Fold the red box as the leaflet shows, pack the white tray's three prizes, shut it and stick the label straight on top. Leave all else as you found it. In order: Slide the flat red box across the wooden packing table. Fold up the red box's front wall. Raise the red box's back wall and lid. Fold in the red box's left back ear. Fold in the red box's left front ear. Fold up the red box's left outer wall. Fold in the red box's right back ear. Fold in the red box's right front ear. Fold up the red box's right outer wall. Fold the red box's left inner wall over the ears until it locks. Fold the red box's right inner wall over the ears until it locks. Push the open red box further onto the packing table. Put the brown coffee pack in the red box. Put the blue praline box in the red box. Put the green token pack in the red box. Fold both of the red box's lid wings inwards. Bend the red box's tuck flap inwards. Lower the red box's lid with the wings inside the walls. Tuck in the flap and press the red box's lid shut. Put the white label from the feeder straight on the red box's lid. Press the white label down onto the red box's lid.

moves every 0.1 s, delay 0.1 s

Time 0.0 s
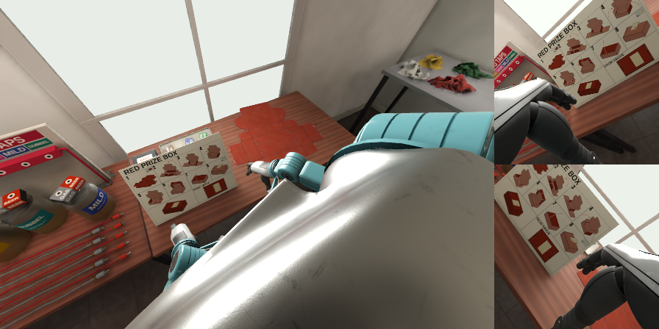C555 R514657336500600500430500571096t515488623i521606624m504606625e590594279 L458654278500600500570500429096t515512623i521394624m504394625e454611190 E455555

hold
B500498500
B500493499
B499487497
B498480495
B498474494
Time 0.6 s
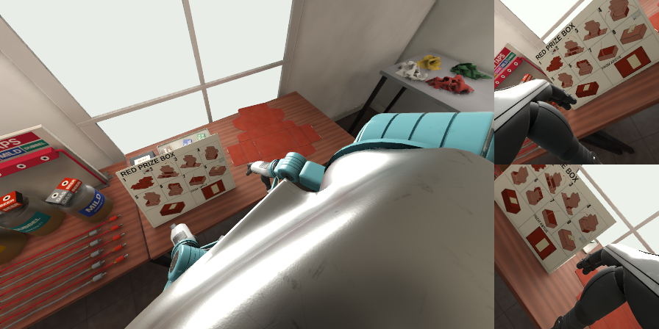C555 R514657336500600500430500571096t515488623i521606624m504606625e590594279 L458654278500600500570500429096t515512623i521394624m504394625e454611189 E455555

B498467493
B497461492
B497456491
B497451490
B496447489
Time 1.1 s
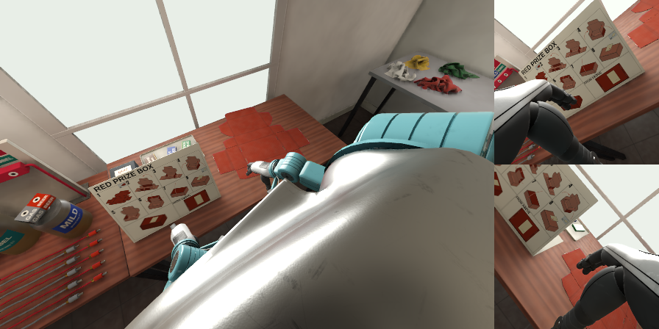C555 R514657336500600500430500571096t515488623i521606624m504606625e588594278 L458654278500600500570500429096t515512623i521394624m504394625e452611188 E455555

B495443488
B495439487
B495435486
B495432485
B495430485
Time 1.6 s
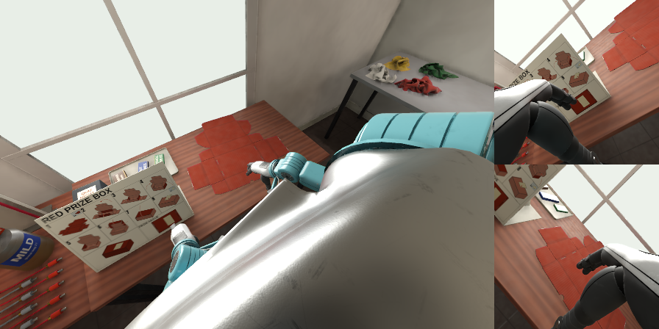C555 R514657336500600500430500571096t515488623i521606624m504606625e587594277 L458654278500600500570500429096t515512623i521394624m504394625e452611187 E455555

B494429485
B494429485
B494429485
B494429485
B495429485
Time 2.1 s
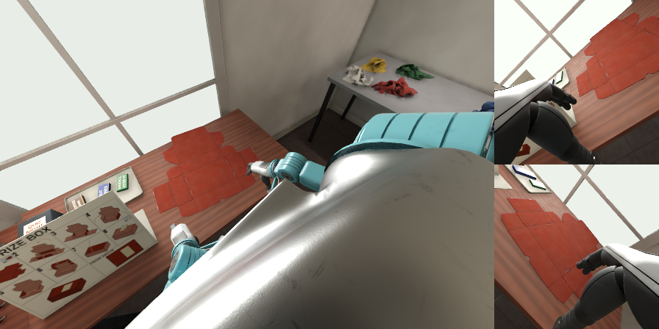C555 R514657336500600500430500571096t515488623i521606624m504606625e587594277 L458654278500600500570500429096t515512623i521394624m504394625e451611187 E455555

B495431485
B495433485
B495436486
B495440487
B495444488
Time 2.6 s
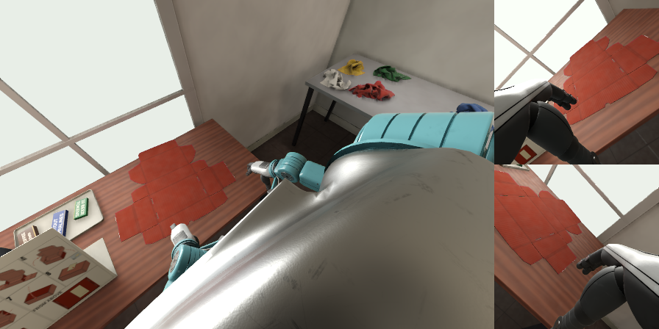C555 R514657336500600500430500571096t515488623i521606624m504606625e590594279 L457654278500600500570500429096t515512623i521394624m504394625e454611190 E455555

B496448489
B497452490
B497457491
B497463492
B498470493
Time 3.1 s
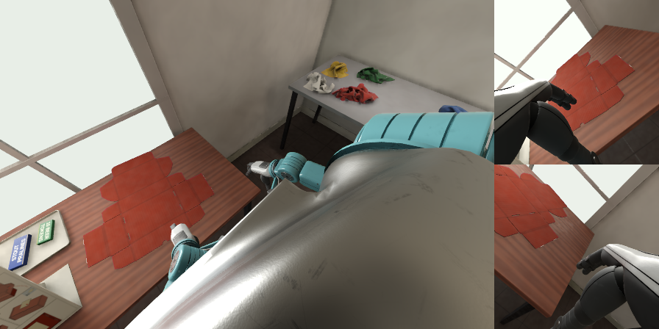C555 R514657336500600500430500571096t515488623i521606624m504606625e588594278 L457654278500600500570500429096t515512623i521394624m504394625e453611188 E455555

B499476495
B499482496
B499488498
B499494499
hold
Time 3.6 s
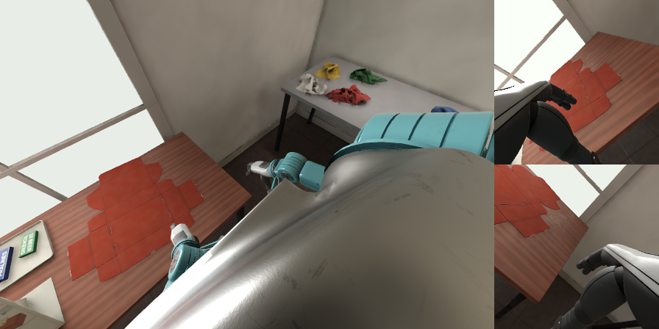C555 R514657336500600500430500571096t515488623i521606624m504606625e590594279 L457654278500600500570500429096t515512623i521394624m504394625e454611189 E455555

hold
hold
hold
hold
hold
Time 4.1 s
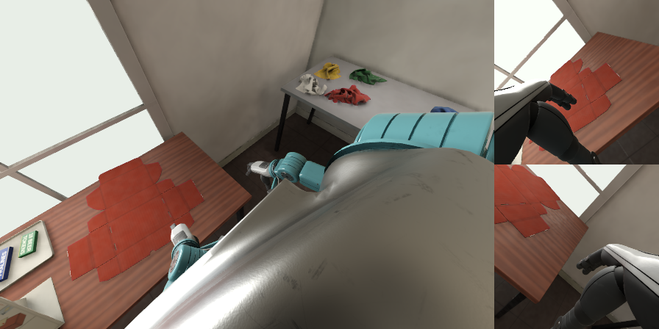C555 R514657336500600500430500571096t515488623i521606624m504606625e590594279 L458654278500600500570500429096t515512623i521394624m504394625e454611190 E455555

hold
E505501
E524503
E555508
E589512
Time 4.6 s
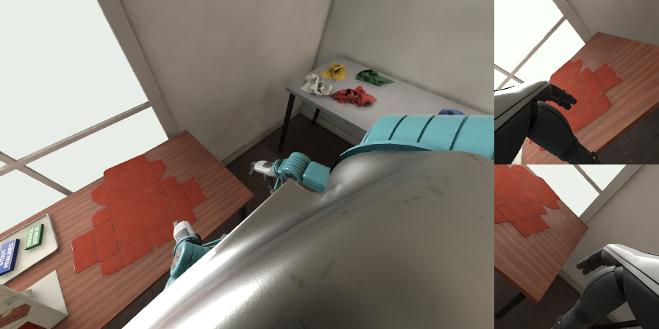C556 R524657334500600500436500577096t515488623i521606624m504606625e595594271 L462653282500600500564500423096t515512623i521394624m504394625e451611194 E461556

E616516
E631518
E630518
E614516
E584512
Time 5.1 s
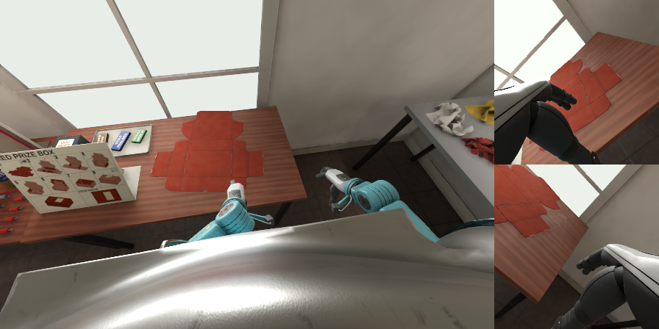C560 R580655306500600500490500600096t515488623i521606624m504606625e603592214 L499652297500600500510500400096t515512623i521394624m504394625e441609230 E495560

E549507
hold
hold
hold
hold
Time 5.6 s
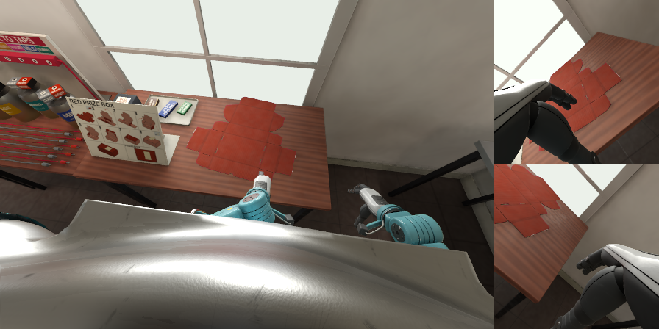C562 R595654287500600500513500599096t515488623i521606624m504606625e597592192 L515651296500600500487500401096t515512623i521394624m504394625e443608245 E508562

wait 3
R499500502
R497501507500500501500
R494502513
R490502520499500502500
R487501526499499503500
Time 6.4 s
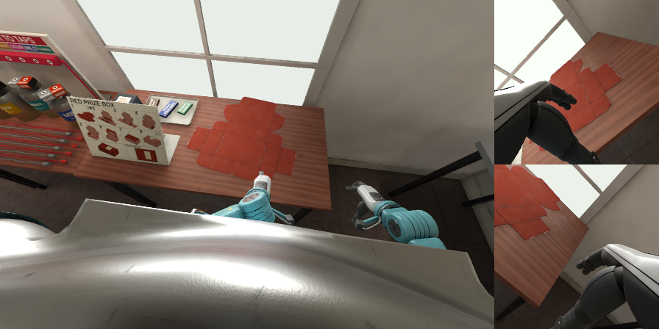C562 R593655290499600500513500599096t515488623i521606624m504606625e596593194 L515651296500600500487500401096t515512623i521394624m504394625e443608245 E508562

R483499532499498503500
R480497538499497503500
R476493543498496503500e491515545
R474489547498495503500
R471484550499494503500
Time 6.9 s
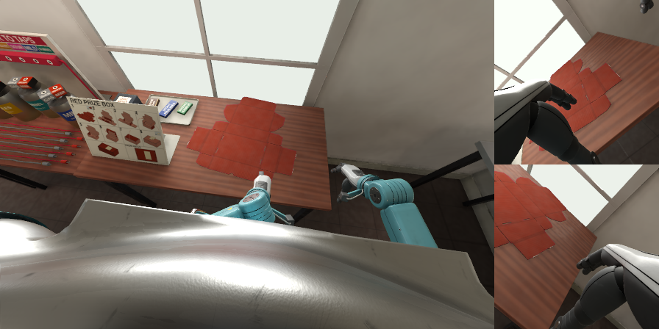C562 R583653309493600497508504600096t515488623i521606624m504606625e594600212 L515651296500600500487500401096t515512623i521394624m504394625e443608245 E508562

R470478551499493502500
R470473550499492500500
R470469548499492498500e492493557
R472466545499492497500e493488555
R475463541500492497500e493484551
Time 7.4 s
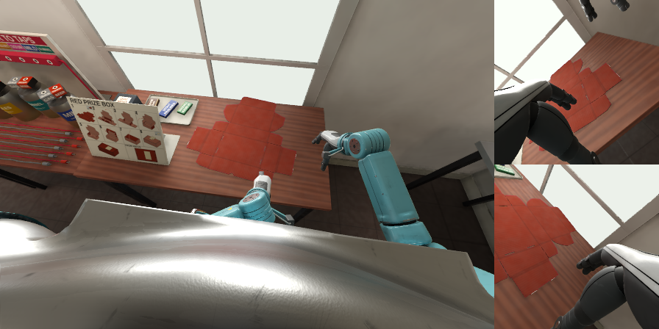C562 R567640335494600493495507600096t515488623i521606624m504606625e589601241 L515651296500600500487500401096t515512623i521394624m504394625e443608245 E508562

R477463536500492496500e493482546
R480464530500493495500e493481541
R483467525500494495500e494481535
R487471520500495496500e495483528
R491477515500497497500e496485521
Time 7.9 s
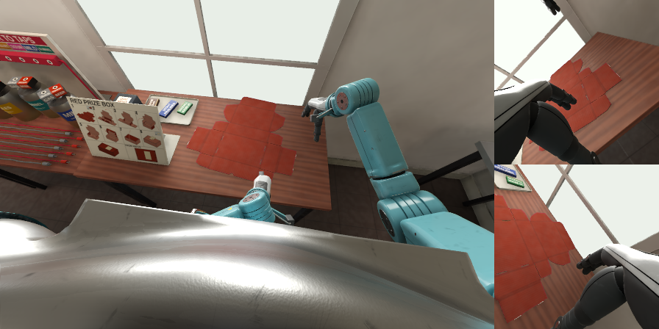C562 R557622351503600492483508598096t515488623i521606624m504606625e585592265 L515651296500600500487500401096t515512623i521394624m504394625e443608245 E508562

R494483510500498497500
R496490506
hold
R500499500
hold
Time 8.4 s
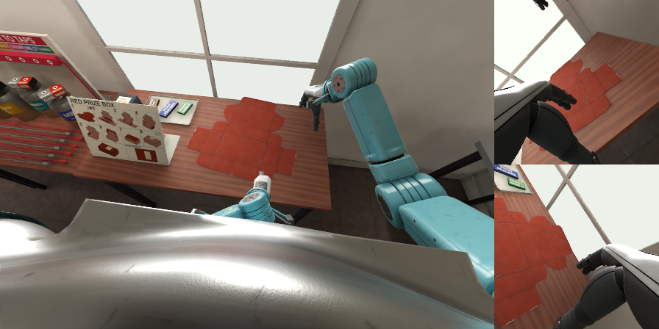C562 R555616355507599492481509598096t515488623i521606624m504606625e583587272 L515651296500600500487500401096t515512623i521394624m504394625e443608245 E508562

hold
hold
L499501502
L493505511499501503500
L481511527498501507500
L467515545496502511500
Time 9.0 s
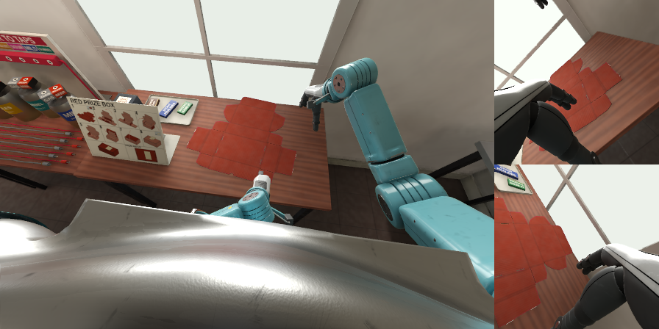C562 R555616355507599492481509598096t515488623i521606624m504606625e583587272 L513652299497600499486499401096t515512623i521394624m504394625e442608248 E508562

L453516563494502514500e493495535
L440511577492502514500e492491542
L430501586490501511500e489485549
L424487590489500505500e486478554
L424473588489499498500e485473554
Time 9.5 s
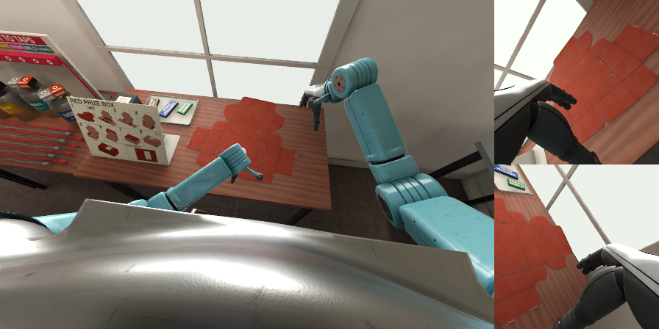C562 R555615355507599492481509598096t515488623i521606624m504606625e583587272 L487657331477596488485484403096t515512623i521394624m504394625e438604265 E508562

L429460582492500491500e484469552
L437449573496501486500e483466547
L447443563500502482500e484464540
L458442552504503480500e485466532
L468445542507503481500e487470525
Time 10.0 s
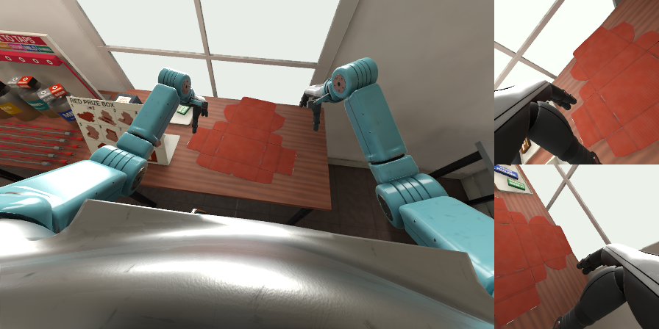C562 R555615355507599492481509598096t515488623i521606624m504606625e583587272 L453636371493597475480474405096t515512623i521394624m504394625e430587291 E508562

L477454531508503484500e489476517
L486467520507502488500e493484511
L492482510504501494500
hold
hold
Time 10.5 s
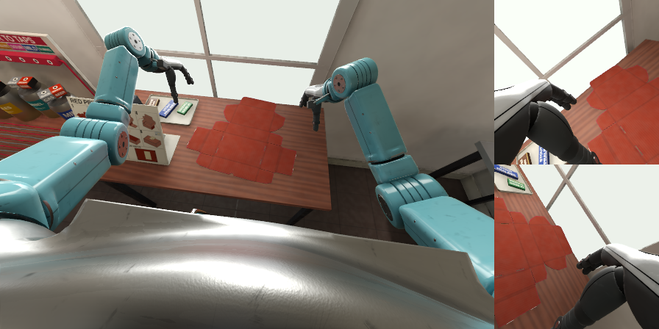C562 R555616355507599492481509598096t515488623i521606624m504606625e583587272 L442615386518597486471491405096t515512623i521394624m504394625e425576300 E508562

L501501500
hold
hold
R500502500 L500501500
R500505500e500505500 L500505500e500506500
R500510500e500511500 L500510500e499511500
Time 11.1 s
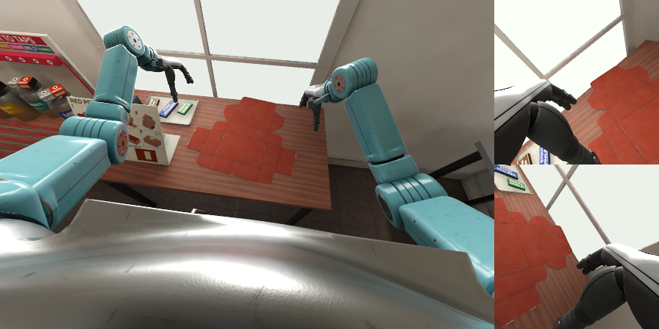C562 R555616355507599492481509598096t515488623i521606624m504606625e583587272 L442615386517597486471491405096t515512623i521394624m504394625e426576300 E508562

R500514500e500516500 L500515500e499516500
R500517501e500519500 L500517500e499519500
R500522500e500522500 L500521500e499522500
R500525500e500524499 L500525500e499524500
R500528500e499525498 L500529500e500525499
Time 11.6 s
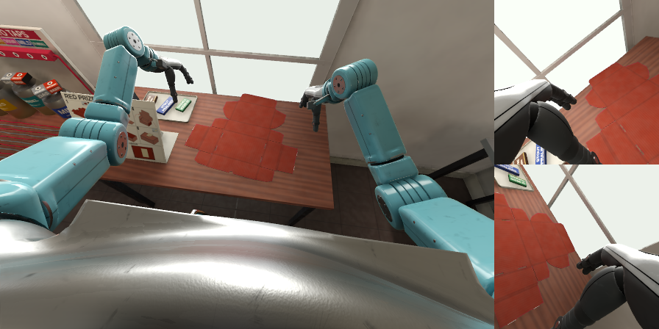C562 R555616354507599492481509598096t515488623i521606624m504606625e583588271 L442615385517597486471491405096t515512623i521394624m504394625e425576299 E508562

R500525500e499524499 L500526500e500524500
R500522500e500523500 L500522500e499523500
R500521500e501522501 L500520500e499523500
R500521500e501522501 L500522500e499523500
R500520500e500522501 L500520500e499523501
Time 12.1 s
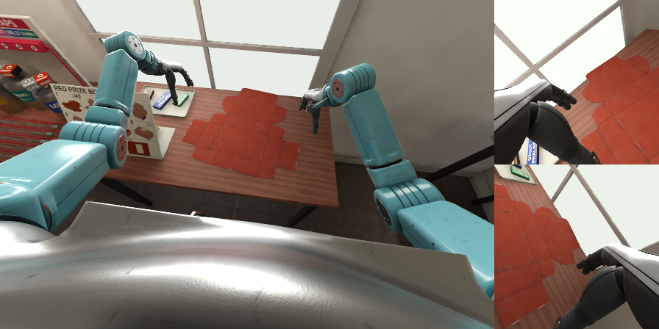C562 R554618353507599492481509598096t515488623i521606624m504606625e583589270 L442617384517597486471491405096t515512623i521394624m504394625e425577298 E508562

R500521500e500523501 L500521500e499523501
R500521500e500523501 L499521500e499523501
R500521500e501522501 L499520500e499523501
R500522500e501522501 L500521500e499523501
R500521500e500522501 L500522500e499523501
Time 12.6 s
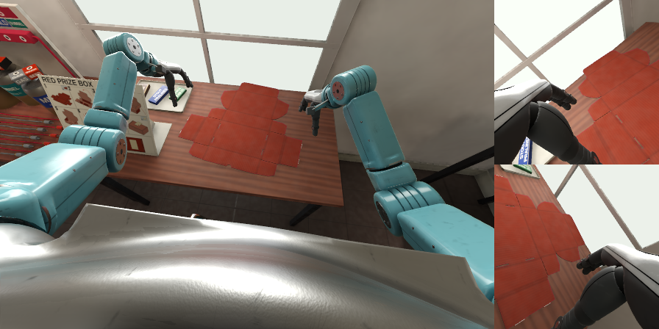C562 R554618352507599492481509598096t515488623i521606624m504606625e583590269 L442617383517597486471491405096t515512623i521394624m504394625e424579296 E508562

R500521500e500522501 L500521500e499523501
R500520500e500522502 L500520500e498523501
R500520500e501523502 L500520500e498523501
R500520500e501523502 L500520500e498524501
R500521500e501523502 L500521500e499524501
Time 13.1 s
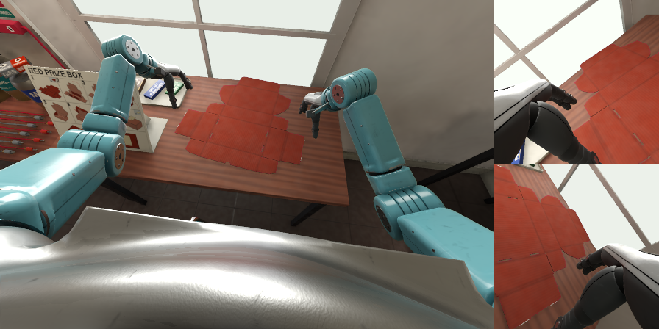C562 R554618349507599492481509598096t515488623i521606624m504606625e583592267 L442617380517597486471491405096t515512623i521394624m504394625e423581294 E508562

R500521500e501523502 L500521500e499524501
R500521500e501523502 L500522500e499524501
R500521500e501523502 L500522500e498524501
R500521500e501523502 L501521500e498524501
R500521500e500523502 L500520500e498524501
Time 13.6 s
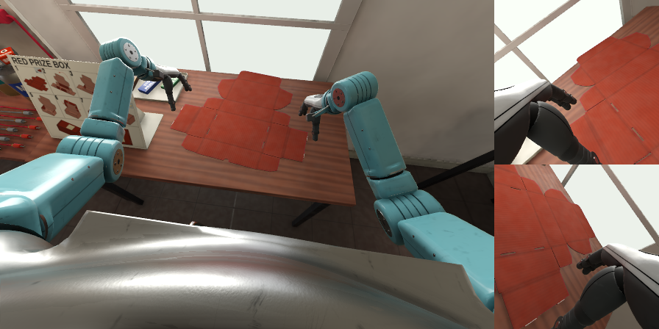C562 R554618347507599492481509598096t515488623i521606624m504606625e583592265 L441617378517597486471491405096t515512623i521394624m504394625e422582292 E508562

R500520500e500523502 L500519500e498524501
R500519500e501523503 L500520500e497524501
R500520500e501524503 L500521500e497524501
R500522500e501524502 L500522500e497525501
R500521500e501524502 L500521500e498525501
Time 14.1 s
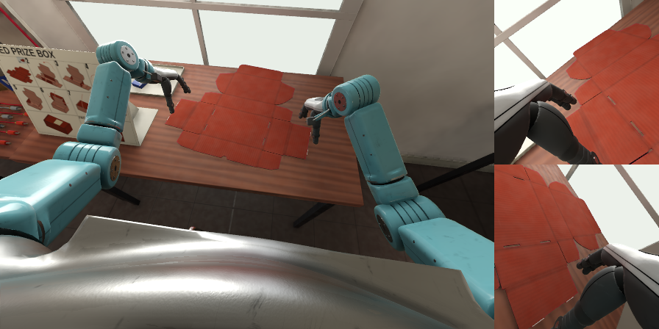C562 R553617343507599492481509598096t515488623i521606624m504606625e583594262 L441617374517597486471491405096t515512623i521394624m504394625e420585289 E508562

R500519500e501523503 L500519500e497524502
R500515500e501522504 L500515500e496523502
R500511500e501518504 L500511500e496519502
R501506500e501511503 L500506500e497511501
L500501500
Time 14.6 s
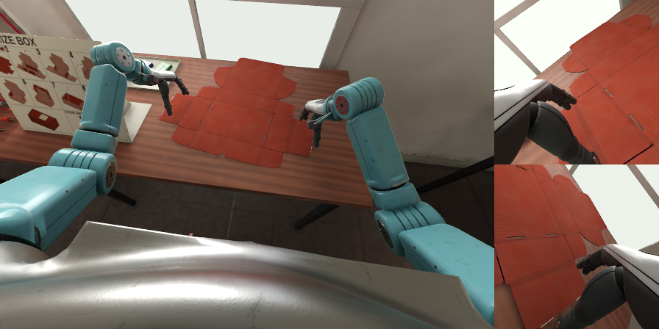C562 R553615339507599492481509598096t515488623i521606624m504606625e583594260 L440615370517598486471491405096t515512623i521394624m504394625e418585286 E508562

hold
hold
hold
hold
R500502502 L500502502
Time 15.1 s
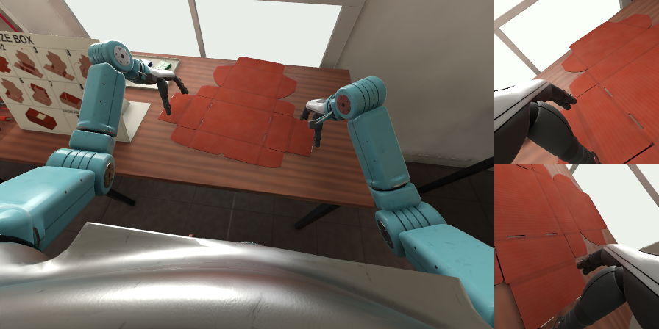C562 R553615339507599492481509598096t515488623i521606624m504606625e583594260 L440614370517597486471491405096t515512623i521394624m504394625e417584286 E508562

R500510514 L502510514
R501518527 L504518527
R502522533 L505523532500500499500
R502522529e496490515 L504522529
R501519520e502491510 L502519520
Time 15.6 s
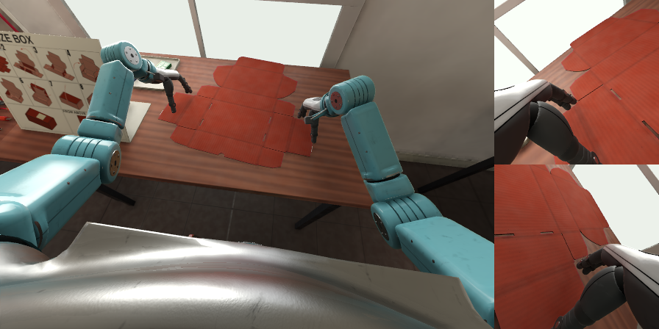C562 R553622349507599492481510598096t515488623i521606624m504606625e580590266 L442622380518597485471491405096t515512623i521394624m504394625e424577295 E508562

R502516510501500500500e504495504 L502516510
R503511498501499500500 L504511498
R506506489 L506506487
R509503481500499500500 L507504476500499501500
R511503476499498500500 L509504468499498500500
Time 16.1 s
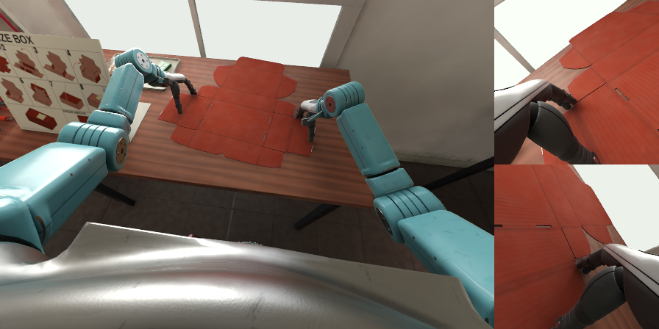C562 R555628351507600493480508598096t515488623i521607624m504608625e584591263 L444627381518597487472492404096t515512623i521394624m504391625e425581292 E508562

R512503474499498500500i500498501 L510504464499498500500m501505501
R512503473499498500500m500497501 L510503462498498500500m501508502
R512502472499498500500i500497501 L510503462498498500500m502509502
R513502472498497500500m500496501 L511503462498498500500m502510502
R513502472498497499500i500497501 L511503462498498500500m502510502
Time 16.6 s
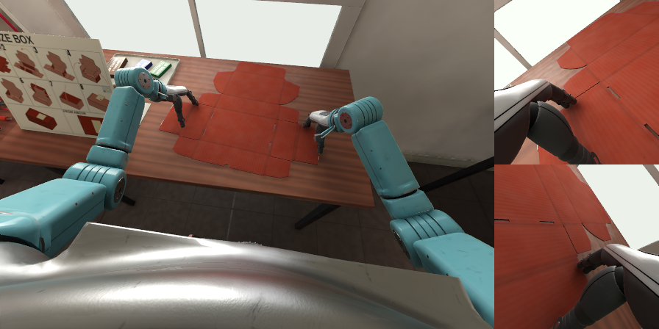C562 R560628339507600495476507597096t515488623i521607624m504608625e591594254 L448627366518598489476493403096t515512623i521394624m503389624e421592279 E508562

R512502472498498499500i500497501m501496501 L511503462497498500500m502510502
R512502472498498500500m501496501 L511503462497498500500m502510502
R513503473498498500500m501495501 L511503461m502511502
R512503472498497500500i500497501 L511503461498499499500
R512503472 L511503461497498499500m501511502
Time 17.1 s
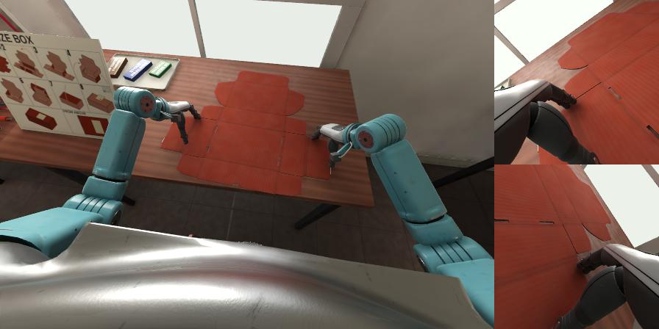C562 R567628326507600495472507596096t515488623i521606624m504608625e599595242 L453627348518598490480494402096t515512623i521394624m504391625e419599264 E508562

R512502472498498500500 L511503462497498500500
R512502472498497499500i500497501m500495501 L512503462497499500500m501511502
R512503472498497499500 L512504461497499500500
R513503472498498500500i500497501m500495500 L511504461497498500500
R513503471498498500500 L511504461497498500500m502511502
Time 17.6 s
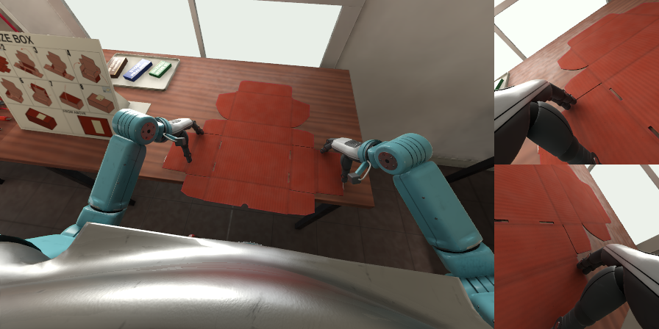C562 R572628313508600495468507594096t515488623i521606624m504607625e607593229 L458627330519598491484494401096t515512623i521394624m504393625e418603248 E508562

R512503473498498499500m501495501 L511504463
R508503482498498499500i500497501m501494501 L508503474497500500500
R504503492498499500500 Lm501512502
hold
R500503497
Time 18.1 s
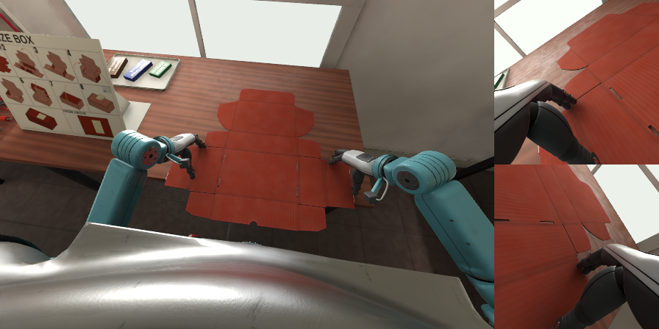C562 R577628304508600496465507594096t515488623i521605624m504607625e613589219 L462627318519598491487494401096t515512623i521394624m504393625e419605237 E508562

L501504496
R500503495m501494502 L501504495m502512502
R500503491i500496501 L501504492
R500503487m501493502 L501504489
R500503486i500496501 L502504488
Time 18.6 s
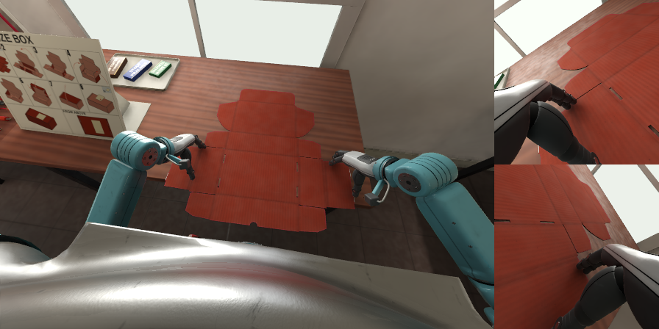C562 R577627302508600496466507594096t515488623i521604625m503608625e613588218 L462627317520598491487494401096t515512623i521394624m504392625e419605236 E508562

R499503488i500496501 L502504490
Ri500495501m502492501 L501504493
Ri501495501m502492501 Lm500513501
Ri501494501m503492501 Lm500514501
Ri501493502m503492501
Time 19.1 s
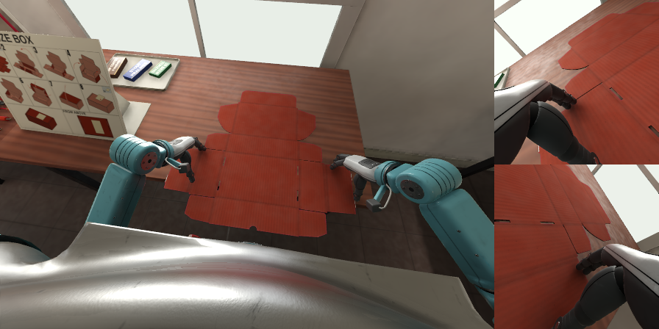C562 R577627300508600496466506594096t515488623i521603625m503607625e614587215 L462627315520598491487494401096t515512623i521394624m505393625e419604234 E508562

Ri500493502
Ri500492502
R500503496i500491502 L501503496
R500491497i500490502 L501491497
R500477499 L501476499
R501476502i499501500m501499500 L500475502m500503501
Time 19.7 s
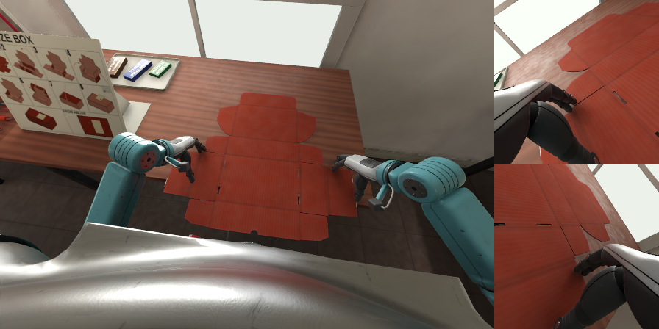C562 R577623299508600495465508593094t515488623i521593627m506600626e615586217 L462622314520597490486492401096t515512623i521394624m505405626e419605238 E508562

R500488502i500511498m499505499 Lm499491499
Ri500512497m498506499 Lm499489499
Ri500509498m498505499
Lm500495499
L500500500 B497500500
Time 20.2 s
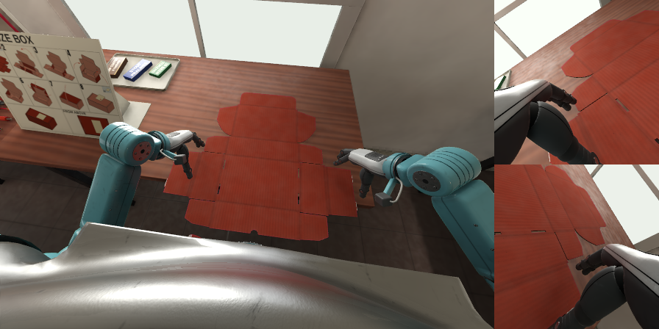C562 R577620300508600494465508593096t515488623i521604625m504605625e616586219 L462620315520597489486491401096t515512623i521394624m504395626e419604240 E508562

Rm500501500 Lm500499500 B486501500
B472502500
B462502500
B462501499
B473501499
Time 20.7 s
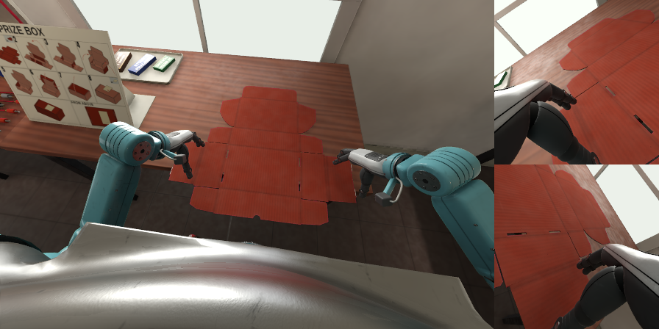C562 R577620300508599494465508593096t515488623i521606624m504606625e616586221 L462620315520597489486491401096t515512623i521394624m504394625e419605242 E508562

hold
hold
hold
hold
hold
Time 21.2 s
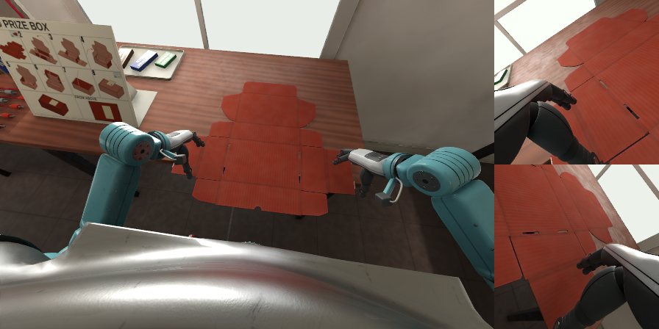C562 R577620300508600494465508593096t515488623i521606624m504606625e616586219 L462620315520597489486491401096t515512623i521394624m504394625e418604240 E508562

hold
R481501508500493501500 L504502485499502493500
R462501515500486501500 L507503469497505486500
R452500518500483501500 L508505461496506483500
R453501518500483502500 L508506461496506483500
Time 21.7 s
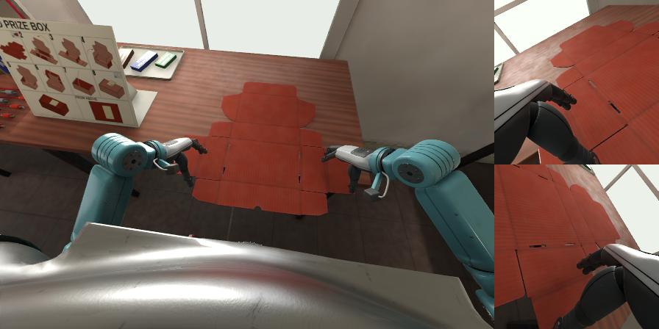C562 R564620305508600495451508587096t515488623i521606624m504606625e611590229 L465621304534593484479491403096t515512623i521394624m504394625e416603228 E508562

R453502518501483502500 L510505461496506483500
R453501518501483502500 L510505461496506483500
R453501518501483502500 L509505462496506483500
R453501518500483503500 L509506462496506483500e498483462
R453501518500483503500 L509506462497506483500e499482465
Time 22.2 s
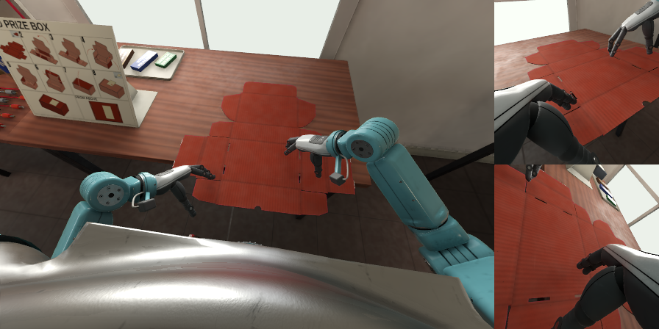C562 R542621313506600497429506570096t515488623i521606624m504606625e601593243 L471622286555579475468492406096t515512623i521394624m504394625e414598210 E508562

R454501519501483502500 L510506462497506483500e499482469
R453501518501483502500 L509506462496506483500e499483474
R453501518500483502500 L510507464496505483500
R454502518500483502500 L512512471496503483500
R457504517501484502500 L514518478495500483500
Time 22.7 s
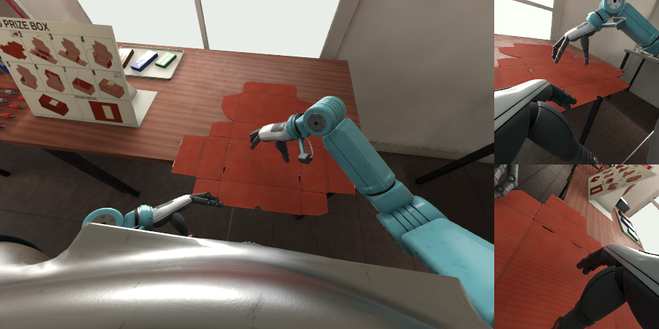C562 R517622323503600498410503544096t515488623i521606624m504606625e585592261 L477625266574558464457499410096t515512623i521394624m504394625e414588194 E508562

R468511513501488502500 L517524487494497484500
R480517508500492501500 L518529493493494484500e513509504
R494519503500496498500 L519532496493493485500e512511509
R503517501500499496500 L518530499494493486500e509512513
R506513499 L517517510496496491500e498512520
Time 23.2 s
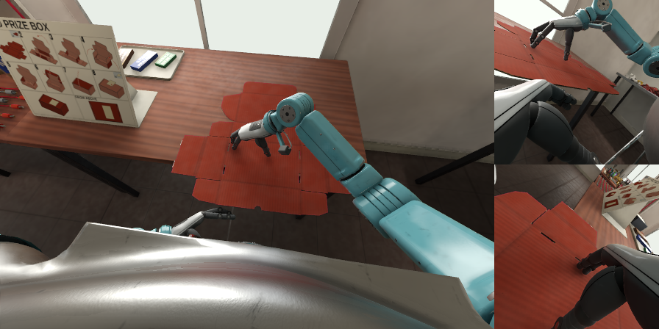C562 R505628328503600500404503529096t515488623i521606624m505606625e573590269 L486638261589530466465500406096t515512623i521394624m504394625e421591193 E508562

L514503523e491512523
Rm499498502 L510489523500500501500e491506514
L507479514501500502500
Rm498498503 L502471508501500504500
Rm498497503 L497466510502500506500
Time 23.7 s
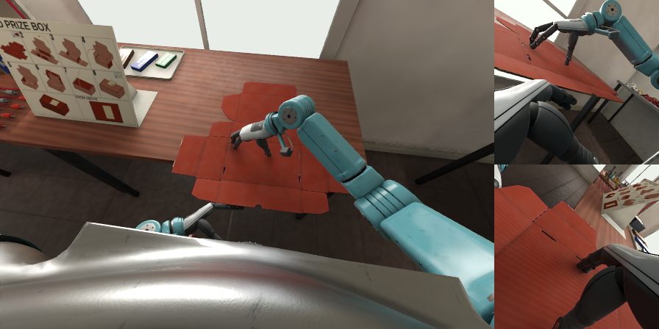C562 R506628328501600501404501529096t515488623i521606624m505608624e573590269 L492635268591526468467500406096t515512623i521395625m504394625e418595201 E508562

L494465515503500508500
Rm498497503 L492467519503500509500i500498499
L492470524503500510500
L493473529504500511500
Rm498497502 L493477534505500513500m501497499
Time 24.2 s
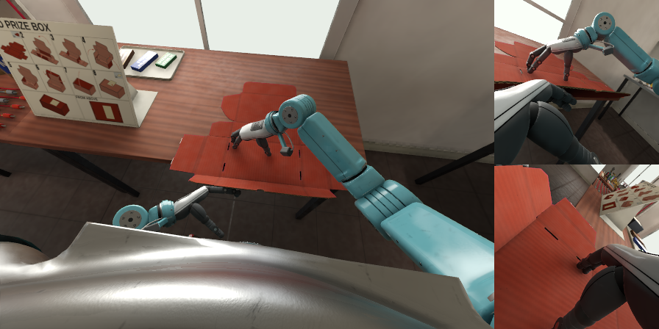C562 R506627329500600502404500529096t515487623i521606624m505607625e573590269 L489620276586541469467499406096t515512623i521394624m503398627e408591204 E508562

L493482537506500514500m501494498e498512530
L493488536506500516500
Rm498497502 L494493534504500518500m501493498
Rm497496502 L494498530502500519500
L495502528500500518500m500493498
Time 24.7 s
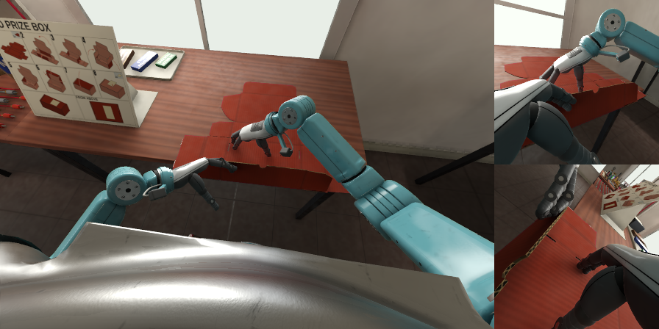C562 R506628328501600502404500529096t515487623i521606624m504607625e573590269 L486614292571565472466497406096t515512623i521394624m505396626e406597220 E508562

L495505522499500516500
L495507517498499513500m499494498
L495509513499499511500
L494512513499499511500m497492499
Rm498495502 L493514513498499511500m494490499
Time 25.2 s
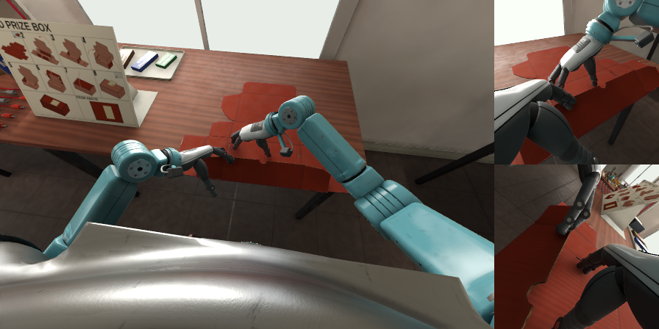C562 R506628328501600502404500528096t515488623i521606624m504608625e573590269 L484617300554579471467489406096t515512623i521394624m510398625e408600236 E508562

L493515513498499511500i499500500m492488499
L492514511497498509500m489486498
Rm499494502 L492513509m488483498
Lm486481497
Lm485480497
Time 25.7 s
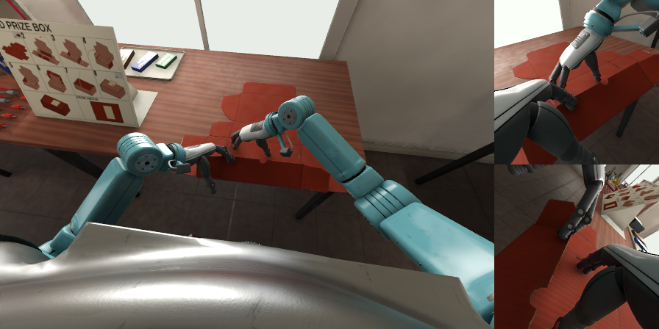C562 R506628329501600502404500529096t515488623i521606624m503608625e573590270 L484618302547583471466487407096t515512623i523396625m512402625e409601242 E508562

Rm500493502 L492513508496496504500m483479496
Lm482477496
Lm480476495
R501502501497501496500m500492502 Lm479475494
R498484501497501498500 Lm478474494
R499471498499499500500 Lm477473493
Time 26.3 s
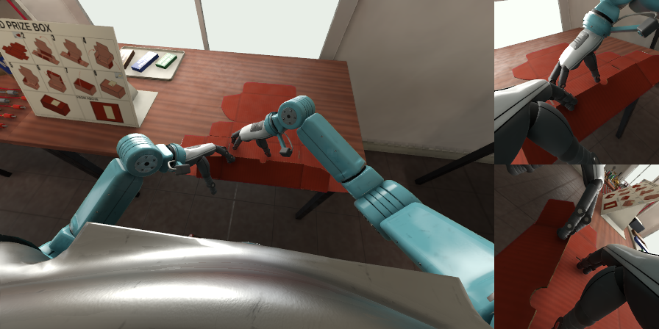C562 R506627328502600501404502529096t515488623i521606624m503604626e573590270 L484618302547583471465488407096t515512623i522396625m510401626e408600241 E508562

R505467492502497500500m501502499 Lm478473492
R516478482504494499500m501505498 Lm477472491
R525490473507490498500m501506498 Lm478472491
R531498466508488498500 Lm478472490
R532500464509487498500e538508468
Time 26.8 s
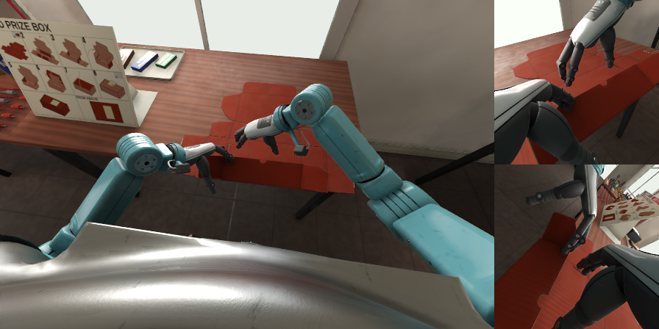C562 R513615319502600509402500519096t515488623i521606624m504605625e586590264 L484618302547583471466487407096t515512623i521394624m503397626e408600241 E508562

R525505472507490499500 Lm481473489
R513512487503495499500 Lm482476489
R504515499 L495510505m484479490
R501516504499500499500 L495510506m486480491
R502514504499500498500 L495512506m487480492
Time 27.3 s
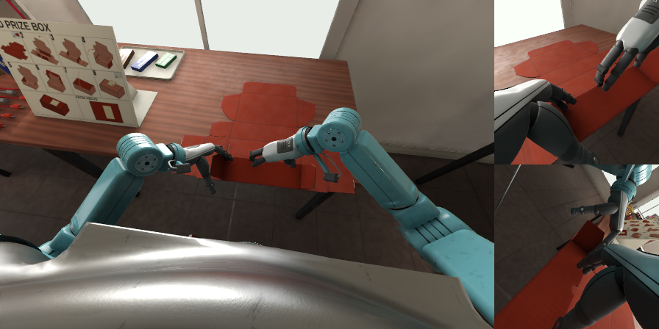C562 R522618309502598518400501507096t515488623i521606624m504606625e593592256 L483619302547584471467487407096t515512623i521394624m498390624e409600241 E508562

R504513503499500496500 L495513506m488480492
R505510503 L495514506m489480492
R503505502499500498500 Lm490480493
Lm491480493
Rm499498501 Lm491479493
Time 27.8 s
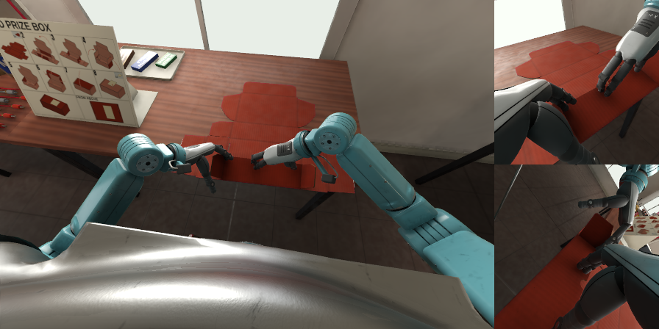C562 R524623310505598517400504507096t515488623i521606624m505608624e594592255 L483619303547584473467488406096t515512623i521394624m500393624e409601241 E508562

Lm492479494
Lm492479494
Lm493478494
Rm500498501 Lm494478494
hold
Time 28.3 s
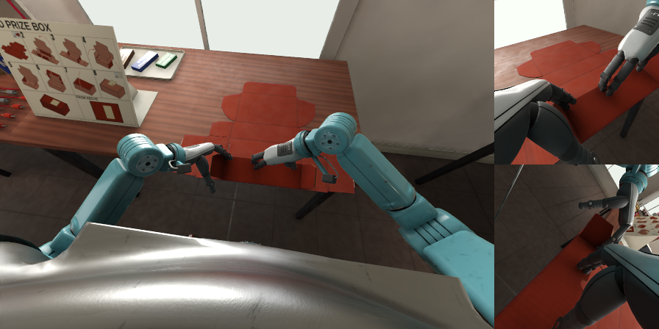C562 R524623310505598517400504507096t515488623i521606624m504607625e594592255 L483619303547584473468488406096t515512623i521394624m502393625e409601241 E508562

hold
R503493509497501501500 L499510502m493479494
R508483517495502504500 L500509501495500501500
R518485530492504504500 L501507501495500500500
R529496538489505502500m500501500 L501505500495500499500m493481495
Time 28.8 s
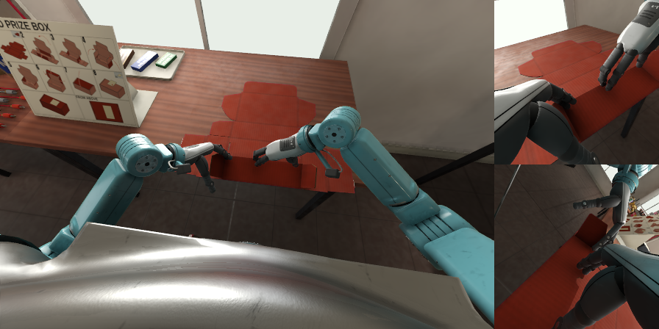C562 R525619312502599514400501508096t515488623i521606624m504606625e594591257 L483619303547584474469488406096t515512623i521394624m503392625e409600240 E508562

R535503544487505502500 L501504500495500499500m494483495
R537505545486505502500 L501503500496500499500m496485496
R536506544486505502500 L502502500497500499500m497486496
R534509541488505502500 L502501499497500498500m497488496
R527516531491504501500 L502500499498500498500m498489497
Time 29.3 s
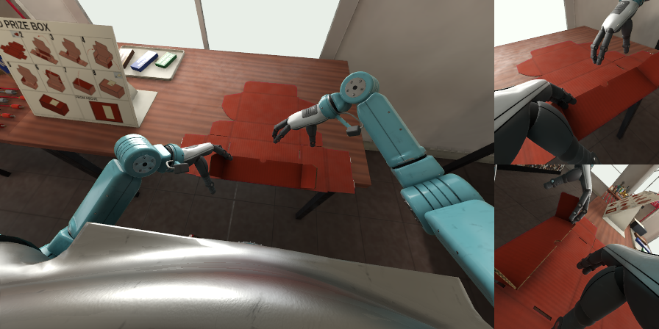C562 R542619333498600491401500516096t515488623i521606624m504606625e592581271 L483618302549582472469487406096t515512623i521394624m499388625e409600239 E508562

R519523520494503500500 L502499499498501498500m502491497
R512526511498502497500 L502498499499501498500m503495499
R509523505500501495500 L501497497499500497500m504498499
R506514501501500496500 L500497491500499492500m502501500
L500497485500499486500m503504501
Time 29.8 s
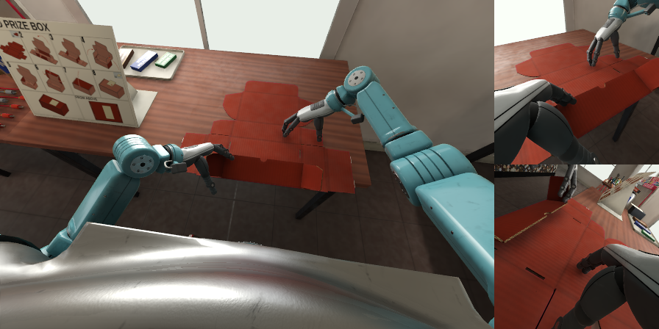C562 R551628343498598483402501520096t515488623i521606624m507609624e585574280 L484616301554579471468488406096t515512623i521394624m502381623e408600236 E508562

Rm497496502 L498498482501499484500m502507502
Rm496495502 L497499480501499483500m502509502
L498501477500500483500m501508501e493488461
Rm495494503 L499504475498500483500m500507501
L500507473496499484500m500505501
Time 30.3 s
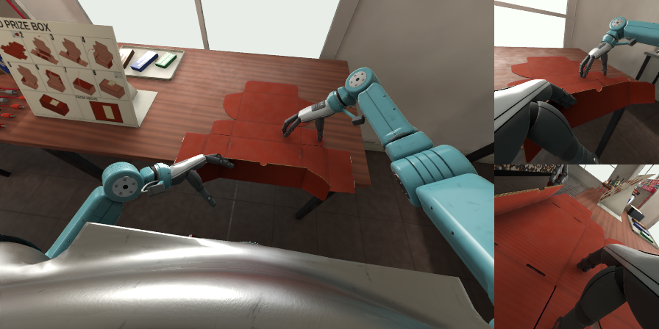C562 R551628343496599484402499520096t515488623i521606624m508609624e585574280 L485614290575561473467499406096t515512623i521394624m505392625e404595216 E508562

Rm494494503 L501511471495499484500m499502500
R502511499m494493503 L502520469495499485500
Rm493493503 L503530471495498486500e515494471
Rm493493503 L505535481495496485500m500499500e527505479
Rm493493503 L507536493495494484500e535513489
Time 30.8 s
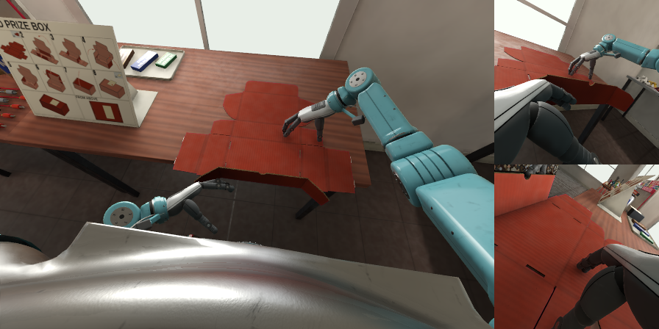C562 R551628343496599484402499519096t515488623i521606624m507608625e585574280 L486621276588538471469500405096t515512623i521394624m504395625e406590203 E508562

Rm492493503 L508535502496493484500
Rm492492502 L508532508496493485500
Rm492492502 L508526521497495489500e519519523
Rm492492502 L507520531498497494500e507518532
L504512524499499498500e502511524
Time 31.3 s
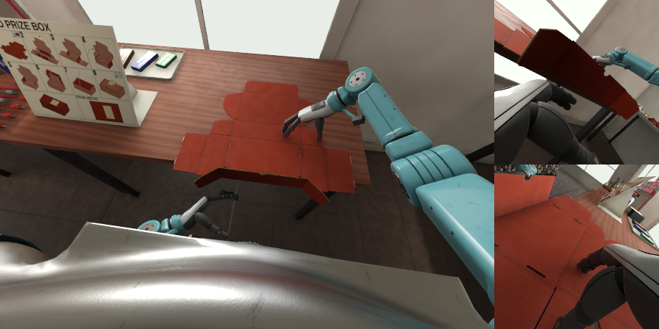C562 R551628343496599484402499519096t515488623i521606624m505607625e585574280 L490637277597511480480500402096t515512623i521394624m504394625e422598205 E508562

Rm492492502 L502505510
hold
hold
hold
hold
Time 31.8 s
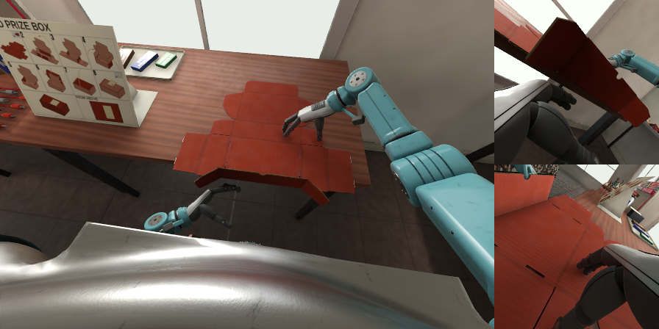C562 R551628343496599485402499519096t515488623i521606624m502606625e585574280 L491640283598509481481500402096t515512623i521394624m504394625e423601211 E508562

Rm497493502
L500501502
hold
Rm498493502
L501501501
Rm499493503
Rm500493503
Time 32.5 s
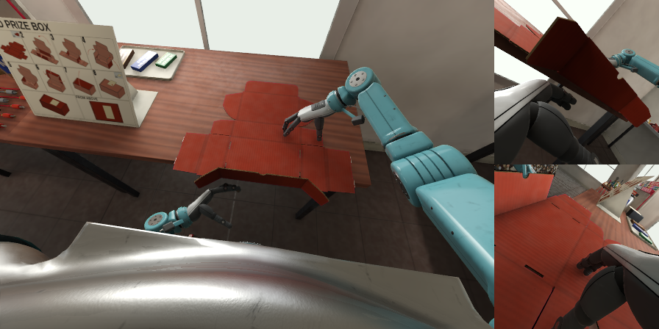C562 R551628343496599485402499520096t515488623i521606624m501606625e585574280 L491640283598509481481500402096t515512623i521394624m504394625e423601211 E508562

hold
Rm500493502
Rm500493502
Rm501493502
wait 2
Rm500494502
Rm500494502
L500500503
L501496514500501500500
Rm501494502 L502490525500502501500
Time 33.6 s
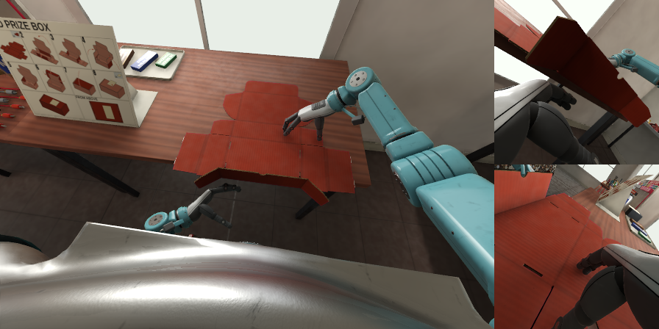C562 R551628343496599485402499521096t515488623i521606624m504606625e585574280 L491640284598509481481500402096t515512623i521394624m504394625e423601211 E508562

L501478521500502502500
L500468511501501503500
L500463506501500504500
L501461508501500505500
L501462511501501506500
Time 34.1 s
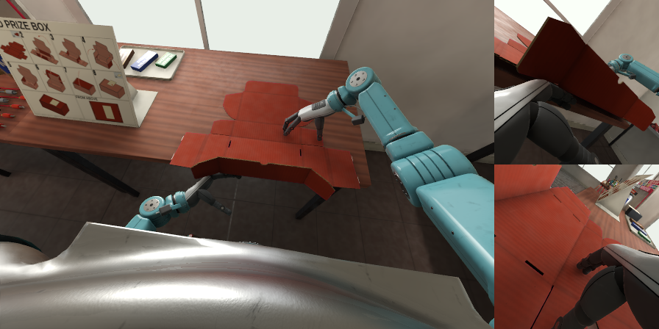C562 R551628344496599485402499521096t515488623i521606624m504607625e585574280 L491626292597514479479500402096t515512623i521394624m504394625e413599216 E508562

Rm500493503 L501463515502501506500i501500500
L502465520502501505500
L503466523502501505500
L504469526501501505500
Rm500493502 L504472528501500505500i501499500
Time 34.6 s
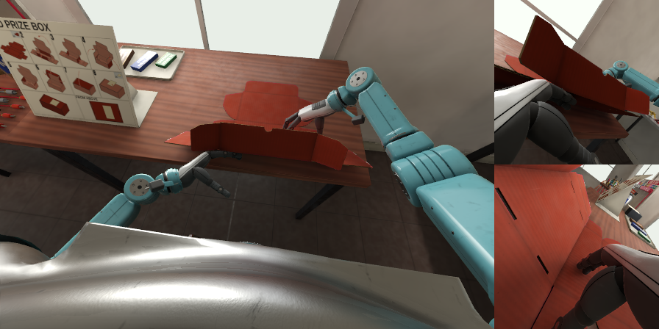C562 R551627344496599485402499521096t515488623i521606624m504607626e585574280 L492609299595523477477500403096t515512623i521395624m504394625e403596226 E508562

L503478526501500505500
L502483522501501504500
L501491514
L501497506501500501500m501498500
L500501502m502498500
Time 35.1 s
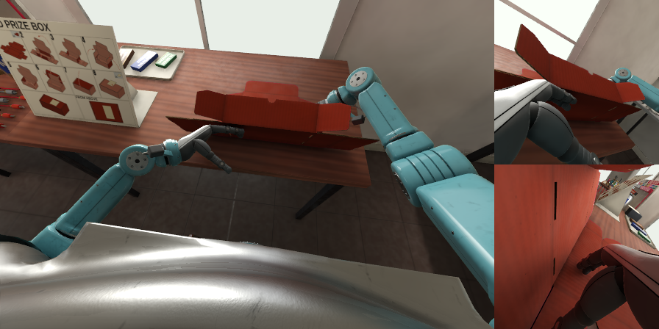C562 R551628343496599485402499521096t515488623i521606624m504606625e585574280 L493599310592530477476499403096t515512623i522394624m504395625e401596240 E508562

hold
hold
Rm500493502 L499510489500500498500
L497521476499499496500
L497528471498499494500m500499499
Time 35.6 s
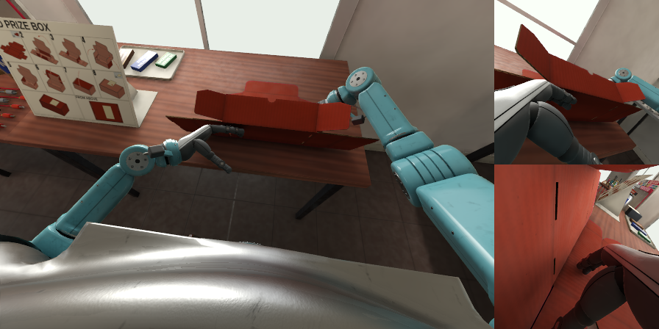C562 R551628343496599485402499521096t515488623i521606624m504606625e585574280 L493600309593530477476500403096t515512623i522394624m505394626e401596238 E508562

L497530474498499494500
L498532477499499494500m499499499
L498534479499500495500
L498536482499500495500m499500500
R502510496 L495535485499500495500
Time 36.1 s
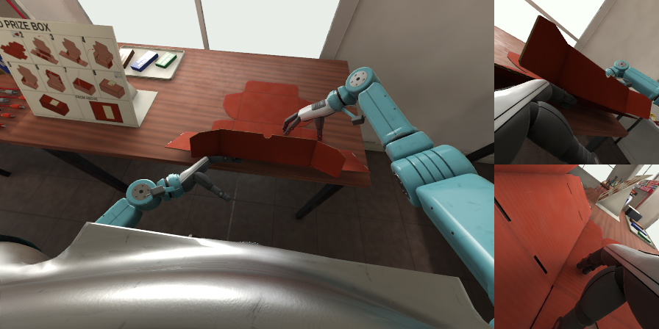C562 R551628343496599485402499521096t515488623i521606624m504606625e585574280 L492616295596519478478500402096t515512623i522394624m505393625e405597221 E508562

R499499495496501497500 L481521483500504500500m500501501
R495486493496502498500 L463504480502509506500
R488477490498501499500 L453492482502510509500
R482475485500501500500m500503499 L451487487502507508500
R478481478m500506498 L451483494502503506500
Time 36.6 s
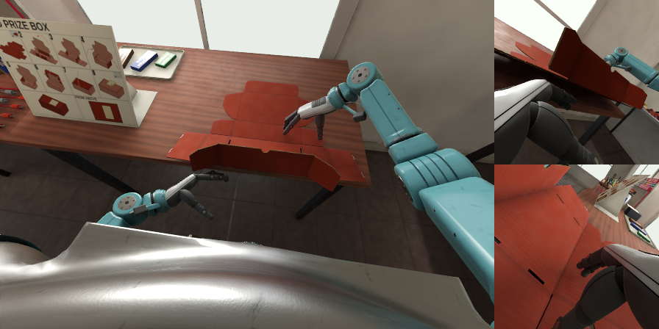C562 R548622341496598483403500522096t515488623i521606624m504600627e587575278 L478623285593522470470500405096t515512623i522394624m504393626e401592213 E508562

R474485474501501500500 L450479499502500505500
R471487472502501501500 L451477502501499504500
R471489473502501501500 L454475503501499504500
R474492475503502500500 L462470507500498504500
R477496478503504499500 L471467513499497504500
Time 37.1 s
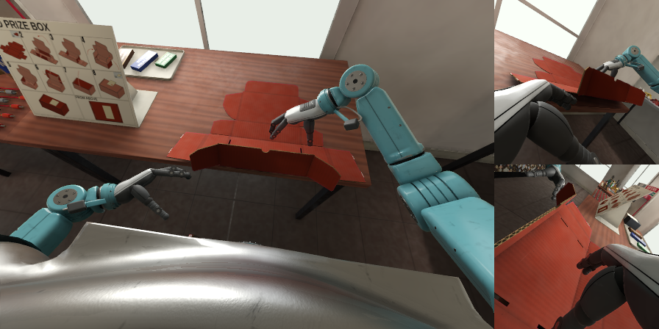C562 R535614328495599486403499524096t515488623i521606624m504606625e591582270 L453613284590532470469500405096t515512623i522394624m504394626e388578209 E508562

R482502483505506499500 L484468523498497503500e481481514
R486508488506508498500 L495474532497497502500e480486527
R491511491508509497500 L504485542497497502500
R493512494509509496500 L509496549497497503500
R495511496510509495500 L511502552497497503500
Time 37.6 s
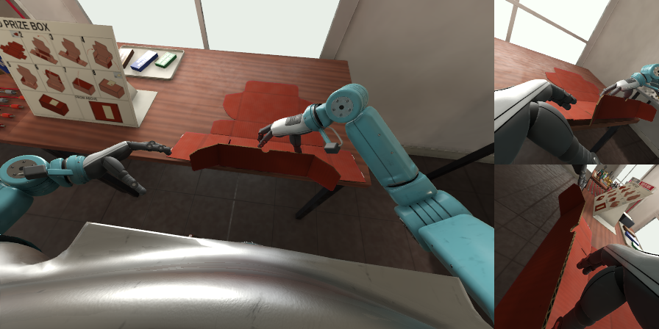C562 R526616320499600498407499537096t515488623i521606624m504606625e592590260 L446598300589537474474494404096t515512623i522394624m504394626e377569224 E508562

R496510496511508495500 L511505553497496503500
R497510496512508495500 L512507554497496503500
R497510496512508495500 L513508554497496503500
R497510497511508494500 L513511553497496503500
R496511497511507494500 L514516551496497502500
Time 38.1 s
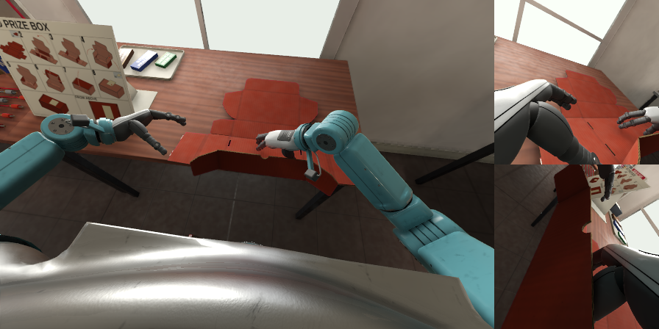C562 R524620319508598516413499549096t515488623i521606624m504606625e592594253 L451601325589539476479488403096t515512623i522394624m504394626e378571246 E508562

R496512497511506493500 L516520549496497502500
R497511497511506493500 L517523548496498502500
R498511496510505493500 L517525548496498502500
R498512495508504493500 L518525548496498502500
R499513494505503494500 L518525548496497502500
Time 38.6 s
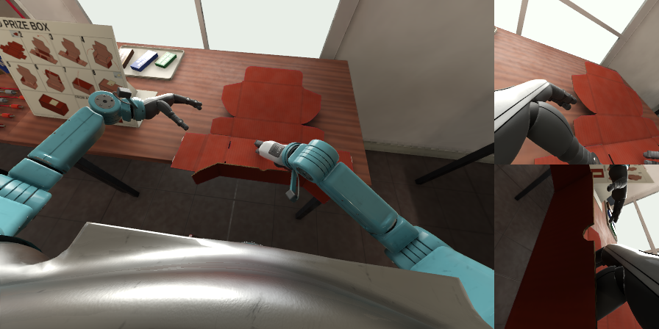C562 R523626317523591534419499559096t515488623i521606624m504606625e587600245 L459612354589540476484479404096t515512623i522394624m504394626e399582274 E508562

R500512494502502496500 L516523544496497502500
R501509495500501497500 L510515527
L504506510
L500502502
Rt502499500i504497502
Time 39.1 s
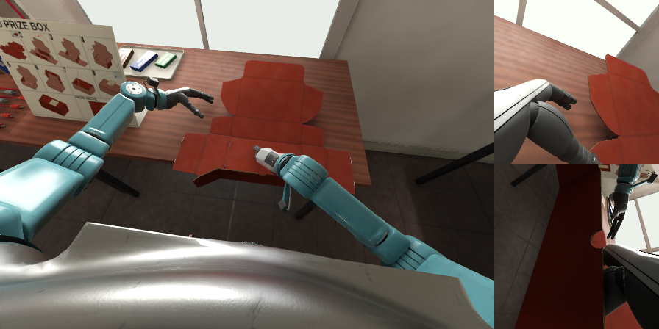C562 R523629316528588538421499561096t514488623i518608623m504606625e586601243 L465619368588540476486474404096t515512623i522394624m504394626e412581286 E508562

Rt503499500i504496502
Ri505496502
Rt504499500i505496502 Le505504499
Le511508498
Ri506495502 Le514510498
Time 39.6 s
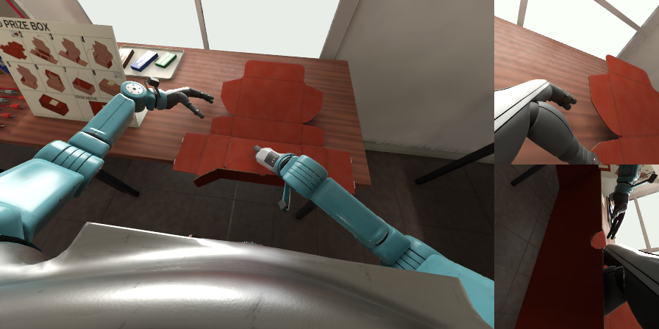C562 R523629316528588538421499561096t514488623i519607623m504606625e586601243 L465619369588541477487474404096t515512623i522394624m504394626e414582286 E508562

Rt504499500i506495502 Le514509498
Ri507495502 Le514508499
Ri507494502 Le513507500
hold
hold
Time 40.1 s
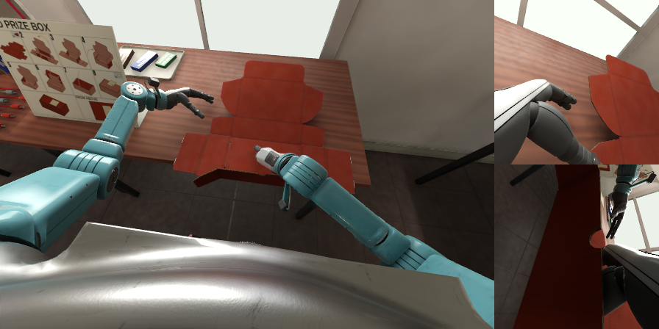C562 R523629316528588538421499562096t515488623i520607624m504606625e586601243 L465620369588540477487474404096t515512623i522394624m504394626e419586285 E508562

Ri506493503
hold
Ri506493503
hold
Ri507492503 L510503502
L524507505
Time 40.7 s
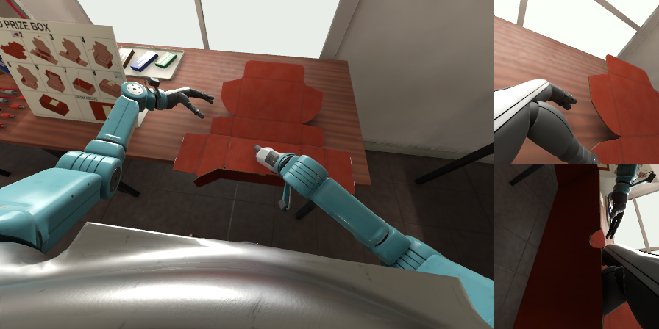C562 R523629316528588538421498562096t515487623i521606624m504606625e586601243 L465620369588541477487474404096t515512623i522394624m504394626e420586285 E508562

L534506504
Rt503500500 L536502500500501500500
L530493493502502499500
L522484486504504497500
L515478480505505495500
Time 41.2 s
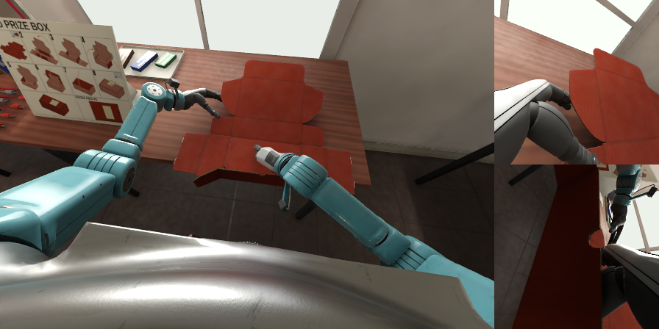C562 R523629316528588538421498562096t516487623i522606624m504606625e586601242 L480620369588540476485475404096t515512623i521394624m504394626e427588286 E508562

Rt502501500 L511477477506507493500i500501500
Ri505493502 L507482475506509490500
L503489474505511487500
Ri505492503 L501495473504512486500
Rt502502501 L498497474504513487500
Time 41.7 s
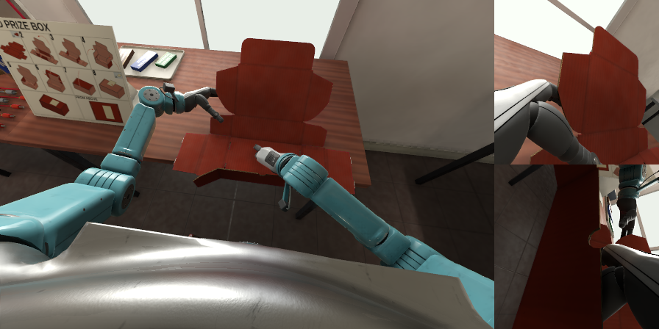C562 R523628316528588538421498562096t516487622i521607624m504606625e586601242 L485610355590528466468489406096t515512623i521394624m504394626e426594277 E508562

L497497474504515489500
L496496474503517493500
Rt501502500i505491503 L495495473502517497500
Rt501503500 L494495471502518501500
L494499468503518503500i499504501
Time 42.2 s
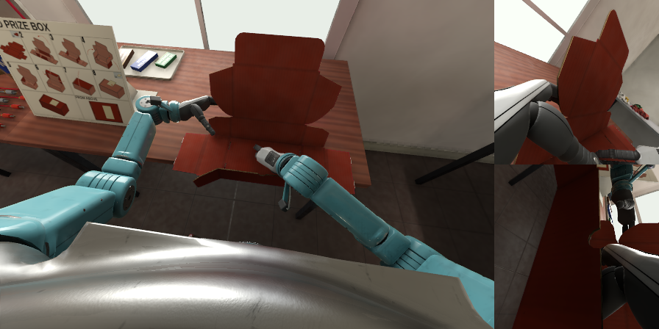C562 R523629316528588538422498562096t516487623i521606624m504606625e586601242 L483608342582518446445500416096t515512623i521392623m504394626e425594277 E508562

Rt502504501 L495504468504517505500
Rt502504501 L495508471503514504500i499506502
Rt502505501 L496511475501511502500i499507502m499502500
L497509484500507501500i500502501
Rt502504501 Li501498500m499503500
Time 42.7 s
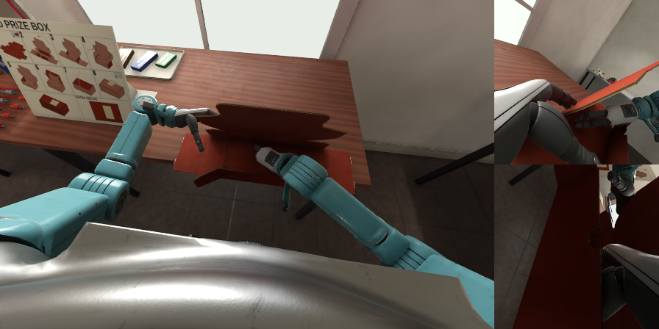C562 R523628316528588538422498562096t515489623i521606624m504606625e586601243 L479610325563526427425500434096t515512623i520399625m505393625e422595275 E508562

L500501499i501495499
Rt503503501
Lm499502501
hold
Ri504491503
Lm498503501
Rt503502500
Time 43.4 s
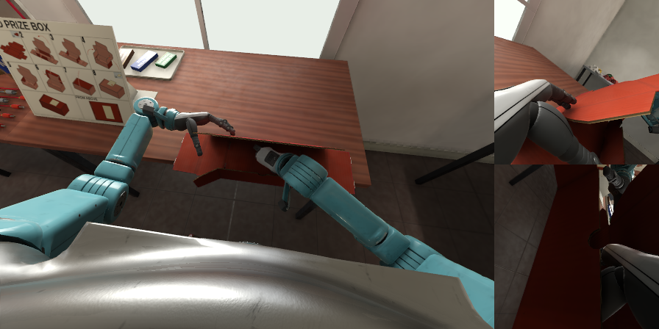C562 R523628316528588538422498562096t515490623i521606624m504606625e586601243 L479611324562526426424500435096t515512623i521394624m504393625e422594275 E508562

hold
hold
hold
Rt504502501 L501496514499495500500
L501493529499490500500
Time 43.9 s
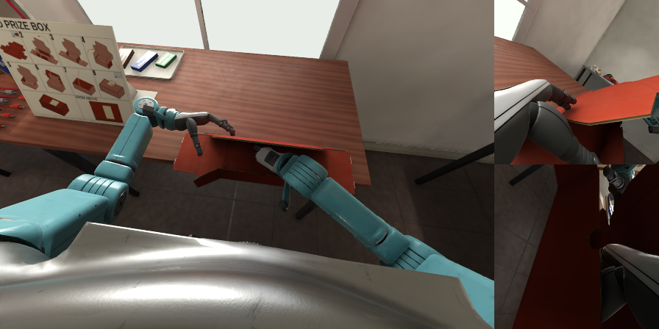C562 R523628316528588538421499562096t515490622i521606624m504606625e586601243 L479610326564526428425500434096t515512623i521394624m503394626e422594276 E508562

L499496536499488500500m500502500
Ri504492503 L496503535500488501500m500501500
Rt504502500 L492512530502489502500
L489518524503489503500m501499500
L485522514502490506500m501498500
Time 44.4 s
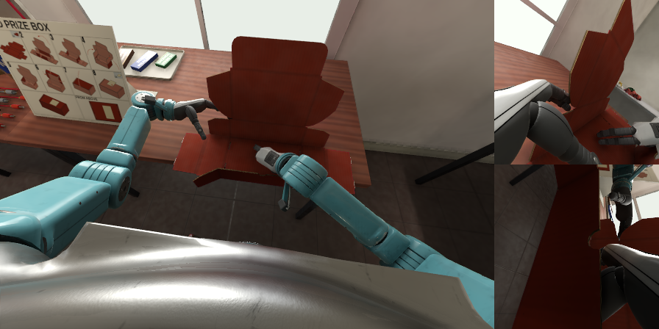C562 R523628316528588538421499562096t515490622i521605624m504606625e585601243 L477612342576527441439500421096t515512623i521394624m503395626e424591282 E508562

L481521505502492509500
L479516495501494513500
L479511486500494514500
L488502478504492510500i499501500
Ri504493502 L499495472508490504500
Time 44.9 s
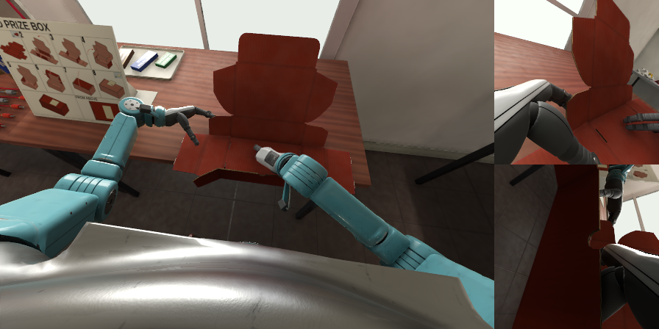C562 R523628316528588538421499562096t515490622i521605624m504606625e586601243 L467621340577545454453492412096t515512623i521394624m504394626e414594270 E508562

L508491470509489502500i500501500
L514490471507489503500
L520489474504489504500
L525490478502490504500i501497499
Ri504495502 L528493482502491504500
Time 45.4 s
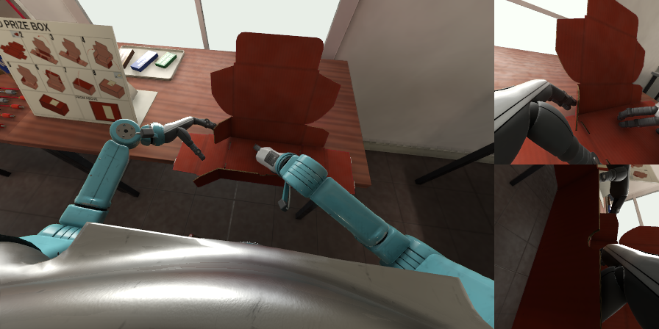C562 R523628316528588538421499562096t515490622i521604625m504606625e586601243 L474617328580554474470499405096t515512623i520397625m504394626e410600250 E508562

L530496486502491504500i501496499
L529499492501493503500i501496499
Ri504495501 L527502496501494502500
R502509498 L522504500500496501500i501499500
L516504501500497500500
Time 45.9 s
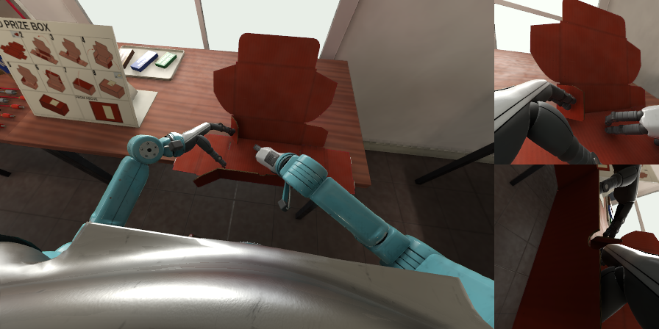C562 R523628316528588538421499562096t515491622i521604625m504606625e585601243 L489616323580559487484500401096t515512623i521393624m504394626e419605240 E508562

L509503502500498500500
Rt504501500i504496501
Li500501500
Ri504497501
Lm500500499
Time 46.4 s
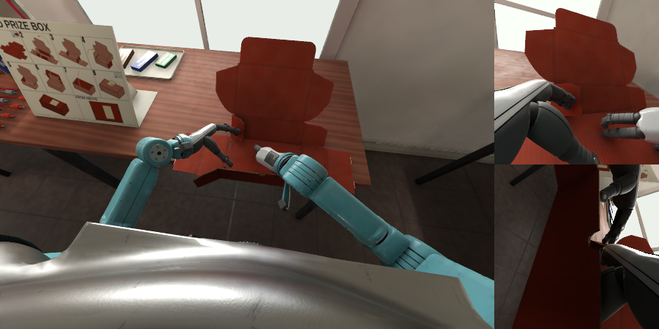C562 R523628316528588538421499562096t516490622i521604625m504606625e586601243 L491617324580559489486500401096t515512623i522394624m504394626e421605240 E508562

hold
Ri504498500
Li500501501
Ri505499500
Ri505500500 Li499501501m500500501
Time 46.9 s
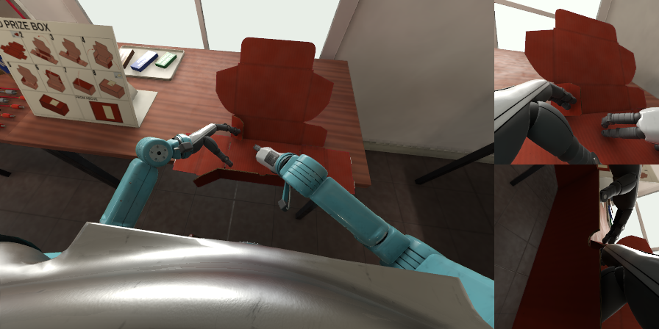C562 R523628316528588538421499562096t516491622i521604625m504606625e586601243 L491617324580559489486500401096t515512623i522394624m504394625e421605240 E508562

Ri505500499
Ri505501499
Ri505501499
Ri505502499
Ri505502498
Ri505503498
Ri505503498
Ri505503498 Lm500500499
Ri505504498
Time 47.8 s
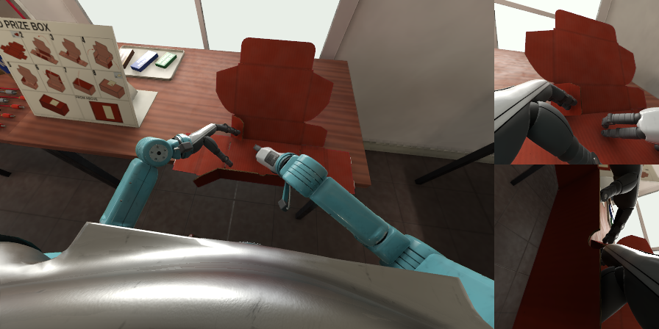C562 R523628316529588538421499562096t516491622i521606624m504606625e586601243 L491617324580559489486500401096t515512623i521396625m504393626e421605240 E508562

hold
Ri505504498
Ri505504498
Ri505504498
Ri505504498 Lm500500501
Ri505504497
hold
Ri505505497
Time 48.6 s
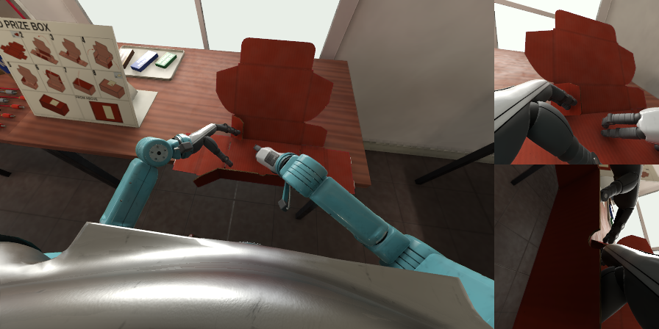C562 R523628316529588537421500562096t516492622i521607624m504606625e585601243 L491617324580559489486500401096t515512623i521396625m504393625e421605240 E508562

hold
Lm500501500
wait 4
Ri504505497
hold
hold
L487498504500500499500
L469495508499500497500m500499500
L458496506m500499500
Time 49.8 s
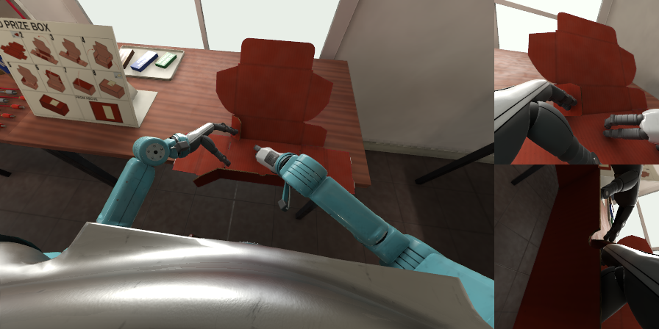C562 R523629316529588537421500562096t516492622i521608623m504606625e585601243 L487616325581558489486500401096t515512623i521396625m504394625e420605240 E508562

Ri505505497 L457499498
L458502488500500501500e476489481
L459505481501500503500e478489474
L464507475
L471508470500501502500
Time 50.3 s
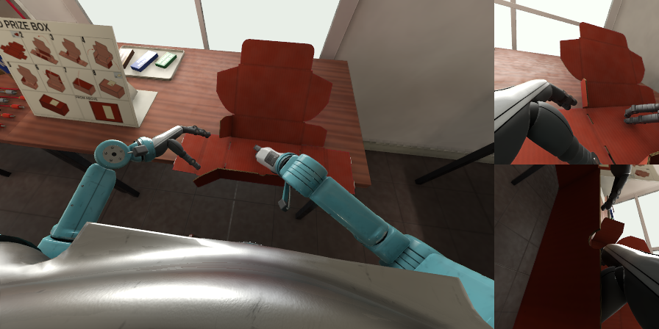C562 R523628316529588537421500562096t515492622i521608623m504606625e585601243 L465617320580559489486500401096t515512623i521396625m504394625e406599233 E508562

L481510465499501500500
L492512460499500498500
L508511468499500496500
Ri505505497 L523508483499500494500
L532505493499501493500
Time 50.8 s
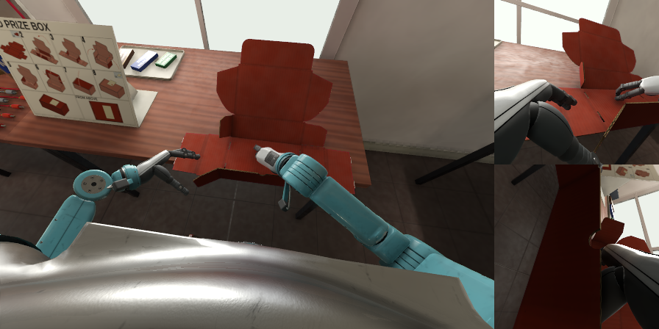C562 R523628316529588537422500562096t515492622i521608623m504606625e585601243 L462621303582556488486500401096t515512623i521396625m504394625e403594215 E508562

Ri505504497 L533505496499500493500
L524504502499500494500
L513501510499500496500
L500499520
L491498527e500506525
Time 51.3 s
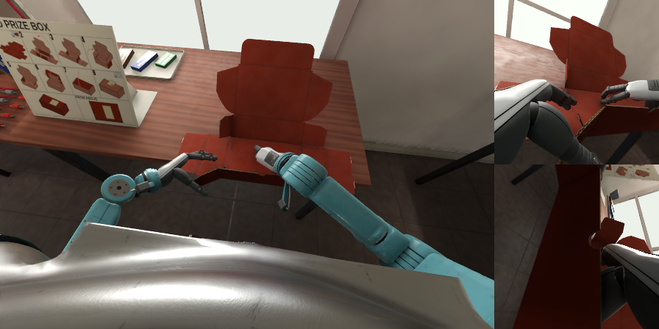C562 R523628316529588537421500562096t515492622i521608623m504606625e585601243 L474622304587547487486500401096t515512623i521396625m504394625e411598215 E508562

L489497532
L492497533
L499497533500500502500
Rt504500500 L506496533500500503500
L513496530501499504500
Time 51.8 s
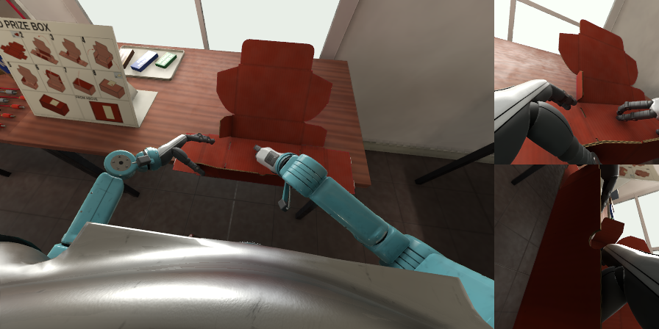C562 R523629316529588537421500562096t515492622i521608623m504606625e585601243 L471621320587548487485500401096t515512623i521396625m504394625e410601230 E508562

L519496526501499505500
L525497518501496506500
L529499511500493506500
Ri505504498 L530501500500489505500t501498501
L527503491500485504500i501497499
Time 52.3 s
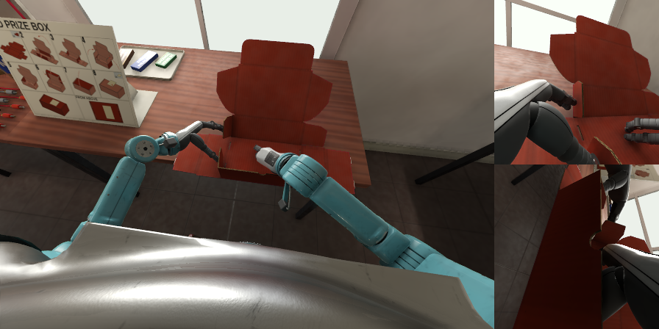C562 R523629316529588537421500562096t515492622i521608623m504606625e586601243 L482620330582556493492499400096t514514622i520396625m504394625e416604241 E508562

L520504485500484502500t502497501
L513503482500486501500e524504465
L508503482500490500500e509499471
L505502483500494500500e500497478
L502501488500497500500t501501500e498498486
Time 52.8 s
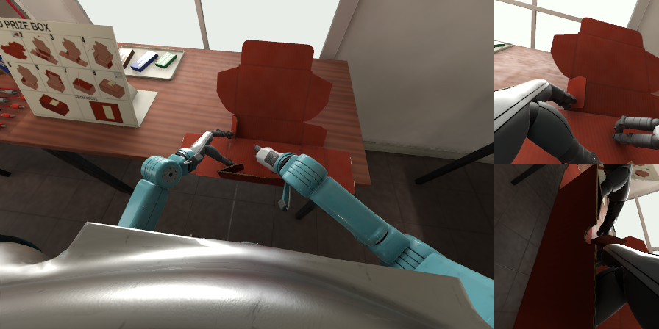C562 R523629316529588537421500562096t515492622i521608623m504606625e585601243 L490621323580559512515500401096t516510624i521393624m504394625e429607227 E508562

L501501494t501502500e498499494
Lt500502499e499500499
Lt500503499
hold
Li500501500
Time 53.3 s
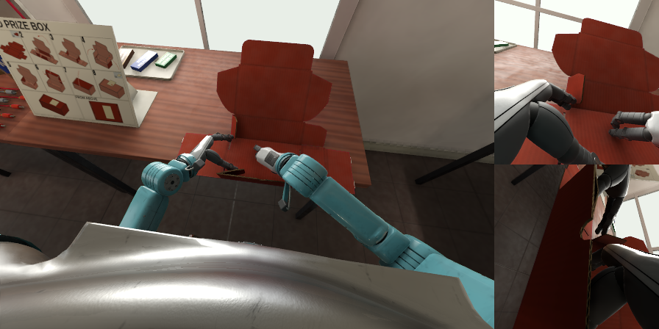C562 R523628316529588537421500562096t515492622i521608623m504606625e585601243 L490621320580559514517500401096t516511623i521393624m504394625e428606223 E508562

Lt499502499
Lt499502499
hold
Li500496499
Ri505503498 Lt499502499
Ri505503498 Lt499501499i501495498
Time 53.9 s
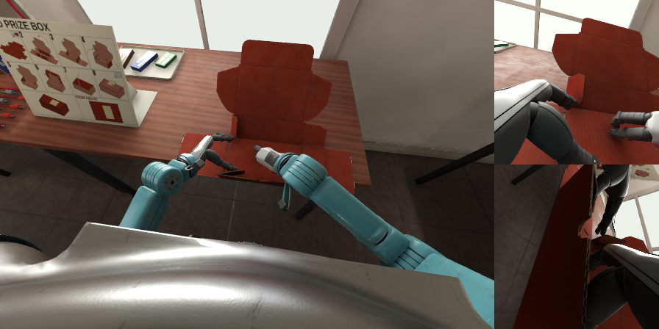C562 R523628316529588537421500562096t515492622i521608623m504606625e585601243 L490621320580559514517500401096t516512623i521398625m504394625e428606223 E508562

Ri505503498 L498500505500502500500i501496498
Ri505503498 L492498517500509500500t499500500
L484496526500515499500t501499500i500495498
Ri505503498 L475496523500518498500t500498501
L468497510500517497500t500500501i500496499
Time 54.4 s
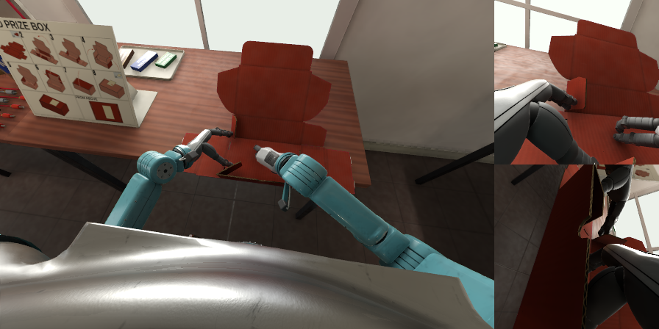C562 R523628316529588537421500562096t515492622i521608623m504606625e585601243 L487620326581558504505500400096t515512622i522396625m504394625e418605234 E508562

L464500492499515497500i500498500
Ri505504498 L463503477499513497500
L464505467499512497500i500501500e472481479
L467505463499510496500
L475506458499507494500
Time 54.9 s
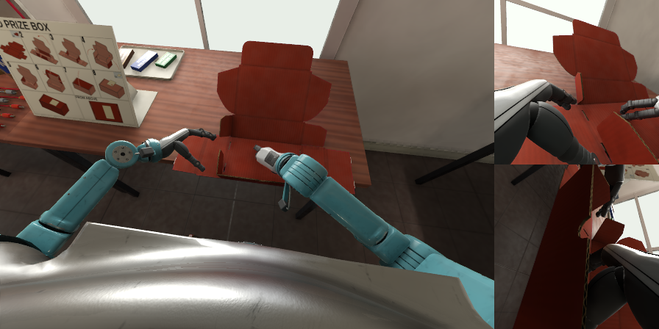C562 R523628316529588537421500562096t515492622i521608623m504606625e585601243 L469620319582555483479500402096t515512623i521395624m504394625e395592238 E508562

L483507454498504492500i500497499
L489508450497502491500
L493511451497501490500
L496518459497499489500
L497528470496497488500
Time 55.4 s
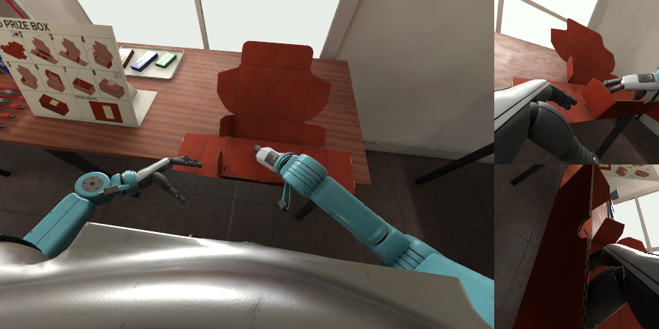C562 R523628316529588537421500562096t515492622i521608623m504606625e585601243 L460623295587542475473500404096t515512623i521396625m504394625e395588216 E508562

L500541484496495487500
L504544499497495488500
L507527515498497492500
L505506525499500498500
Ri505503498 L502490524500501503500
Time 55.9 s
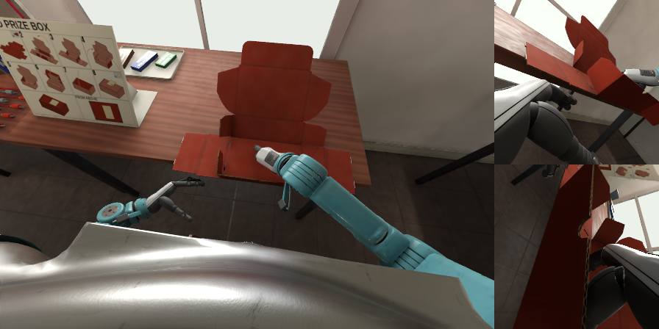C562 R523628316529588537421500562096t515492622i521608623m504606625e585601243 L461639289596522481480500402096t515512623i521395625m504394625e409596213 E508562

Ri505503498 L501482517501501505500
Ri505503498 L501475511502502507500
L503470509502502509500
Ri505503498 L507469508503503512500
L513471507503504513500
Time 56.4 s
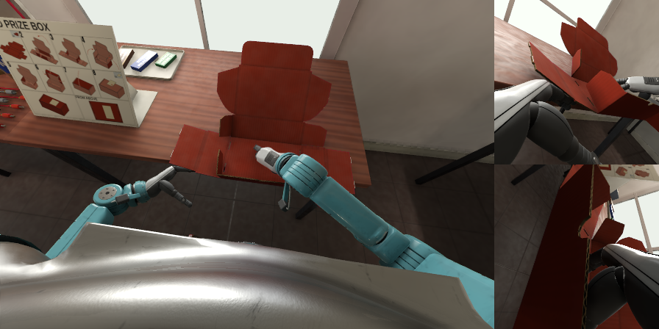C562 R523628316529588537421500562096t515492622i521608623m504606625e585601243 L462628298592534478477500403096t515512623i520396625m504394625e399592218 E508562

L518474505504504514500i501497499
L521478503504504513500i502495499e477484518
Ri505504498 L521483500504503511500
L518489499503502508500i503496499
L511495499502501504500i503496499
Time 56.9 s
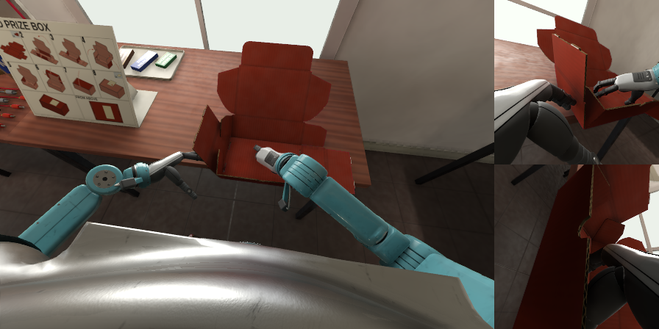C562 R523629316529588537421500562096t515492622i521608623m504606625e586601243 L470619299580554475471500404096t515512623i520395624m504394625e390586225 E508562

hold
Li503499500
L500500501
Li502501500
hold
Li501502501
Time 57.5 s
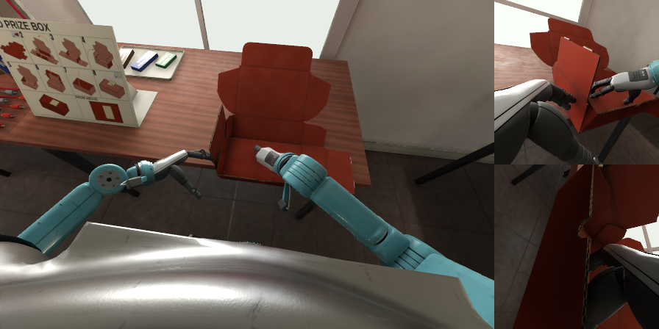C562 R523629316529588537421500562096t515492622i521608623m504606625e586601243 L473617299578557476470500404096t515512623i522392623m504394625e390586226 E508562

hold
Li501503501
hold
Li501503501
L498502499499501499500
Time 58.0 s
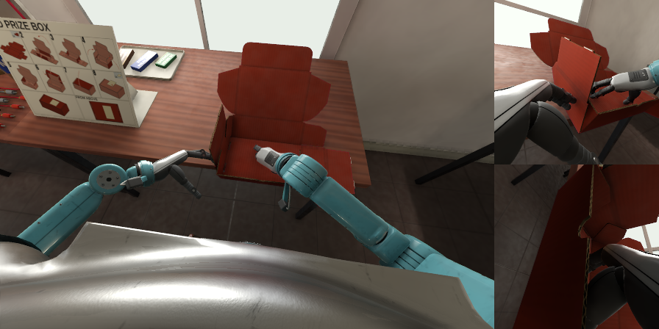C562 R523629316529588537421500562096t515492622i521608623m504606625e585601243 L473617299578557476471500404096t515512623i522393624m504394625e390586226 E508562

L487509496497502494500i500503501
L476517493496502489500
L473521490495502486500
L477519487496503487500i500501500
L483513480498505492500i500499500
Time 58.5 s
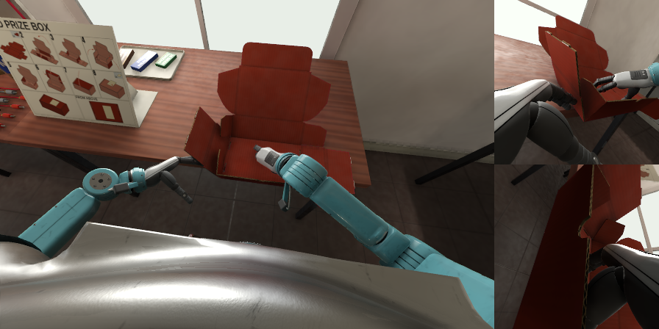C562 R523629316529588537421500562096t515492622i521608623m504606625e586601243 L465623296585545471468499405096t515512623i522396624m504394625e391586222 E508562

L488504476499505498500
L493485480501501506500
L499469488504498512500i499500500
L505463498506498515500
L510464508506500514500
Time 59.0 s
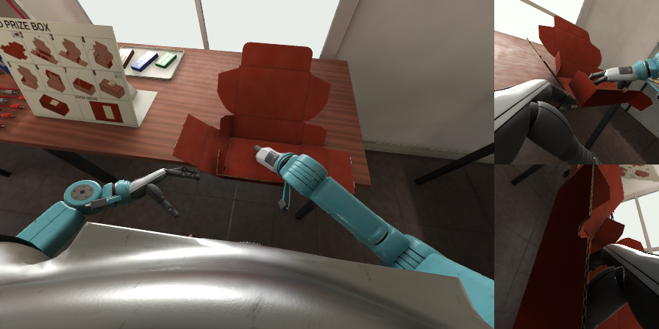C562 R523629316529588537421500562096t515492622i521608623m504606625e585601243 L459619286583546469465500406096t515512623i522395624m504394625e388580214 E508562

L516469521505503512500
L521473531505505511500
Ri505503498 L522477537505506510500e495504560
Ri505503498 L523479538505507510500e512521557
Ri505503498 L526483537505506511500e523528556
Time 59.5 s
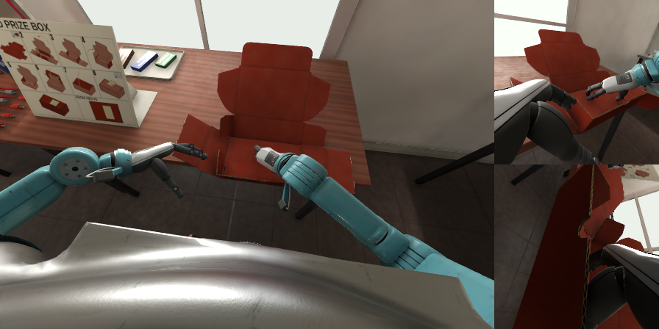C562 R523629316529588537421500562096t515492622i521608623m504606625e585601243 L467605297568567470460501408096t515512623i521394624m504394625e378572234 E508562

Ri505503498 L531486535506505512500e529525558
Ri505503498 L535491530507503514500e535521555
Ri505503498 L538496526509502515500e541519551
L539501523510501515500
L537506520509501514500
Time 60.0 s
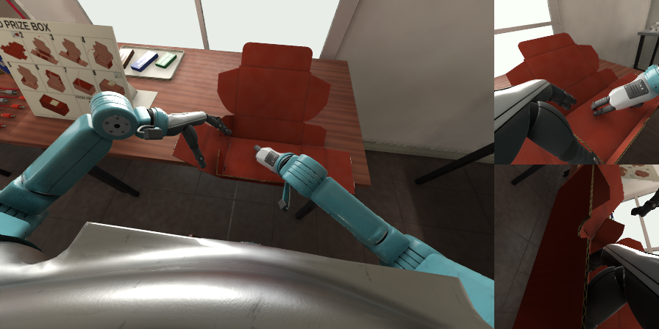C562 R523629316529588537421500562096t515492622i521608623m504606625e585601243 L483600314548584474452500412096t515512623i521394624m504394625e394584263 E508562

L531516515509501513500
L524527510508501513500
L517538504508501512500
L511545501507501510500
L505546500504500506500
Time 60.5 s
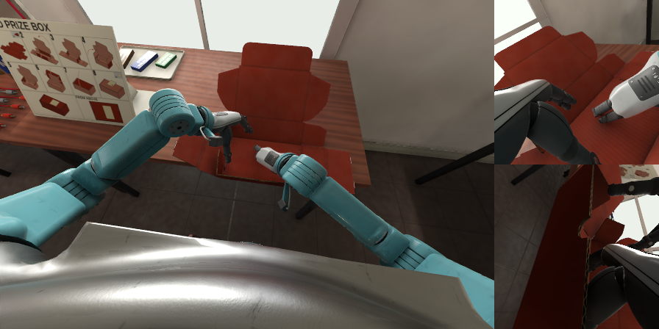C562 R523629316529588537421500562096t515492622i521608623m504606625e585601243 L497611321525596486450501413096t515512623i521394624m504394625e411590275 E508562

L501542500501500503500
L497532498499500502500
L495523497498500503500
L495514498
Ri505503498
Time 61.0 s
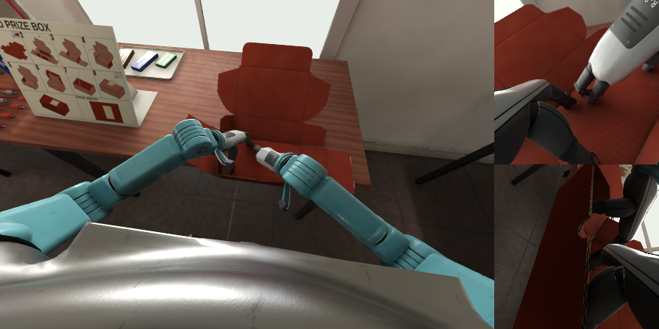C562 R523629316529588537421500562096t515492622i521608623m504606625e585601243 L497628321519598490450501413096t515512623i521394624m505393625e413595270 E508562

Ri505503498
Ri505503498 Lm497503502
Ri505503498 Lm496503502
Ri505503498
Ri505503498 Lm495504503
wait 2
Lm495505503
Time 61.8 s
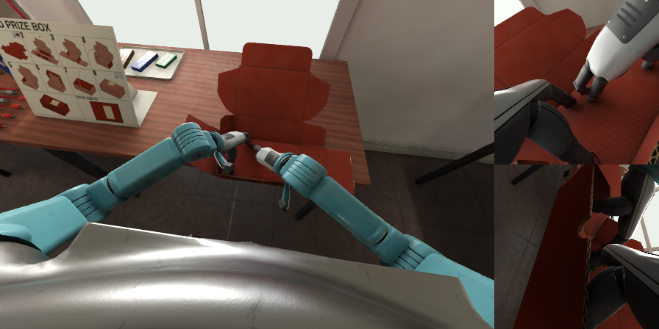C562 R523629316529588537421500562096t515492622i521608623m504606625e585601244 L497628321519598492449503414096t515512623i521394624m505392625e412595269 E508562

hold
hold
Lm495505502
hold
hold
hold
Lm495505502
Lm495506502
Ri505503498
Ri505502498
hold
Lm495506501
hold
hold
Lm495507502
hold
hold
hold
hold
Ri504502498
Lm496508503
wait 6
Lm496508502
hold
hold
hold
hold
hold
Lm496508502
hold
hold
Ri505502499
hold
hold
hold
hold
hold
Lm496509502
Ri504502499
hold
hold
hold
R501488502500500501500
R502470505501500502500
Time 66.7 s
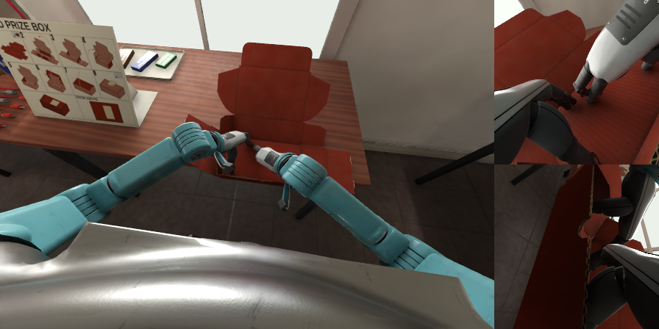C562 R523629316529588537421500562096t515492622i521608623m504606625e585601244 L497628321520598492449504414096t515512623i521394624m504394625e412595269 E508562

R508463506498501504500t499498501i501501499
R517472502493503507500t497496501i497500500 Lm496508502
R525483499488505510500
R529490499486506512500t498498500
R530493499485506512500
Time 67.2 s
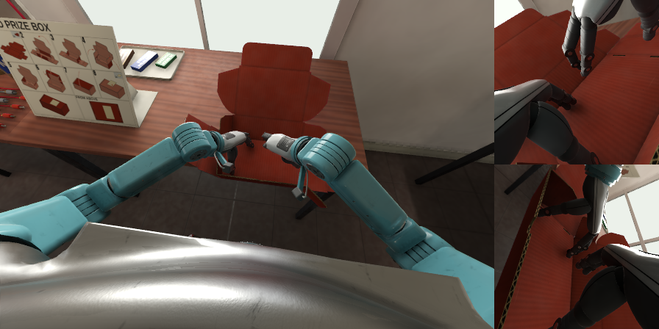C562 R529615317521593529424497565096t516488623i522605625m504606625e590598247 L497628321520598492449504414096t515512623i521394624m504394625e412595269 E508562

R531493498485506512500
R531493499486506512500
R530494499486506513500
R529497500487507513500
R528500501488508513500
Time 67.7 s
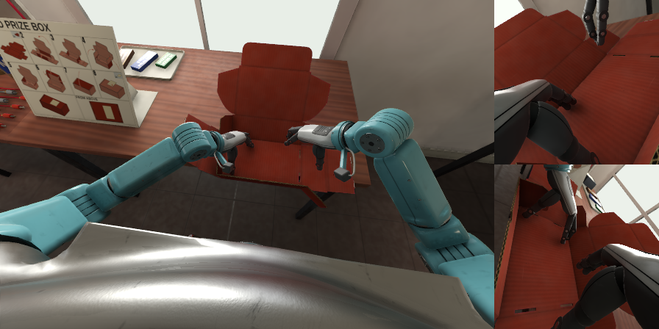C562 R546611314498600500433499574096t516488623i522605624m504606625e602593244 L497628321520598492449504414096t515512623i521394624m504394625e412595268 E508562

R527503503489509514500
R526504503490509514500
R526504503490509514500
R526504503490509514500
R526505503490509514500
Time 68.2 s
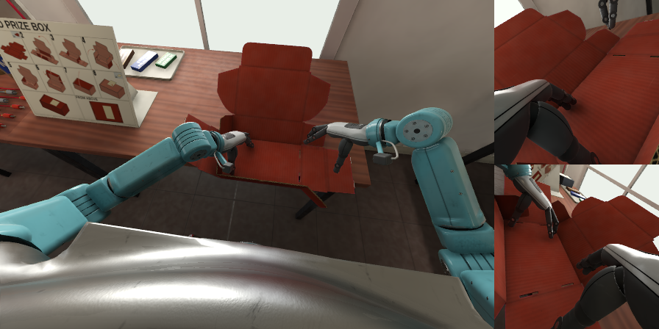C562 R559612314472595484446499584096t516488623i522605624m504606625e606591238 L497628321520598492449504414096t515512623i521394624m504394625e412595268 E508562

R526505503490509514500
R526505503490509514500
R526505503490509514500e500502498
R526505503489510514500
R525505503489510514500 Lm496507503
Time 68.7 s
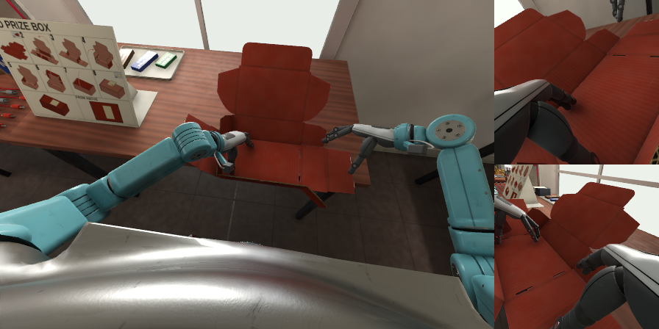C562 R572613315445580474461502592096t516488623i522605624m504606625e607591237 L497628321520598492449504414096t515512623i521394624m504394625e412595269 E508562

R523507506490509514500
R519510511492509514500
R512515522493511514500
R505520532494512515500 Lm496508502
R500524537495512515500
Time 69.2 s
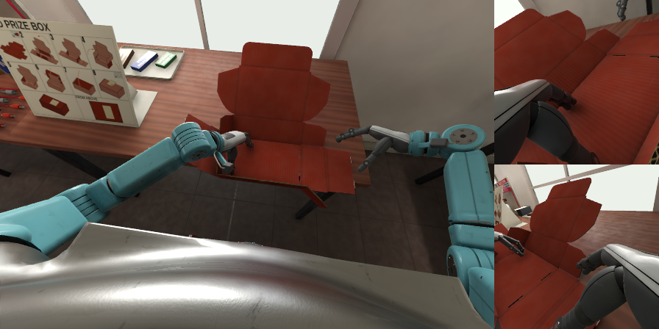C562 R580616320424560475475508596096t516488623i522605624m504606625e606591240 L497628321520598493449504414096t515512623i521394624m504393626e412595269 E508562

R497524537496512513500
R487517525498508508500
R478510512 Lm496507501
R474505504
R476502501
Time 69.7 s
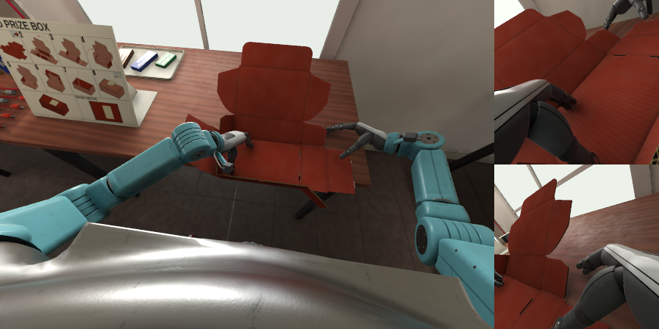C562 R575625334411543485488510599096t516488623i522605624m504606625e597592252 L497628320520598493449504414096t515512623i521394624m504394626e412595268 E508562

R482496496
R489490489
R493486480504500498500
R492486474508500497500
R487487473508502496500
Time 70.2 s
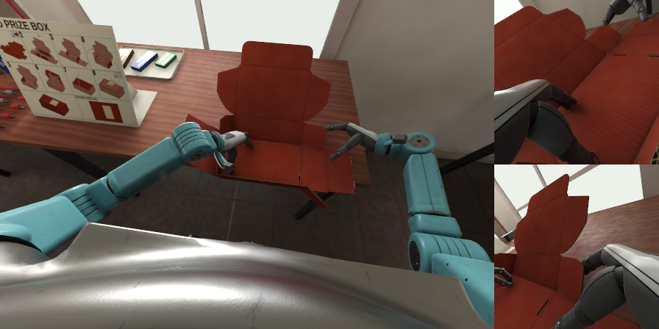C562 R567621330412545486488508599096t516488623i522606624m504606625e595596244 L497628320520598492449503414096t515512623i521394624m504394625e412595268 E508562

R481488476505505495500 Lm496507503
R475488481503508495500
R470489486501509495500i500499500
R467492492500509495500
R466495497500509495500 Lm496508502
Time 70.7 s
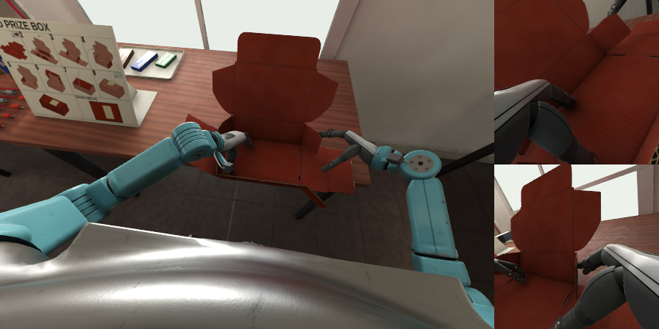C562 R557615319416554499500500600096t516488623i521606624m504606625e593602224 L497628320520598492449503414096t515512623i521394624m504393625e412595269 E508562

R469500502500507496500
R473503504500506498500i501503499
R479505506500505499500i501505499
R484505506500503500500i501505498
R491504504i501505498
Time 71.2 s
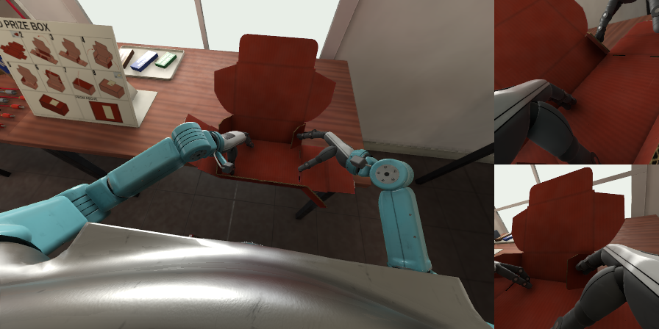C562 R542615319420559511513500599096t515488623i521603625m504606625e583605220 L497628320520598492449504414096t515512623i521394624m504394625e412595268 E508562

Ri500502500
Ri500500501
hold
hold
Rm500501500
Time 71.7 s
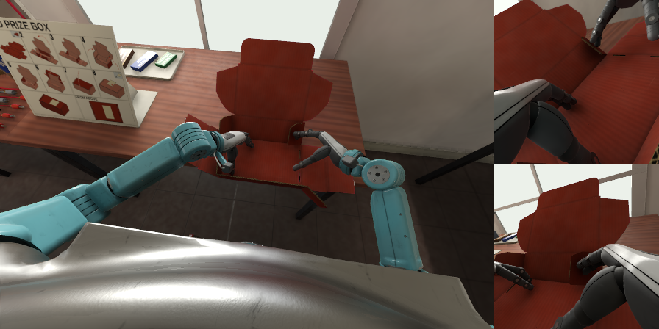C562 R540616320420558511514500599096t515488623i521606624m504606625e581606220 L497628321520598492449504414096t515512623i521394624m504394625e412595269 E508562

R500501502
R500502503
hold
hold
hold
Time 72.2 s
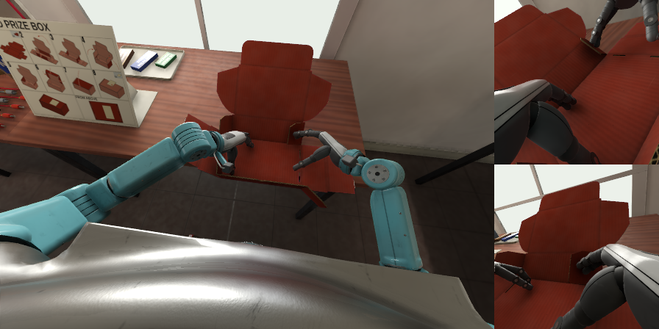C562 R540616320420558511514500599096t515488623i521606624m504607625e582606221 L497628320520598492449504414096t515512623i521394624m504394625e412595268 E508562

R519498497500501501500
R538496491500501503500e520493487
R543497482e522491479 Lm495507502
R536501473e519490471
R529504465500499498500e515489463
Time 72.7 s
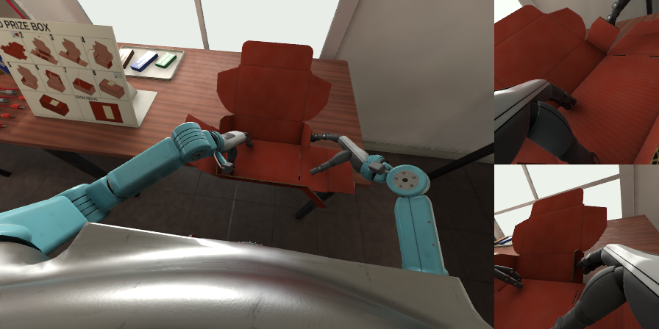C562 R554615315418556512515500599096t515488623i521606624m504607625e588604216 L497628321520598492449504414096t515512623i521394624m504394625e412595268 E508562

R525506460499500497500m500499500
R520508457499500498500
R514509456
R503511456
R491512459500499502500
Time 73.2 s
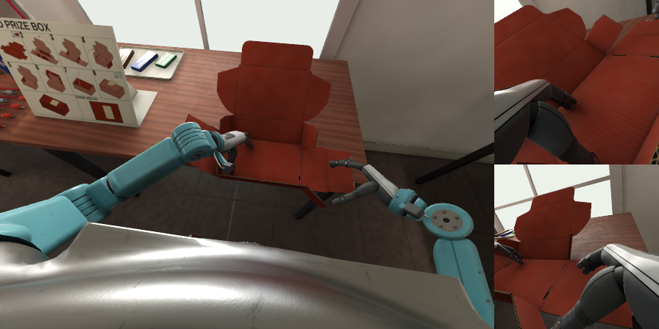C562 R565619293420559512515500599096t515488623i521606624m504606625e592597194 L497628321520598492449504414096t515512623i521394624m504394625e412595268 E508562

R479512478500499505500
R471511499501500506500
R466511510501500506500e477513508
R468510512500500506500
R478507514500500506500
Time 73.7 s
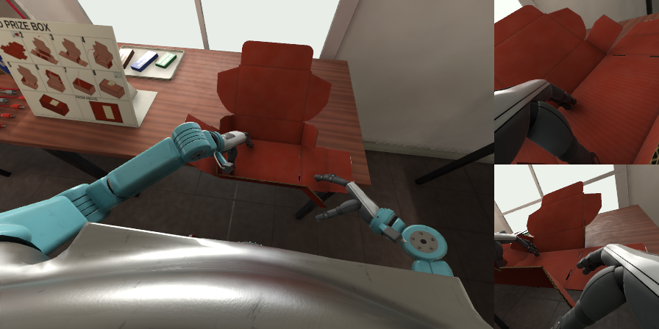C562 R552624286415551513514500599096t515488623i521606624m504606625e583596185 L497628320520598492449504414096t515512623i521394624m504394625e412595268 E508562

R491503517500500504500
R508499520501500502500
R519497523
R523496527t499504501
R522494529499500499500t498504501 Lm496508502
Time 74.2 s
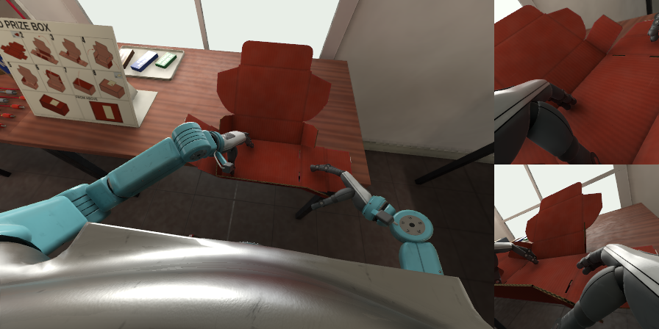C562 R553623296413547513514500599096t517486622i521606624m504606625e583600193 L497628321520598492449504414096t515512623i521394624m504393625e412595269 E508562

R516493531499500498500t498503501
R507491534500500497500t499502501
R497491535500501496500
R489492533499501495500
R481494527499504494500e489507523
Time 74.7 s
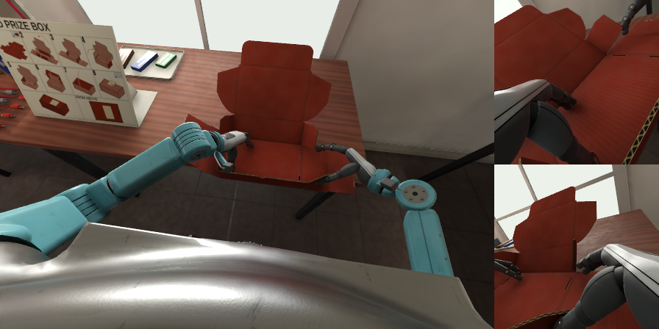C562 R556619313415552512514500599096t514489623i521606624m504606625e589603212 L497628320520598492449504414096t515512623i521394624m504394625e412595268 E508562

R474496520499507494500t501500500e478509513
R470500510499512495500t502500500
R472503501499516496500t503500500e464507485 Lm496507502
R476505492499516498500e468504476
R481505486500513499500t503500500e475500473
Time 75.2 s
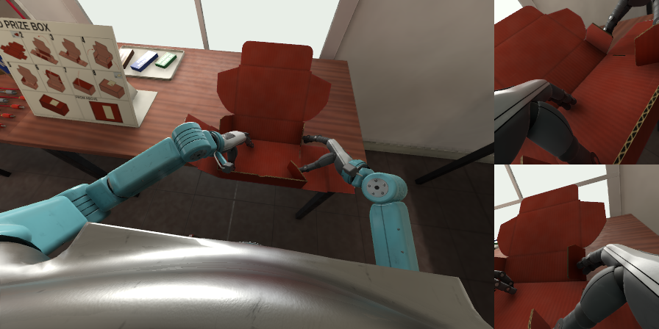C562 R545619318423559526532500595096t514489623i521607624m504606625e578606213 L497628321519598492449504414096t515512623i521394624m504394625e412595268 E508562

R486505484500510500500i500499501e485498474 Lm497507502
R491503486500506500500e493496479
R495502492500503500500i500498500e498497488
Rt501498499i500498500
Ri500498500
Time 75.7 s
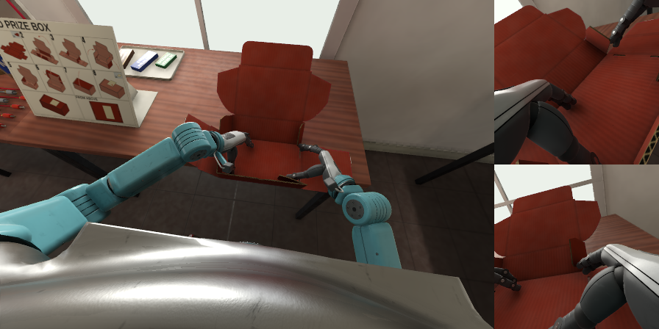C562 R540620312428559536544499590096t516490623i521605624m504606625e570606202 L497628321519598492449503414096t515512623i521394624m504393625e412595269 E508562

Rt500498499
R500501500t500499499i500497501
R500501500499500500500i499495501 Lm496507502
Rt500501500i499494502
Rt501502500
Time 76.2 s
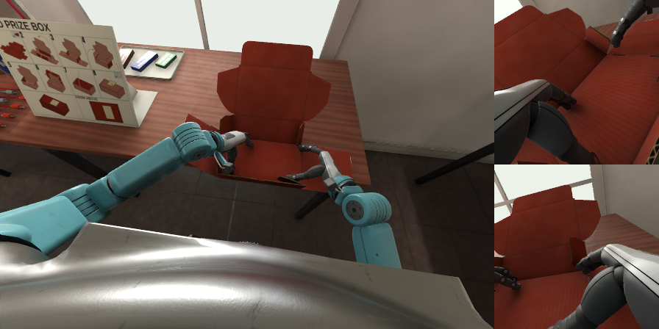C562 R540621312428559536544500590096t517489622i521601625m504606625e570606202 L497628321519598492449503414096t515512623i521394624m504394625e412595268 E508562

Rt499503501i500498501
hold
Rt498501500i501504499 Lm495507503
Ri501505499
R506498509500494500500i501506498
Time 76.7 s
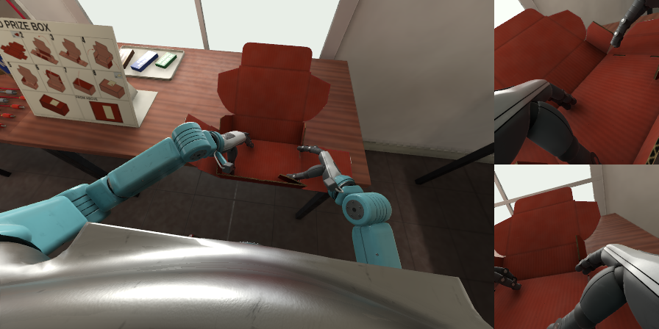C562 R540621312428559536544500590095t517493623i521601625m504606625e570606202 L497628321520598492449504414096t515512623i521394624m504394625e412595268 E508562

R516495519500487501500i501505498
R527494518501483501500t499499500
R532496508501483502500t499497501 Lm496508502
R532499491500485503500t499495500i500501500
R530503475500486503500t500496500i500498501e541475488 Lm496507501
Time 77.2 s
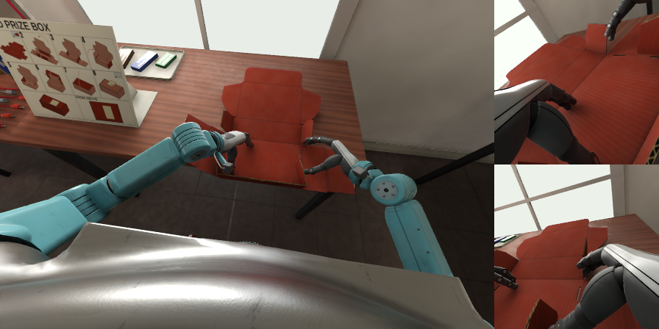C562 R550618316420557518522500598096t515491623i522606623m504606625e593601212 L497628321520598493449504414096t515512623i521394624m504394626e412595268 E508562

R527506464500487504500i500498501e527478476
R524508459500488504500i500500501
R516508456500491505500
R507508453500494507500
R498508451500497509500
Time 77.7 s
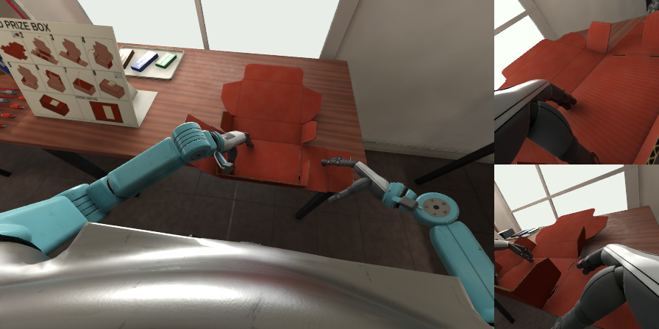C562 R562622293413550501502500600096t515488623i521605625m504606625e606589197 L497628321520598492449504414096t515512623i521394624m504394625e412595268 E508562

R494509451500498510500
R493514457500499511500
R493522466500501511500
R494535480500503513500
R495546493500505514500
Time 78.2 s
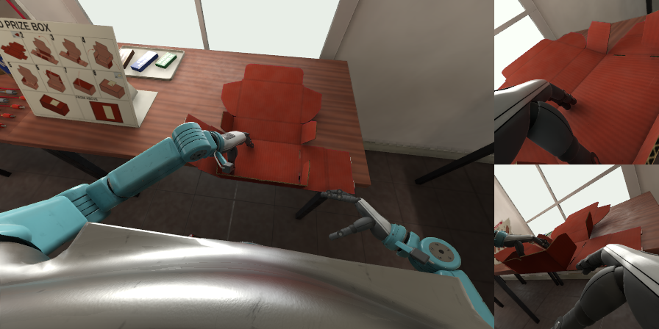C562 R559629273406534502502500600096t515488623i521604625m504606625e596589183 L497628321520598492449503414096t515512623i521394624m504393625e412595269 E508562

R497536509500504511500
R500515523
R503497526500500499500 Lm495508503
R504487521499499496500
R503478514499499493500
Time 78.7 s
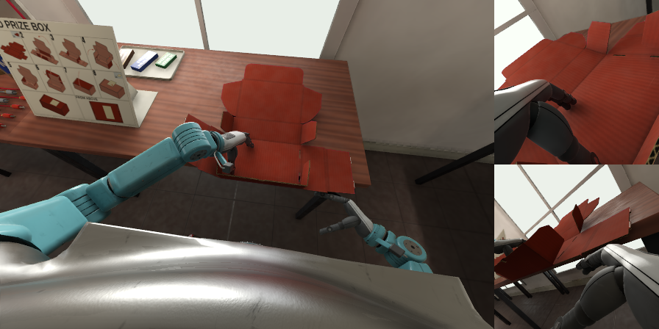C562 R559638280403523506506500600096t515488623i521604625m504606625e588597192 L497628321520598492449504414096t515512623i521394624m504394625e412595268 E508562

R502472510499498491500
R497469509500498489500i500503499 Lm496508502
R492470511500497488500
R487473511500496486500i500504499
R482476510500496486500i501505498
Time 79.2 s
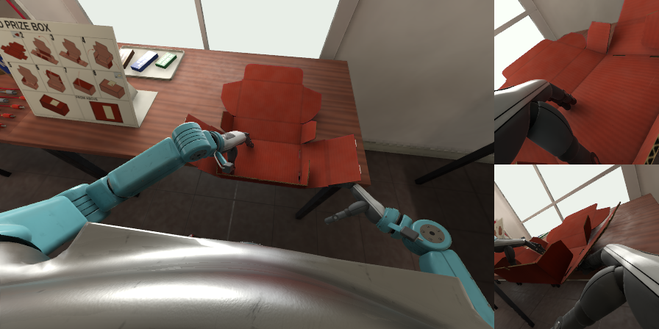C562 R558625285409541502502500600096t515488623i520603625m504606625e599592191 L497628321520598493449504414096t515512623i521394624m504394625e412595269 E508562

R479480508500497487500i502505498
R480486506501498489500i503505498 Lm496507502
R486492504501498493500e509497508
Ri504505498
Ri504505498
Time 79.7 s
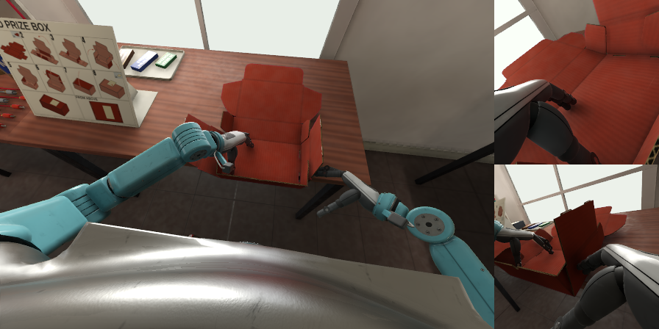C562 R550617288418558498498500600096t515488623i520604625m504606625e608586195 L497628321520598493449504414096t515512623i521394624m504394625e412595268 E508562

Ri503506498
Ri503506498
R503503499500499502500
R514510495499499507500
R523517489499498512500i501501500
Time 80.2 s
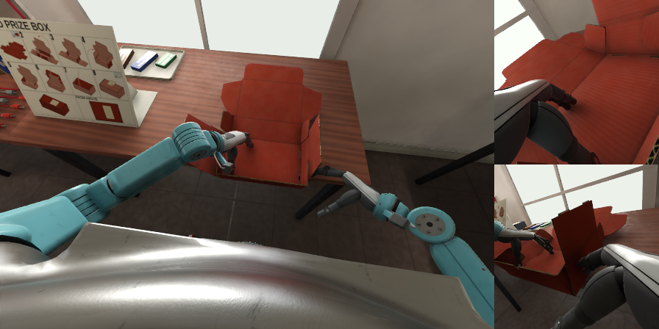C562 R551618287417556498497500600096t515488623i523610623m504606625e609586195 L497628321520598493449504414096t515512623i521394624m504394625e412595268 E508562

R524521485499498514500i499499501
R519519481500497513500i499497501 Lm497507502
R511513475500495509500i498496501
R501504473500493502500
R487492479500492493500i499500500
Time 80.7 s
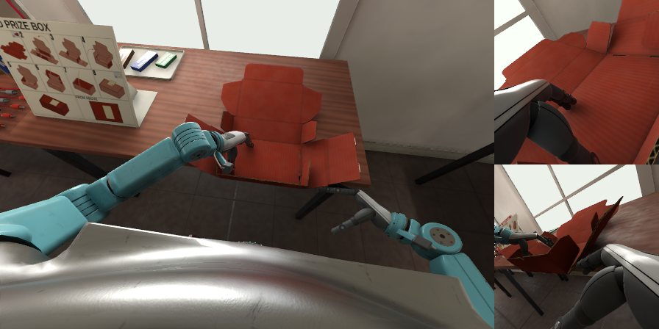C562 R560625275408538491490499599096t515488623i521603625m504606625e604587188 L497628321520598493449504414096t515512623i521394624m504394625e412595268 E508562

R476484488501492486500
R469483494502493486500
R468485499502494489500
R471490507
R478493514501499498500
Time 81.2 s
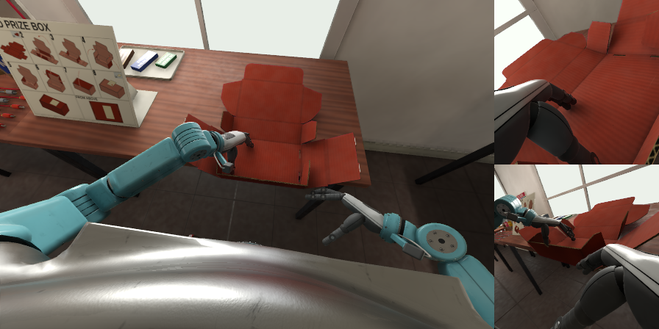C562 R547619271419555482479500598096t515488623i521605625m504606625e610581187 L497628321519598493449504414096t515512623i521394624m504394625e412595268 E508562

R489493519
R497493519 Lm496507501
R501496513m500501500
Rm501505499
Rm501508499
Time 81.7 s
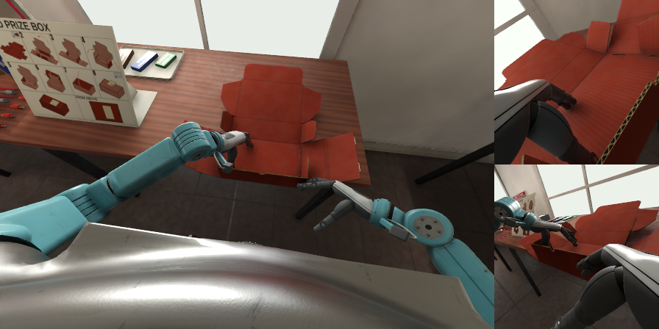C562 R543616278419556482479500598096t515488623i521605625m503600626e611584195 L497628321519598492449503414096t515512623i521394624m504393624e412595269 E508562

Rm501510498 Lm496508503
Rt500501500i500499500m501505498
R498503494t500506502i500493501m501497499
R497507483t500511501i500488501m501491499
R502496487500496497500t500515501m500489500
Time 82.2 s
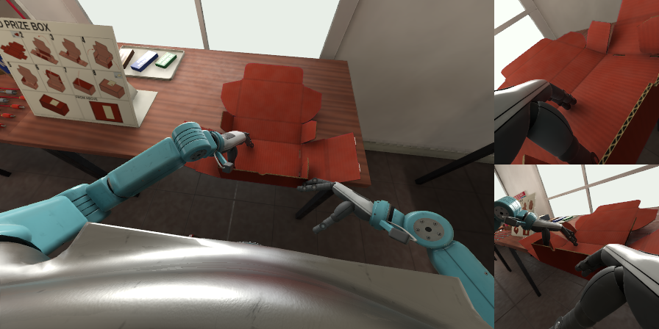C562 R543617276419556483479500598093t515491624i521598627m504600625e611584194 L497628320519598492449503414096t515512623i521394624m504393625e412595268 E508562

R511476505502492494500m500488500
R515468518503489491500t500510500i500495499m500488500
R513471519503487490500t500511500i500491500m500488500 Lm496509502
R510477517504485490500t500512500i500490500m500488500
R508481518504484491500t500510500i500490500m500493500
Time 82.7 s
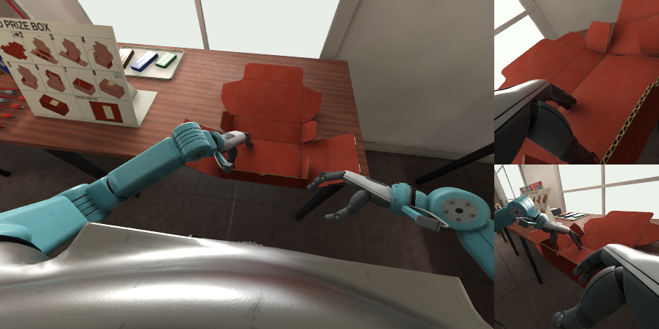C562 R548606279431567473463499593059t515509625i521586626m504581626e619578202 L497628321519598492449504414096t515512623i521394624m504393625e412595268 E508562

R507485520505484491500t500510500i500491500m500495500
R506488523506485491500t500500499i500499500
R504491528508485492500t500512498i500492499m500493499 Lm496508503
R502494533509485493500t500501500i500495500m500498500
R501496536509485494500t500507499i500492499m500497499
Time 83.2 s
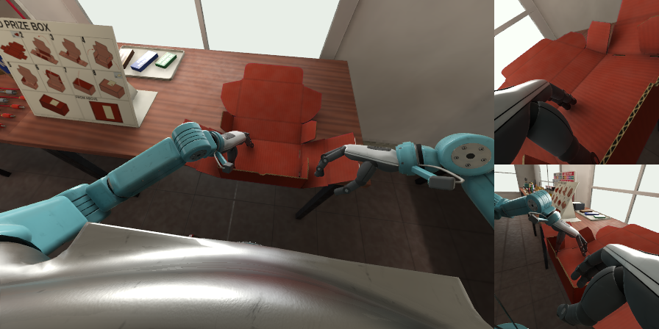C562 R552600290452580465438497578037t515521624i521575626m504572625e623578224 L497628321519598493449504414096t515512623i521394624m504393625e412595269 E508562

R500497538510485494500t500497501i500499500m500501500
R500498538510485494500t500499500
R501498538510485493500
R501498537510485493500
R501498537510485494500
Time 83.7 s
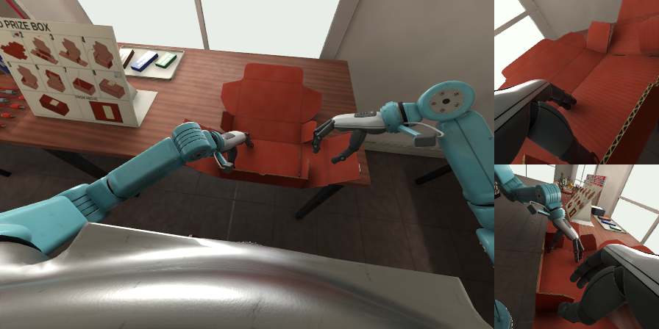C562 R554599309471591469418494557036t515521624i521572625m504572625e615579248 L497628321519598493449504414096t515512623i521394624m504393626e412595268 E508562

R501500537510485494500 Lm496508502
R501501537511485493500
R500503537511485493500
R501505537510485493500
R501507537510485494500
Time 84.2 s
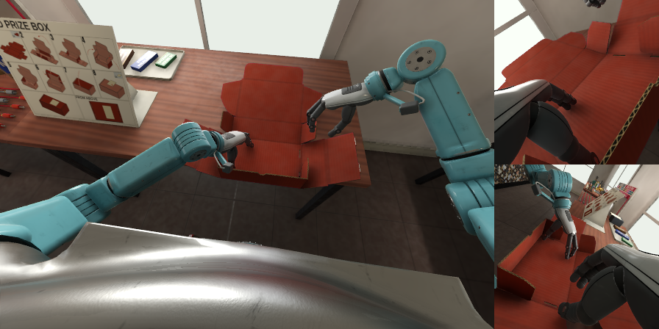C562 R555599328489597481405496531036t515521624i521572625m504572625e605574267 L497628321519598493449504414096t515512623i521394624m504394626e412595268 E508562

R501508536510486494500 Lm496508501
R501506526508490495500
hold
R500501503501499499500
hold
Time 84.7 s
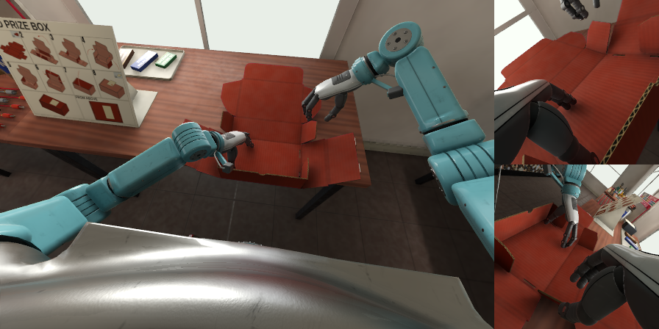C562 R556602341499600491401500514036t515521624i521572625m504572625e596567278 L497628321519598492449503414096t515512623i521394624m504393624e412595268 E508562

hold
R499512501t500503500i500496500m500497500 Lm496509503
R498522502t500504500i500495500m500496500
R497527502i500495500m500496500
R496525503t500503500i500495500m500496500
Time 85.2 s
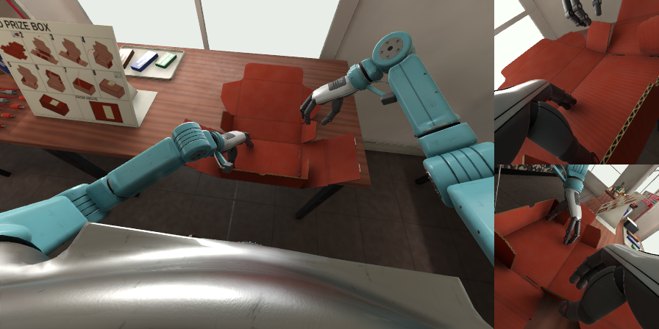C562 R555607341499600491401500514030t515524624i521569625m504569625e596569278 L497628321519598492449503414096t515512623i521394624m504393625e412595269 E508562

R491521504t500503500i500495500m500496500
R486515505t500503500i500495500m500496500
R489508503t500503500i500494500m500495500
Rt500503500i500494500m500496500
R500501501t500504500i500494500m500495500
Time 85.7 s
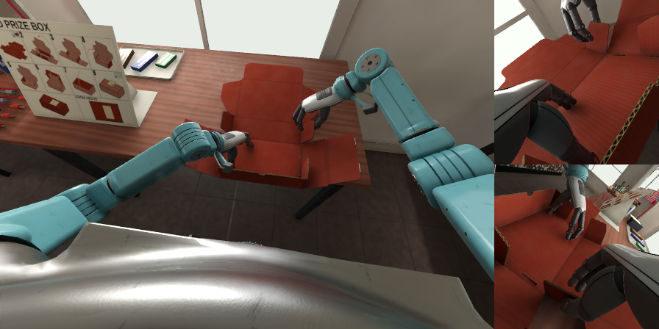C562 R551615342499600491401500514020t516527624i521561626m504563625e591572278 L497628321520598492449504414096t515512623i521394624m504393625e413595268 E508562

R500501501i500494500m500495500
Rt499504500i500494500m500495500
Rt499504500i500494500m500495500
Rt500504500i500495499m500495500
R500501500501500500500t500505500m500495500 Lm496509503
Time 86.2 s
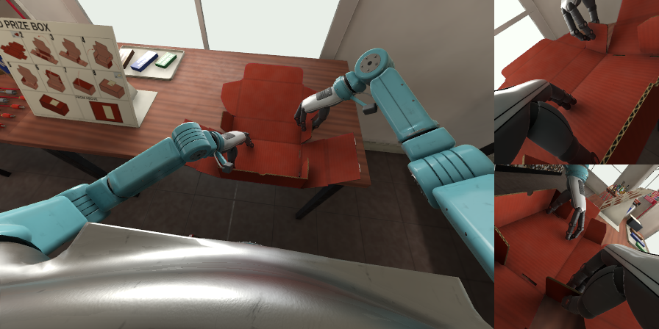C562 R551615342499600491401500514007t515532624i521553626m504556625e591572278 L497628321519598492449504414096t515512623i521394624m504393625e412595268 E508562

R498499495506500499500t500505500m500495500
R496498488511500498500t500501500m499500500
R495498484514499498500t501507498i499494498m500499499
R495499483515499498500t502515494i499489495m500497497
R495501483515500498500t503520492i499487494m501495497
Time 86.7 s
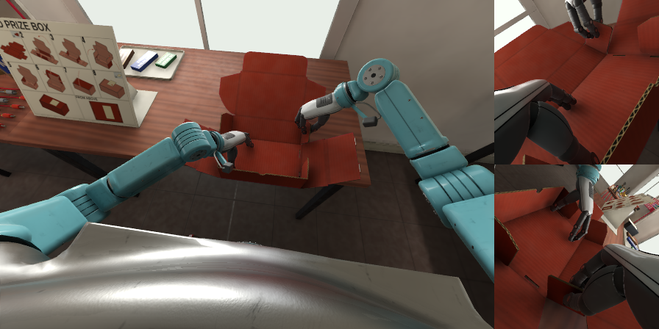C562 R549614338502600508401501514000t515536624i521550625m504552625e597577271 L497628321520598493449504414096t515512623i521394624m504394626e412595269 E508562

R495503483515500499500i499487494
R495504483515500499500i498486494m500495498
R495506483515500498500 Lm496508502
R495508483515500498500
R495508485513499498500
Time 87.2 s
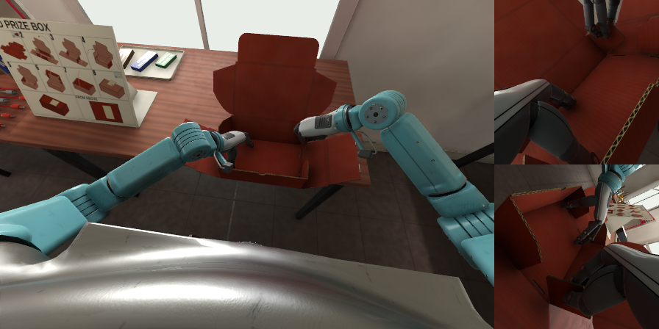C562 R547615330505593536401500514000t515537624i521549625m504550624e606583256 L497628321520598493449504414096t515512623i521394624m504394626e412595268 E508562

R497506490508499499500
Lm496508501
hold
hold
L498496499495499502500t500495501i500505501m499508501
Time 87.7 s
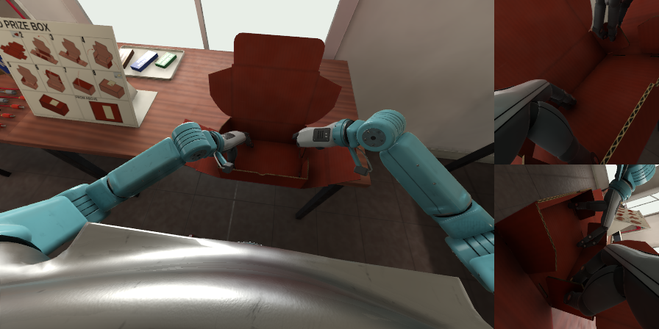C562 R546617327506589546401500514000t515537624i521549625m504550623e609586248 L497628321520598493449504414096t515512623i521394624m504394625e412595268 E508562

L500481499496499500500t500489501i500511501m500512500
Ri498485493m501497499 L499468501497500498500t500488501i500512501m501512500
L496463501497500497500t500487501i500512500m501511500
L489465503496501496500t500488500i500511500m500512500
L483469505495502494500t500488500i500511500m500512500
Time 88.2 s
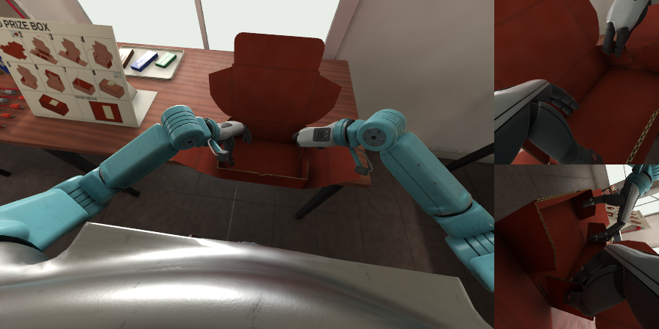C562 R546616327506589546401500514000t515537624i522549625m505550624e609585248 L495614320523597488449501414070t515496625i521411626m504411625e410591273 E508562

L478473507494503492500t500489500i500510500m500511500
L474477508494503491500t500496500i500504500m500505500
L469483509495502490500t500497500i500504500m500503500
L465489509496501489500t500502500i501500500
L463494508498500489500t500487499i500510499m500505499
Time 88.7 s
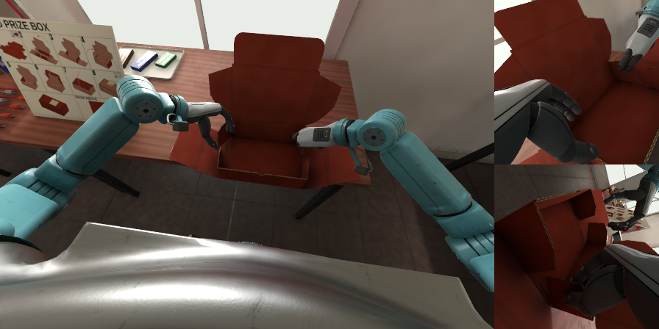C562 R546616327506589546401499514000t515537624i522549625m505550624e609585248 L482602324538590478446503416051t515487625i521420626m504421625e397583270 E508562

L462498507499499489500t500499500i500501500m500501500
L461503505500498489500t500492499i500506499m500503499
L459507504501497489500t500504500i500496500m500498500
L458508504502496489500
L458508504502496489500
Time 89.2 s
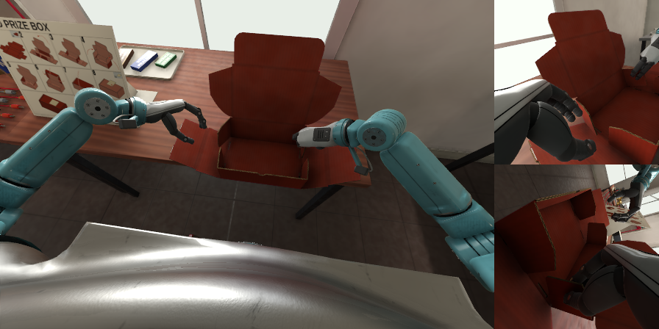C562 R546617327506589546401499514000t515537624i522549625m505550624e609585248 L461603327556581481451514414045t515483624i521423625m504422625e384576255 E508562

L459509504502496489500
L459509504503496489500
L459509504503496489500
L462508504502496490500
L476505502501498493500
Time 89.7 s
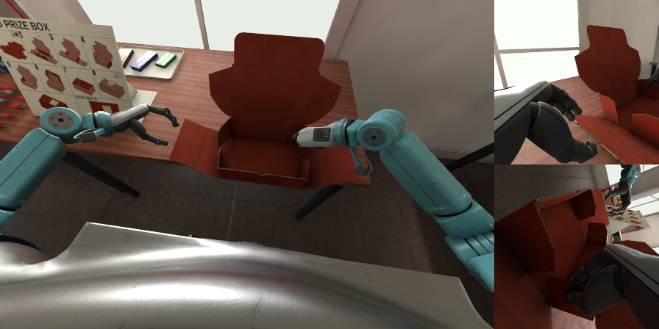C562 R546617327506589546401499514000t515537624i522549625m505550624e609585248 L442607329571570489461526412048t515485624i521422625m504422625e383578245 E508562

Rt503518493i498484493m500498500
hold
hold
hold
L496512501502502495500
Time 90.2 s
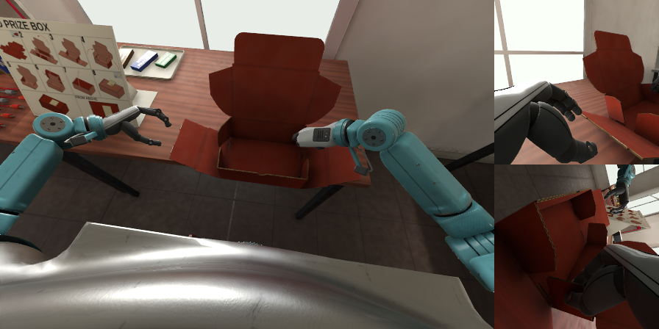C562 R546617326506589545401500514000t514537624i518549625m505550625e609586248 L438607330574567490463528412048t515485624i521422625m504422625e384581244 E508562

L492524501504504490500
L491531501505506488500
L495529501506506488500
L510524499504503492500
L526520496
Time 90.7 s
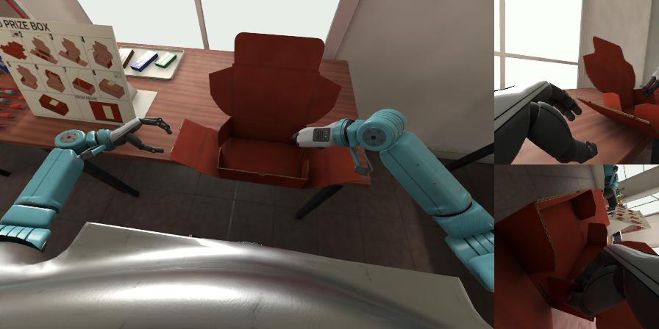C562 R546617326506589545401500514000t514537624i518549625m505550625e609585248 L436619330584553489462542417048t515485624i521422625m504422625e394590248 E508562

L533513495502501500500
L533505495504503500500e510507497
L530492497508506499500e507505501
L526482499513508499500e507504505
R500502500500500499500 L523477500515509498500e508503509
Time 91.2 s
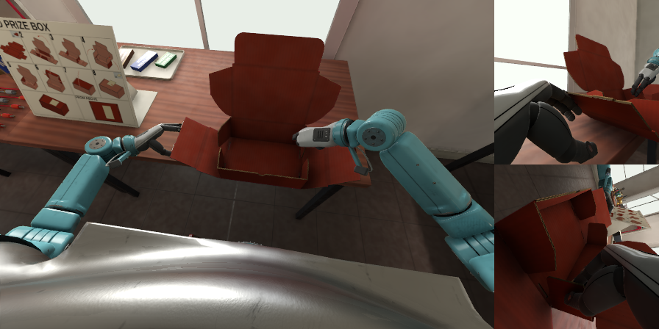C562 R546617326506589545401500514000t514537624i518549625m505550625e609585248 L452621328584553488458550424048t515485624i521422625m504422625e401595248 E508562

R500502499501500499500 L520477500516510498500e508502511
R499504497503500499500 L517482501516511497500
R499505496505500499500 L515489502516511497500
R499506494506500499500 L514493502516510497500
R500506494507500499500 L513495502517510498500
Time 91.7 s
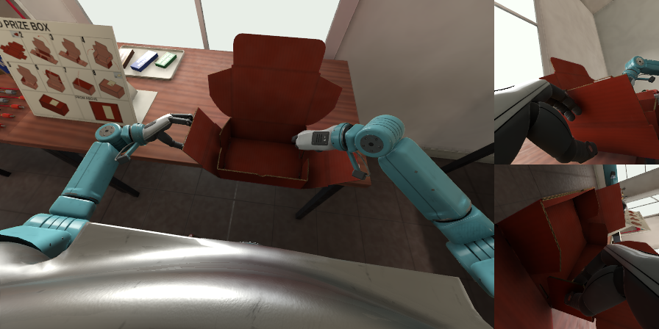C562 R546618325507585551401500514000t514537624i518549625m505550625e609587244 L462612329584553488449572453048t515485624i521422625m504422625e407597256 E508562

R500507494508500499500 L514497503517511498500
R499508494508500499500t505518493i501484492m500497498 L515499504516511498500
R499508494507500499500 L517501505516510498500
R500509495507500499500 L519502506516510498500
R500509495507500498500 L520503506516510498500i501500501
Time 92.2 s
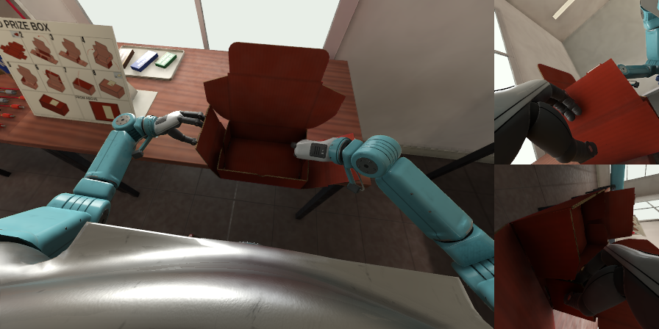C562 R546620323509578562401500514000t515537624i521549625m505550624e610588238 L469611330584553489446583484048t515485624i521422625m504422625e413596265 E508562

R500509495507500498500 L521503505516510499500
R500507496505500499500 L525502501514507500500
R500506497 L529501497513504502500
R500505498500500500500 L528502494512501506500i500498500
R500505498 L524503494511499511500
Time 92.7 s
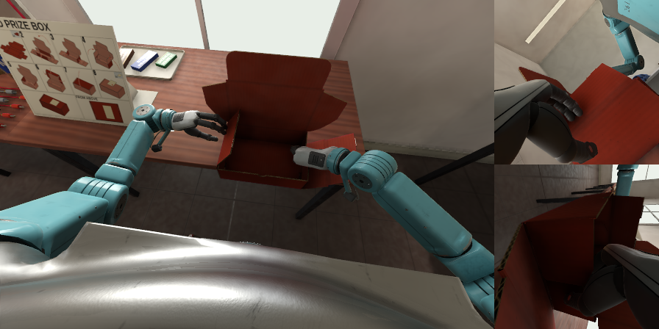C562 R546621322510571570401500514000t515537624i521549625m505550624e610590232 L482612331582557493445582514047t515485624i521425625m504422625e422596273 E508562

L517504494510498514500i500495500
L510504496510497516500
L507505496510496517500e484500491
L506505496511496517500
L505506496512495516500i500502500
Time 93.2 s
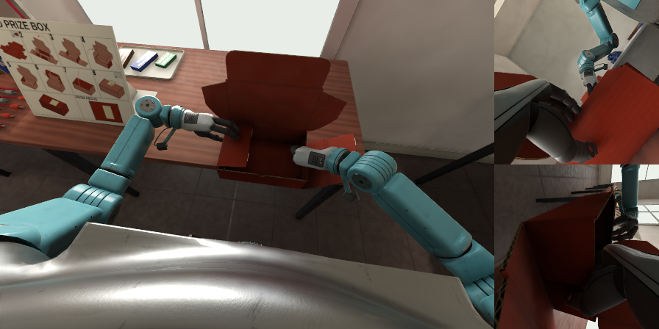C562 R545621322510571570401500514000t514537624i521549625m505550624e610590232 L487613330566574507426563524050t515485624i521419625m504422625e418596269 E508562

L505506496512495515500
Rt506519493i498485493m500499499 L505507496512494515500i500503500
L505508496512494515500
L504509497513493514500i500503500
L504510498513493514500
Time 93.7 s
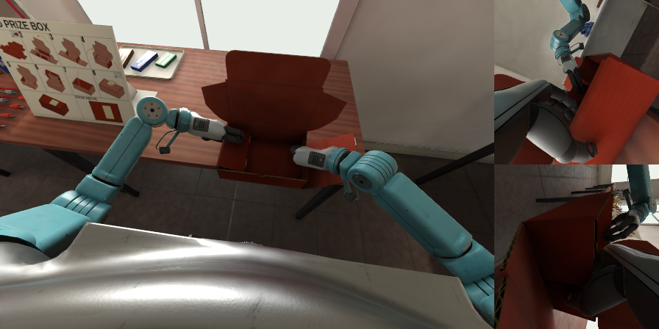C562 R545621322510571570401500514000t515537624i522549625m505550624e610590232 L489616329543585530411536528049t515485624i521421625m504422625e413596265 E508562

L503510498513492513500
L503509498512492512500i501502500
L502506499507495508500i501503500
L501503500503498503500
hold
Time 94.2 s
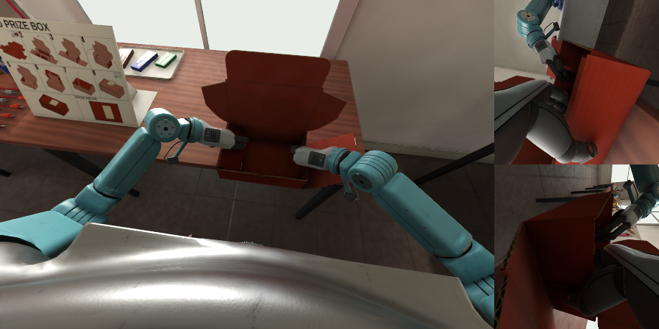C562 R545621322510571570401500514000t515537624i522549625m505550624e610590232 L490619329523584549404514523048t515485624i521422625m504422625e412598261 E508562

hold
hold
L498502500502498501500t500494500i500500501m500505500
L496503500504497501500t500489500m500510500
L495504501505497501500t500488500m500511500
L496504501505497501500t500502500i500501500m500511501
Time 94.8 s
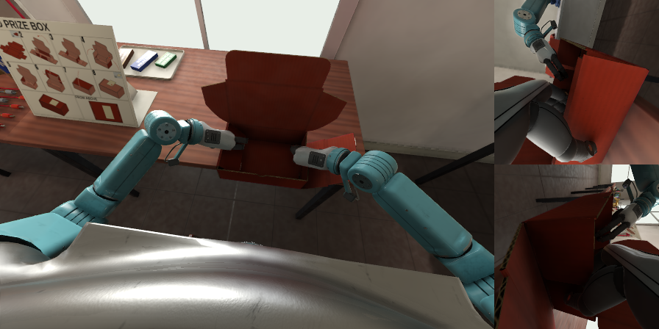C562 R545621322510571570401500514000t515537624i522549625m505550624e610590232 L489620329522582553403512521041t515480625i521421626m504428625e411598259 E508562

L496504501505497502500t501495499i500506499m500501500
L496504501505497501500t502479494i499516497m501506497
L495504502505497501500t504463487i499525494m501510495
L495503502506497501500t504463484i499526492m501512495
Rt507519493m500499500 L498502500506497501500t504467485i499521492m500512496
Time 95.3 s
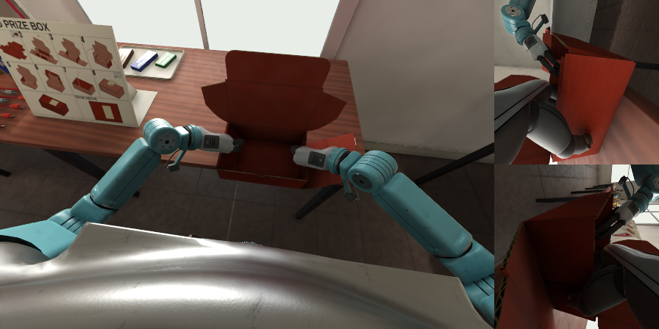C562 R545621322510571570401500514000t515537624i522549625m505550624e610590232 L487622330517577561402507518021t515469622i521432624m504434624e410599255 E508562

L501502498505497500500t504471487i499515495m500509498
L502502499505498500500m500508499
L500502499504498499500t505472487i500514495m500509498
L499501500502499493500t505472486i500515494m500511496
L499500501499499487500t504476489i500513495m500510496e493498490
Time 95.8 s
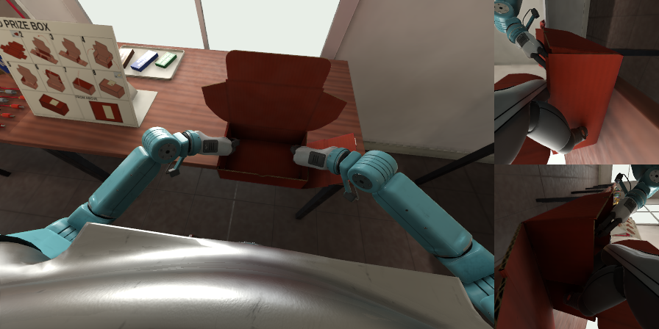C562 R546621322510571570401500514000t515537624i522549625m505550624e610590232 L485622331513571569401504515003t515460621i520442623m504441623e410600251 E508562

L499500501498499489500t504480491i500510496m500509496
Lt503485494i500507498m501508497
L500500502t503488496i500504499m501508497
Lt503491497i500502499m500507497
Lt503493498i500501500
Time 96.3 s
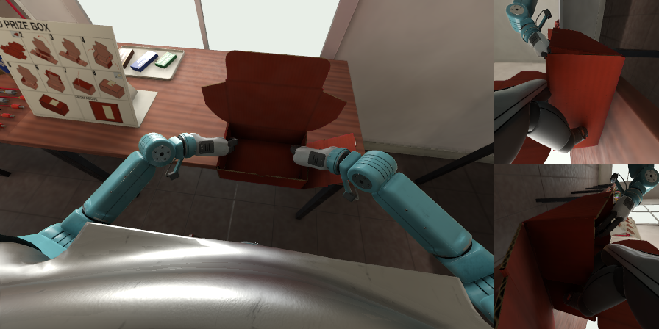C562 R545621322510571570401500514000t515537624i522549625m505550624e610590232 L485622331521570568402516514004t514460622i520441623m505440624e408599248 E508562

R500506502 L501500506t504484493i500508497m500510495
R501506510t507518493i497484492 L501500513t505472485i500516493m501514492
R503505517 L502500519t505471485m501515492
R505506523499500499500 L503500522t506469484i499517493m500517492
R505506521t504517494i497483492 L503500517500499499500i498516493
L502500509m501517491
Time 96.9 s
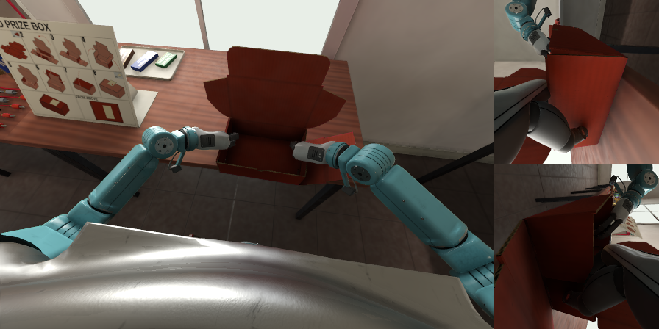C562 R546621328509571569401500514000t518537623i522549625m505550624e609590238 L485622338521570568402516514003t514460622i522443623m503441624e410599255 E508562

R504506507500500499500t500519493i498487494m500496498
hold
R504506506 L501501500
hold
Ri493489495 Li499514494m499518490
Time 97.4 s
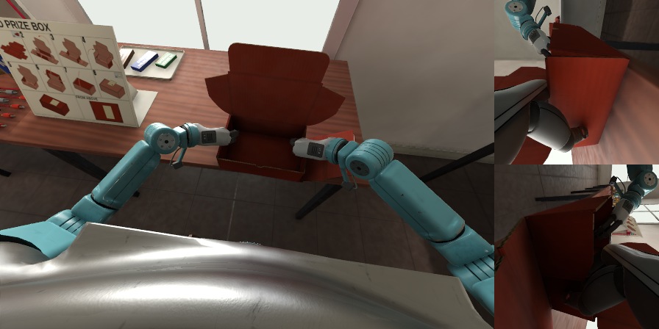C562 R546621329509571570401500514000t518536624i526548625m504549624e609590238 L485622340521570569402517513003t515461622i521444623m506441624e410599255 E508562

hold
L501503500
Rt501517494i500484493 L501506501
L501509501
Ri502483492m500495497 L501511501
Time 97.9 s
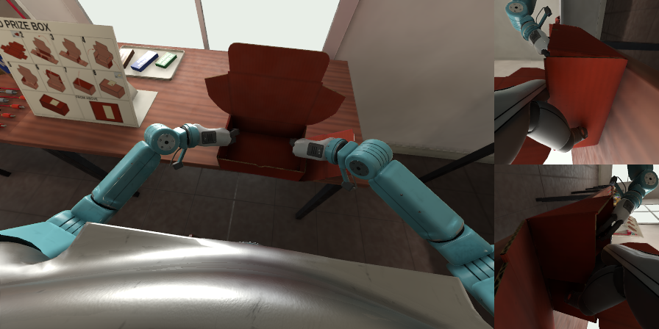C562 R546621329509572569401500513000t515538623i517551625m504550624e609590238 L486623339521569569402517513003t514461622i522444623m502441624e410599255 E508562

L501511501t508469484m503519489
L501511501
Ri500485494 Lt507468482i498517491m503513495
hold
hold
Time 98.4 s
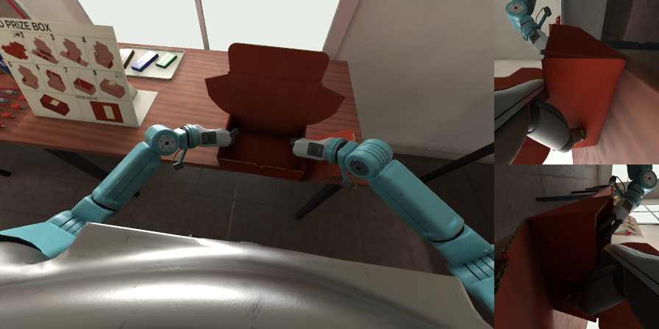C562 R546621329509571569401500513000t516538624i519550625m504550624e609590239 L486623340522569569402517513003t512460622i522444623m502441624e410599255 E508562

Ri502483492m501496498
hold
hold
Ri499487494 L501512501t504483493i499509496m500507497
Ri498488495 L500514501t500501500i500501500m500501500
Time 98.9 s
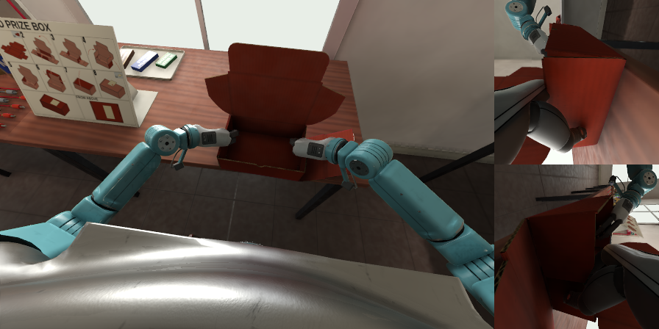C562 R546621329509571570401500514000t516537624i522549625m504550624e609590239 L485623340521569569402518513003t513460622i522444623m505441625e410599255 E508562

Rt500518493i497489495 L500515501i500499500m500499500
Ri495491496 L499516501t501501500i500498500m500498500
L498516502t501501500i500497500m500497500
Ri497488495 L498517502t501501500i500497500m500497500
Rt500516494i498486494 Lt503508501i500492501m500495500
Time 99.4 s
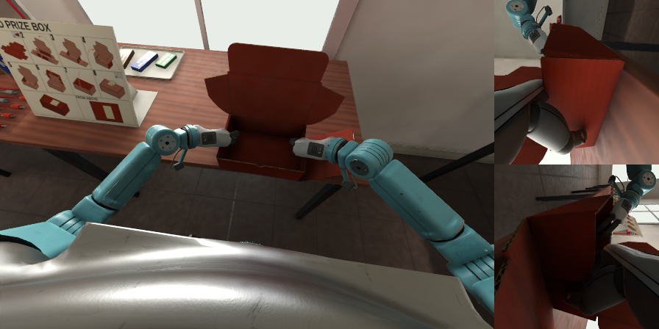C562 R546621329509571570401500514000t516538623i522551626m504550624e609590239 L485624340522571567402518512008t511463622i522441623m505438625e410599256 E508562

Lt504511502i500493502
Ri496488495 Li499495502
Ri496490496 Lt501505501
Lm499499500
Rt501516494i498486494
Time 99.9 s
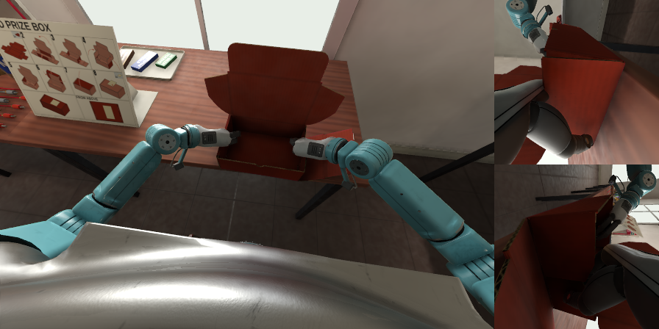C562 R546621330509571570401500514000t516538623i522550626m504550624e609590239 L485624339521572566402518512025t515474624i521433625m505433625e410599256 E508562

R502504504t501511496i498491496m500497498 L498514502504501502500t500504500i500496500m500496500
R502503504t500503499i499498499m500499499 L500511502505502506500t500509500i500490500m500490500
R501501504t500499500i500501500m500501500 L502507502505502510500t500514500i500485500m500485500
R501499504t500499500i500502500m500502500 L504503501505501512500t500514500i500486500m500486500
R502493504t500498500i500502500m500502500 L504494501505500511500e510504502
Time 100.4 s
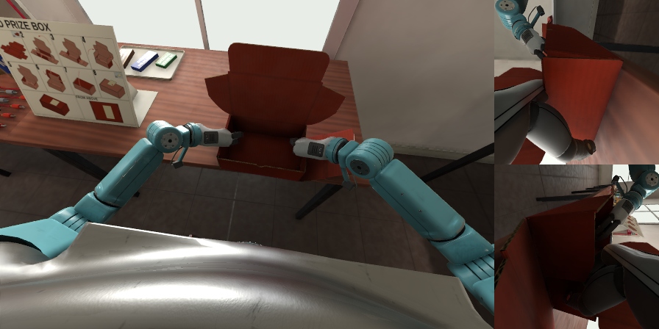C562 R546621329510572569401500514000t516536624i522551626m504551624e609589238 L486624339515573567401508514047t515484624i521422626m504422625e411599257 E508562

R502478503t499498500i500503500m500503500 L503474500e507501506
R501466501499500502500t499493500i500509500m500509501 L503457500501500502500e504496514
R504466500497500505500t499487500i499516500m500515501 L506458499497500501500
R509473500494501508500t499483501i499519500m500517501 L511470498492499501500
R513480500492501511500t500483501i499519500m500518501 L518484496486499501500
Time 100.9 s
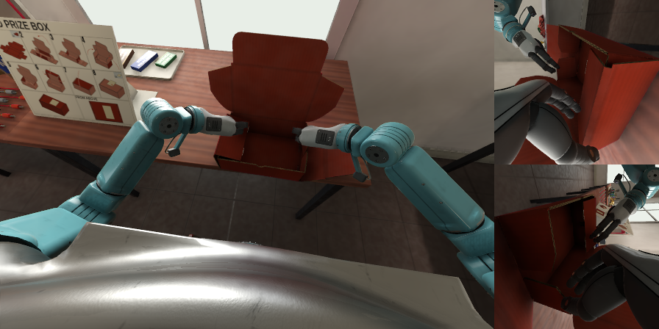C562 R548608329507574567401496514021t515527624i522563626m504563625e612586241 L488609339509574567401500514060t515491624i521416625m504416625e415598263 E508562

R516485500490501514500t500490500 L522492495483499501500
R517488501489502516500t500496500m500508500 L523497495481500501500
R518488501489502517500 L524498495481500501500
R517488501490501517500t500501500 L524499495481499502500
R517489500489501516500 L524500495481499502500t502498501
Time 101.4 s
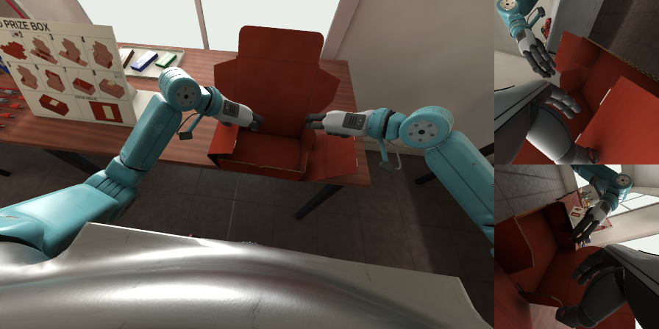C562 R555601329487584553406473519049t515515624i521579626m504578625e618579241 L499606335507591541401502512062t513493624i521416625m504416625e427595276 E508562

R517490499489502516500 L523501495482499501500t503497501
R518492499489503516500 L519502496484500501500
R519495497488504516500 L514505497489500500500t504496500e509493511
R520498496488504515500 L508509498493500500500t503496500e500495506
R520501495488505514500 L503512499t503496500
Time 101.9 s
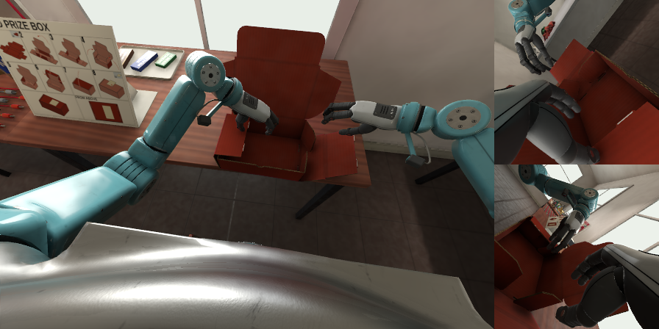C562 R565596327462586535419451533048t515515624i521579626m504579625e621577237 L509607332504599514401503511060t514491624i521416625m504416625e438590286 E508562

R520503493487506514500 L500514500
R521503493487506514500 L499517500
R521503494487506513500 L498520500t504502501
R521504495487506513500 L497523501
R521504495487506513500 L496526501t505506501
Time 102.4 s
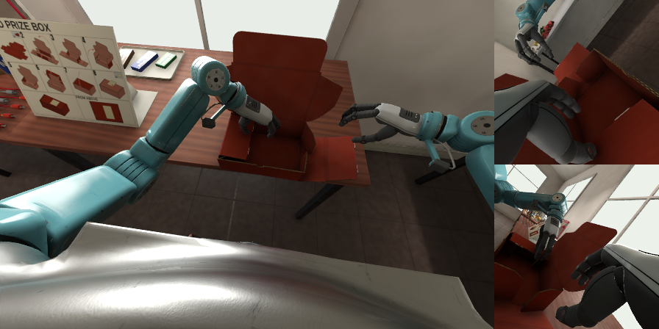C562 R574597324446581522435443551048t515515624i521579626m504579625e622577234 L510610332504599514401502511054t514485624i521416625m504416625e438590286 E508562

R521505495487506514500 L496530501t505507501
R498501503501500499500 L500501502500500500500t506506501i500502500m500502500
R489500507506497493500 L499501503t506507502
R492498505
Lt503504501
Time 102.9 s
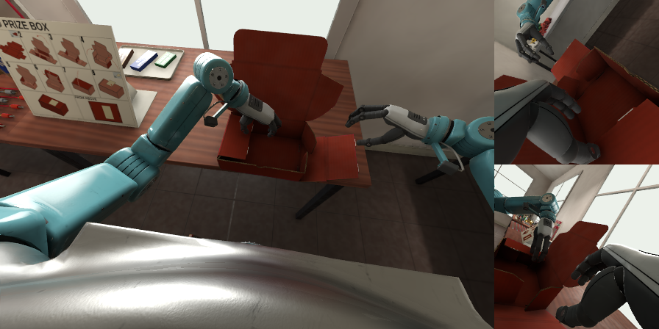C562 R577598322441579519441442556048t515515624i521579626m504579625e622577231 L511608332501599515401500510056t518488625i521417625m504417625e439589287 E508562

Lt502504500
hold
Rt500502500i500498500m500499500 Lt502503500
R494498500502498495500t500505500i500494500m500495500 L498506500
R487496500505496489500
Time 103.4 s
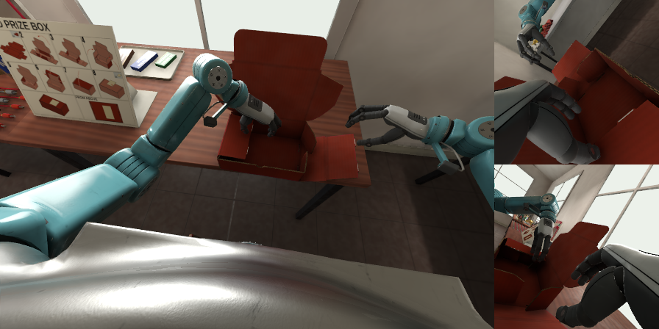C562 R576598323442579519440443556047t515516624i521578626m504578625e622577232 L511609332502599515401501511057t516490625i521418625m504417625e439589287 E508562

R482494500508495485500t500505500i500494500m500495500 Lt501502500
R481494500508495484500t500502500i500498500m500499500
R482495500508495484500t500508499i500494499m500498500
R482495501508495484500t500501500i500499500 Lt501502500
R482497501508495485500t500506499i500496499m500497500
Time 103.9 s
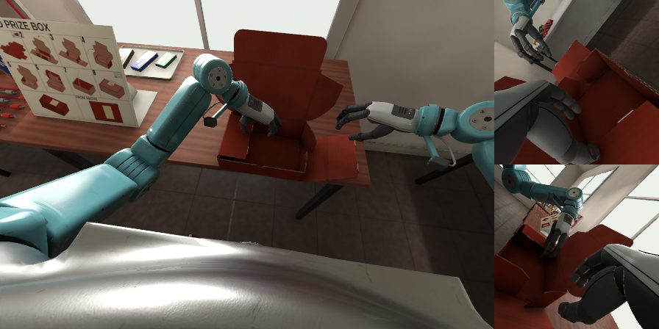C562 R568595323463589526422455543033t515523624i521570625m504573625e624574234 L511609332502599515401501511057t516490625i521418625m504417625e439589287 E508562

R482500500507495485500t500498500i500502500m500499500
R481505499507494485500 Lt501501500
R481508500507494484500
R482512500508495484500 Lt500501500
R482513500508495485500
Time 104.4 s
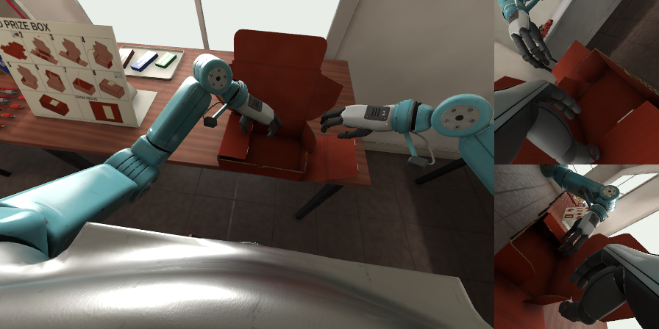C562 R560597323486592536408475530033t515523624i521571625m504571625e623572240 L511609332502599515401501511057t516490624i521418625m504417625e439589287 E508562

R482515499507495485500 Lt500501500
R482515500507495485500
R485516502507496487500
R489518505506496490500 Lt500500501
R494521509503497493500
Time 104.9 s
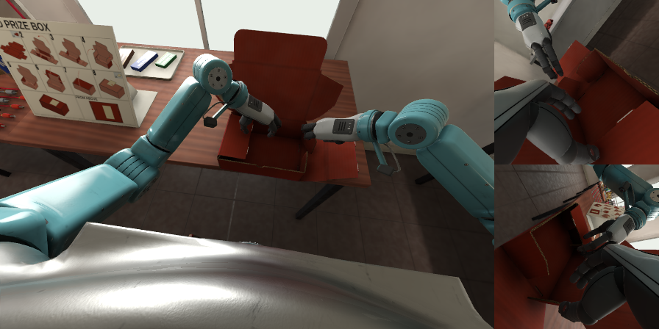C562 R551606324507587548402497519033t515523624i521571625m504571625e618577246 L511609332502599515401501510057t515490624i521418625m504417625e439589287 E508562

R498524512
R501526514500500499500
R502526514
R502518511
hold
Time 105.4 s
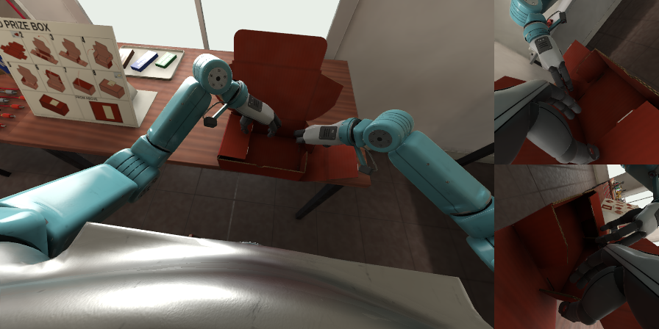C562 R552618330509587549402500518033t515523624i521571625m504571625e613581248 L511609332502599515401501510057t515489625i521418625m504417625e439589287 E508562

Lt500500499
R500500500
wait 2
Lt500499500
R500500500
Lt500499501
R500500500
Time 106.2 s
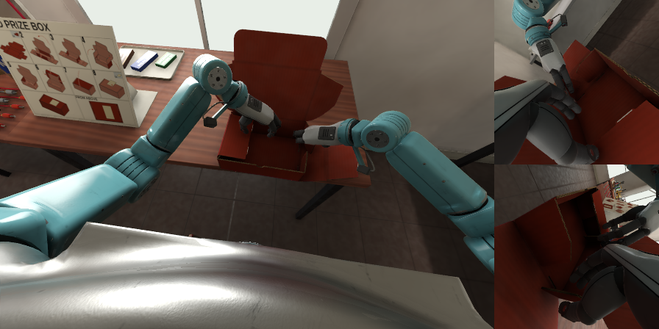C562 R552618330509587549402500518033t515523624i521571625m504571625e613581248 L510609332502599515401501510057t515489624i521418625m504417625e439589287 E508562

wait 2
R498500501i500499500m500499500 Lt500498500i500502500m500501500
R497500501t500504500i500496500m500495500 Li500501500
R495500501 Lt500491500i500505500m500503500
R495500501i500496500m500495500 Lt501483498i500510499m500505499
R495500501t500503500i500496500m500495500 Lt501477497i500514498m500507499
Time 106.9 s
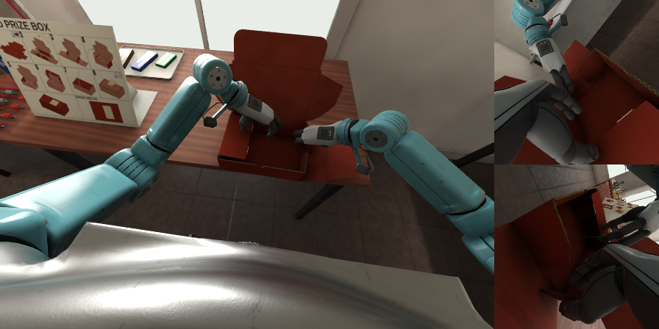C562 R551618330509587549402500518028t515525624i521568625m504568625e613581248 L510609332502599515401501510055t515489624i521419625m504419625e439589287 E508562

R495500501t500503500i500496500m500495500 Lt502478496i500513498m500508499
R495500501i500496500m500495500 Lt500508501i500494501m500499501
R496500500t500503500i500496500m500495500
R498500500t500504500i500496500m500495500
R499501500i500496500m500495500
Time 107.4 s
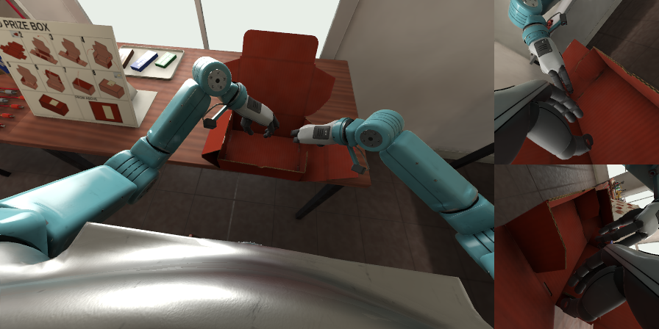C562 R548617330509587549402500518017t515529624i521562625m504560625e611582249 L510610332503599515401501511043t515481624i521423625m504422625e438590286 E508562

Rt500504500i500495500m500495500 Lt500502500
Rt500504500i500495500m500495500
Ri500495500m500495500
R500500499501500500500t500504500i500495500m500496500
R498503497506500499500t499504500i500495500m500497500
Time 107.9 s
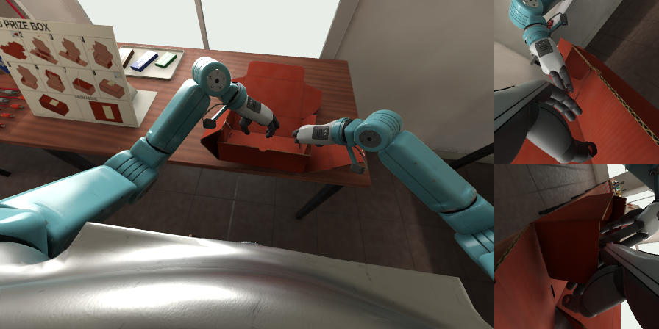C562 R548618330509587549402500518006t516534624i521556625m504553625e611582249 L510610332503599515401502511048t515485624i521422626m504422625e438590286 E508562

R496507494510500498500t499504500i500496500
R496509492512500498500t500504500
R496509493512500498500t500504500 L499499500
R497506496508500498500t500504500 L497491500503502497500
Rt500502500i500499500 L494482500506504494500
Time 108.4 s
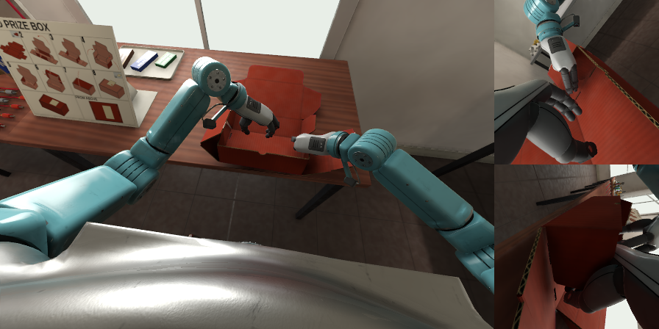C562 R546620328511577562402500518000t515539624i521551626m504550625e611586242 L510610332503599515401502511048t515485624i521422626m504422625e438590286 E508562

R500500500501500500500t501505498i500495498m500498499 L493477500508505492500
Rt501513495i499490496m500496498 L493477500508505492500
Rt502520492i498486494m500494497 L493477500508505492500
Rt502513495i499491496m500497498 L494478500508504492500
Rt501503499i500497499m500500499 L495486500505503495500
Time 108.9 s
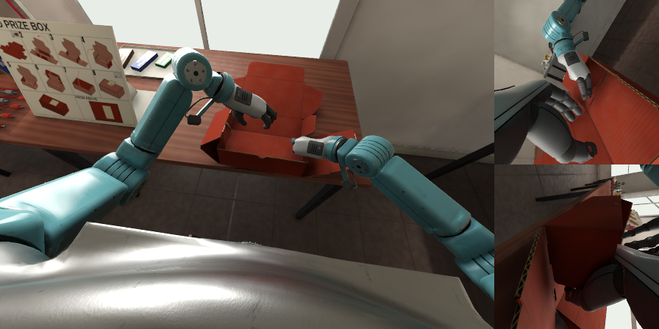C562 R546621328512575565402500518000t514542624i520550625m504549625e611587241 L507599333517595527403512519048t515485624i521422626m504422625e432590285 E508562

Rt501500499i502498499m500501500
R500500500 L500500500
Rt501501499
hold
hold
hold
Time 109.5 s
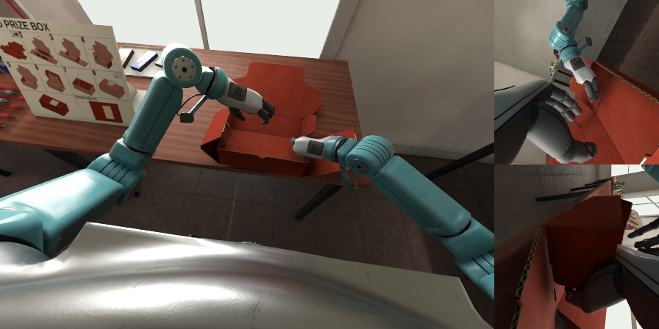C562 R546621328512575565402500518000t514541623i521550625m504550625e611587241 L506595333522593531404516523048t515485624i521422626m504422625e430590284 E508562

L500500499
hold
hold
L500500500
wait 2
Rt501500500i500501500m500502500 L506506496496494502500t500506500i500495500m500495500
Rt500492501i500509501m500510501 L512512492491488505500i500494500m500494500
Rt500483501i500518501m500519501 L515514490489485507500
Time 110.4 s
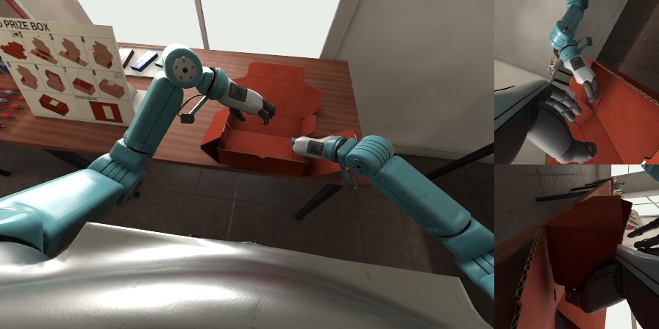C562 R546621328512575565402500518000t515540623i521551625m504550625e611587241 L508597331519594528402514517052t515487624i521419626m504419625e433591284 E508562

Rt500481501i500520500m500516500 L514515491490485507500e513502499
Rm500514500 L512521492491487505500e505501498
Rt501494500 L509530494493490504500e502504494
L505542497496494502500
L503548498
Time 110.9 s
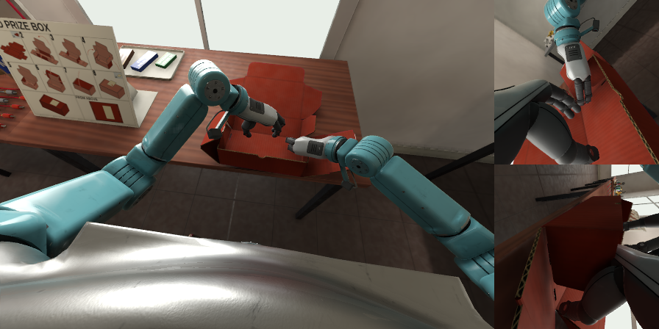C562 R546621328512575565402500518034t515522624i521572625m504571625e611587241 L513607327505599516400506494059t515490624i521416626m504416625e436592283 E508562

L500540499
L499527500
L499519500
L499518500500500501500
L497517499500500503500
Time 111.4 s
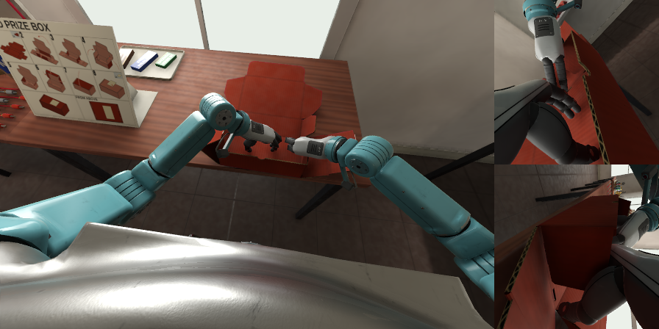C562 R546621328512575565402500518036t515521624i521572625m504572625e611587241 L513626327504599515400505492059t515490624i521416626m504416625e435597276 E508562

R500497501499500500500 L494516499499500504500
R502480505494500501500 L494513499
R505464511488500502500
R507462515484500503500 Lt502503501
R508470515482500503500 Lt502504501i500501500
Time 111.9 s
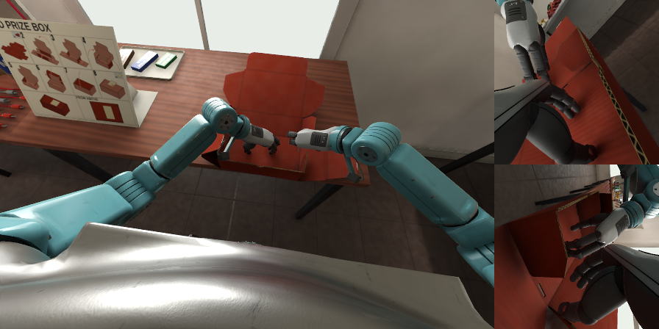C562 R547614330511580559402500518036t515521624i521572625m504572625e612583247 L513628327501599514400502492057t514488624i521415625m504416625e435597277 E508562

R508478516481500504500 Lt502505501
R508483517481500504500 Lt503506501i500502500
R508487517481500504500
R508489517481500503500 Lt503507501
R508492517481500503500 Lt504507500
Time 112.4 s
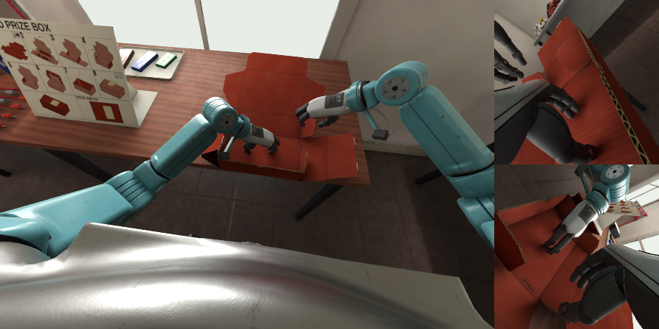C562 R551603337505596529402500518036t515521624i521572625m504572625e609573264 L513628327500599514400501492057t514488624i521415625m504416625e435597277 E508562

R507496517481501503500 Lt504508500i500502500
R508501517481501503500
R507503516482500503500 Lt504508500
R505503511489500502500 Lt504509500i500502500
hold
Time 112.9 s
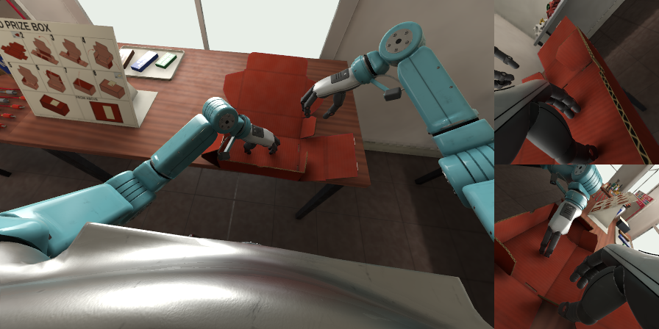C562 R555601344498600493402500518036t515521624i521572625m504572625e597564280 L513628327500599514400501492058t514489624i521416625m504416625e435597277 E508562

Lt505509500
hold
Lt505510500
hold
R500502501t500503500i500497500m500497500
R499511502t500505500i500495500m500495500
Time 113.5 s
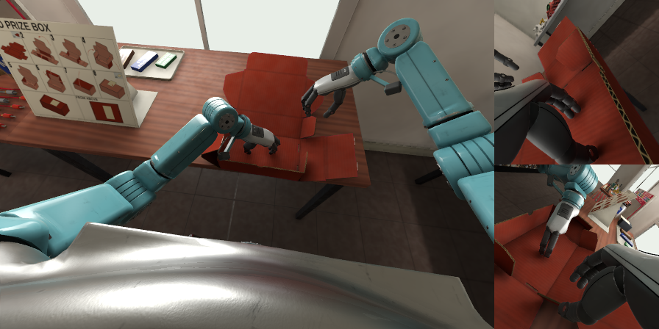C562 R555601344498600492402500518036t515522624i521572625m504572625e597564280 L513628327500599515400502492058t514489624i521416625m504416625e435597277 E508562

R499521503t500505500 Lt506511501
R498527503t500505500i500495500m500495500
R497526504t500504500i500495500m500495500
R491521505t500504500i500495500m500495500 L495513499t505512500i500500501
R487515505t500504500i500495500m500495500 Li500499500
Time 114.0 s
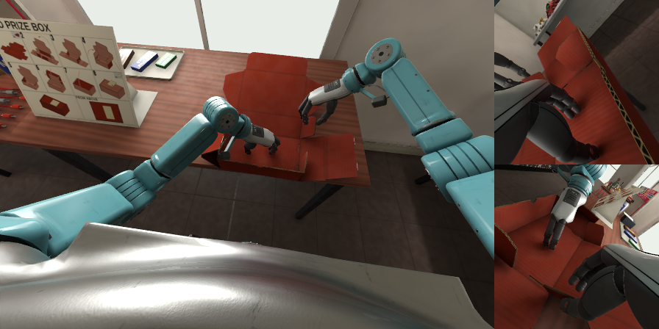C562 R554612345498600492402500518021t516528624i521565625m504565625e594567280 L513628327500599515400501492057t515489625i521417625m504416625e435597277 E508562

R490508504t500504500i500495500m500495500 Lt506513499
Rt499504500i500495500m500495500 Lt503509500
Rt499504500i500494500m500495500 Lt500498500i500503500m500502500
Rt499505500i500494500m500495500 Lt500489500i500506500m500504500
Rt500505500i500494500m500495500 Lt500481498i500511499m500506499
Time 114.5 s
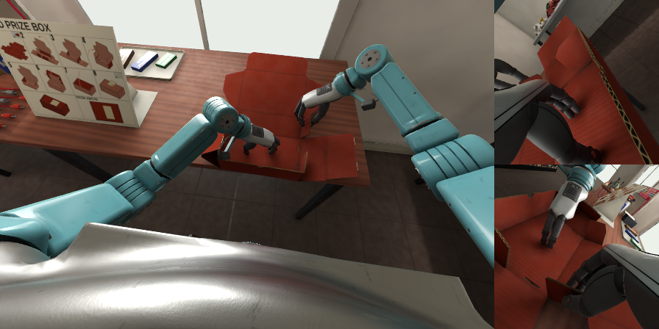C562 R551615346499600492402500518008t515534625i521556626m504556625e591568281 L512628327500599514400501492062t516494625i521416625m504417625e435597277 E508562

R500501501t500505500i500494500m500495500 Lt500477498i500514499m500506499
Rt500505500m500495500 Lt500481498i500511499m500503499
R500501500501499500500t500503499i499497499m500499499 Lt501487499i500504500m500499500
R497501493507500498500t501511496i499493497m501497498 Lt501495500i500499501m500497501
R495500485514500497500t502519492i499489494m501495496 Lt501499501i501497501m500496501
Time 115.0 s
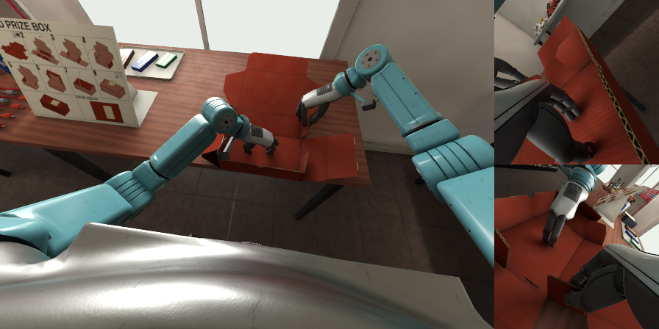C562 R551614346499600494402500518000t515537625i521552626m504553626e592568280 L512628327500599514400501492045t514483624i520424624m504422624e435597277 E508562

R494500480518500497500t503521492i499487494m501494497 Lt501503501i501496501
R494502480519500497500t503520492i498486494m500493497 Lt501504501i501495501m500497500
R493504480520500497500 Lt501505501i500494501
R493507480519499497500
R494509481519499497500 Lt501506500i500493500
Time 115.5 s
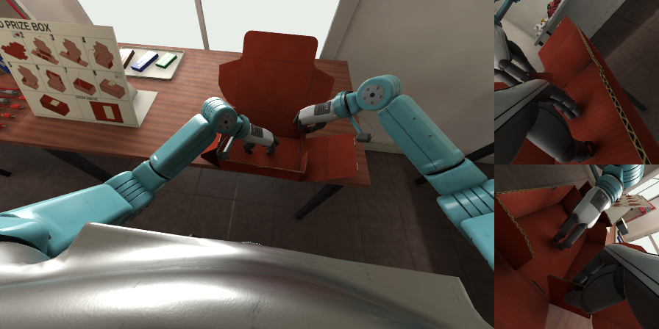C562 R548615336506595531402500518000t514539624i519551625m504552625e607579261 L512628327501599514400502492047t514483624i521424625m504417625e435597277 E508562

R495510483517500497500
R496507489511500498500
Lt501506501m500499500
R499501500 Li501493501
hold
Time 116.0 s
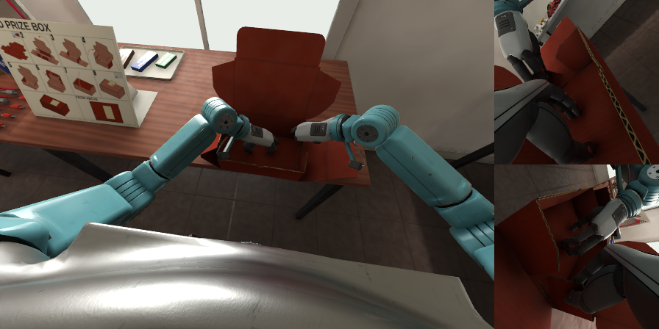C562 R546617332509588547402500518000t514539624i519552626m504551625e610582252 L512628327500599514400502492049t514483623i521423625m504416625e435597277 E508562

hold
L501492500500500498500
L504472500500500497500
L505452502501500496500i500497500
L501447501t500503500i500498500
L494451502502502497500t500502500
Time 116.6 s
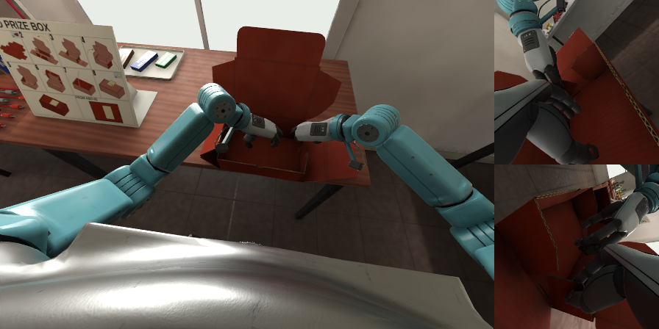C562 R546617332509588547402500518000t514539624i519552626m504551625e610582252 L513612327504599515400505492058t515489624i521417625m504416625e435593281 E508562

L487457503503503496500
L476466505506505493500e482496502
Rt503520492i501485493m501495498 L468473507508506490500
L462481509508507488500
L460487510507506487500
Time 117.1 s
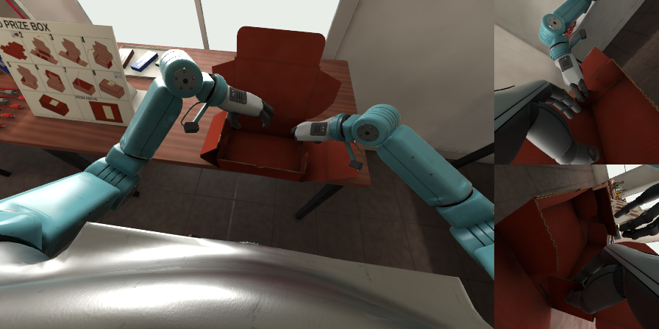C562 R546617332508588547402500518000t514539624i520551626m504551625e610582252 L503595329517596524402518500059t515490624i521416625m504416625e428591282 E508562

Ri498487494 L460495509504504485500
R500502499 L461502509501502484500
L462507509497501483500
Ri500485494 L463511508495500482500e489508476
L465513508495500482500
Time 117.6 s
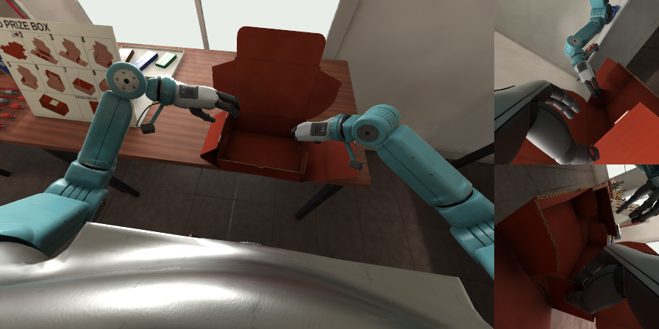C562 R546617332508588547402500518000t514539624i518552625m505551625e610582252 L484594334545586525411545506059t515490624i521416625m504416625e412593271 E508562

L468515507495500482500
Ri503484492 L472517506494499483500
L477521505494499483500
L483523504494498483500
Ri501485494 L486525504494498483500
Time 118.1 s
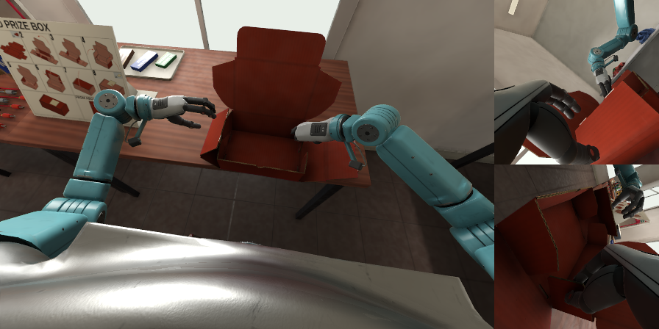C562 R546617332508588547402500518000t514539624i519551625m505551625e610582252 L470603337570569518430571499059t515490624i521416625m504416625e412597263 E508562

L487526504494498483500
Ri499487494 L488525504494499484500
Ri495490496 L493516502496499490500
hold
Ri496488495 L500500500500500500500
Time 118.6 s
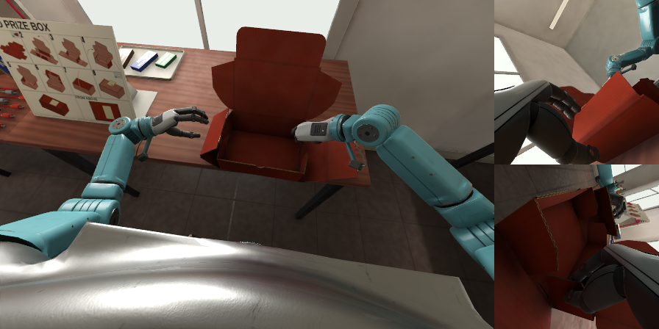C562 R546617332509588547402500518000t515539624i522552626m505552625e610582252 L465612338585550515450586491059t515490624i521416625m504416625e418599264 E508562

Rt502519492i498486494 L500500500
hold
Rt504529486i498479489m500491495 L506502499500501500500t500495500i500505500m500505500
Rt506537479i495475486m500488493 L516505498500502498500
R500502499501500500500t506538478i495475486 L524506499500503498500t500495500i500505500m500505500
R500504496505500499500t506538478i496474485m502489494 L526504500500505499500t500496500m500501500
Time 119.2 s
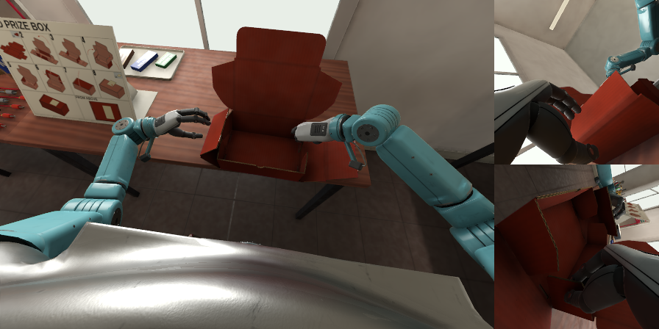C562 R546617332509588547402500518000t515539624i522551626m503551625e610582252 L468613338586550513451587492053t515487624i521419625m504419625e420599265 E508562

R499507493509500498500i496473485m503490495 L524500501501508500500t501488498i500507499m500504499
R499510490513500497500 L524496502502511502500t500498500i500502500m500501500
R499512490514500497500 L523494503504513504500t500502500i500499500
R499512490513500497500 L523495502507513506500t499506501
R499510493509500498500 L520498501509511508500i500498500
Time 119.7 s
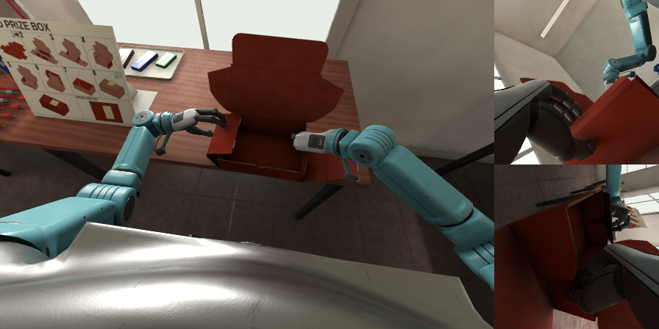C562 R546620329511578561402500518000t514540624i521551626m501551625e611585244 L480613338586551501449586502044t516482624i521423625m504422625e426597273 E508562

R500507496505500499500 L514500500509507511500t499502500
L509501499510503514500
L508502498510501515500
L507503498510500515500
L507504498510499514500t498498500
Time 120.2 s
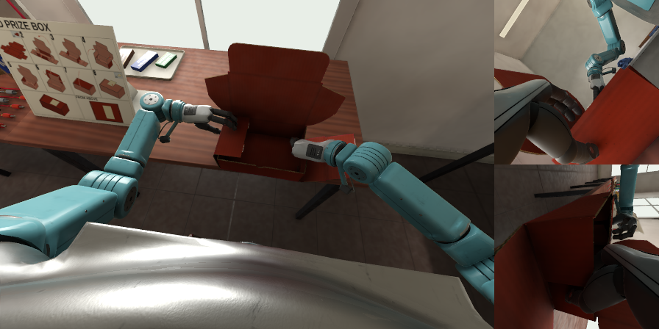C562 R546621327512572569402500518000t514540624i521551626m501551625e611587239 L487613338573568502433571522051t516488624i521422625m504422625e426594277 E508562

L506505497511498514500i500501500
L506506497512496513500t499494500i500503500m500501500
L506506497513495512500t500492500i500504500m500502500
L505506497513495512500i500504500
L505507497512495512500
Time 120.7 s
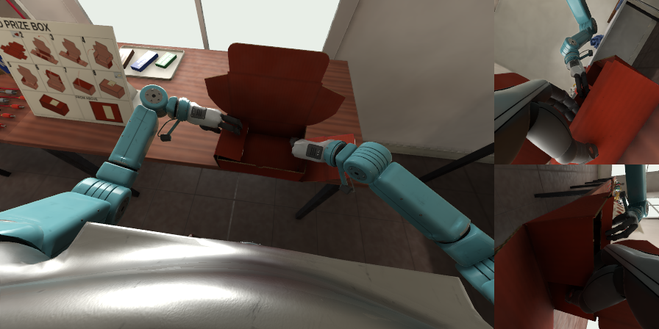C562 R546621327512572569402500518000t514540624i521551626m501551625e611587239 L488616337552583523416544531047t515486624i521424625m504423625e421597271 E508562

L505509497512494512500
Ri497472484m504489494 L506510498512493512500
L505510498513493511500t501497500i500499500m500499500
L504508498510494508500t501499500
Rm498486492 L502506499505497504500i500499500
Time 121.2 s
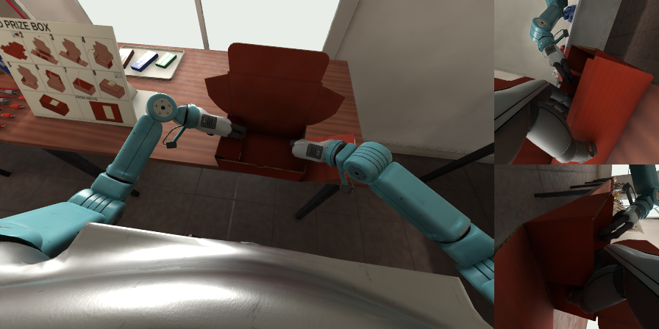C562 R546621328512572569402500518000t514540624i521551626m507551625e611587239 L489619337532584544406521529045t515485624i521425625m504424625e419598266 E508562

Lt501499500i500499500
Lt501499500
Lm500499500
Lt502496500i500502500m500501500
R500504499 L499503500502499501500t502485498i500509499m500504499
L497504500504498501500t502484498i500510499m500505499
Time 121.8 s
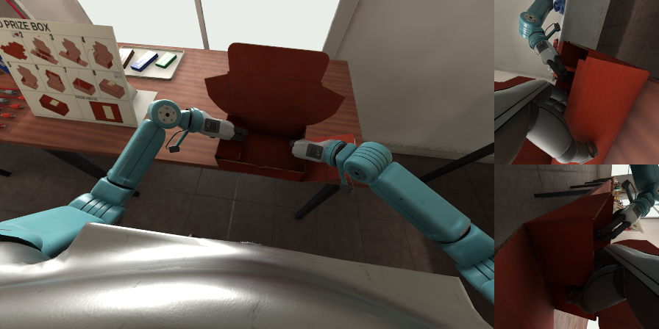C562 R546621327512572569402500518000t514540624i521551626m505551625e611587239 L490620337528583548405516527048t515486625i521423625m504423625e419599265 E508562

L496505501505497501500t502482497i500512498m500506499
L497504501505497501500t503483497i500512498m500506499
Rt508538478i497472484m500487493 L497504501505497501500t503483497i500513498m500506500
L497504501505497501500t503484497i500513498m500505500
L497504500505497501500t503484496i499513497m500505499
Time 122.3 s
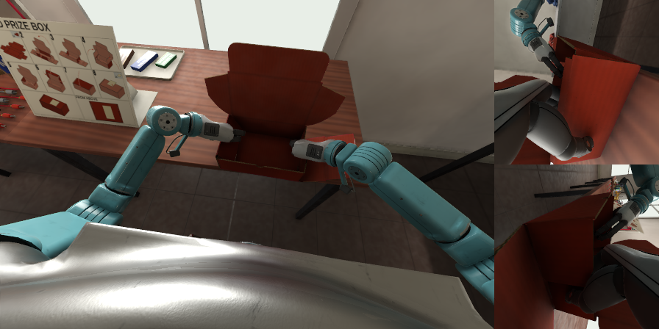C562 R546621327512572569402500518000t514540624i521551626m504551625e611587239 L488621338524579557404511524029t515475623i521431624m504431624e418600261 E508562

Rt509538478m503490495 L498504500505497501500t503484496i499513497m500505499
L498505501505498500500t504484496i499513497m500505499
L497505501505498500500t504484496i500512497m500505500
L497505501506497501500t504484495i500511497m500505499
L498505501505497500500t504483495i499512496m500505499
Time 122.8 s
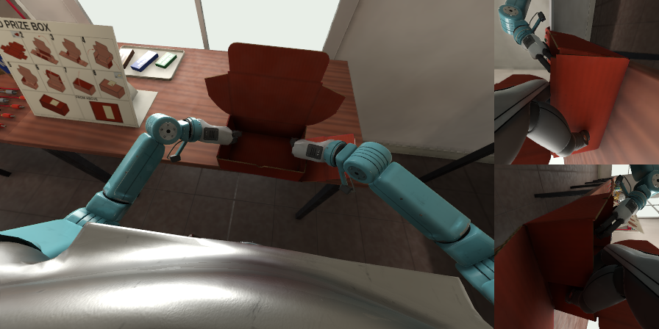C562 R546621327512572569402500518000t514540624i521551626m502551625e611587239 L486622339519573566402507521010t514464622i521440624m504439623e417601256 E508562

R500504499 L498504501501498493500t505483494i499514495m500506498
L496502502498499487500t505482493i499515494m500507498
L497501502498500489500t506481493m500507498
Lt507481493i499516494m500509497
Lt507480492i499517493m501510496
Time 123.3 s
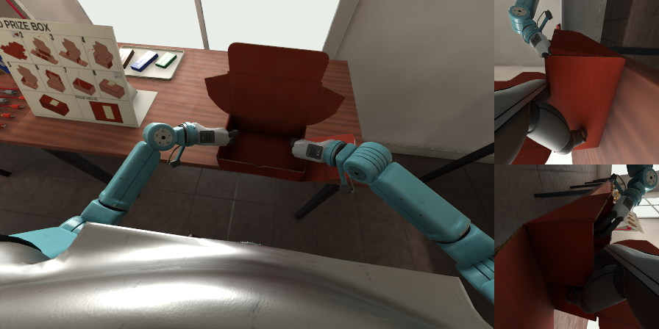C562 R546621327512572569402500518000t514540624i521551626m502551625e611587239 L485622339526569567404518519006t513462621i521442624m504440624e416602253 E508562

hold
Lt507484494i500512495m501509496
Lt507487496i500510497m500507497
R500504501499498500500 L499501502500498499500t508478491i499517493m500511495
R500504506499496500500 L498502501500496499500t508475488i498519491m500512494
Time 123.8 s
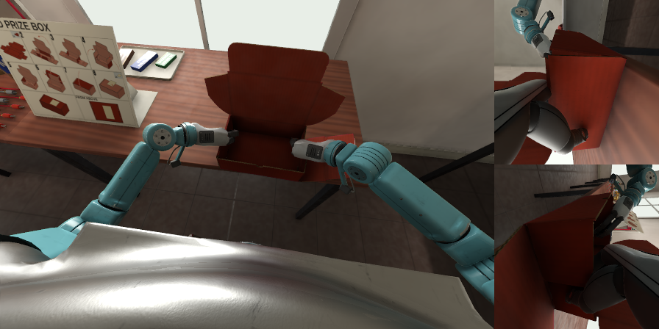C562 R546621327512572569402499518000t514540624i521551626m502551625e611587239 L485622339527569567404519519005t514462622i522442624m505441624e416602253 E508562

R501504507499496499500 L498502501500496499500t508473487i498521490m500514493
Lt509473487i500521490m500515493
R503505506 Lt510472487i502522490
L498501501500499500500
Lt509470485i497522489m501516492
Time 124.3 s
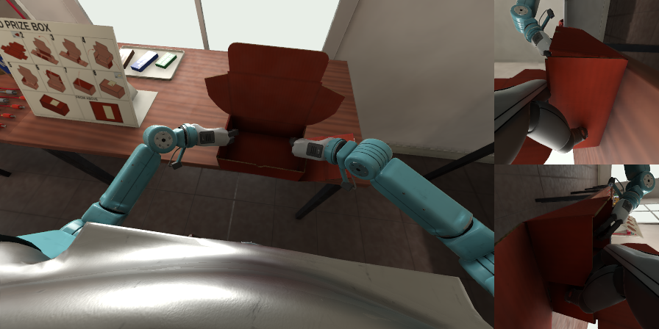C562 R545621328509572569401499514000t515540623i521552626m502550625e612586241 L485622339525569568403520515003t514461622i522444624m504441624e416602252 E508562

hold
L498502502t510470484i499523488m501517491
L498505502
Rt507537479i497471483m503490494 L498509502
L498513502
L498516502
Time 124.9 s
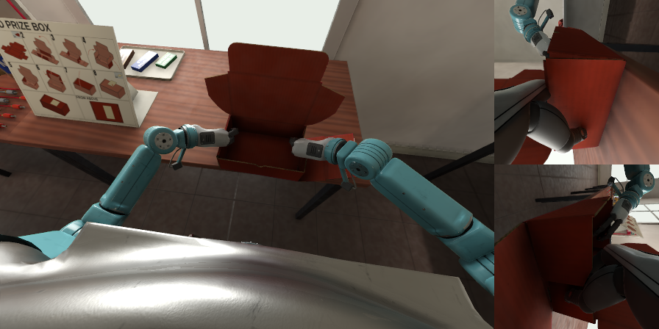C562 R545621329509572569401500514000t515540623i521552626m503551625e612586241 L485623339525568569403520515003t512461622i521445624m500441624e416602251 E508562

Rm499487493 L498516502t508468482m504513494
hold
L498516502
Ri497471483m498486492
hold
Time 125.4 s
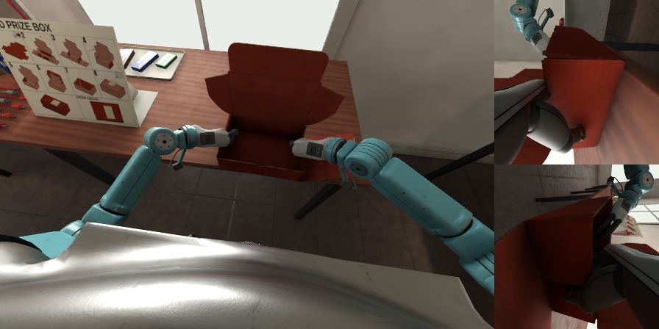C562 R545621329509572569401500514000t516540624i521552626m508551625e612586242 L485623340524568569403520514002t511460621i521444624m503441625e416603251 E508562

L498517502t508474487i499518491m502511495
Rm501489493 Lt507481492i499513494m502509496
L498518502t506488496i500509497m501507498
L498519502t505493498i501506498m501505498
L497519502t505495499i500505499m500504499
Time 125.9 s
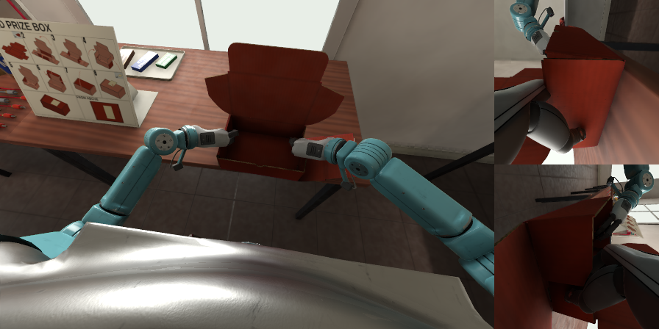C562 R545621329509572569401500514000t515540624i521552626m503550625e612586242 L485623340524568569403521514003t511460622i521443624m504440625e416603251 E508562

Rm502490494 L497520502t505497500i500504499
Lt505498500i500503499m500503499
Lt505498500i500502499
Lt504498500
Lt504499500i500501499
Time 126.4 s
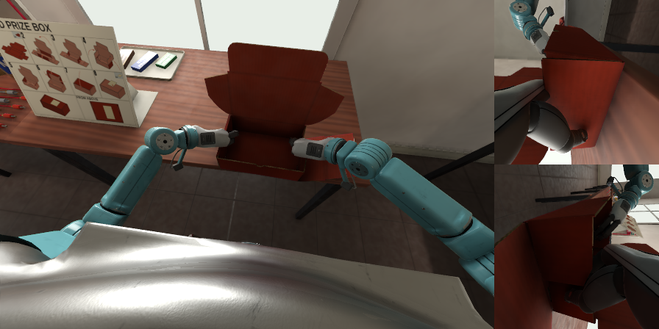C562 R545621329509572569401499514000t515540624i521552626m503551625e612586242 L485624339524570567403520513006t513463623i521443625m504440625e416603252 E508562

Lt503499500
Li500501500
Lm500502499
Lt502499500
hold
Lt502498500m500503500
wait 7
Lt501494498i500505499m501505498
Rt506536479i497470482m502489494 Lt502487496i499509497m501507497
Lt502485494i499510496
Lt502485495i499510496m500508497
L497517503504501503500
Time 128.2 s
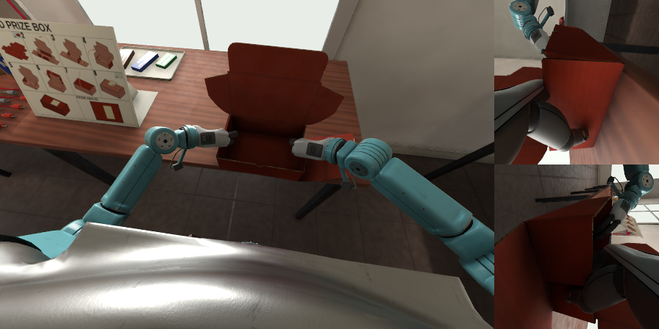C562 R545621329509572569401499514000t515540623i521552626m504551625e612586242 L485624339524571566403520513005t514462623i521444625m504441626e416603252 E508562

L497517503504501506500
L498518503504502507500
L498518503505501508500
L499518503505500509500
L499518503504500508500
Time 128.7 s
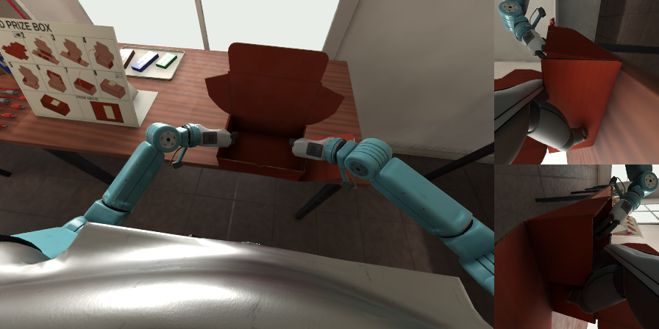C562 R545621329509572569401500514000t515540623i521552626m504551625e612586242 L485624339518572567402511515004t514461623i521443625m504441626e417602254 E508562

L498518502504500506500
hold
hold
R502503506t504528486i498477488m501491495 L498515502502500498500
R502501506t501510497i499492497m500497499 L498511501501500495500t502488496i500509497
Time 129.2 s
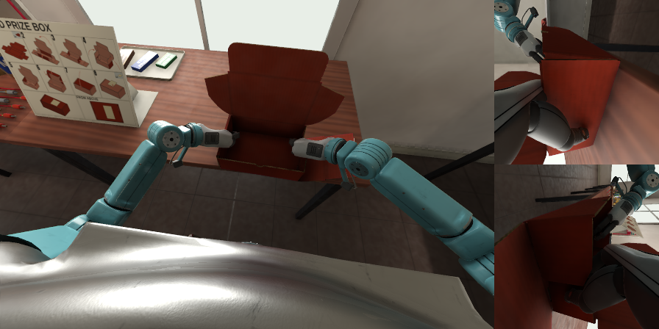C562 R545621329509572569401500514000t515540623i521552626m504551625e612586242 L485624339515572568401506516004t514462623i521443625m504442625e418602255 E508562

R502499506t500499500i500501500m500501500 L498508501500500493500t502488496m501506498
R502495505t500499500i500501500 L498505501500501492500t502489496i500508497
R501479504500501500500t500498500i500501500m500502500 Lm500505498
R499465502498501502500t500498500i500502500m500502500 L498505500i499506498
R495465499496503504500t499495499i500507499m500507499 L499505500t502488496m500504498
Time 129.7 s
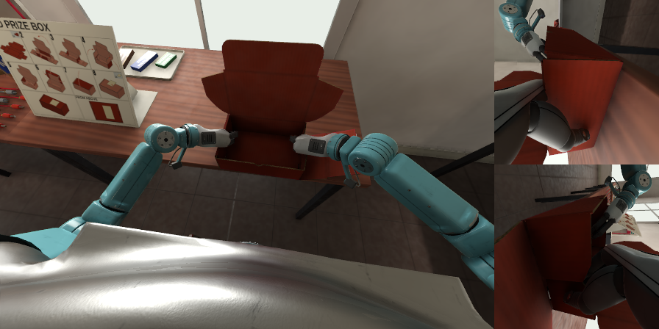C562 R545615329510573568401500514002t516537624i521554626m504554626e613585242 L485624338522571566403516515005t515464624i521445624m504443625e416602252 E508562

R490475494493505507500t500488500i500512500m500512500
R486486491490507509500t500481500i500516500m500516500 Lt502489496i500506498
R484492490488508511500t500479500i500517500m500518500
R484496489487508511500t500486500i500514499m500514500
R483497489487508511500t500495500
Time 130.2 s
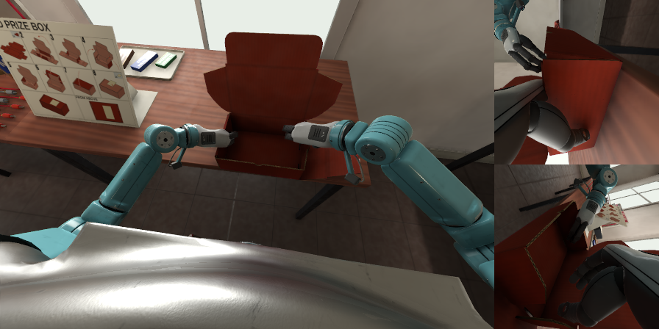C562 R538606323504585552405487528044t515515624i521574626m504575625e610585246 L485624338523571566403516516005t515464624i521445625m504443625e416602252 E508562

R483497489487508511500i500504500
R484498489487508512500
R484498489488508512500
R484497489488509511500
R484497489487509511500
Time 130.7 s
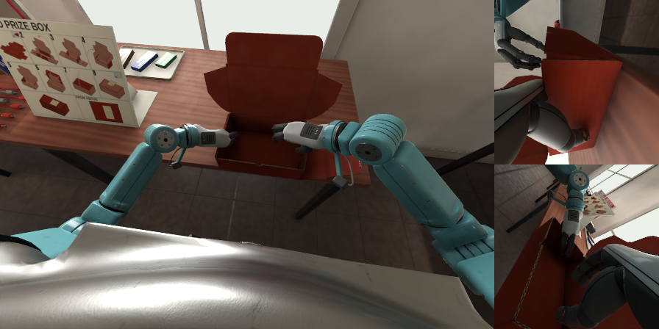C562 R530604317492594534413477544048t515515624i521579626m504578625e605589247 L485624338523571566403516516005t515464624i521445625m504443625e416602252 E508562

R484498488487508511500
R484498489487508511500
R484498489487508511500
R484498488488508512500
R484498488488508512500
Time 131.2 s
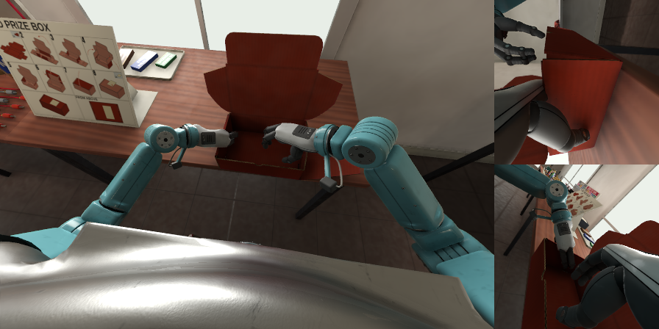C562 R520603309475596512428473564048t515515624i521579626m504578625e597595245 L485624338523571566403516516005t515464624i521445625m504443625e416602252 E508562

R484499489488508511500
R484500489487508511500
R483502488487508511500
R482504487487508511500
R481508487488509511500
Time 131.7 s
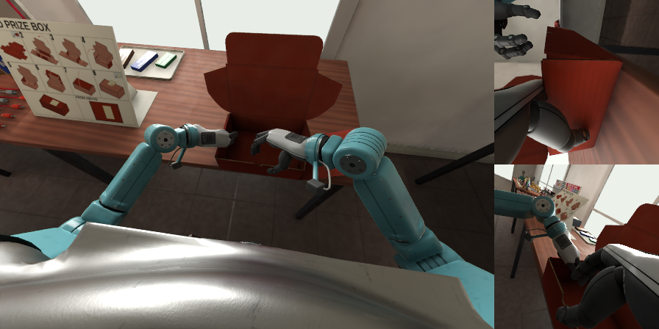C562 R512602303458591497442476578048t515515624i521579626m504578625e591599241 L485624339523571566403516516005t515464624i521445625m504443625e416602252 E508562

R480511487488509512500 Lt501489497
R479513486487508512500
R478514486487508511500
R478514486488508511500
R478514486488508511500
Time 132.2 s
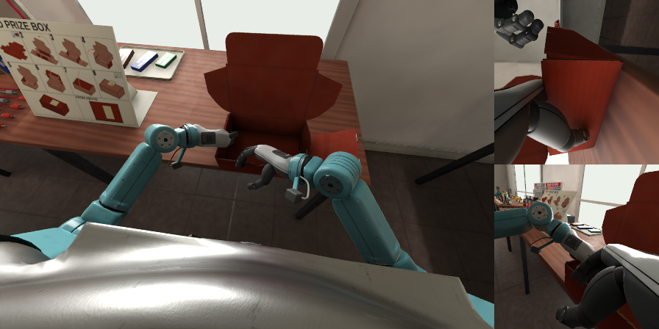C562 R500608295439578485459485590048t515515624i521579626m504578625e582605230 L485624338523571566403516516005t515464624i521445625m504443625e416602252 E508562

R479514486487508511500
R480515488488508511500e486503478
R483517495490507510500e495501487
R487518502492506508500e496500496
R493511508495503504500e496500503
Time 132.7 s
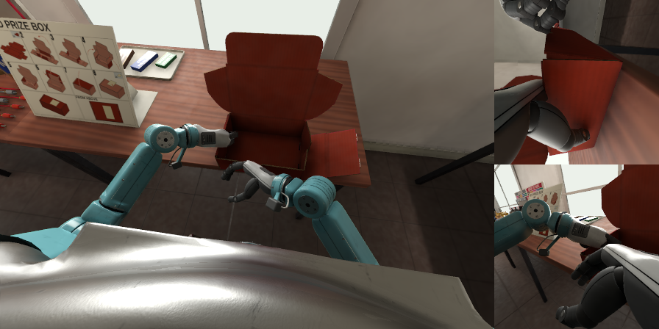C562 R490615290423561480473498596048t515515624i521578626m504578625e574608219 L485624339523571566403516516005t515464624i521445625m504443625e416602253 E508562

R499501510e497500508
R502496512e502500512
R502495512e505499513
Rm500503500e505499510
R502498506
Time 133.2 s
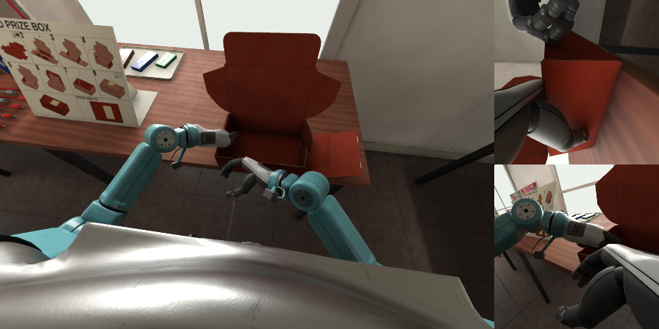C562 R489616294422559480475500597046t515515624i521578626m504574625e574607224 L485624339523571566403516516005t515464624i521445625m504443625e416602253 E508562

Rm500507501
hold
Rm499508500
Rm499508500
Rm499509500 L499506500501500499500
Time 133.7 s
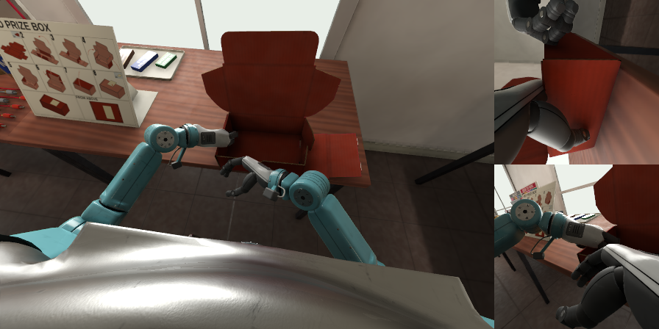C562 R489616294422559480475500597047t515515624i521578626m504575625e574607224 L485624339523571566403517516005t515464624i521445625m504443625e416602253 E508562

Rm500509500 L499508500t500489496i500505498m500503499
L498511500501500498500
Rm500508499 L497512500500501498500
L497514500t502490497m500504498
L497516500501501499500
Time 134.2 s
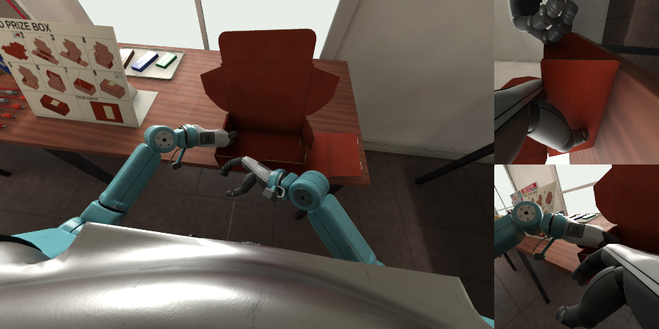C562 R488616294422559479475500597048t515515624i521578626m505578625e574607224 L485624339525571566403519516005t514463623i521444625m504443625e415602253 E508562

R503499506500501500500 L497517500
R503499506m499507500
Rm498507500
hold
hold
R503499503t500505500i500495500m499497500 L499515500502501502500t503486495i499510496m501506497
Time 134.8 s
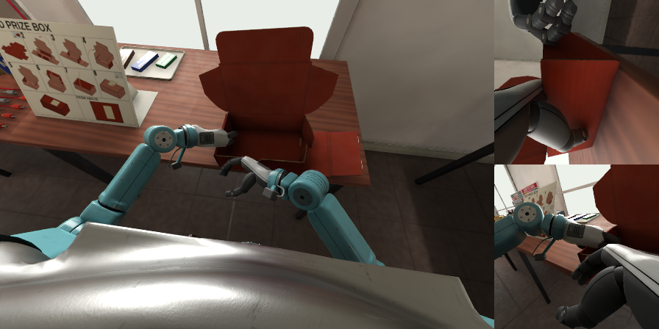C562 R488616294422559479474500597049t515515624i521578626m505579625e574607224 L485625339525571566403520515005t513463623i521444625m504442625e415602253 E508562

R502498500m499496500 L499515500503501504500t504483493i499511495m501507497
R501498497i500495500 L500514499503502506500t504482493i499512495
R500499493t500504500i500496500m500495500 L500513499503502506500
R499499493t500499500i500499500m501500500 L500512499503501506500
R500496494501499499500t500505500i500495499m500498500 L499512500503501506500
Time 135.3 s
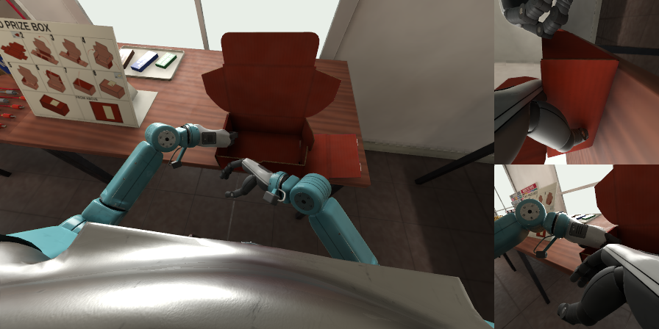C562 R488615291422559480476500597037t515520624i521572626m504574625e574607221 L485625339519572566402511516004t514462623i521444625m504442625e416602254 E508562

R507484498505496495500t500501500i500499500m500498500 L499512500
R515471502509492491500t500504500i500496500m500498500
R519466506512491489500t501511498i500493499m500495499 L498512500502500501500
R520469508513490489500t500500501i500501500m500499500
R521479510512490488500t500498500
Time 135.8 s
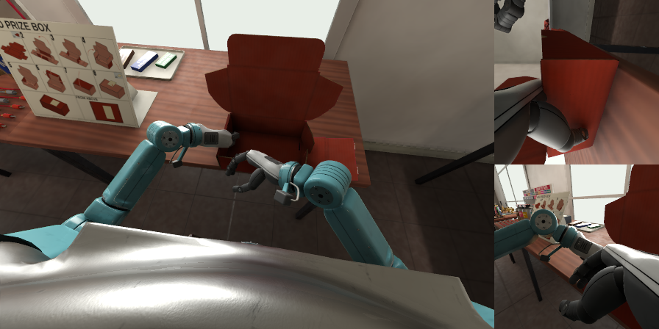C562 R495603291432571482465490593026t516527623i521566625m504571625e579606228 L485625339517572567402508516004t514462623i521444625m504442625e416602254 E508562

R521488513512490488500t499494501 L497512500
R521494515512490489500
R521497516512490489500
R522499516512490488500
R522499515512490488500
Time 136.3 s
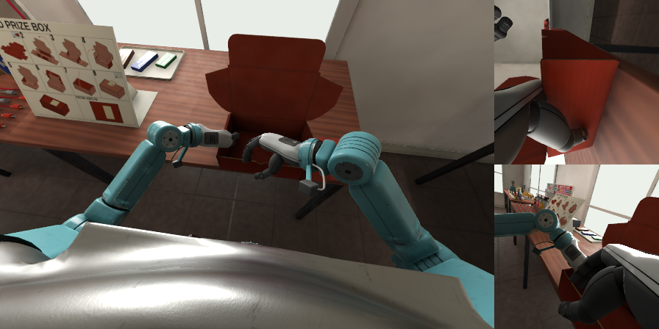C562 R507599298451587489446480582034t515522624i521571625m504571625e590600242 L485625339516572567402508516004t514462623i521444625m504442625e416602254 E508562

R521499515513491489500
R521500515513491489500
R521500515512490488500
R521500515512490488500
R521500515512490489500
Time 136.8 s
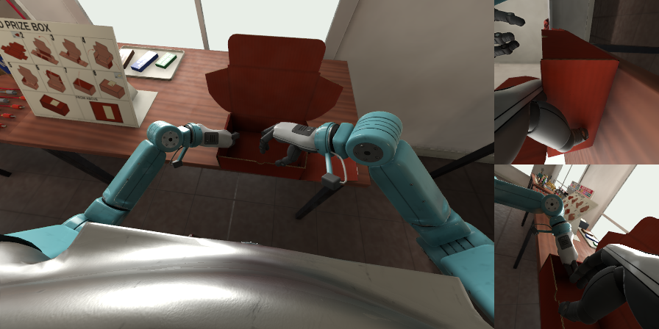C562 R520598307473596505426476563034t515522624i521571625m504571625e602590250 L485625339517572567402508516004t514462623i521444625m504442625e416602254 E508562

R522500515512491489500
R522501515512491488500
R521502514512490488500
R521505512512490489500
R521507511513491489500
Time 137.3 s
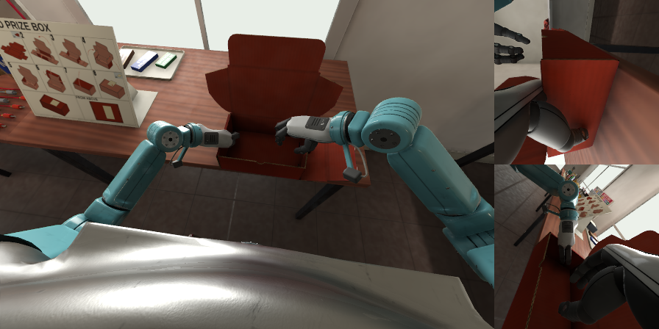C562 R531599314489597522413480546034t515522624i521571625m504571625e608584251 L485625339517572567402508516004t514462623i521444625m504442625e416602254 E508562

R521510510513491488500
R521512510512490488500
R521512510512490488500
R521512510512491489500
R521513509512491489500
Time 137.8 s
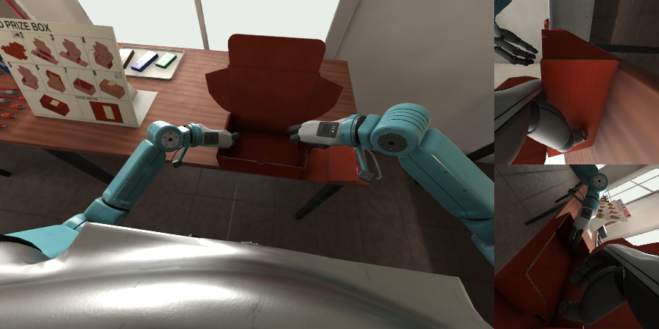C562 R544604320504589545403492525034t515522624i521571625m504571625e616579247 L485625339517572567402508516004t514462623i521444625m504442625e416602254 E508562

R520512509512491489500
R513507506508494493500
hold
hold
R499501501
hold
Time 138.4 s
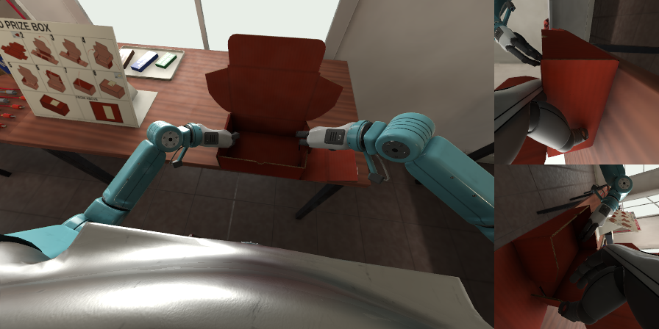C562 R550607323509583556401500516034t515522624i521571625m504571625e619576244 L485625339517572567402508516004t514462623i521444625m504442625e416602254 E508562

hold
hold
R499501502
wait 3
R500512508 L498510500
R501523515 L498508500
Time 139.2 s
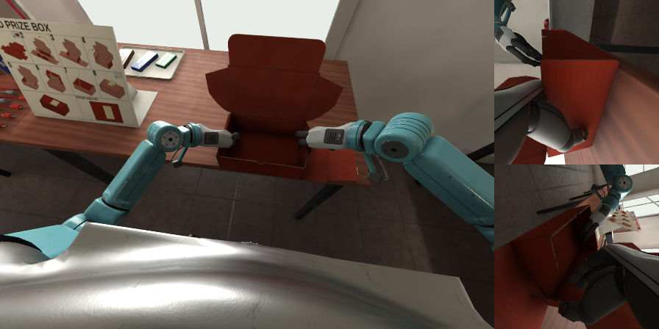C562 R550607323509583555401500516034t515522624i521571625m504571625e619577244 L485625339516572567402508516004t514462623i521444625m504442625e416602254 E508562

R502529518 L499507500
R502526516 L499505499
R501517510
hold
hold
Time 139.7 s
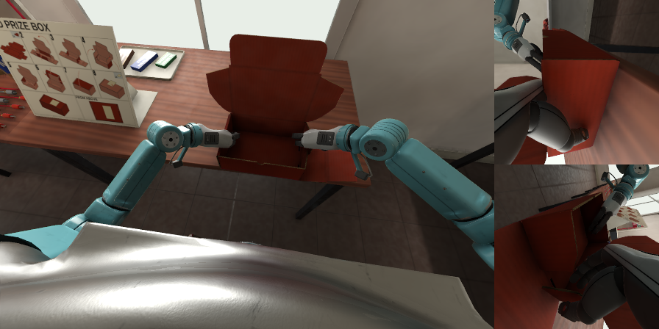C562 R551619330509583555401500516034t515522624i521571625m504571625e615580246 L485624338516572567402507516004t514462623i521444625m504442625e417602254 E508562

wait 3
R500500500
hold
hold
R498500500t500506500i500495500m500496500
R497500501
R495500501t500506500i500495500m500496500
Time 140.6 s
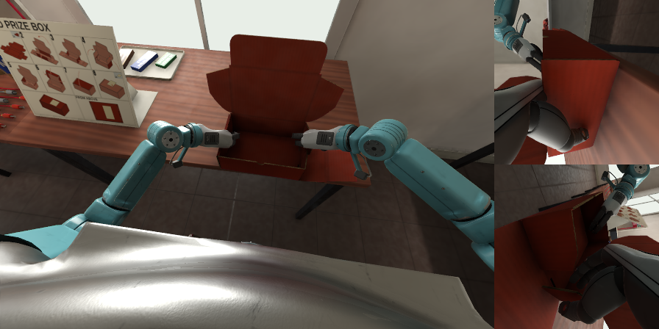C562 R551619330509583555401500516030t515524624i521569625m504570625e615580246 L485624338516572567402507516004t514462623i521444625m504442625e417602254 E508562

R495501501501500499500t500505500i500495500m500496500
R496501501t500504500i500495500m500496500
R496501501t500504500i500495500m500496500
R495500501t500504500i500495500m500495500
R495500501t500505500i500495500m500496500
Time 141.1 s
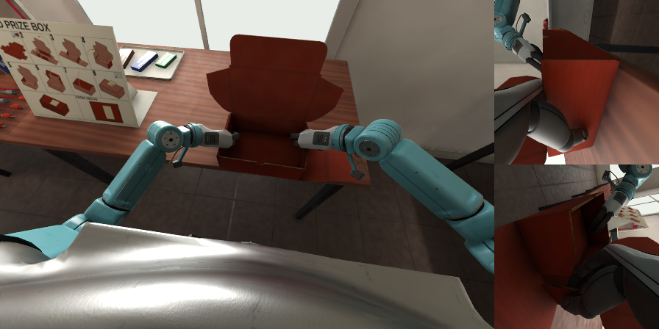C562 R548619330509582556401500516016t515531625i521561625m504564625e613581247 L485624338516572567402507516004t514462623i521444625m504442625e417602254 E508562

R497500500501500500500t500505500i500495500m500495500
Rt500505500i500494500m500495500
Rt500505500i500494500m500495500
Rt500506500i500494500m500495500
Rt499506499m500495500
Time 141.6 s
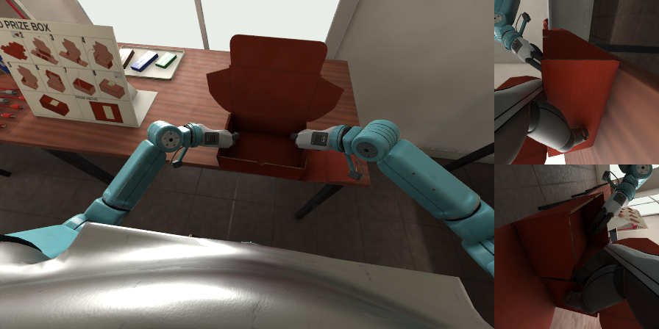C562 R547619330509582557401500516003t516537625i521554626m504556625e613582247 L485624338516572567402507516004t514462623i521444625m504442625e417602254 E508562

Rt499500499i500498499m500495500
R498504499503500500500t500508497i500493497m500499499
R496507498506500499500t502519493i499487495m500497498
R496508496507500499500t504532487i498484493m501494496
R497509496506500499500t504534485i498484492m501494496
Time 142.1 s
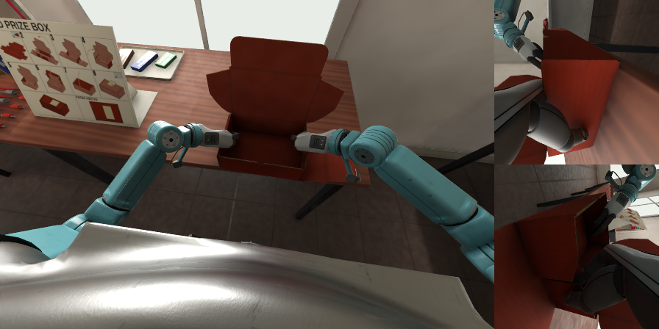C562 R547620330510578561401500516000t515537625i521549625m504552624e612583245 L485624339516572567401507516004t514462623i521444625m504442625e417602254 E508562

Rt504533485
Rt504531486m500496498
Ri498481490m500495497
Ri498480490m500494497
R499504500
L498506500501501499500t502485494i499510496
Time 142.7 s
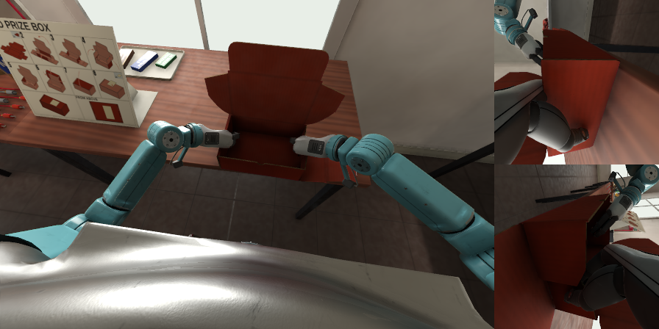C562 R546621329510575565401500516000t515540625i521551626m505552624e612585243 L485624339516572567401507516004t514462623i521444625m504442625e417602254 E508562

L497508500501501497500t502486495m500506497
L496510500501501496500t502487496i500509497m500506498
L495512501501501496500t502488496i500508497m500505498
L494514501501501495500t503488496
L494515501501501495500
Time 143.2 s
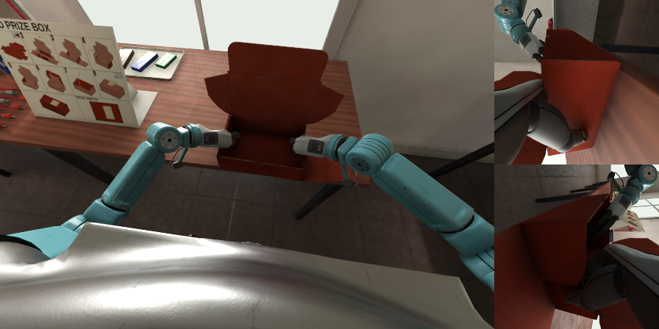C562 R546621329510575565401499516000t515540625i522551626m505552624e612585243 L485625339519572567402513514004t513463623i521445624m504443625e416602253 E508562

L493516501501502496500i500507498
Lt503489497
R498504500499500499500
L494516501
Rt505529486
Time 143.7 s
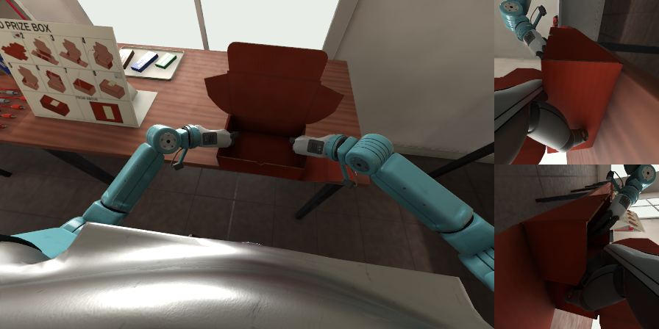C562 R546621330511575565401500517000t515540625i522551626m505552624e611585243 L485625339520572566402515512005t513463623i522445625m504442625e416602253 E508562

hold
Lt503492497i499505498m500504498
Lt501497499i500502499m500501499
Lt500501500i500499500m500499500
Lt500501500i500499500m500499500
Lt500502500i500498500m500498500
Lt501502500i500498500m500498500
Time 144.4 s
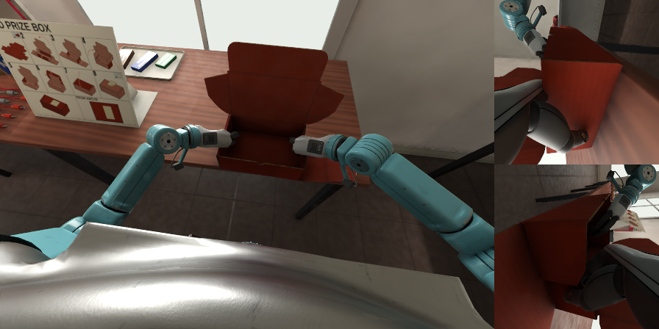C562 R546621329511575565401500517000t515540625i522551626m505552624e611585243 L485625339519573566402515512008t512465623i521443625m504440626e416602253 E508562

Lt501506500i500493500m500494500
R499504500 Lt502512501i500487500m500489500
Lt502517501i500483500m500485500
Rt506529486 Lt502519501i500481500m500483500
Lt501515500i500485500m500486500
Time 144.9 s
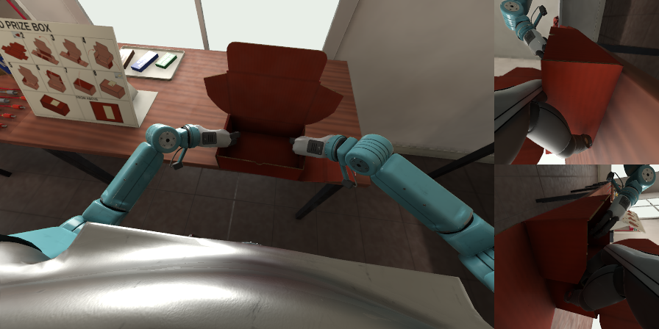C562 R546621329511575565401500516000t515540624i522551626m505552624e612585243 L485625339520573565402516513030t514475624i521431625m504430625e415602253 E508562

hold
hold
hold
hold
hold
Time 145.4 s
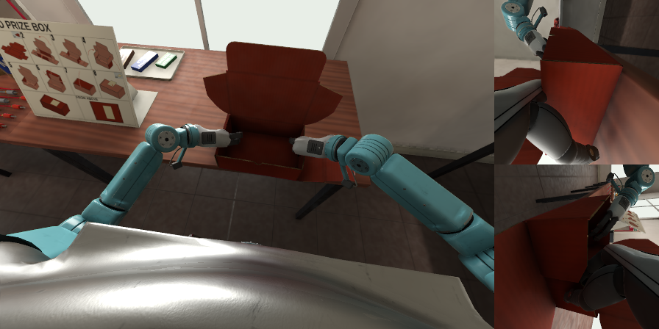C562 R546621329511575565401500516000t516540624i522551626m505552624e612585243 L485625339521573565402516514059t515490624i521416625m504416625e415602254 E508562

hold
hold
L497513500505502500500
L499508501505503503500
L501503502506503507500
L504497502507503508500
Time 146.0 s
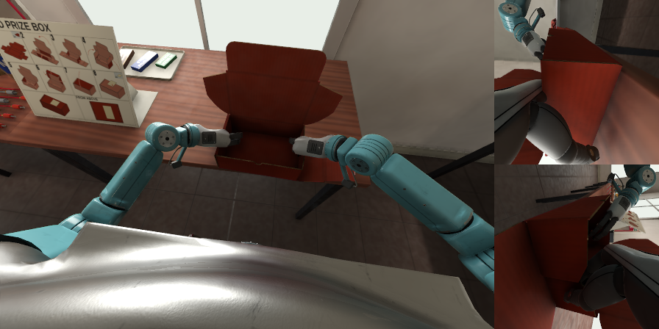C562 R546621329511575565401500516000t516540624i522551626m505552624e612585243 L485625339519574565402512515059t515490624i521416625m504416625e415601254 E508562

L505493503507502507500
L503492502505501504500
L501493501
L499495500e502501500
L500496501500500500500e502501500
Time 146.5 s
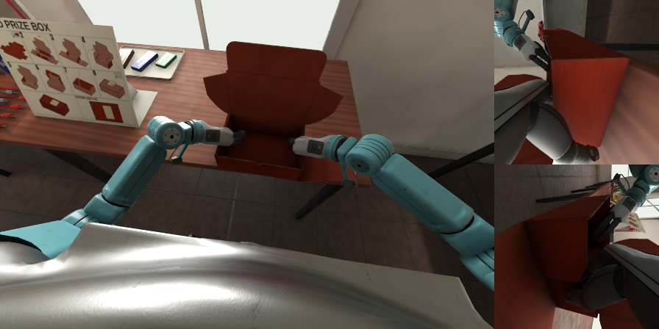C562 R546621329511575565401500516000t516540624i522551626m505552624e612585242 L486622340515570569402502518059t515490624i521416625m504416625e416601256 E508562

L500496500e501500501
L500496500
L500498500
hold
hold
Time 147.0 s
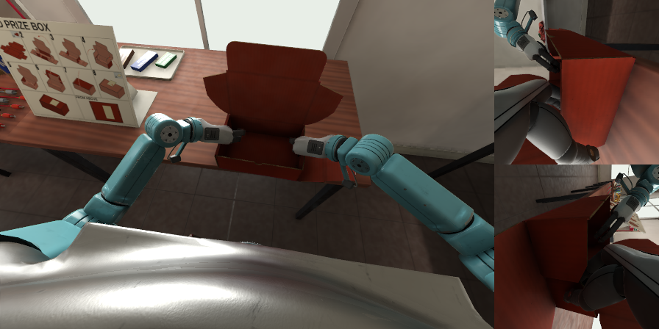C562 R546621329511575565401500516000t516540624i522551626m505552624e612585242 L486620340515570569402502518059t515490624i521416625m504416625e417601256 E508562

hold
R501503501t503515495i498490496m500496499 L499495501
R501501501t500501500i500499500m500499500 L497490502500501500500
R501499501t500499500i500501500m500501500 L496487502
R501494501t500499500i501501500m500502500 L497487501
R502478501500500501500t500499499i500502499m500503499 L500481501499500500500
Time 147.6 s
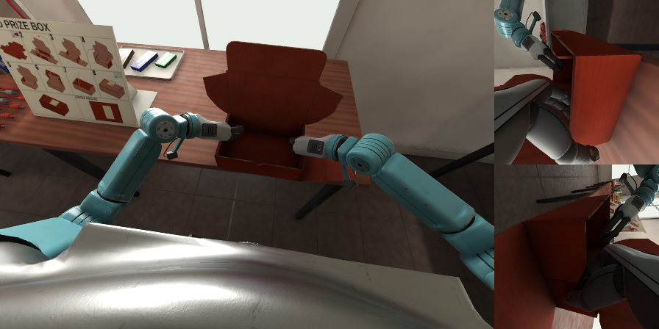C562 R546620328511576565401500516001t515537625i522553626m505553624e612585242 L485615340515570569402502519059t515490624i521416625m504416625e415600258 E508562

R503463500499501503500t500498500i500503500m500503500 L503477500497500501500
R506462499496501507500t500492499i500511499m500510500 L509480498492500501500
R510471499494501510500t500487500i500515500m500516501 L515487496488500501500
R513481499493502513500t500484500i500518500m500519501e512488495 L520492495484499502500e523497523
R515486499492502515500t500484500i499517500m500517501 L523496494482499502500
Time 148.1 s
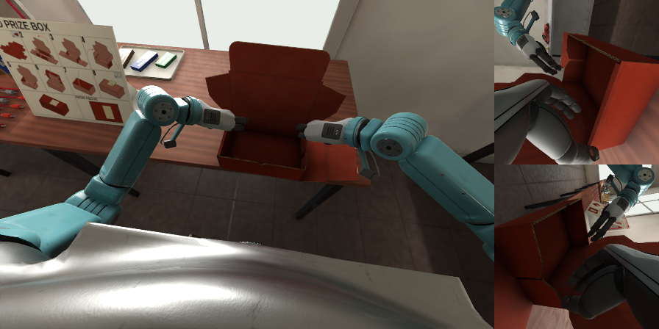C562 R549605328503580560402491518022t515528625i522565625m505566625e617578244 L489607338514579560402503519059t515490624i521416625m504416625e418598266 E508562

R516489498491502516500m500509501 L524498494481499502500
R516488499491503517500 L524499494481500502500
R515489498491503517500 L523499494481500502500
R515490498491503516500 L523499494481499503500
R516492498491504516500 L520500494483499502500e519489519
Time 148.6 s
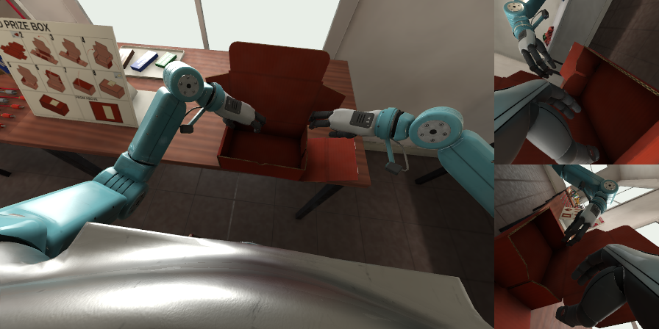C562 R556599327481586547410466526048t515515624i521579625m505579626e623573240 L501606334510595530401505516059t515490624i521416625m504416625e431595278 E508562

R517495497490505515500 L516501496487500502500e509489516
R517499495489506514500 L510504497492500501500e504493509
R517502494489508513500 L505507499496500500500
R518506493488509512500 L502509500
R519507493488509511500 L500509500
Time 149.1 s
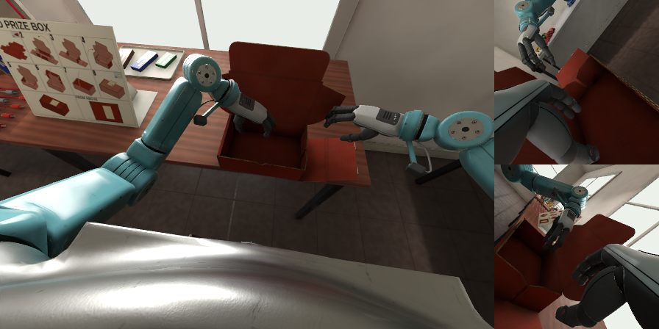C562 R565598323462587532426451546048t515515624i521579625m505579626e626571232 L507609332508599513401506515059t515490624i521416625m504416625e437591285 E508562

R519507493488509511500 L500509500
R519507493488509511500 L499509500
R518507493487509511500 L500509500
R518507493487510511500 L500509500
R519508493488510511500 L500509500
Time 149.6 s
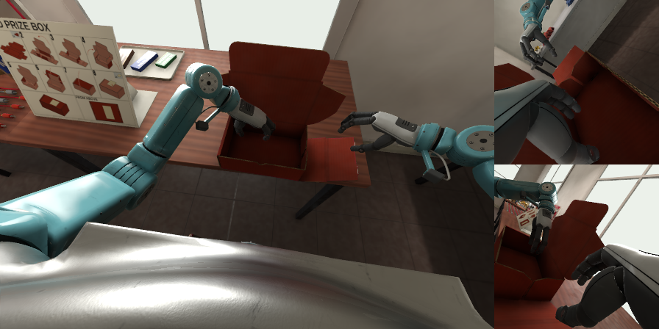C562 R574601320450584521444450566048t515515624i521579625m505579626e627570227 L507613332508599513401506514059t515490624i521416625m504416625e437592283 E508562

R519508493488509511500 L500509500
R519508493488509512500 L500509500
R519507493488509512500 L500509500
R518508492488509511500 L500508500
R518508492487509511500 L500508500
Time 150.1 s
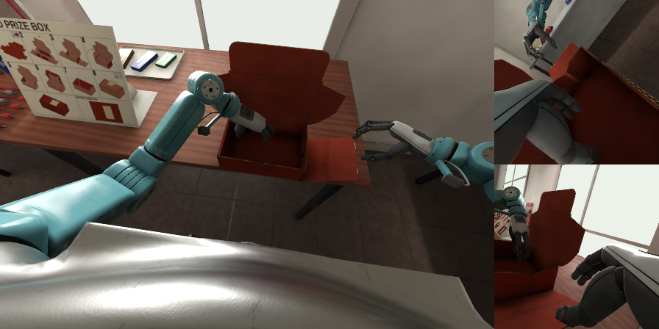C562 R584605315435575513469458585048t515515624i521579625m505579626e628568220 L507618332508599513401506515059t515490624i521416625m504416625e436593282 E508562

R518508492487510511500 L500509500
R518507493489509510500e503493493 L500509500
R511505495493505507500
R504502498497502503500
R500500500
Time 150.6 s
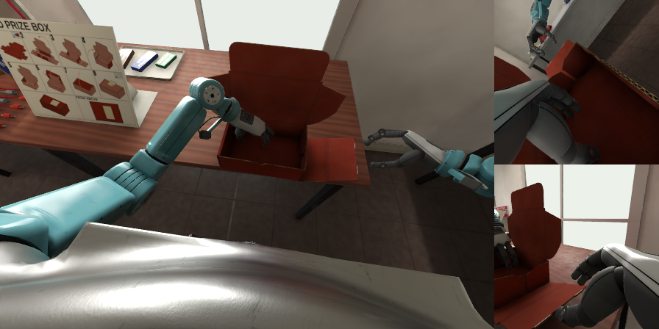C562 R590608312426567510485469594048t515515624i521579625m505579626e629567217 L507621332508599513401506515059t515490624i521416625m504416625e436594281 E508562

hold
L500500500
R503509500498502502500 L502507500e498500501
R509526499494505508500 L504519500e495500501
R513538498491508512500 L503525500500499502500e496501500
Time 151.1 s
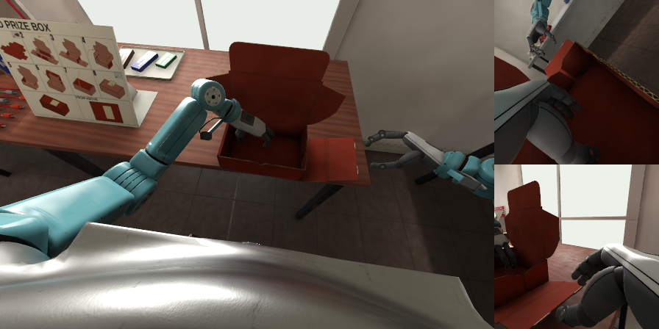C562 R591610312425565510488471595048t515515624i521579625m505579626e629567217 L508623332508599513401506515059t515490624i521416625m504416625e436594281 E508562

R515542497490509513500 L498522500500499504500e499501499
R503535499492507510500 L495514500
R482523503
R468511508500500501500 Lt501502501
R464503508504498499500
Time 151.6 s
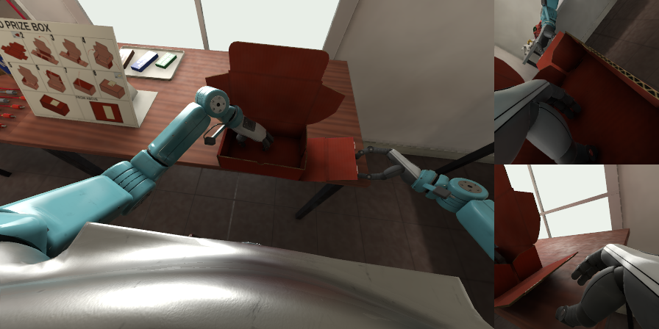C562 R588626313416553511501482598048t515515624i521579625m505579626e621580219 L508628332504599514401502514057t514488624i521415625m504416625e435594281 E508562

R468494508508496499500 L497512500t502504501
R475484507512493498500 L497512500499501500500
R480477507515491498500 Lt502505501i499501501
R481473506516490498500e498503507
R483475506516490498500 Lt502506501
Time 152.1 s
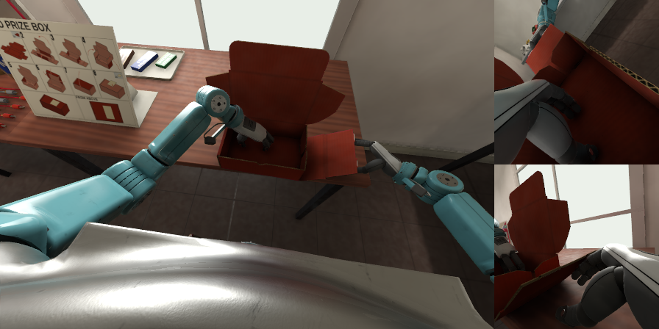C562 R576619316416553512490464593048t515515624i521579625m505579626e618584221 L508628332503599514401501514057t514488624i521416625m504416625e435593282 E508562

R485479507516490497500
R488486507516490498500 Lt503507500
R490493506516490498500
R491497506516490498500i501500500
R491498506517490497500 Lt503507500i500499500
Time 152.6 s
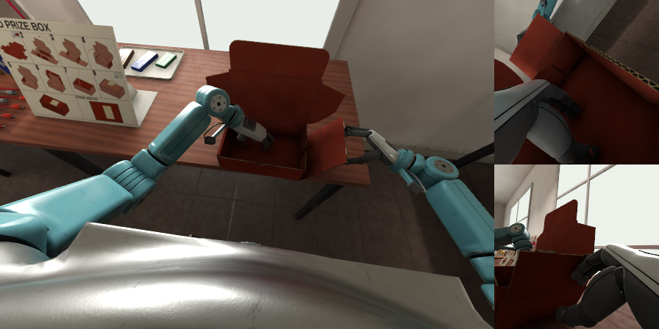C562 R569611319416553512471438573048t515515624i521578625m505579626e613588228 L508628332504599514401502515058t514489625i521417626m504416625e435593282 E508562

R491499507517490497500 Lt503508500i500499499
R491500507516490497500
R490500508516490498500
R489501509516490497500 Lt504508500i500499500
R487503511516490497500 Lt504509500
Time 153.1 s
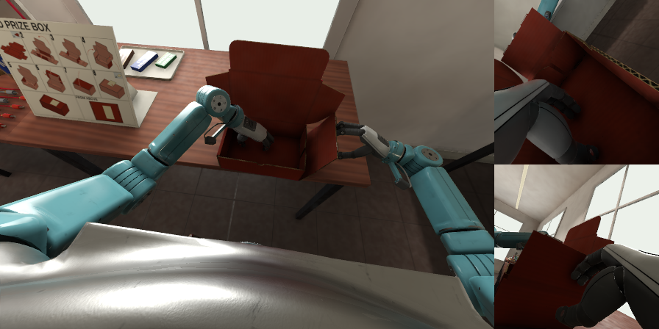C562 R564610321416553514459422547048t515515624i522578625m505579626e607591237 L508628332503599514401501514058t515489624i521416625m504416625e435593282 E508562

R487504511516491497500
R486504511516491497500
R485503511516491496500i499501501
R481502510515492496500e490495521 Lt504510500i500498501
R475501508512495495500e492498511
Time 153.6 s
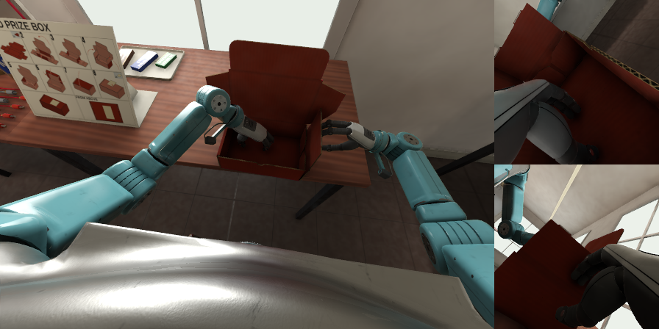C562 R557612327417553515449415515048t515515624i521578626m505579626e600590252 L508628332503599514401501515058t515489624i521416625m504416625e435593282 E508562

R473501505510498492500
R475501503508501488500
R481503502506502485500
R488504501504503482500i501502500 Lt501504500i500499500
R492505500504503481500i501501499 Lt499494500i500503499m501502499
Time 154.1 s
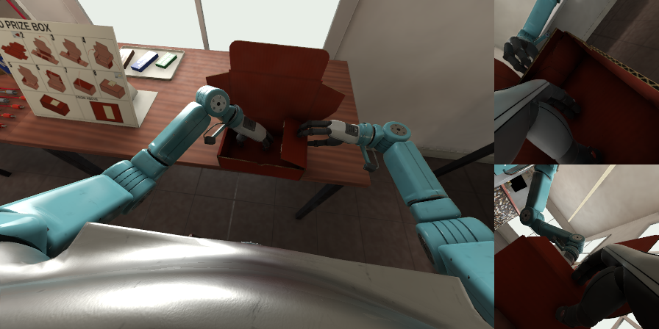C562 R547612329428565523433425501049t515515624i521579626m505579626e599591252 L508628332504599514401502515064t517495624i521416626m504416625e435593282 E508562

R493505499505504481500 Lt499485499i500508499m501504499
R494505499506504482500 Lt500478499i500512499m500506499
R495505500506505483500i500499500
R495506500507505483500 Lt500484499i500508500m500501500
R495507500507505483500i500498500 L499512500t500491499i500501500m500498500
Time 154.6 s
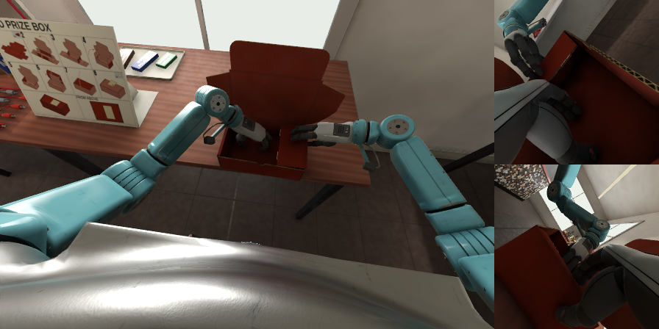C562 R545615328457583537411454501049t515515624i521580625m505579626e607588246 L507628333503599514401501514049t515486624i521423625m504422624e435593282 E508562

R495508500507506483500 Lt500497500i500498501m500497501
R495509500507507483500 Lt500500501i500497501m500497501
R496509501508507483500 Lt500502501i500496501m500497501
R497510501508507484500 Lt500503500i501495500m500498500
R498509502506506487500i501499501 Lt500504500i501494500
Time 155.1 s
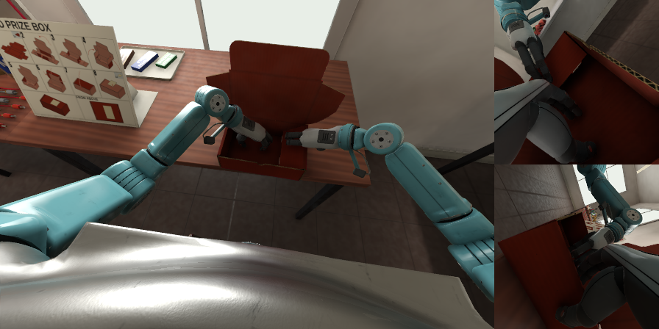C562 R543619328488585552402481507049t515515624i521579625m505579626e609587244 L507628333504599514401502514048t515484624i520424625m504417625e435593282 E508562

hold
Ri501498501 Lt500505501m500499500
Li500493501
Ri500498500
hold
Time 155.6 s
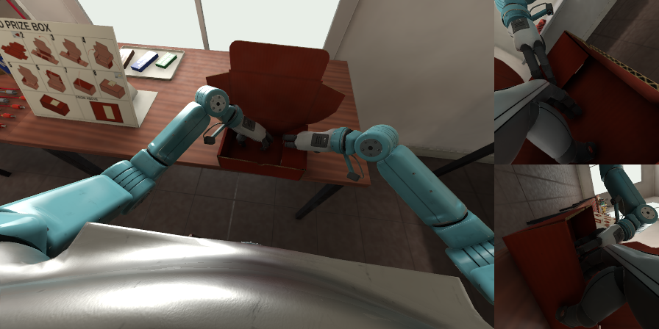C562 R543619329494583555401486509049t515515624i522578626m505579626e609588244 L507628332504599514401502514050t515485624i521422625m504416625e435593282 E508562

Rt500503500m500496500
R503504502501501498500t500508500m500491500
R504505502503502497500t500512500m500487500
R505505501504503497500t500501500m500487500
R505505502504503497500t500506499i499494499m500498499
R505505502505502497500t502521494i499484497m500493496
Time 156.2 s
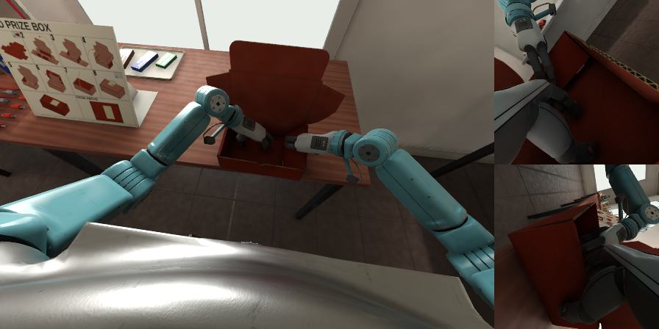C562 R544620328498581559401489511038t515520625i522577626m505569627e609588242 L507628333504599514401502514051t515485624i521421625m504416625e435593282 E508562

R505505502505502497500t502523494i499484497
R505505502504503497500t502522494i500483497m500491497
R503504502504503497500t502519494i500487497m500491498
R502504502504502497500t502518494i500488496m500492498
R503505502504502497500t502519494i499487496m500491498
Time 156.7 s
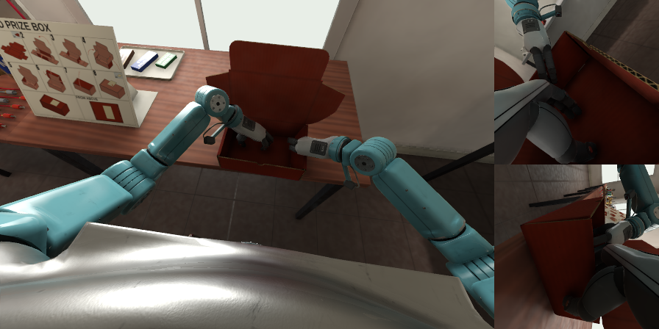C562 R547622329505575566401494515017t515532622i521566624m504563624e608590238 L507628333504599514401502514051t515485624i520421625m504416625e435593282 E508562

R505506502504503497500t503520493i499486496
R506507502504503498500t503521492i499485496m500490497
R507506503504502505500t503522492i500484495
R508505503503501511500
R508504504501501509500t504523491i499482494m501488495
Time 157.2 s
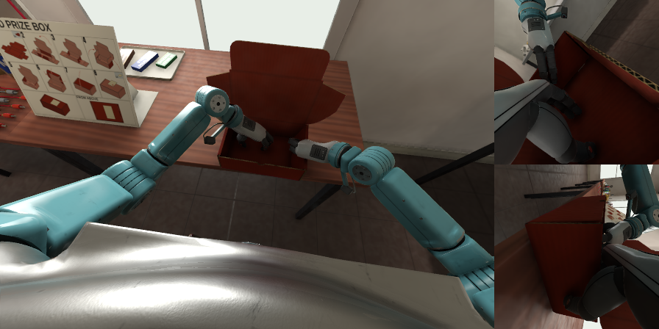C562 R547622329504570571402489517016t514534622i521566624m504564625e608591234 L508628333504599514401502514051t515484624i520421625m504416625e436593282 E508562

R506504504500501504500
Rt505523490i499481493m500486494
hold
Rt506524489i499480492m500485493
Re497503498
Rt506526488i498478492m501484493e487512493
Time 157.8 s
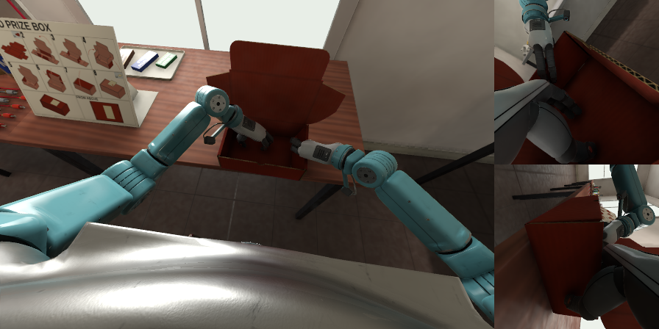C562 R547622329500569572403482517015t514535622i522566624m504565625e610590232 L508628333504599514401502514051t515484624i520421625m504416625e435593282 E508562

R505503504e476520489
Rt506527487i499477491e469523487
Rt506528487m500483493e465523488
Re461522490
Re458520492
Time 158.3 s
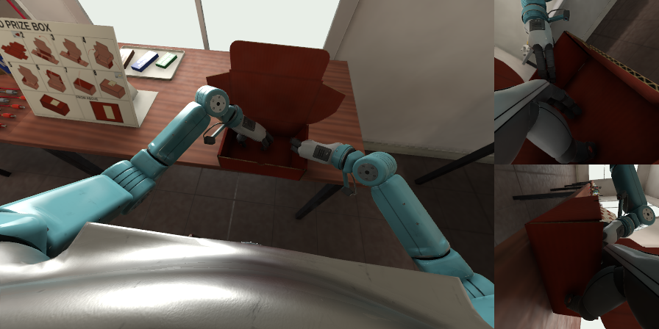C562 R547622329500570572403482517015t514535622i521566624m504565625e595601226 L508628333504599514401502514051t515484624i520421625m504416625e435593282 E508562

Re455517494
Re452515497
Re451512500
Re451508502
Re466504503
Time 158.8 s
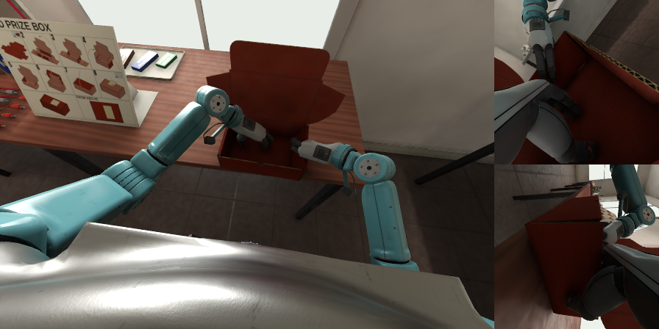C562 R548622329500570572403482516015t514536622i520566624m504565625e576607225 L508628333504599514401502514051t515484624i520421625m504416625e435593282 E508562

hold
hold
Rt507527487
R504503504500501501500
R504503504500501502500e508500500
R504503504501501507500e515499497
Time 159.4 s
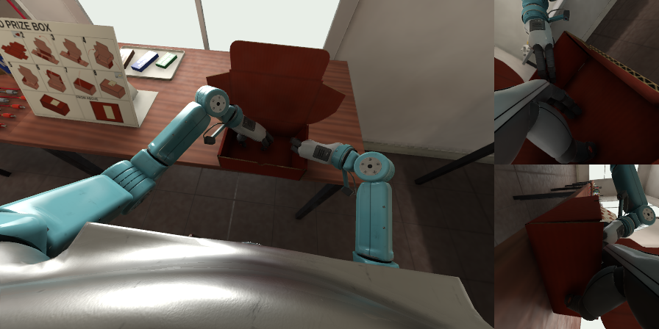C562 R548622329500570572403482517015t514536622i520566624m504565625e567608225 L508628333504599514401502514051t515484624i520421625m504416625e436593282 E508562

R506502503502501512500e520498495
R506501503502501514500e520497494
R507500503502501514500e518497495
R506499504502501510500t509525488m501481491e511498497
R505499504
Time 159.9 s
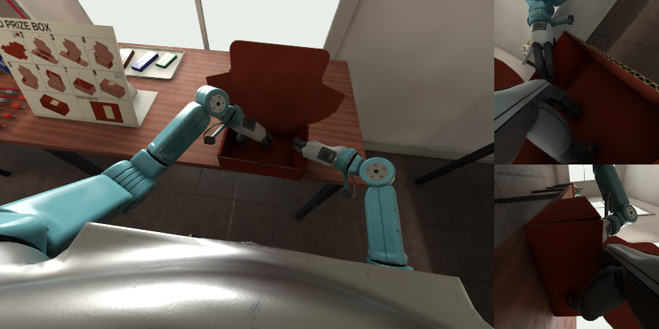C562 R548622328487567573408465516014t512537621i521565624m504566626e576607222 L508628332504599514401502514051t515484624i520421625m504416625e435593282 E508562

Rt510523490i499479492
hold
hold
Rt510525489i500478491m499480490
hold
Rt510526488i499477491
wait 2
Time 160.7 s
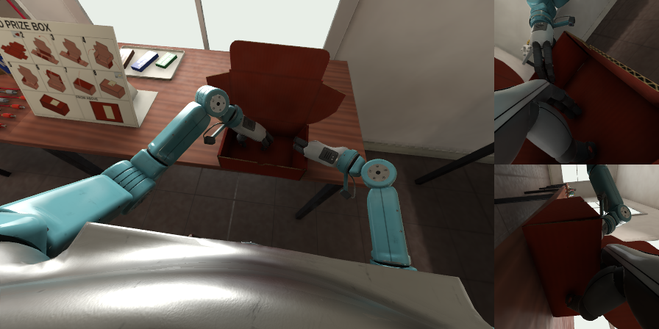C562 R548622328485566574409462516013t513537621i521564624m504566626e577607222 L508628332504599514401502514051t515484624i520421625m504416625e435593282 E508562

hold
hold
hold
R503500504500501495500t506514495i501488496m500490495
R502501504498501489500t500499500i500500501m500499500
R501502504497501485500i500501500m500501500
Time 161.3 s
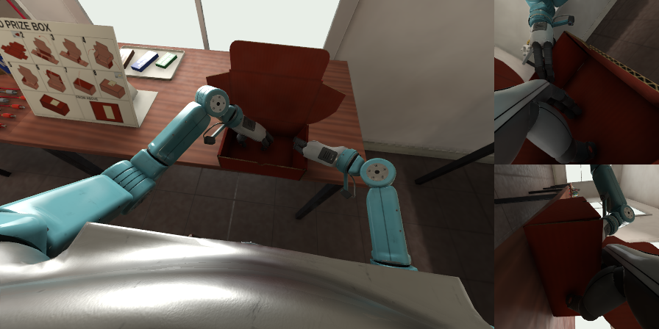C562 R548622329489567573407468516014t513536622i520565625m504566626e577607222 L508628333504599514401502514051t515484624i520421625m504416625e435593282 E508562

R500503504497501485500t500499500i499501500m500501500
R499504504497501485500
R498505503497500485500
R499504503498500490500e502499506
Ri500497499e503499503
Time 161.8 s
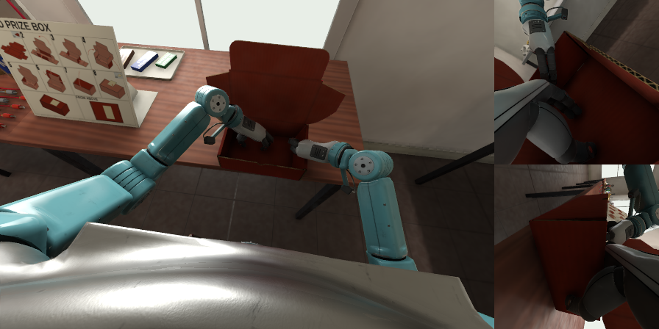C562 R548623329508570571402494517019t512534622i519568625m504567626e578607226 L507628332504599514401502514051t515485624i520421625m504416625e435593282 E508562

Ri500496499
hold
Rt503496502i502499500m500497499
Rt503506499i502493498m500494497
Rt505520493i501483495m501489496
Rt505534484i500475491m501485494
Rt505532484i500475491
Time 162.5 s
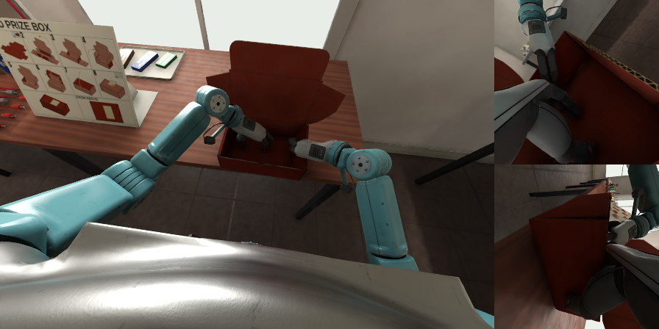C562 R548623329509570570402495518016t515535622i520567624m504565625e578606227 L507628332504599514401502514051t515485624i520421625m504416625e435593282 E508562

R502502500500500503500t505532483m500486494
R503501500501500509500t505532483i499475490
R504501499502500514500
R504500499502500516500t504531484
R503498500503500517500t506529485i501479491m501485494
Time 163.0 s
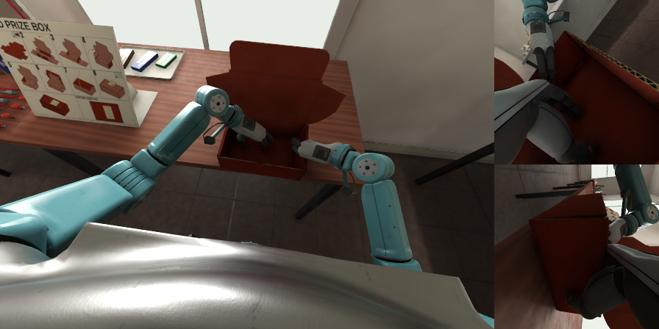C562 R548623329500570572403482518006t514539621i518559623m504561624e579606225 L507628332504599514401502514051t515485624i521421625m504416625e435593282 E508562

R503497500503499517500t505526487i502487495m501490496
R503496500503500513500t505524489i502489496m500490496
R502496500503500507500t505521491i501490497m500490496
Rt504517493i500492497m500490496
Rt504514495i500495498m500492497
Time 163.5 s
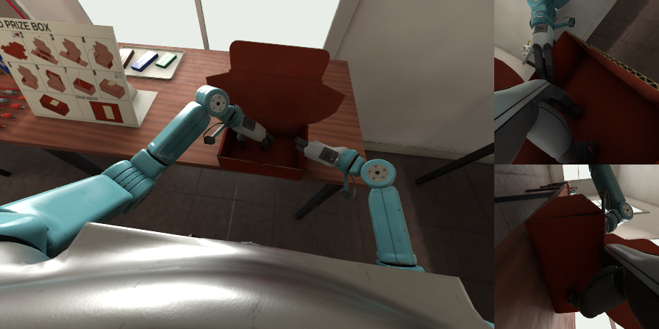C562 R549623329487566574409463517006t514540622i521558623m505562625e581606222 L507628332504599514401502514051t515485624i521421625m504416625e435593282 E508562

Rt503511496i500497499m500493497
Rt503508498i500499500
R499501501499499495500t503507498
R498505501498499489500i500499500m500494497
R497508501498500485500t503508497i500497499m500492497e497501505
R496511502497500485500t503507498e494502505
R497513501497500489500
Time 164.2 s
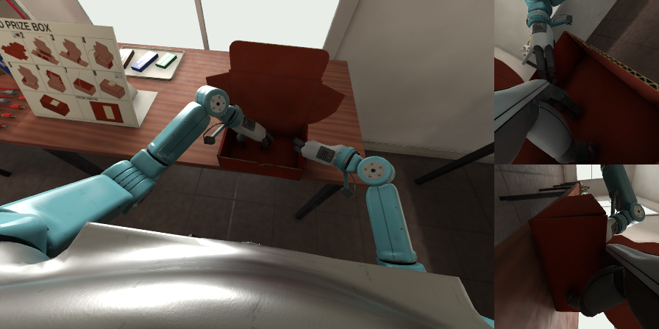C562 R549623329496568573404476517006t514540622i521559624m505562625e581606224 L507628333504599514401502514051t515485624i520421625m504416625e435593282 E508562

R499515501t502507499i500496499m500495499
R499517501499500497500
R500519501t503506498
R500519501500501497500
Rm500495498
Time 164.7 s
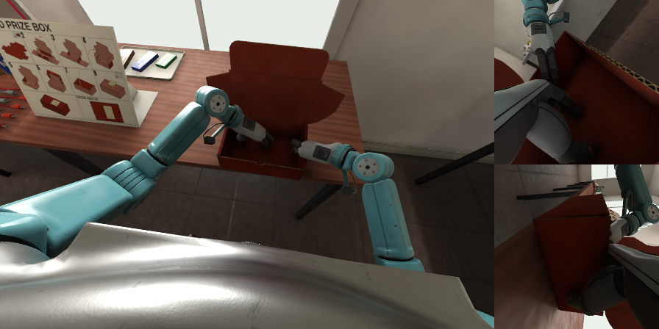C562 R549624330501571571403484517005t513540622i521559624m504561625e581606226 L507628333504599514401502514051t515485624i520421625m504416625e435594282 E508562

hold
hold
Rt502503499i500498499m500497499
Rt501500500i500501500m500500501
Rt500499500m500501500
Rt500498500i500502500m500502500
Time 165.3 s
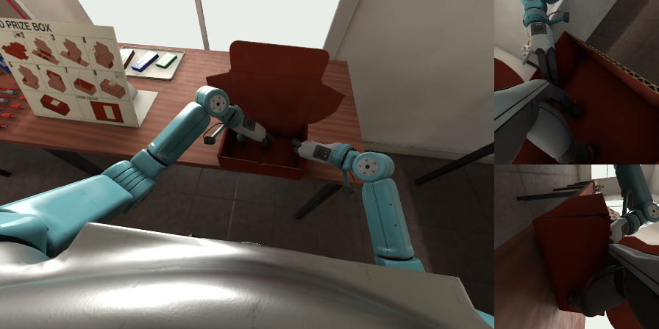C562 R549624329501571570403484517007t512539622i521560624m504562626e581606226 L507628333504599514401502514051t515485624i520421625m504416625e435594282 E508562

Rt500498500i500502500m500502499
Rt500497500i500503500m500503500
Rt501489501i500509501m500508500
Rt502485502i500512501m500511500
Rt502486502
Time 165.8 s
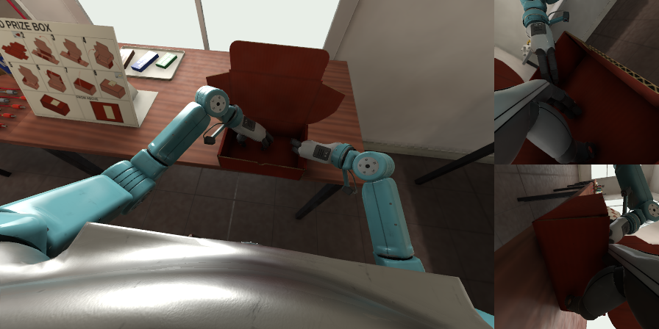C562 R549624329501572569403485518020t513532623i521566625m504568626e581606226 L507628333504599514401502514051t515485624i520421625m504416625e435593282 E508562

Rt502490501
hold
hold
hold
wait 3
R499514502503500495500
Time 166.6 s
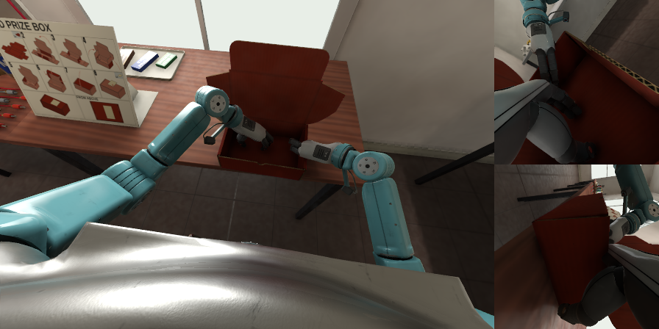C562 R549624329501572569403485518040t515520624i521574625m504575625e581606226 L507628333504599514401502514051t515485624i520421625m504416625e435593282 E508562

R498508502502500492500
R496503502502500490500
R495498503502500489500
R497491503503500492500
R499485502502500496500
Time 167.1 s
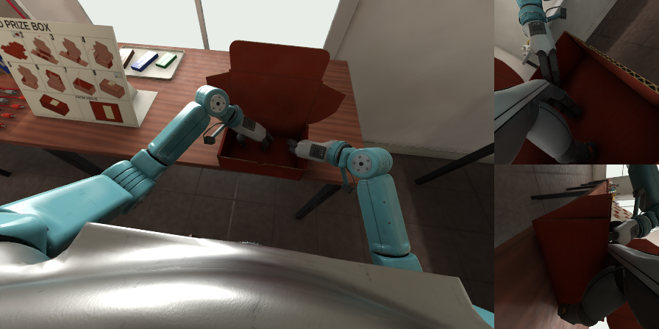C562 R548623329510572568402497517040t515520624i521574625m504575625e580606227 L507628332504599514401502514051t515485624i520421625m504416625e435593282 E508562

R500487501
hold
hold
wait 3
R499502501
hold
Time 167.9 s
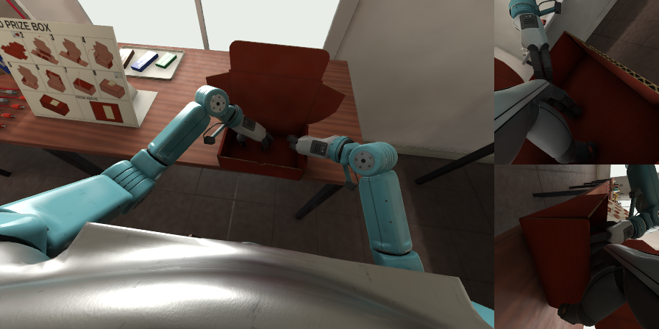C562 R548619329511571570402499517040t515520624i521574625m504575625e580606229 L507628332504599514401502514051t515485624i521421625m504416625e435593282 E508562

R500502502
hold
hold
hold
R500487501t500494500i500506500m500505500e497500504 L508504504503503498500
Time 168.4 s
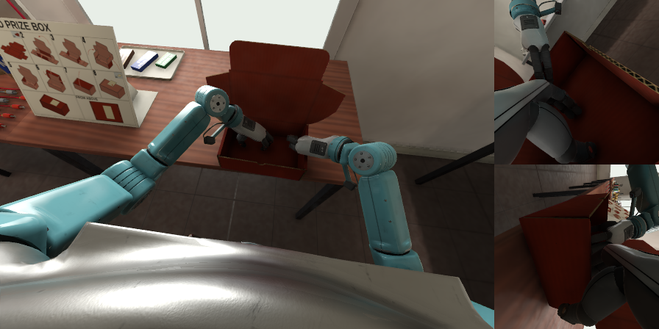C562 R548619329511571570402499517040t515520624i521574625m504575625e580606229 L507628332504599514401502514051t515485624i520421625m504416625e435593282 E508562

R500472501t500488500i500511500m500511500 L519497508507507496500e506495507
R500464501t500485500i500514500m500514500 L525493513511510495500e507490513
R501466500 L524490515513511497500t499502500i500499500m500499500e509489514
R504475497499499502500t500494500 L516493517509508498500
R507485494498498504500 L509497520
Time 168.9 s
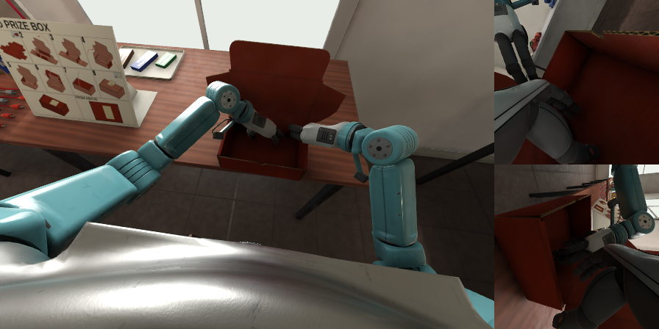C562 R548605329511571570401499517068t515505624i521588625m504588625e580605234 L517625338511595528404502528059t515490625i521416626m504416625e438590286 E508562

R508490493497497505500 L504500522
R507490492497497505500 L503500523500499500500
R508491492497496505500 L503500524500498500500
R508491492497496505500 L503500525
R508491493497497505500 L503501525501499500500
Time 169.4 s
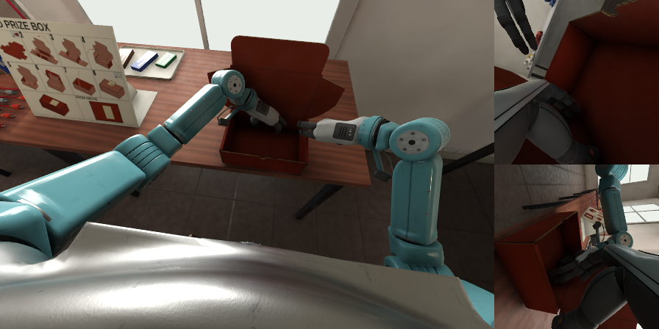C562 R551599325501575566401491512070t515504624i521589625m504589625e585603236 L519624350511595528404503528060t515491625i521416626m504415625e445584292 E508562

R508491493496497505500 L502501526501498500500
R508491493496497505500 L502500525
R508491493497497505500 L502499522500498500500
R508491493497497505500 L501493507
R507491492497496504500 L499486490
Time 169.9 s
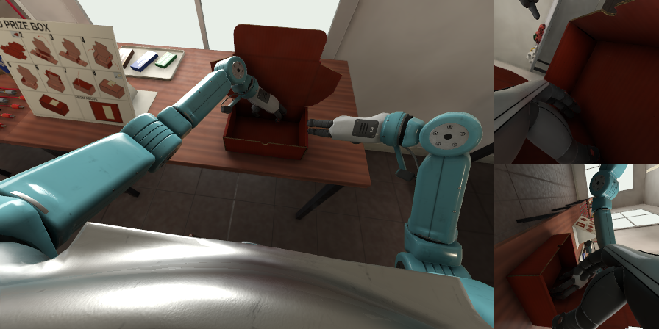C562 R555594321490578561402482507070t515504624i521589625m504589625e590601237 L520624362511595529403503526060t515491625i521416626m504415625e453575298 E508562

R507490492497496504500 L496475478
R508490492497497505500e504497503 L496465473
R508490493497497505500 L496459473
R507491493497497505500 L497461476
R505495496498498503500 L498475485
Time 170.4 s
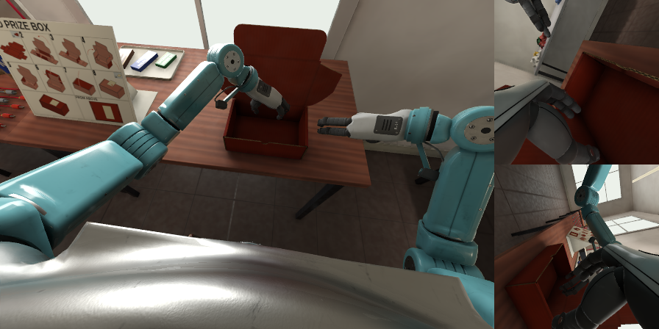C562 R559589316480580556403474502070t515504624i521589625m504589625e593599238 L519608350511595530403503525060t515491625i521416626m504415625e445579296 E508562

L499491494
hold
hold
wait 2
R500500499
R500499499
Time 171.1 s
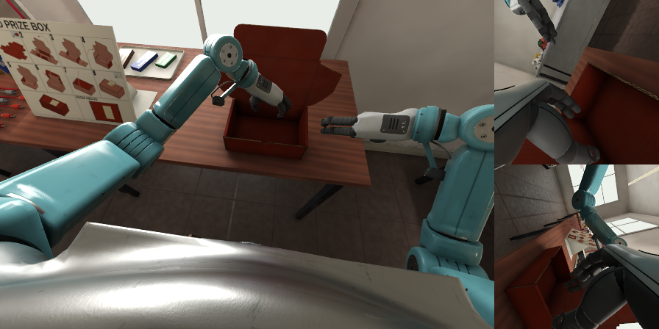C562 R560588316478580555404472501070t515504624i521589625m504589625e594599238 L518603348511595530403503525060t515491625i521416626m504415625e443579296 E508562

R500499499
hold
hold
R500500500 L500499500
R500495500e511490496 L500495500e499493500
R500487499e522477492 L500487500e499484500
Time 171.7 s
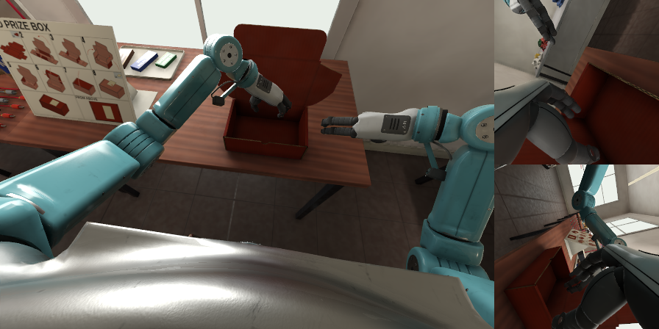C562 R560588315478580555404472501070t515504624i521589625m504589625e594599238 L518603348511595529403503526060t515491625i521416626m504415625e443579296 E508562

R500479499e526467490 L500478500e499476499
R499474499e524463493 L500473499e500472499
R500473500e520463495 L500473500e501472498
R500478500e514467494 L500478500e501474497
R500480500e510470494 L500480500e502475496
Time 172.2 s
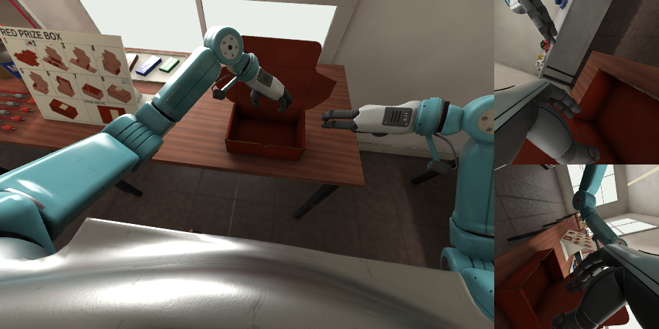C562 R560585318478580555404473501070t515504624i521589625m504589625e606592238 L519601351511595530403503526060t515491625i521416626m504415625e443576299 E508562

R500480500e509469495 L500480500e502475496
R500479500e511468495 L500479500e502475497
R500482500e511469495 L500483500e502477496
R500489501e508473494 L500489500e503481495
Re506484495 L500497501
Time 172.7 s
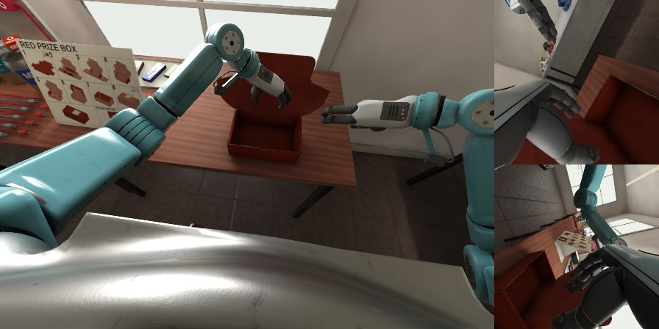C562 R560586322478581555404473501070t515504624i521589625m504589625e612587239 L519602355511595529403503526060t515491625i521416626m504415625e445575301 E508562

hold
hold
hold
hold
hold
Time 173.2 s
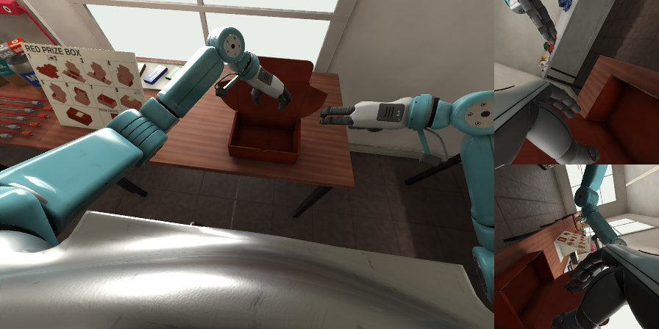C562 R560588323478580555404472501070t515504624i521589625m504589625e614585239 L520604356511595529403503526060t515491625i521416626m504415625e445575301 E508562

hold
L498500500499499501500
L495500499498497502500
L492499499497495503500e493497502
L489500498496493505500e490495503
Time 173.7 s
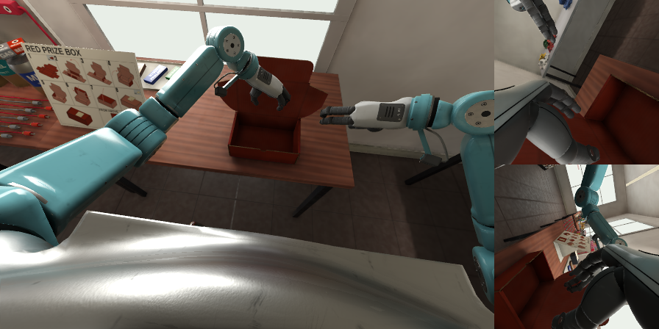C562 R560588323478580555404472501070t515504624i521589625m504589625e614585239 L518604355508596528403502523060t515491625i521416626m504415625e445575301 E508562

L487500498496491506500e489494504
L484500498495488506500e487494503
L481500497494486507500e485493504
L478501496493484508500e483492504
L476501496493482508500e481491504
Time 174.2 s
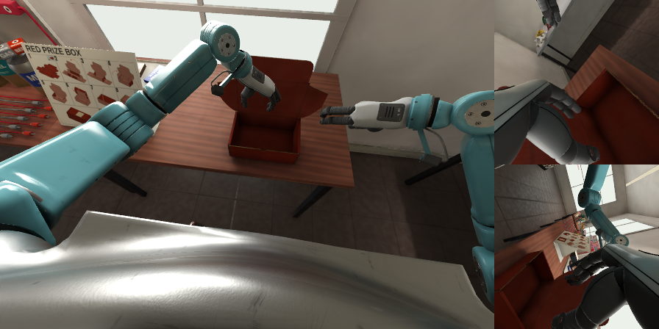C562 R560588323478580555404472501070t515504624i521589625m504589625e614585239 L508604353490598518400490500060t515491625i521416626m504415625e437571303 E508562

L473502495494480509500e480489503
L471503494494477509500e478488502
L468504493494474509500e476487502
L466505492494472509500e475487501
L464505491495470509500e474486500
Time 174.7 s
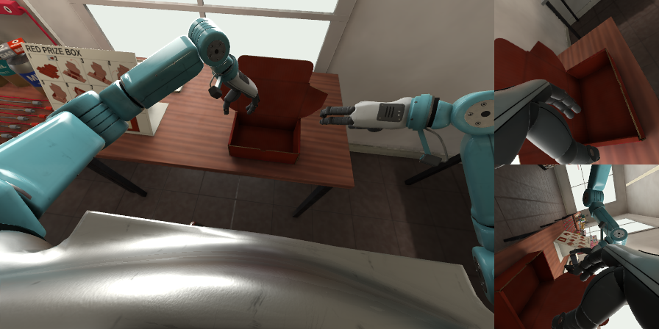C562 R560588323478580555404472501070t515504624i521589625m504589625e614585239 L493606350472596501410475465060t515491625i521416626m504415625e427567304 E508562

L462505490496468508500e473485498
L460506489498466508500e472485496
L459506488499465507500e472484495
L458507487500464506500e472484494
L457507487502463506500e473483492
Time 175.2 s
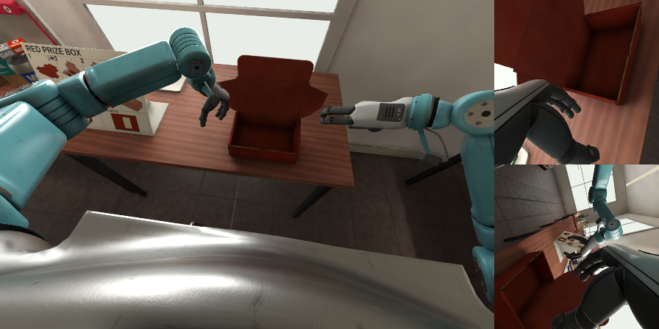C562 R560588323478580555404472501070t515504624i521589625m504589625e614585239 L470609342467591476454462420060t515491625i521416626m504415625e410557302 E508562

L456507486504462505500e473484490
L456507485505462504500e474484489
L456507483506463504500e474485487
L457505483507463504500e476485486
L458505482509464503500e477486485
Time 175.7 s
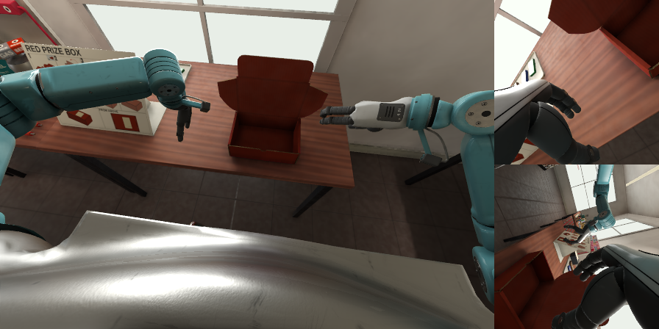C562 R560588323478580555404472501070t515504624i521589625m504589625e614585239 L450612335478592466512468406060t515491625i521416626m504415625e399551297 E508562

L460504481510465502500e478487484
L462503480510467502500e479489483
L464502480510469502500e481490483
L467502479510471501500e484492483
L469501479510472501500e484490483
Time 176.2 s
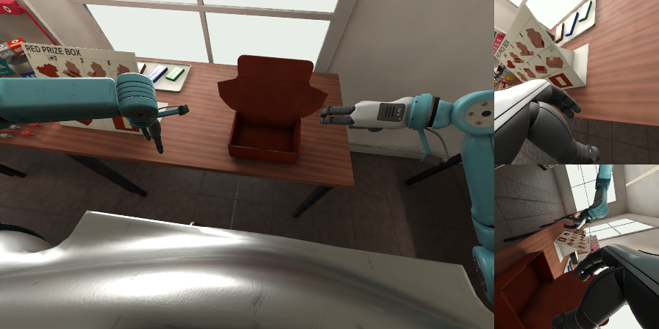C562 R560588323478580555404472501070t515504624i521589625m504589625e614585239 L430614325493597475565485425060t515491625i521416626m504415625e387544288 E508562

L472500480510474501500e487493484
L475499481509477501500e489494485
L479500482508480501500e489494486
L482499484508482501500e491497487
L485499486507484501500e492497489
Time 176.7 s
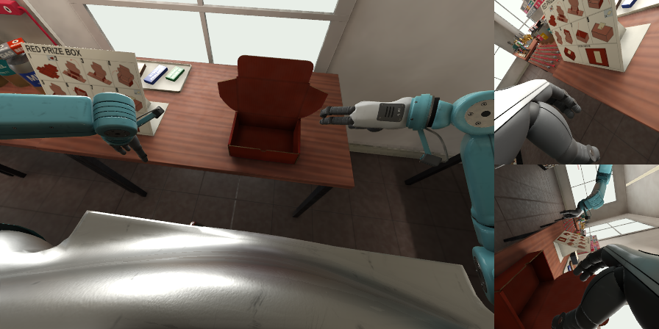C562 R560588323478580555404472501070t515504624i521589625m504589625e614585239 L417614315500600491590496457060t515491625i521416626m504415625e380540279 E508562

L488499488506487500500e494498490
L491499490504490500500e496498493
L493500493503493501500e496498495
L496500496502496501500
L498500498501498500500
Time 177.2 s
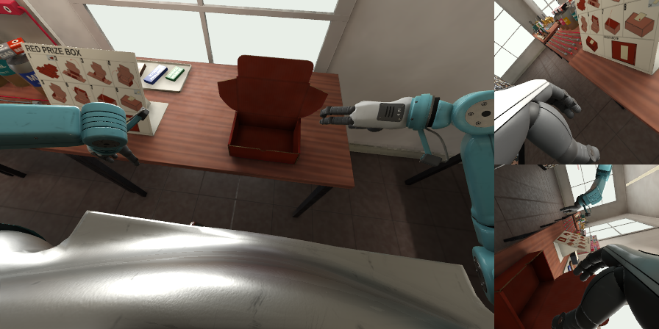C562 R560588323478580555404472501070t515504624i521589625m504589625e614585239 L412614310500600500597500476060t515491625i521416626m504415625e377539274 E508562

hold
hold
hold
B499502497
B498507491
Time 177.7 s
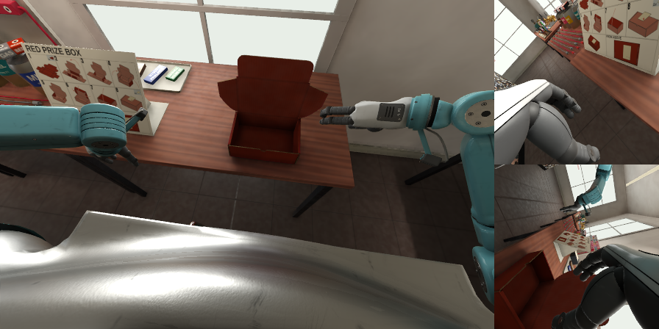C562 R560588323478580555404472501070t515504624i521589625m504589625e614585239 L412614310500600500597500477060t515491625i521416626m504415625e376539274 E508562

B497514482
B495520473
R499500500 B493527465
B492533458
B491538451
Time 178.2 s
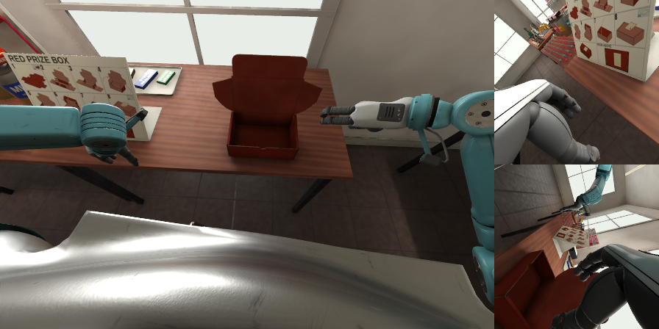C562 R560588323477580555404472501070t515504624i521589625m504589625e615585241 L411614310500600500597500476060t515491625i521416626m504415625e377539272 E508562

B491543444
B490548438
B489552433
B488555429
B488558425
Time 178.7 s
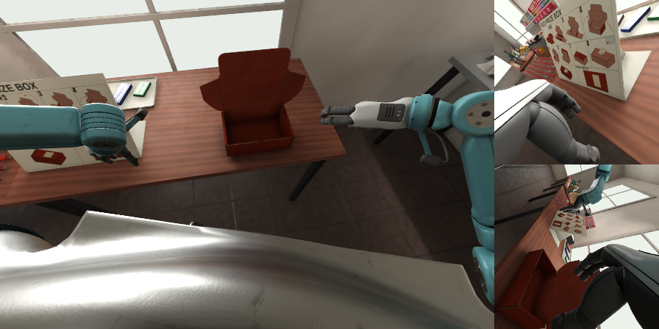C562 R560588323478580555404472501070t515504624i521589625m504589625e614585239 L412614310500600500597500476060t515491625i521416626m504415625e376539274 E508562

B488560422
B488562420
B488562419
B488563418
B488562419
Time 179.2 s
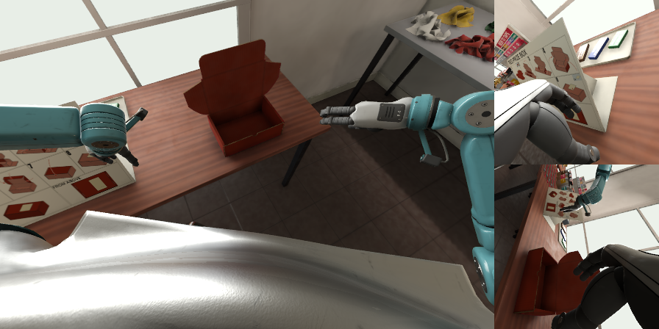C562 R560588323478580555404472501070t515504624i521589625m504589625e617585243 L412614310500600500597500476060t515491625i521416626m504415625e378539271 E508562

B488561421
B488559424
B488556427
B489553431
B490549436
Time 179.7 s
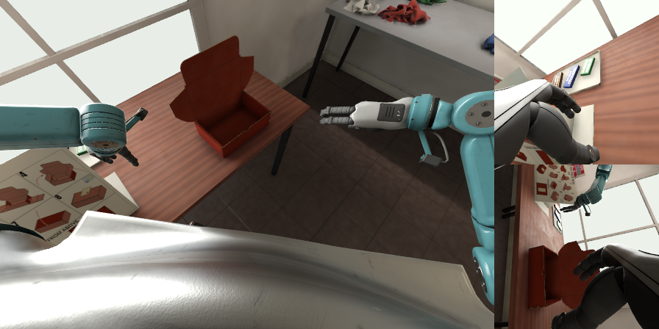C562 R561588323478580555404472501070t515504624i521589625m504589625e616585242 L412614310500600500597500476060t515491625i521416626m504415625e378539271 E508562

B491544442
B491539448
B492534455
B493529463
B494523471
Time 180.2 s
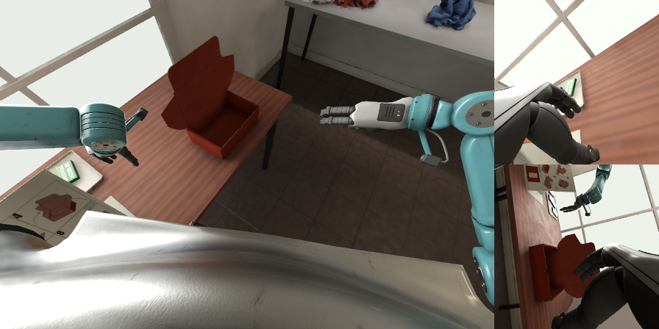C562 R561588323478580555404472501070t515504624i521589625m504589625e615585241 L412614310500600500597500476060t515491625i521416626m504415625e377539273 E508562

B496516479
B497509487
hold
hold
hold
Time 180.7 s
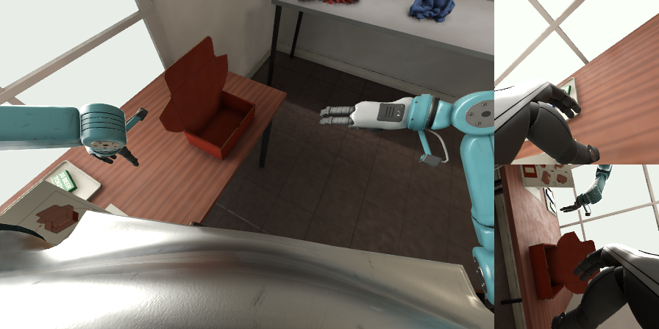C562 R560588323478580555404472501070t515504624i521589625m504589625e614585239 L412614310500600500597500476060t515491625i521416626m504415625e376539274 E508562

hold
hold
E503499
E520493
E550483
E584472
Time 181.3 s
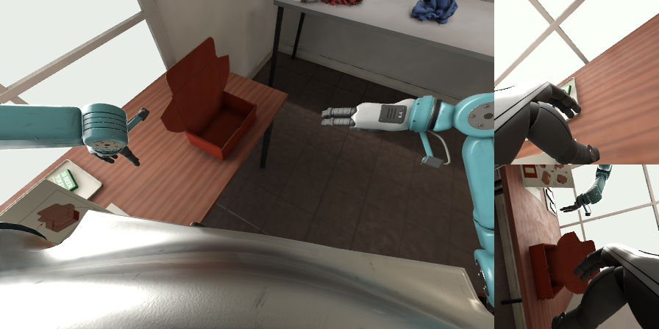C562 R562588322479580556404472503070t515504624i521589625m504589625e614585236 L413614312500600500597500474060t515491625i521416626m504415625e377539277 E509562

E612462
E627458
E625458
E607464
E575475
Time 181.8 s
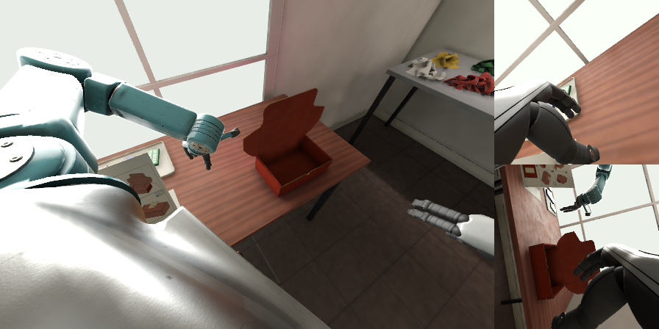C550 R605593265515580557424472559070t515504624i521589625m504589625e597590166 L479619345500600500563500422060t515491625i521416626m504415625e429544338 E545550

hold
hold
hold
hold
hold
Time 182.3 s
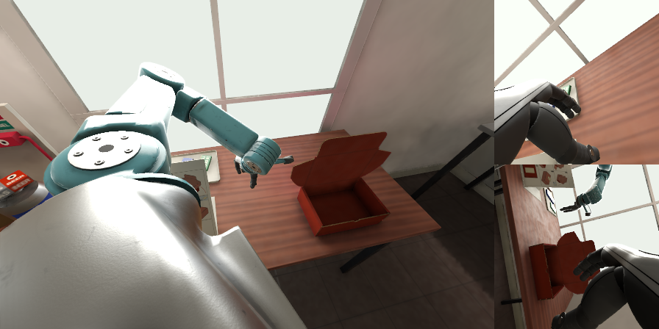C546 R611594243526580553437472573070t515504624i521589625m504589625e583592148 L502620346500600500547500412060t515491625i521416626m504415625e452546349 E556546

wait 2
L489505517500493500500t500506500i500494500m500494500
L478509534500485500500t500509500i500491500m500491500
L470510542500481500500m500492500
L468509541500482500500
L467508539500482500500
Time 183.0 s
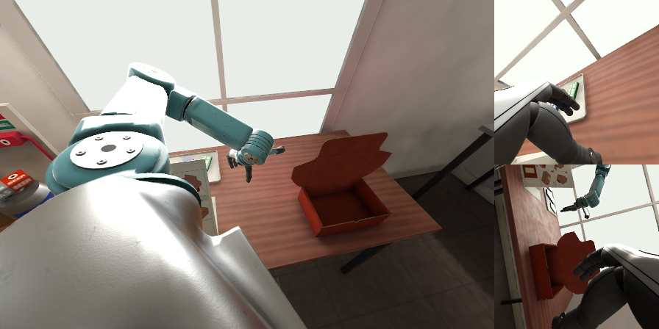C546 R611594243527580553437472573070t515504624i521589625m504589625e583592148 L495623357500600500561500421075t515498625i521408626m504408625e446545347 E556546

L466507537500482500500
L465507535501482500500
L465507533501482500500
L465508531500482500500
L463508529500482500500
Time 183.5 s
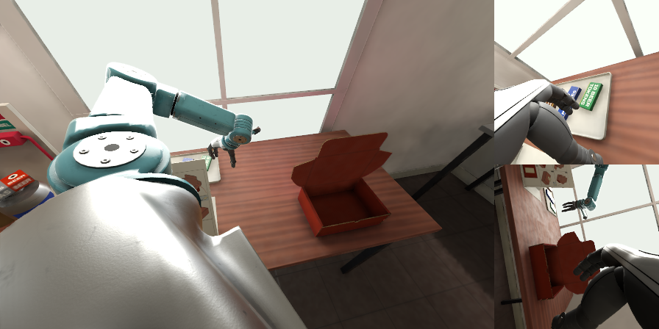C546 R611594243527580553437472573070t515504624i521589625m504589625e583592148 L477627377500600500583500445078t515500625i521407626m504407625e438544344 E556546

L461509527501482501500
L460509524501482501500
L458509520500482500500
L455510517500482500500
L452511513501482500500
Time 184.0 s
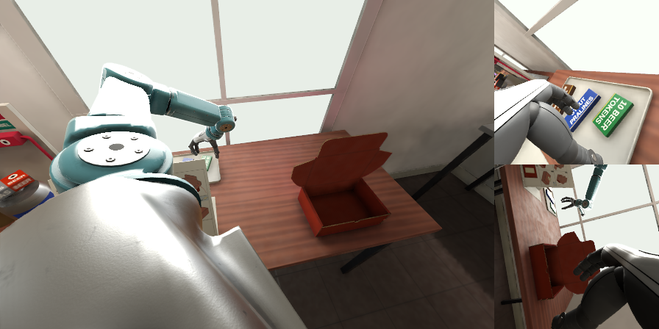C546 R611594243526580553437472573070t515504624i521589625m504589625e583592148 L457632390500600499597500475078t515500625i521407626m504407625e436544343 E556546

L451511509501483500500
L450510505500484500500
L450510501500485501500
L450511496500486501500
L450511493500487500500
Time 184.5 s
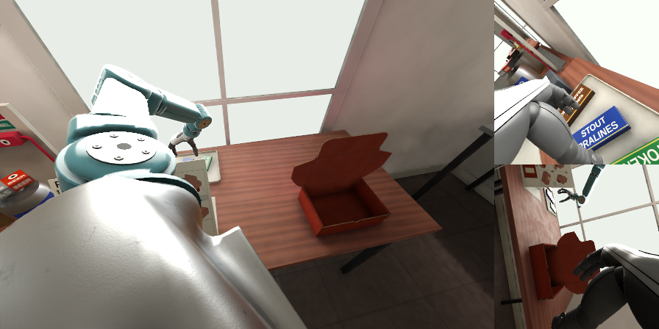C546 R611594243527580553437472573070t515504624i521589625m504589625e583592148 L431638394500600500600500505078t515500625i521407626m504407625e434545342 E556546

L450510491500488500500
L453509490500489500500
L471505493501493500500
L489502497
L499500499500500501500
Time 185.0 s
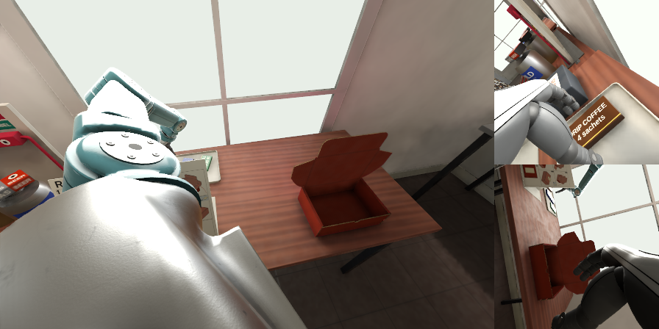C546 R611594243527580553437472573070t515504624i521589625m504589625e583592148 L408642390501600500597499525078t515500625i521407626m504407625e432546341 E556546

L501500500
hold
L494508498i500499500
L482520493500498500500t500491501i500504500m500503500
L480527492t500498500i500501500m500502500
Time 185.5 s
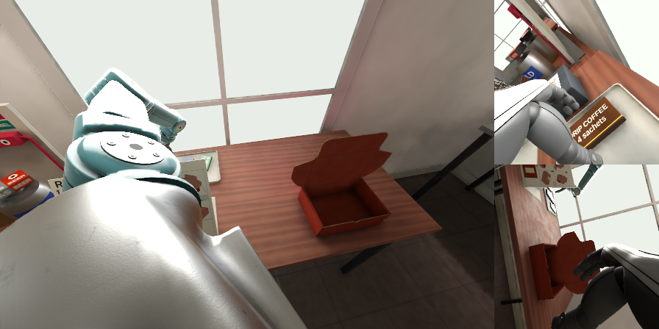C546 R611594243527580553437472573070t515504624i521589625m504589625e583592148 L407644390500600500597500525078t515500625i521407626m504407625e433547341 E556546

L489528496500499500500t500494500i500503500m500503500
L500520500t501483499i500511500m500507499
L509510502t500499500i500501500m500501500
L510504503t500505499
L507507502t500511499i500495499
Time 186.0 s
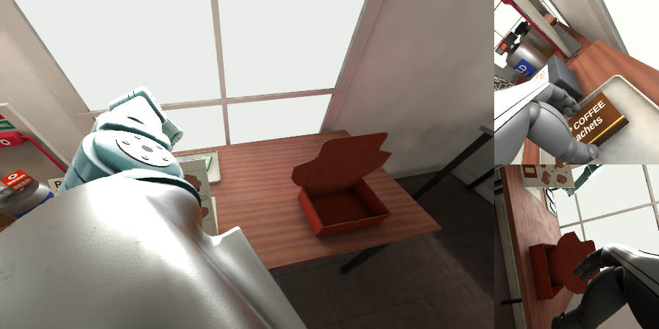C546 R611594243526580553437472573070t515504624i521589625m504589625e583592148 L403654388500600500596500527058t515487625i521414626m504413625e439556343 E556546

L502507500t500506499
L500505500t500502500i500499500
hold
L500500500
hold
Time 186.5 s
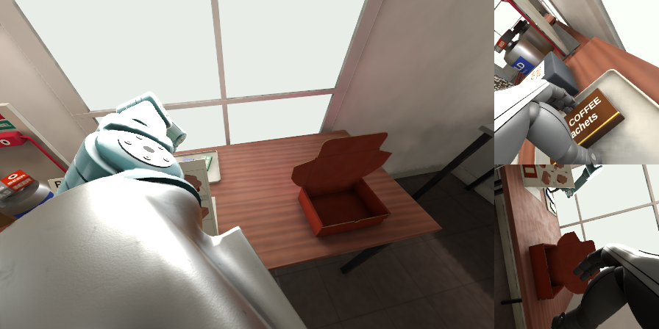C546 R611594243527580553437472573070t515504624i521589625m504589625e583592148 L405657388500600500596500527072t515497624i521409625m504410625e441559343 E556546

hold
Lt500496500i500502500m500503500
Lt500491500i500507500m500508500
Lt500487500i500511500m500512500
Li500511500m500510500
Lt500497500i500501500m500501500
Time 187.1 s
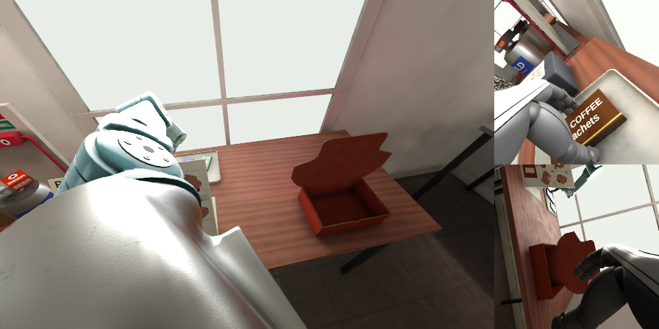C546 R611594243527580553437472573070t515504624i521589625m504589625e583592148 L405657388500600500596500527059t515490624i521416626m504416625e441559343 E556546

Lt500493500i500501500
Lt500489499i500502499m500501499
hold
Lt501490499i500507499m500506499
Lt501490499i500508500m500507499
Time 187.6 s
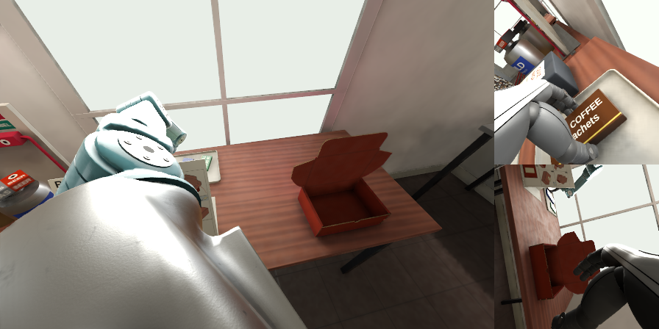C546 R611594243527580553437472573070t515504624i521589625m504589625e583592148 L405657388500600500596500527056t515487624i521416625m504416625e441559343 E556546

hold
hold
L500498500
L500489500
L500478500
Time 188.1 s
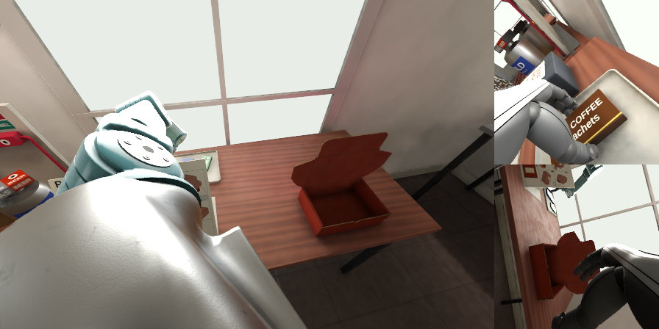C546 R611594243527580553437472573070t515504624i521589625m504589625e583592148 L405656388500600500596500527055t516488624i521418625m504418625e441559343 E556546

L500467500
L500461500
L500473500
L500490500
hold
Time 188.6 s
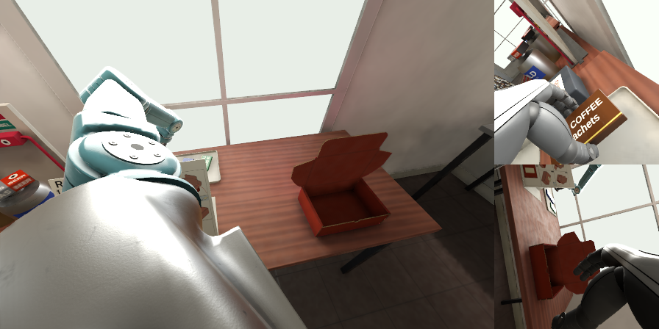C546 R611594243527580553437472573070t515504624i521589625m504589625e583592148 L405642388500600500596500527055t516488624i521418625m504418625e431545341 E556546

hold
hold
L522497505500505500500
L544494510500510500500
L555493512500513500500
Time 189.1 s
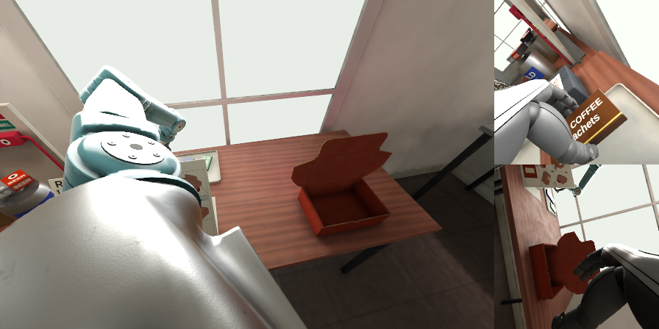C546 R611594243527580553437473573070t515504624i521589625m504589625e583592148 L413641390500600500598500520055t516488624i521418625m504418625e431545341 E556546

L555493510500513500500
L555493506500515500500t499489499i500506500
L555493502500516499500
L555494496500517499500
L554494492500518500500
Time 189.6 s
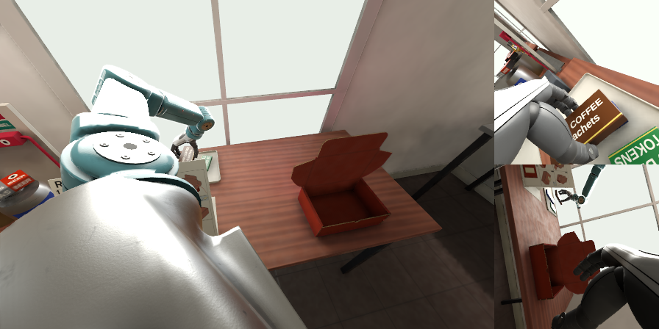C546 R611594243527580553437473573070t515504624i521589625m504589625e583592148 L439637393500600500600500496055t515488624i521418626m504418625e434545342 E556546

L551494487500519500500
L549494483500519500500
L546495478500519500500
L544495475499520500500
L542496472499520499500
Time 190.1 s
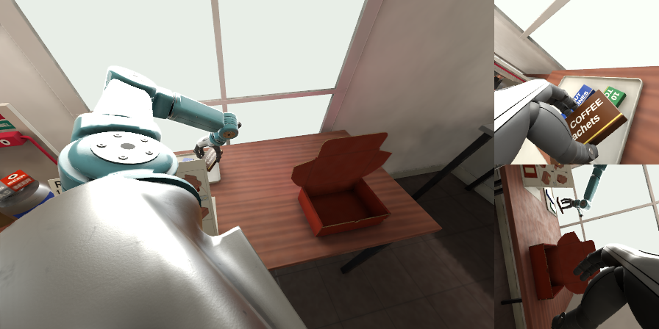C546 R611594243527580553437473573070t515504624i521589625m504589625e583592148 L465634384499600501593501462055t515488624i521418626m504418625e437546344 E556546

L540497470500519499500e508500504
L538497467500519500500e512501505
L538496465500519500500
L537498462499520500500
L537498460499520500500
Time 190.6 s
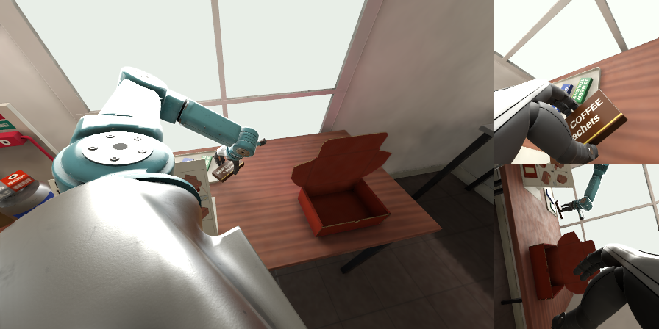C546 R611594243527580553437473573070t515504624i521589625m504589625e583592148 L486632368500600501574500432055t515488624i521418626m504418625e442547346 E556546

L537498459499519500500
L537499459499518500500
L538499459500518500500e535509507
L539499460500517500500
L540499462500516500500
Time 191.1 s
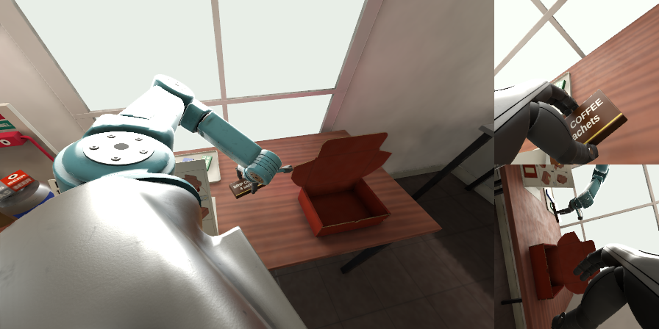C546 R611594243527580553437473573070t515504624i521589625m504589625e583592148 L508631344500600501544501410055t515488624i521418626m504418625e460553349 E556546

L541500463499515500500t501489499
L544500466499514500500
L547501470500512500500e550510494
L550501476500510500500e550507490
L552501482499509499500e547504487
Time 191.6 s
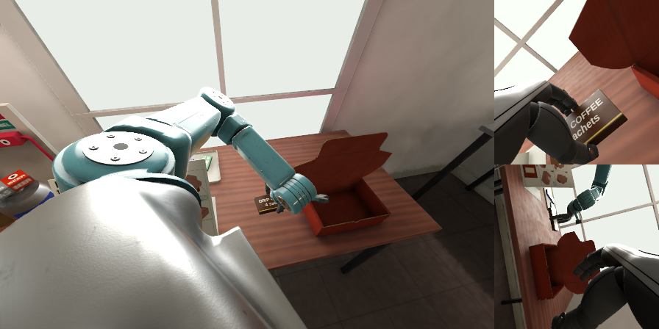C546 R611594243527580553437473573070t515504624i521589625m504589625e583592148 L531632328499600500521501402055t515488624i521418626m504418625e486560347 E556546

L553501488499507499500
L554501494500504499500
L555500501500502500500
L555500506
L554501512500499499500e535497480
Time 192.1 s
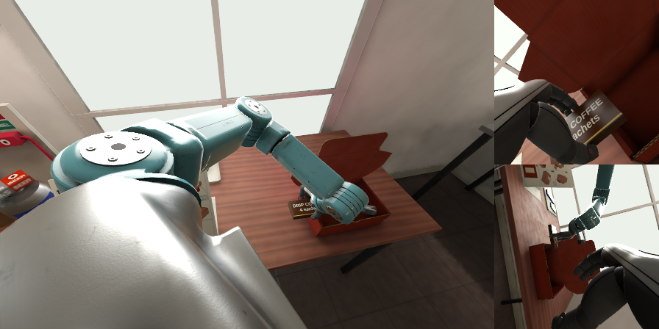C546 R611594243527580553437473573070t515504624i521589625m504589625e583592148 L557632325499600500514500401055t515488624i521418626m504418625e502561340 E556546

L553501516500497499500
L552500520500497499500
L548500520500497499500
L530500514501498499500
L511500506501499499500
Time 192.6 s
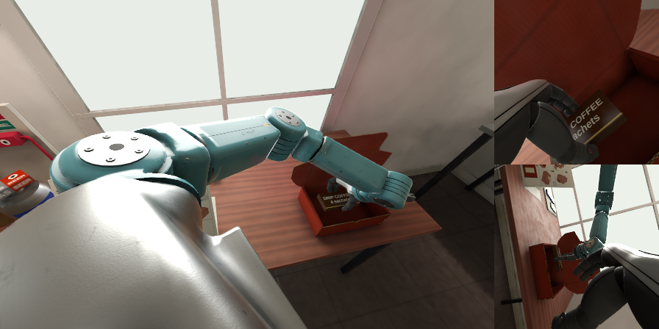C546 R611594243527580553437473573070t515504624i521589625m504589625e583592148 L583632333499600499519499402055t515488624i521418626m504418625e520561328 E556546

L501500502
hold
hold
L499521504
L498541506
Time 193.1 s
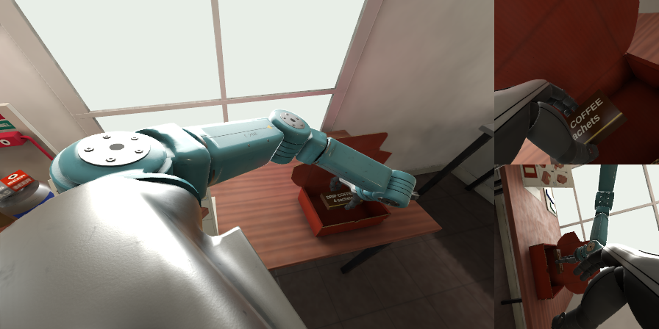C546 R611594243527580553437472573070t515504624i521589625m504589625e583592148 L584635335500600500519500402055t515488624i521418626m504418625e522562325 E556546

L498550504e504523482
L500545502
L500535500
L499525500
L500513500
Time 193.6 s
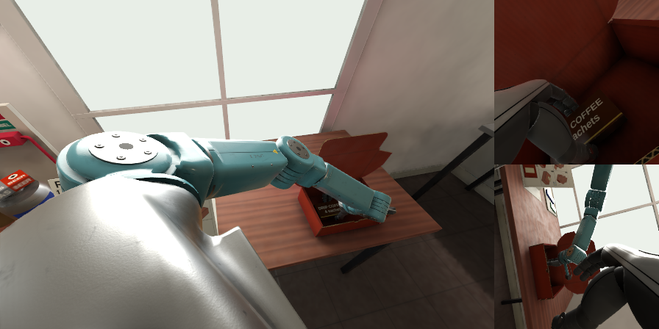C546 R611594243527580553437472573070t515504624i521589625m504589625e583592148 L584655336500600500519500402055t515488624i521418626m504418625e524572317 E556546

L500505500
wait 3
Lt500494500i500503500m500502500
Lt501500500i500501500m500501500
Lt500501500i500499500m500499500
Lt500501500i500498500m500498500
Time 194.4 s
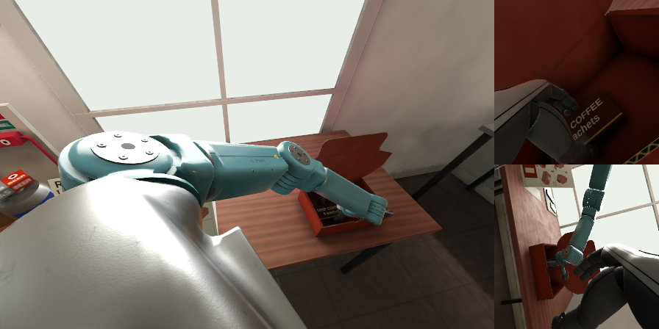C546 R611594243527580553437472573070t515504624i521589625m504589625e583592148 L584657336500600500519500402058t515490624i521417626m504417625e524574314 E556546

Lt500501500i500497500m500497500
Lt500502500i500497500m500497500
Lt500506500i500495500m500495500
hold
Li500498500
hold
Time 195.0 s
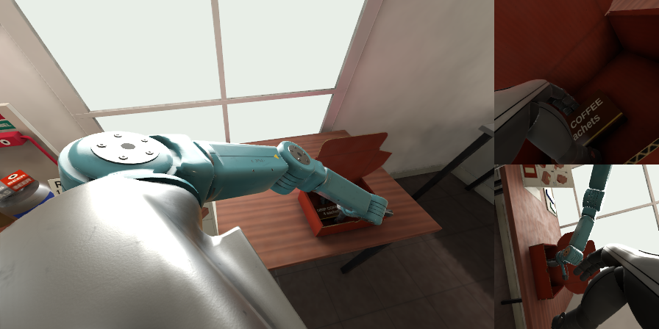C546 R611594243527580553437472573070t515504624i521589625m504589625e583592148 L584657336500600500519500402069t515495624i521411626m504411625e524574315 E556546

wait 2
L501488498
L501466496
L500451494500501500500
L497449492e494471525
L486459489
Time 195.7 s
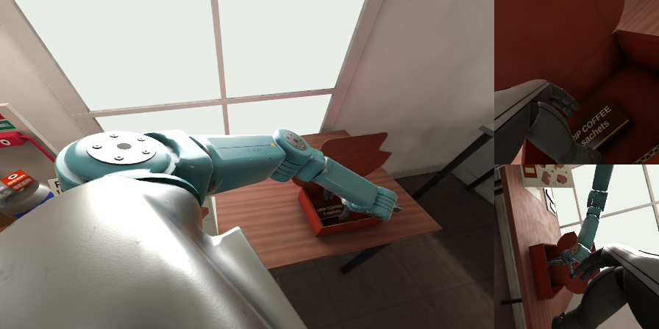C546 R611594243526580553437472573070t515504624i521589625m504589625e583592148 L584645334500600500519500402070t515496624i521411626m504411625e522568321 E556546

L470474486500502501500
L456487484500503501500
L448494484499503501500e468496527
L445497486499502501500e467497524
L444499489e466499521
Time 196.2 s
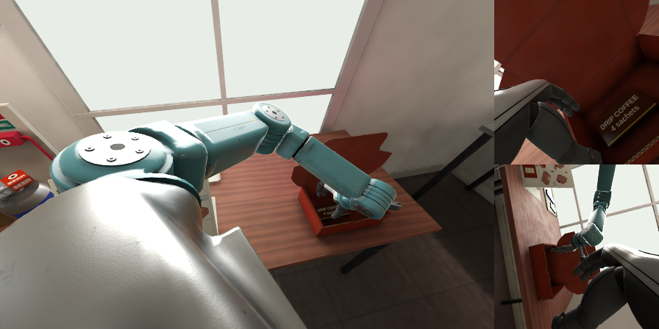C546 R611594243526580553437472573070t515504624i521589625m504589625e583592148 L568632327501600500515500401070t515496624i521411626m504411625e511561335 E556546

L444500494e464500519
L443500500500498501500e462499517
L444500507500495501500e459498516
L446500513499493501500e456496515
L449500520499491500500e453493513
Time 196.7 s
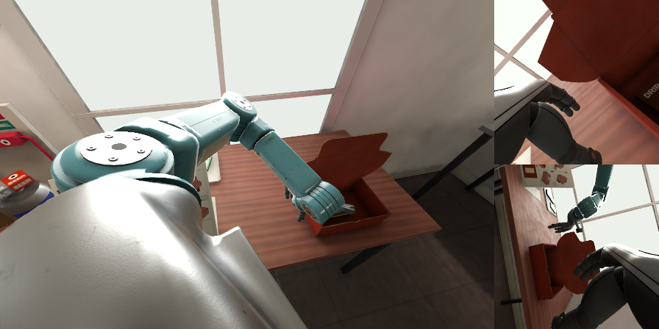C546 R611594243526580553437472573070t515504624i521589625m504589625e583592148 L539631325500600501517500401070t515496624i521411626m504411625e492560345 E556546

L451500526500490500500e451490510
L454500531500488501500
L457500535500486501500
L461500539500485501500
L463500542500485500500
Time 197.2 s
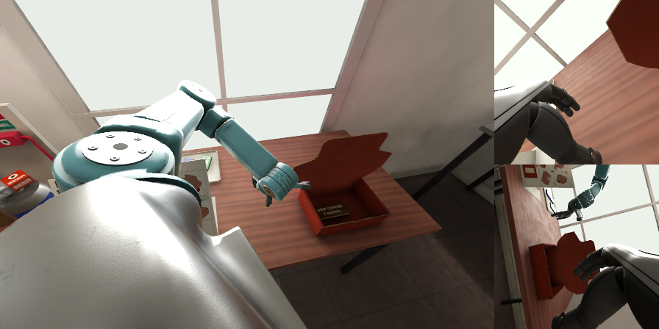C546 R611594243526580553437472573070t515504624i521589625m504589625e583592148 L514631339500600500536500407070t515496624i521411626m504411625e466555350 E556546

L465500544500484500500
L465501544500483500500
L466502544500482500500
L466502544501482500500
L466502544501482500500
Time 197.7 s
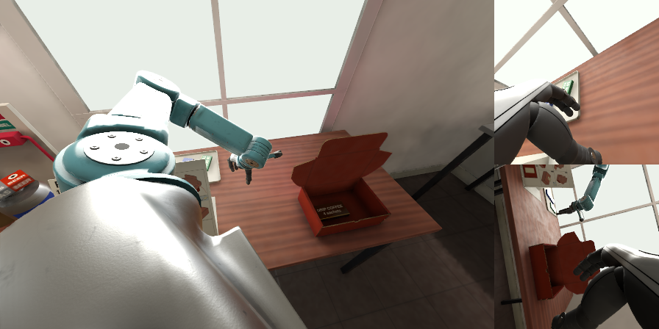C546 R611594243526580553437472573070t515504624i521589625m504589625e583592148 L495632362500600499562499421070t515496624i521411626m504411625e447549347 E556546

L465502543500481500500
L463503541500481500500
L460504539501481501500
L457504535501481501500
L455505530500481500500
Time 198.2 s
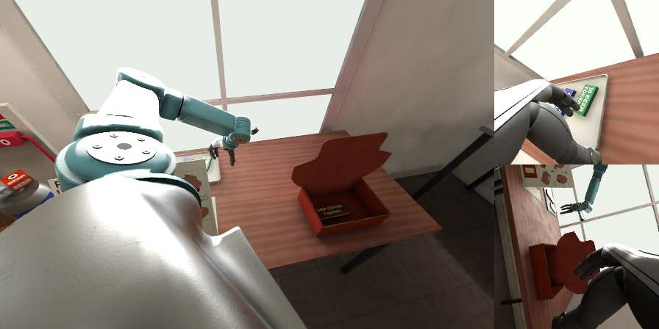C546 R611594243527580553437472573070t515504624i521589625m504589625e583592148 L473634386500600500586500450070t515496624i521411626m504411625e440547345 E556546

L451506524500482500500
L448506517501483500500
L446506509501484500500
L446507501500486500500
L445507495500489501500
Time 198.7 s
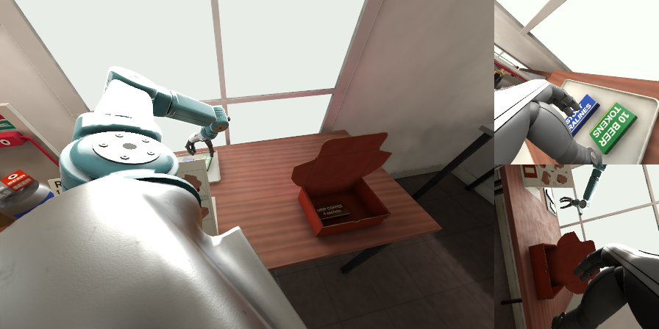C546 R611594243527580553437472573070t515504624i521589625m504589625e583592148 L450636395501600500597499476070t515496624i521411626m504411625e436546343 E556546

L446507490500490501500
L458506489500493500500
L479503494
hold
L501500500500500501500
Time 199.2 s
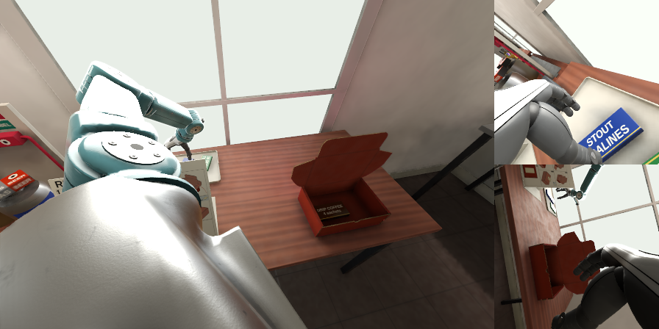C546 R611594243527580553437472573070t515504624i521589625m504589625e583592148 L427639392501600500600499491070t515496624i521411626m504411625e430543340 E556546

hold
hold
L501519500t500498500i500501500m500502500
L501537501t500496500m500501500
L501536501t500498500m500502500
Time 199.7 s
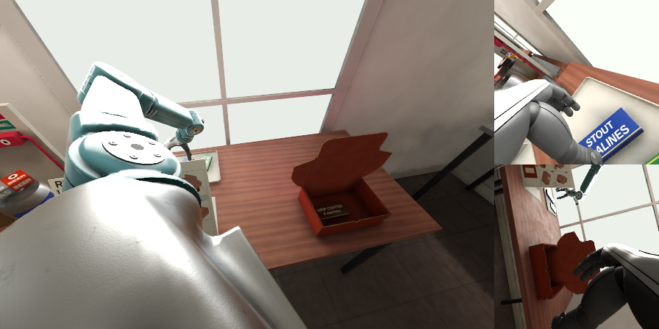C546 R611594244527580553437472573070t515504624i521589625m504589625e583592148 L427642392500600500600500491070t515496624i521411626m504411625e431544341 E556546

L501524500t500496500i500502500
L500518499t500501500i500501500
L500516500
L500511501
hold
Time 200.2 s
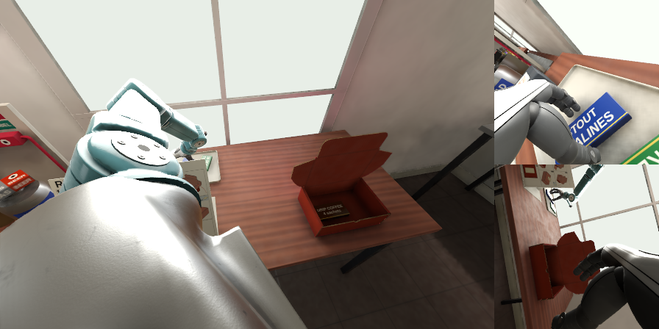C546 R611594243527580553437472573070t515504624i521589625m504589625e583592148 L428656392500600500600500491065t515493624i521413626m504412625e439553344 E556546

hold
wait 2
Lt500497500i500502500m500503500
Lt500492500i500507500m500508500
Lt500488500i500511500m500512500
Lt500489500i500511500m500512500
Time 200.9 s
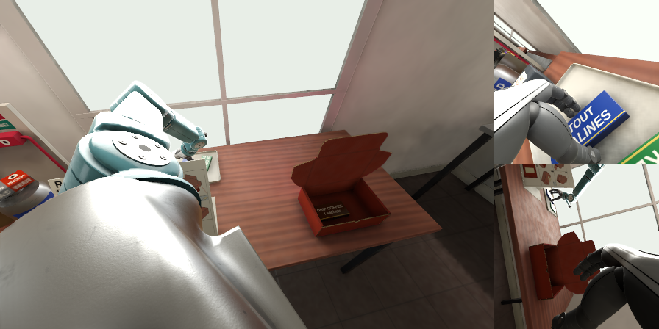C546 R611594243527580553437472573070t515504624i521589625m504589625e583592148 L428657392500600500600500491061t515492624i521415626m504415625e440554344 E556546

Lt500499500i500501500m500501500
Lt500496499i500501499m500500499
Lt500491499i500503499m500501499
Lt500490499i500506499
Lt500490499i500507499m500505499
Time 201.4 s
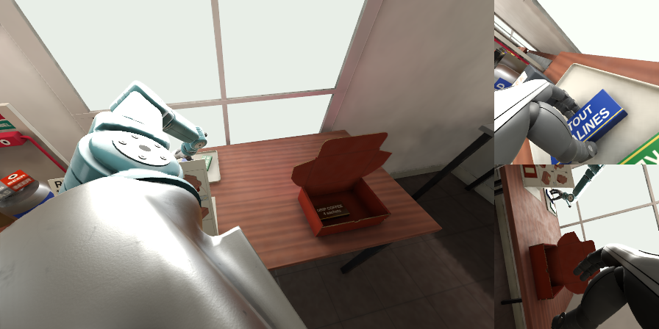C546 R611594243527580553437472573070t515504624i521589625m504589625e583592148 L428657392500600500600500491046t515483624i521422625m504422625e440554344 E556546

Li500508499m500506499
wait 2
Lt501490499
hold
L500498500
L500490500
L500479500
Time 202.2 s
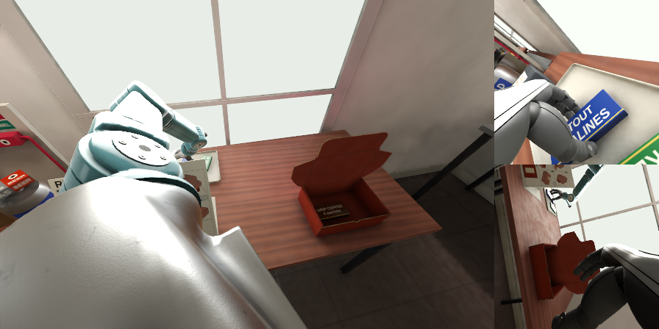C546 R611594243527580553437472573070t515504624i521589625m504589625e583592148 L428656392500600500600500491045t516484624i521423625m504423625e440554344 E556546

L500466500
L500461500
L500473499
L500490499
hold
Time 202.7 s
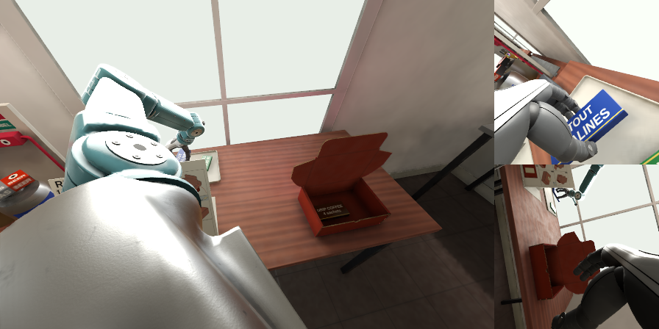C546 R611594243527580553437472573070t515504624i521589625m504589625e583592148 L428642392500600500600500491045t516484624i521423625m504423625e431544341 E556546

hold
L522496506500503500500
L544493511500507500500
L555491510500510500500
L555491506500512500500
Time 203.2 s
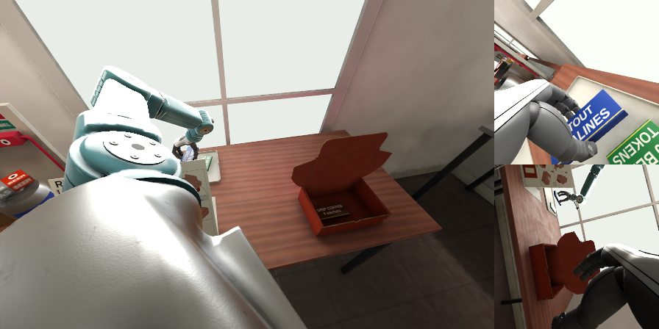C546 R611594243527580553437473573070t515504624i521589625m504589625e583592148 L439640394500600500599500485045t516484624i521423625m504423625e434546342 E556546

L554491498500514500500
L553491491500515500500
L552492483500517499500
L549493476500518499500
L546494469500519500500
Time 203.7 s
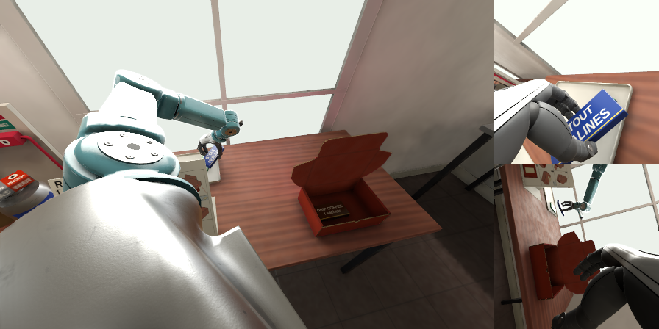C546 R611594243527580553437473573070t515504624i521589625m504589625e583592148 L467635390500600500591500459045t516484624i521423625m504423625e439548345 E556546

L542494465500519500500
L539495462500519500500e507500503
L537496459499519500500e511501504
L536497457499519500500
L534498456499519500500
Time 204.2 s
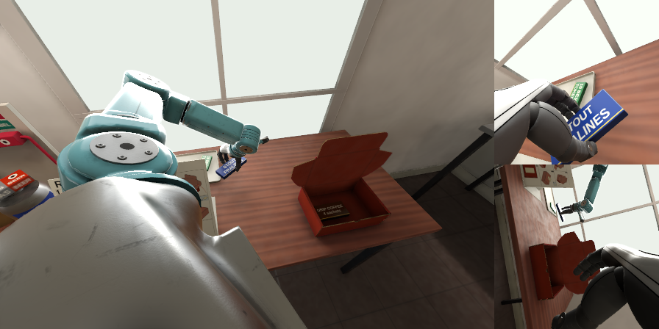C546 R611594243526580553437472573070t515504624i521589625m504589625e583592148 L488632371500600500571500430045t516484624i521423625m504423625e443548346 E556546

L534498455500518500500
L534498455500517500500
L534499456499517500500
L535499457499517500500e533513504
L537499459499516500500e540514502
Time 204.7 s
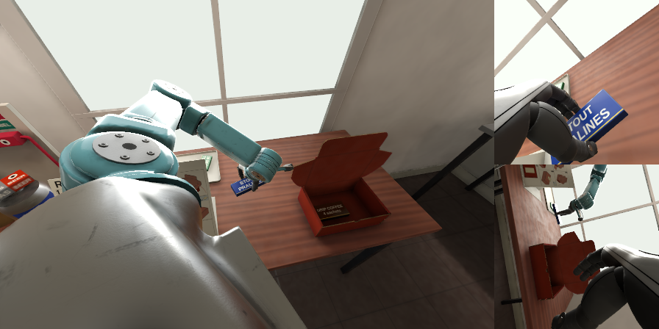C546 R611594243527580553437473573070t515504624i521589625m504589625e583592148 L506631348500600500545500411045t516484624i521423625m504423625e454555348 E556546

L540499461500514500500e544515500
L543500465500513500500e547516496
L546501468500512500500e548515493
L549501474499510499500e548512490
L551501479499509499500e546508488
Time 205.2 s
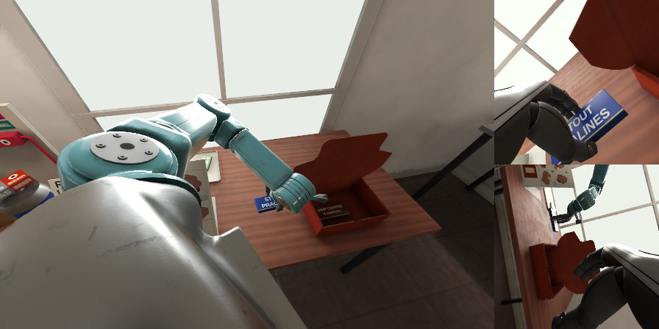C546 R611594243527580553437473573070t515504624i521589625m504589625e583592148 L528632329500600500522500403045t516484624i521423625m504423625e477563347 E556546

L553500487500507500500e544505486
L555501494500504500500e542503484
L555501501e539501483
L555501506e536499483
L554501511e535498481
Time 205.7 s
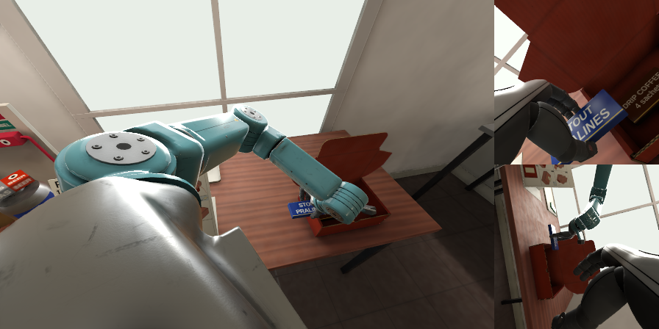C546 R611594243527580553437473573070t515504624i521589625m504589625e583592148 L557632325499600500514500401045t516484624i521423625m504423625e500565340 E556546

L554501516500498499500e534497479
L553500520500497499500e534497476
L548500520500496499500e532496474
L530500514e521497482
L511499506e507500493
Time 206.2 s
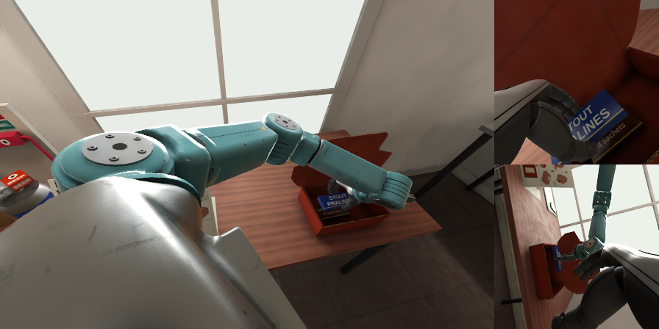C546 R611594243527580553437473573070t515504624i521589625m504589625e583592148 L583632333499600499519499402045t516484624i521423625m504423625e519564327 E556546

L500500502
L499500501501500499500
hold
hold
L499517504
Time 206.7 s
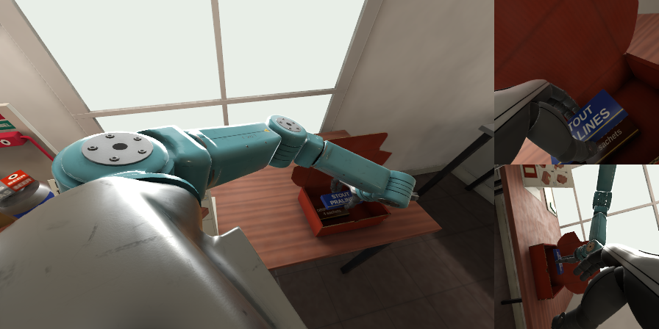C546 R611595243526580553437472573070t515504624i521589625m504589625e583592148 L584632334500600500519500402045t516484624i521423625m504423625e520564326 E556546

L498534507
L499540506
L500535502
L500528500
L500520500
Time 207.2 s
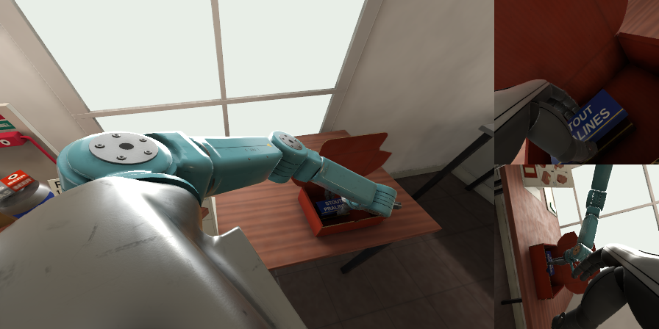C546 R611595243526580553437472573070t515504624i521589625m504589625e583592148 L584648336500600500519500402045t516484624i521423625m504423625e521571320 E556546

L500510500
Lt500489499i499506500m501504500
L500500500
hold
L500500500
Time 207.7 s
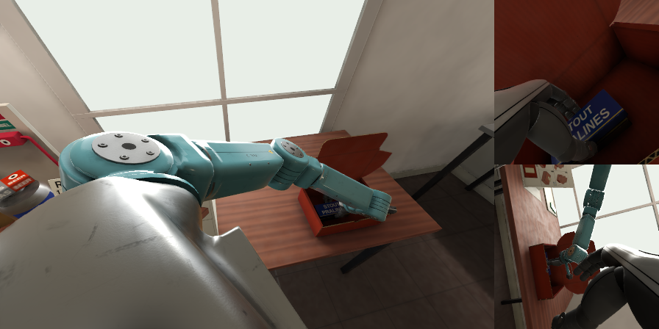C546 R611594243527580553437472573070t515504624i521589625m504589625e583592148 L584652336500600500519500402045t515484625i521423626m504423626e522574318 E556546

Lt500495499i500503499m500502499
Lt500501500i500500499m499500500
Li500499500m500499500
Lt500501500i500498500m500498500
Lt500502500i500498501m500497500
Lt500503500i500497500m500497500
Lt500508500i500492500m500492500
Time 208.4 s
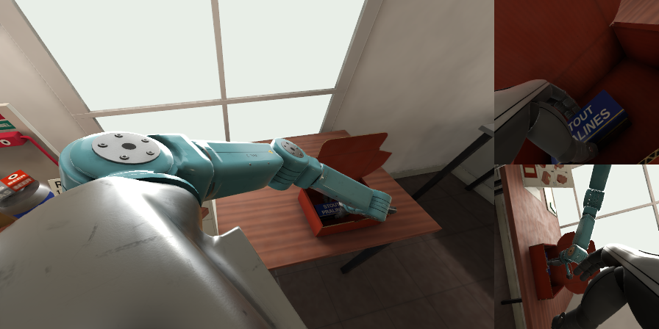C546 R611594243527580553437472573070t515504624i521589625m504589625e583592148 L584652336500600500519500402051t515486625i521420626m504420626e522574318 E556546

hold
Lt500505500
hold
hold
hold
L500488498
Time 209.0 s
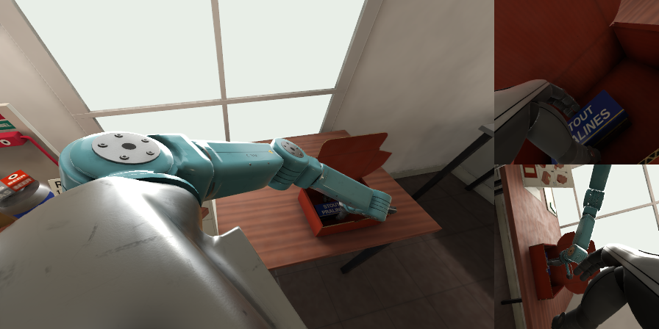C546 R611594243527580553437472573070t515504624i521589625m504589625e583592148 L584652336500600500519500402065t515493625i521413625m504413626e522574318 E556546

L501467495e499482516
L497455492e496476522
L489458489500501501500
L476470487499502501500
L462483485499503501500
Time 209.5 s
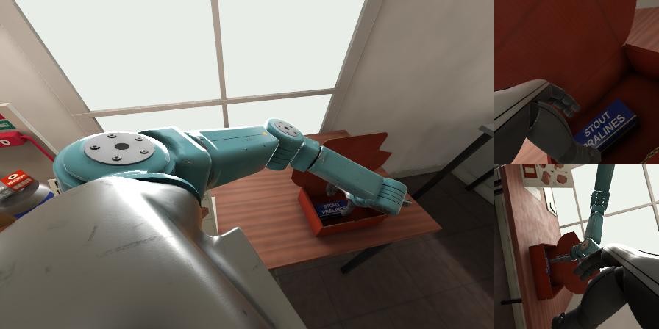C546 R611594243526580553437472573070t515504624i521589625m504589625e583592148 L579634331500600500517500402065t515493625i521413625m504413626e517565328 E556546

L451493484500503501500e468498526
L447497485500502500500e466500524
L445498488e465501521
L445499492e464501518
L445500498499499501500e462500517
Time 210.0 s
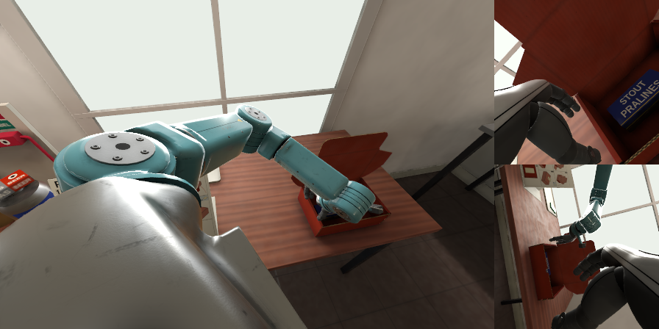C546 R611594243526580553437472573070t515504624i521589625m504589625e583592148 L553631325501600500514500401065t515493625i521413625m504413626e499565340 E556546

L445501504499497501500e460499515
L446500511500494501500e457496514
L449499518500492501500e455492513
L451500524500490501500e454490511
L455500530500489501500e453487508
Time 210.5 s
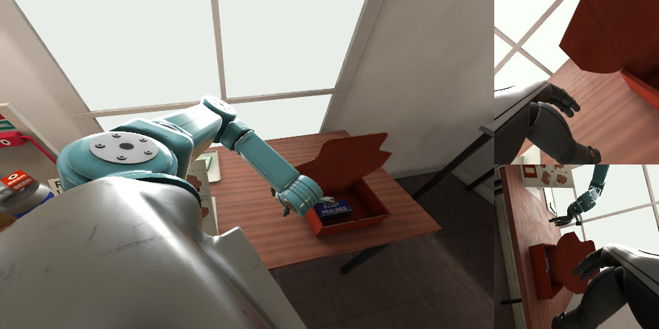C546 R611594243526580553437472573070t515504624i521589625m504589625e583592148 L528631330501600500523500403065t515493625i521413625m504413626e481563346 E556546

L459499536500487501500e455485505
L463500540500486501500e458483503
L465501542500485500500
L468500544500484500500
L469501546500483500500
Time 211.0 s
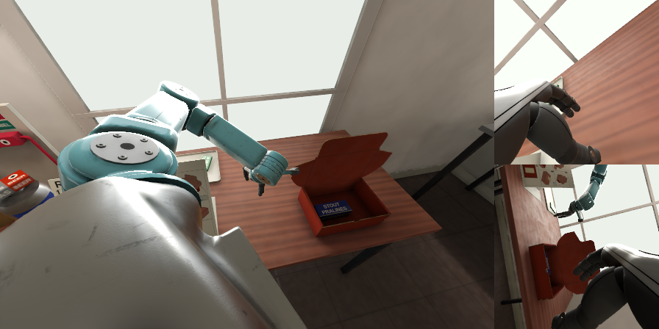C546 R611594243526580553437472573070t515504624i521589625m504589625e583592148 L506631352500600500549500413065t515493625i521413625m504413626e455554348 E556546

L471501547500482500500
L472501547500482500500
L474501547501482500500
L473502547501482501500
L472503546500481501500
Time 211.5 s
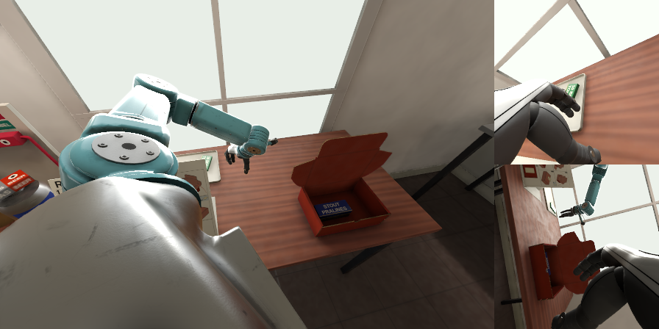C546 R611594243527580553437472573070t515504624i521589625m504589625e583592148 L493632374500600500572500431065t515493625i521413625m504413626e447551347 E556546

L471504544500481500500
L471504541501481500500e506500502
L468505537501481500500e506500502
L465505534501481500500
L460507527501481500500
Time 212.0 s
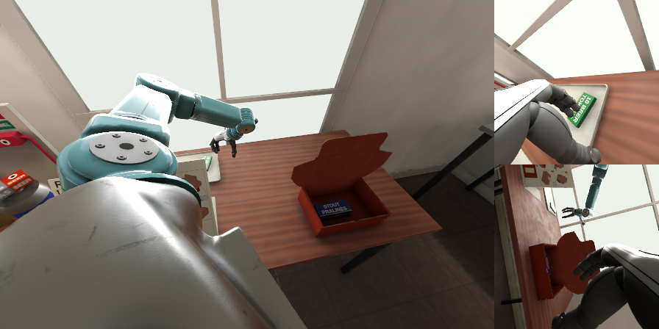C546 R611594243526580553437472573070t515504624i521589625m504589625e583592148 L476634396500600500592500460065t515493625i521413625m504413626e448550348 E556546

L455508520500482500500
L451509511500483500500
L448509501501485500500
L459507496501489501500
L479503497
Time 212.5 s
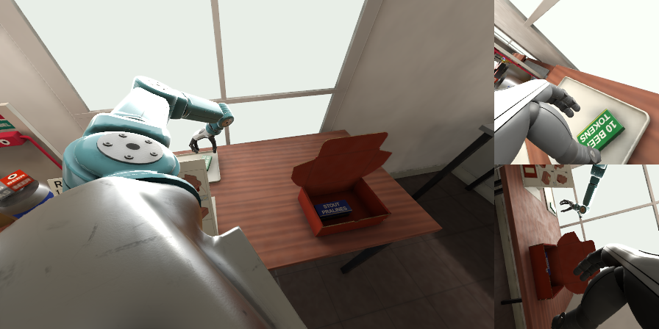C546 R611594243527580553437472573070t515504624i521589625m504589625e583592148 L452639402501600500599500489065t515493625i521413625m504413626e446552347 E556546

hold
L500500500
hold
L500503500t500502500i500498500m500498500
L501520500
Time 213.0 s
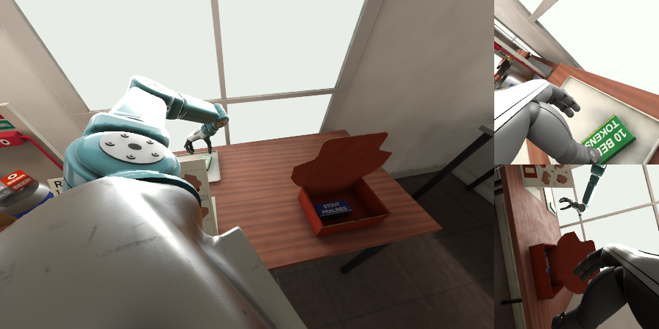C546 R611594243527580553437472573070t515504624i521589625m504589625e583592148 L449639402500600500600500491065t515493625i521413625m504413626e444551346 E556546

L503536500
L503535500
L501524501
L500518500
L500516500
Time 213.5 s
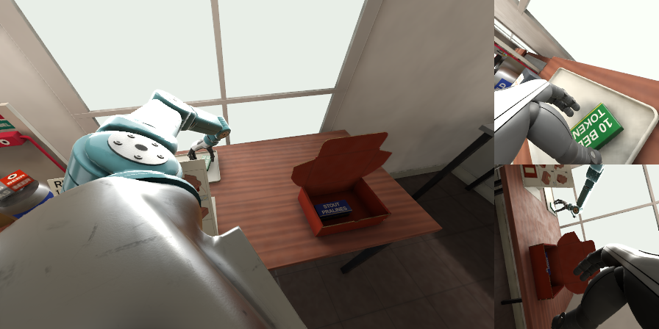C546 R611594243526580553437472573070t515504624i521589625m504589625e583592148 L450653402500600500600500491069t515495625i521411625m504411626e452560346 E556546

L500510500
L500504500
hold
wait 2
Lt500496500i500505500m500506500
Lt500490500i500511500m500511500
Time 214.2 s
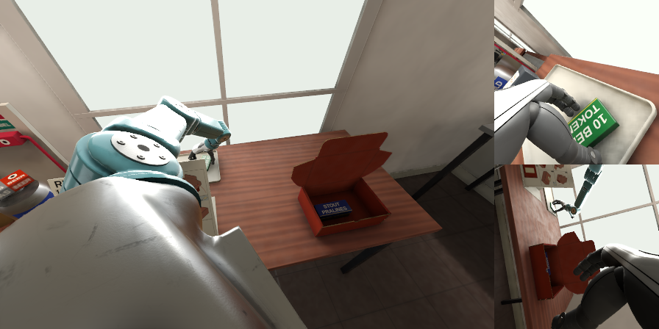C546 R611594243527580553437472573070t515504624i521589625m504589625e583592148 L450657402500600500600500491069t515495625i521411625m504411626e455564346 E556546

Lt500489500i500512500m500512500
Lt500490500i500511500m500507500
Lt500492500i500505500m500506500
Lt500500499i500501500m500501500
Lt500495499i500503499m500502499
Lt500491499i500506499m500503499
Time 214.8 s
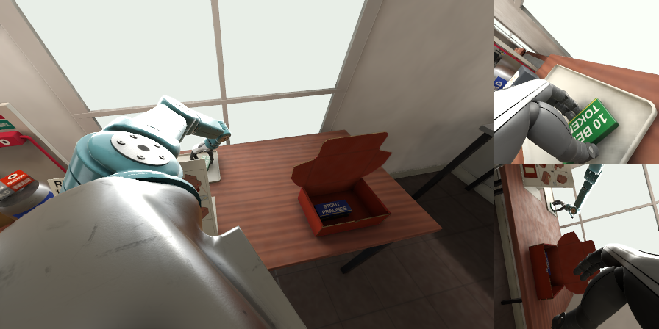C546 R611594243527580553437472573070t515504624i521589625m504589625e583592148 L450657402500600500600500491050t515487624i521423626m504422626e455563346 E556546

hold
Lt501488499i500507499m500505499
Lm500506499
Li500508499
hold
hold
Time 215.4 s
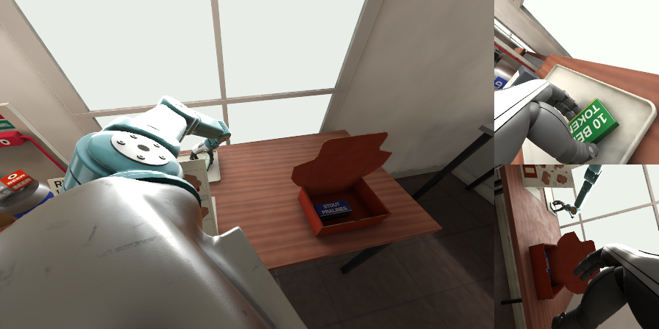C546 R611594243527580553437472573070t515504624i521589625m504589625e583592148 L450657402500600500600500491048t515486624i521424625m504424626e455563346 E556546

L500494500
L500485500
L500472501
L500461500
L500465500
L500482500
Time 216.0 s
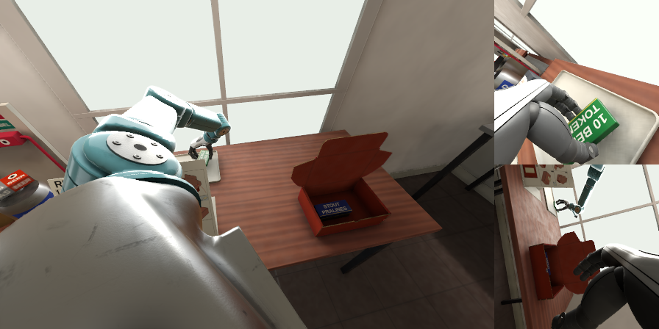C546 R611594243527580553437472573070t515504624i521589625m504589625e583592148 L450644402500600500600500491048t516486625i521424625m504424626e446554346 E556546

L500496500
hold
hold
L522495502500505500500e509498503
L544490504500511500500e516498505
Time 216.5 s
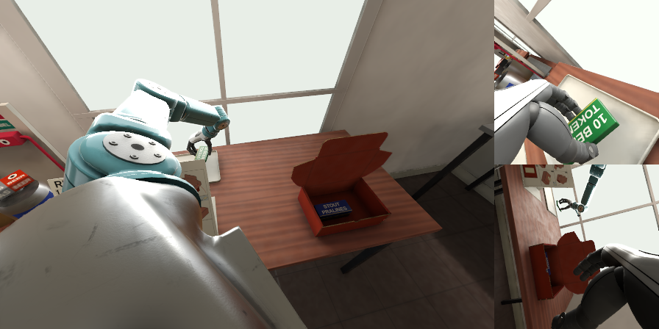C546 R611594243527580553437472573070t515504624i521589625m504589625e583592148 L450641402500600500600500491048t516486625i521424625m504424626e447553347 E556546

L554487498500515500500
L550488489500517500500
L544490479500519500500
L540491471500520500500
L536492465499520499500
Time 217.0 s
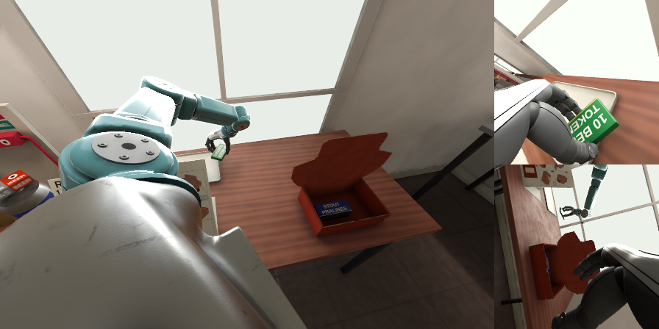C546 R611594243527580553437473573070t515504624i521589625m504589625e583592148 L474636398499600500594501465048t516486625i521424625m504424626e450552348 E556546

L532494461499519499500
L530495457500519500500
L529496454500520500500
L528496453499520500500e503499501
L527497452499519500500e508501502
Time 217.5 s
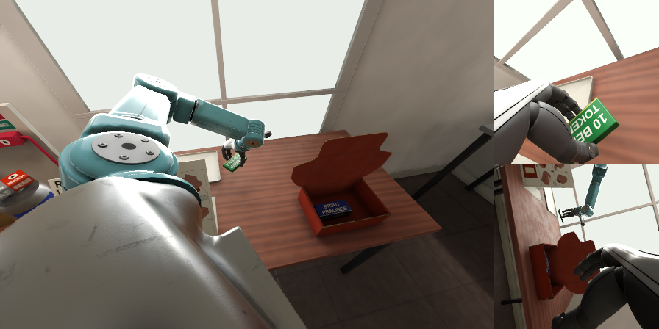C546 R611594243526580553437472573070t515504624i521589625m504589625e583592148 L492632375500600501573501431048t516486625i521424625m504424626e448551347 E556546

L528498452499518500500e513505503
L529499451499518500500e518509503
L531498453500518500500e524511503
L531499453500517500500
L534500455499516500500
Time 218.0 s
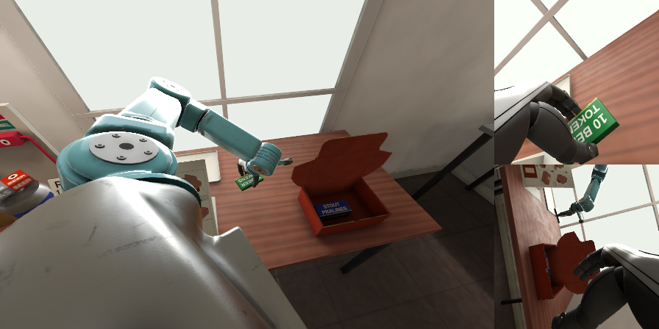C546 R611594243527580553437473573070t515504624i521589625m504589625e583592148 L506631352500600501549500413048t516486625i521424625m504424626e455554349 E556546

L537500458499515500500
L541500462499514500500e546515497
L544500466500512500500e549513494
L548500472500511500500e549511491
L551500478500509500500e547508488
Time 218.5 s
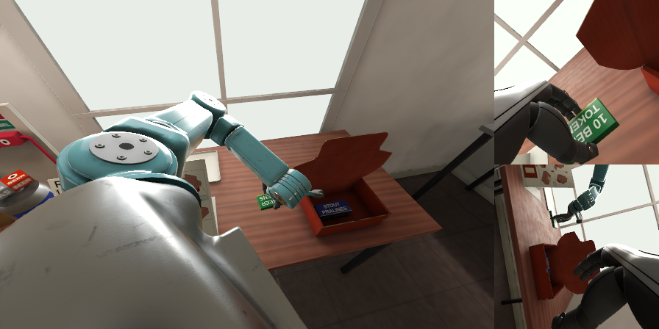C546 R611594243526581553437473573070t515504624i521589625m504589625e583592148 L526631331500600500525500403048t516486625i521424625m504424626e477562347 E556546

L553501486499507500500e544505486
L554501493499504499500e541502485
L555501500500502499500
L555501506
L555501512500499499500
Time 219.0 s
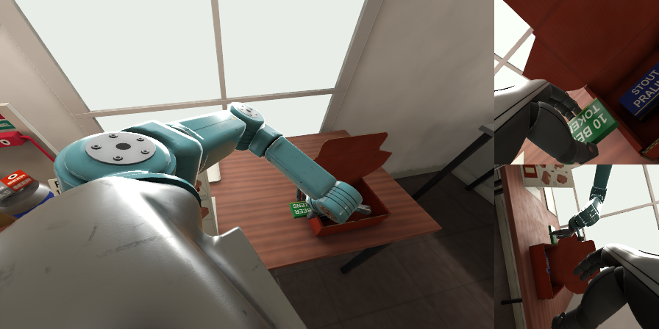C546 R611594243527580553437473573070t515504624i521589625m504589625e583592148 L553632325500600500514500401048t516486625i521424625m504424626e500565340 E556546

L554500516500498499500e534496479
L553500520500497499500e535495476
L548501520500496499500e533495474
L530500514e521499482
L511500506
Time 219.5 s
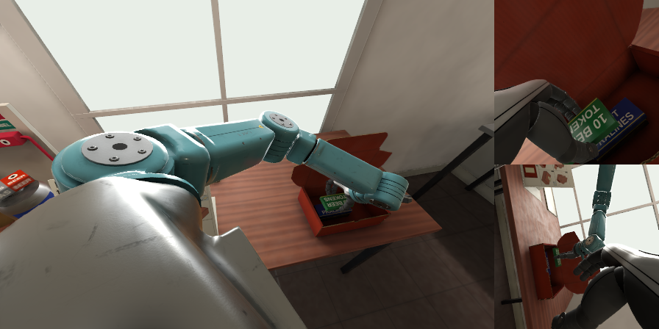C546 R611594243527580553437473573070t515504624i521589625m504589625e583592148 L583632333500600499519499402048t516486625i521424625m504424626e520563326 E556546

hold
hold
L500500501501500500500
hold
hold
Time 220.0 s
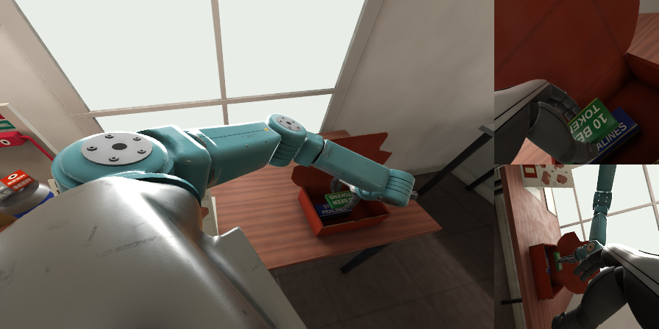C546 R611594243527580553437472573070t515504624i521589625m504589625e583592148 L584632334500600500519500402048t516486625i521424625m504424626e521563326 E556546

L499520504
L499538507
L498540505
L499528502
L499515500
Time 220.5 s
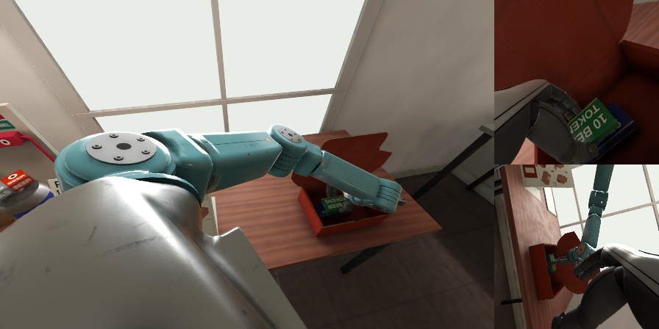C546 R611594243526580553437472573070t515504624i521589625m504589625e583592148 L584644336500600500519500402048t516486625i521424625m504424626e521569322 E556546

L500506500
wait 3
Lt500494500i500503500m500502500
Lt500499500i500501500m500501500
Lt500501500i500499500m500499500
Lt500501500i500498500m500498500
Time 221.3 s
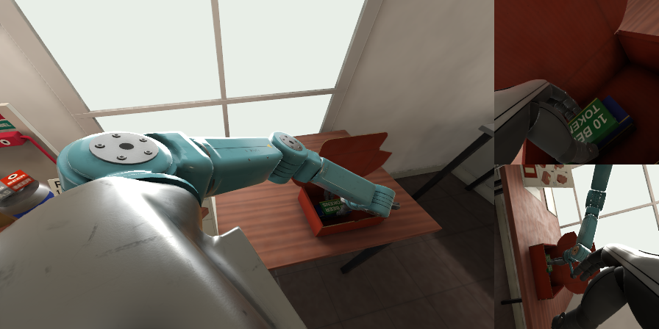C546 R611594243527580553437472573070t515504624i521589625m504589625e583592148 L584648336500600500519500402050t515488625i521423625m504423626e521571320 E556546

Lt500502500i500498500m500497500
Lt500503500i500497500m500497500
Lt500508500i500491500m500491500
Li500490500m500490500
Lt500505500
hold
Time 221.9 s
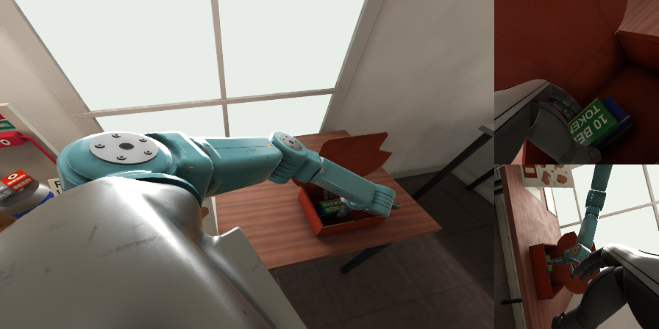C546 R611594243527580553437472573070t515504624i521589625m504589625e583592148 L584648336500600500519500402067t515495625i521413626m504413626e521571320 E556546

hold
hold
L500489497500501500500
L499470491499502500500t500499500e497483515
L494460485497505500500
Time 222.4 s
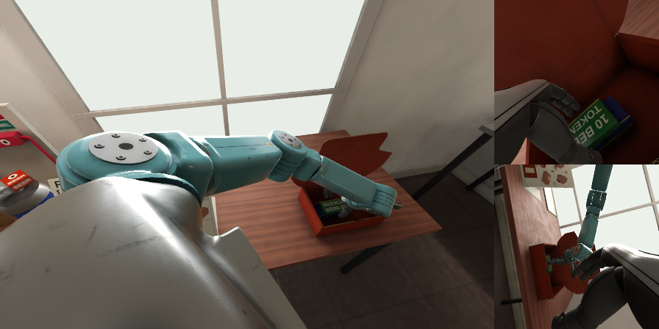C546 R611594243526580553437472573070t515504624i521589625m504589625e583592148 L583642335500600500518500402070t515496625i521411625m504411626e520568323 E556546

L485465481495510500500
L477474479493514499500
L472479478492516499500
L471481477491517499500
L471481477491518499500e469487523
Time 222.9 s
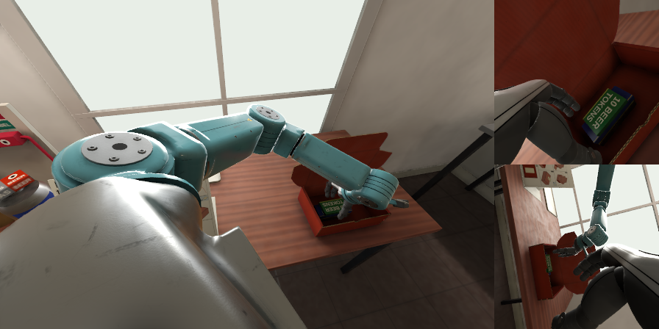C546 R611594243526580553437472573070t515504624i521589625m504589625e583592148 L572628323501599488494488401070t515496625i521411625m504411626e507562337 E556546

L471482477491518499500
L470482477491518500500
L477486482492515500500
L489493491
L498498497
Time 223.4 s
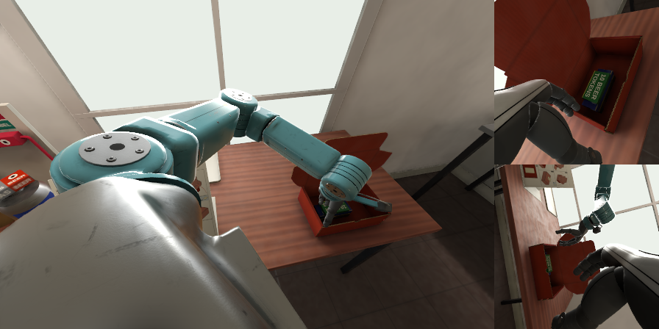C546 R611594243526580553437472573070t515504624i521589625m504589625e583592148 L560620314498597476468477408070t515496625i521411625m504411626e495557344 E556546

hold
hold
hold
B501497504
B504491512
B507485521
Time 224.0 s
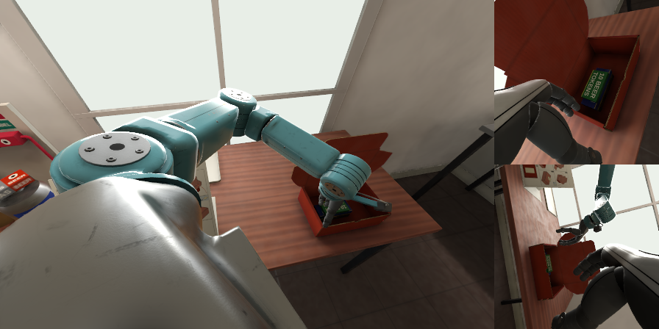C546 R611594243527580553437473573070t515504624i521589625m504589625e583592148 L560620313498597476468476408070t515496625i521411625m504411626e495557345 E556546

B510479530
B513473538
B515468545
B517463552
B520459558
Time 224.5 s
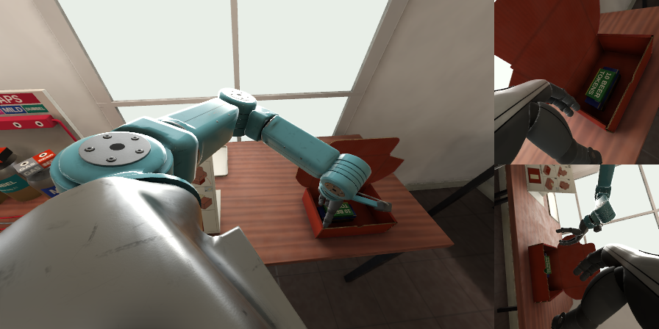C546 R611594243527580553437473573070t515504624i521589625m504589625e583592148 L560620313498597476468476408070t515496625i521411625m504411626e495557345 E556546

B523455564
B525452569
B526449574
B527447577
B528446579
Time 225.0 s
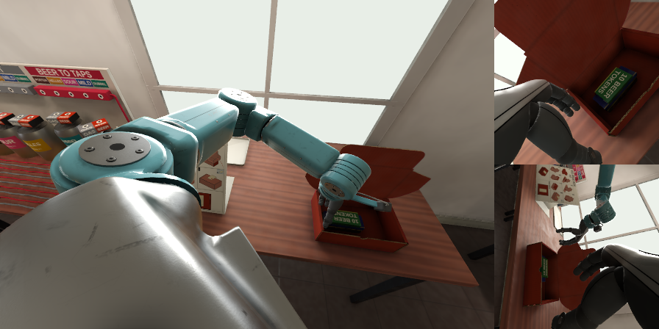C546 R611594243527580553437473573070t515504624i521589625m504589625e583592148 L560620313498597476468476408070t515496625i521411625m504411626e495557345 E556546

B529445580
B530444581
B529444581
B528445580
B528447578
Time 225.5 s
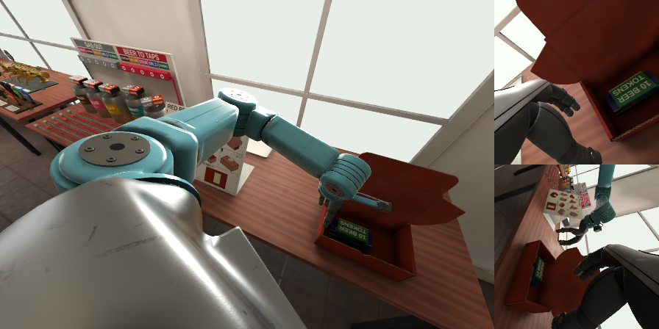C546 R611594244526581553437473573070t515504624i521589625m504589625e583592148 L560620313498597476468476408070t515496625i521411625m504411626e494557345 E556546

B527449574
B525451570
B523454565
B521458560
B518463554
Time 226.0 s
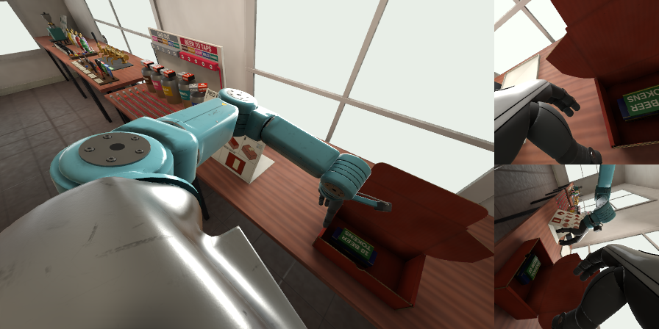C546 R611594244526580553437472573070t515504624i521589625m504589625e583592148 L560620313498597476468476408070t515496625i521411625m504411626e494557345 E556546

B515468547
L499500501 B513473539
B510478531
B508483523
B505489515
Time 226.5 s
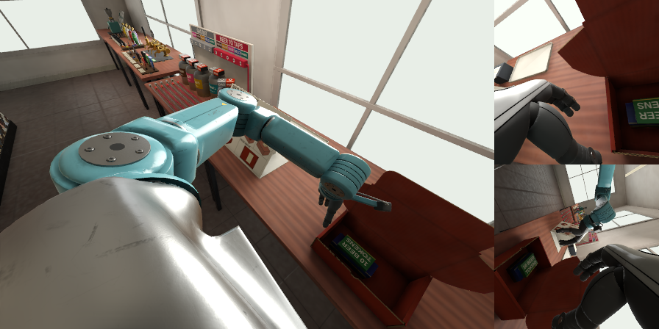C546 R611594243526581553437472573070t515504624i521589625m504589625e583592148 L560620313498597476468476408070t515496625i521411625m504411626e494557345 E556546

hold
hold
hold
hold
hold
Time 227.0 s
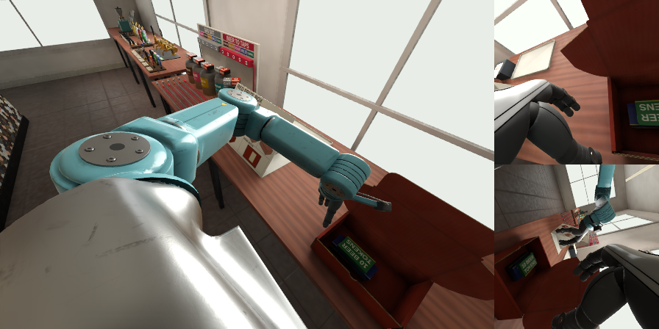C546 R611594243527580553437473573070t515504624i521589625m504589625e583592148 L560620313498597476468476408070t515496625i521411625m504411626e495557345 E556546

hold
hold
E498500
E484501
E457504
E423508
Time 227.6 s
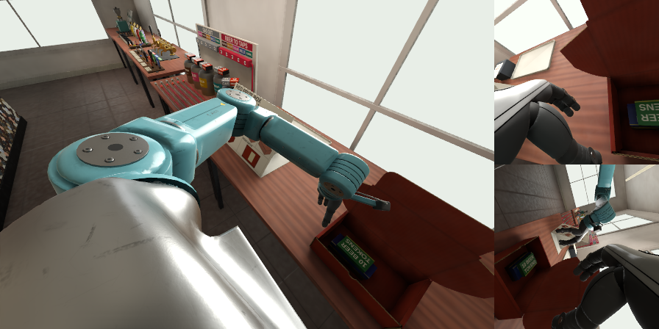C546 R610594247525580554435472571070t515504624i521589625m504589625e586592151 L557620315498597476472476407070t515496625i521411625m504411626e490557344 E554546

E393511
E376512
E375512
E392511
E422508
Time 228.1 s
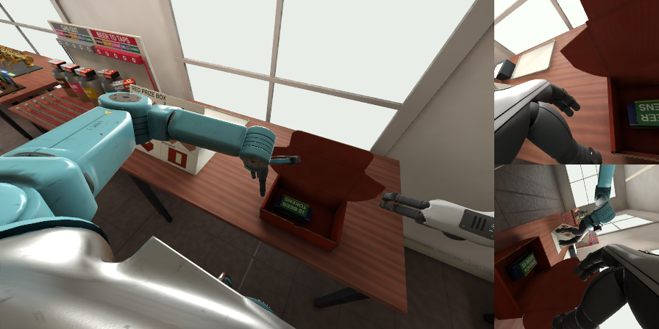C549 R585593299495580559408472529070t515504624i521589625m504589625e612590202 L505619331511597478521476405070t515496625i521411625m504411626e433556323 E525549

hold
hold
hold
hold
hold
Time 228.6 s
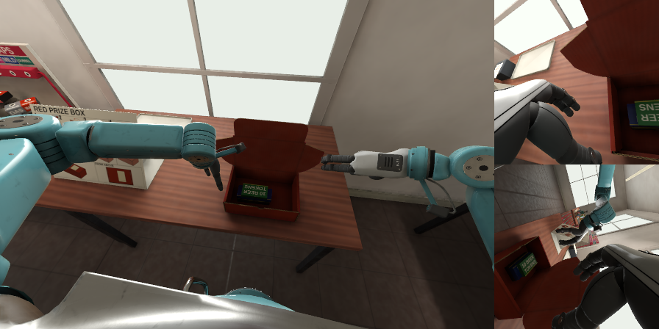C551 R562592318479580556404472503070t515504624i521589625m504589625e614590233 L477618329516597482546476414070t515496625i521411625m504411626e409555302 E509551

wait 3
L501500499499501500500
L502500498498504500500
L504500496497506499500e499504498
L505500494496509499500e498507497
L506501492495512499500e498508497
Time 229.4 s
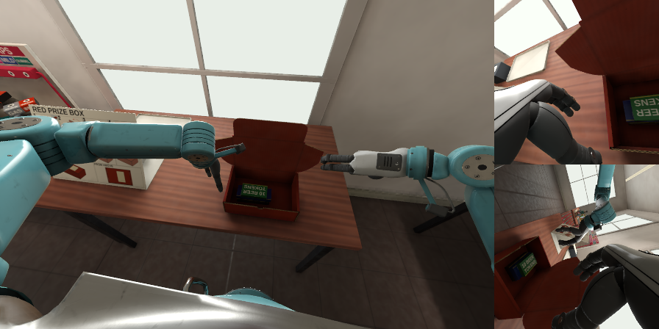C551 R562592319479580556404473503070t515504624i521589625m504589625e614590233 L478618327516596477541473413070t515496625i521411625m504411626e409556301 E509551

L507500491494515498500e499507497
L508499490493518498500e497509495
L508498489493520497500e497511494
L508497488493522496500e496512494
L508496489494524494500e495512493
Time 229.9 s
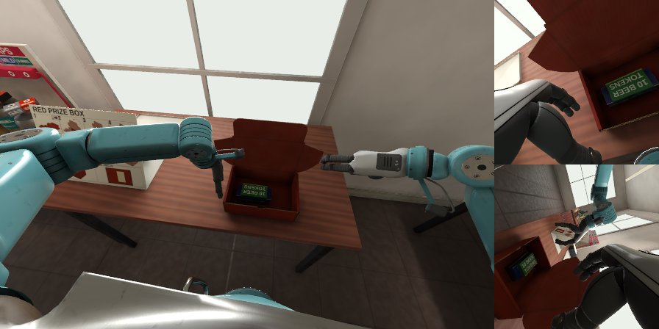C551 R562593319479580556404472503070t515504624i521589625m504589625e614590233 L481618321510592463511462408070t515496625i521411625m504411626e408560299 E509551

L508494490495527493500e495513492
L507493490497529492500e495513491
L505492491498529491500e495514490
L504491493500530490500e494514489
L502491496503531489500e494514488
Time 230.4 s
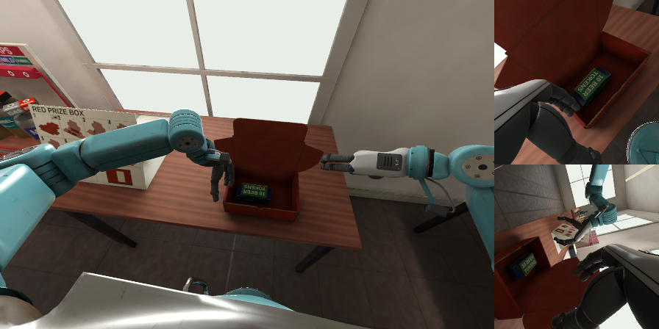C551 R562592318479580555404472503070t515504624i521589625m504589625e614590233 L484614316501589454461458418070t515496625i521411625m504411626e405567295 E509551

L501490498505531488500e494514487
L499490500508530487500e493513487
L498490502510529487500e493513486
L496489504513528486500e493512486
L494489507515526486500e493511485
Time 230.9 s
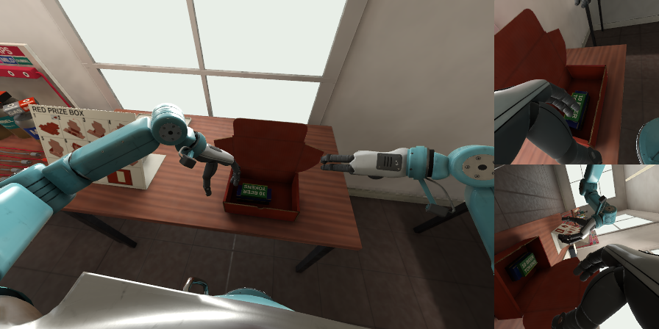C551 R562592318479580555404472503070t515504624i521589625m504589625e614590233 L484609316499594467417481448070t515496625i521411625m504411626e402574288 E509551

L492489509517524487500e493511485
L492489510519522488500e493510485
L491490511520520488500e493509485
L490490512521518489500e493507486
L489490513521516491500e494506487
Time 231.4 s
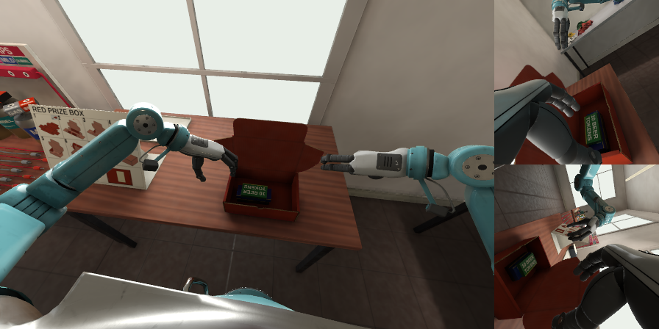C551 R562592318479580555404472503070t515504624i521589625m504589625e614590233 L481603322515599497402514485070t515496625i521411625m504411626e398579280 E509551

L488490513521514492500e494506487
L488490513520512493500e495505488
L489491512519510494500e495504489
L490491511518508495500e495503490
L490492509517507496500e495503490
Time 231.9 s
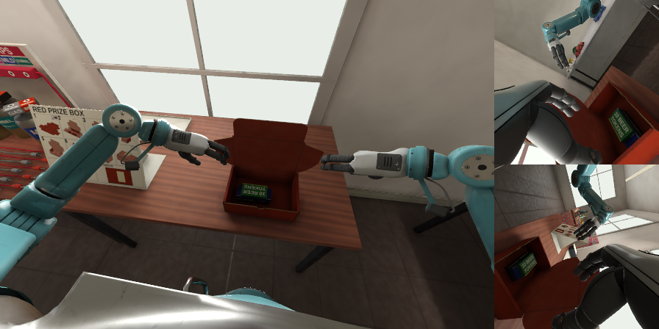C551 R562592319479580556404472503070t515504624i521589625m504589625e614590233 L475598330530592527405527514070t515496625i521411625m504411626e395582274 E509551

L491492508515506497500e496503492
L492493507512504498500e497502493
L493495505509503499500
L495497504507502499500
L497499502504501499500
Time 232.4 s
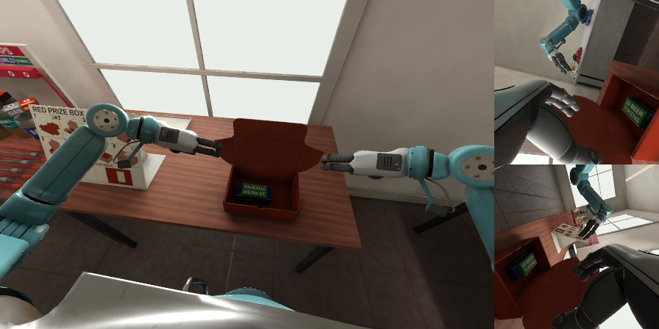C551 R562592319479580556404472503070t515504624i521589625m504589625e614590233 L471594334537582544408526528070t515496625i521411625m504411626e393583270 E509551

L499499501
hold
hold
hold
R500502500 L500502500
R500508500e505503500 L500508500e500508501
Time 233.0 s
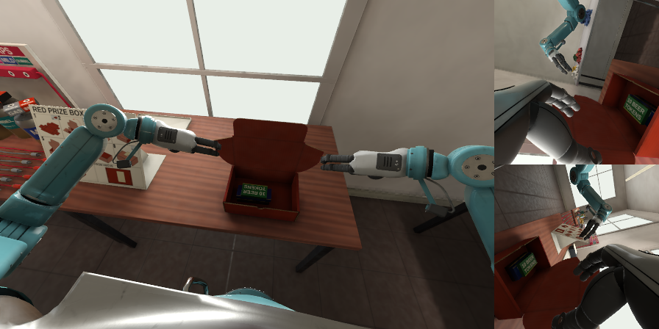C551 R562593319479580556404472503070t515504624i521589625m504589625e614590233 L471593335538581546408526529070t515496625i521411625m504411626e393583269 E509551

R500516500e509509500 L500517500e499516502
R500524501e510515500 L501524501e498522502
R500528501e508518499 L500528501e498523501
R500528500e507518499 L500528500e498524500
R500524500e506518500 L500524500e498522501
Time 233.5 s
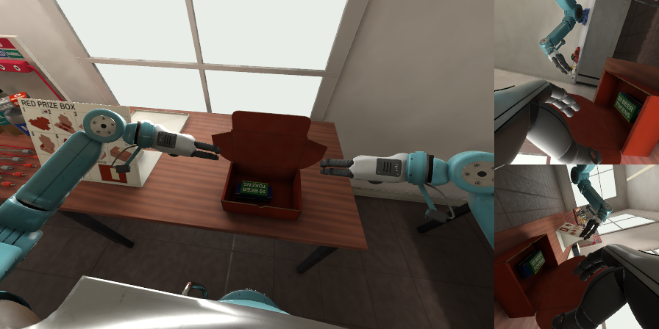C551 R562594316479581555404473503070t515504624i521589625m504589625e617586230 L471595332538581545408526529070t515496625i521411625m504411626e392582266 E509551

R500521500e506517501 L500521500e498521502
R500521500e506517501 L500521500e497520502
R500518499e507515501 L500518500e496519503
R500510499e508511502 L500510499e496514504
Re506503502
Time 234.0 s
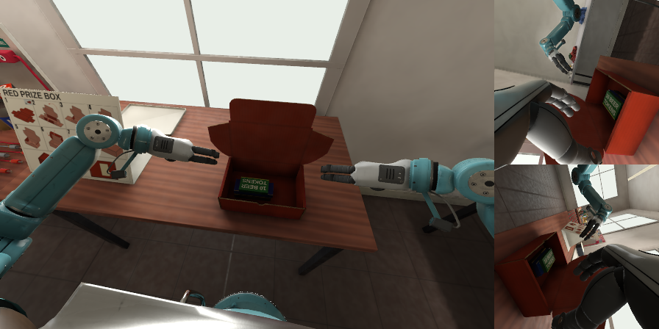C551 R561593312479581555404473503070t515504624i521589625m504589625e620583225 L470594328538581546408526529070t515496625i521411625m504411626e390582263 E509551

hold
hold
hold
hold
R501495516500492500500 L502494514500508500500
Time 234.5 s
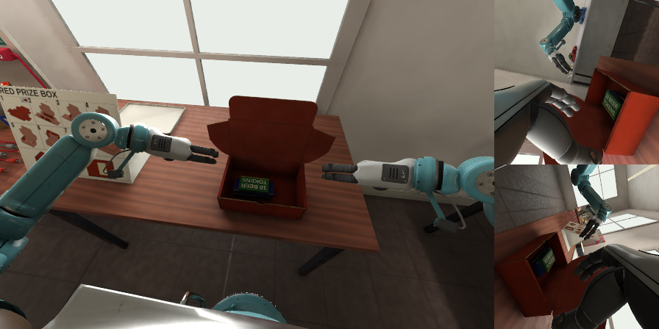C551 R561592311479580556404472503070t515504624i521589625m504589625e621583225 L470593327538581546408526529070t515496625i521411625m504411626e389582263 E509551

R501488532500484500500 L504487528500515500500
R501484541500480499500 L506484537500519500500
R501484541500480499500 L506484536500519500500
R500483539500480499500 L506482534500519500500
R499485538500481500500 L507484533500519501500
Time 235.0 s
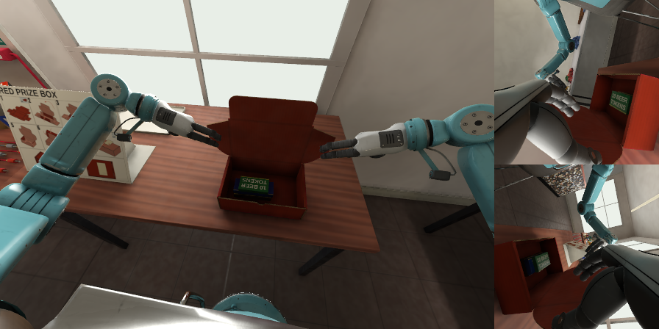C551 R561585327464581547407473475070t515504624i521589625m504589625e615580248 L473586342549581533420527554070t515496625i521411625m504411626e400579281 E509551

R495491533500484500500 L511490528500515501500
R490498526500489499500 L515497520501511500500
R482507517501495499500 L520506510
R477513510 L524513503500500500500
R483511503500507500500 L518511497500492501500
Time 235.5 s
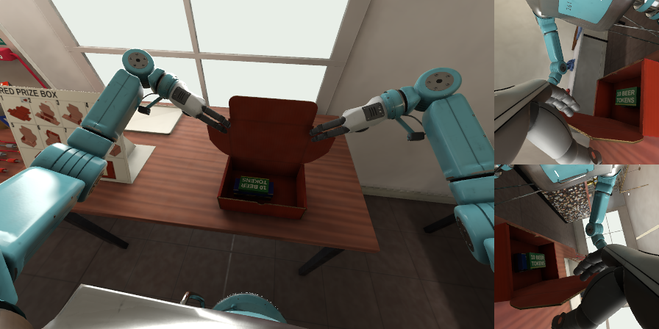C551 R555584341455581539415474455070t515504624i521589625m504589625e603571270 L481584352555580523433526570070t515496625i521411625m504411626e417570298 E509551

R491504498500515500500 L508504494500485500500
R496500494500518500500 L502500492500481500500
R496500493500518500500 L502500492500480500500
R496500494500518500500 L503500493500480500500
R495500495500518500500 L503500493500480499500
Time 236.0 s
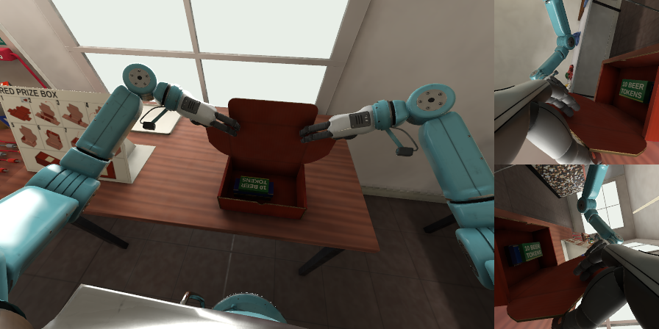C551 R551586340467581549406474479070t514504624i521589625m504589625e605578263 L484586349546581537416526548070t515496625i521411625m504411626e412577291 E509551

R494500494500519500500 L503500493500481499500m500500499
R493501493500519501500 L504501492500481500500
R493501493500519501500t502502501 L505501491500480500500t501499500
R492501494500519500500 L506501491500480500500
R490500494500520500500 L507500492500481500500
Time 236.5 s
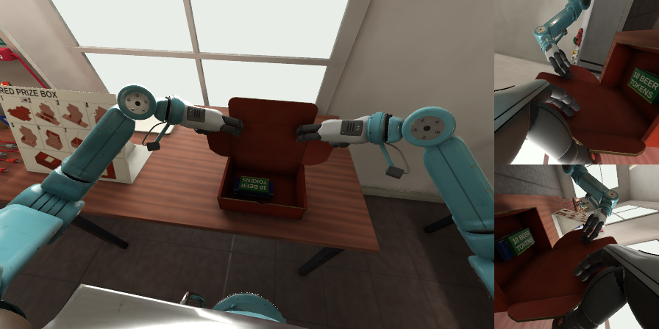C551 R549586337485581557404474511071t514503624i521589625m505589625e609583254 L486586346530581551405526516070t514496624i521411625m505411625e405582282 E509551

R488501495500520500500m499501500 L509500492500481500500t502499500
R486501496500520500500t503502500 L513501491500480500500
R484501496500519500500m499502500 L515501491500480500500m499498501
R481501497500517500500 L518500492500483499500
R479500499500514500500m499503500 L519500493500486499500t503499500
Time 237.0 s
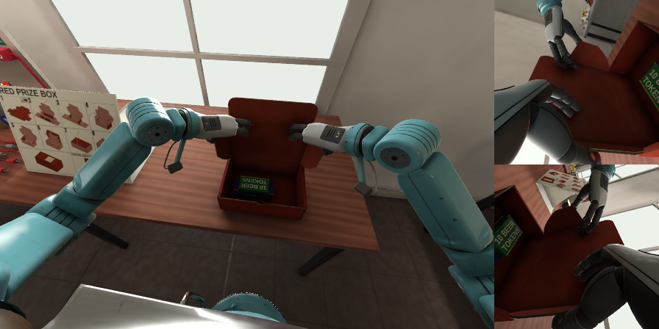C551 R542586334505581559413474543068t515505625i521589625m504588625e604588252 L491586342511581558405526483069t514496624i521411625m504412625e408588279 E509551

R480500501500509500500m499503500 L519501495499491500500m499497501
R485499501500505500500 L514499497499495501500
R502492500m500503501 L499493500
R519485498 L482485503t503498500m500498500
R529481497 L472481505500500500500
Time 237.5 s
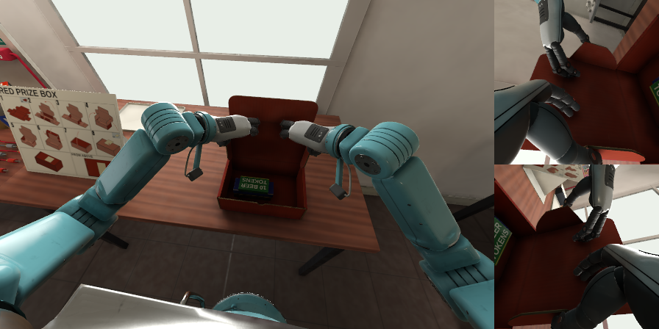C551 R538584334512580558419474552071t516504625i521589625m503591625e596592256 L495584340505581559407526472071t516497624i521411625m503410626e417591281 E509551

R528482497m500499500 L472482505t501498500m501501499
R518488498m501498499 L482488504
Rt499500499 L493495502t499500500
Rt499499500
Rt498499500 Lt498501500
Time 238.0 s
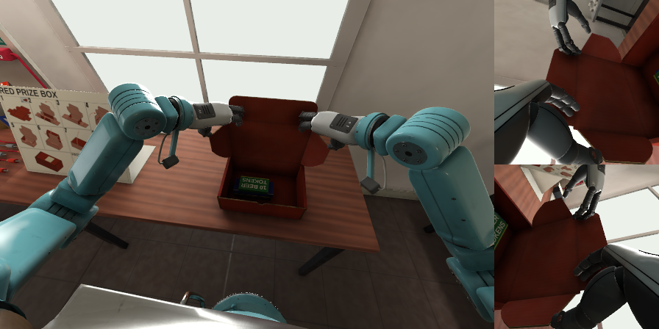C551 R547578333512580558419474552069t516505624i521589625m504590625e604587254 L486578342505581559407526473069t517495624i521411625m504410625e410586282 E509551

hold
R501499500496500503500t499507500i500494500m500494500 L500501494497498498500t499494500i500506500m500506500
R504497499490501508500t500511500m500489500 L499502485491495494500i500510500m500511500
R506496498486501511500 L499503477486493492500i500505500
R507496497485501512500t500504500i500495500m500495500 L498504475484493491500t500495500i500505500m500505500
R507496497484501512500t500499500i500499500m499500500 L499505476484493491500t500496500i500503500m500502500
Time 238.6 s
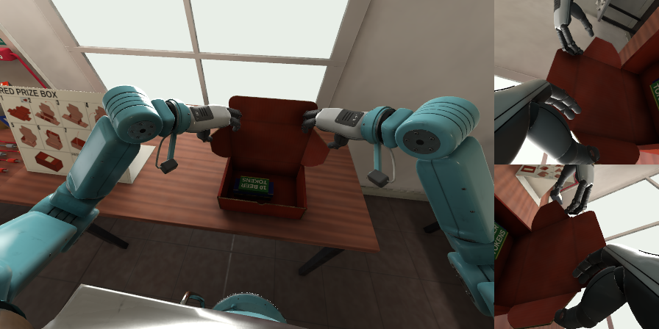C551 R549577332502589546423473557053t515514624i521583625m505580625e604585257 L486579335508588547412529462055t515490624i521419625m504420625e410588280 E509551

R506496498484502512500t500507499i500494500m500498500 L500506477484492491500t500496500
R506496498484502512500t500501500i500498500m500499500 L504509480484492491500t500497500i500502500m500502500
R507497498484501512500t500506500i500495500m500498500 L509513484484492491500t501490499i500507499m500504499
R507497498485501511500t500498500i500499500 L513516488485492491500t500498500i500502500m500501500
R507498498485502511500 L515519491485492491500t500501500i500499500m500499500
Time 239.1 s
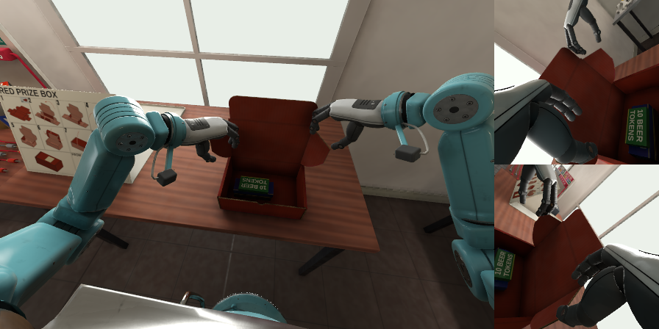C551 R551576330485596521429474566047t515517624i521579625m504579625e604582259 L488583324518595525423529444046t515484624i521423625m504422625e412593276 E509551

R507498498484502512500i500501500e496499505 L515520491484493491500
R507498498484501512500 L516520491484493491500
R507498498485501512500 L516520491485492491500t500501500e518516484
R507498497485502512500 L516520491485492491500e517516481
R507497499485502512500 L516520491485492491500
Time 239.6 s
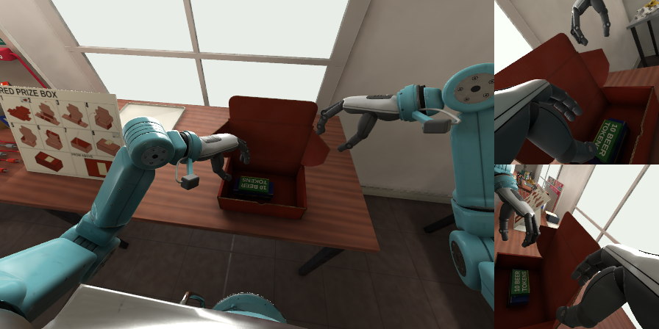C551 R554574328462592493437480575048t515515624i521578625m504578625e603581262 L497594318533594500438522425048t515485624i521422625m504422625e422602267 E509551

R507497504485502512500 L516521491485492492500
R508495510486504512500 L520521493487491493500
R509492516487506512500 L527519497491489496500
R509489521487507513500 L536518502495487501500e529506498
R508488524487508513500 L543518506499485505500e528499512
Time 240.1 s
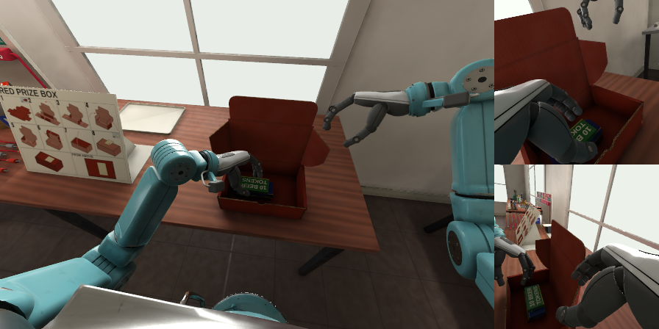C551 R557571330444579475445487582048t515515624i521578625m504578625e602578265 L507604314545588486452511413048t515485624i521422625m504422625e430607260 E509551

R506490528488508513500 L545519509501483508500e526493522
R502491533488509513500 L542522509502483509500e526489526
R497493540488509512500 L536528510503485511500e529490521
R492495547488510512500 L530535512502486513500e535493511
R491497539491508509500 L520530510501490511500
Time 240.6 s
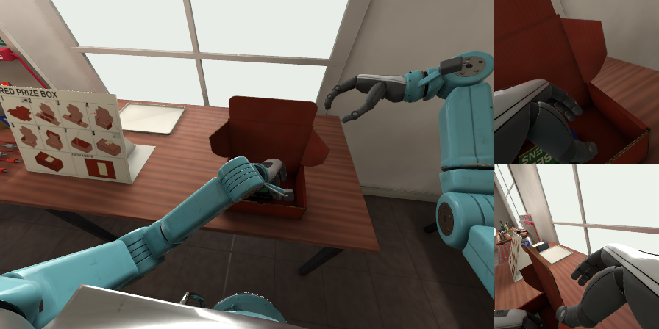C551 R558565346423556469459495591048t515515624i521578625m504578625e596569275 L528616319534594498477506403048t515485624i521422625m504422625e445604270 E509551

R494499520 L509516504501495506500
hold
R500500500500501500500
L500500500
R500500500500500500500
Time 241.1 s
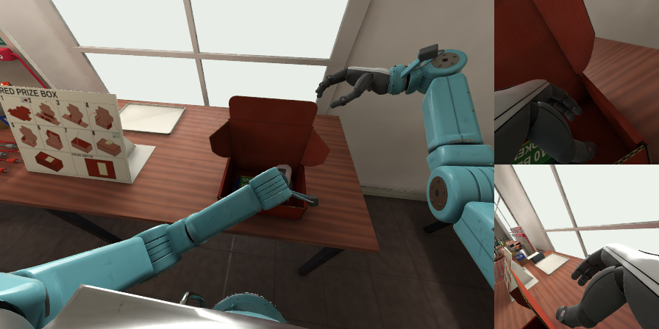C551 R556564356417547470466500594048t515515624i521578625m504578625e591562281 L533624321524597502486506401048t515485624i521422625m504422625e453603270 E509551

R497500500500500500500 L500503500
R486501501496502504500 L500516502500500502500
R473503502492504508500 L500530503499500504500
R466503503490505510500 L499531500498500504500
R467502500491505509500 L497523496497500503500
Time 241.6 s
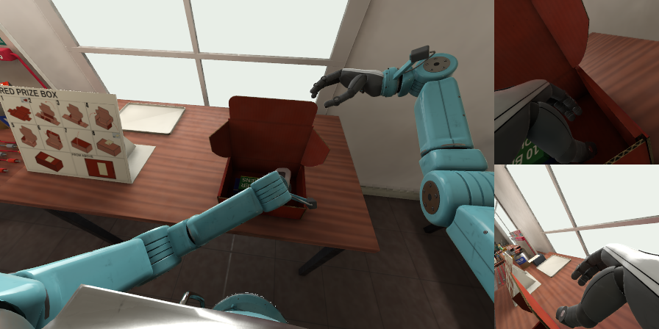C551 R550564357414540470469504595048t515515624i521578625m504578625e589565281 L533630322522598501485505401048t515485624i521422625m504422625e453603270 E509551

R477503489493504507500 L497513496
R487506478496504505500 L497513497m499501501
R492506473497504504500 Lt499502501
R492505471497503504500 L497513497498499501500m499502501
R492505471498502504500 Lm499503501
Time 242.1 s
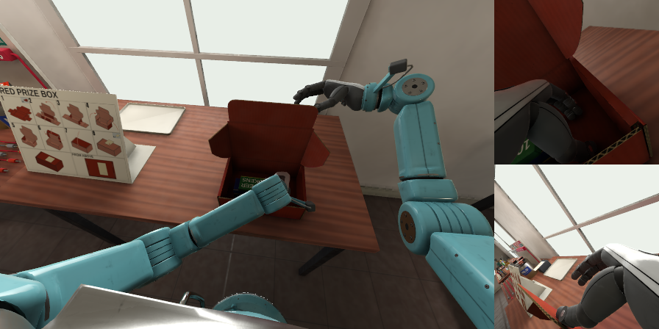C551 R539566350407527474476511596048t515515624i521578625m504578625e586581273 L533633322520598500485503401047t516483624i521422625m505420624e453604269 E509551

R492506471498502503500 Lt499503501m499503502
R493508472498502503500 Lm499504502
R494511473
R495515475 Lm498504501
R496518478500500500500t499497501 Lt499503500
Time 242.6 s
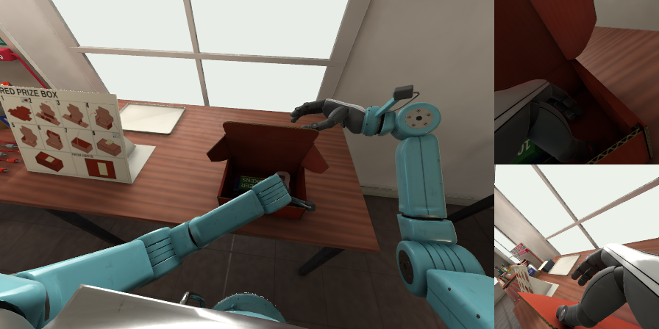C551 R535569335405521477479513597046t516517624i521578625m504578625e587594260 L533633322520598500485503401047t515484625i521422625m505421625e454604269 E509551

R497522483 L497514497
R497525490498500500500t495494501 Lt499504500
R498525499492499501500
R499523506487499502500t492495500 Lt500504501m499504501
R500520509490500501500t491497499
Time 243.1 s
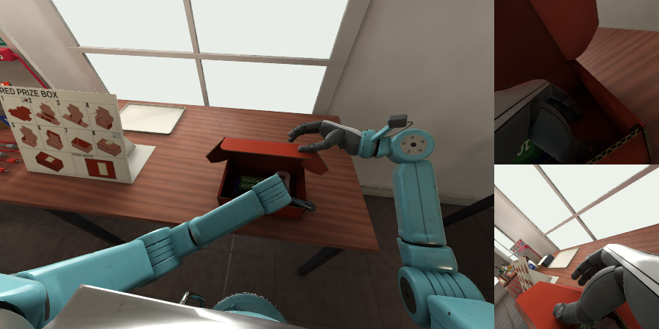C551 R534579328405519476479517596048t520515625i521578625m504578625e587599251 L533633322520598501485504401047t515484624i521422625m504421625e454604269 E509551

R501516507497500499500t489500499
R501512504507500498500t489504499
R501509501516500497500t488506499
R501507500520500497500t495509500i500495500m500498500 Lt500505500
R501506499521500497500t498518498i500489499m500495499 Lm499505501
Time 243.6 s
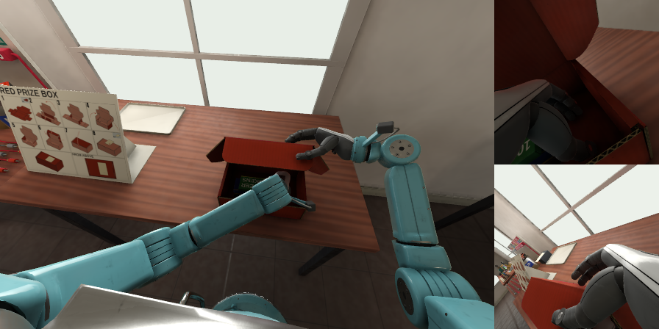C551 R534585329405521477479513597052t517511625i521578625m504578625e585601249 L533633322520598500485503401047t515484625i521422625m504421625e454604269 E509551

R501507499520500497500t500523496i500485497m500492498
R500507500520500497500t496500499i500504500m500502500
R499508500520500497500t495494500i500509501m500503501 Lt500505500
R499508500519500497500t494491501i500510501m500505501 Lm499504500
R500506501513500498500t493493501i500505501m500502501
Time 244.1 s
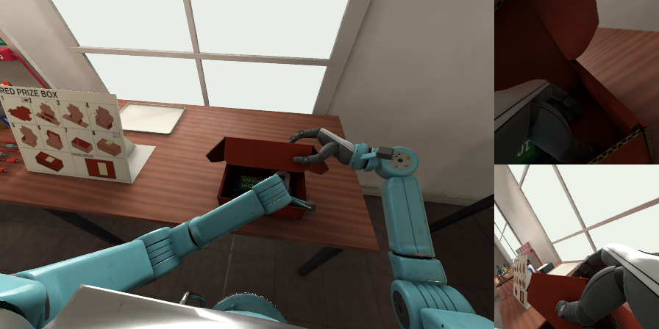C551 R534587328406531485479483596042t519519624i521575625m504577625e583604246 L533633322520598501485504401048t515485625i521422625m504422626e454604269 E509551

Rt493496500i500501500
Rt492498500i500499500
hold
Ri500499500
Rt493500499
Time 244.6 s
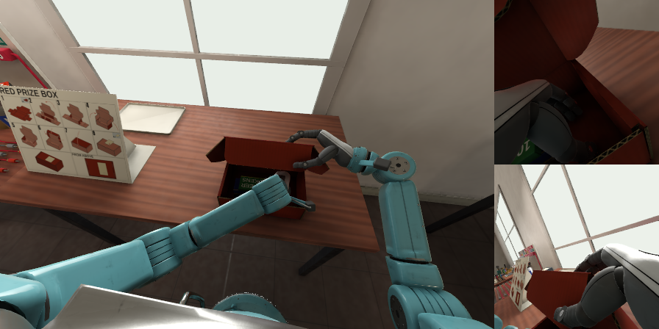C551 R534588328407534489479473594051t516513625i521579626m504579626e582605244 L533633322520598501485504401048t515485624i521422625m504421625e454604269 E509551

hold
R500502502499500499500t493501499
R500498502493500500500
R501493502487500502500
R501490501483500502500
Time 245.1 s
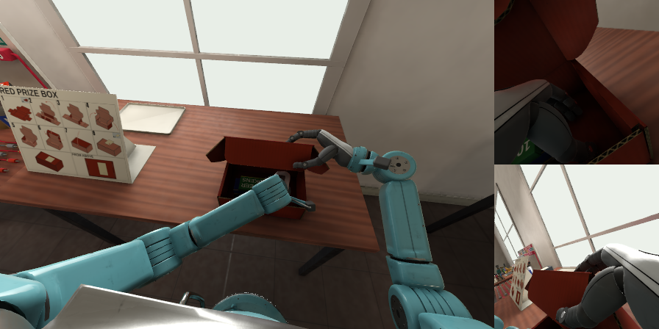C551 R533587328406533487479479596050t513514624i521579626m504579626e583604245 L533633322520598501485504401048t515485624i521422625m504422625e454604269 E509551

R501489501483500502500t497501500
R501486504486500502500t499503500m500497499 Lm498504501
R501483508488500502500
R502480515492500501500t501504500m500495499
R504479519495500501500t501504500 L497511497498499501500
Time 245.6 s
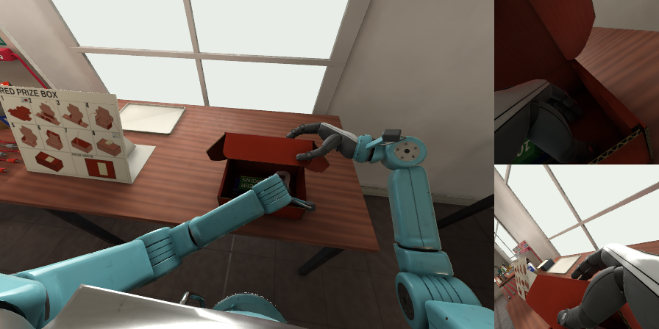C551 R534580329405525480480502598052t511513624i521579626m504581626e586600250 L533633322520598501485504401048t515485624i521422625m504422625e454604269 E509551

R510483515497500501500t502504499m501496499 L498501499499499499500
R516490509m500499500 L499489500501499497500
R520494506499500500500t502501499m500501500 L500477499501500496500t500501500m500503500e497498504
R521495504500501499500t502499501 L498468497500501495500t500497500m501498499e495497507
R525496496503503494500t502498501m500502500 L488463494500506492500t500496500m502497499
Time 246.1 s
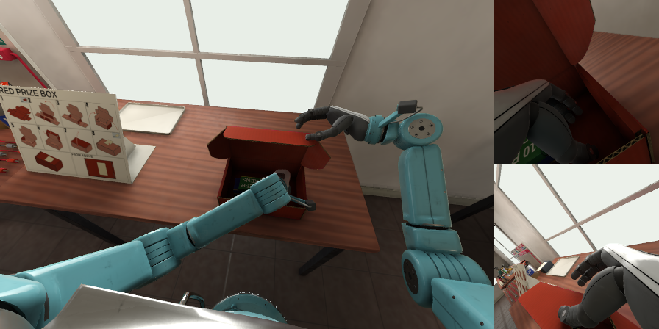C551 R540572335405523478480508598045t514518624i521579626m504577625e589594257 L533628322523597502485505401050t515489625i521422625m502425626e453604269 E509551

R529499488507506489500t501498501 L478461491499511488500m501497500e463499506
R530500483509508487500 L468465489498514487500m501498500e450497505
R529500485509508487500 L462471489498515488500m500499500e445494502
R524501489508507487500 L456479490498516490500
R518503493508507487500 L451483491498517492500
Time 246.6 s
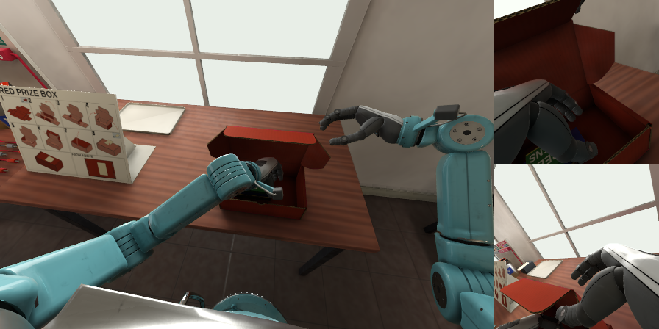C551 R554572330409541492491499600048t515515625i521579626m504579625e599594250 L521610317541591494469508405048t515485625i521422625m504422625e434603272 E509551

R512505497508508487500 L448487494499514494500
R508506500509508487500 L447490497500509496500
R505507501508507487500e500505491 L446494501501504498500
R504507502508507487500 L444496504502500499500
R503507502508508487500 L444498505502498500500
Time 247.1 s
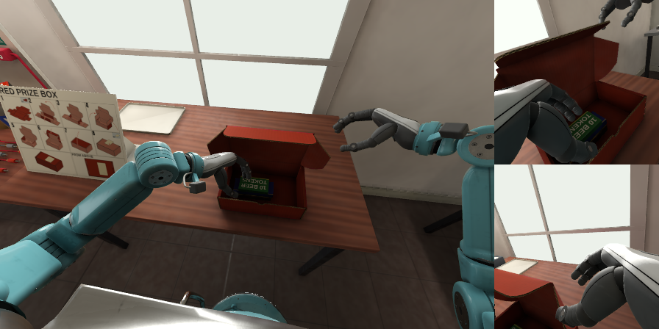C551 R561575329422561511503485599048t515515625i521579626m504579625e603595243 L495603314547587485451512413048t515485625i521422625m504422625e402593265 E509551

R503508502509508487500 L447498506503497501500
R504508501509507487500 L455497509506496501500
R504508502508507486500 L464495511508494502500
R503507502508508486500 L475493514511491503500
R502508502509508487500 L484491517514489503500
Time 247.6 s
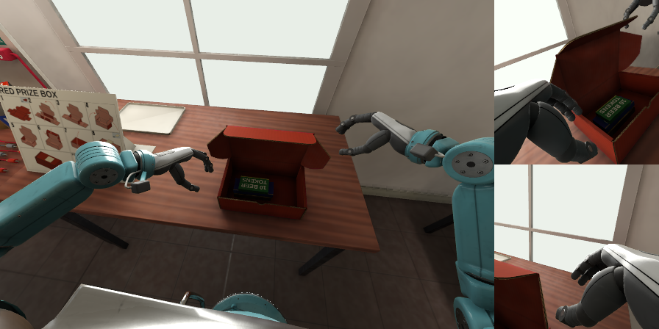C551 R564579331441574532510468594048t515515625i521579626m504579625e602597238 L470601318547588496457519412048t515485625i521422625m504422625e382578253 E509551

R501509502509508487500 L489491519516489503500
R500510502508507487500 L492491520516488503500
R498511501508507487500 L498491522516488503500
R497511501509508487500 L504491525516488502500
R496512501509508487500 L510492528516488502500
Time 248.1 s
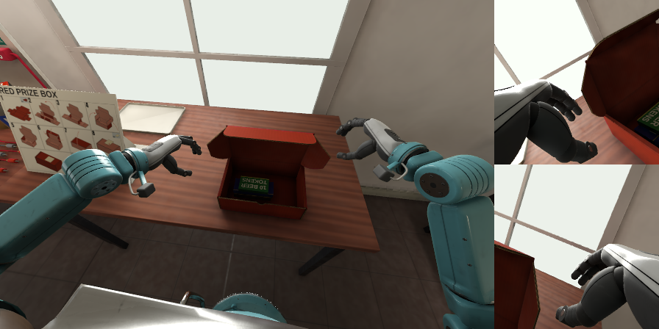C551 R565585333468579552513450585048t515515625i521579626m504579625e596603231 L464596331538586533475544414048t515485625i521422625m504422625e389589248 E509551

R497512502508508487500 L513492530516488503500
R497513502508508487500 L515491531516488503500
R497511502508507488500 L515492528515489503500
R498507501505504492500 L509495517
L503498506503498501500
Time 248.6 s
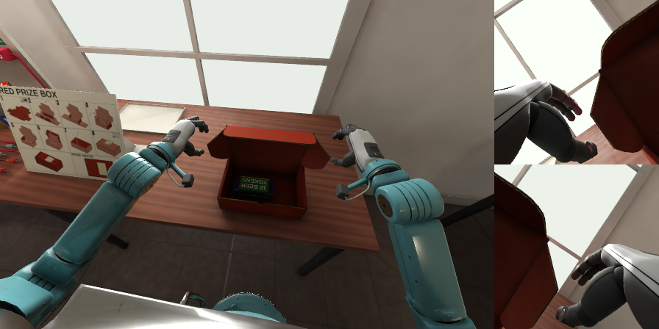C551 R564590334491575565512436576048t515515625i521579626m504579625e586608226 L470591346527576559488563424048t515485625i521422625m504422625e408602251 E509551

hold
hold
R499500500 L501501500
R492500502498499501500 L508500500498500500500
R484500504496498501500 L516499500496500501500
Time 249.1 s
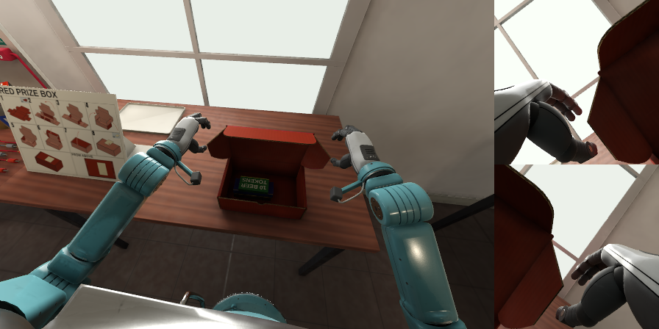C551 R563591335493575566511435575048t515515625i521579626m504579625e585609226 L472591347525575561489565424048t515485625i521422625m504422625e411604253 E509551

R480501503494497501500 L519500498495502501500
R480502500493496500500 L519502494493504501500
R481502498491494500500 L517502493491507502500
R483502500489492501500 L516502495489508503500
R486503503487491501500 L513503499487509503500
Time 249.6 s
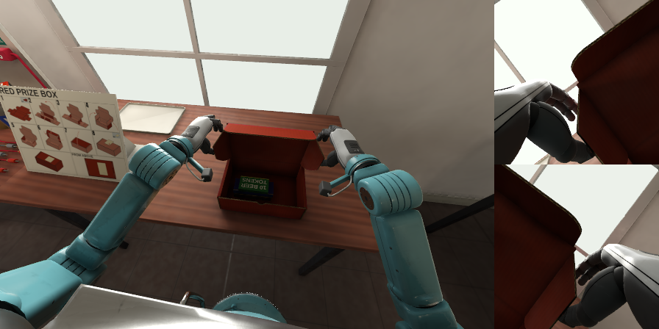C551 R554592335489583555505445583048t515515625i521579626m504579625e583608233 L480592345526583550482555419048t514485625i521422625m504422625e415603259 E509551

R489503504485490501500 L512503501486510503500t501500500
R490503504484490500500 L511503502485510504500
R489502504484490500500 L512503501485510505500t502499500
R489502504485489499500 L512503501485511505500
R488503504485488499500 L513503500486512505500
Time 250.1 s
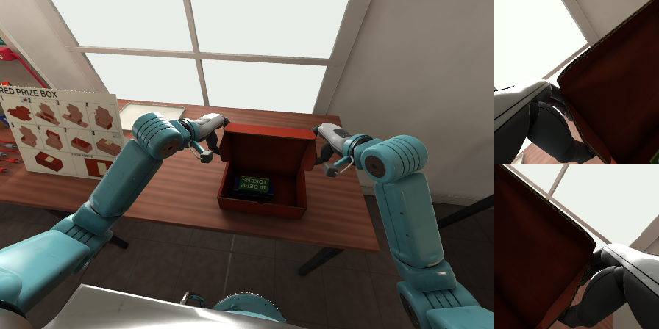C551 R548594335481594528489469595049t514514625i521579626m504579625e586602247 L486594344526594522464531412048t514485625i521422625m504422625e416596273 E509551

R489503505485488499500t502501499 L513503500487512506500
R490502504487489499500 L511502500488511505500
R493501502492493499500t503502500 L507501500492507503500t503499499
Rt503502500
hold
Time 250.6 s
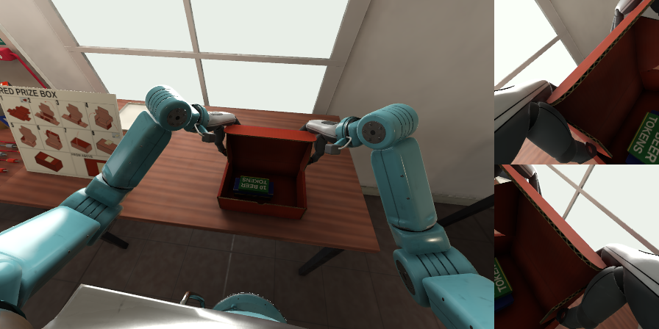C551 R543595336480598505472490595050t514514624i521578626m504579625e586594259 L491595343520598499447510416048t514485624i521422625m504422625e420589284 E509551

Rt504503500 L500500500500500500500t503498500
hold
Lt503498501
Lt503498501
hold
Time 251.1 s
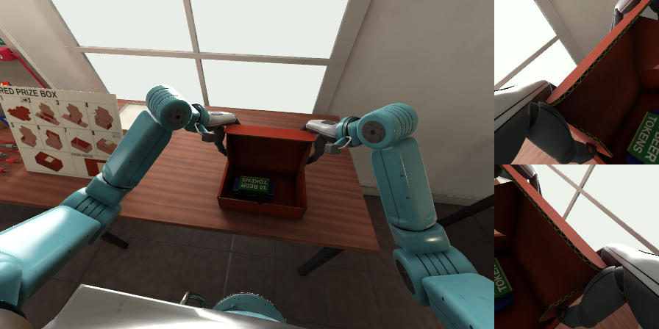C551 R543595336480598505472489595048t515515624i521578626m504579625e586594259 L491595343520598499447510416048t515485624i521422625m504422625e420589285 E509551

R500501499502500500500 L500501498502500500500t503498500
R499505494508500498500 L500505494508499499500t503498500
R498509489513501497500 L499509489514499499500
R497511486516501497500 L498511486517500499500
R497512487517500497500t502502501 L499512486517500498500t502499500
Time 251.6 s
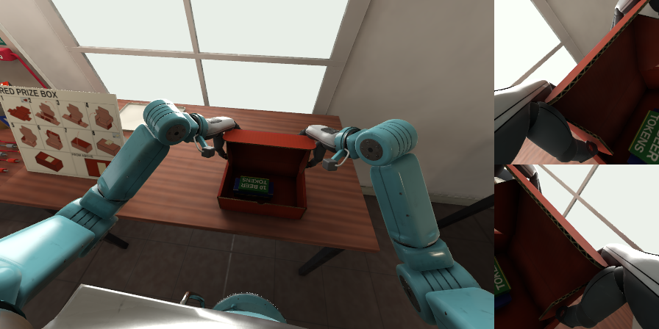C551 R543597334483597518472478593048t516516624i521579626m504579625e587597254 L490597341521597513447522418047t516484625i521422625m504422625e418592280 E509551

R497512488517500497500 L499512487517500498500
R498513488517500497500 L499513488517500498500
R498514489517500497500 L499514489517500498500t501499500
R498515489516500497500t501501500 L499515489517499498500
R498515490516501497500 L499515490517499498500
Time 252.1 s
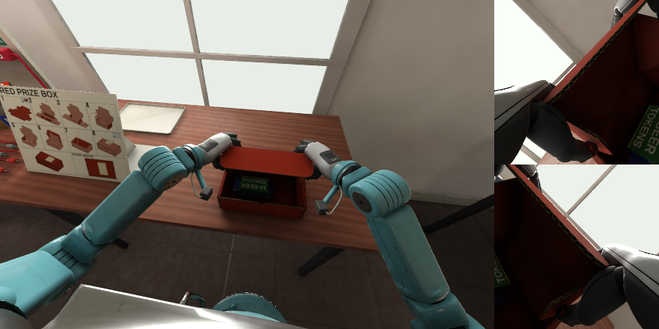C551 R542601328487587547470451582048t516516625i521579626m504579625e589605234 L490601336526587542449549429048t516484625i521422625m504422625e411600263 E509551

R498516491517501498500 L499516491517500498500t500499500
R498516492517500498500t500501499 L500516492517500498500
R499515493515500497500 L500515493515500499500
R499511497509500498500 L500510496
L501506500503499500500
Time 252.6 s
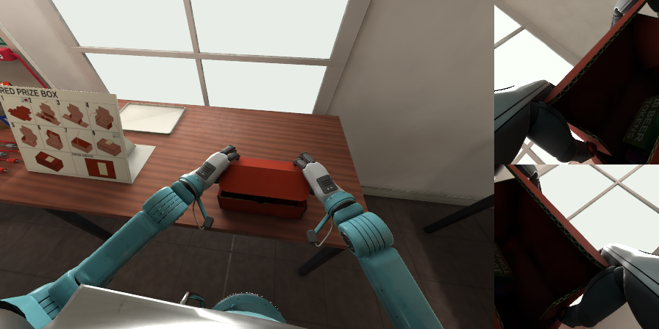C551 R542606324490571570468431565048t515515624i521578626m504579625e586609214 L489607332529571564451568446048t515484624i521422625m504422625e410605243 E509551

R500504502 L501503502
hold
hold
R501502501495498500500 L500502501496503502500
R502502499490494499500t502501500 L499501500491507504500
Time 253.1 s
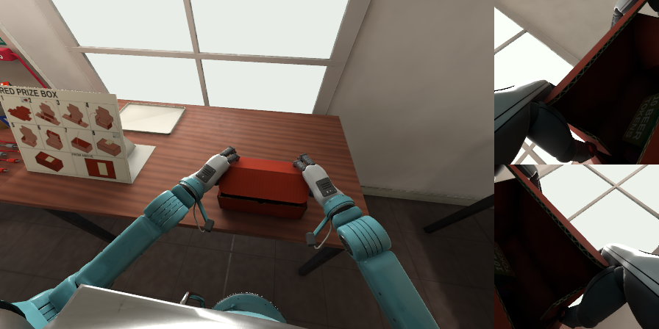C551 R542607324490571569467432565048t514515624i521578626m504579625e587609214 L489607331529571564450568447048t515484624i521421625m504422625e409605242 E509551

R503502498487492499500 L498502499487509505500t501500499
R503501497486491499500 L497501498486509505500
R503500496485490499500 L496501497486509505500
R503500497485490500500 L497501498487510505500t502499500i500503500
R503502497486491500500i500496499 L497502498486510504500
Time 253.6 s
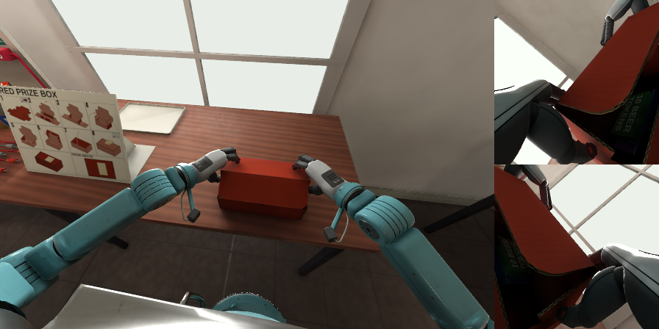C551 R543608322481586547455450574049t516515624i521581626m504579625e604599226 L488608329531586541436550442050t515486624i521419625m504422625e396592259 E509551

R503503497486491500500 L496503498486509503500t501497501i500502500m500501500
R504503498486491501500t499500500i500495499 L496503498486509503500t500494500i500504500m500502500
R504503498486491501500i500494499 L496503499486509504500t499500500i500504500m500499500
R502502498489493501500i500494500 L497502499490507503500t499502500i500506500m500499500
R501501499i500493500 L499501499495503501500
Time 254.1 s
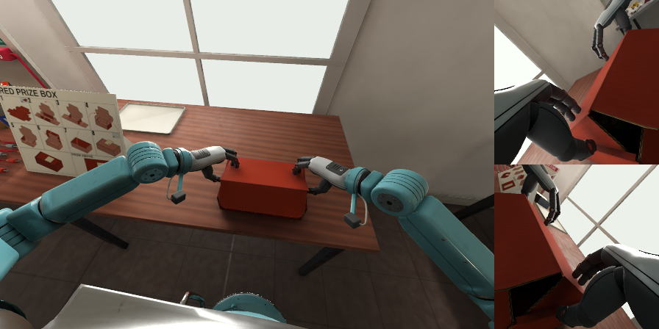C551 R544609320475594525445465576049t516516624i521581625m504579625e611591234 L486609328530594517425534443047t516482624i521418626m504422625e392582269 E509551

Li500506499
Li500507499
Ri501494500 L500501500
R500499501498500500500 L500499502498501500500i501507500
R502494505492498502500i501494500 L499494506492502500500
R503488510487497505500 L499488511486503499500
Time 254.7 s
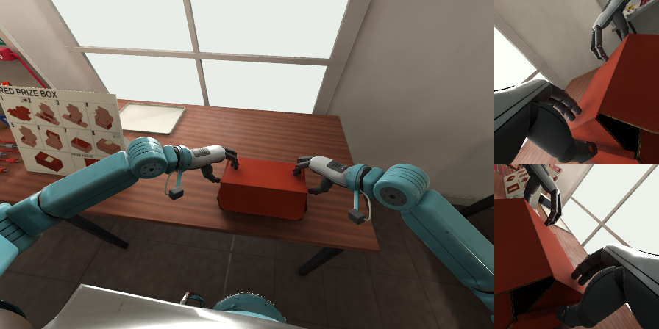C551 R544609320475594521444468576047t515516624i521578625m504579625e612589236 L486609328530594513424532443048t515485624i521421625m504421625e392580271 E509551

R504484514484496507500i499500500 L500485514483504498500i499500500
R504484514484496507500i499504500 L501484515482504498500i499496500
R505485516484496507500 L501485516482504498500
R505486518484497507500i500503500 L500486518483504498500i500497500
R506487520484497507500 L500487520483503498500
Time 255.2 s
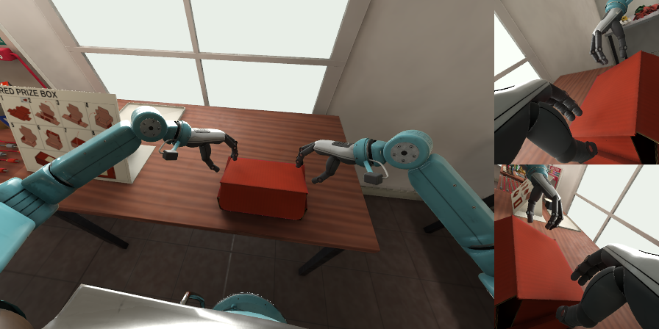C551 R546602325464593493441483579047t515516624i521577625m504579625e611583250 L486602334532593483421517441047t515485624i521423625m504421625e398575282 E509551

R506487517485498507500i500501500 L500488523486504498500
R506486507489503509500 L503494529497507497500
R505485497491508510500 L505500534508510497500
R506485493492510510500 L506504534513511497500
R505485493493510510500 L507506530514511497500
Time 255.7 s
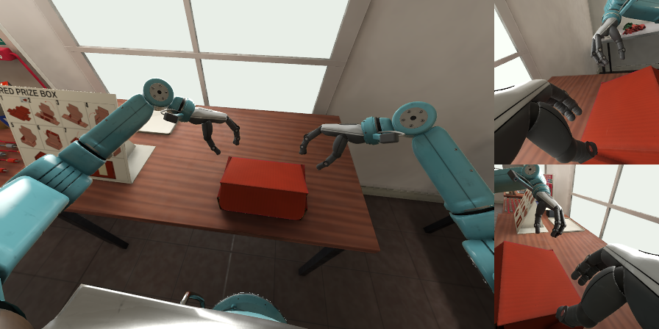C551 R548594330450582473444493583048t515516624i521578625m504579625e608579259 L487598346533589468415513449048t515485624i521422625m504421625e411572293 E509551

R505486493493510510500 L510509522514511497500
R505485493493510511500 L512511514514511497500
R506485493492510511500 L514513508514511497500
R505486493492510511500 L515513505514511497500
R505486492492510511500 L517514503514511497500
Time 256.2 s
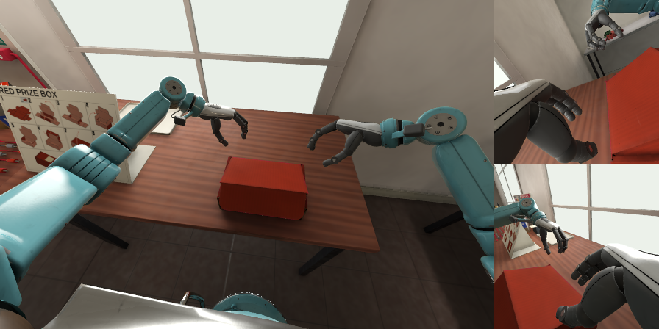C551 R550585326429566474463497593048t515516624i521578625m504579625e613581250 L493603358534593484408529475048t515485624i521422625m504421625e425573299 E509551

R503486492493510511500 L518516501514511496500
R498488493494508511500 L520519499513512496500
R490491493495506512500 L522522498513512497500
R480494494497504513500 L525524497514511497500
R470497494499503515500 L527526496514511497500
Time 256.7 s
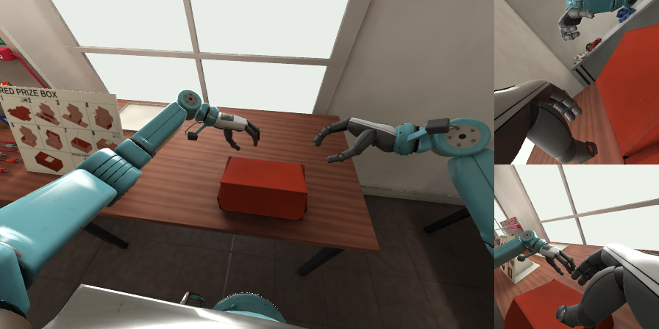C551 R549578322415549479477501597048t515516624i521578625m504579625e614583245 L502611358538593498407538500048t515485624i521422625m504421625e433575299 E509551

R462499495501502516500 L527526495513511497500
R463500495502500514500 L524523495512510497500
R477500497502500508500 L514514497
R492500499501500503500
L500500500
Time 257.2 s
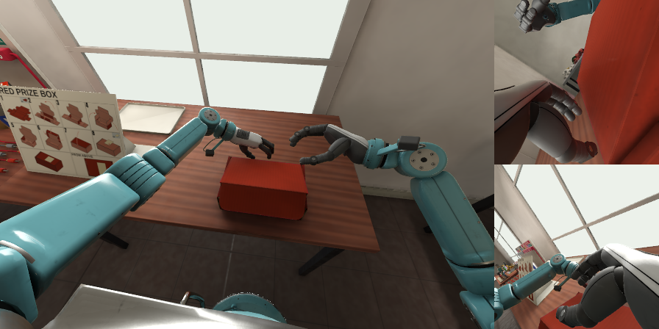C551 R533576320406528482480495598048t515516624i521578625m504579625e605593242 L515623357543590510411540524048t515485624i521422625m504421625e444578298 E509551

hold
hold
R500507494505500499500 L499500499
R498515487511500498500 L499501497
R497521482516500498500 L499501496
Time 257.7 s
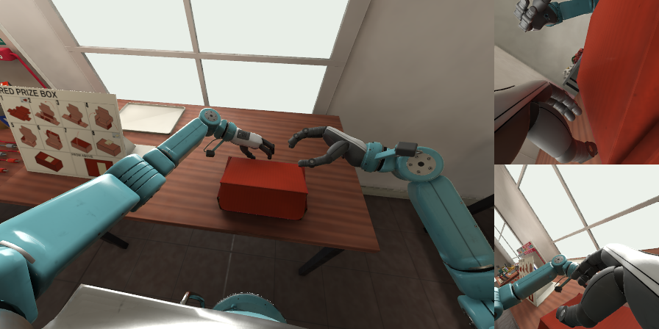C551 R533579318406529483480491597048t515516624i521578625m504579625e605594240 L515623356543590510411540523048t515485624i521422625m504421625e444578298 E509551

R497521481517500498500 L500500496
R498522481517500497500 L500501495e493501499
R497522482517500497500 L500501495e493502498
R497522481517500498500 L499501496
R497522481517500498500 L499502495
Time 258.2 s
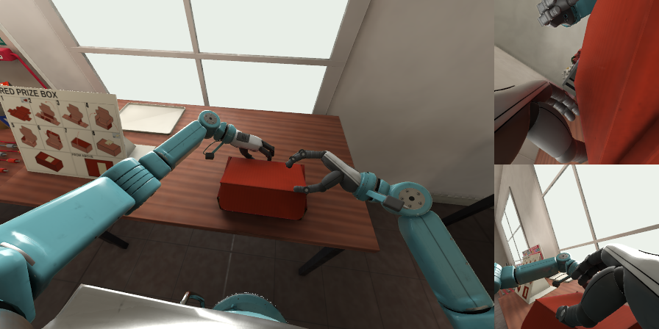C551 R531590309407537494479463590048t515516624i521578625m504579625e601601226 L514624354543590510411540523048t515485624i521422625m504421625e441580297 E509551

R497522481517500497500 L499501495
R497522481517499497500 L499501495
R499519489514499498500
R500515500509499499500
R501509507508500498500
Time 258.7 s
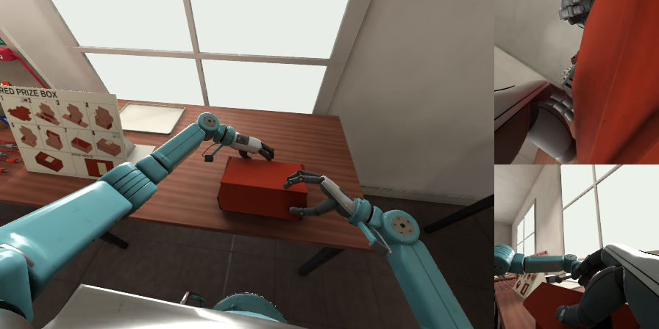C551 R530601302409540504477440577048t515516624i521578625m504579625e592606213 L514624352543590510411540523048t515485624i520422625m504421625e439582295 E509551

R501504508510500498500 Li501500500
R501498509508500499500
R501494512502500500500t499500500
R502491514494500500500t498500500
R503491515488500501500 L500501499501501500500
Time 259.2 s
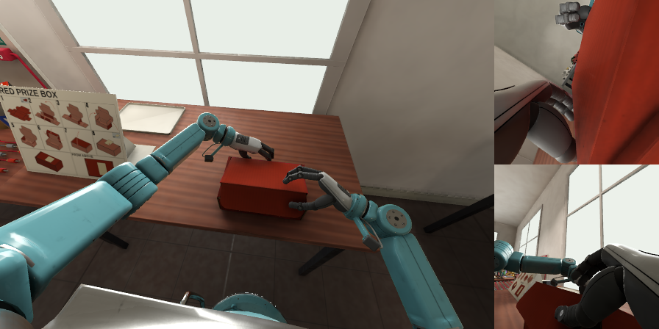C551 R531601307409541508476433571049t517515624i521578625m504579625e589608217 L514624352543590510411540523048t515485624i521422625m504421625e439582295 E509551

R503493516485500502500t497501500
R503496517484500502500 Li501500500
R503499517483501502500t496503500
R503503518483501502500t494505500 Li502500501
R503503514488501502500t492508500
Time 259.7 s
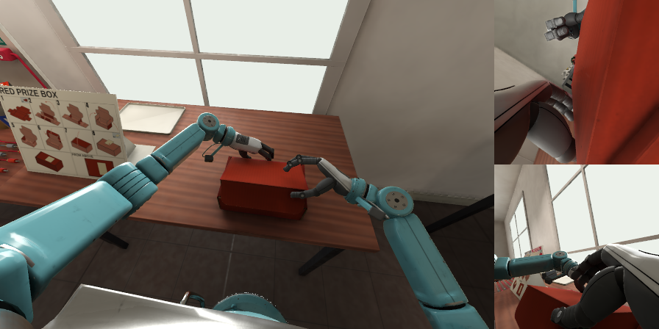C551 R532598314408539496478456587054t520509625i521578625m504579625e595604226 L514624353543590510411540524048t515485624i520422625m504421625e439582296 E509551

Rt491510499
R501502504499500500500t489513499 L500501498
Rt488514498 Li503500500
R501502503501500500500t487515498
Rt486516498 Li503500499
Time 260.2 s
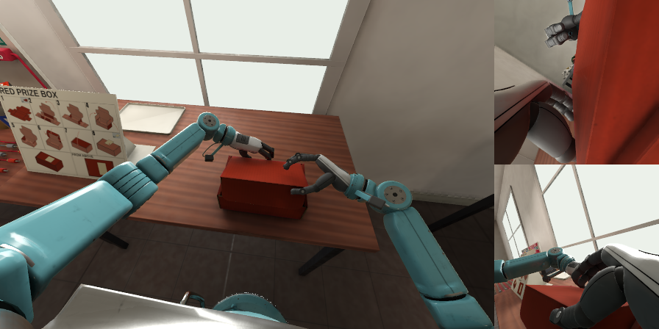C551 R532598316407537493478463591054t520509625i521578625m504579625e596603229 L514624353543590511411540523048t515485624i520422626m504421625e439582296 E509551

Rt486517498
hold
Rt487518497 Li503499500
Rt487518497
R500502499502500500500t486518497
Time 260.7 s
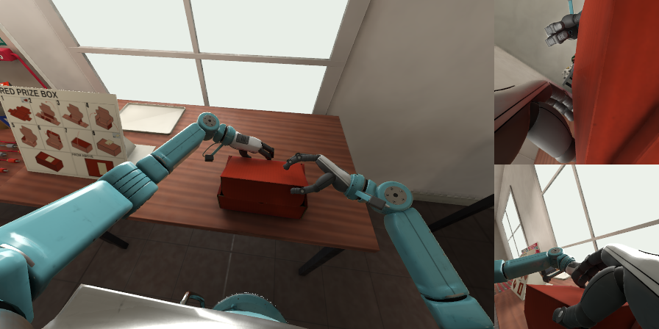C551 R532598316407537493479463591052t518512625i521578625m504579625e597603229 L514624353543590511411540523048t515485624i521423625m504421625e439582296 E509551

R499500493503500500500t486519496 Li504498500
R499500490504499500500
R499499489504499500500
R499501488505500499500
R499503487507500499500t496509498 Li501499501
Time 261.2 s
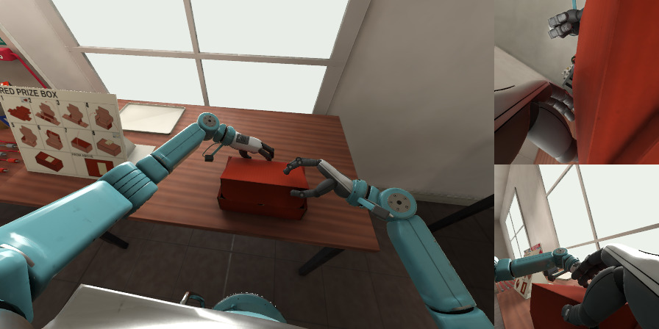C551 R531598311408537494478460589041t509523623i521578625m504579625e597603225 L514624353543590510411540523048t515485624i523422625m504421625e439582296 E509551

R498504486508500499500t498504499
R498505486508500499500t499498500
R499504491t500494501
Rt502491502 Li500500499
R500501499501499500500t503490502
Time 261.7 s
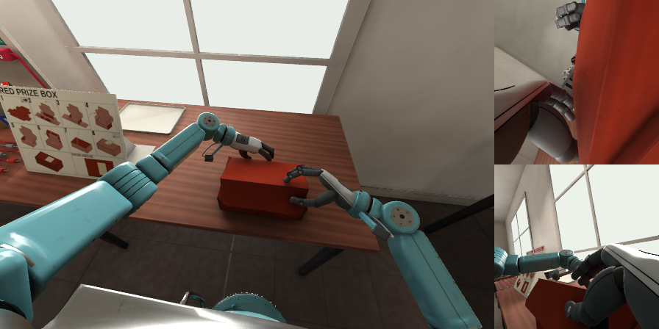C551 R531599305408540498477452585037t509526622i521578625m504579625e595605218 L514624352543590510411540524048t515485624i522421626m504421625e439582296 E509551

Rt504490502
Rt503492501
Rt503494501 Li500500501
Rt502495500
Rt502498500
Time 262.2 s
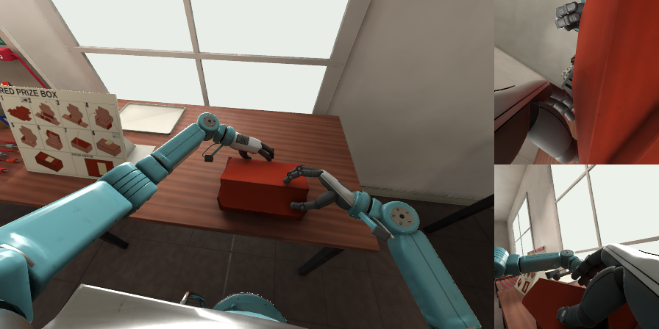C551 R531600305408540498477451584049t514515625i521578625m504579625e595605218 L514624352543590510411540524048t515485624i522421625m504421625e439582295 E509551

Rt501501500
hold
hold
R499500497508500499500
R499500495516500498500 Li500501499
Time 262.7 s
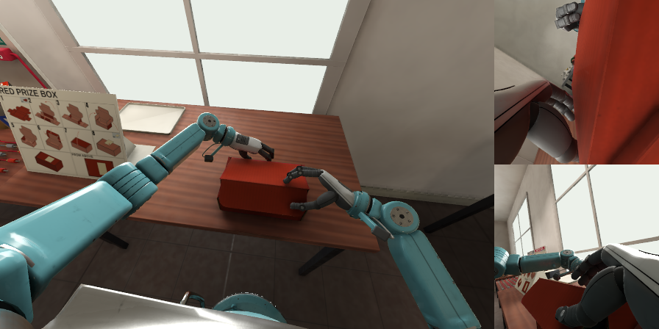C551 R531600305408540498477450583049t515515625i521578625m504579625e595605218 L514624352543590510412540524048t515485624i521421626m504421625e439582295 E509551

R500501495519500498500
R500503498519500498500
R500504501519500497500t499500500
R500504503518500497500
R501505507514500498500t498500499
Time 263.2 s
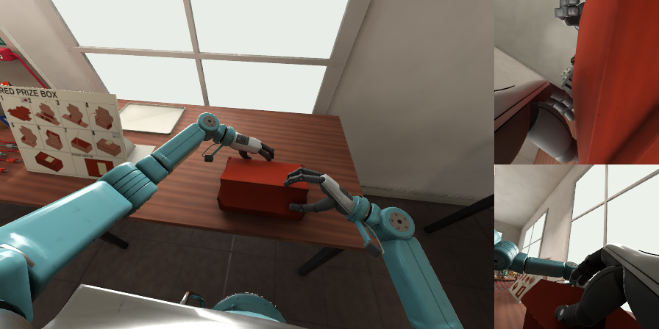C551 R531601304410542512474426562048t517515625i521578625m504579625e588608215 L514624352543590510411540524048t515485624i521422625m504421625e439582295 E509551

R502505512509500499500t497500499
R502504515500500500500
R502503515491500501500t496501500 Li500499501
R502503515484500502500
R502503514482500502500t495502500
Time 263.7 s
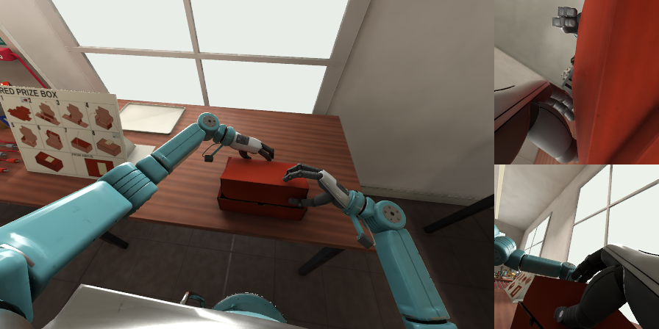C551 R531603310410542513474425561050t517513624i521578625m504579625e586609221 L514624352543590510411540524048t515485624i521422625m504421625e439582296 E509551

R502502510488500501500t495503500
Rt495504500 Li501500500
Rt495505500
hold
Rt495505499 Li501501500
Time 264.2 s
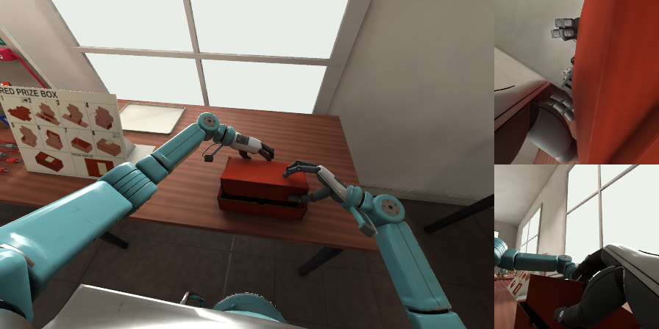C551 R532603312409542506475434571050t516514625i521578625m504579625e588608224 L514624352543590510411540524048t515485624i521421626m504421625e439582296 E509551

Rt495505499
hold
Rt495505499
Li501500499
R501502501499500500500
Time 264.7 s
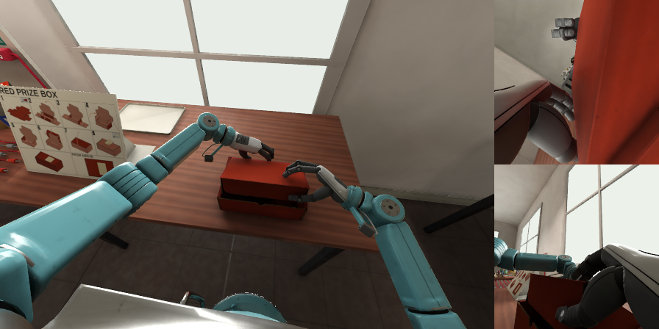C551 R532603312409542507475434571048t515515624i521578625m504579625e588608224 L514624352543590510411540524048t515485624i521422626m504421625e439582296 E509551

R501508501495500501500
R500513500494500501500 Li501500500
R500517498498500500500
R500518497502500499500t496502500
R500512499t496501500m500498500
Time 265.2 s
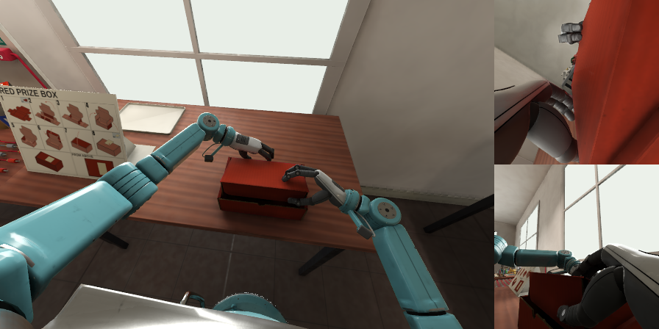C551 R532608312409541505475436573047t514517624i521578625m505581625e588608223 L514624352543590510411540524048t515485624i521422625m504421625e439582296 E509551

R500506500t497501500m499497500 Li501499501
Rm499496500
hold
R500502501t498502500m499495500
R500503501494500500500m499494500e507497501
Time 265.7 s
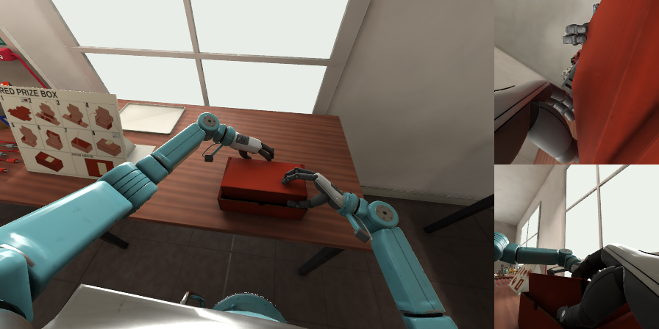C551 R532610311409541505475435572049t514515624i521578625m505581625e586608223 L514624352543590510411540524048t515485624i521421626m504421625e439582296 E509551

R500503501487500501500t499502500
R500504501482500502500m499494500
R500505502480500502500
R501505502479500501500t500505500m498493500 Li501500499
R501505503479499501500t501505499
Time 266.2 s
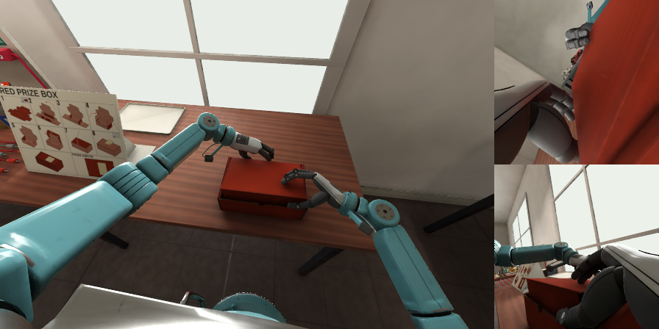C551 R532610311407537496477453585051t513513625i521578625m506580626e590607223 L514624353543590510411540524048t515485624i521422626m504421625e439582296 E509551

R500506504479499501500m497492499
R500507504478500501500t502507500
R501507505478500501500t502509500
R501507506478499500500t503510500
R501506506478499500500t502510500m497493498 Li501499501
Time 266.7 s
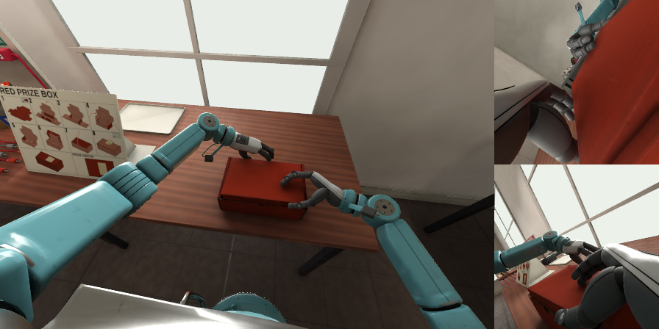C551 R532611312406529484478483596051t514512624i521578625m505578626e596604226 L514624353543590510411540524048t515485624i521422625m504421625e439582296 E509551

R502506505478500501500t501510499 Li501499501
R502506504479500501500t500501500m498498499
R502506505480500501500t499496500
R503506504485500501500t499494501m499500500
Rm499503500
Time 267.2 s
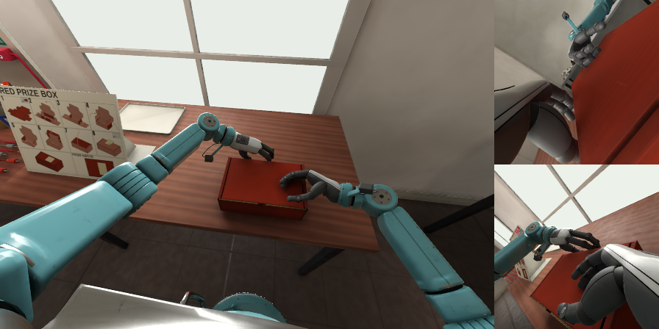C551 R532612314405519474477515596041t516519624i521578625m504572624e599601232 L514624352543590510411540524048t515485624i521421626m504421625e439582296 E509551

R502506500496501499500m498505500 Li500500499
Rt500499500m498506501
Rm498507501
R503500500t500505499i500496500m499499501 L499495501t500496500i500503500m500504500
R508485499t500506500i500495500m500498501 L493476503t500495500i500504501m500505500
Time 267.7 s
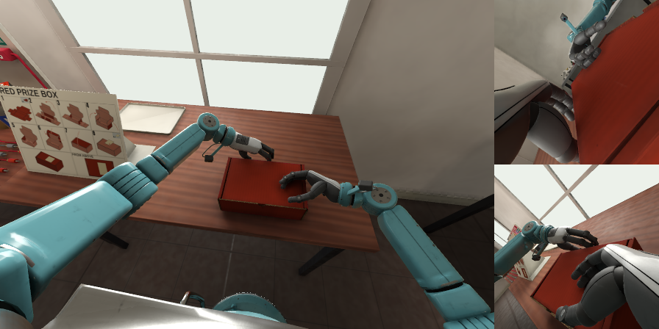C551 R532612314405518474477518596045t515516625i521578625m504574625e600600233 L514624352543590510411540524047t515484624i521422625m504422625e439582296 E509551

R515471497i500495500 L487458505i500504501m500505500
R524465491499500500500t500501500i500499500m501500500 L482453504t500496500i500504500m500505500
R532469486t500509498i500494499m500497499 L480457503t500496500i500506500m500505500
R539472483t500501500i500499500m499500500e529480483 L478460501
R537476484t500507499i500495500m500497500 L480465500t500499500i500501500m500501500
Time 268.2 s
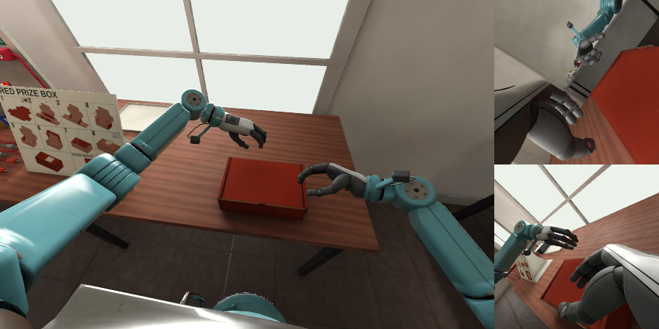C551 R543598310405519474478519596032t515524624i521571625m504571625e609595229 L506604354543590511411539524034t516478624i521429625m504429625e430577297 E509551

R522486490t500497501i500501501m500501501 L488479499t500491498i500505499m500503499
Lt500498500i500501500m500501500
Lt500495499i500505499m500502499
Lt500503501i500498501m500499501
Li500498500
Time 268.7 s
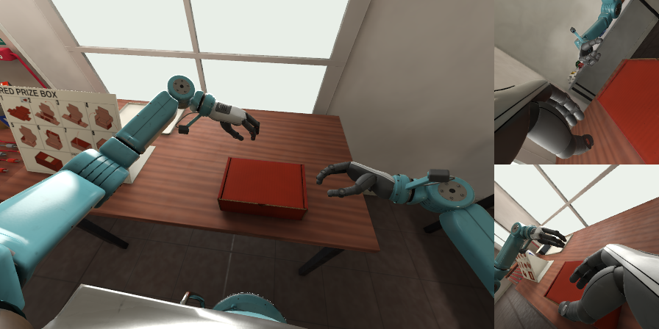C551 R551593306405518474478520595034t515522625i521571626m504571626e616589225 L502597354543590510411540524026t516473624i521433625m504432625e425575298 E509551

L498499501501501501500e497495502
L492494503505503503500e493490503
L483486506512506505500e486483505
L472477507519511509500e480475506
L460469509525515513500e473465506
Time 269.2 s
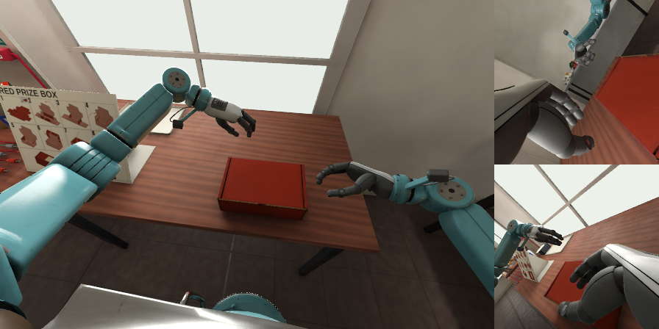C551 R551593306405518474478520595034t515522625i521571626m504571626e615590225 L497593356539590518411531534030t515476624i521431625m504431626e422571299 E509551

L449462509528518516500e467457503
L440458507530521518500e462452498
L433455502529522520500e460450491
L429455496526522521500e459452483
L428458490522522520500e460457476
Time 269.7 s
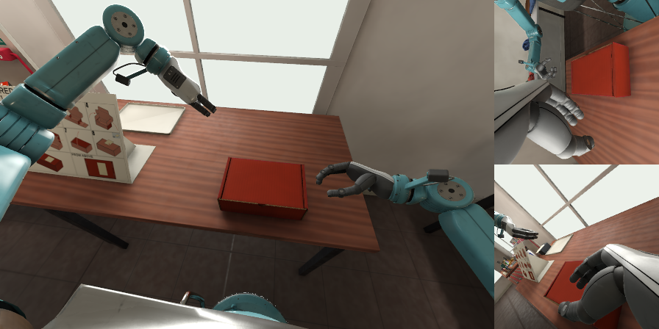C551 R551593306405518474478520595034t515522625i521571626m504571626e615590225 L466572360524582553428478566030t515476624i521431625m504431626e405549299 E509551

L431463485518520519500e463463472
L438469481514518516500e466469468
L448476479510516513500e473479471
L459483480507513510500e478485473
L470489484504509508500e485489480
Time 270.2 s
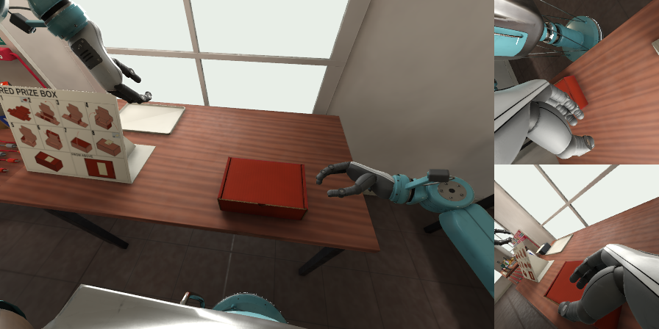C551 R551593306405518474478520595034t515522625i521571626m504571626e616590225 L434554351523571567464443573030t515476624i521431625m504431626e386531284 E509551

L482494490502505505500
L493498496
hold
L500500500500500500500
hold
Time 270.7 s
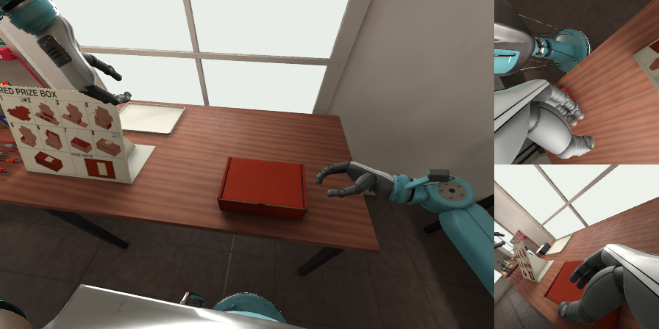C551 R551593306405518474478520595034t515522625i521571626m504571626e615590225 L428552347523570567472438574030t515476624i521431625m504431626e381528278 E509551

hold
B500501500
B499504498
R500500500 B498510496
B497516494
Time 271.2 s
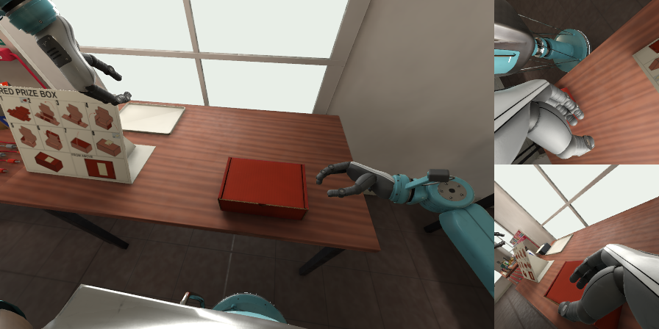C551 R551593306405518474478520595034t515522625i521571626m504571626e616589225 L428552347523570567472438574030t515476624i521431625m504431626e382528278 E509551

B496521492
B495526490
B495532487
B494537485
B493541484
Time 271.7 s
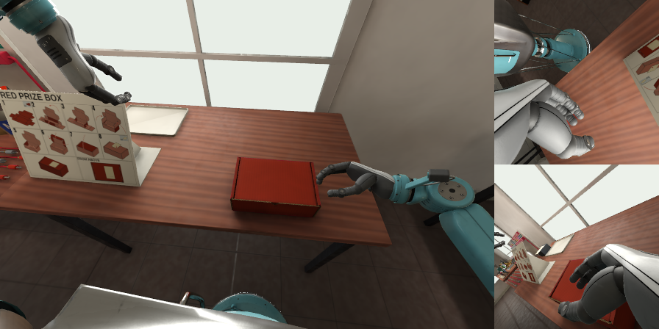C551 R551593306405518474478520595034t515522625i521571626m504571626e617590226 L428552347523570567472438574030t515476624i521431625m504431626e383528278 E509551

B492546482
B492550480
B491554479
B490558478
B490561476
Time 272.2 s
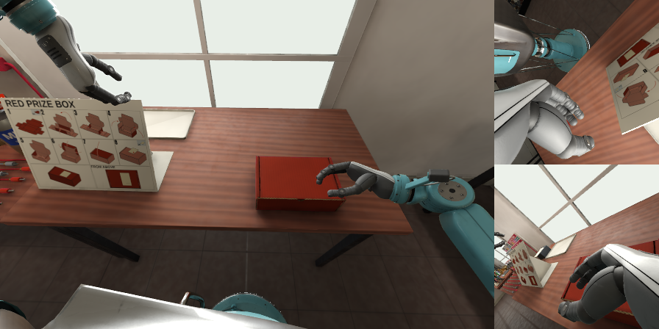C551 R551593306405518474478520595034t515522625i521571626m504571626e618589226 L428552347523570567472438574030t515476624i521431625m504431626e384528277 E509551

B490564475
L500500501 B489566474
B489568473
B489570472
B489571472
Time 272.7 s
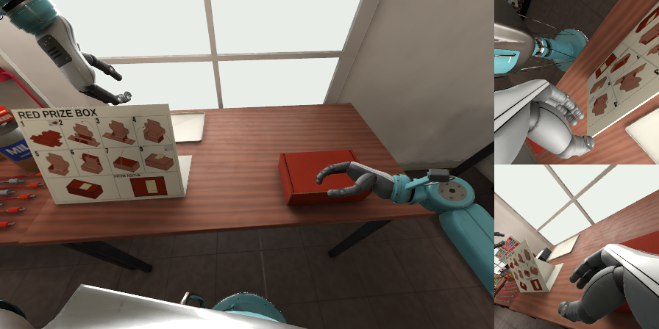C551 R551593306405518474478520595034t515522625i521571626m504571626e619590226 L428552348523570567472438574030t515476624i521431625m504431626e385528277 E509551

B489572472
B488572472
B488572472
B489571472
B489570472
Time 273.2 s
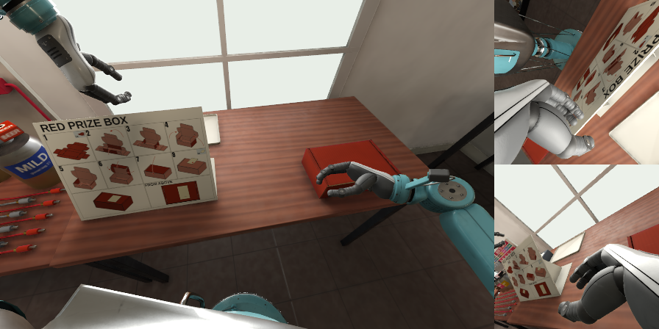C551 R551593306405518474478520595034t515522625i521571626m504571626e619590226 L428552348523570567472438574030t515476624i521431625m504431626e385528277 E509551

B489569473
B489567474
B490564475
B490561476
B490559477
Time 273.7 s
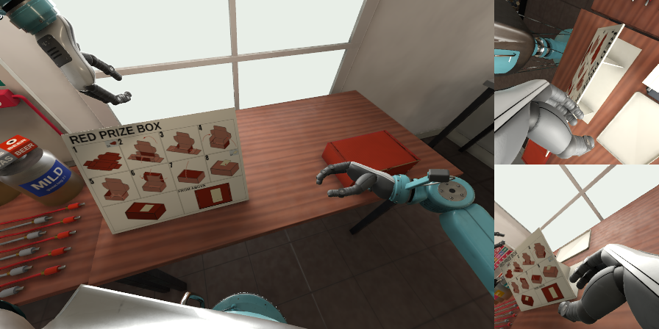C551 R551593306405518474478520595034t515522625i521571626m504571626e619590226 L428552348523570567472438574030t515476624i521431625m504431626e385528277 E509551

B491555478
B492551480
B492547481
B493543483
B493538485
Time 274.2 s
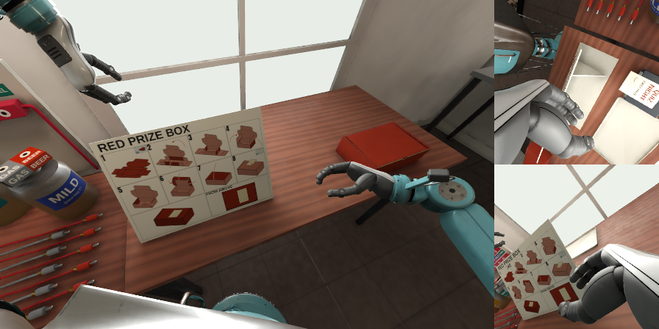C551 R551593306405518474478520595034t515522625i521571626m504571626e618589226 L428552347523570567472438574030t515476624i521431625m504431626e384528277 E509551

B494533487
B495527489
B496522492
B497517494
B498511495
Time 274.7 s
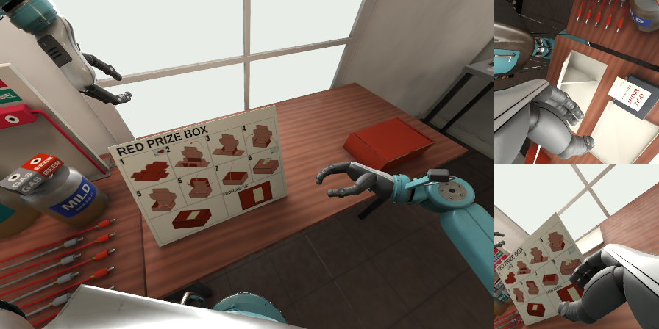C551 R551593306405518474478520595034t515522625i521571626m504571626e617589225 L428552347523570567472438574030t515476624i521431625m504431626e383528278 E509551

B499505497
hold
hold
hold
hold
L498521500500499500500
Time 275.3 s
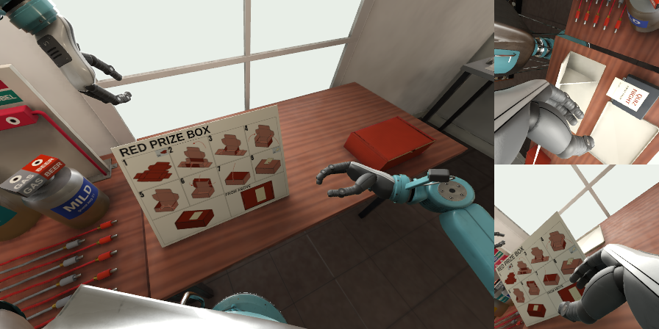C551 R551593306405518474478520595034t515522625i521571626m504571626e615589225 L428552347523570567472438574030t515476624i521431625m504431626e382528278 E509551

L496541500500498500500
L495552499500498500500
L497551498500498500500
L500551497
L501550496
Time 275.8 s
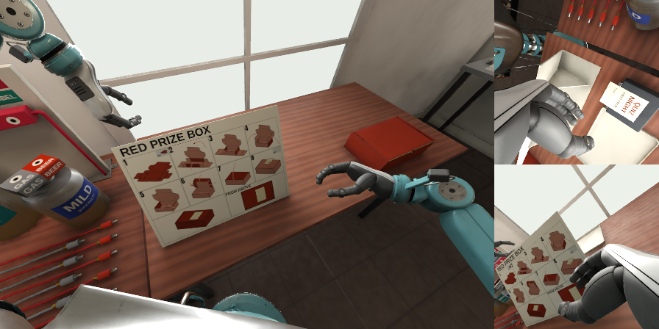C551 R551593306405518474478520595034t515522625i521571626m504571626e616589225 L426571347521570568470438573030t515476624i521431625m504431626e378535274 E509551

L501550496
L502548496e498509496
L502543496e499505498
L501538496e499505498
L501534497e501508501
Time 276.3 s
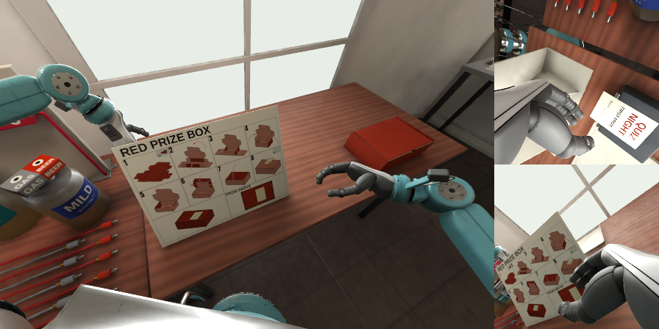C551 R551593306405518474478520595034t515522625i521571626m504571626e615590225 L427596345521570568470438573030t515476624i521431625m504431626e377540272 E509551

L501531497
L501528498
L500525499
L500524499
L500522499
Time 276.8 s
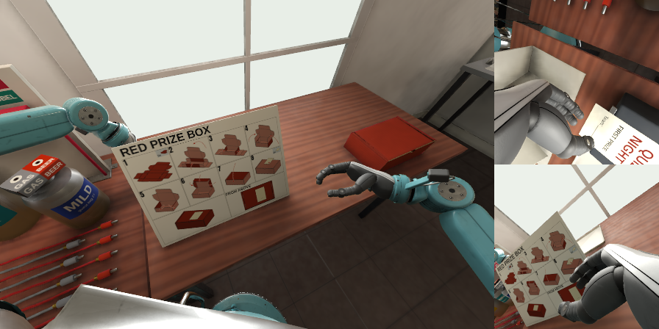C551 R551593306405518474478520595034t515522625i521571626m504571626e615589225 L427613344521570568470438573030t515476624i521431625m504431626e378545273 E509551

L500513500
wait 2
L500500499
hold
L499500502
L498500505
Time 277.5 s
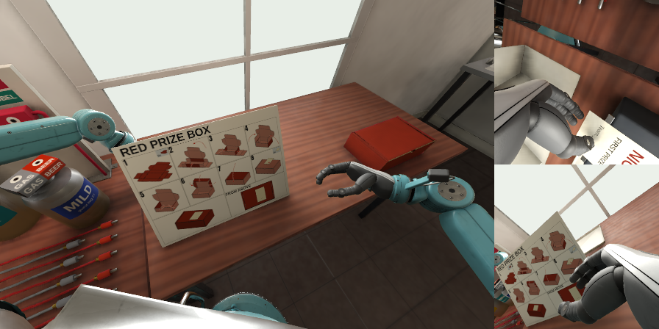C551 R551593306405518474478520595034t515522625i521571626m504571626e616590225 L427618344521570568470438573030t515476624i521431625m504431626e378546273 E509551

L497500508
L497500509
L497500506
L498500503
hold
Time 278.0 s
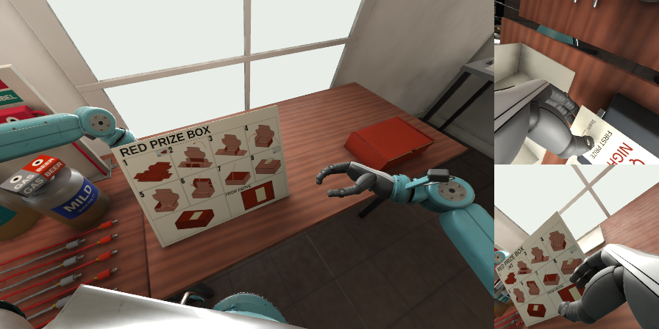C551 R551593306405518474478520595034t515522625i521571626m504571626e615590225 L426618347521570568470439573030t515476624i521431625m504431626e379546275 E509551

hold
Lt500497500i500502500m500504499
L500499500t500495500i500504500m500506499
L500498500t500495500m500506500
L500498500t500495500i500504500m500505500
L500498500t499496500i500504500m500505500
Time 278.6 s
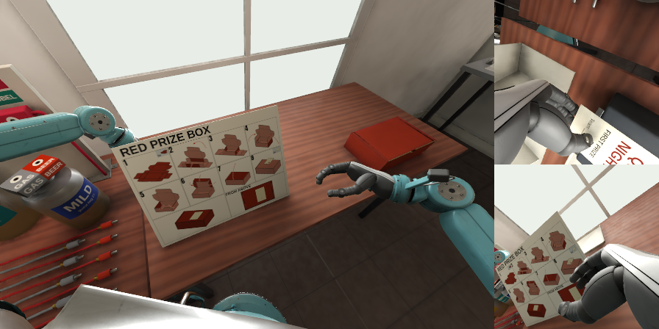C551 R551593306405518474478520595034t515522625i521571626m504571626e615590225 L426618347521570568470438573021t516471624i521434625m504436625e379546275 E509551

L500498500t499496500i500504500m500505500
L500498500t500496500i500504500m500505500
L500498500t500496500i500504500m500505500
L500498500t500495500i500504500m500505500
L500498500t500495500i500505500m500505500
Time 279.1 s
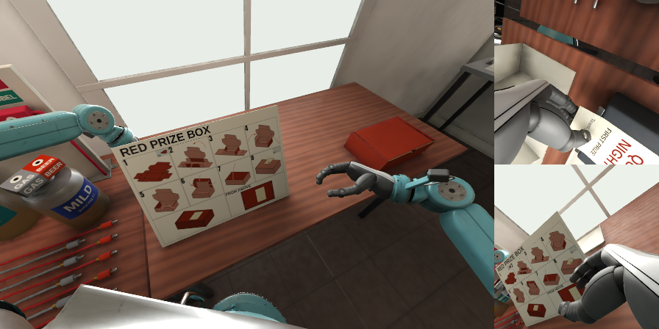C551 R551593306405518474478520595034t515522625i521571626m504571626e615590225 L426617347521570568470438573009t515466624i521440625m504443625e379546275 E509551

L500498500t500497500i500505500m500505500
Lt500500499i500505500
Li500505500
L500500501t500497499i500503500m500501499
Lt501492498i500502499m500501499
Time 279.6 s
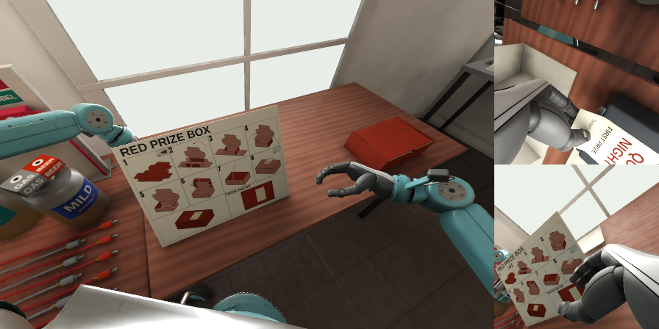C551 R551593306405518474478520595034t515522625i521571626m504571626e615590225 L426616347521570568470438573003t515465624i521447626m504448626e379546275 E509551

Lt501491498m500501499
Lt501493499m500502499
L500498500m500503499
L500495501
L500492501
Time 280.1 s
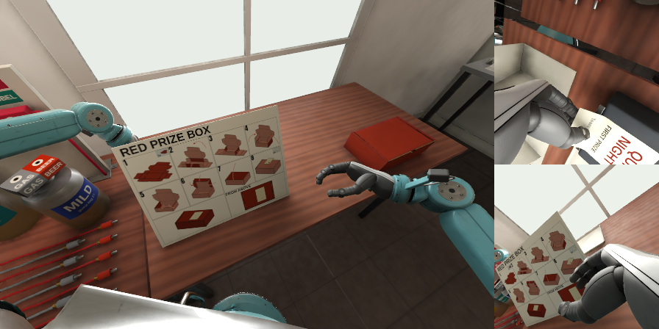C551 R551593306405518474478520595034t515522625i521571626m504571626e616590225 L426615348521570568470438573000t515462625i521448625m504447626e379546275 E509551

L500490501m501504498
L500487501t500496499i500501500
L500484501
L499481500m500502499
L500480499t499497499i500502499m500501500
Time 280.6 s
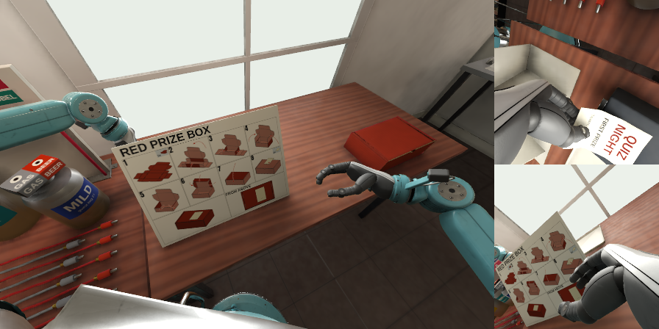C551 R551593306405518474478520595034t515522625i521571626m504571626e615590225 L426609348521570568470438573000t516461624i521447625m505449625e379544274 E509551

L500479499
L501475500
L501472499
L501468498
L500474498
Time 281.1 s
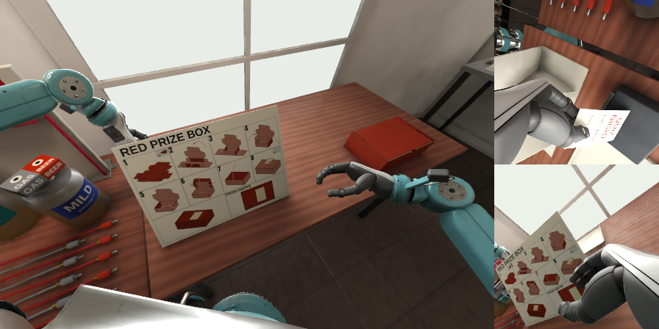C551 R551593306405518474478520595034t515522625i521571626m504571626e615590225 L426596348521570568470438573000t516461624i521448625m505449625e378541273 E509551

L500487500
hold
hold
hold
R500499501505496496500 L500479501e499491499
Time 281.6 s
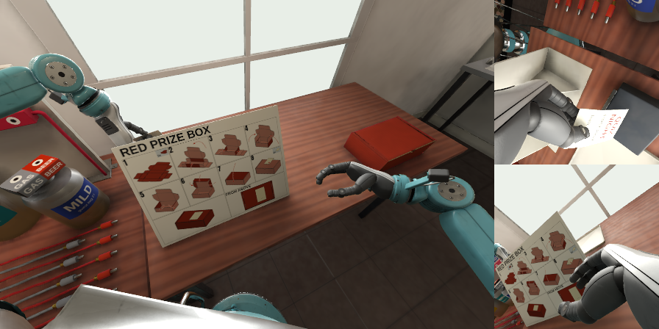C551 R551593306405518474478520595034t515522625i521571626m504571626e615590225 L426591348521570568470438573000t516461624i521448625m505449625e377540273 E509551

R500499503510492493500 L499459502
R501499504512490491500 L499448503
R501498503512490491500 L500449503501500500500
R500498503512490491500 L500450501505499502500
R500499503512490491500 L500452499509499504500
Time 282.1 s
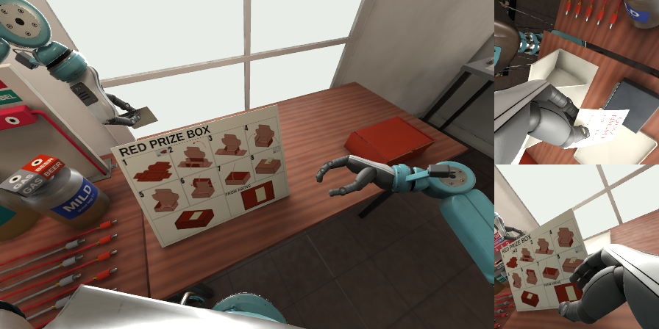C551 R552593307413536465465506594034t515522625i521571626m504571626e615588231 L426569348520569569470437572000t516461624i521448625m505449625e378534274 E509551

R500499503512490491500 L501457497513500505500
R500499503512490491500 L502463496515500506500
R499499502512490491500 L502470496516500507500
R500498502511490492500 L501476496516500506500
R500499502507494495500 L501486498510500504500
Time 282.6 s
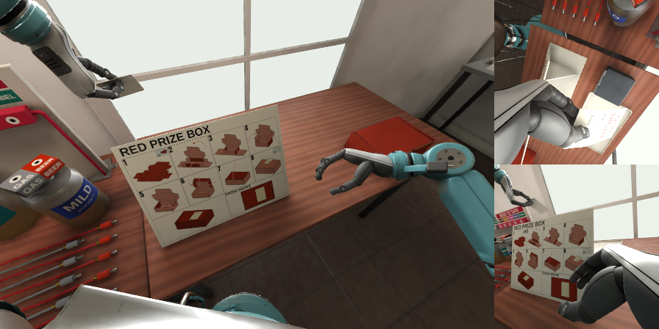C551 R552593308428557461449494586034t515522625i521571626m504571626e615586238 L426548347514552584478419554000t516461624i521448625m505449625e377530272 E509551

hold
hold
hold
hold
B500498500
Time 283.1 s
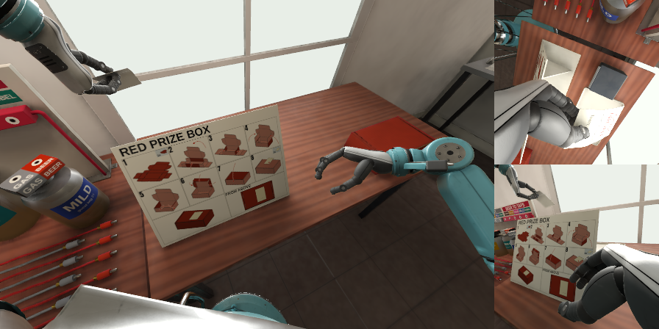C551 R552593309431560461446492584034t515522625i521571626m504571626e614585241 L426546347512547587479415549000t516461624i521448625m505449625e376530270 E509551

B501495502
B501490504
B502484507
B503478509
Lm499500500 B504472511
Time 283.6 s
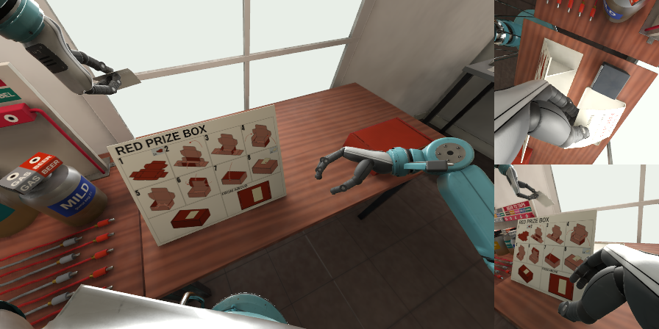C551 R552593309431560461446492584034t515522625i521571626m504571626e615585241 L426546347512547587479415549000t516461624i521448625m505449625e377530270 E509551

L501500500 B504467513
B505463515
B506459517
B507454519
B507450520
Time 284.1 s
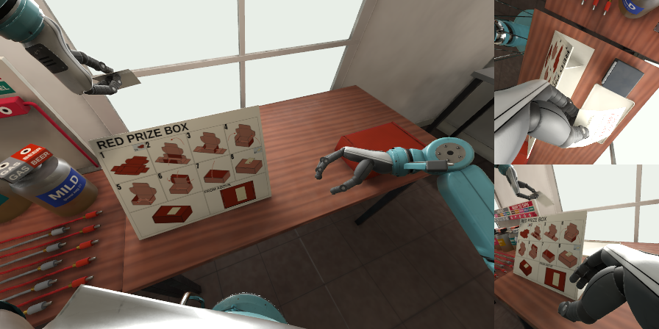C551 R552593309431560461446492584034t515522625i521571626m504571626e612585240 L426546347512547587479415549000t515461624i521448625m503449625e375530271 E509551

B508446522
B509442523
R500500500 B509439525
B509436526
B510434527
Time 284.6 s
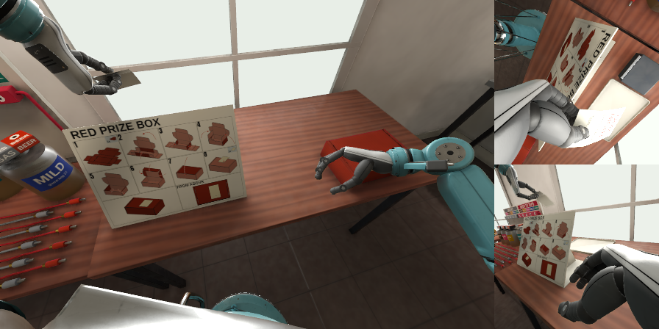C551 R552593309431560461446492584034t515522625i521571626m504571626e611585239 L426546347512547587479415549000t515461624i521448625m503449625e373530272 E509551

B510432527
B511430528
B511429529
B511428529
B511428529
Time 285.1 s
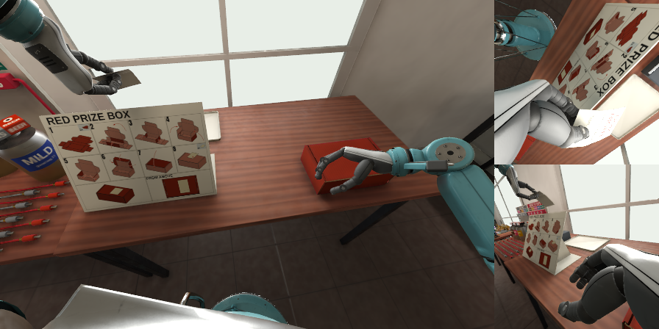C551 R552593309431560461446492584034t515522625i521571626m504571626e614585241 L426546347512547587479415549000t515461624i521448625m503449625e376530270 E509551

L500500500 B511428529
B511428529
B511429529
B511430529
B510432528
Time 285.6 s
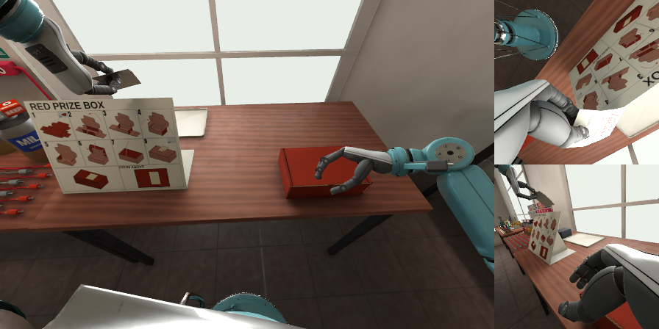C551 R552593309431560461446492584034t515522625i521571626m504571626e611585239 L426546347512547587479415549000t515461624i521448625m503449625e373530272 E509551

B510434527
B509437525
B509440524
B508443523
B508446522
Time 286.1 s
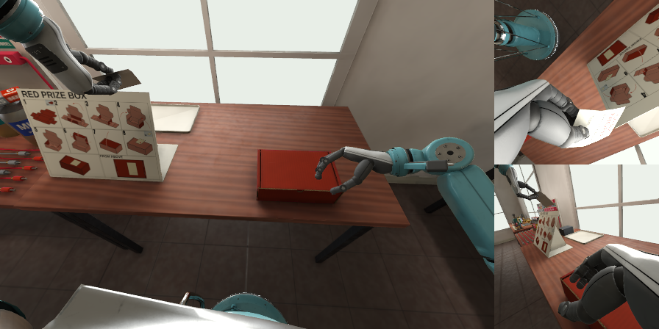C551 R552593309431560461446492584034t515522625i521571626m504571626e611585240 L426546347512547587479415549000t515461624i521448625m503449625e374530271 E509551

B507450520
B507455518
B506459517
B505464515
B504469513
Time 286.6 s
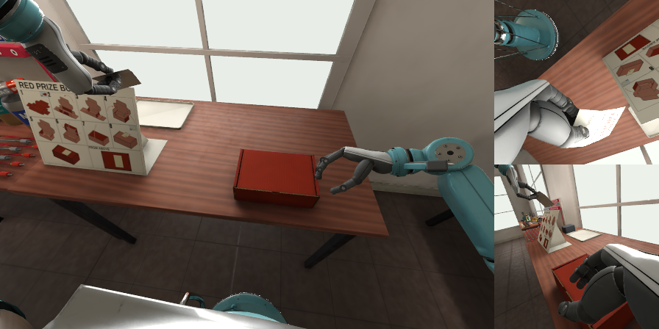C551 R552593309431560461446492584034t515522625i521571626m504571626e612585240 L426546347512547587479415549000t515461624i521448625m503449625e375530271 E509551

B503474510
B503479508
B502484506
B501490504
hold
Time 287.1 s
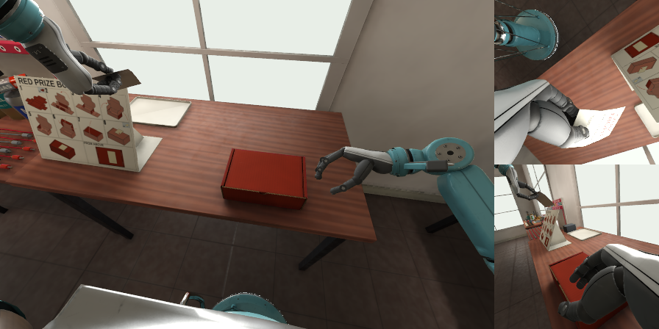C551 R552593309430560461446492584034t515522625i521571626m504571626e614585240 L426546347512547587479415549000t515461624i521448625m503449625e376530270 E509551

hold
hold
hold
hold
R497501505503497497500 L519511496500504500500
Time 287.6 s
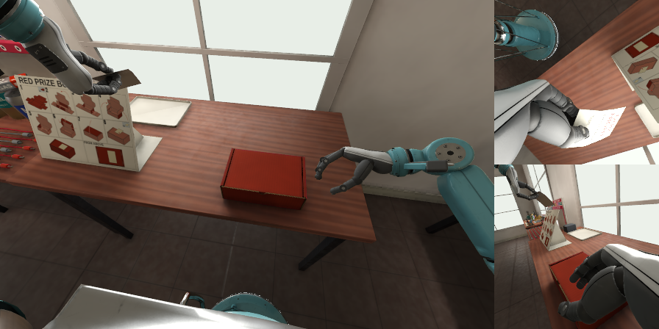C551 R552593309431560461446492584034t515522625i521571626m504571626e614585241 L426546347512547587479415549000t515461624i521448625m503449625e376530270 E509551

R494503511507494495500 L538522493500508501500
R493504515509493494500 L548527492500510501500
R493504514509493494500 L549527491500510501500
R493504513508493493500 L548527490500509501500
R493504513508493493500 L548527491499509501500
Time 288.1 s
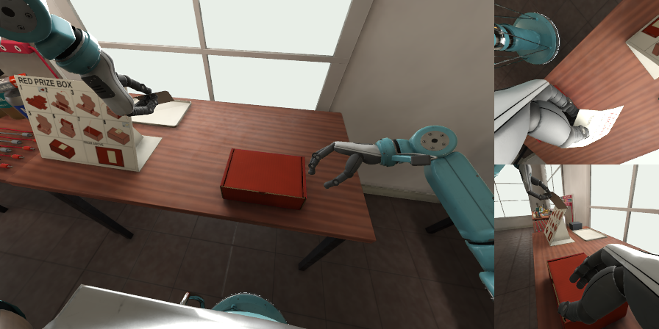C551 R549595315442572462435487575034t515522625i521571626m504571626e610584250 L449558343525547585489415551000t515461624i521448625m503449625e381532279 E509551

R493504514509493493500 L548527492499510501500e519501524
R493504514509493494500 L547526491500510501500e521503524
R493504513509493494500 L547526491500510501500e523507525
R493504513509493494500 L548527491500510500500e528509526
R494504513509493493500 L548527492500510501500
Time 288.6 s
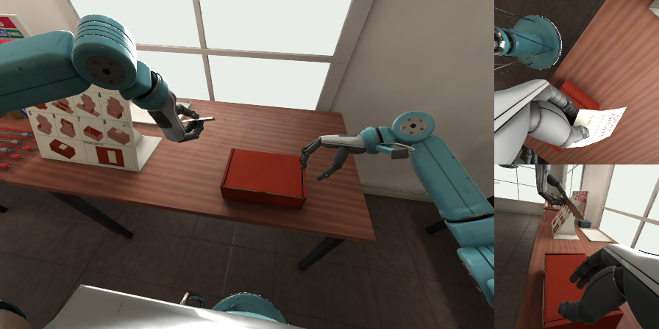C551 R546598322454583467425484565034t515522625i521571626m504571626e606582257 L472571339537549579499415553000t515461624i521448625m503449625e391534289 E509551

R493503513509493493500 L547526491500510501500
R493504513509493493500 L547526491499510501500
R493505513508493494500 L547526491499510500500
R493504512508493494500 L548527492500510501500
R493504512509493494500 L547526492500509501500
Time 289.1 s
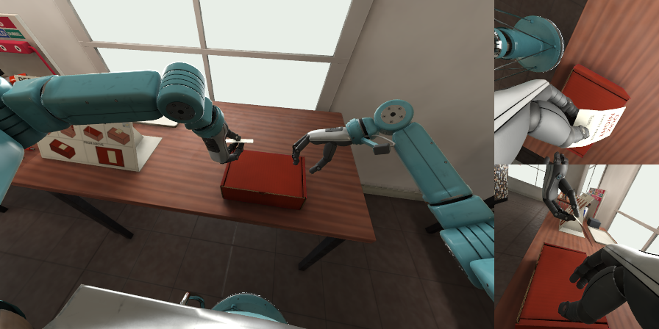C551 R543600329468592476416485552034t515522625i521571626m504571626e601579264 L498585334549550571509415553000t515461624i521448625m503449625e408540302 E509551

R493504513509493493500 L542525492500508501500i500502499m501502499
R493504513509493493500 L534523494500507500500i500503499
R493504513509493494500 L520521497500505500500
R493505512509493494500 L508518500m500501500e507506501
R493505512509493494500 L501517501i499501499
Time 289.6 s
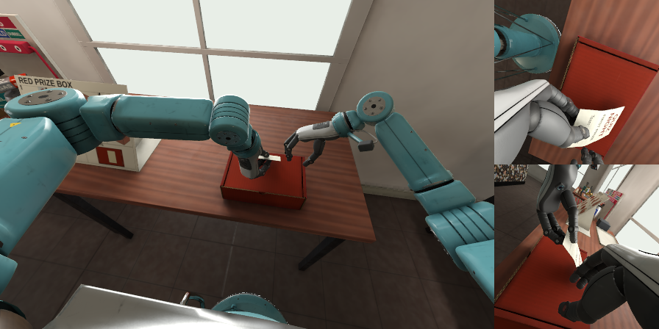C551 R540603336483598489408488537034t515522625i521571626m504571626e595576271 L515598331557551565517416551000t515461624i521448625m504449625e425548307 E509551

R493505513509493493500 L500515500
R493505513508493493500 L499515497
R493504512508493494500 L499515495t499497499
R493505512509493494500 L499515494
R494504512509494494500 L499514495
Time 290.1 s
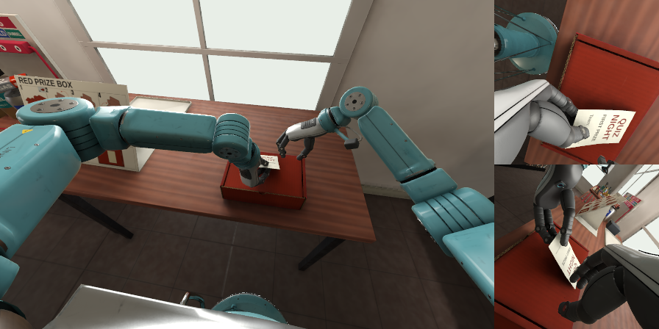C551 R537606343494600501403494524034t515522625i521571626m504571626e591574275 L515606330557550565517416551000t515461624i520448624m504449626e425551307 E509551

R496503507505496496500 L499509497
hold
R500500500 L500500500
hold
L500500500
R491502501 L500500499500501500500
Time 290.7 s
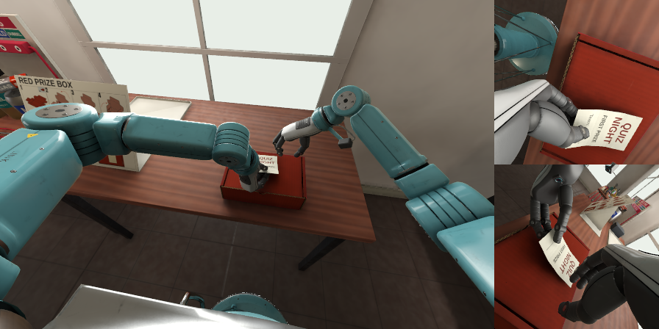C551 R536607346498600507402497519034t515522625i521571626m504571626e588572277 L515609329557550565517416551000t515461624i520448624m504449626e425553306 E509551

R475505501 L499500499500502500500
R463508501 L498500498500503500500
R459509501 L497500498500504500500
R468507501 L498500499500503500500
R484503501501501500500
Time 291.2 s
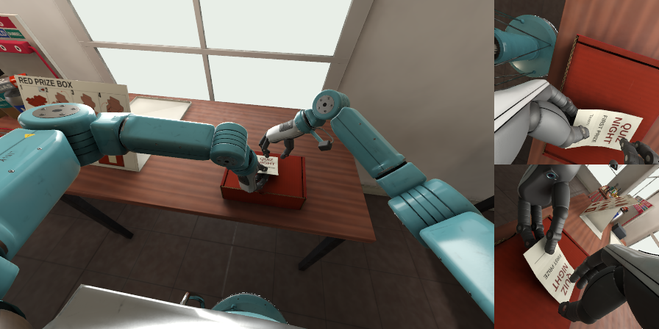C551 R523609346498600507402497519034t515522625i521571626m504571626e580573279 L515609328560550563519416550000t515461624i520448624m504449626e424553306 E509551

hold
hold
R500500500
hold
hold
R501510499500500499500
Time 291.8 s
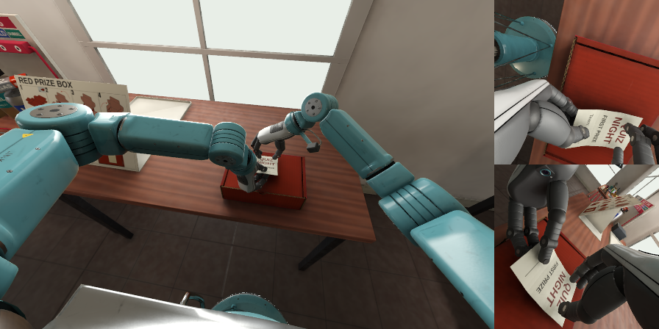C551 R519610346499600508402497520034t515522625i521571626m504571626e578574280 L514609328560550562519416550000t515461624i520448624m504449626e424553306 E509551

R502519498
R502516498499500499500
Rt499500500 L500500499
Li500503499m500502499
Ri500500499 Lt500497499
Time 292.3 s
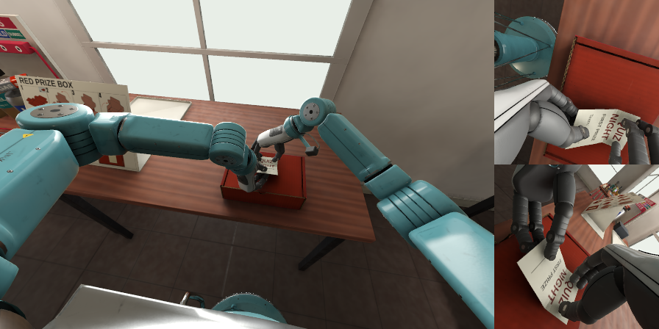C551 R519613346500600508402498520033t515523624i521571626m504571626e578575280 L514609328560550562519416550000t515461624i520447624m504449626e424553306 E509551

hold
Lt500498500i500502500m500501500
Lt499500500i500499500m500499500
Rt500498501 Lt500501500
Ri500500501 Lt500502500i500498500m500498500
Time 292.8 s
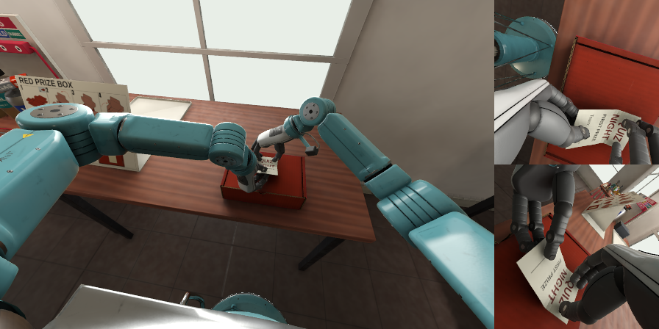C551 R519613346500600507402499520033t515523624i521571625m504571626e578575280 L514609328560550562519416550000t515461625i521447625m504449626e424553306 E509551

Lt500503500i500497500m500498500
Rt500497501 Lt500503500i500497500m500497500
Lt500506500i500491500m500490500
Li500490500m500491499
Li500490500m500494499
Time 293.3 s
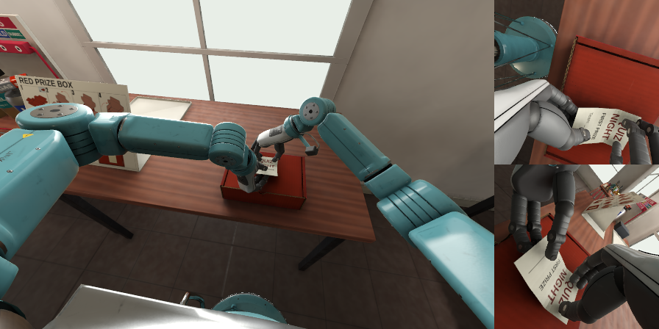C551 R519613346500600508402499520033t515523624i521571626m504571626e577575280 L514609328560550562519416550010t515466625i521440625m504441626e424553306 E509551

Li500493500
Rt500497501 Li500500501
Ri501501500 Li500504501
Rt500496501 Li500505500
Rt500496500
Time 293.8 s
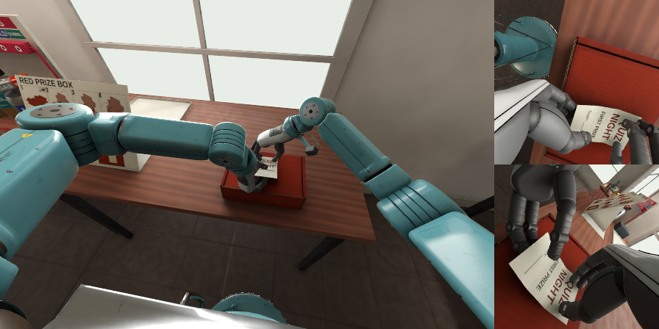C551 R519613346500600508402499520033t515523625i521571626m504571626e577575280 L514609328560550562519416550017t515469625i521435626m504438625e424553306 E509551

hold
hold
Ri499500500
Ri499501500
hold
L500500502
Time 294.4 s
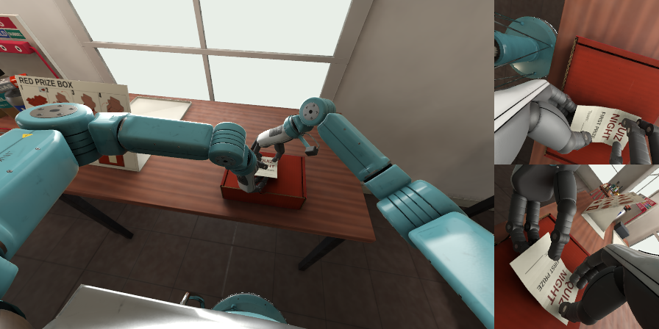C551 R519613346500600508402498520034t515522624i521571625m504571626e577575280 L514609328560550562519416550016t515469625i521437625m504438625e424553306 E509551

hold
hold
Rt501496501
L500500498
Ri500501500 L496498484
L493497471
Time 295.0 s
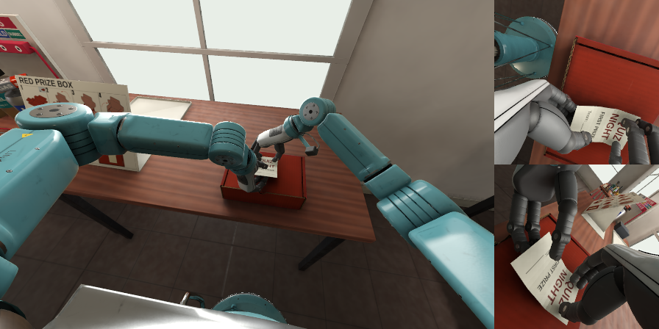C551 R519613346500600508402498520034t515522624i521571625m504571626e577575280 L514608328560550562519416550016t515469625i521437625m504438625e424553306 E509551

L495498476
hold
hold
hold
Ri501500500 L500500501
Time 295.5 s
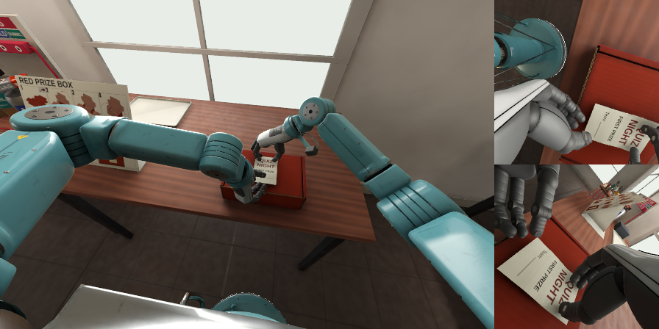C551 R519613346500600508402499520034t515523624i521572625m504571626e577575280 L512607319560550562519415550016t515469625i521437625m504438625e422553306 E509551

Rt501495502 L499504493501499500500
L496512479503495501500
L496520471505491502500
Ri499500500 L499523476507487502500
L502522485508484502500
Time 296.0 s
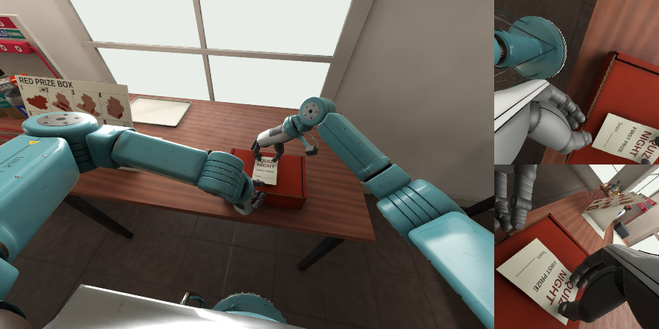C551 R519613346500600508402499520034t515523625i522571625m504571626e577575280 L511612312555548568517414548016t515469625i521437625m504438625e424558305 E509551

Rt501495500 L504519492508484502500
L504516497509484503500
L504514500509484503500
L505513501508484502500
L505512502507486502500
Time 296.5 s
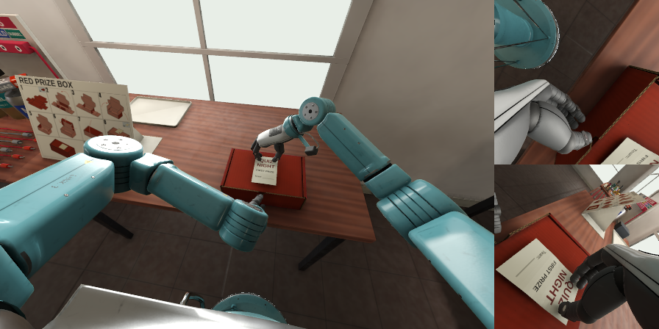C551 R519613346500600508402499520034t515522624i521572625m504571626e577575280 L512621309528537589508407536016t515469625i521437625m504438625e441572302 E509551

L504510504505489502500
L503508508503494501500
L502505509
L501503506
hold
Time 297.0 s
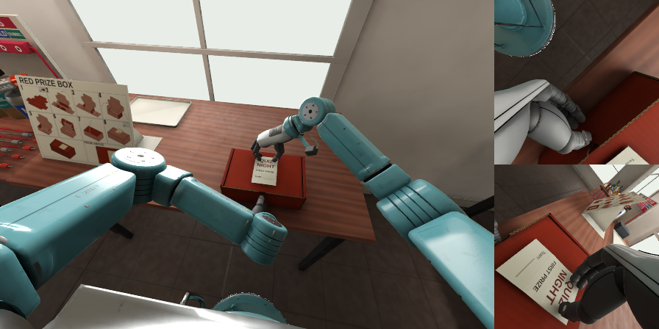C551 R519613346500600508402499520034t515522624i521572625m504571626e577575280 L513625311516531594505405531015t515468624i521437625m504438625e447575301 E509551

hold
Lt500502500
R502509498 Lt500503500
R501508493
R499507487499500501500
R498507483 Lt500503501
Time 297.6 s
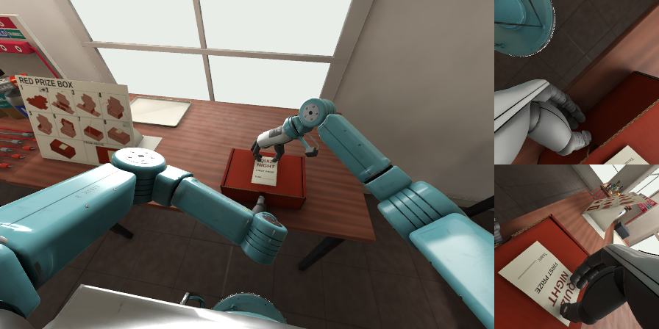C551 R518613344500600508402499520036t512521624i521572625m504571626e579576279 L513625311516531594505405530015t515468623i521437625m504438625e447575300 E509551

R498507481t505497501
R498507481t506498500
R498507481t507499500 Lt499504501
R498506480t507500500 Lt499504502
R498506480t508501500
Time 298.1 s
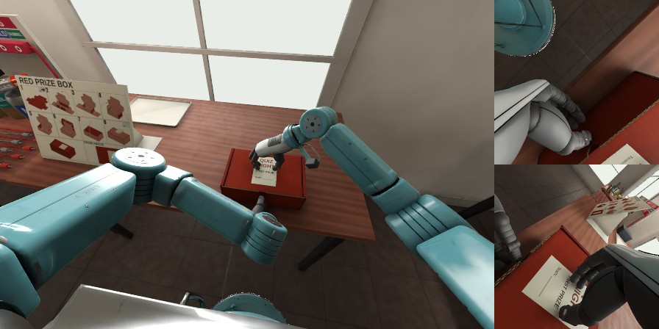C551 R517614335500600508402498520038t514519624i521572625m504571626e583581274 L513625311516531594505405530015t516468624i521437625m504438625e447575300 E509551

R498506481t507502500
R497505481 Lt499505501
R497505481t505502501
R498505482t504502501e509505492
R499505488t503502501
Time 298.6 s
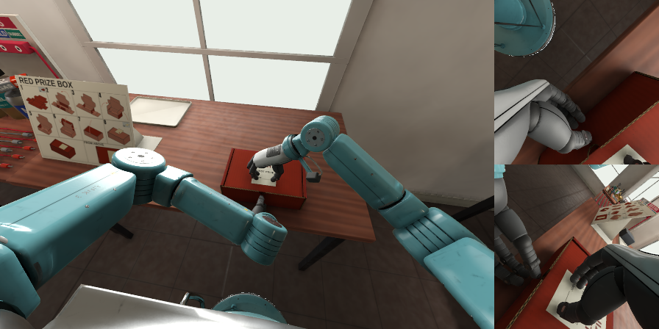C551 R515614326500600508402498520035t517521625i521572625m504571626e587584270 L513625311516531594505405531015t515468624i521437625m504438625e447575300 E509551

hold
Rt502501500
Lt498505501
Rt501501500
R501497499t501495500i500505500m500505500 L499500502t498512501i500494500m500494500
R504483498500499501500t501488500i500510500m500511500 L496499497500499500500t498518500i500491500m500491500
R511473496t500485500i500512500m500512500 L490499493t499518500
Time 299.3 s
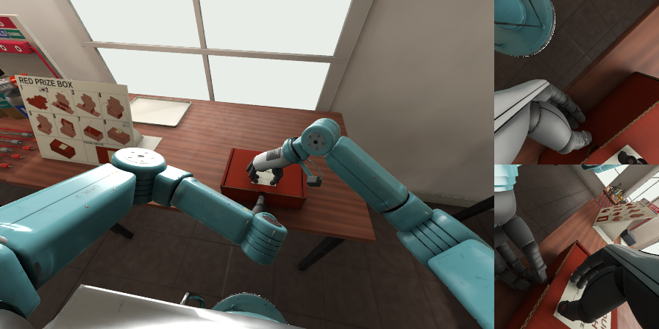C551 R515613324500600507402499520035t517522625i521572625m504572626e588584270 L512625311516531594505405530018t515470625i521436625m504437625e447575300 E509551

R520473492t498490499 L483499491500498500500t500509499
R527478490500500501500 L477498491500496500500t501498499
R532481488 L473498492500495500500t502493500
R534483487t499500500 L472498493500495500500
R534484487 L472498494500495500500t501496500
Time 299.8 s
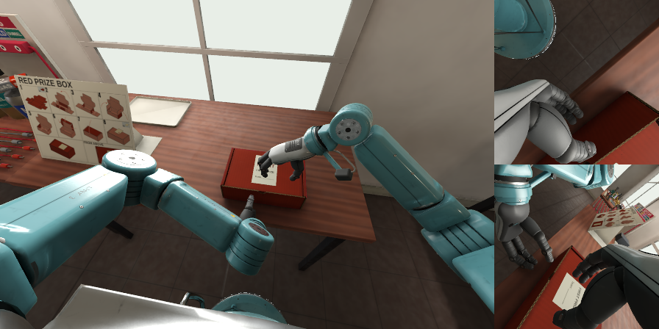C551 R526601320498600508402497519060t516509624i521584625m504584626e597580267 L503624307511531595503405530038t514482624i521428625m504429625e440576299 E509551

R534484487 L472498494500495501500
R534484487 L472498494500495501500
R534484487 L471498494500495500500
R534484487 L471498494500495500500
R527487490 L478499495500496500500
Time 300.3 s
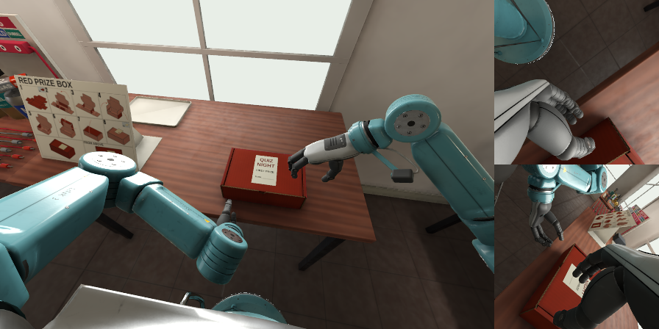C551 R544592313498600508402496519060t516509624i521584625m504584626e611575259 L488623303503531595501405531034t515478624i521428625m504429625e429576298 E509551

R514494495 L489499498
hold
hold
hold
hold
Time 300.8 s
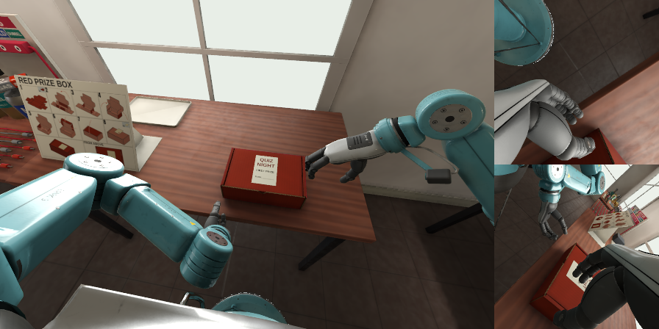C551 R551589310498600508402497519060t516509624i521584625m504584626e615573255 L482622302499531595500405531034t515478624i521428625m504429625e425575297 E509551

hold
hold
hold
hold
hold
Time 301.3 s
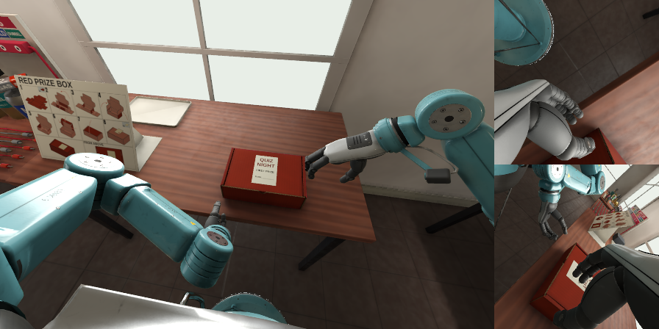C551 R551589310498600508402497519060t516509624i521584625m504584626e615573255 L482622302499531595500405531034t515478624i521428625m504429625e425575297 E509551

hold
hold
hold
hold
hold
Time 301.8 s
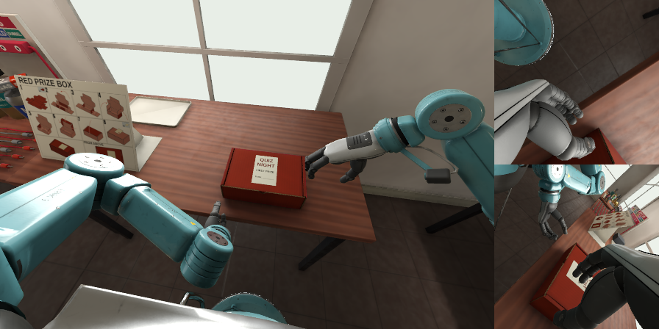C551 R551589310498600508402497519060t516509624i521584625m504584626e615573255 L482622302499531595500405531034t515478624i521428625m504429625e425575297 E509551

done
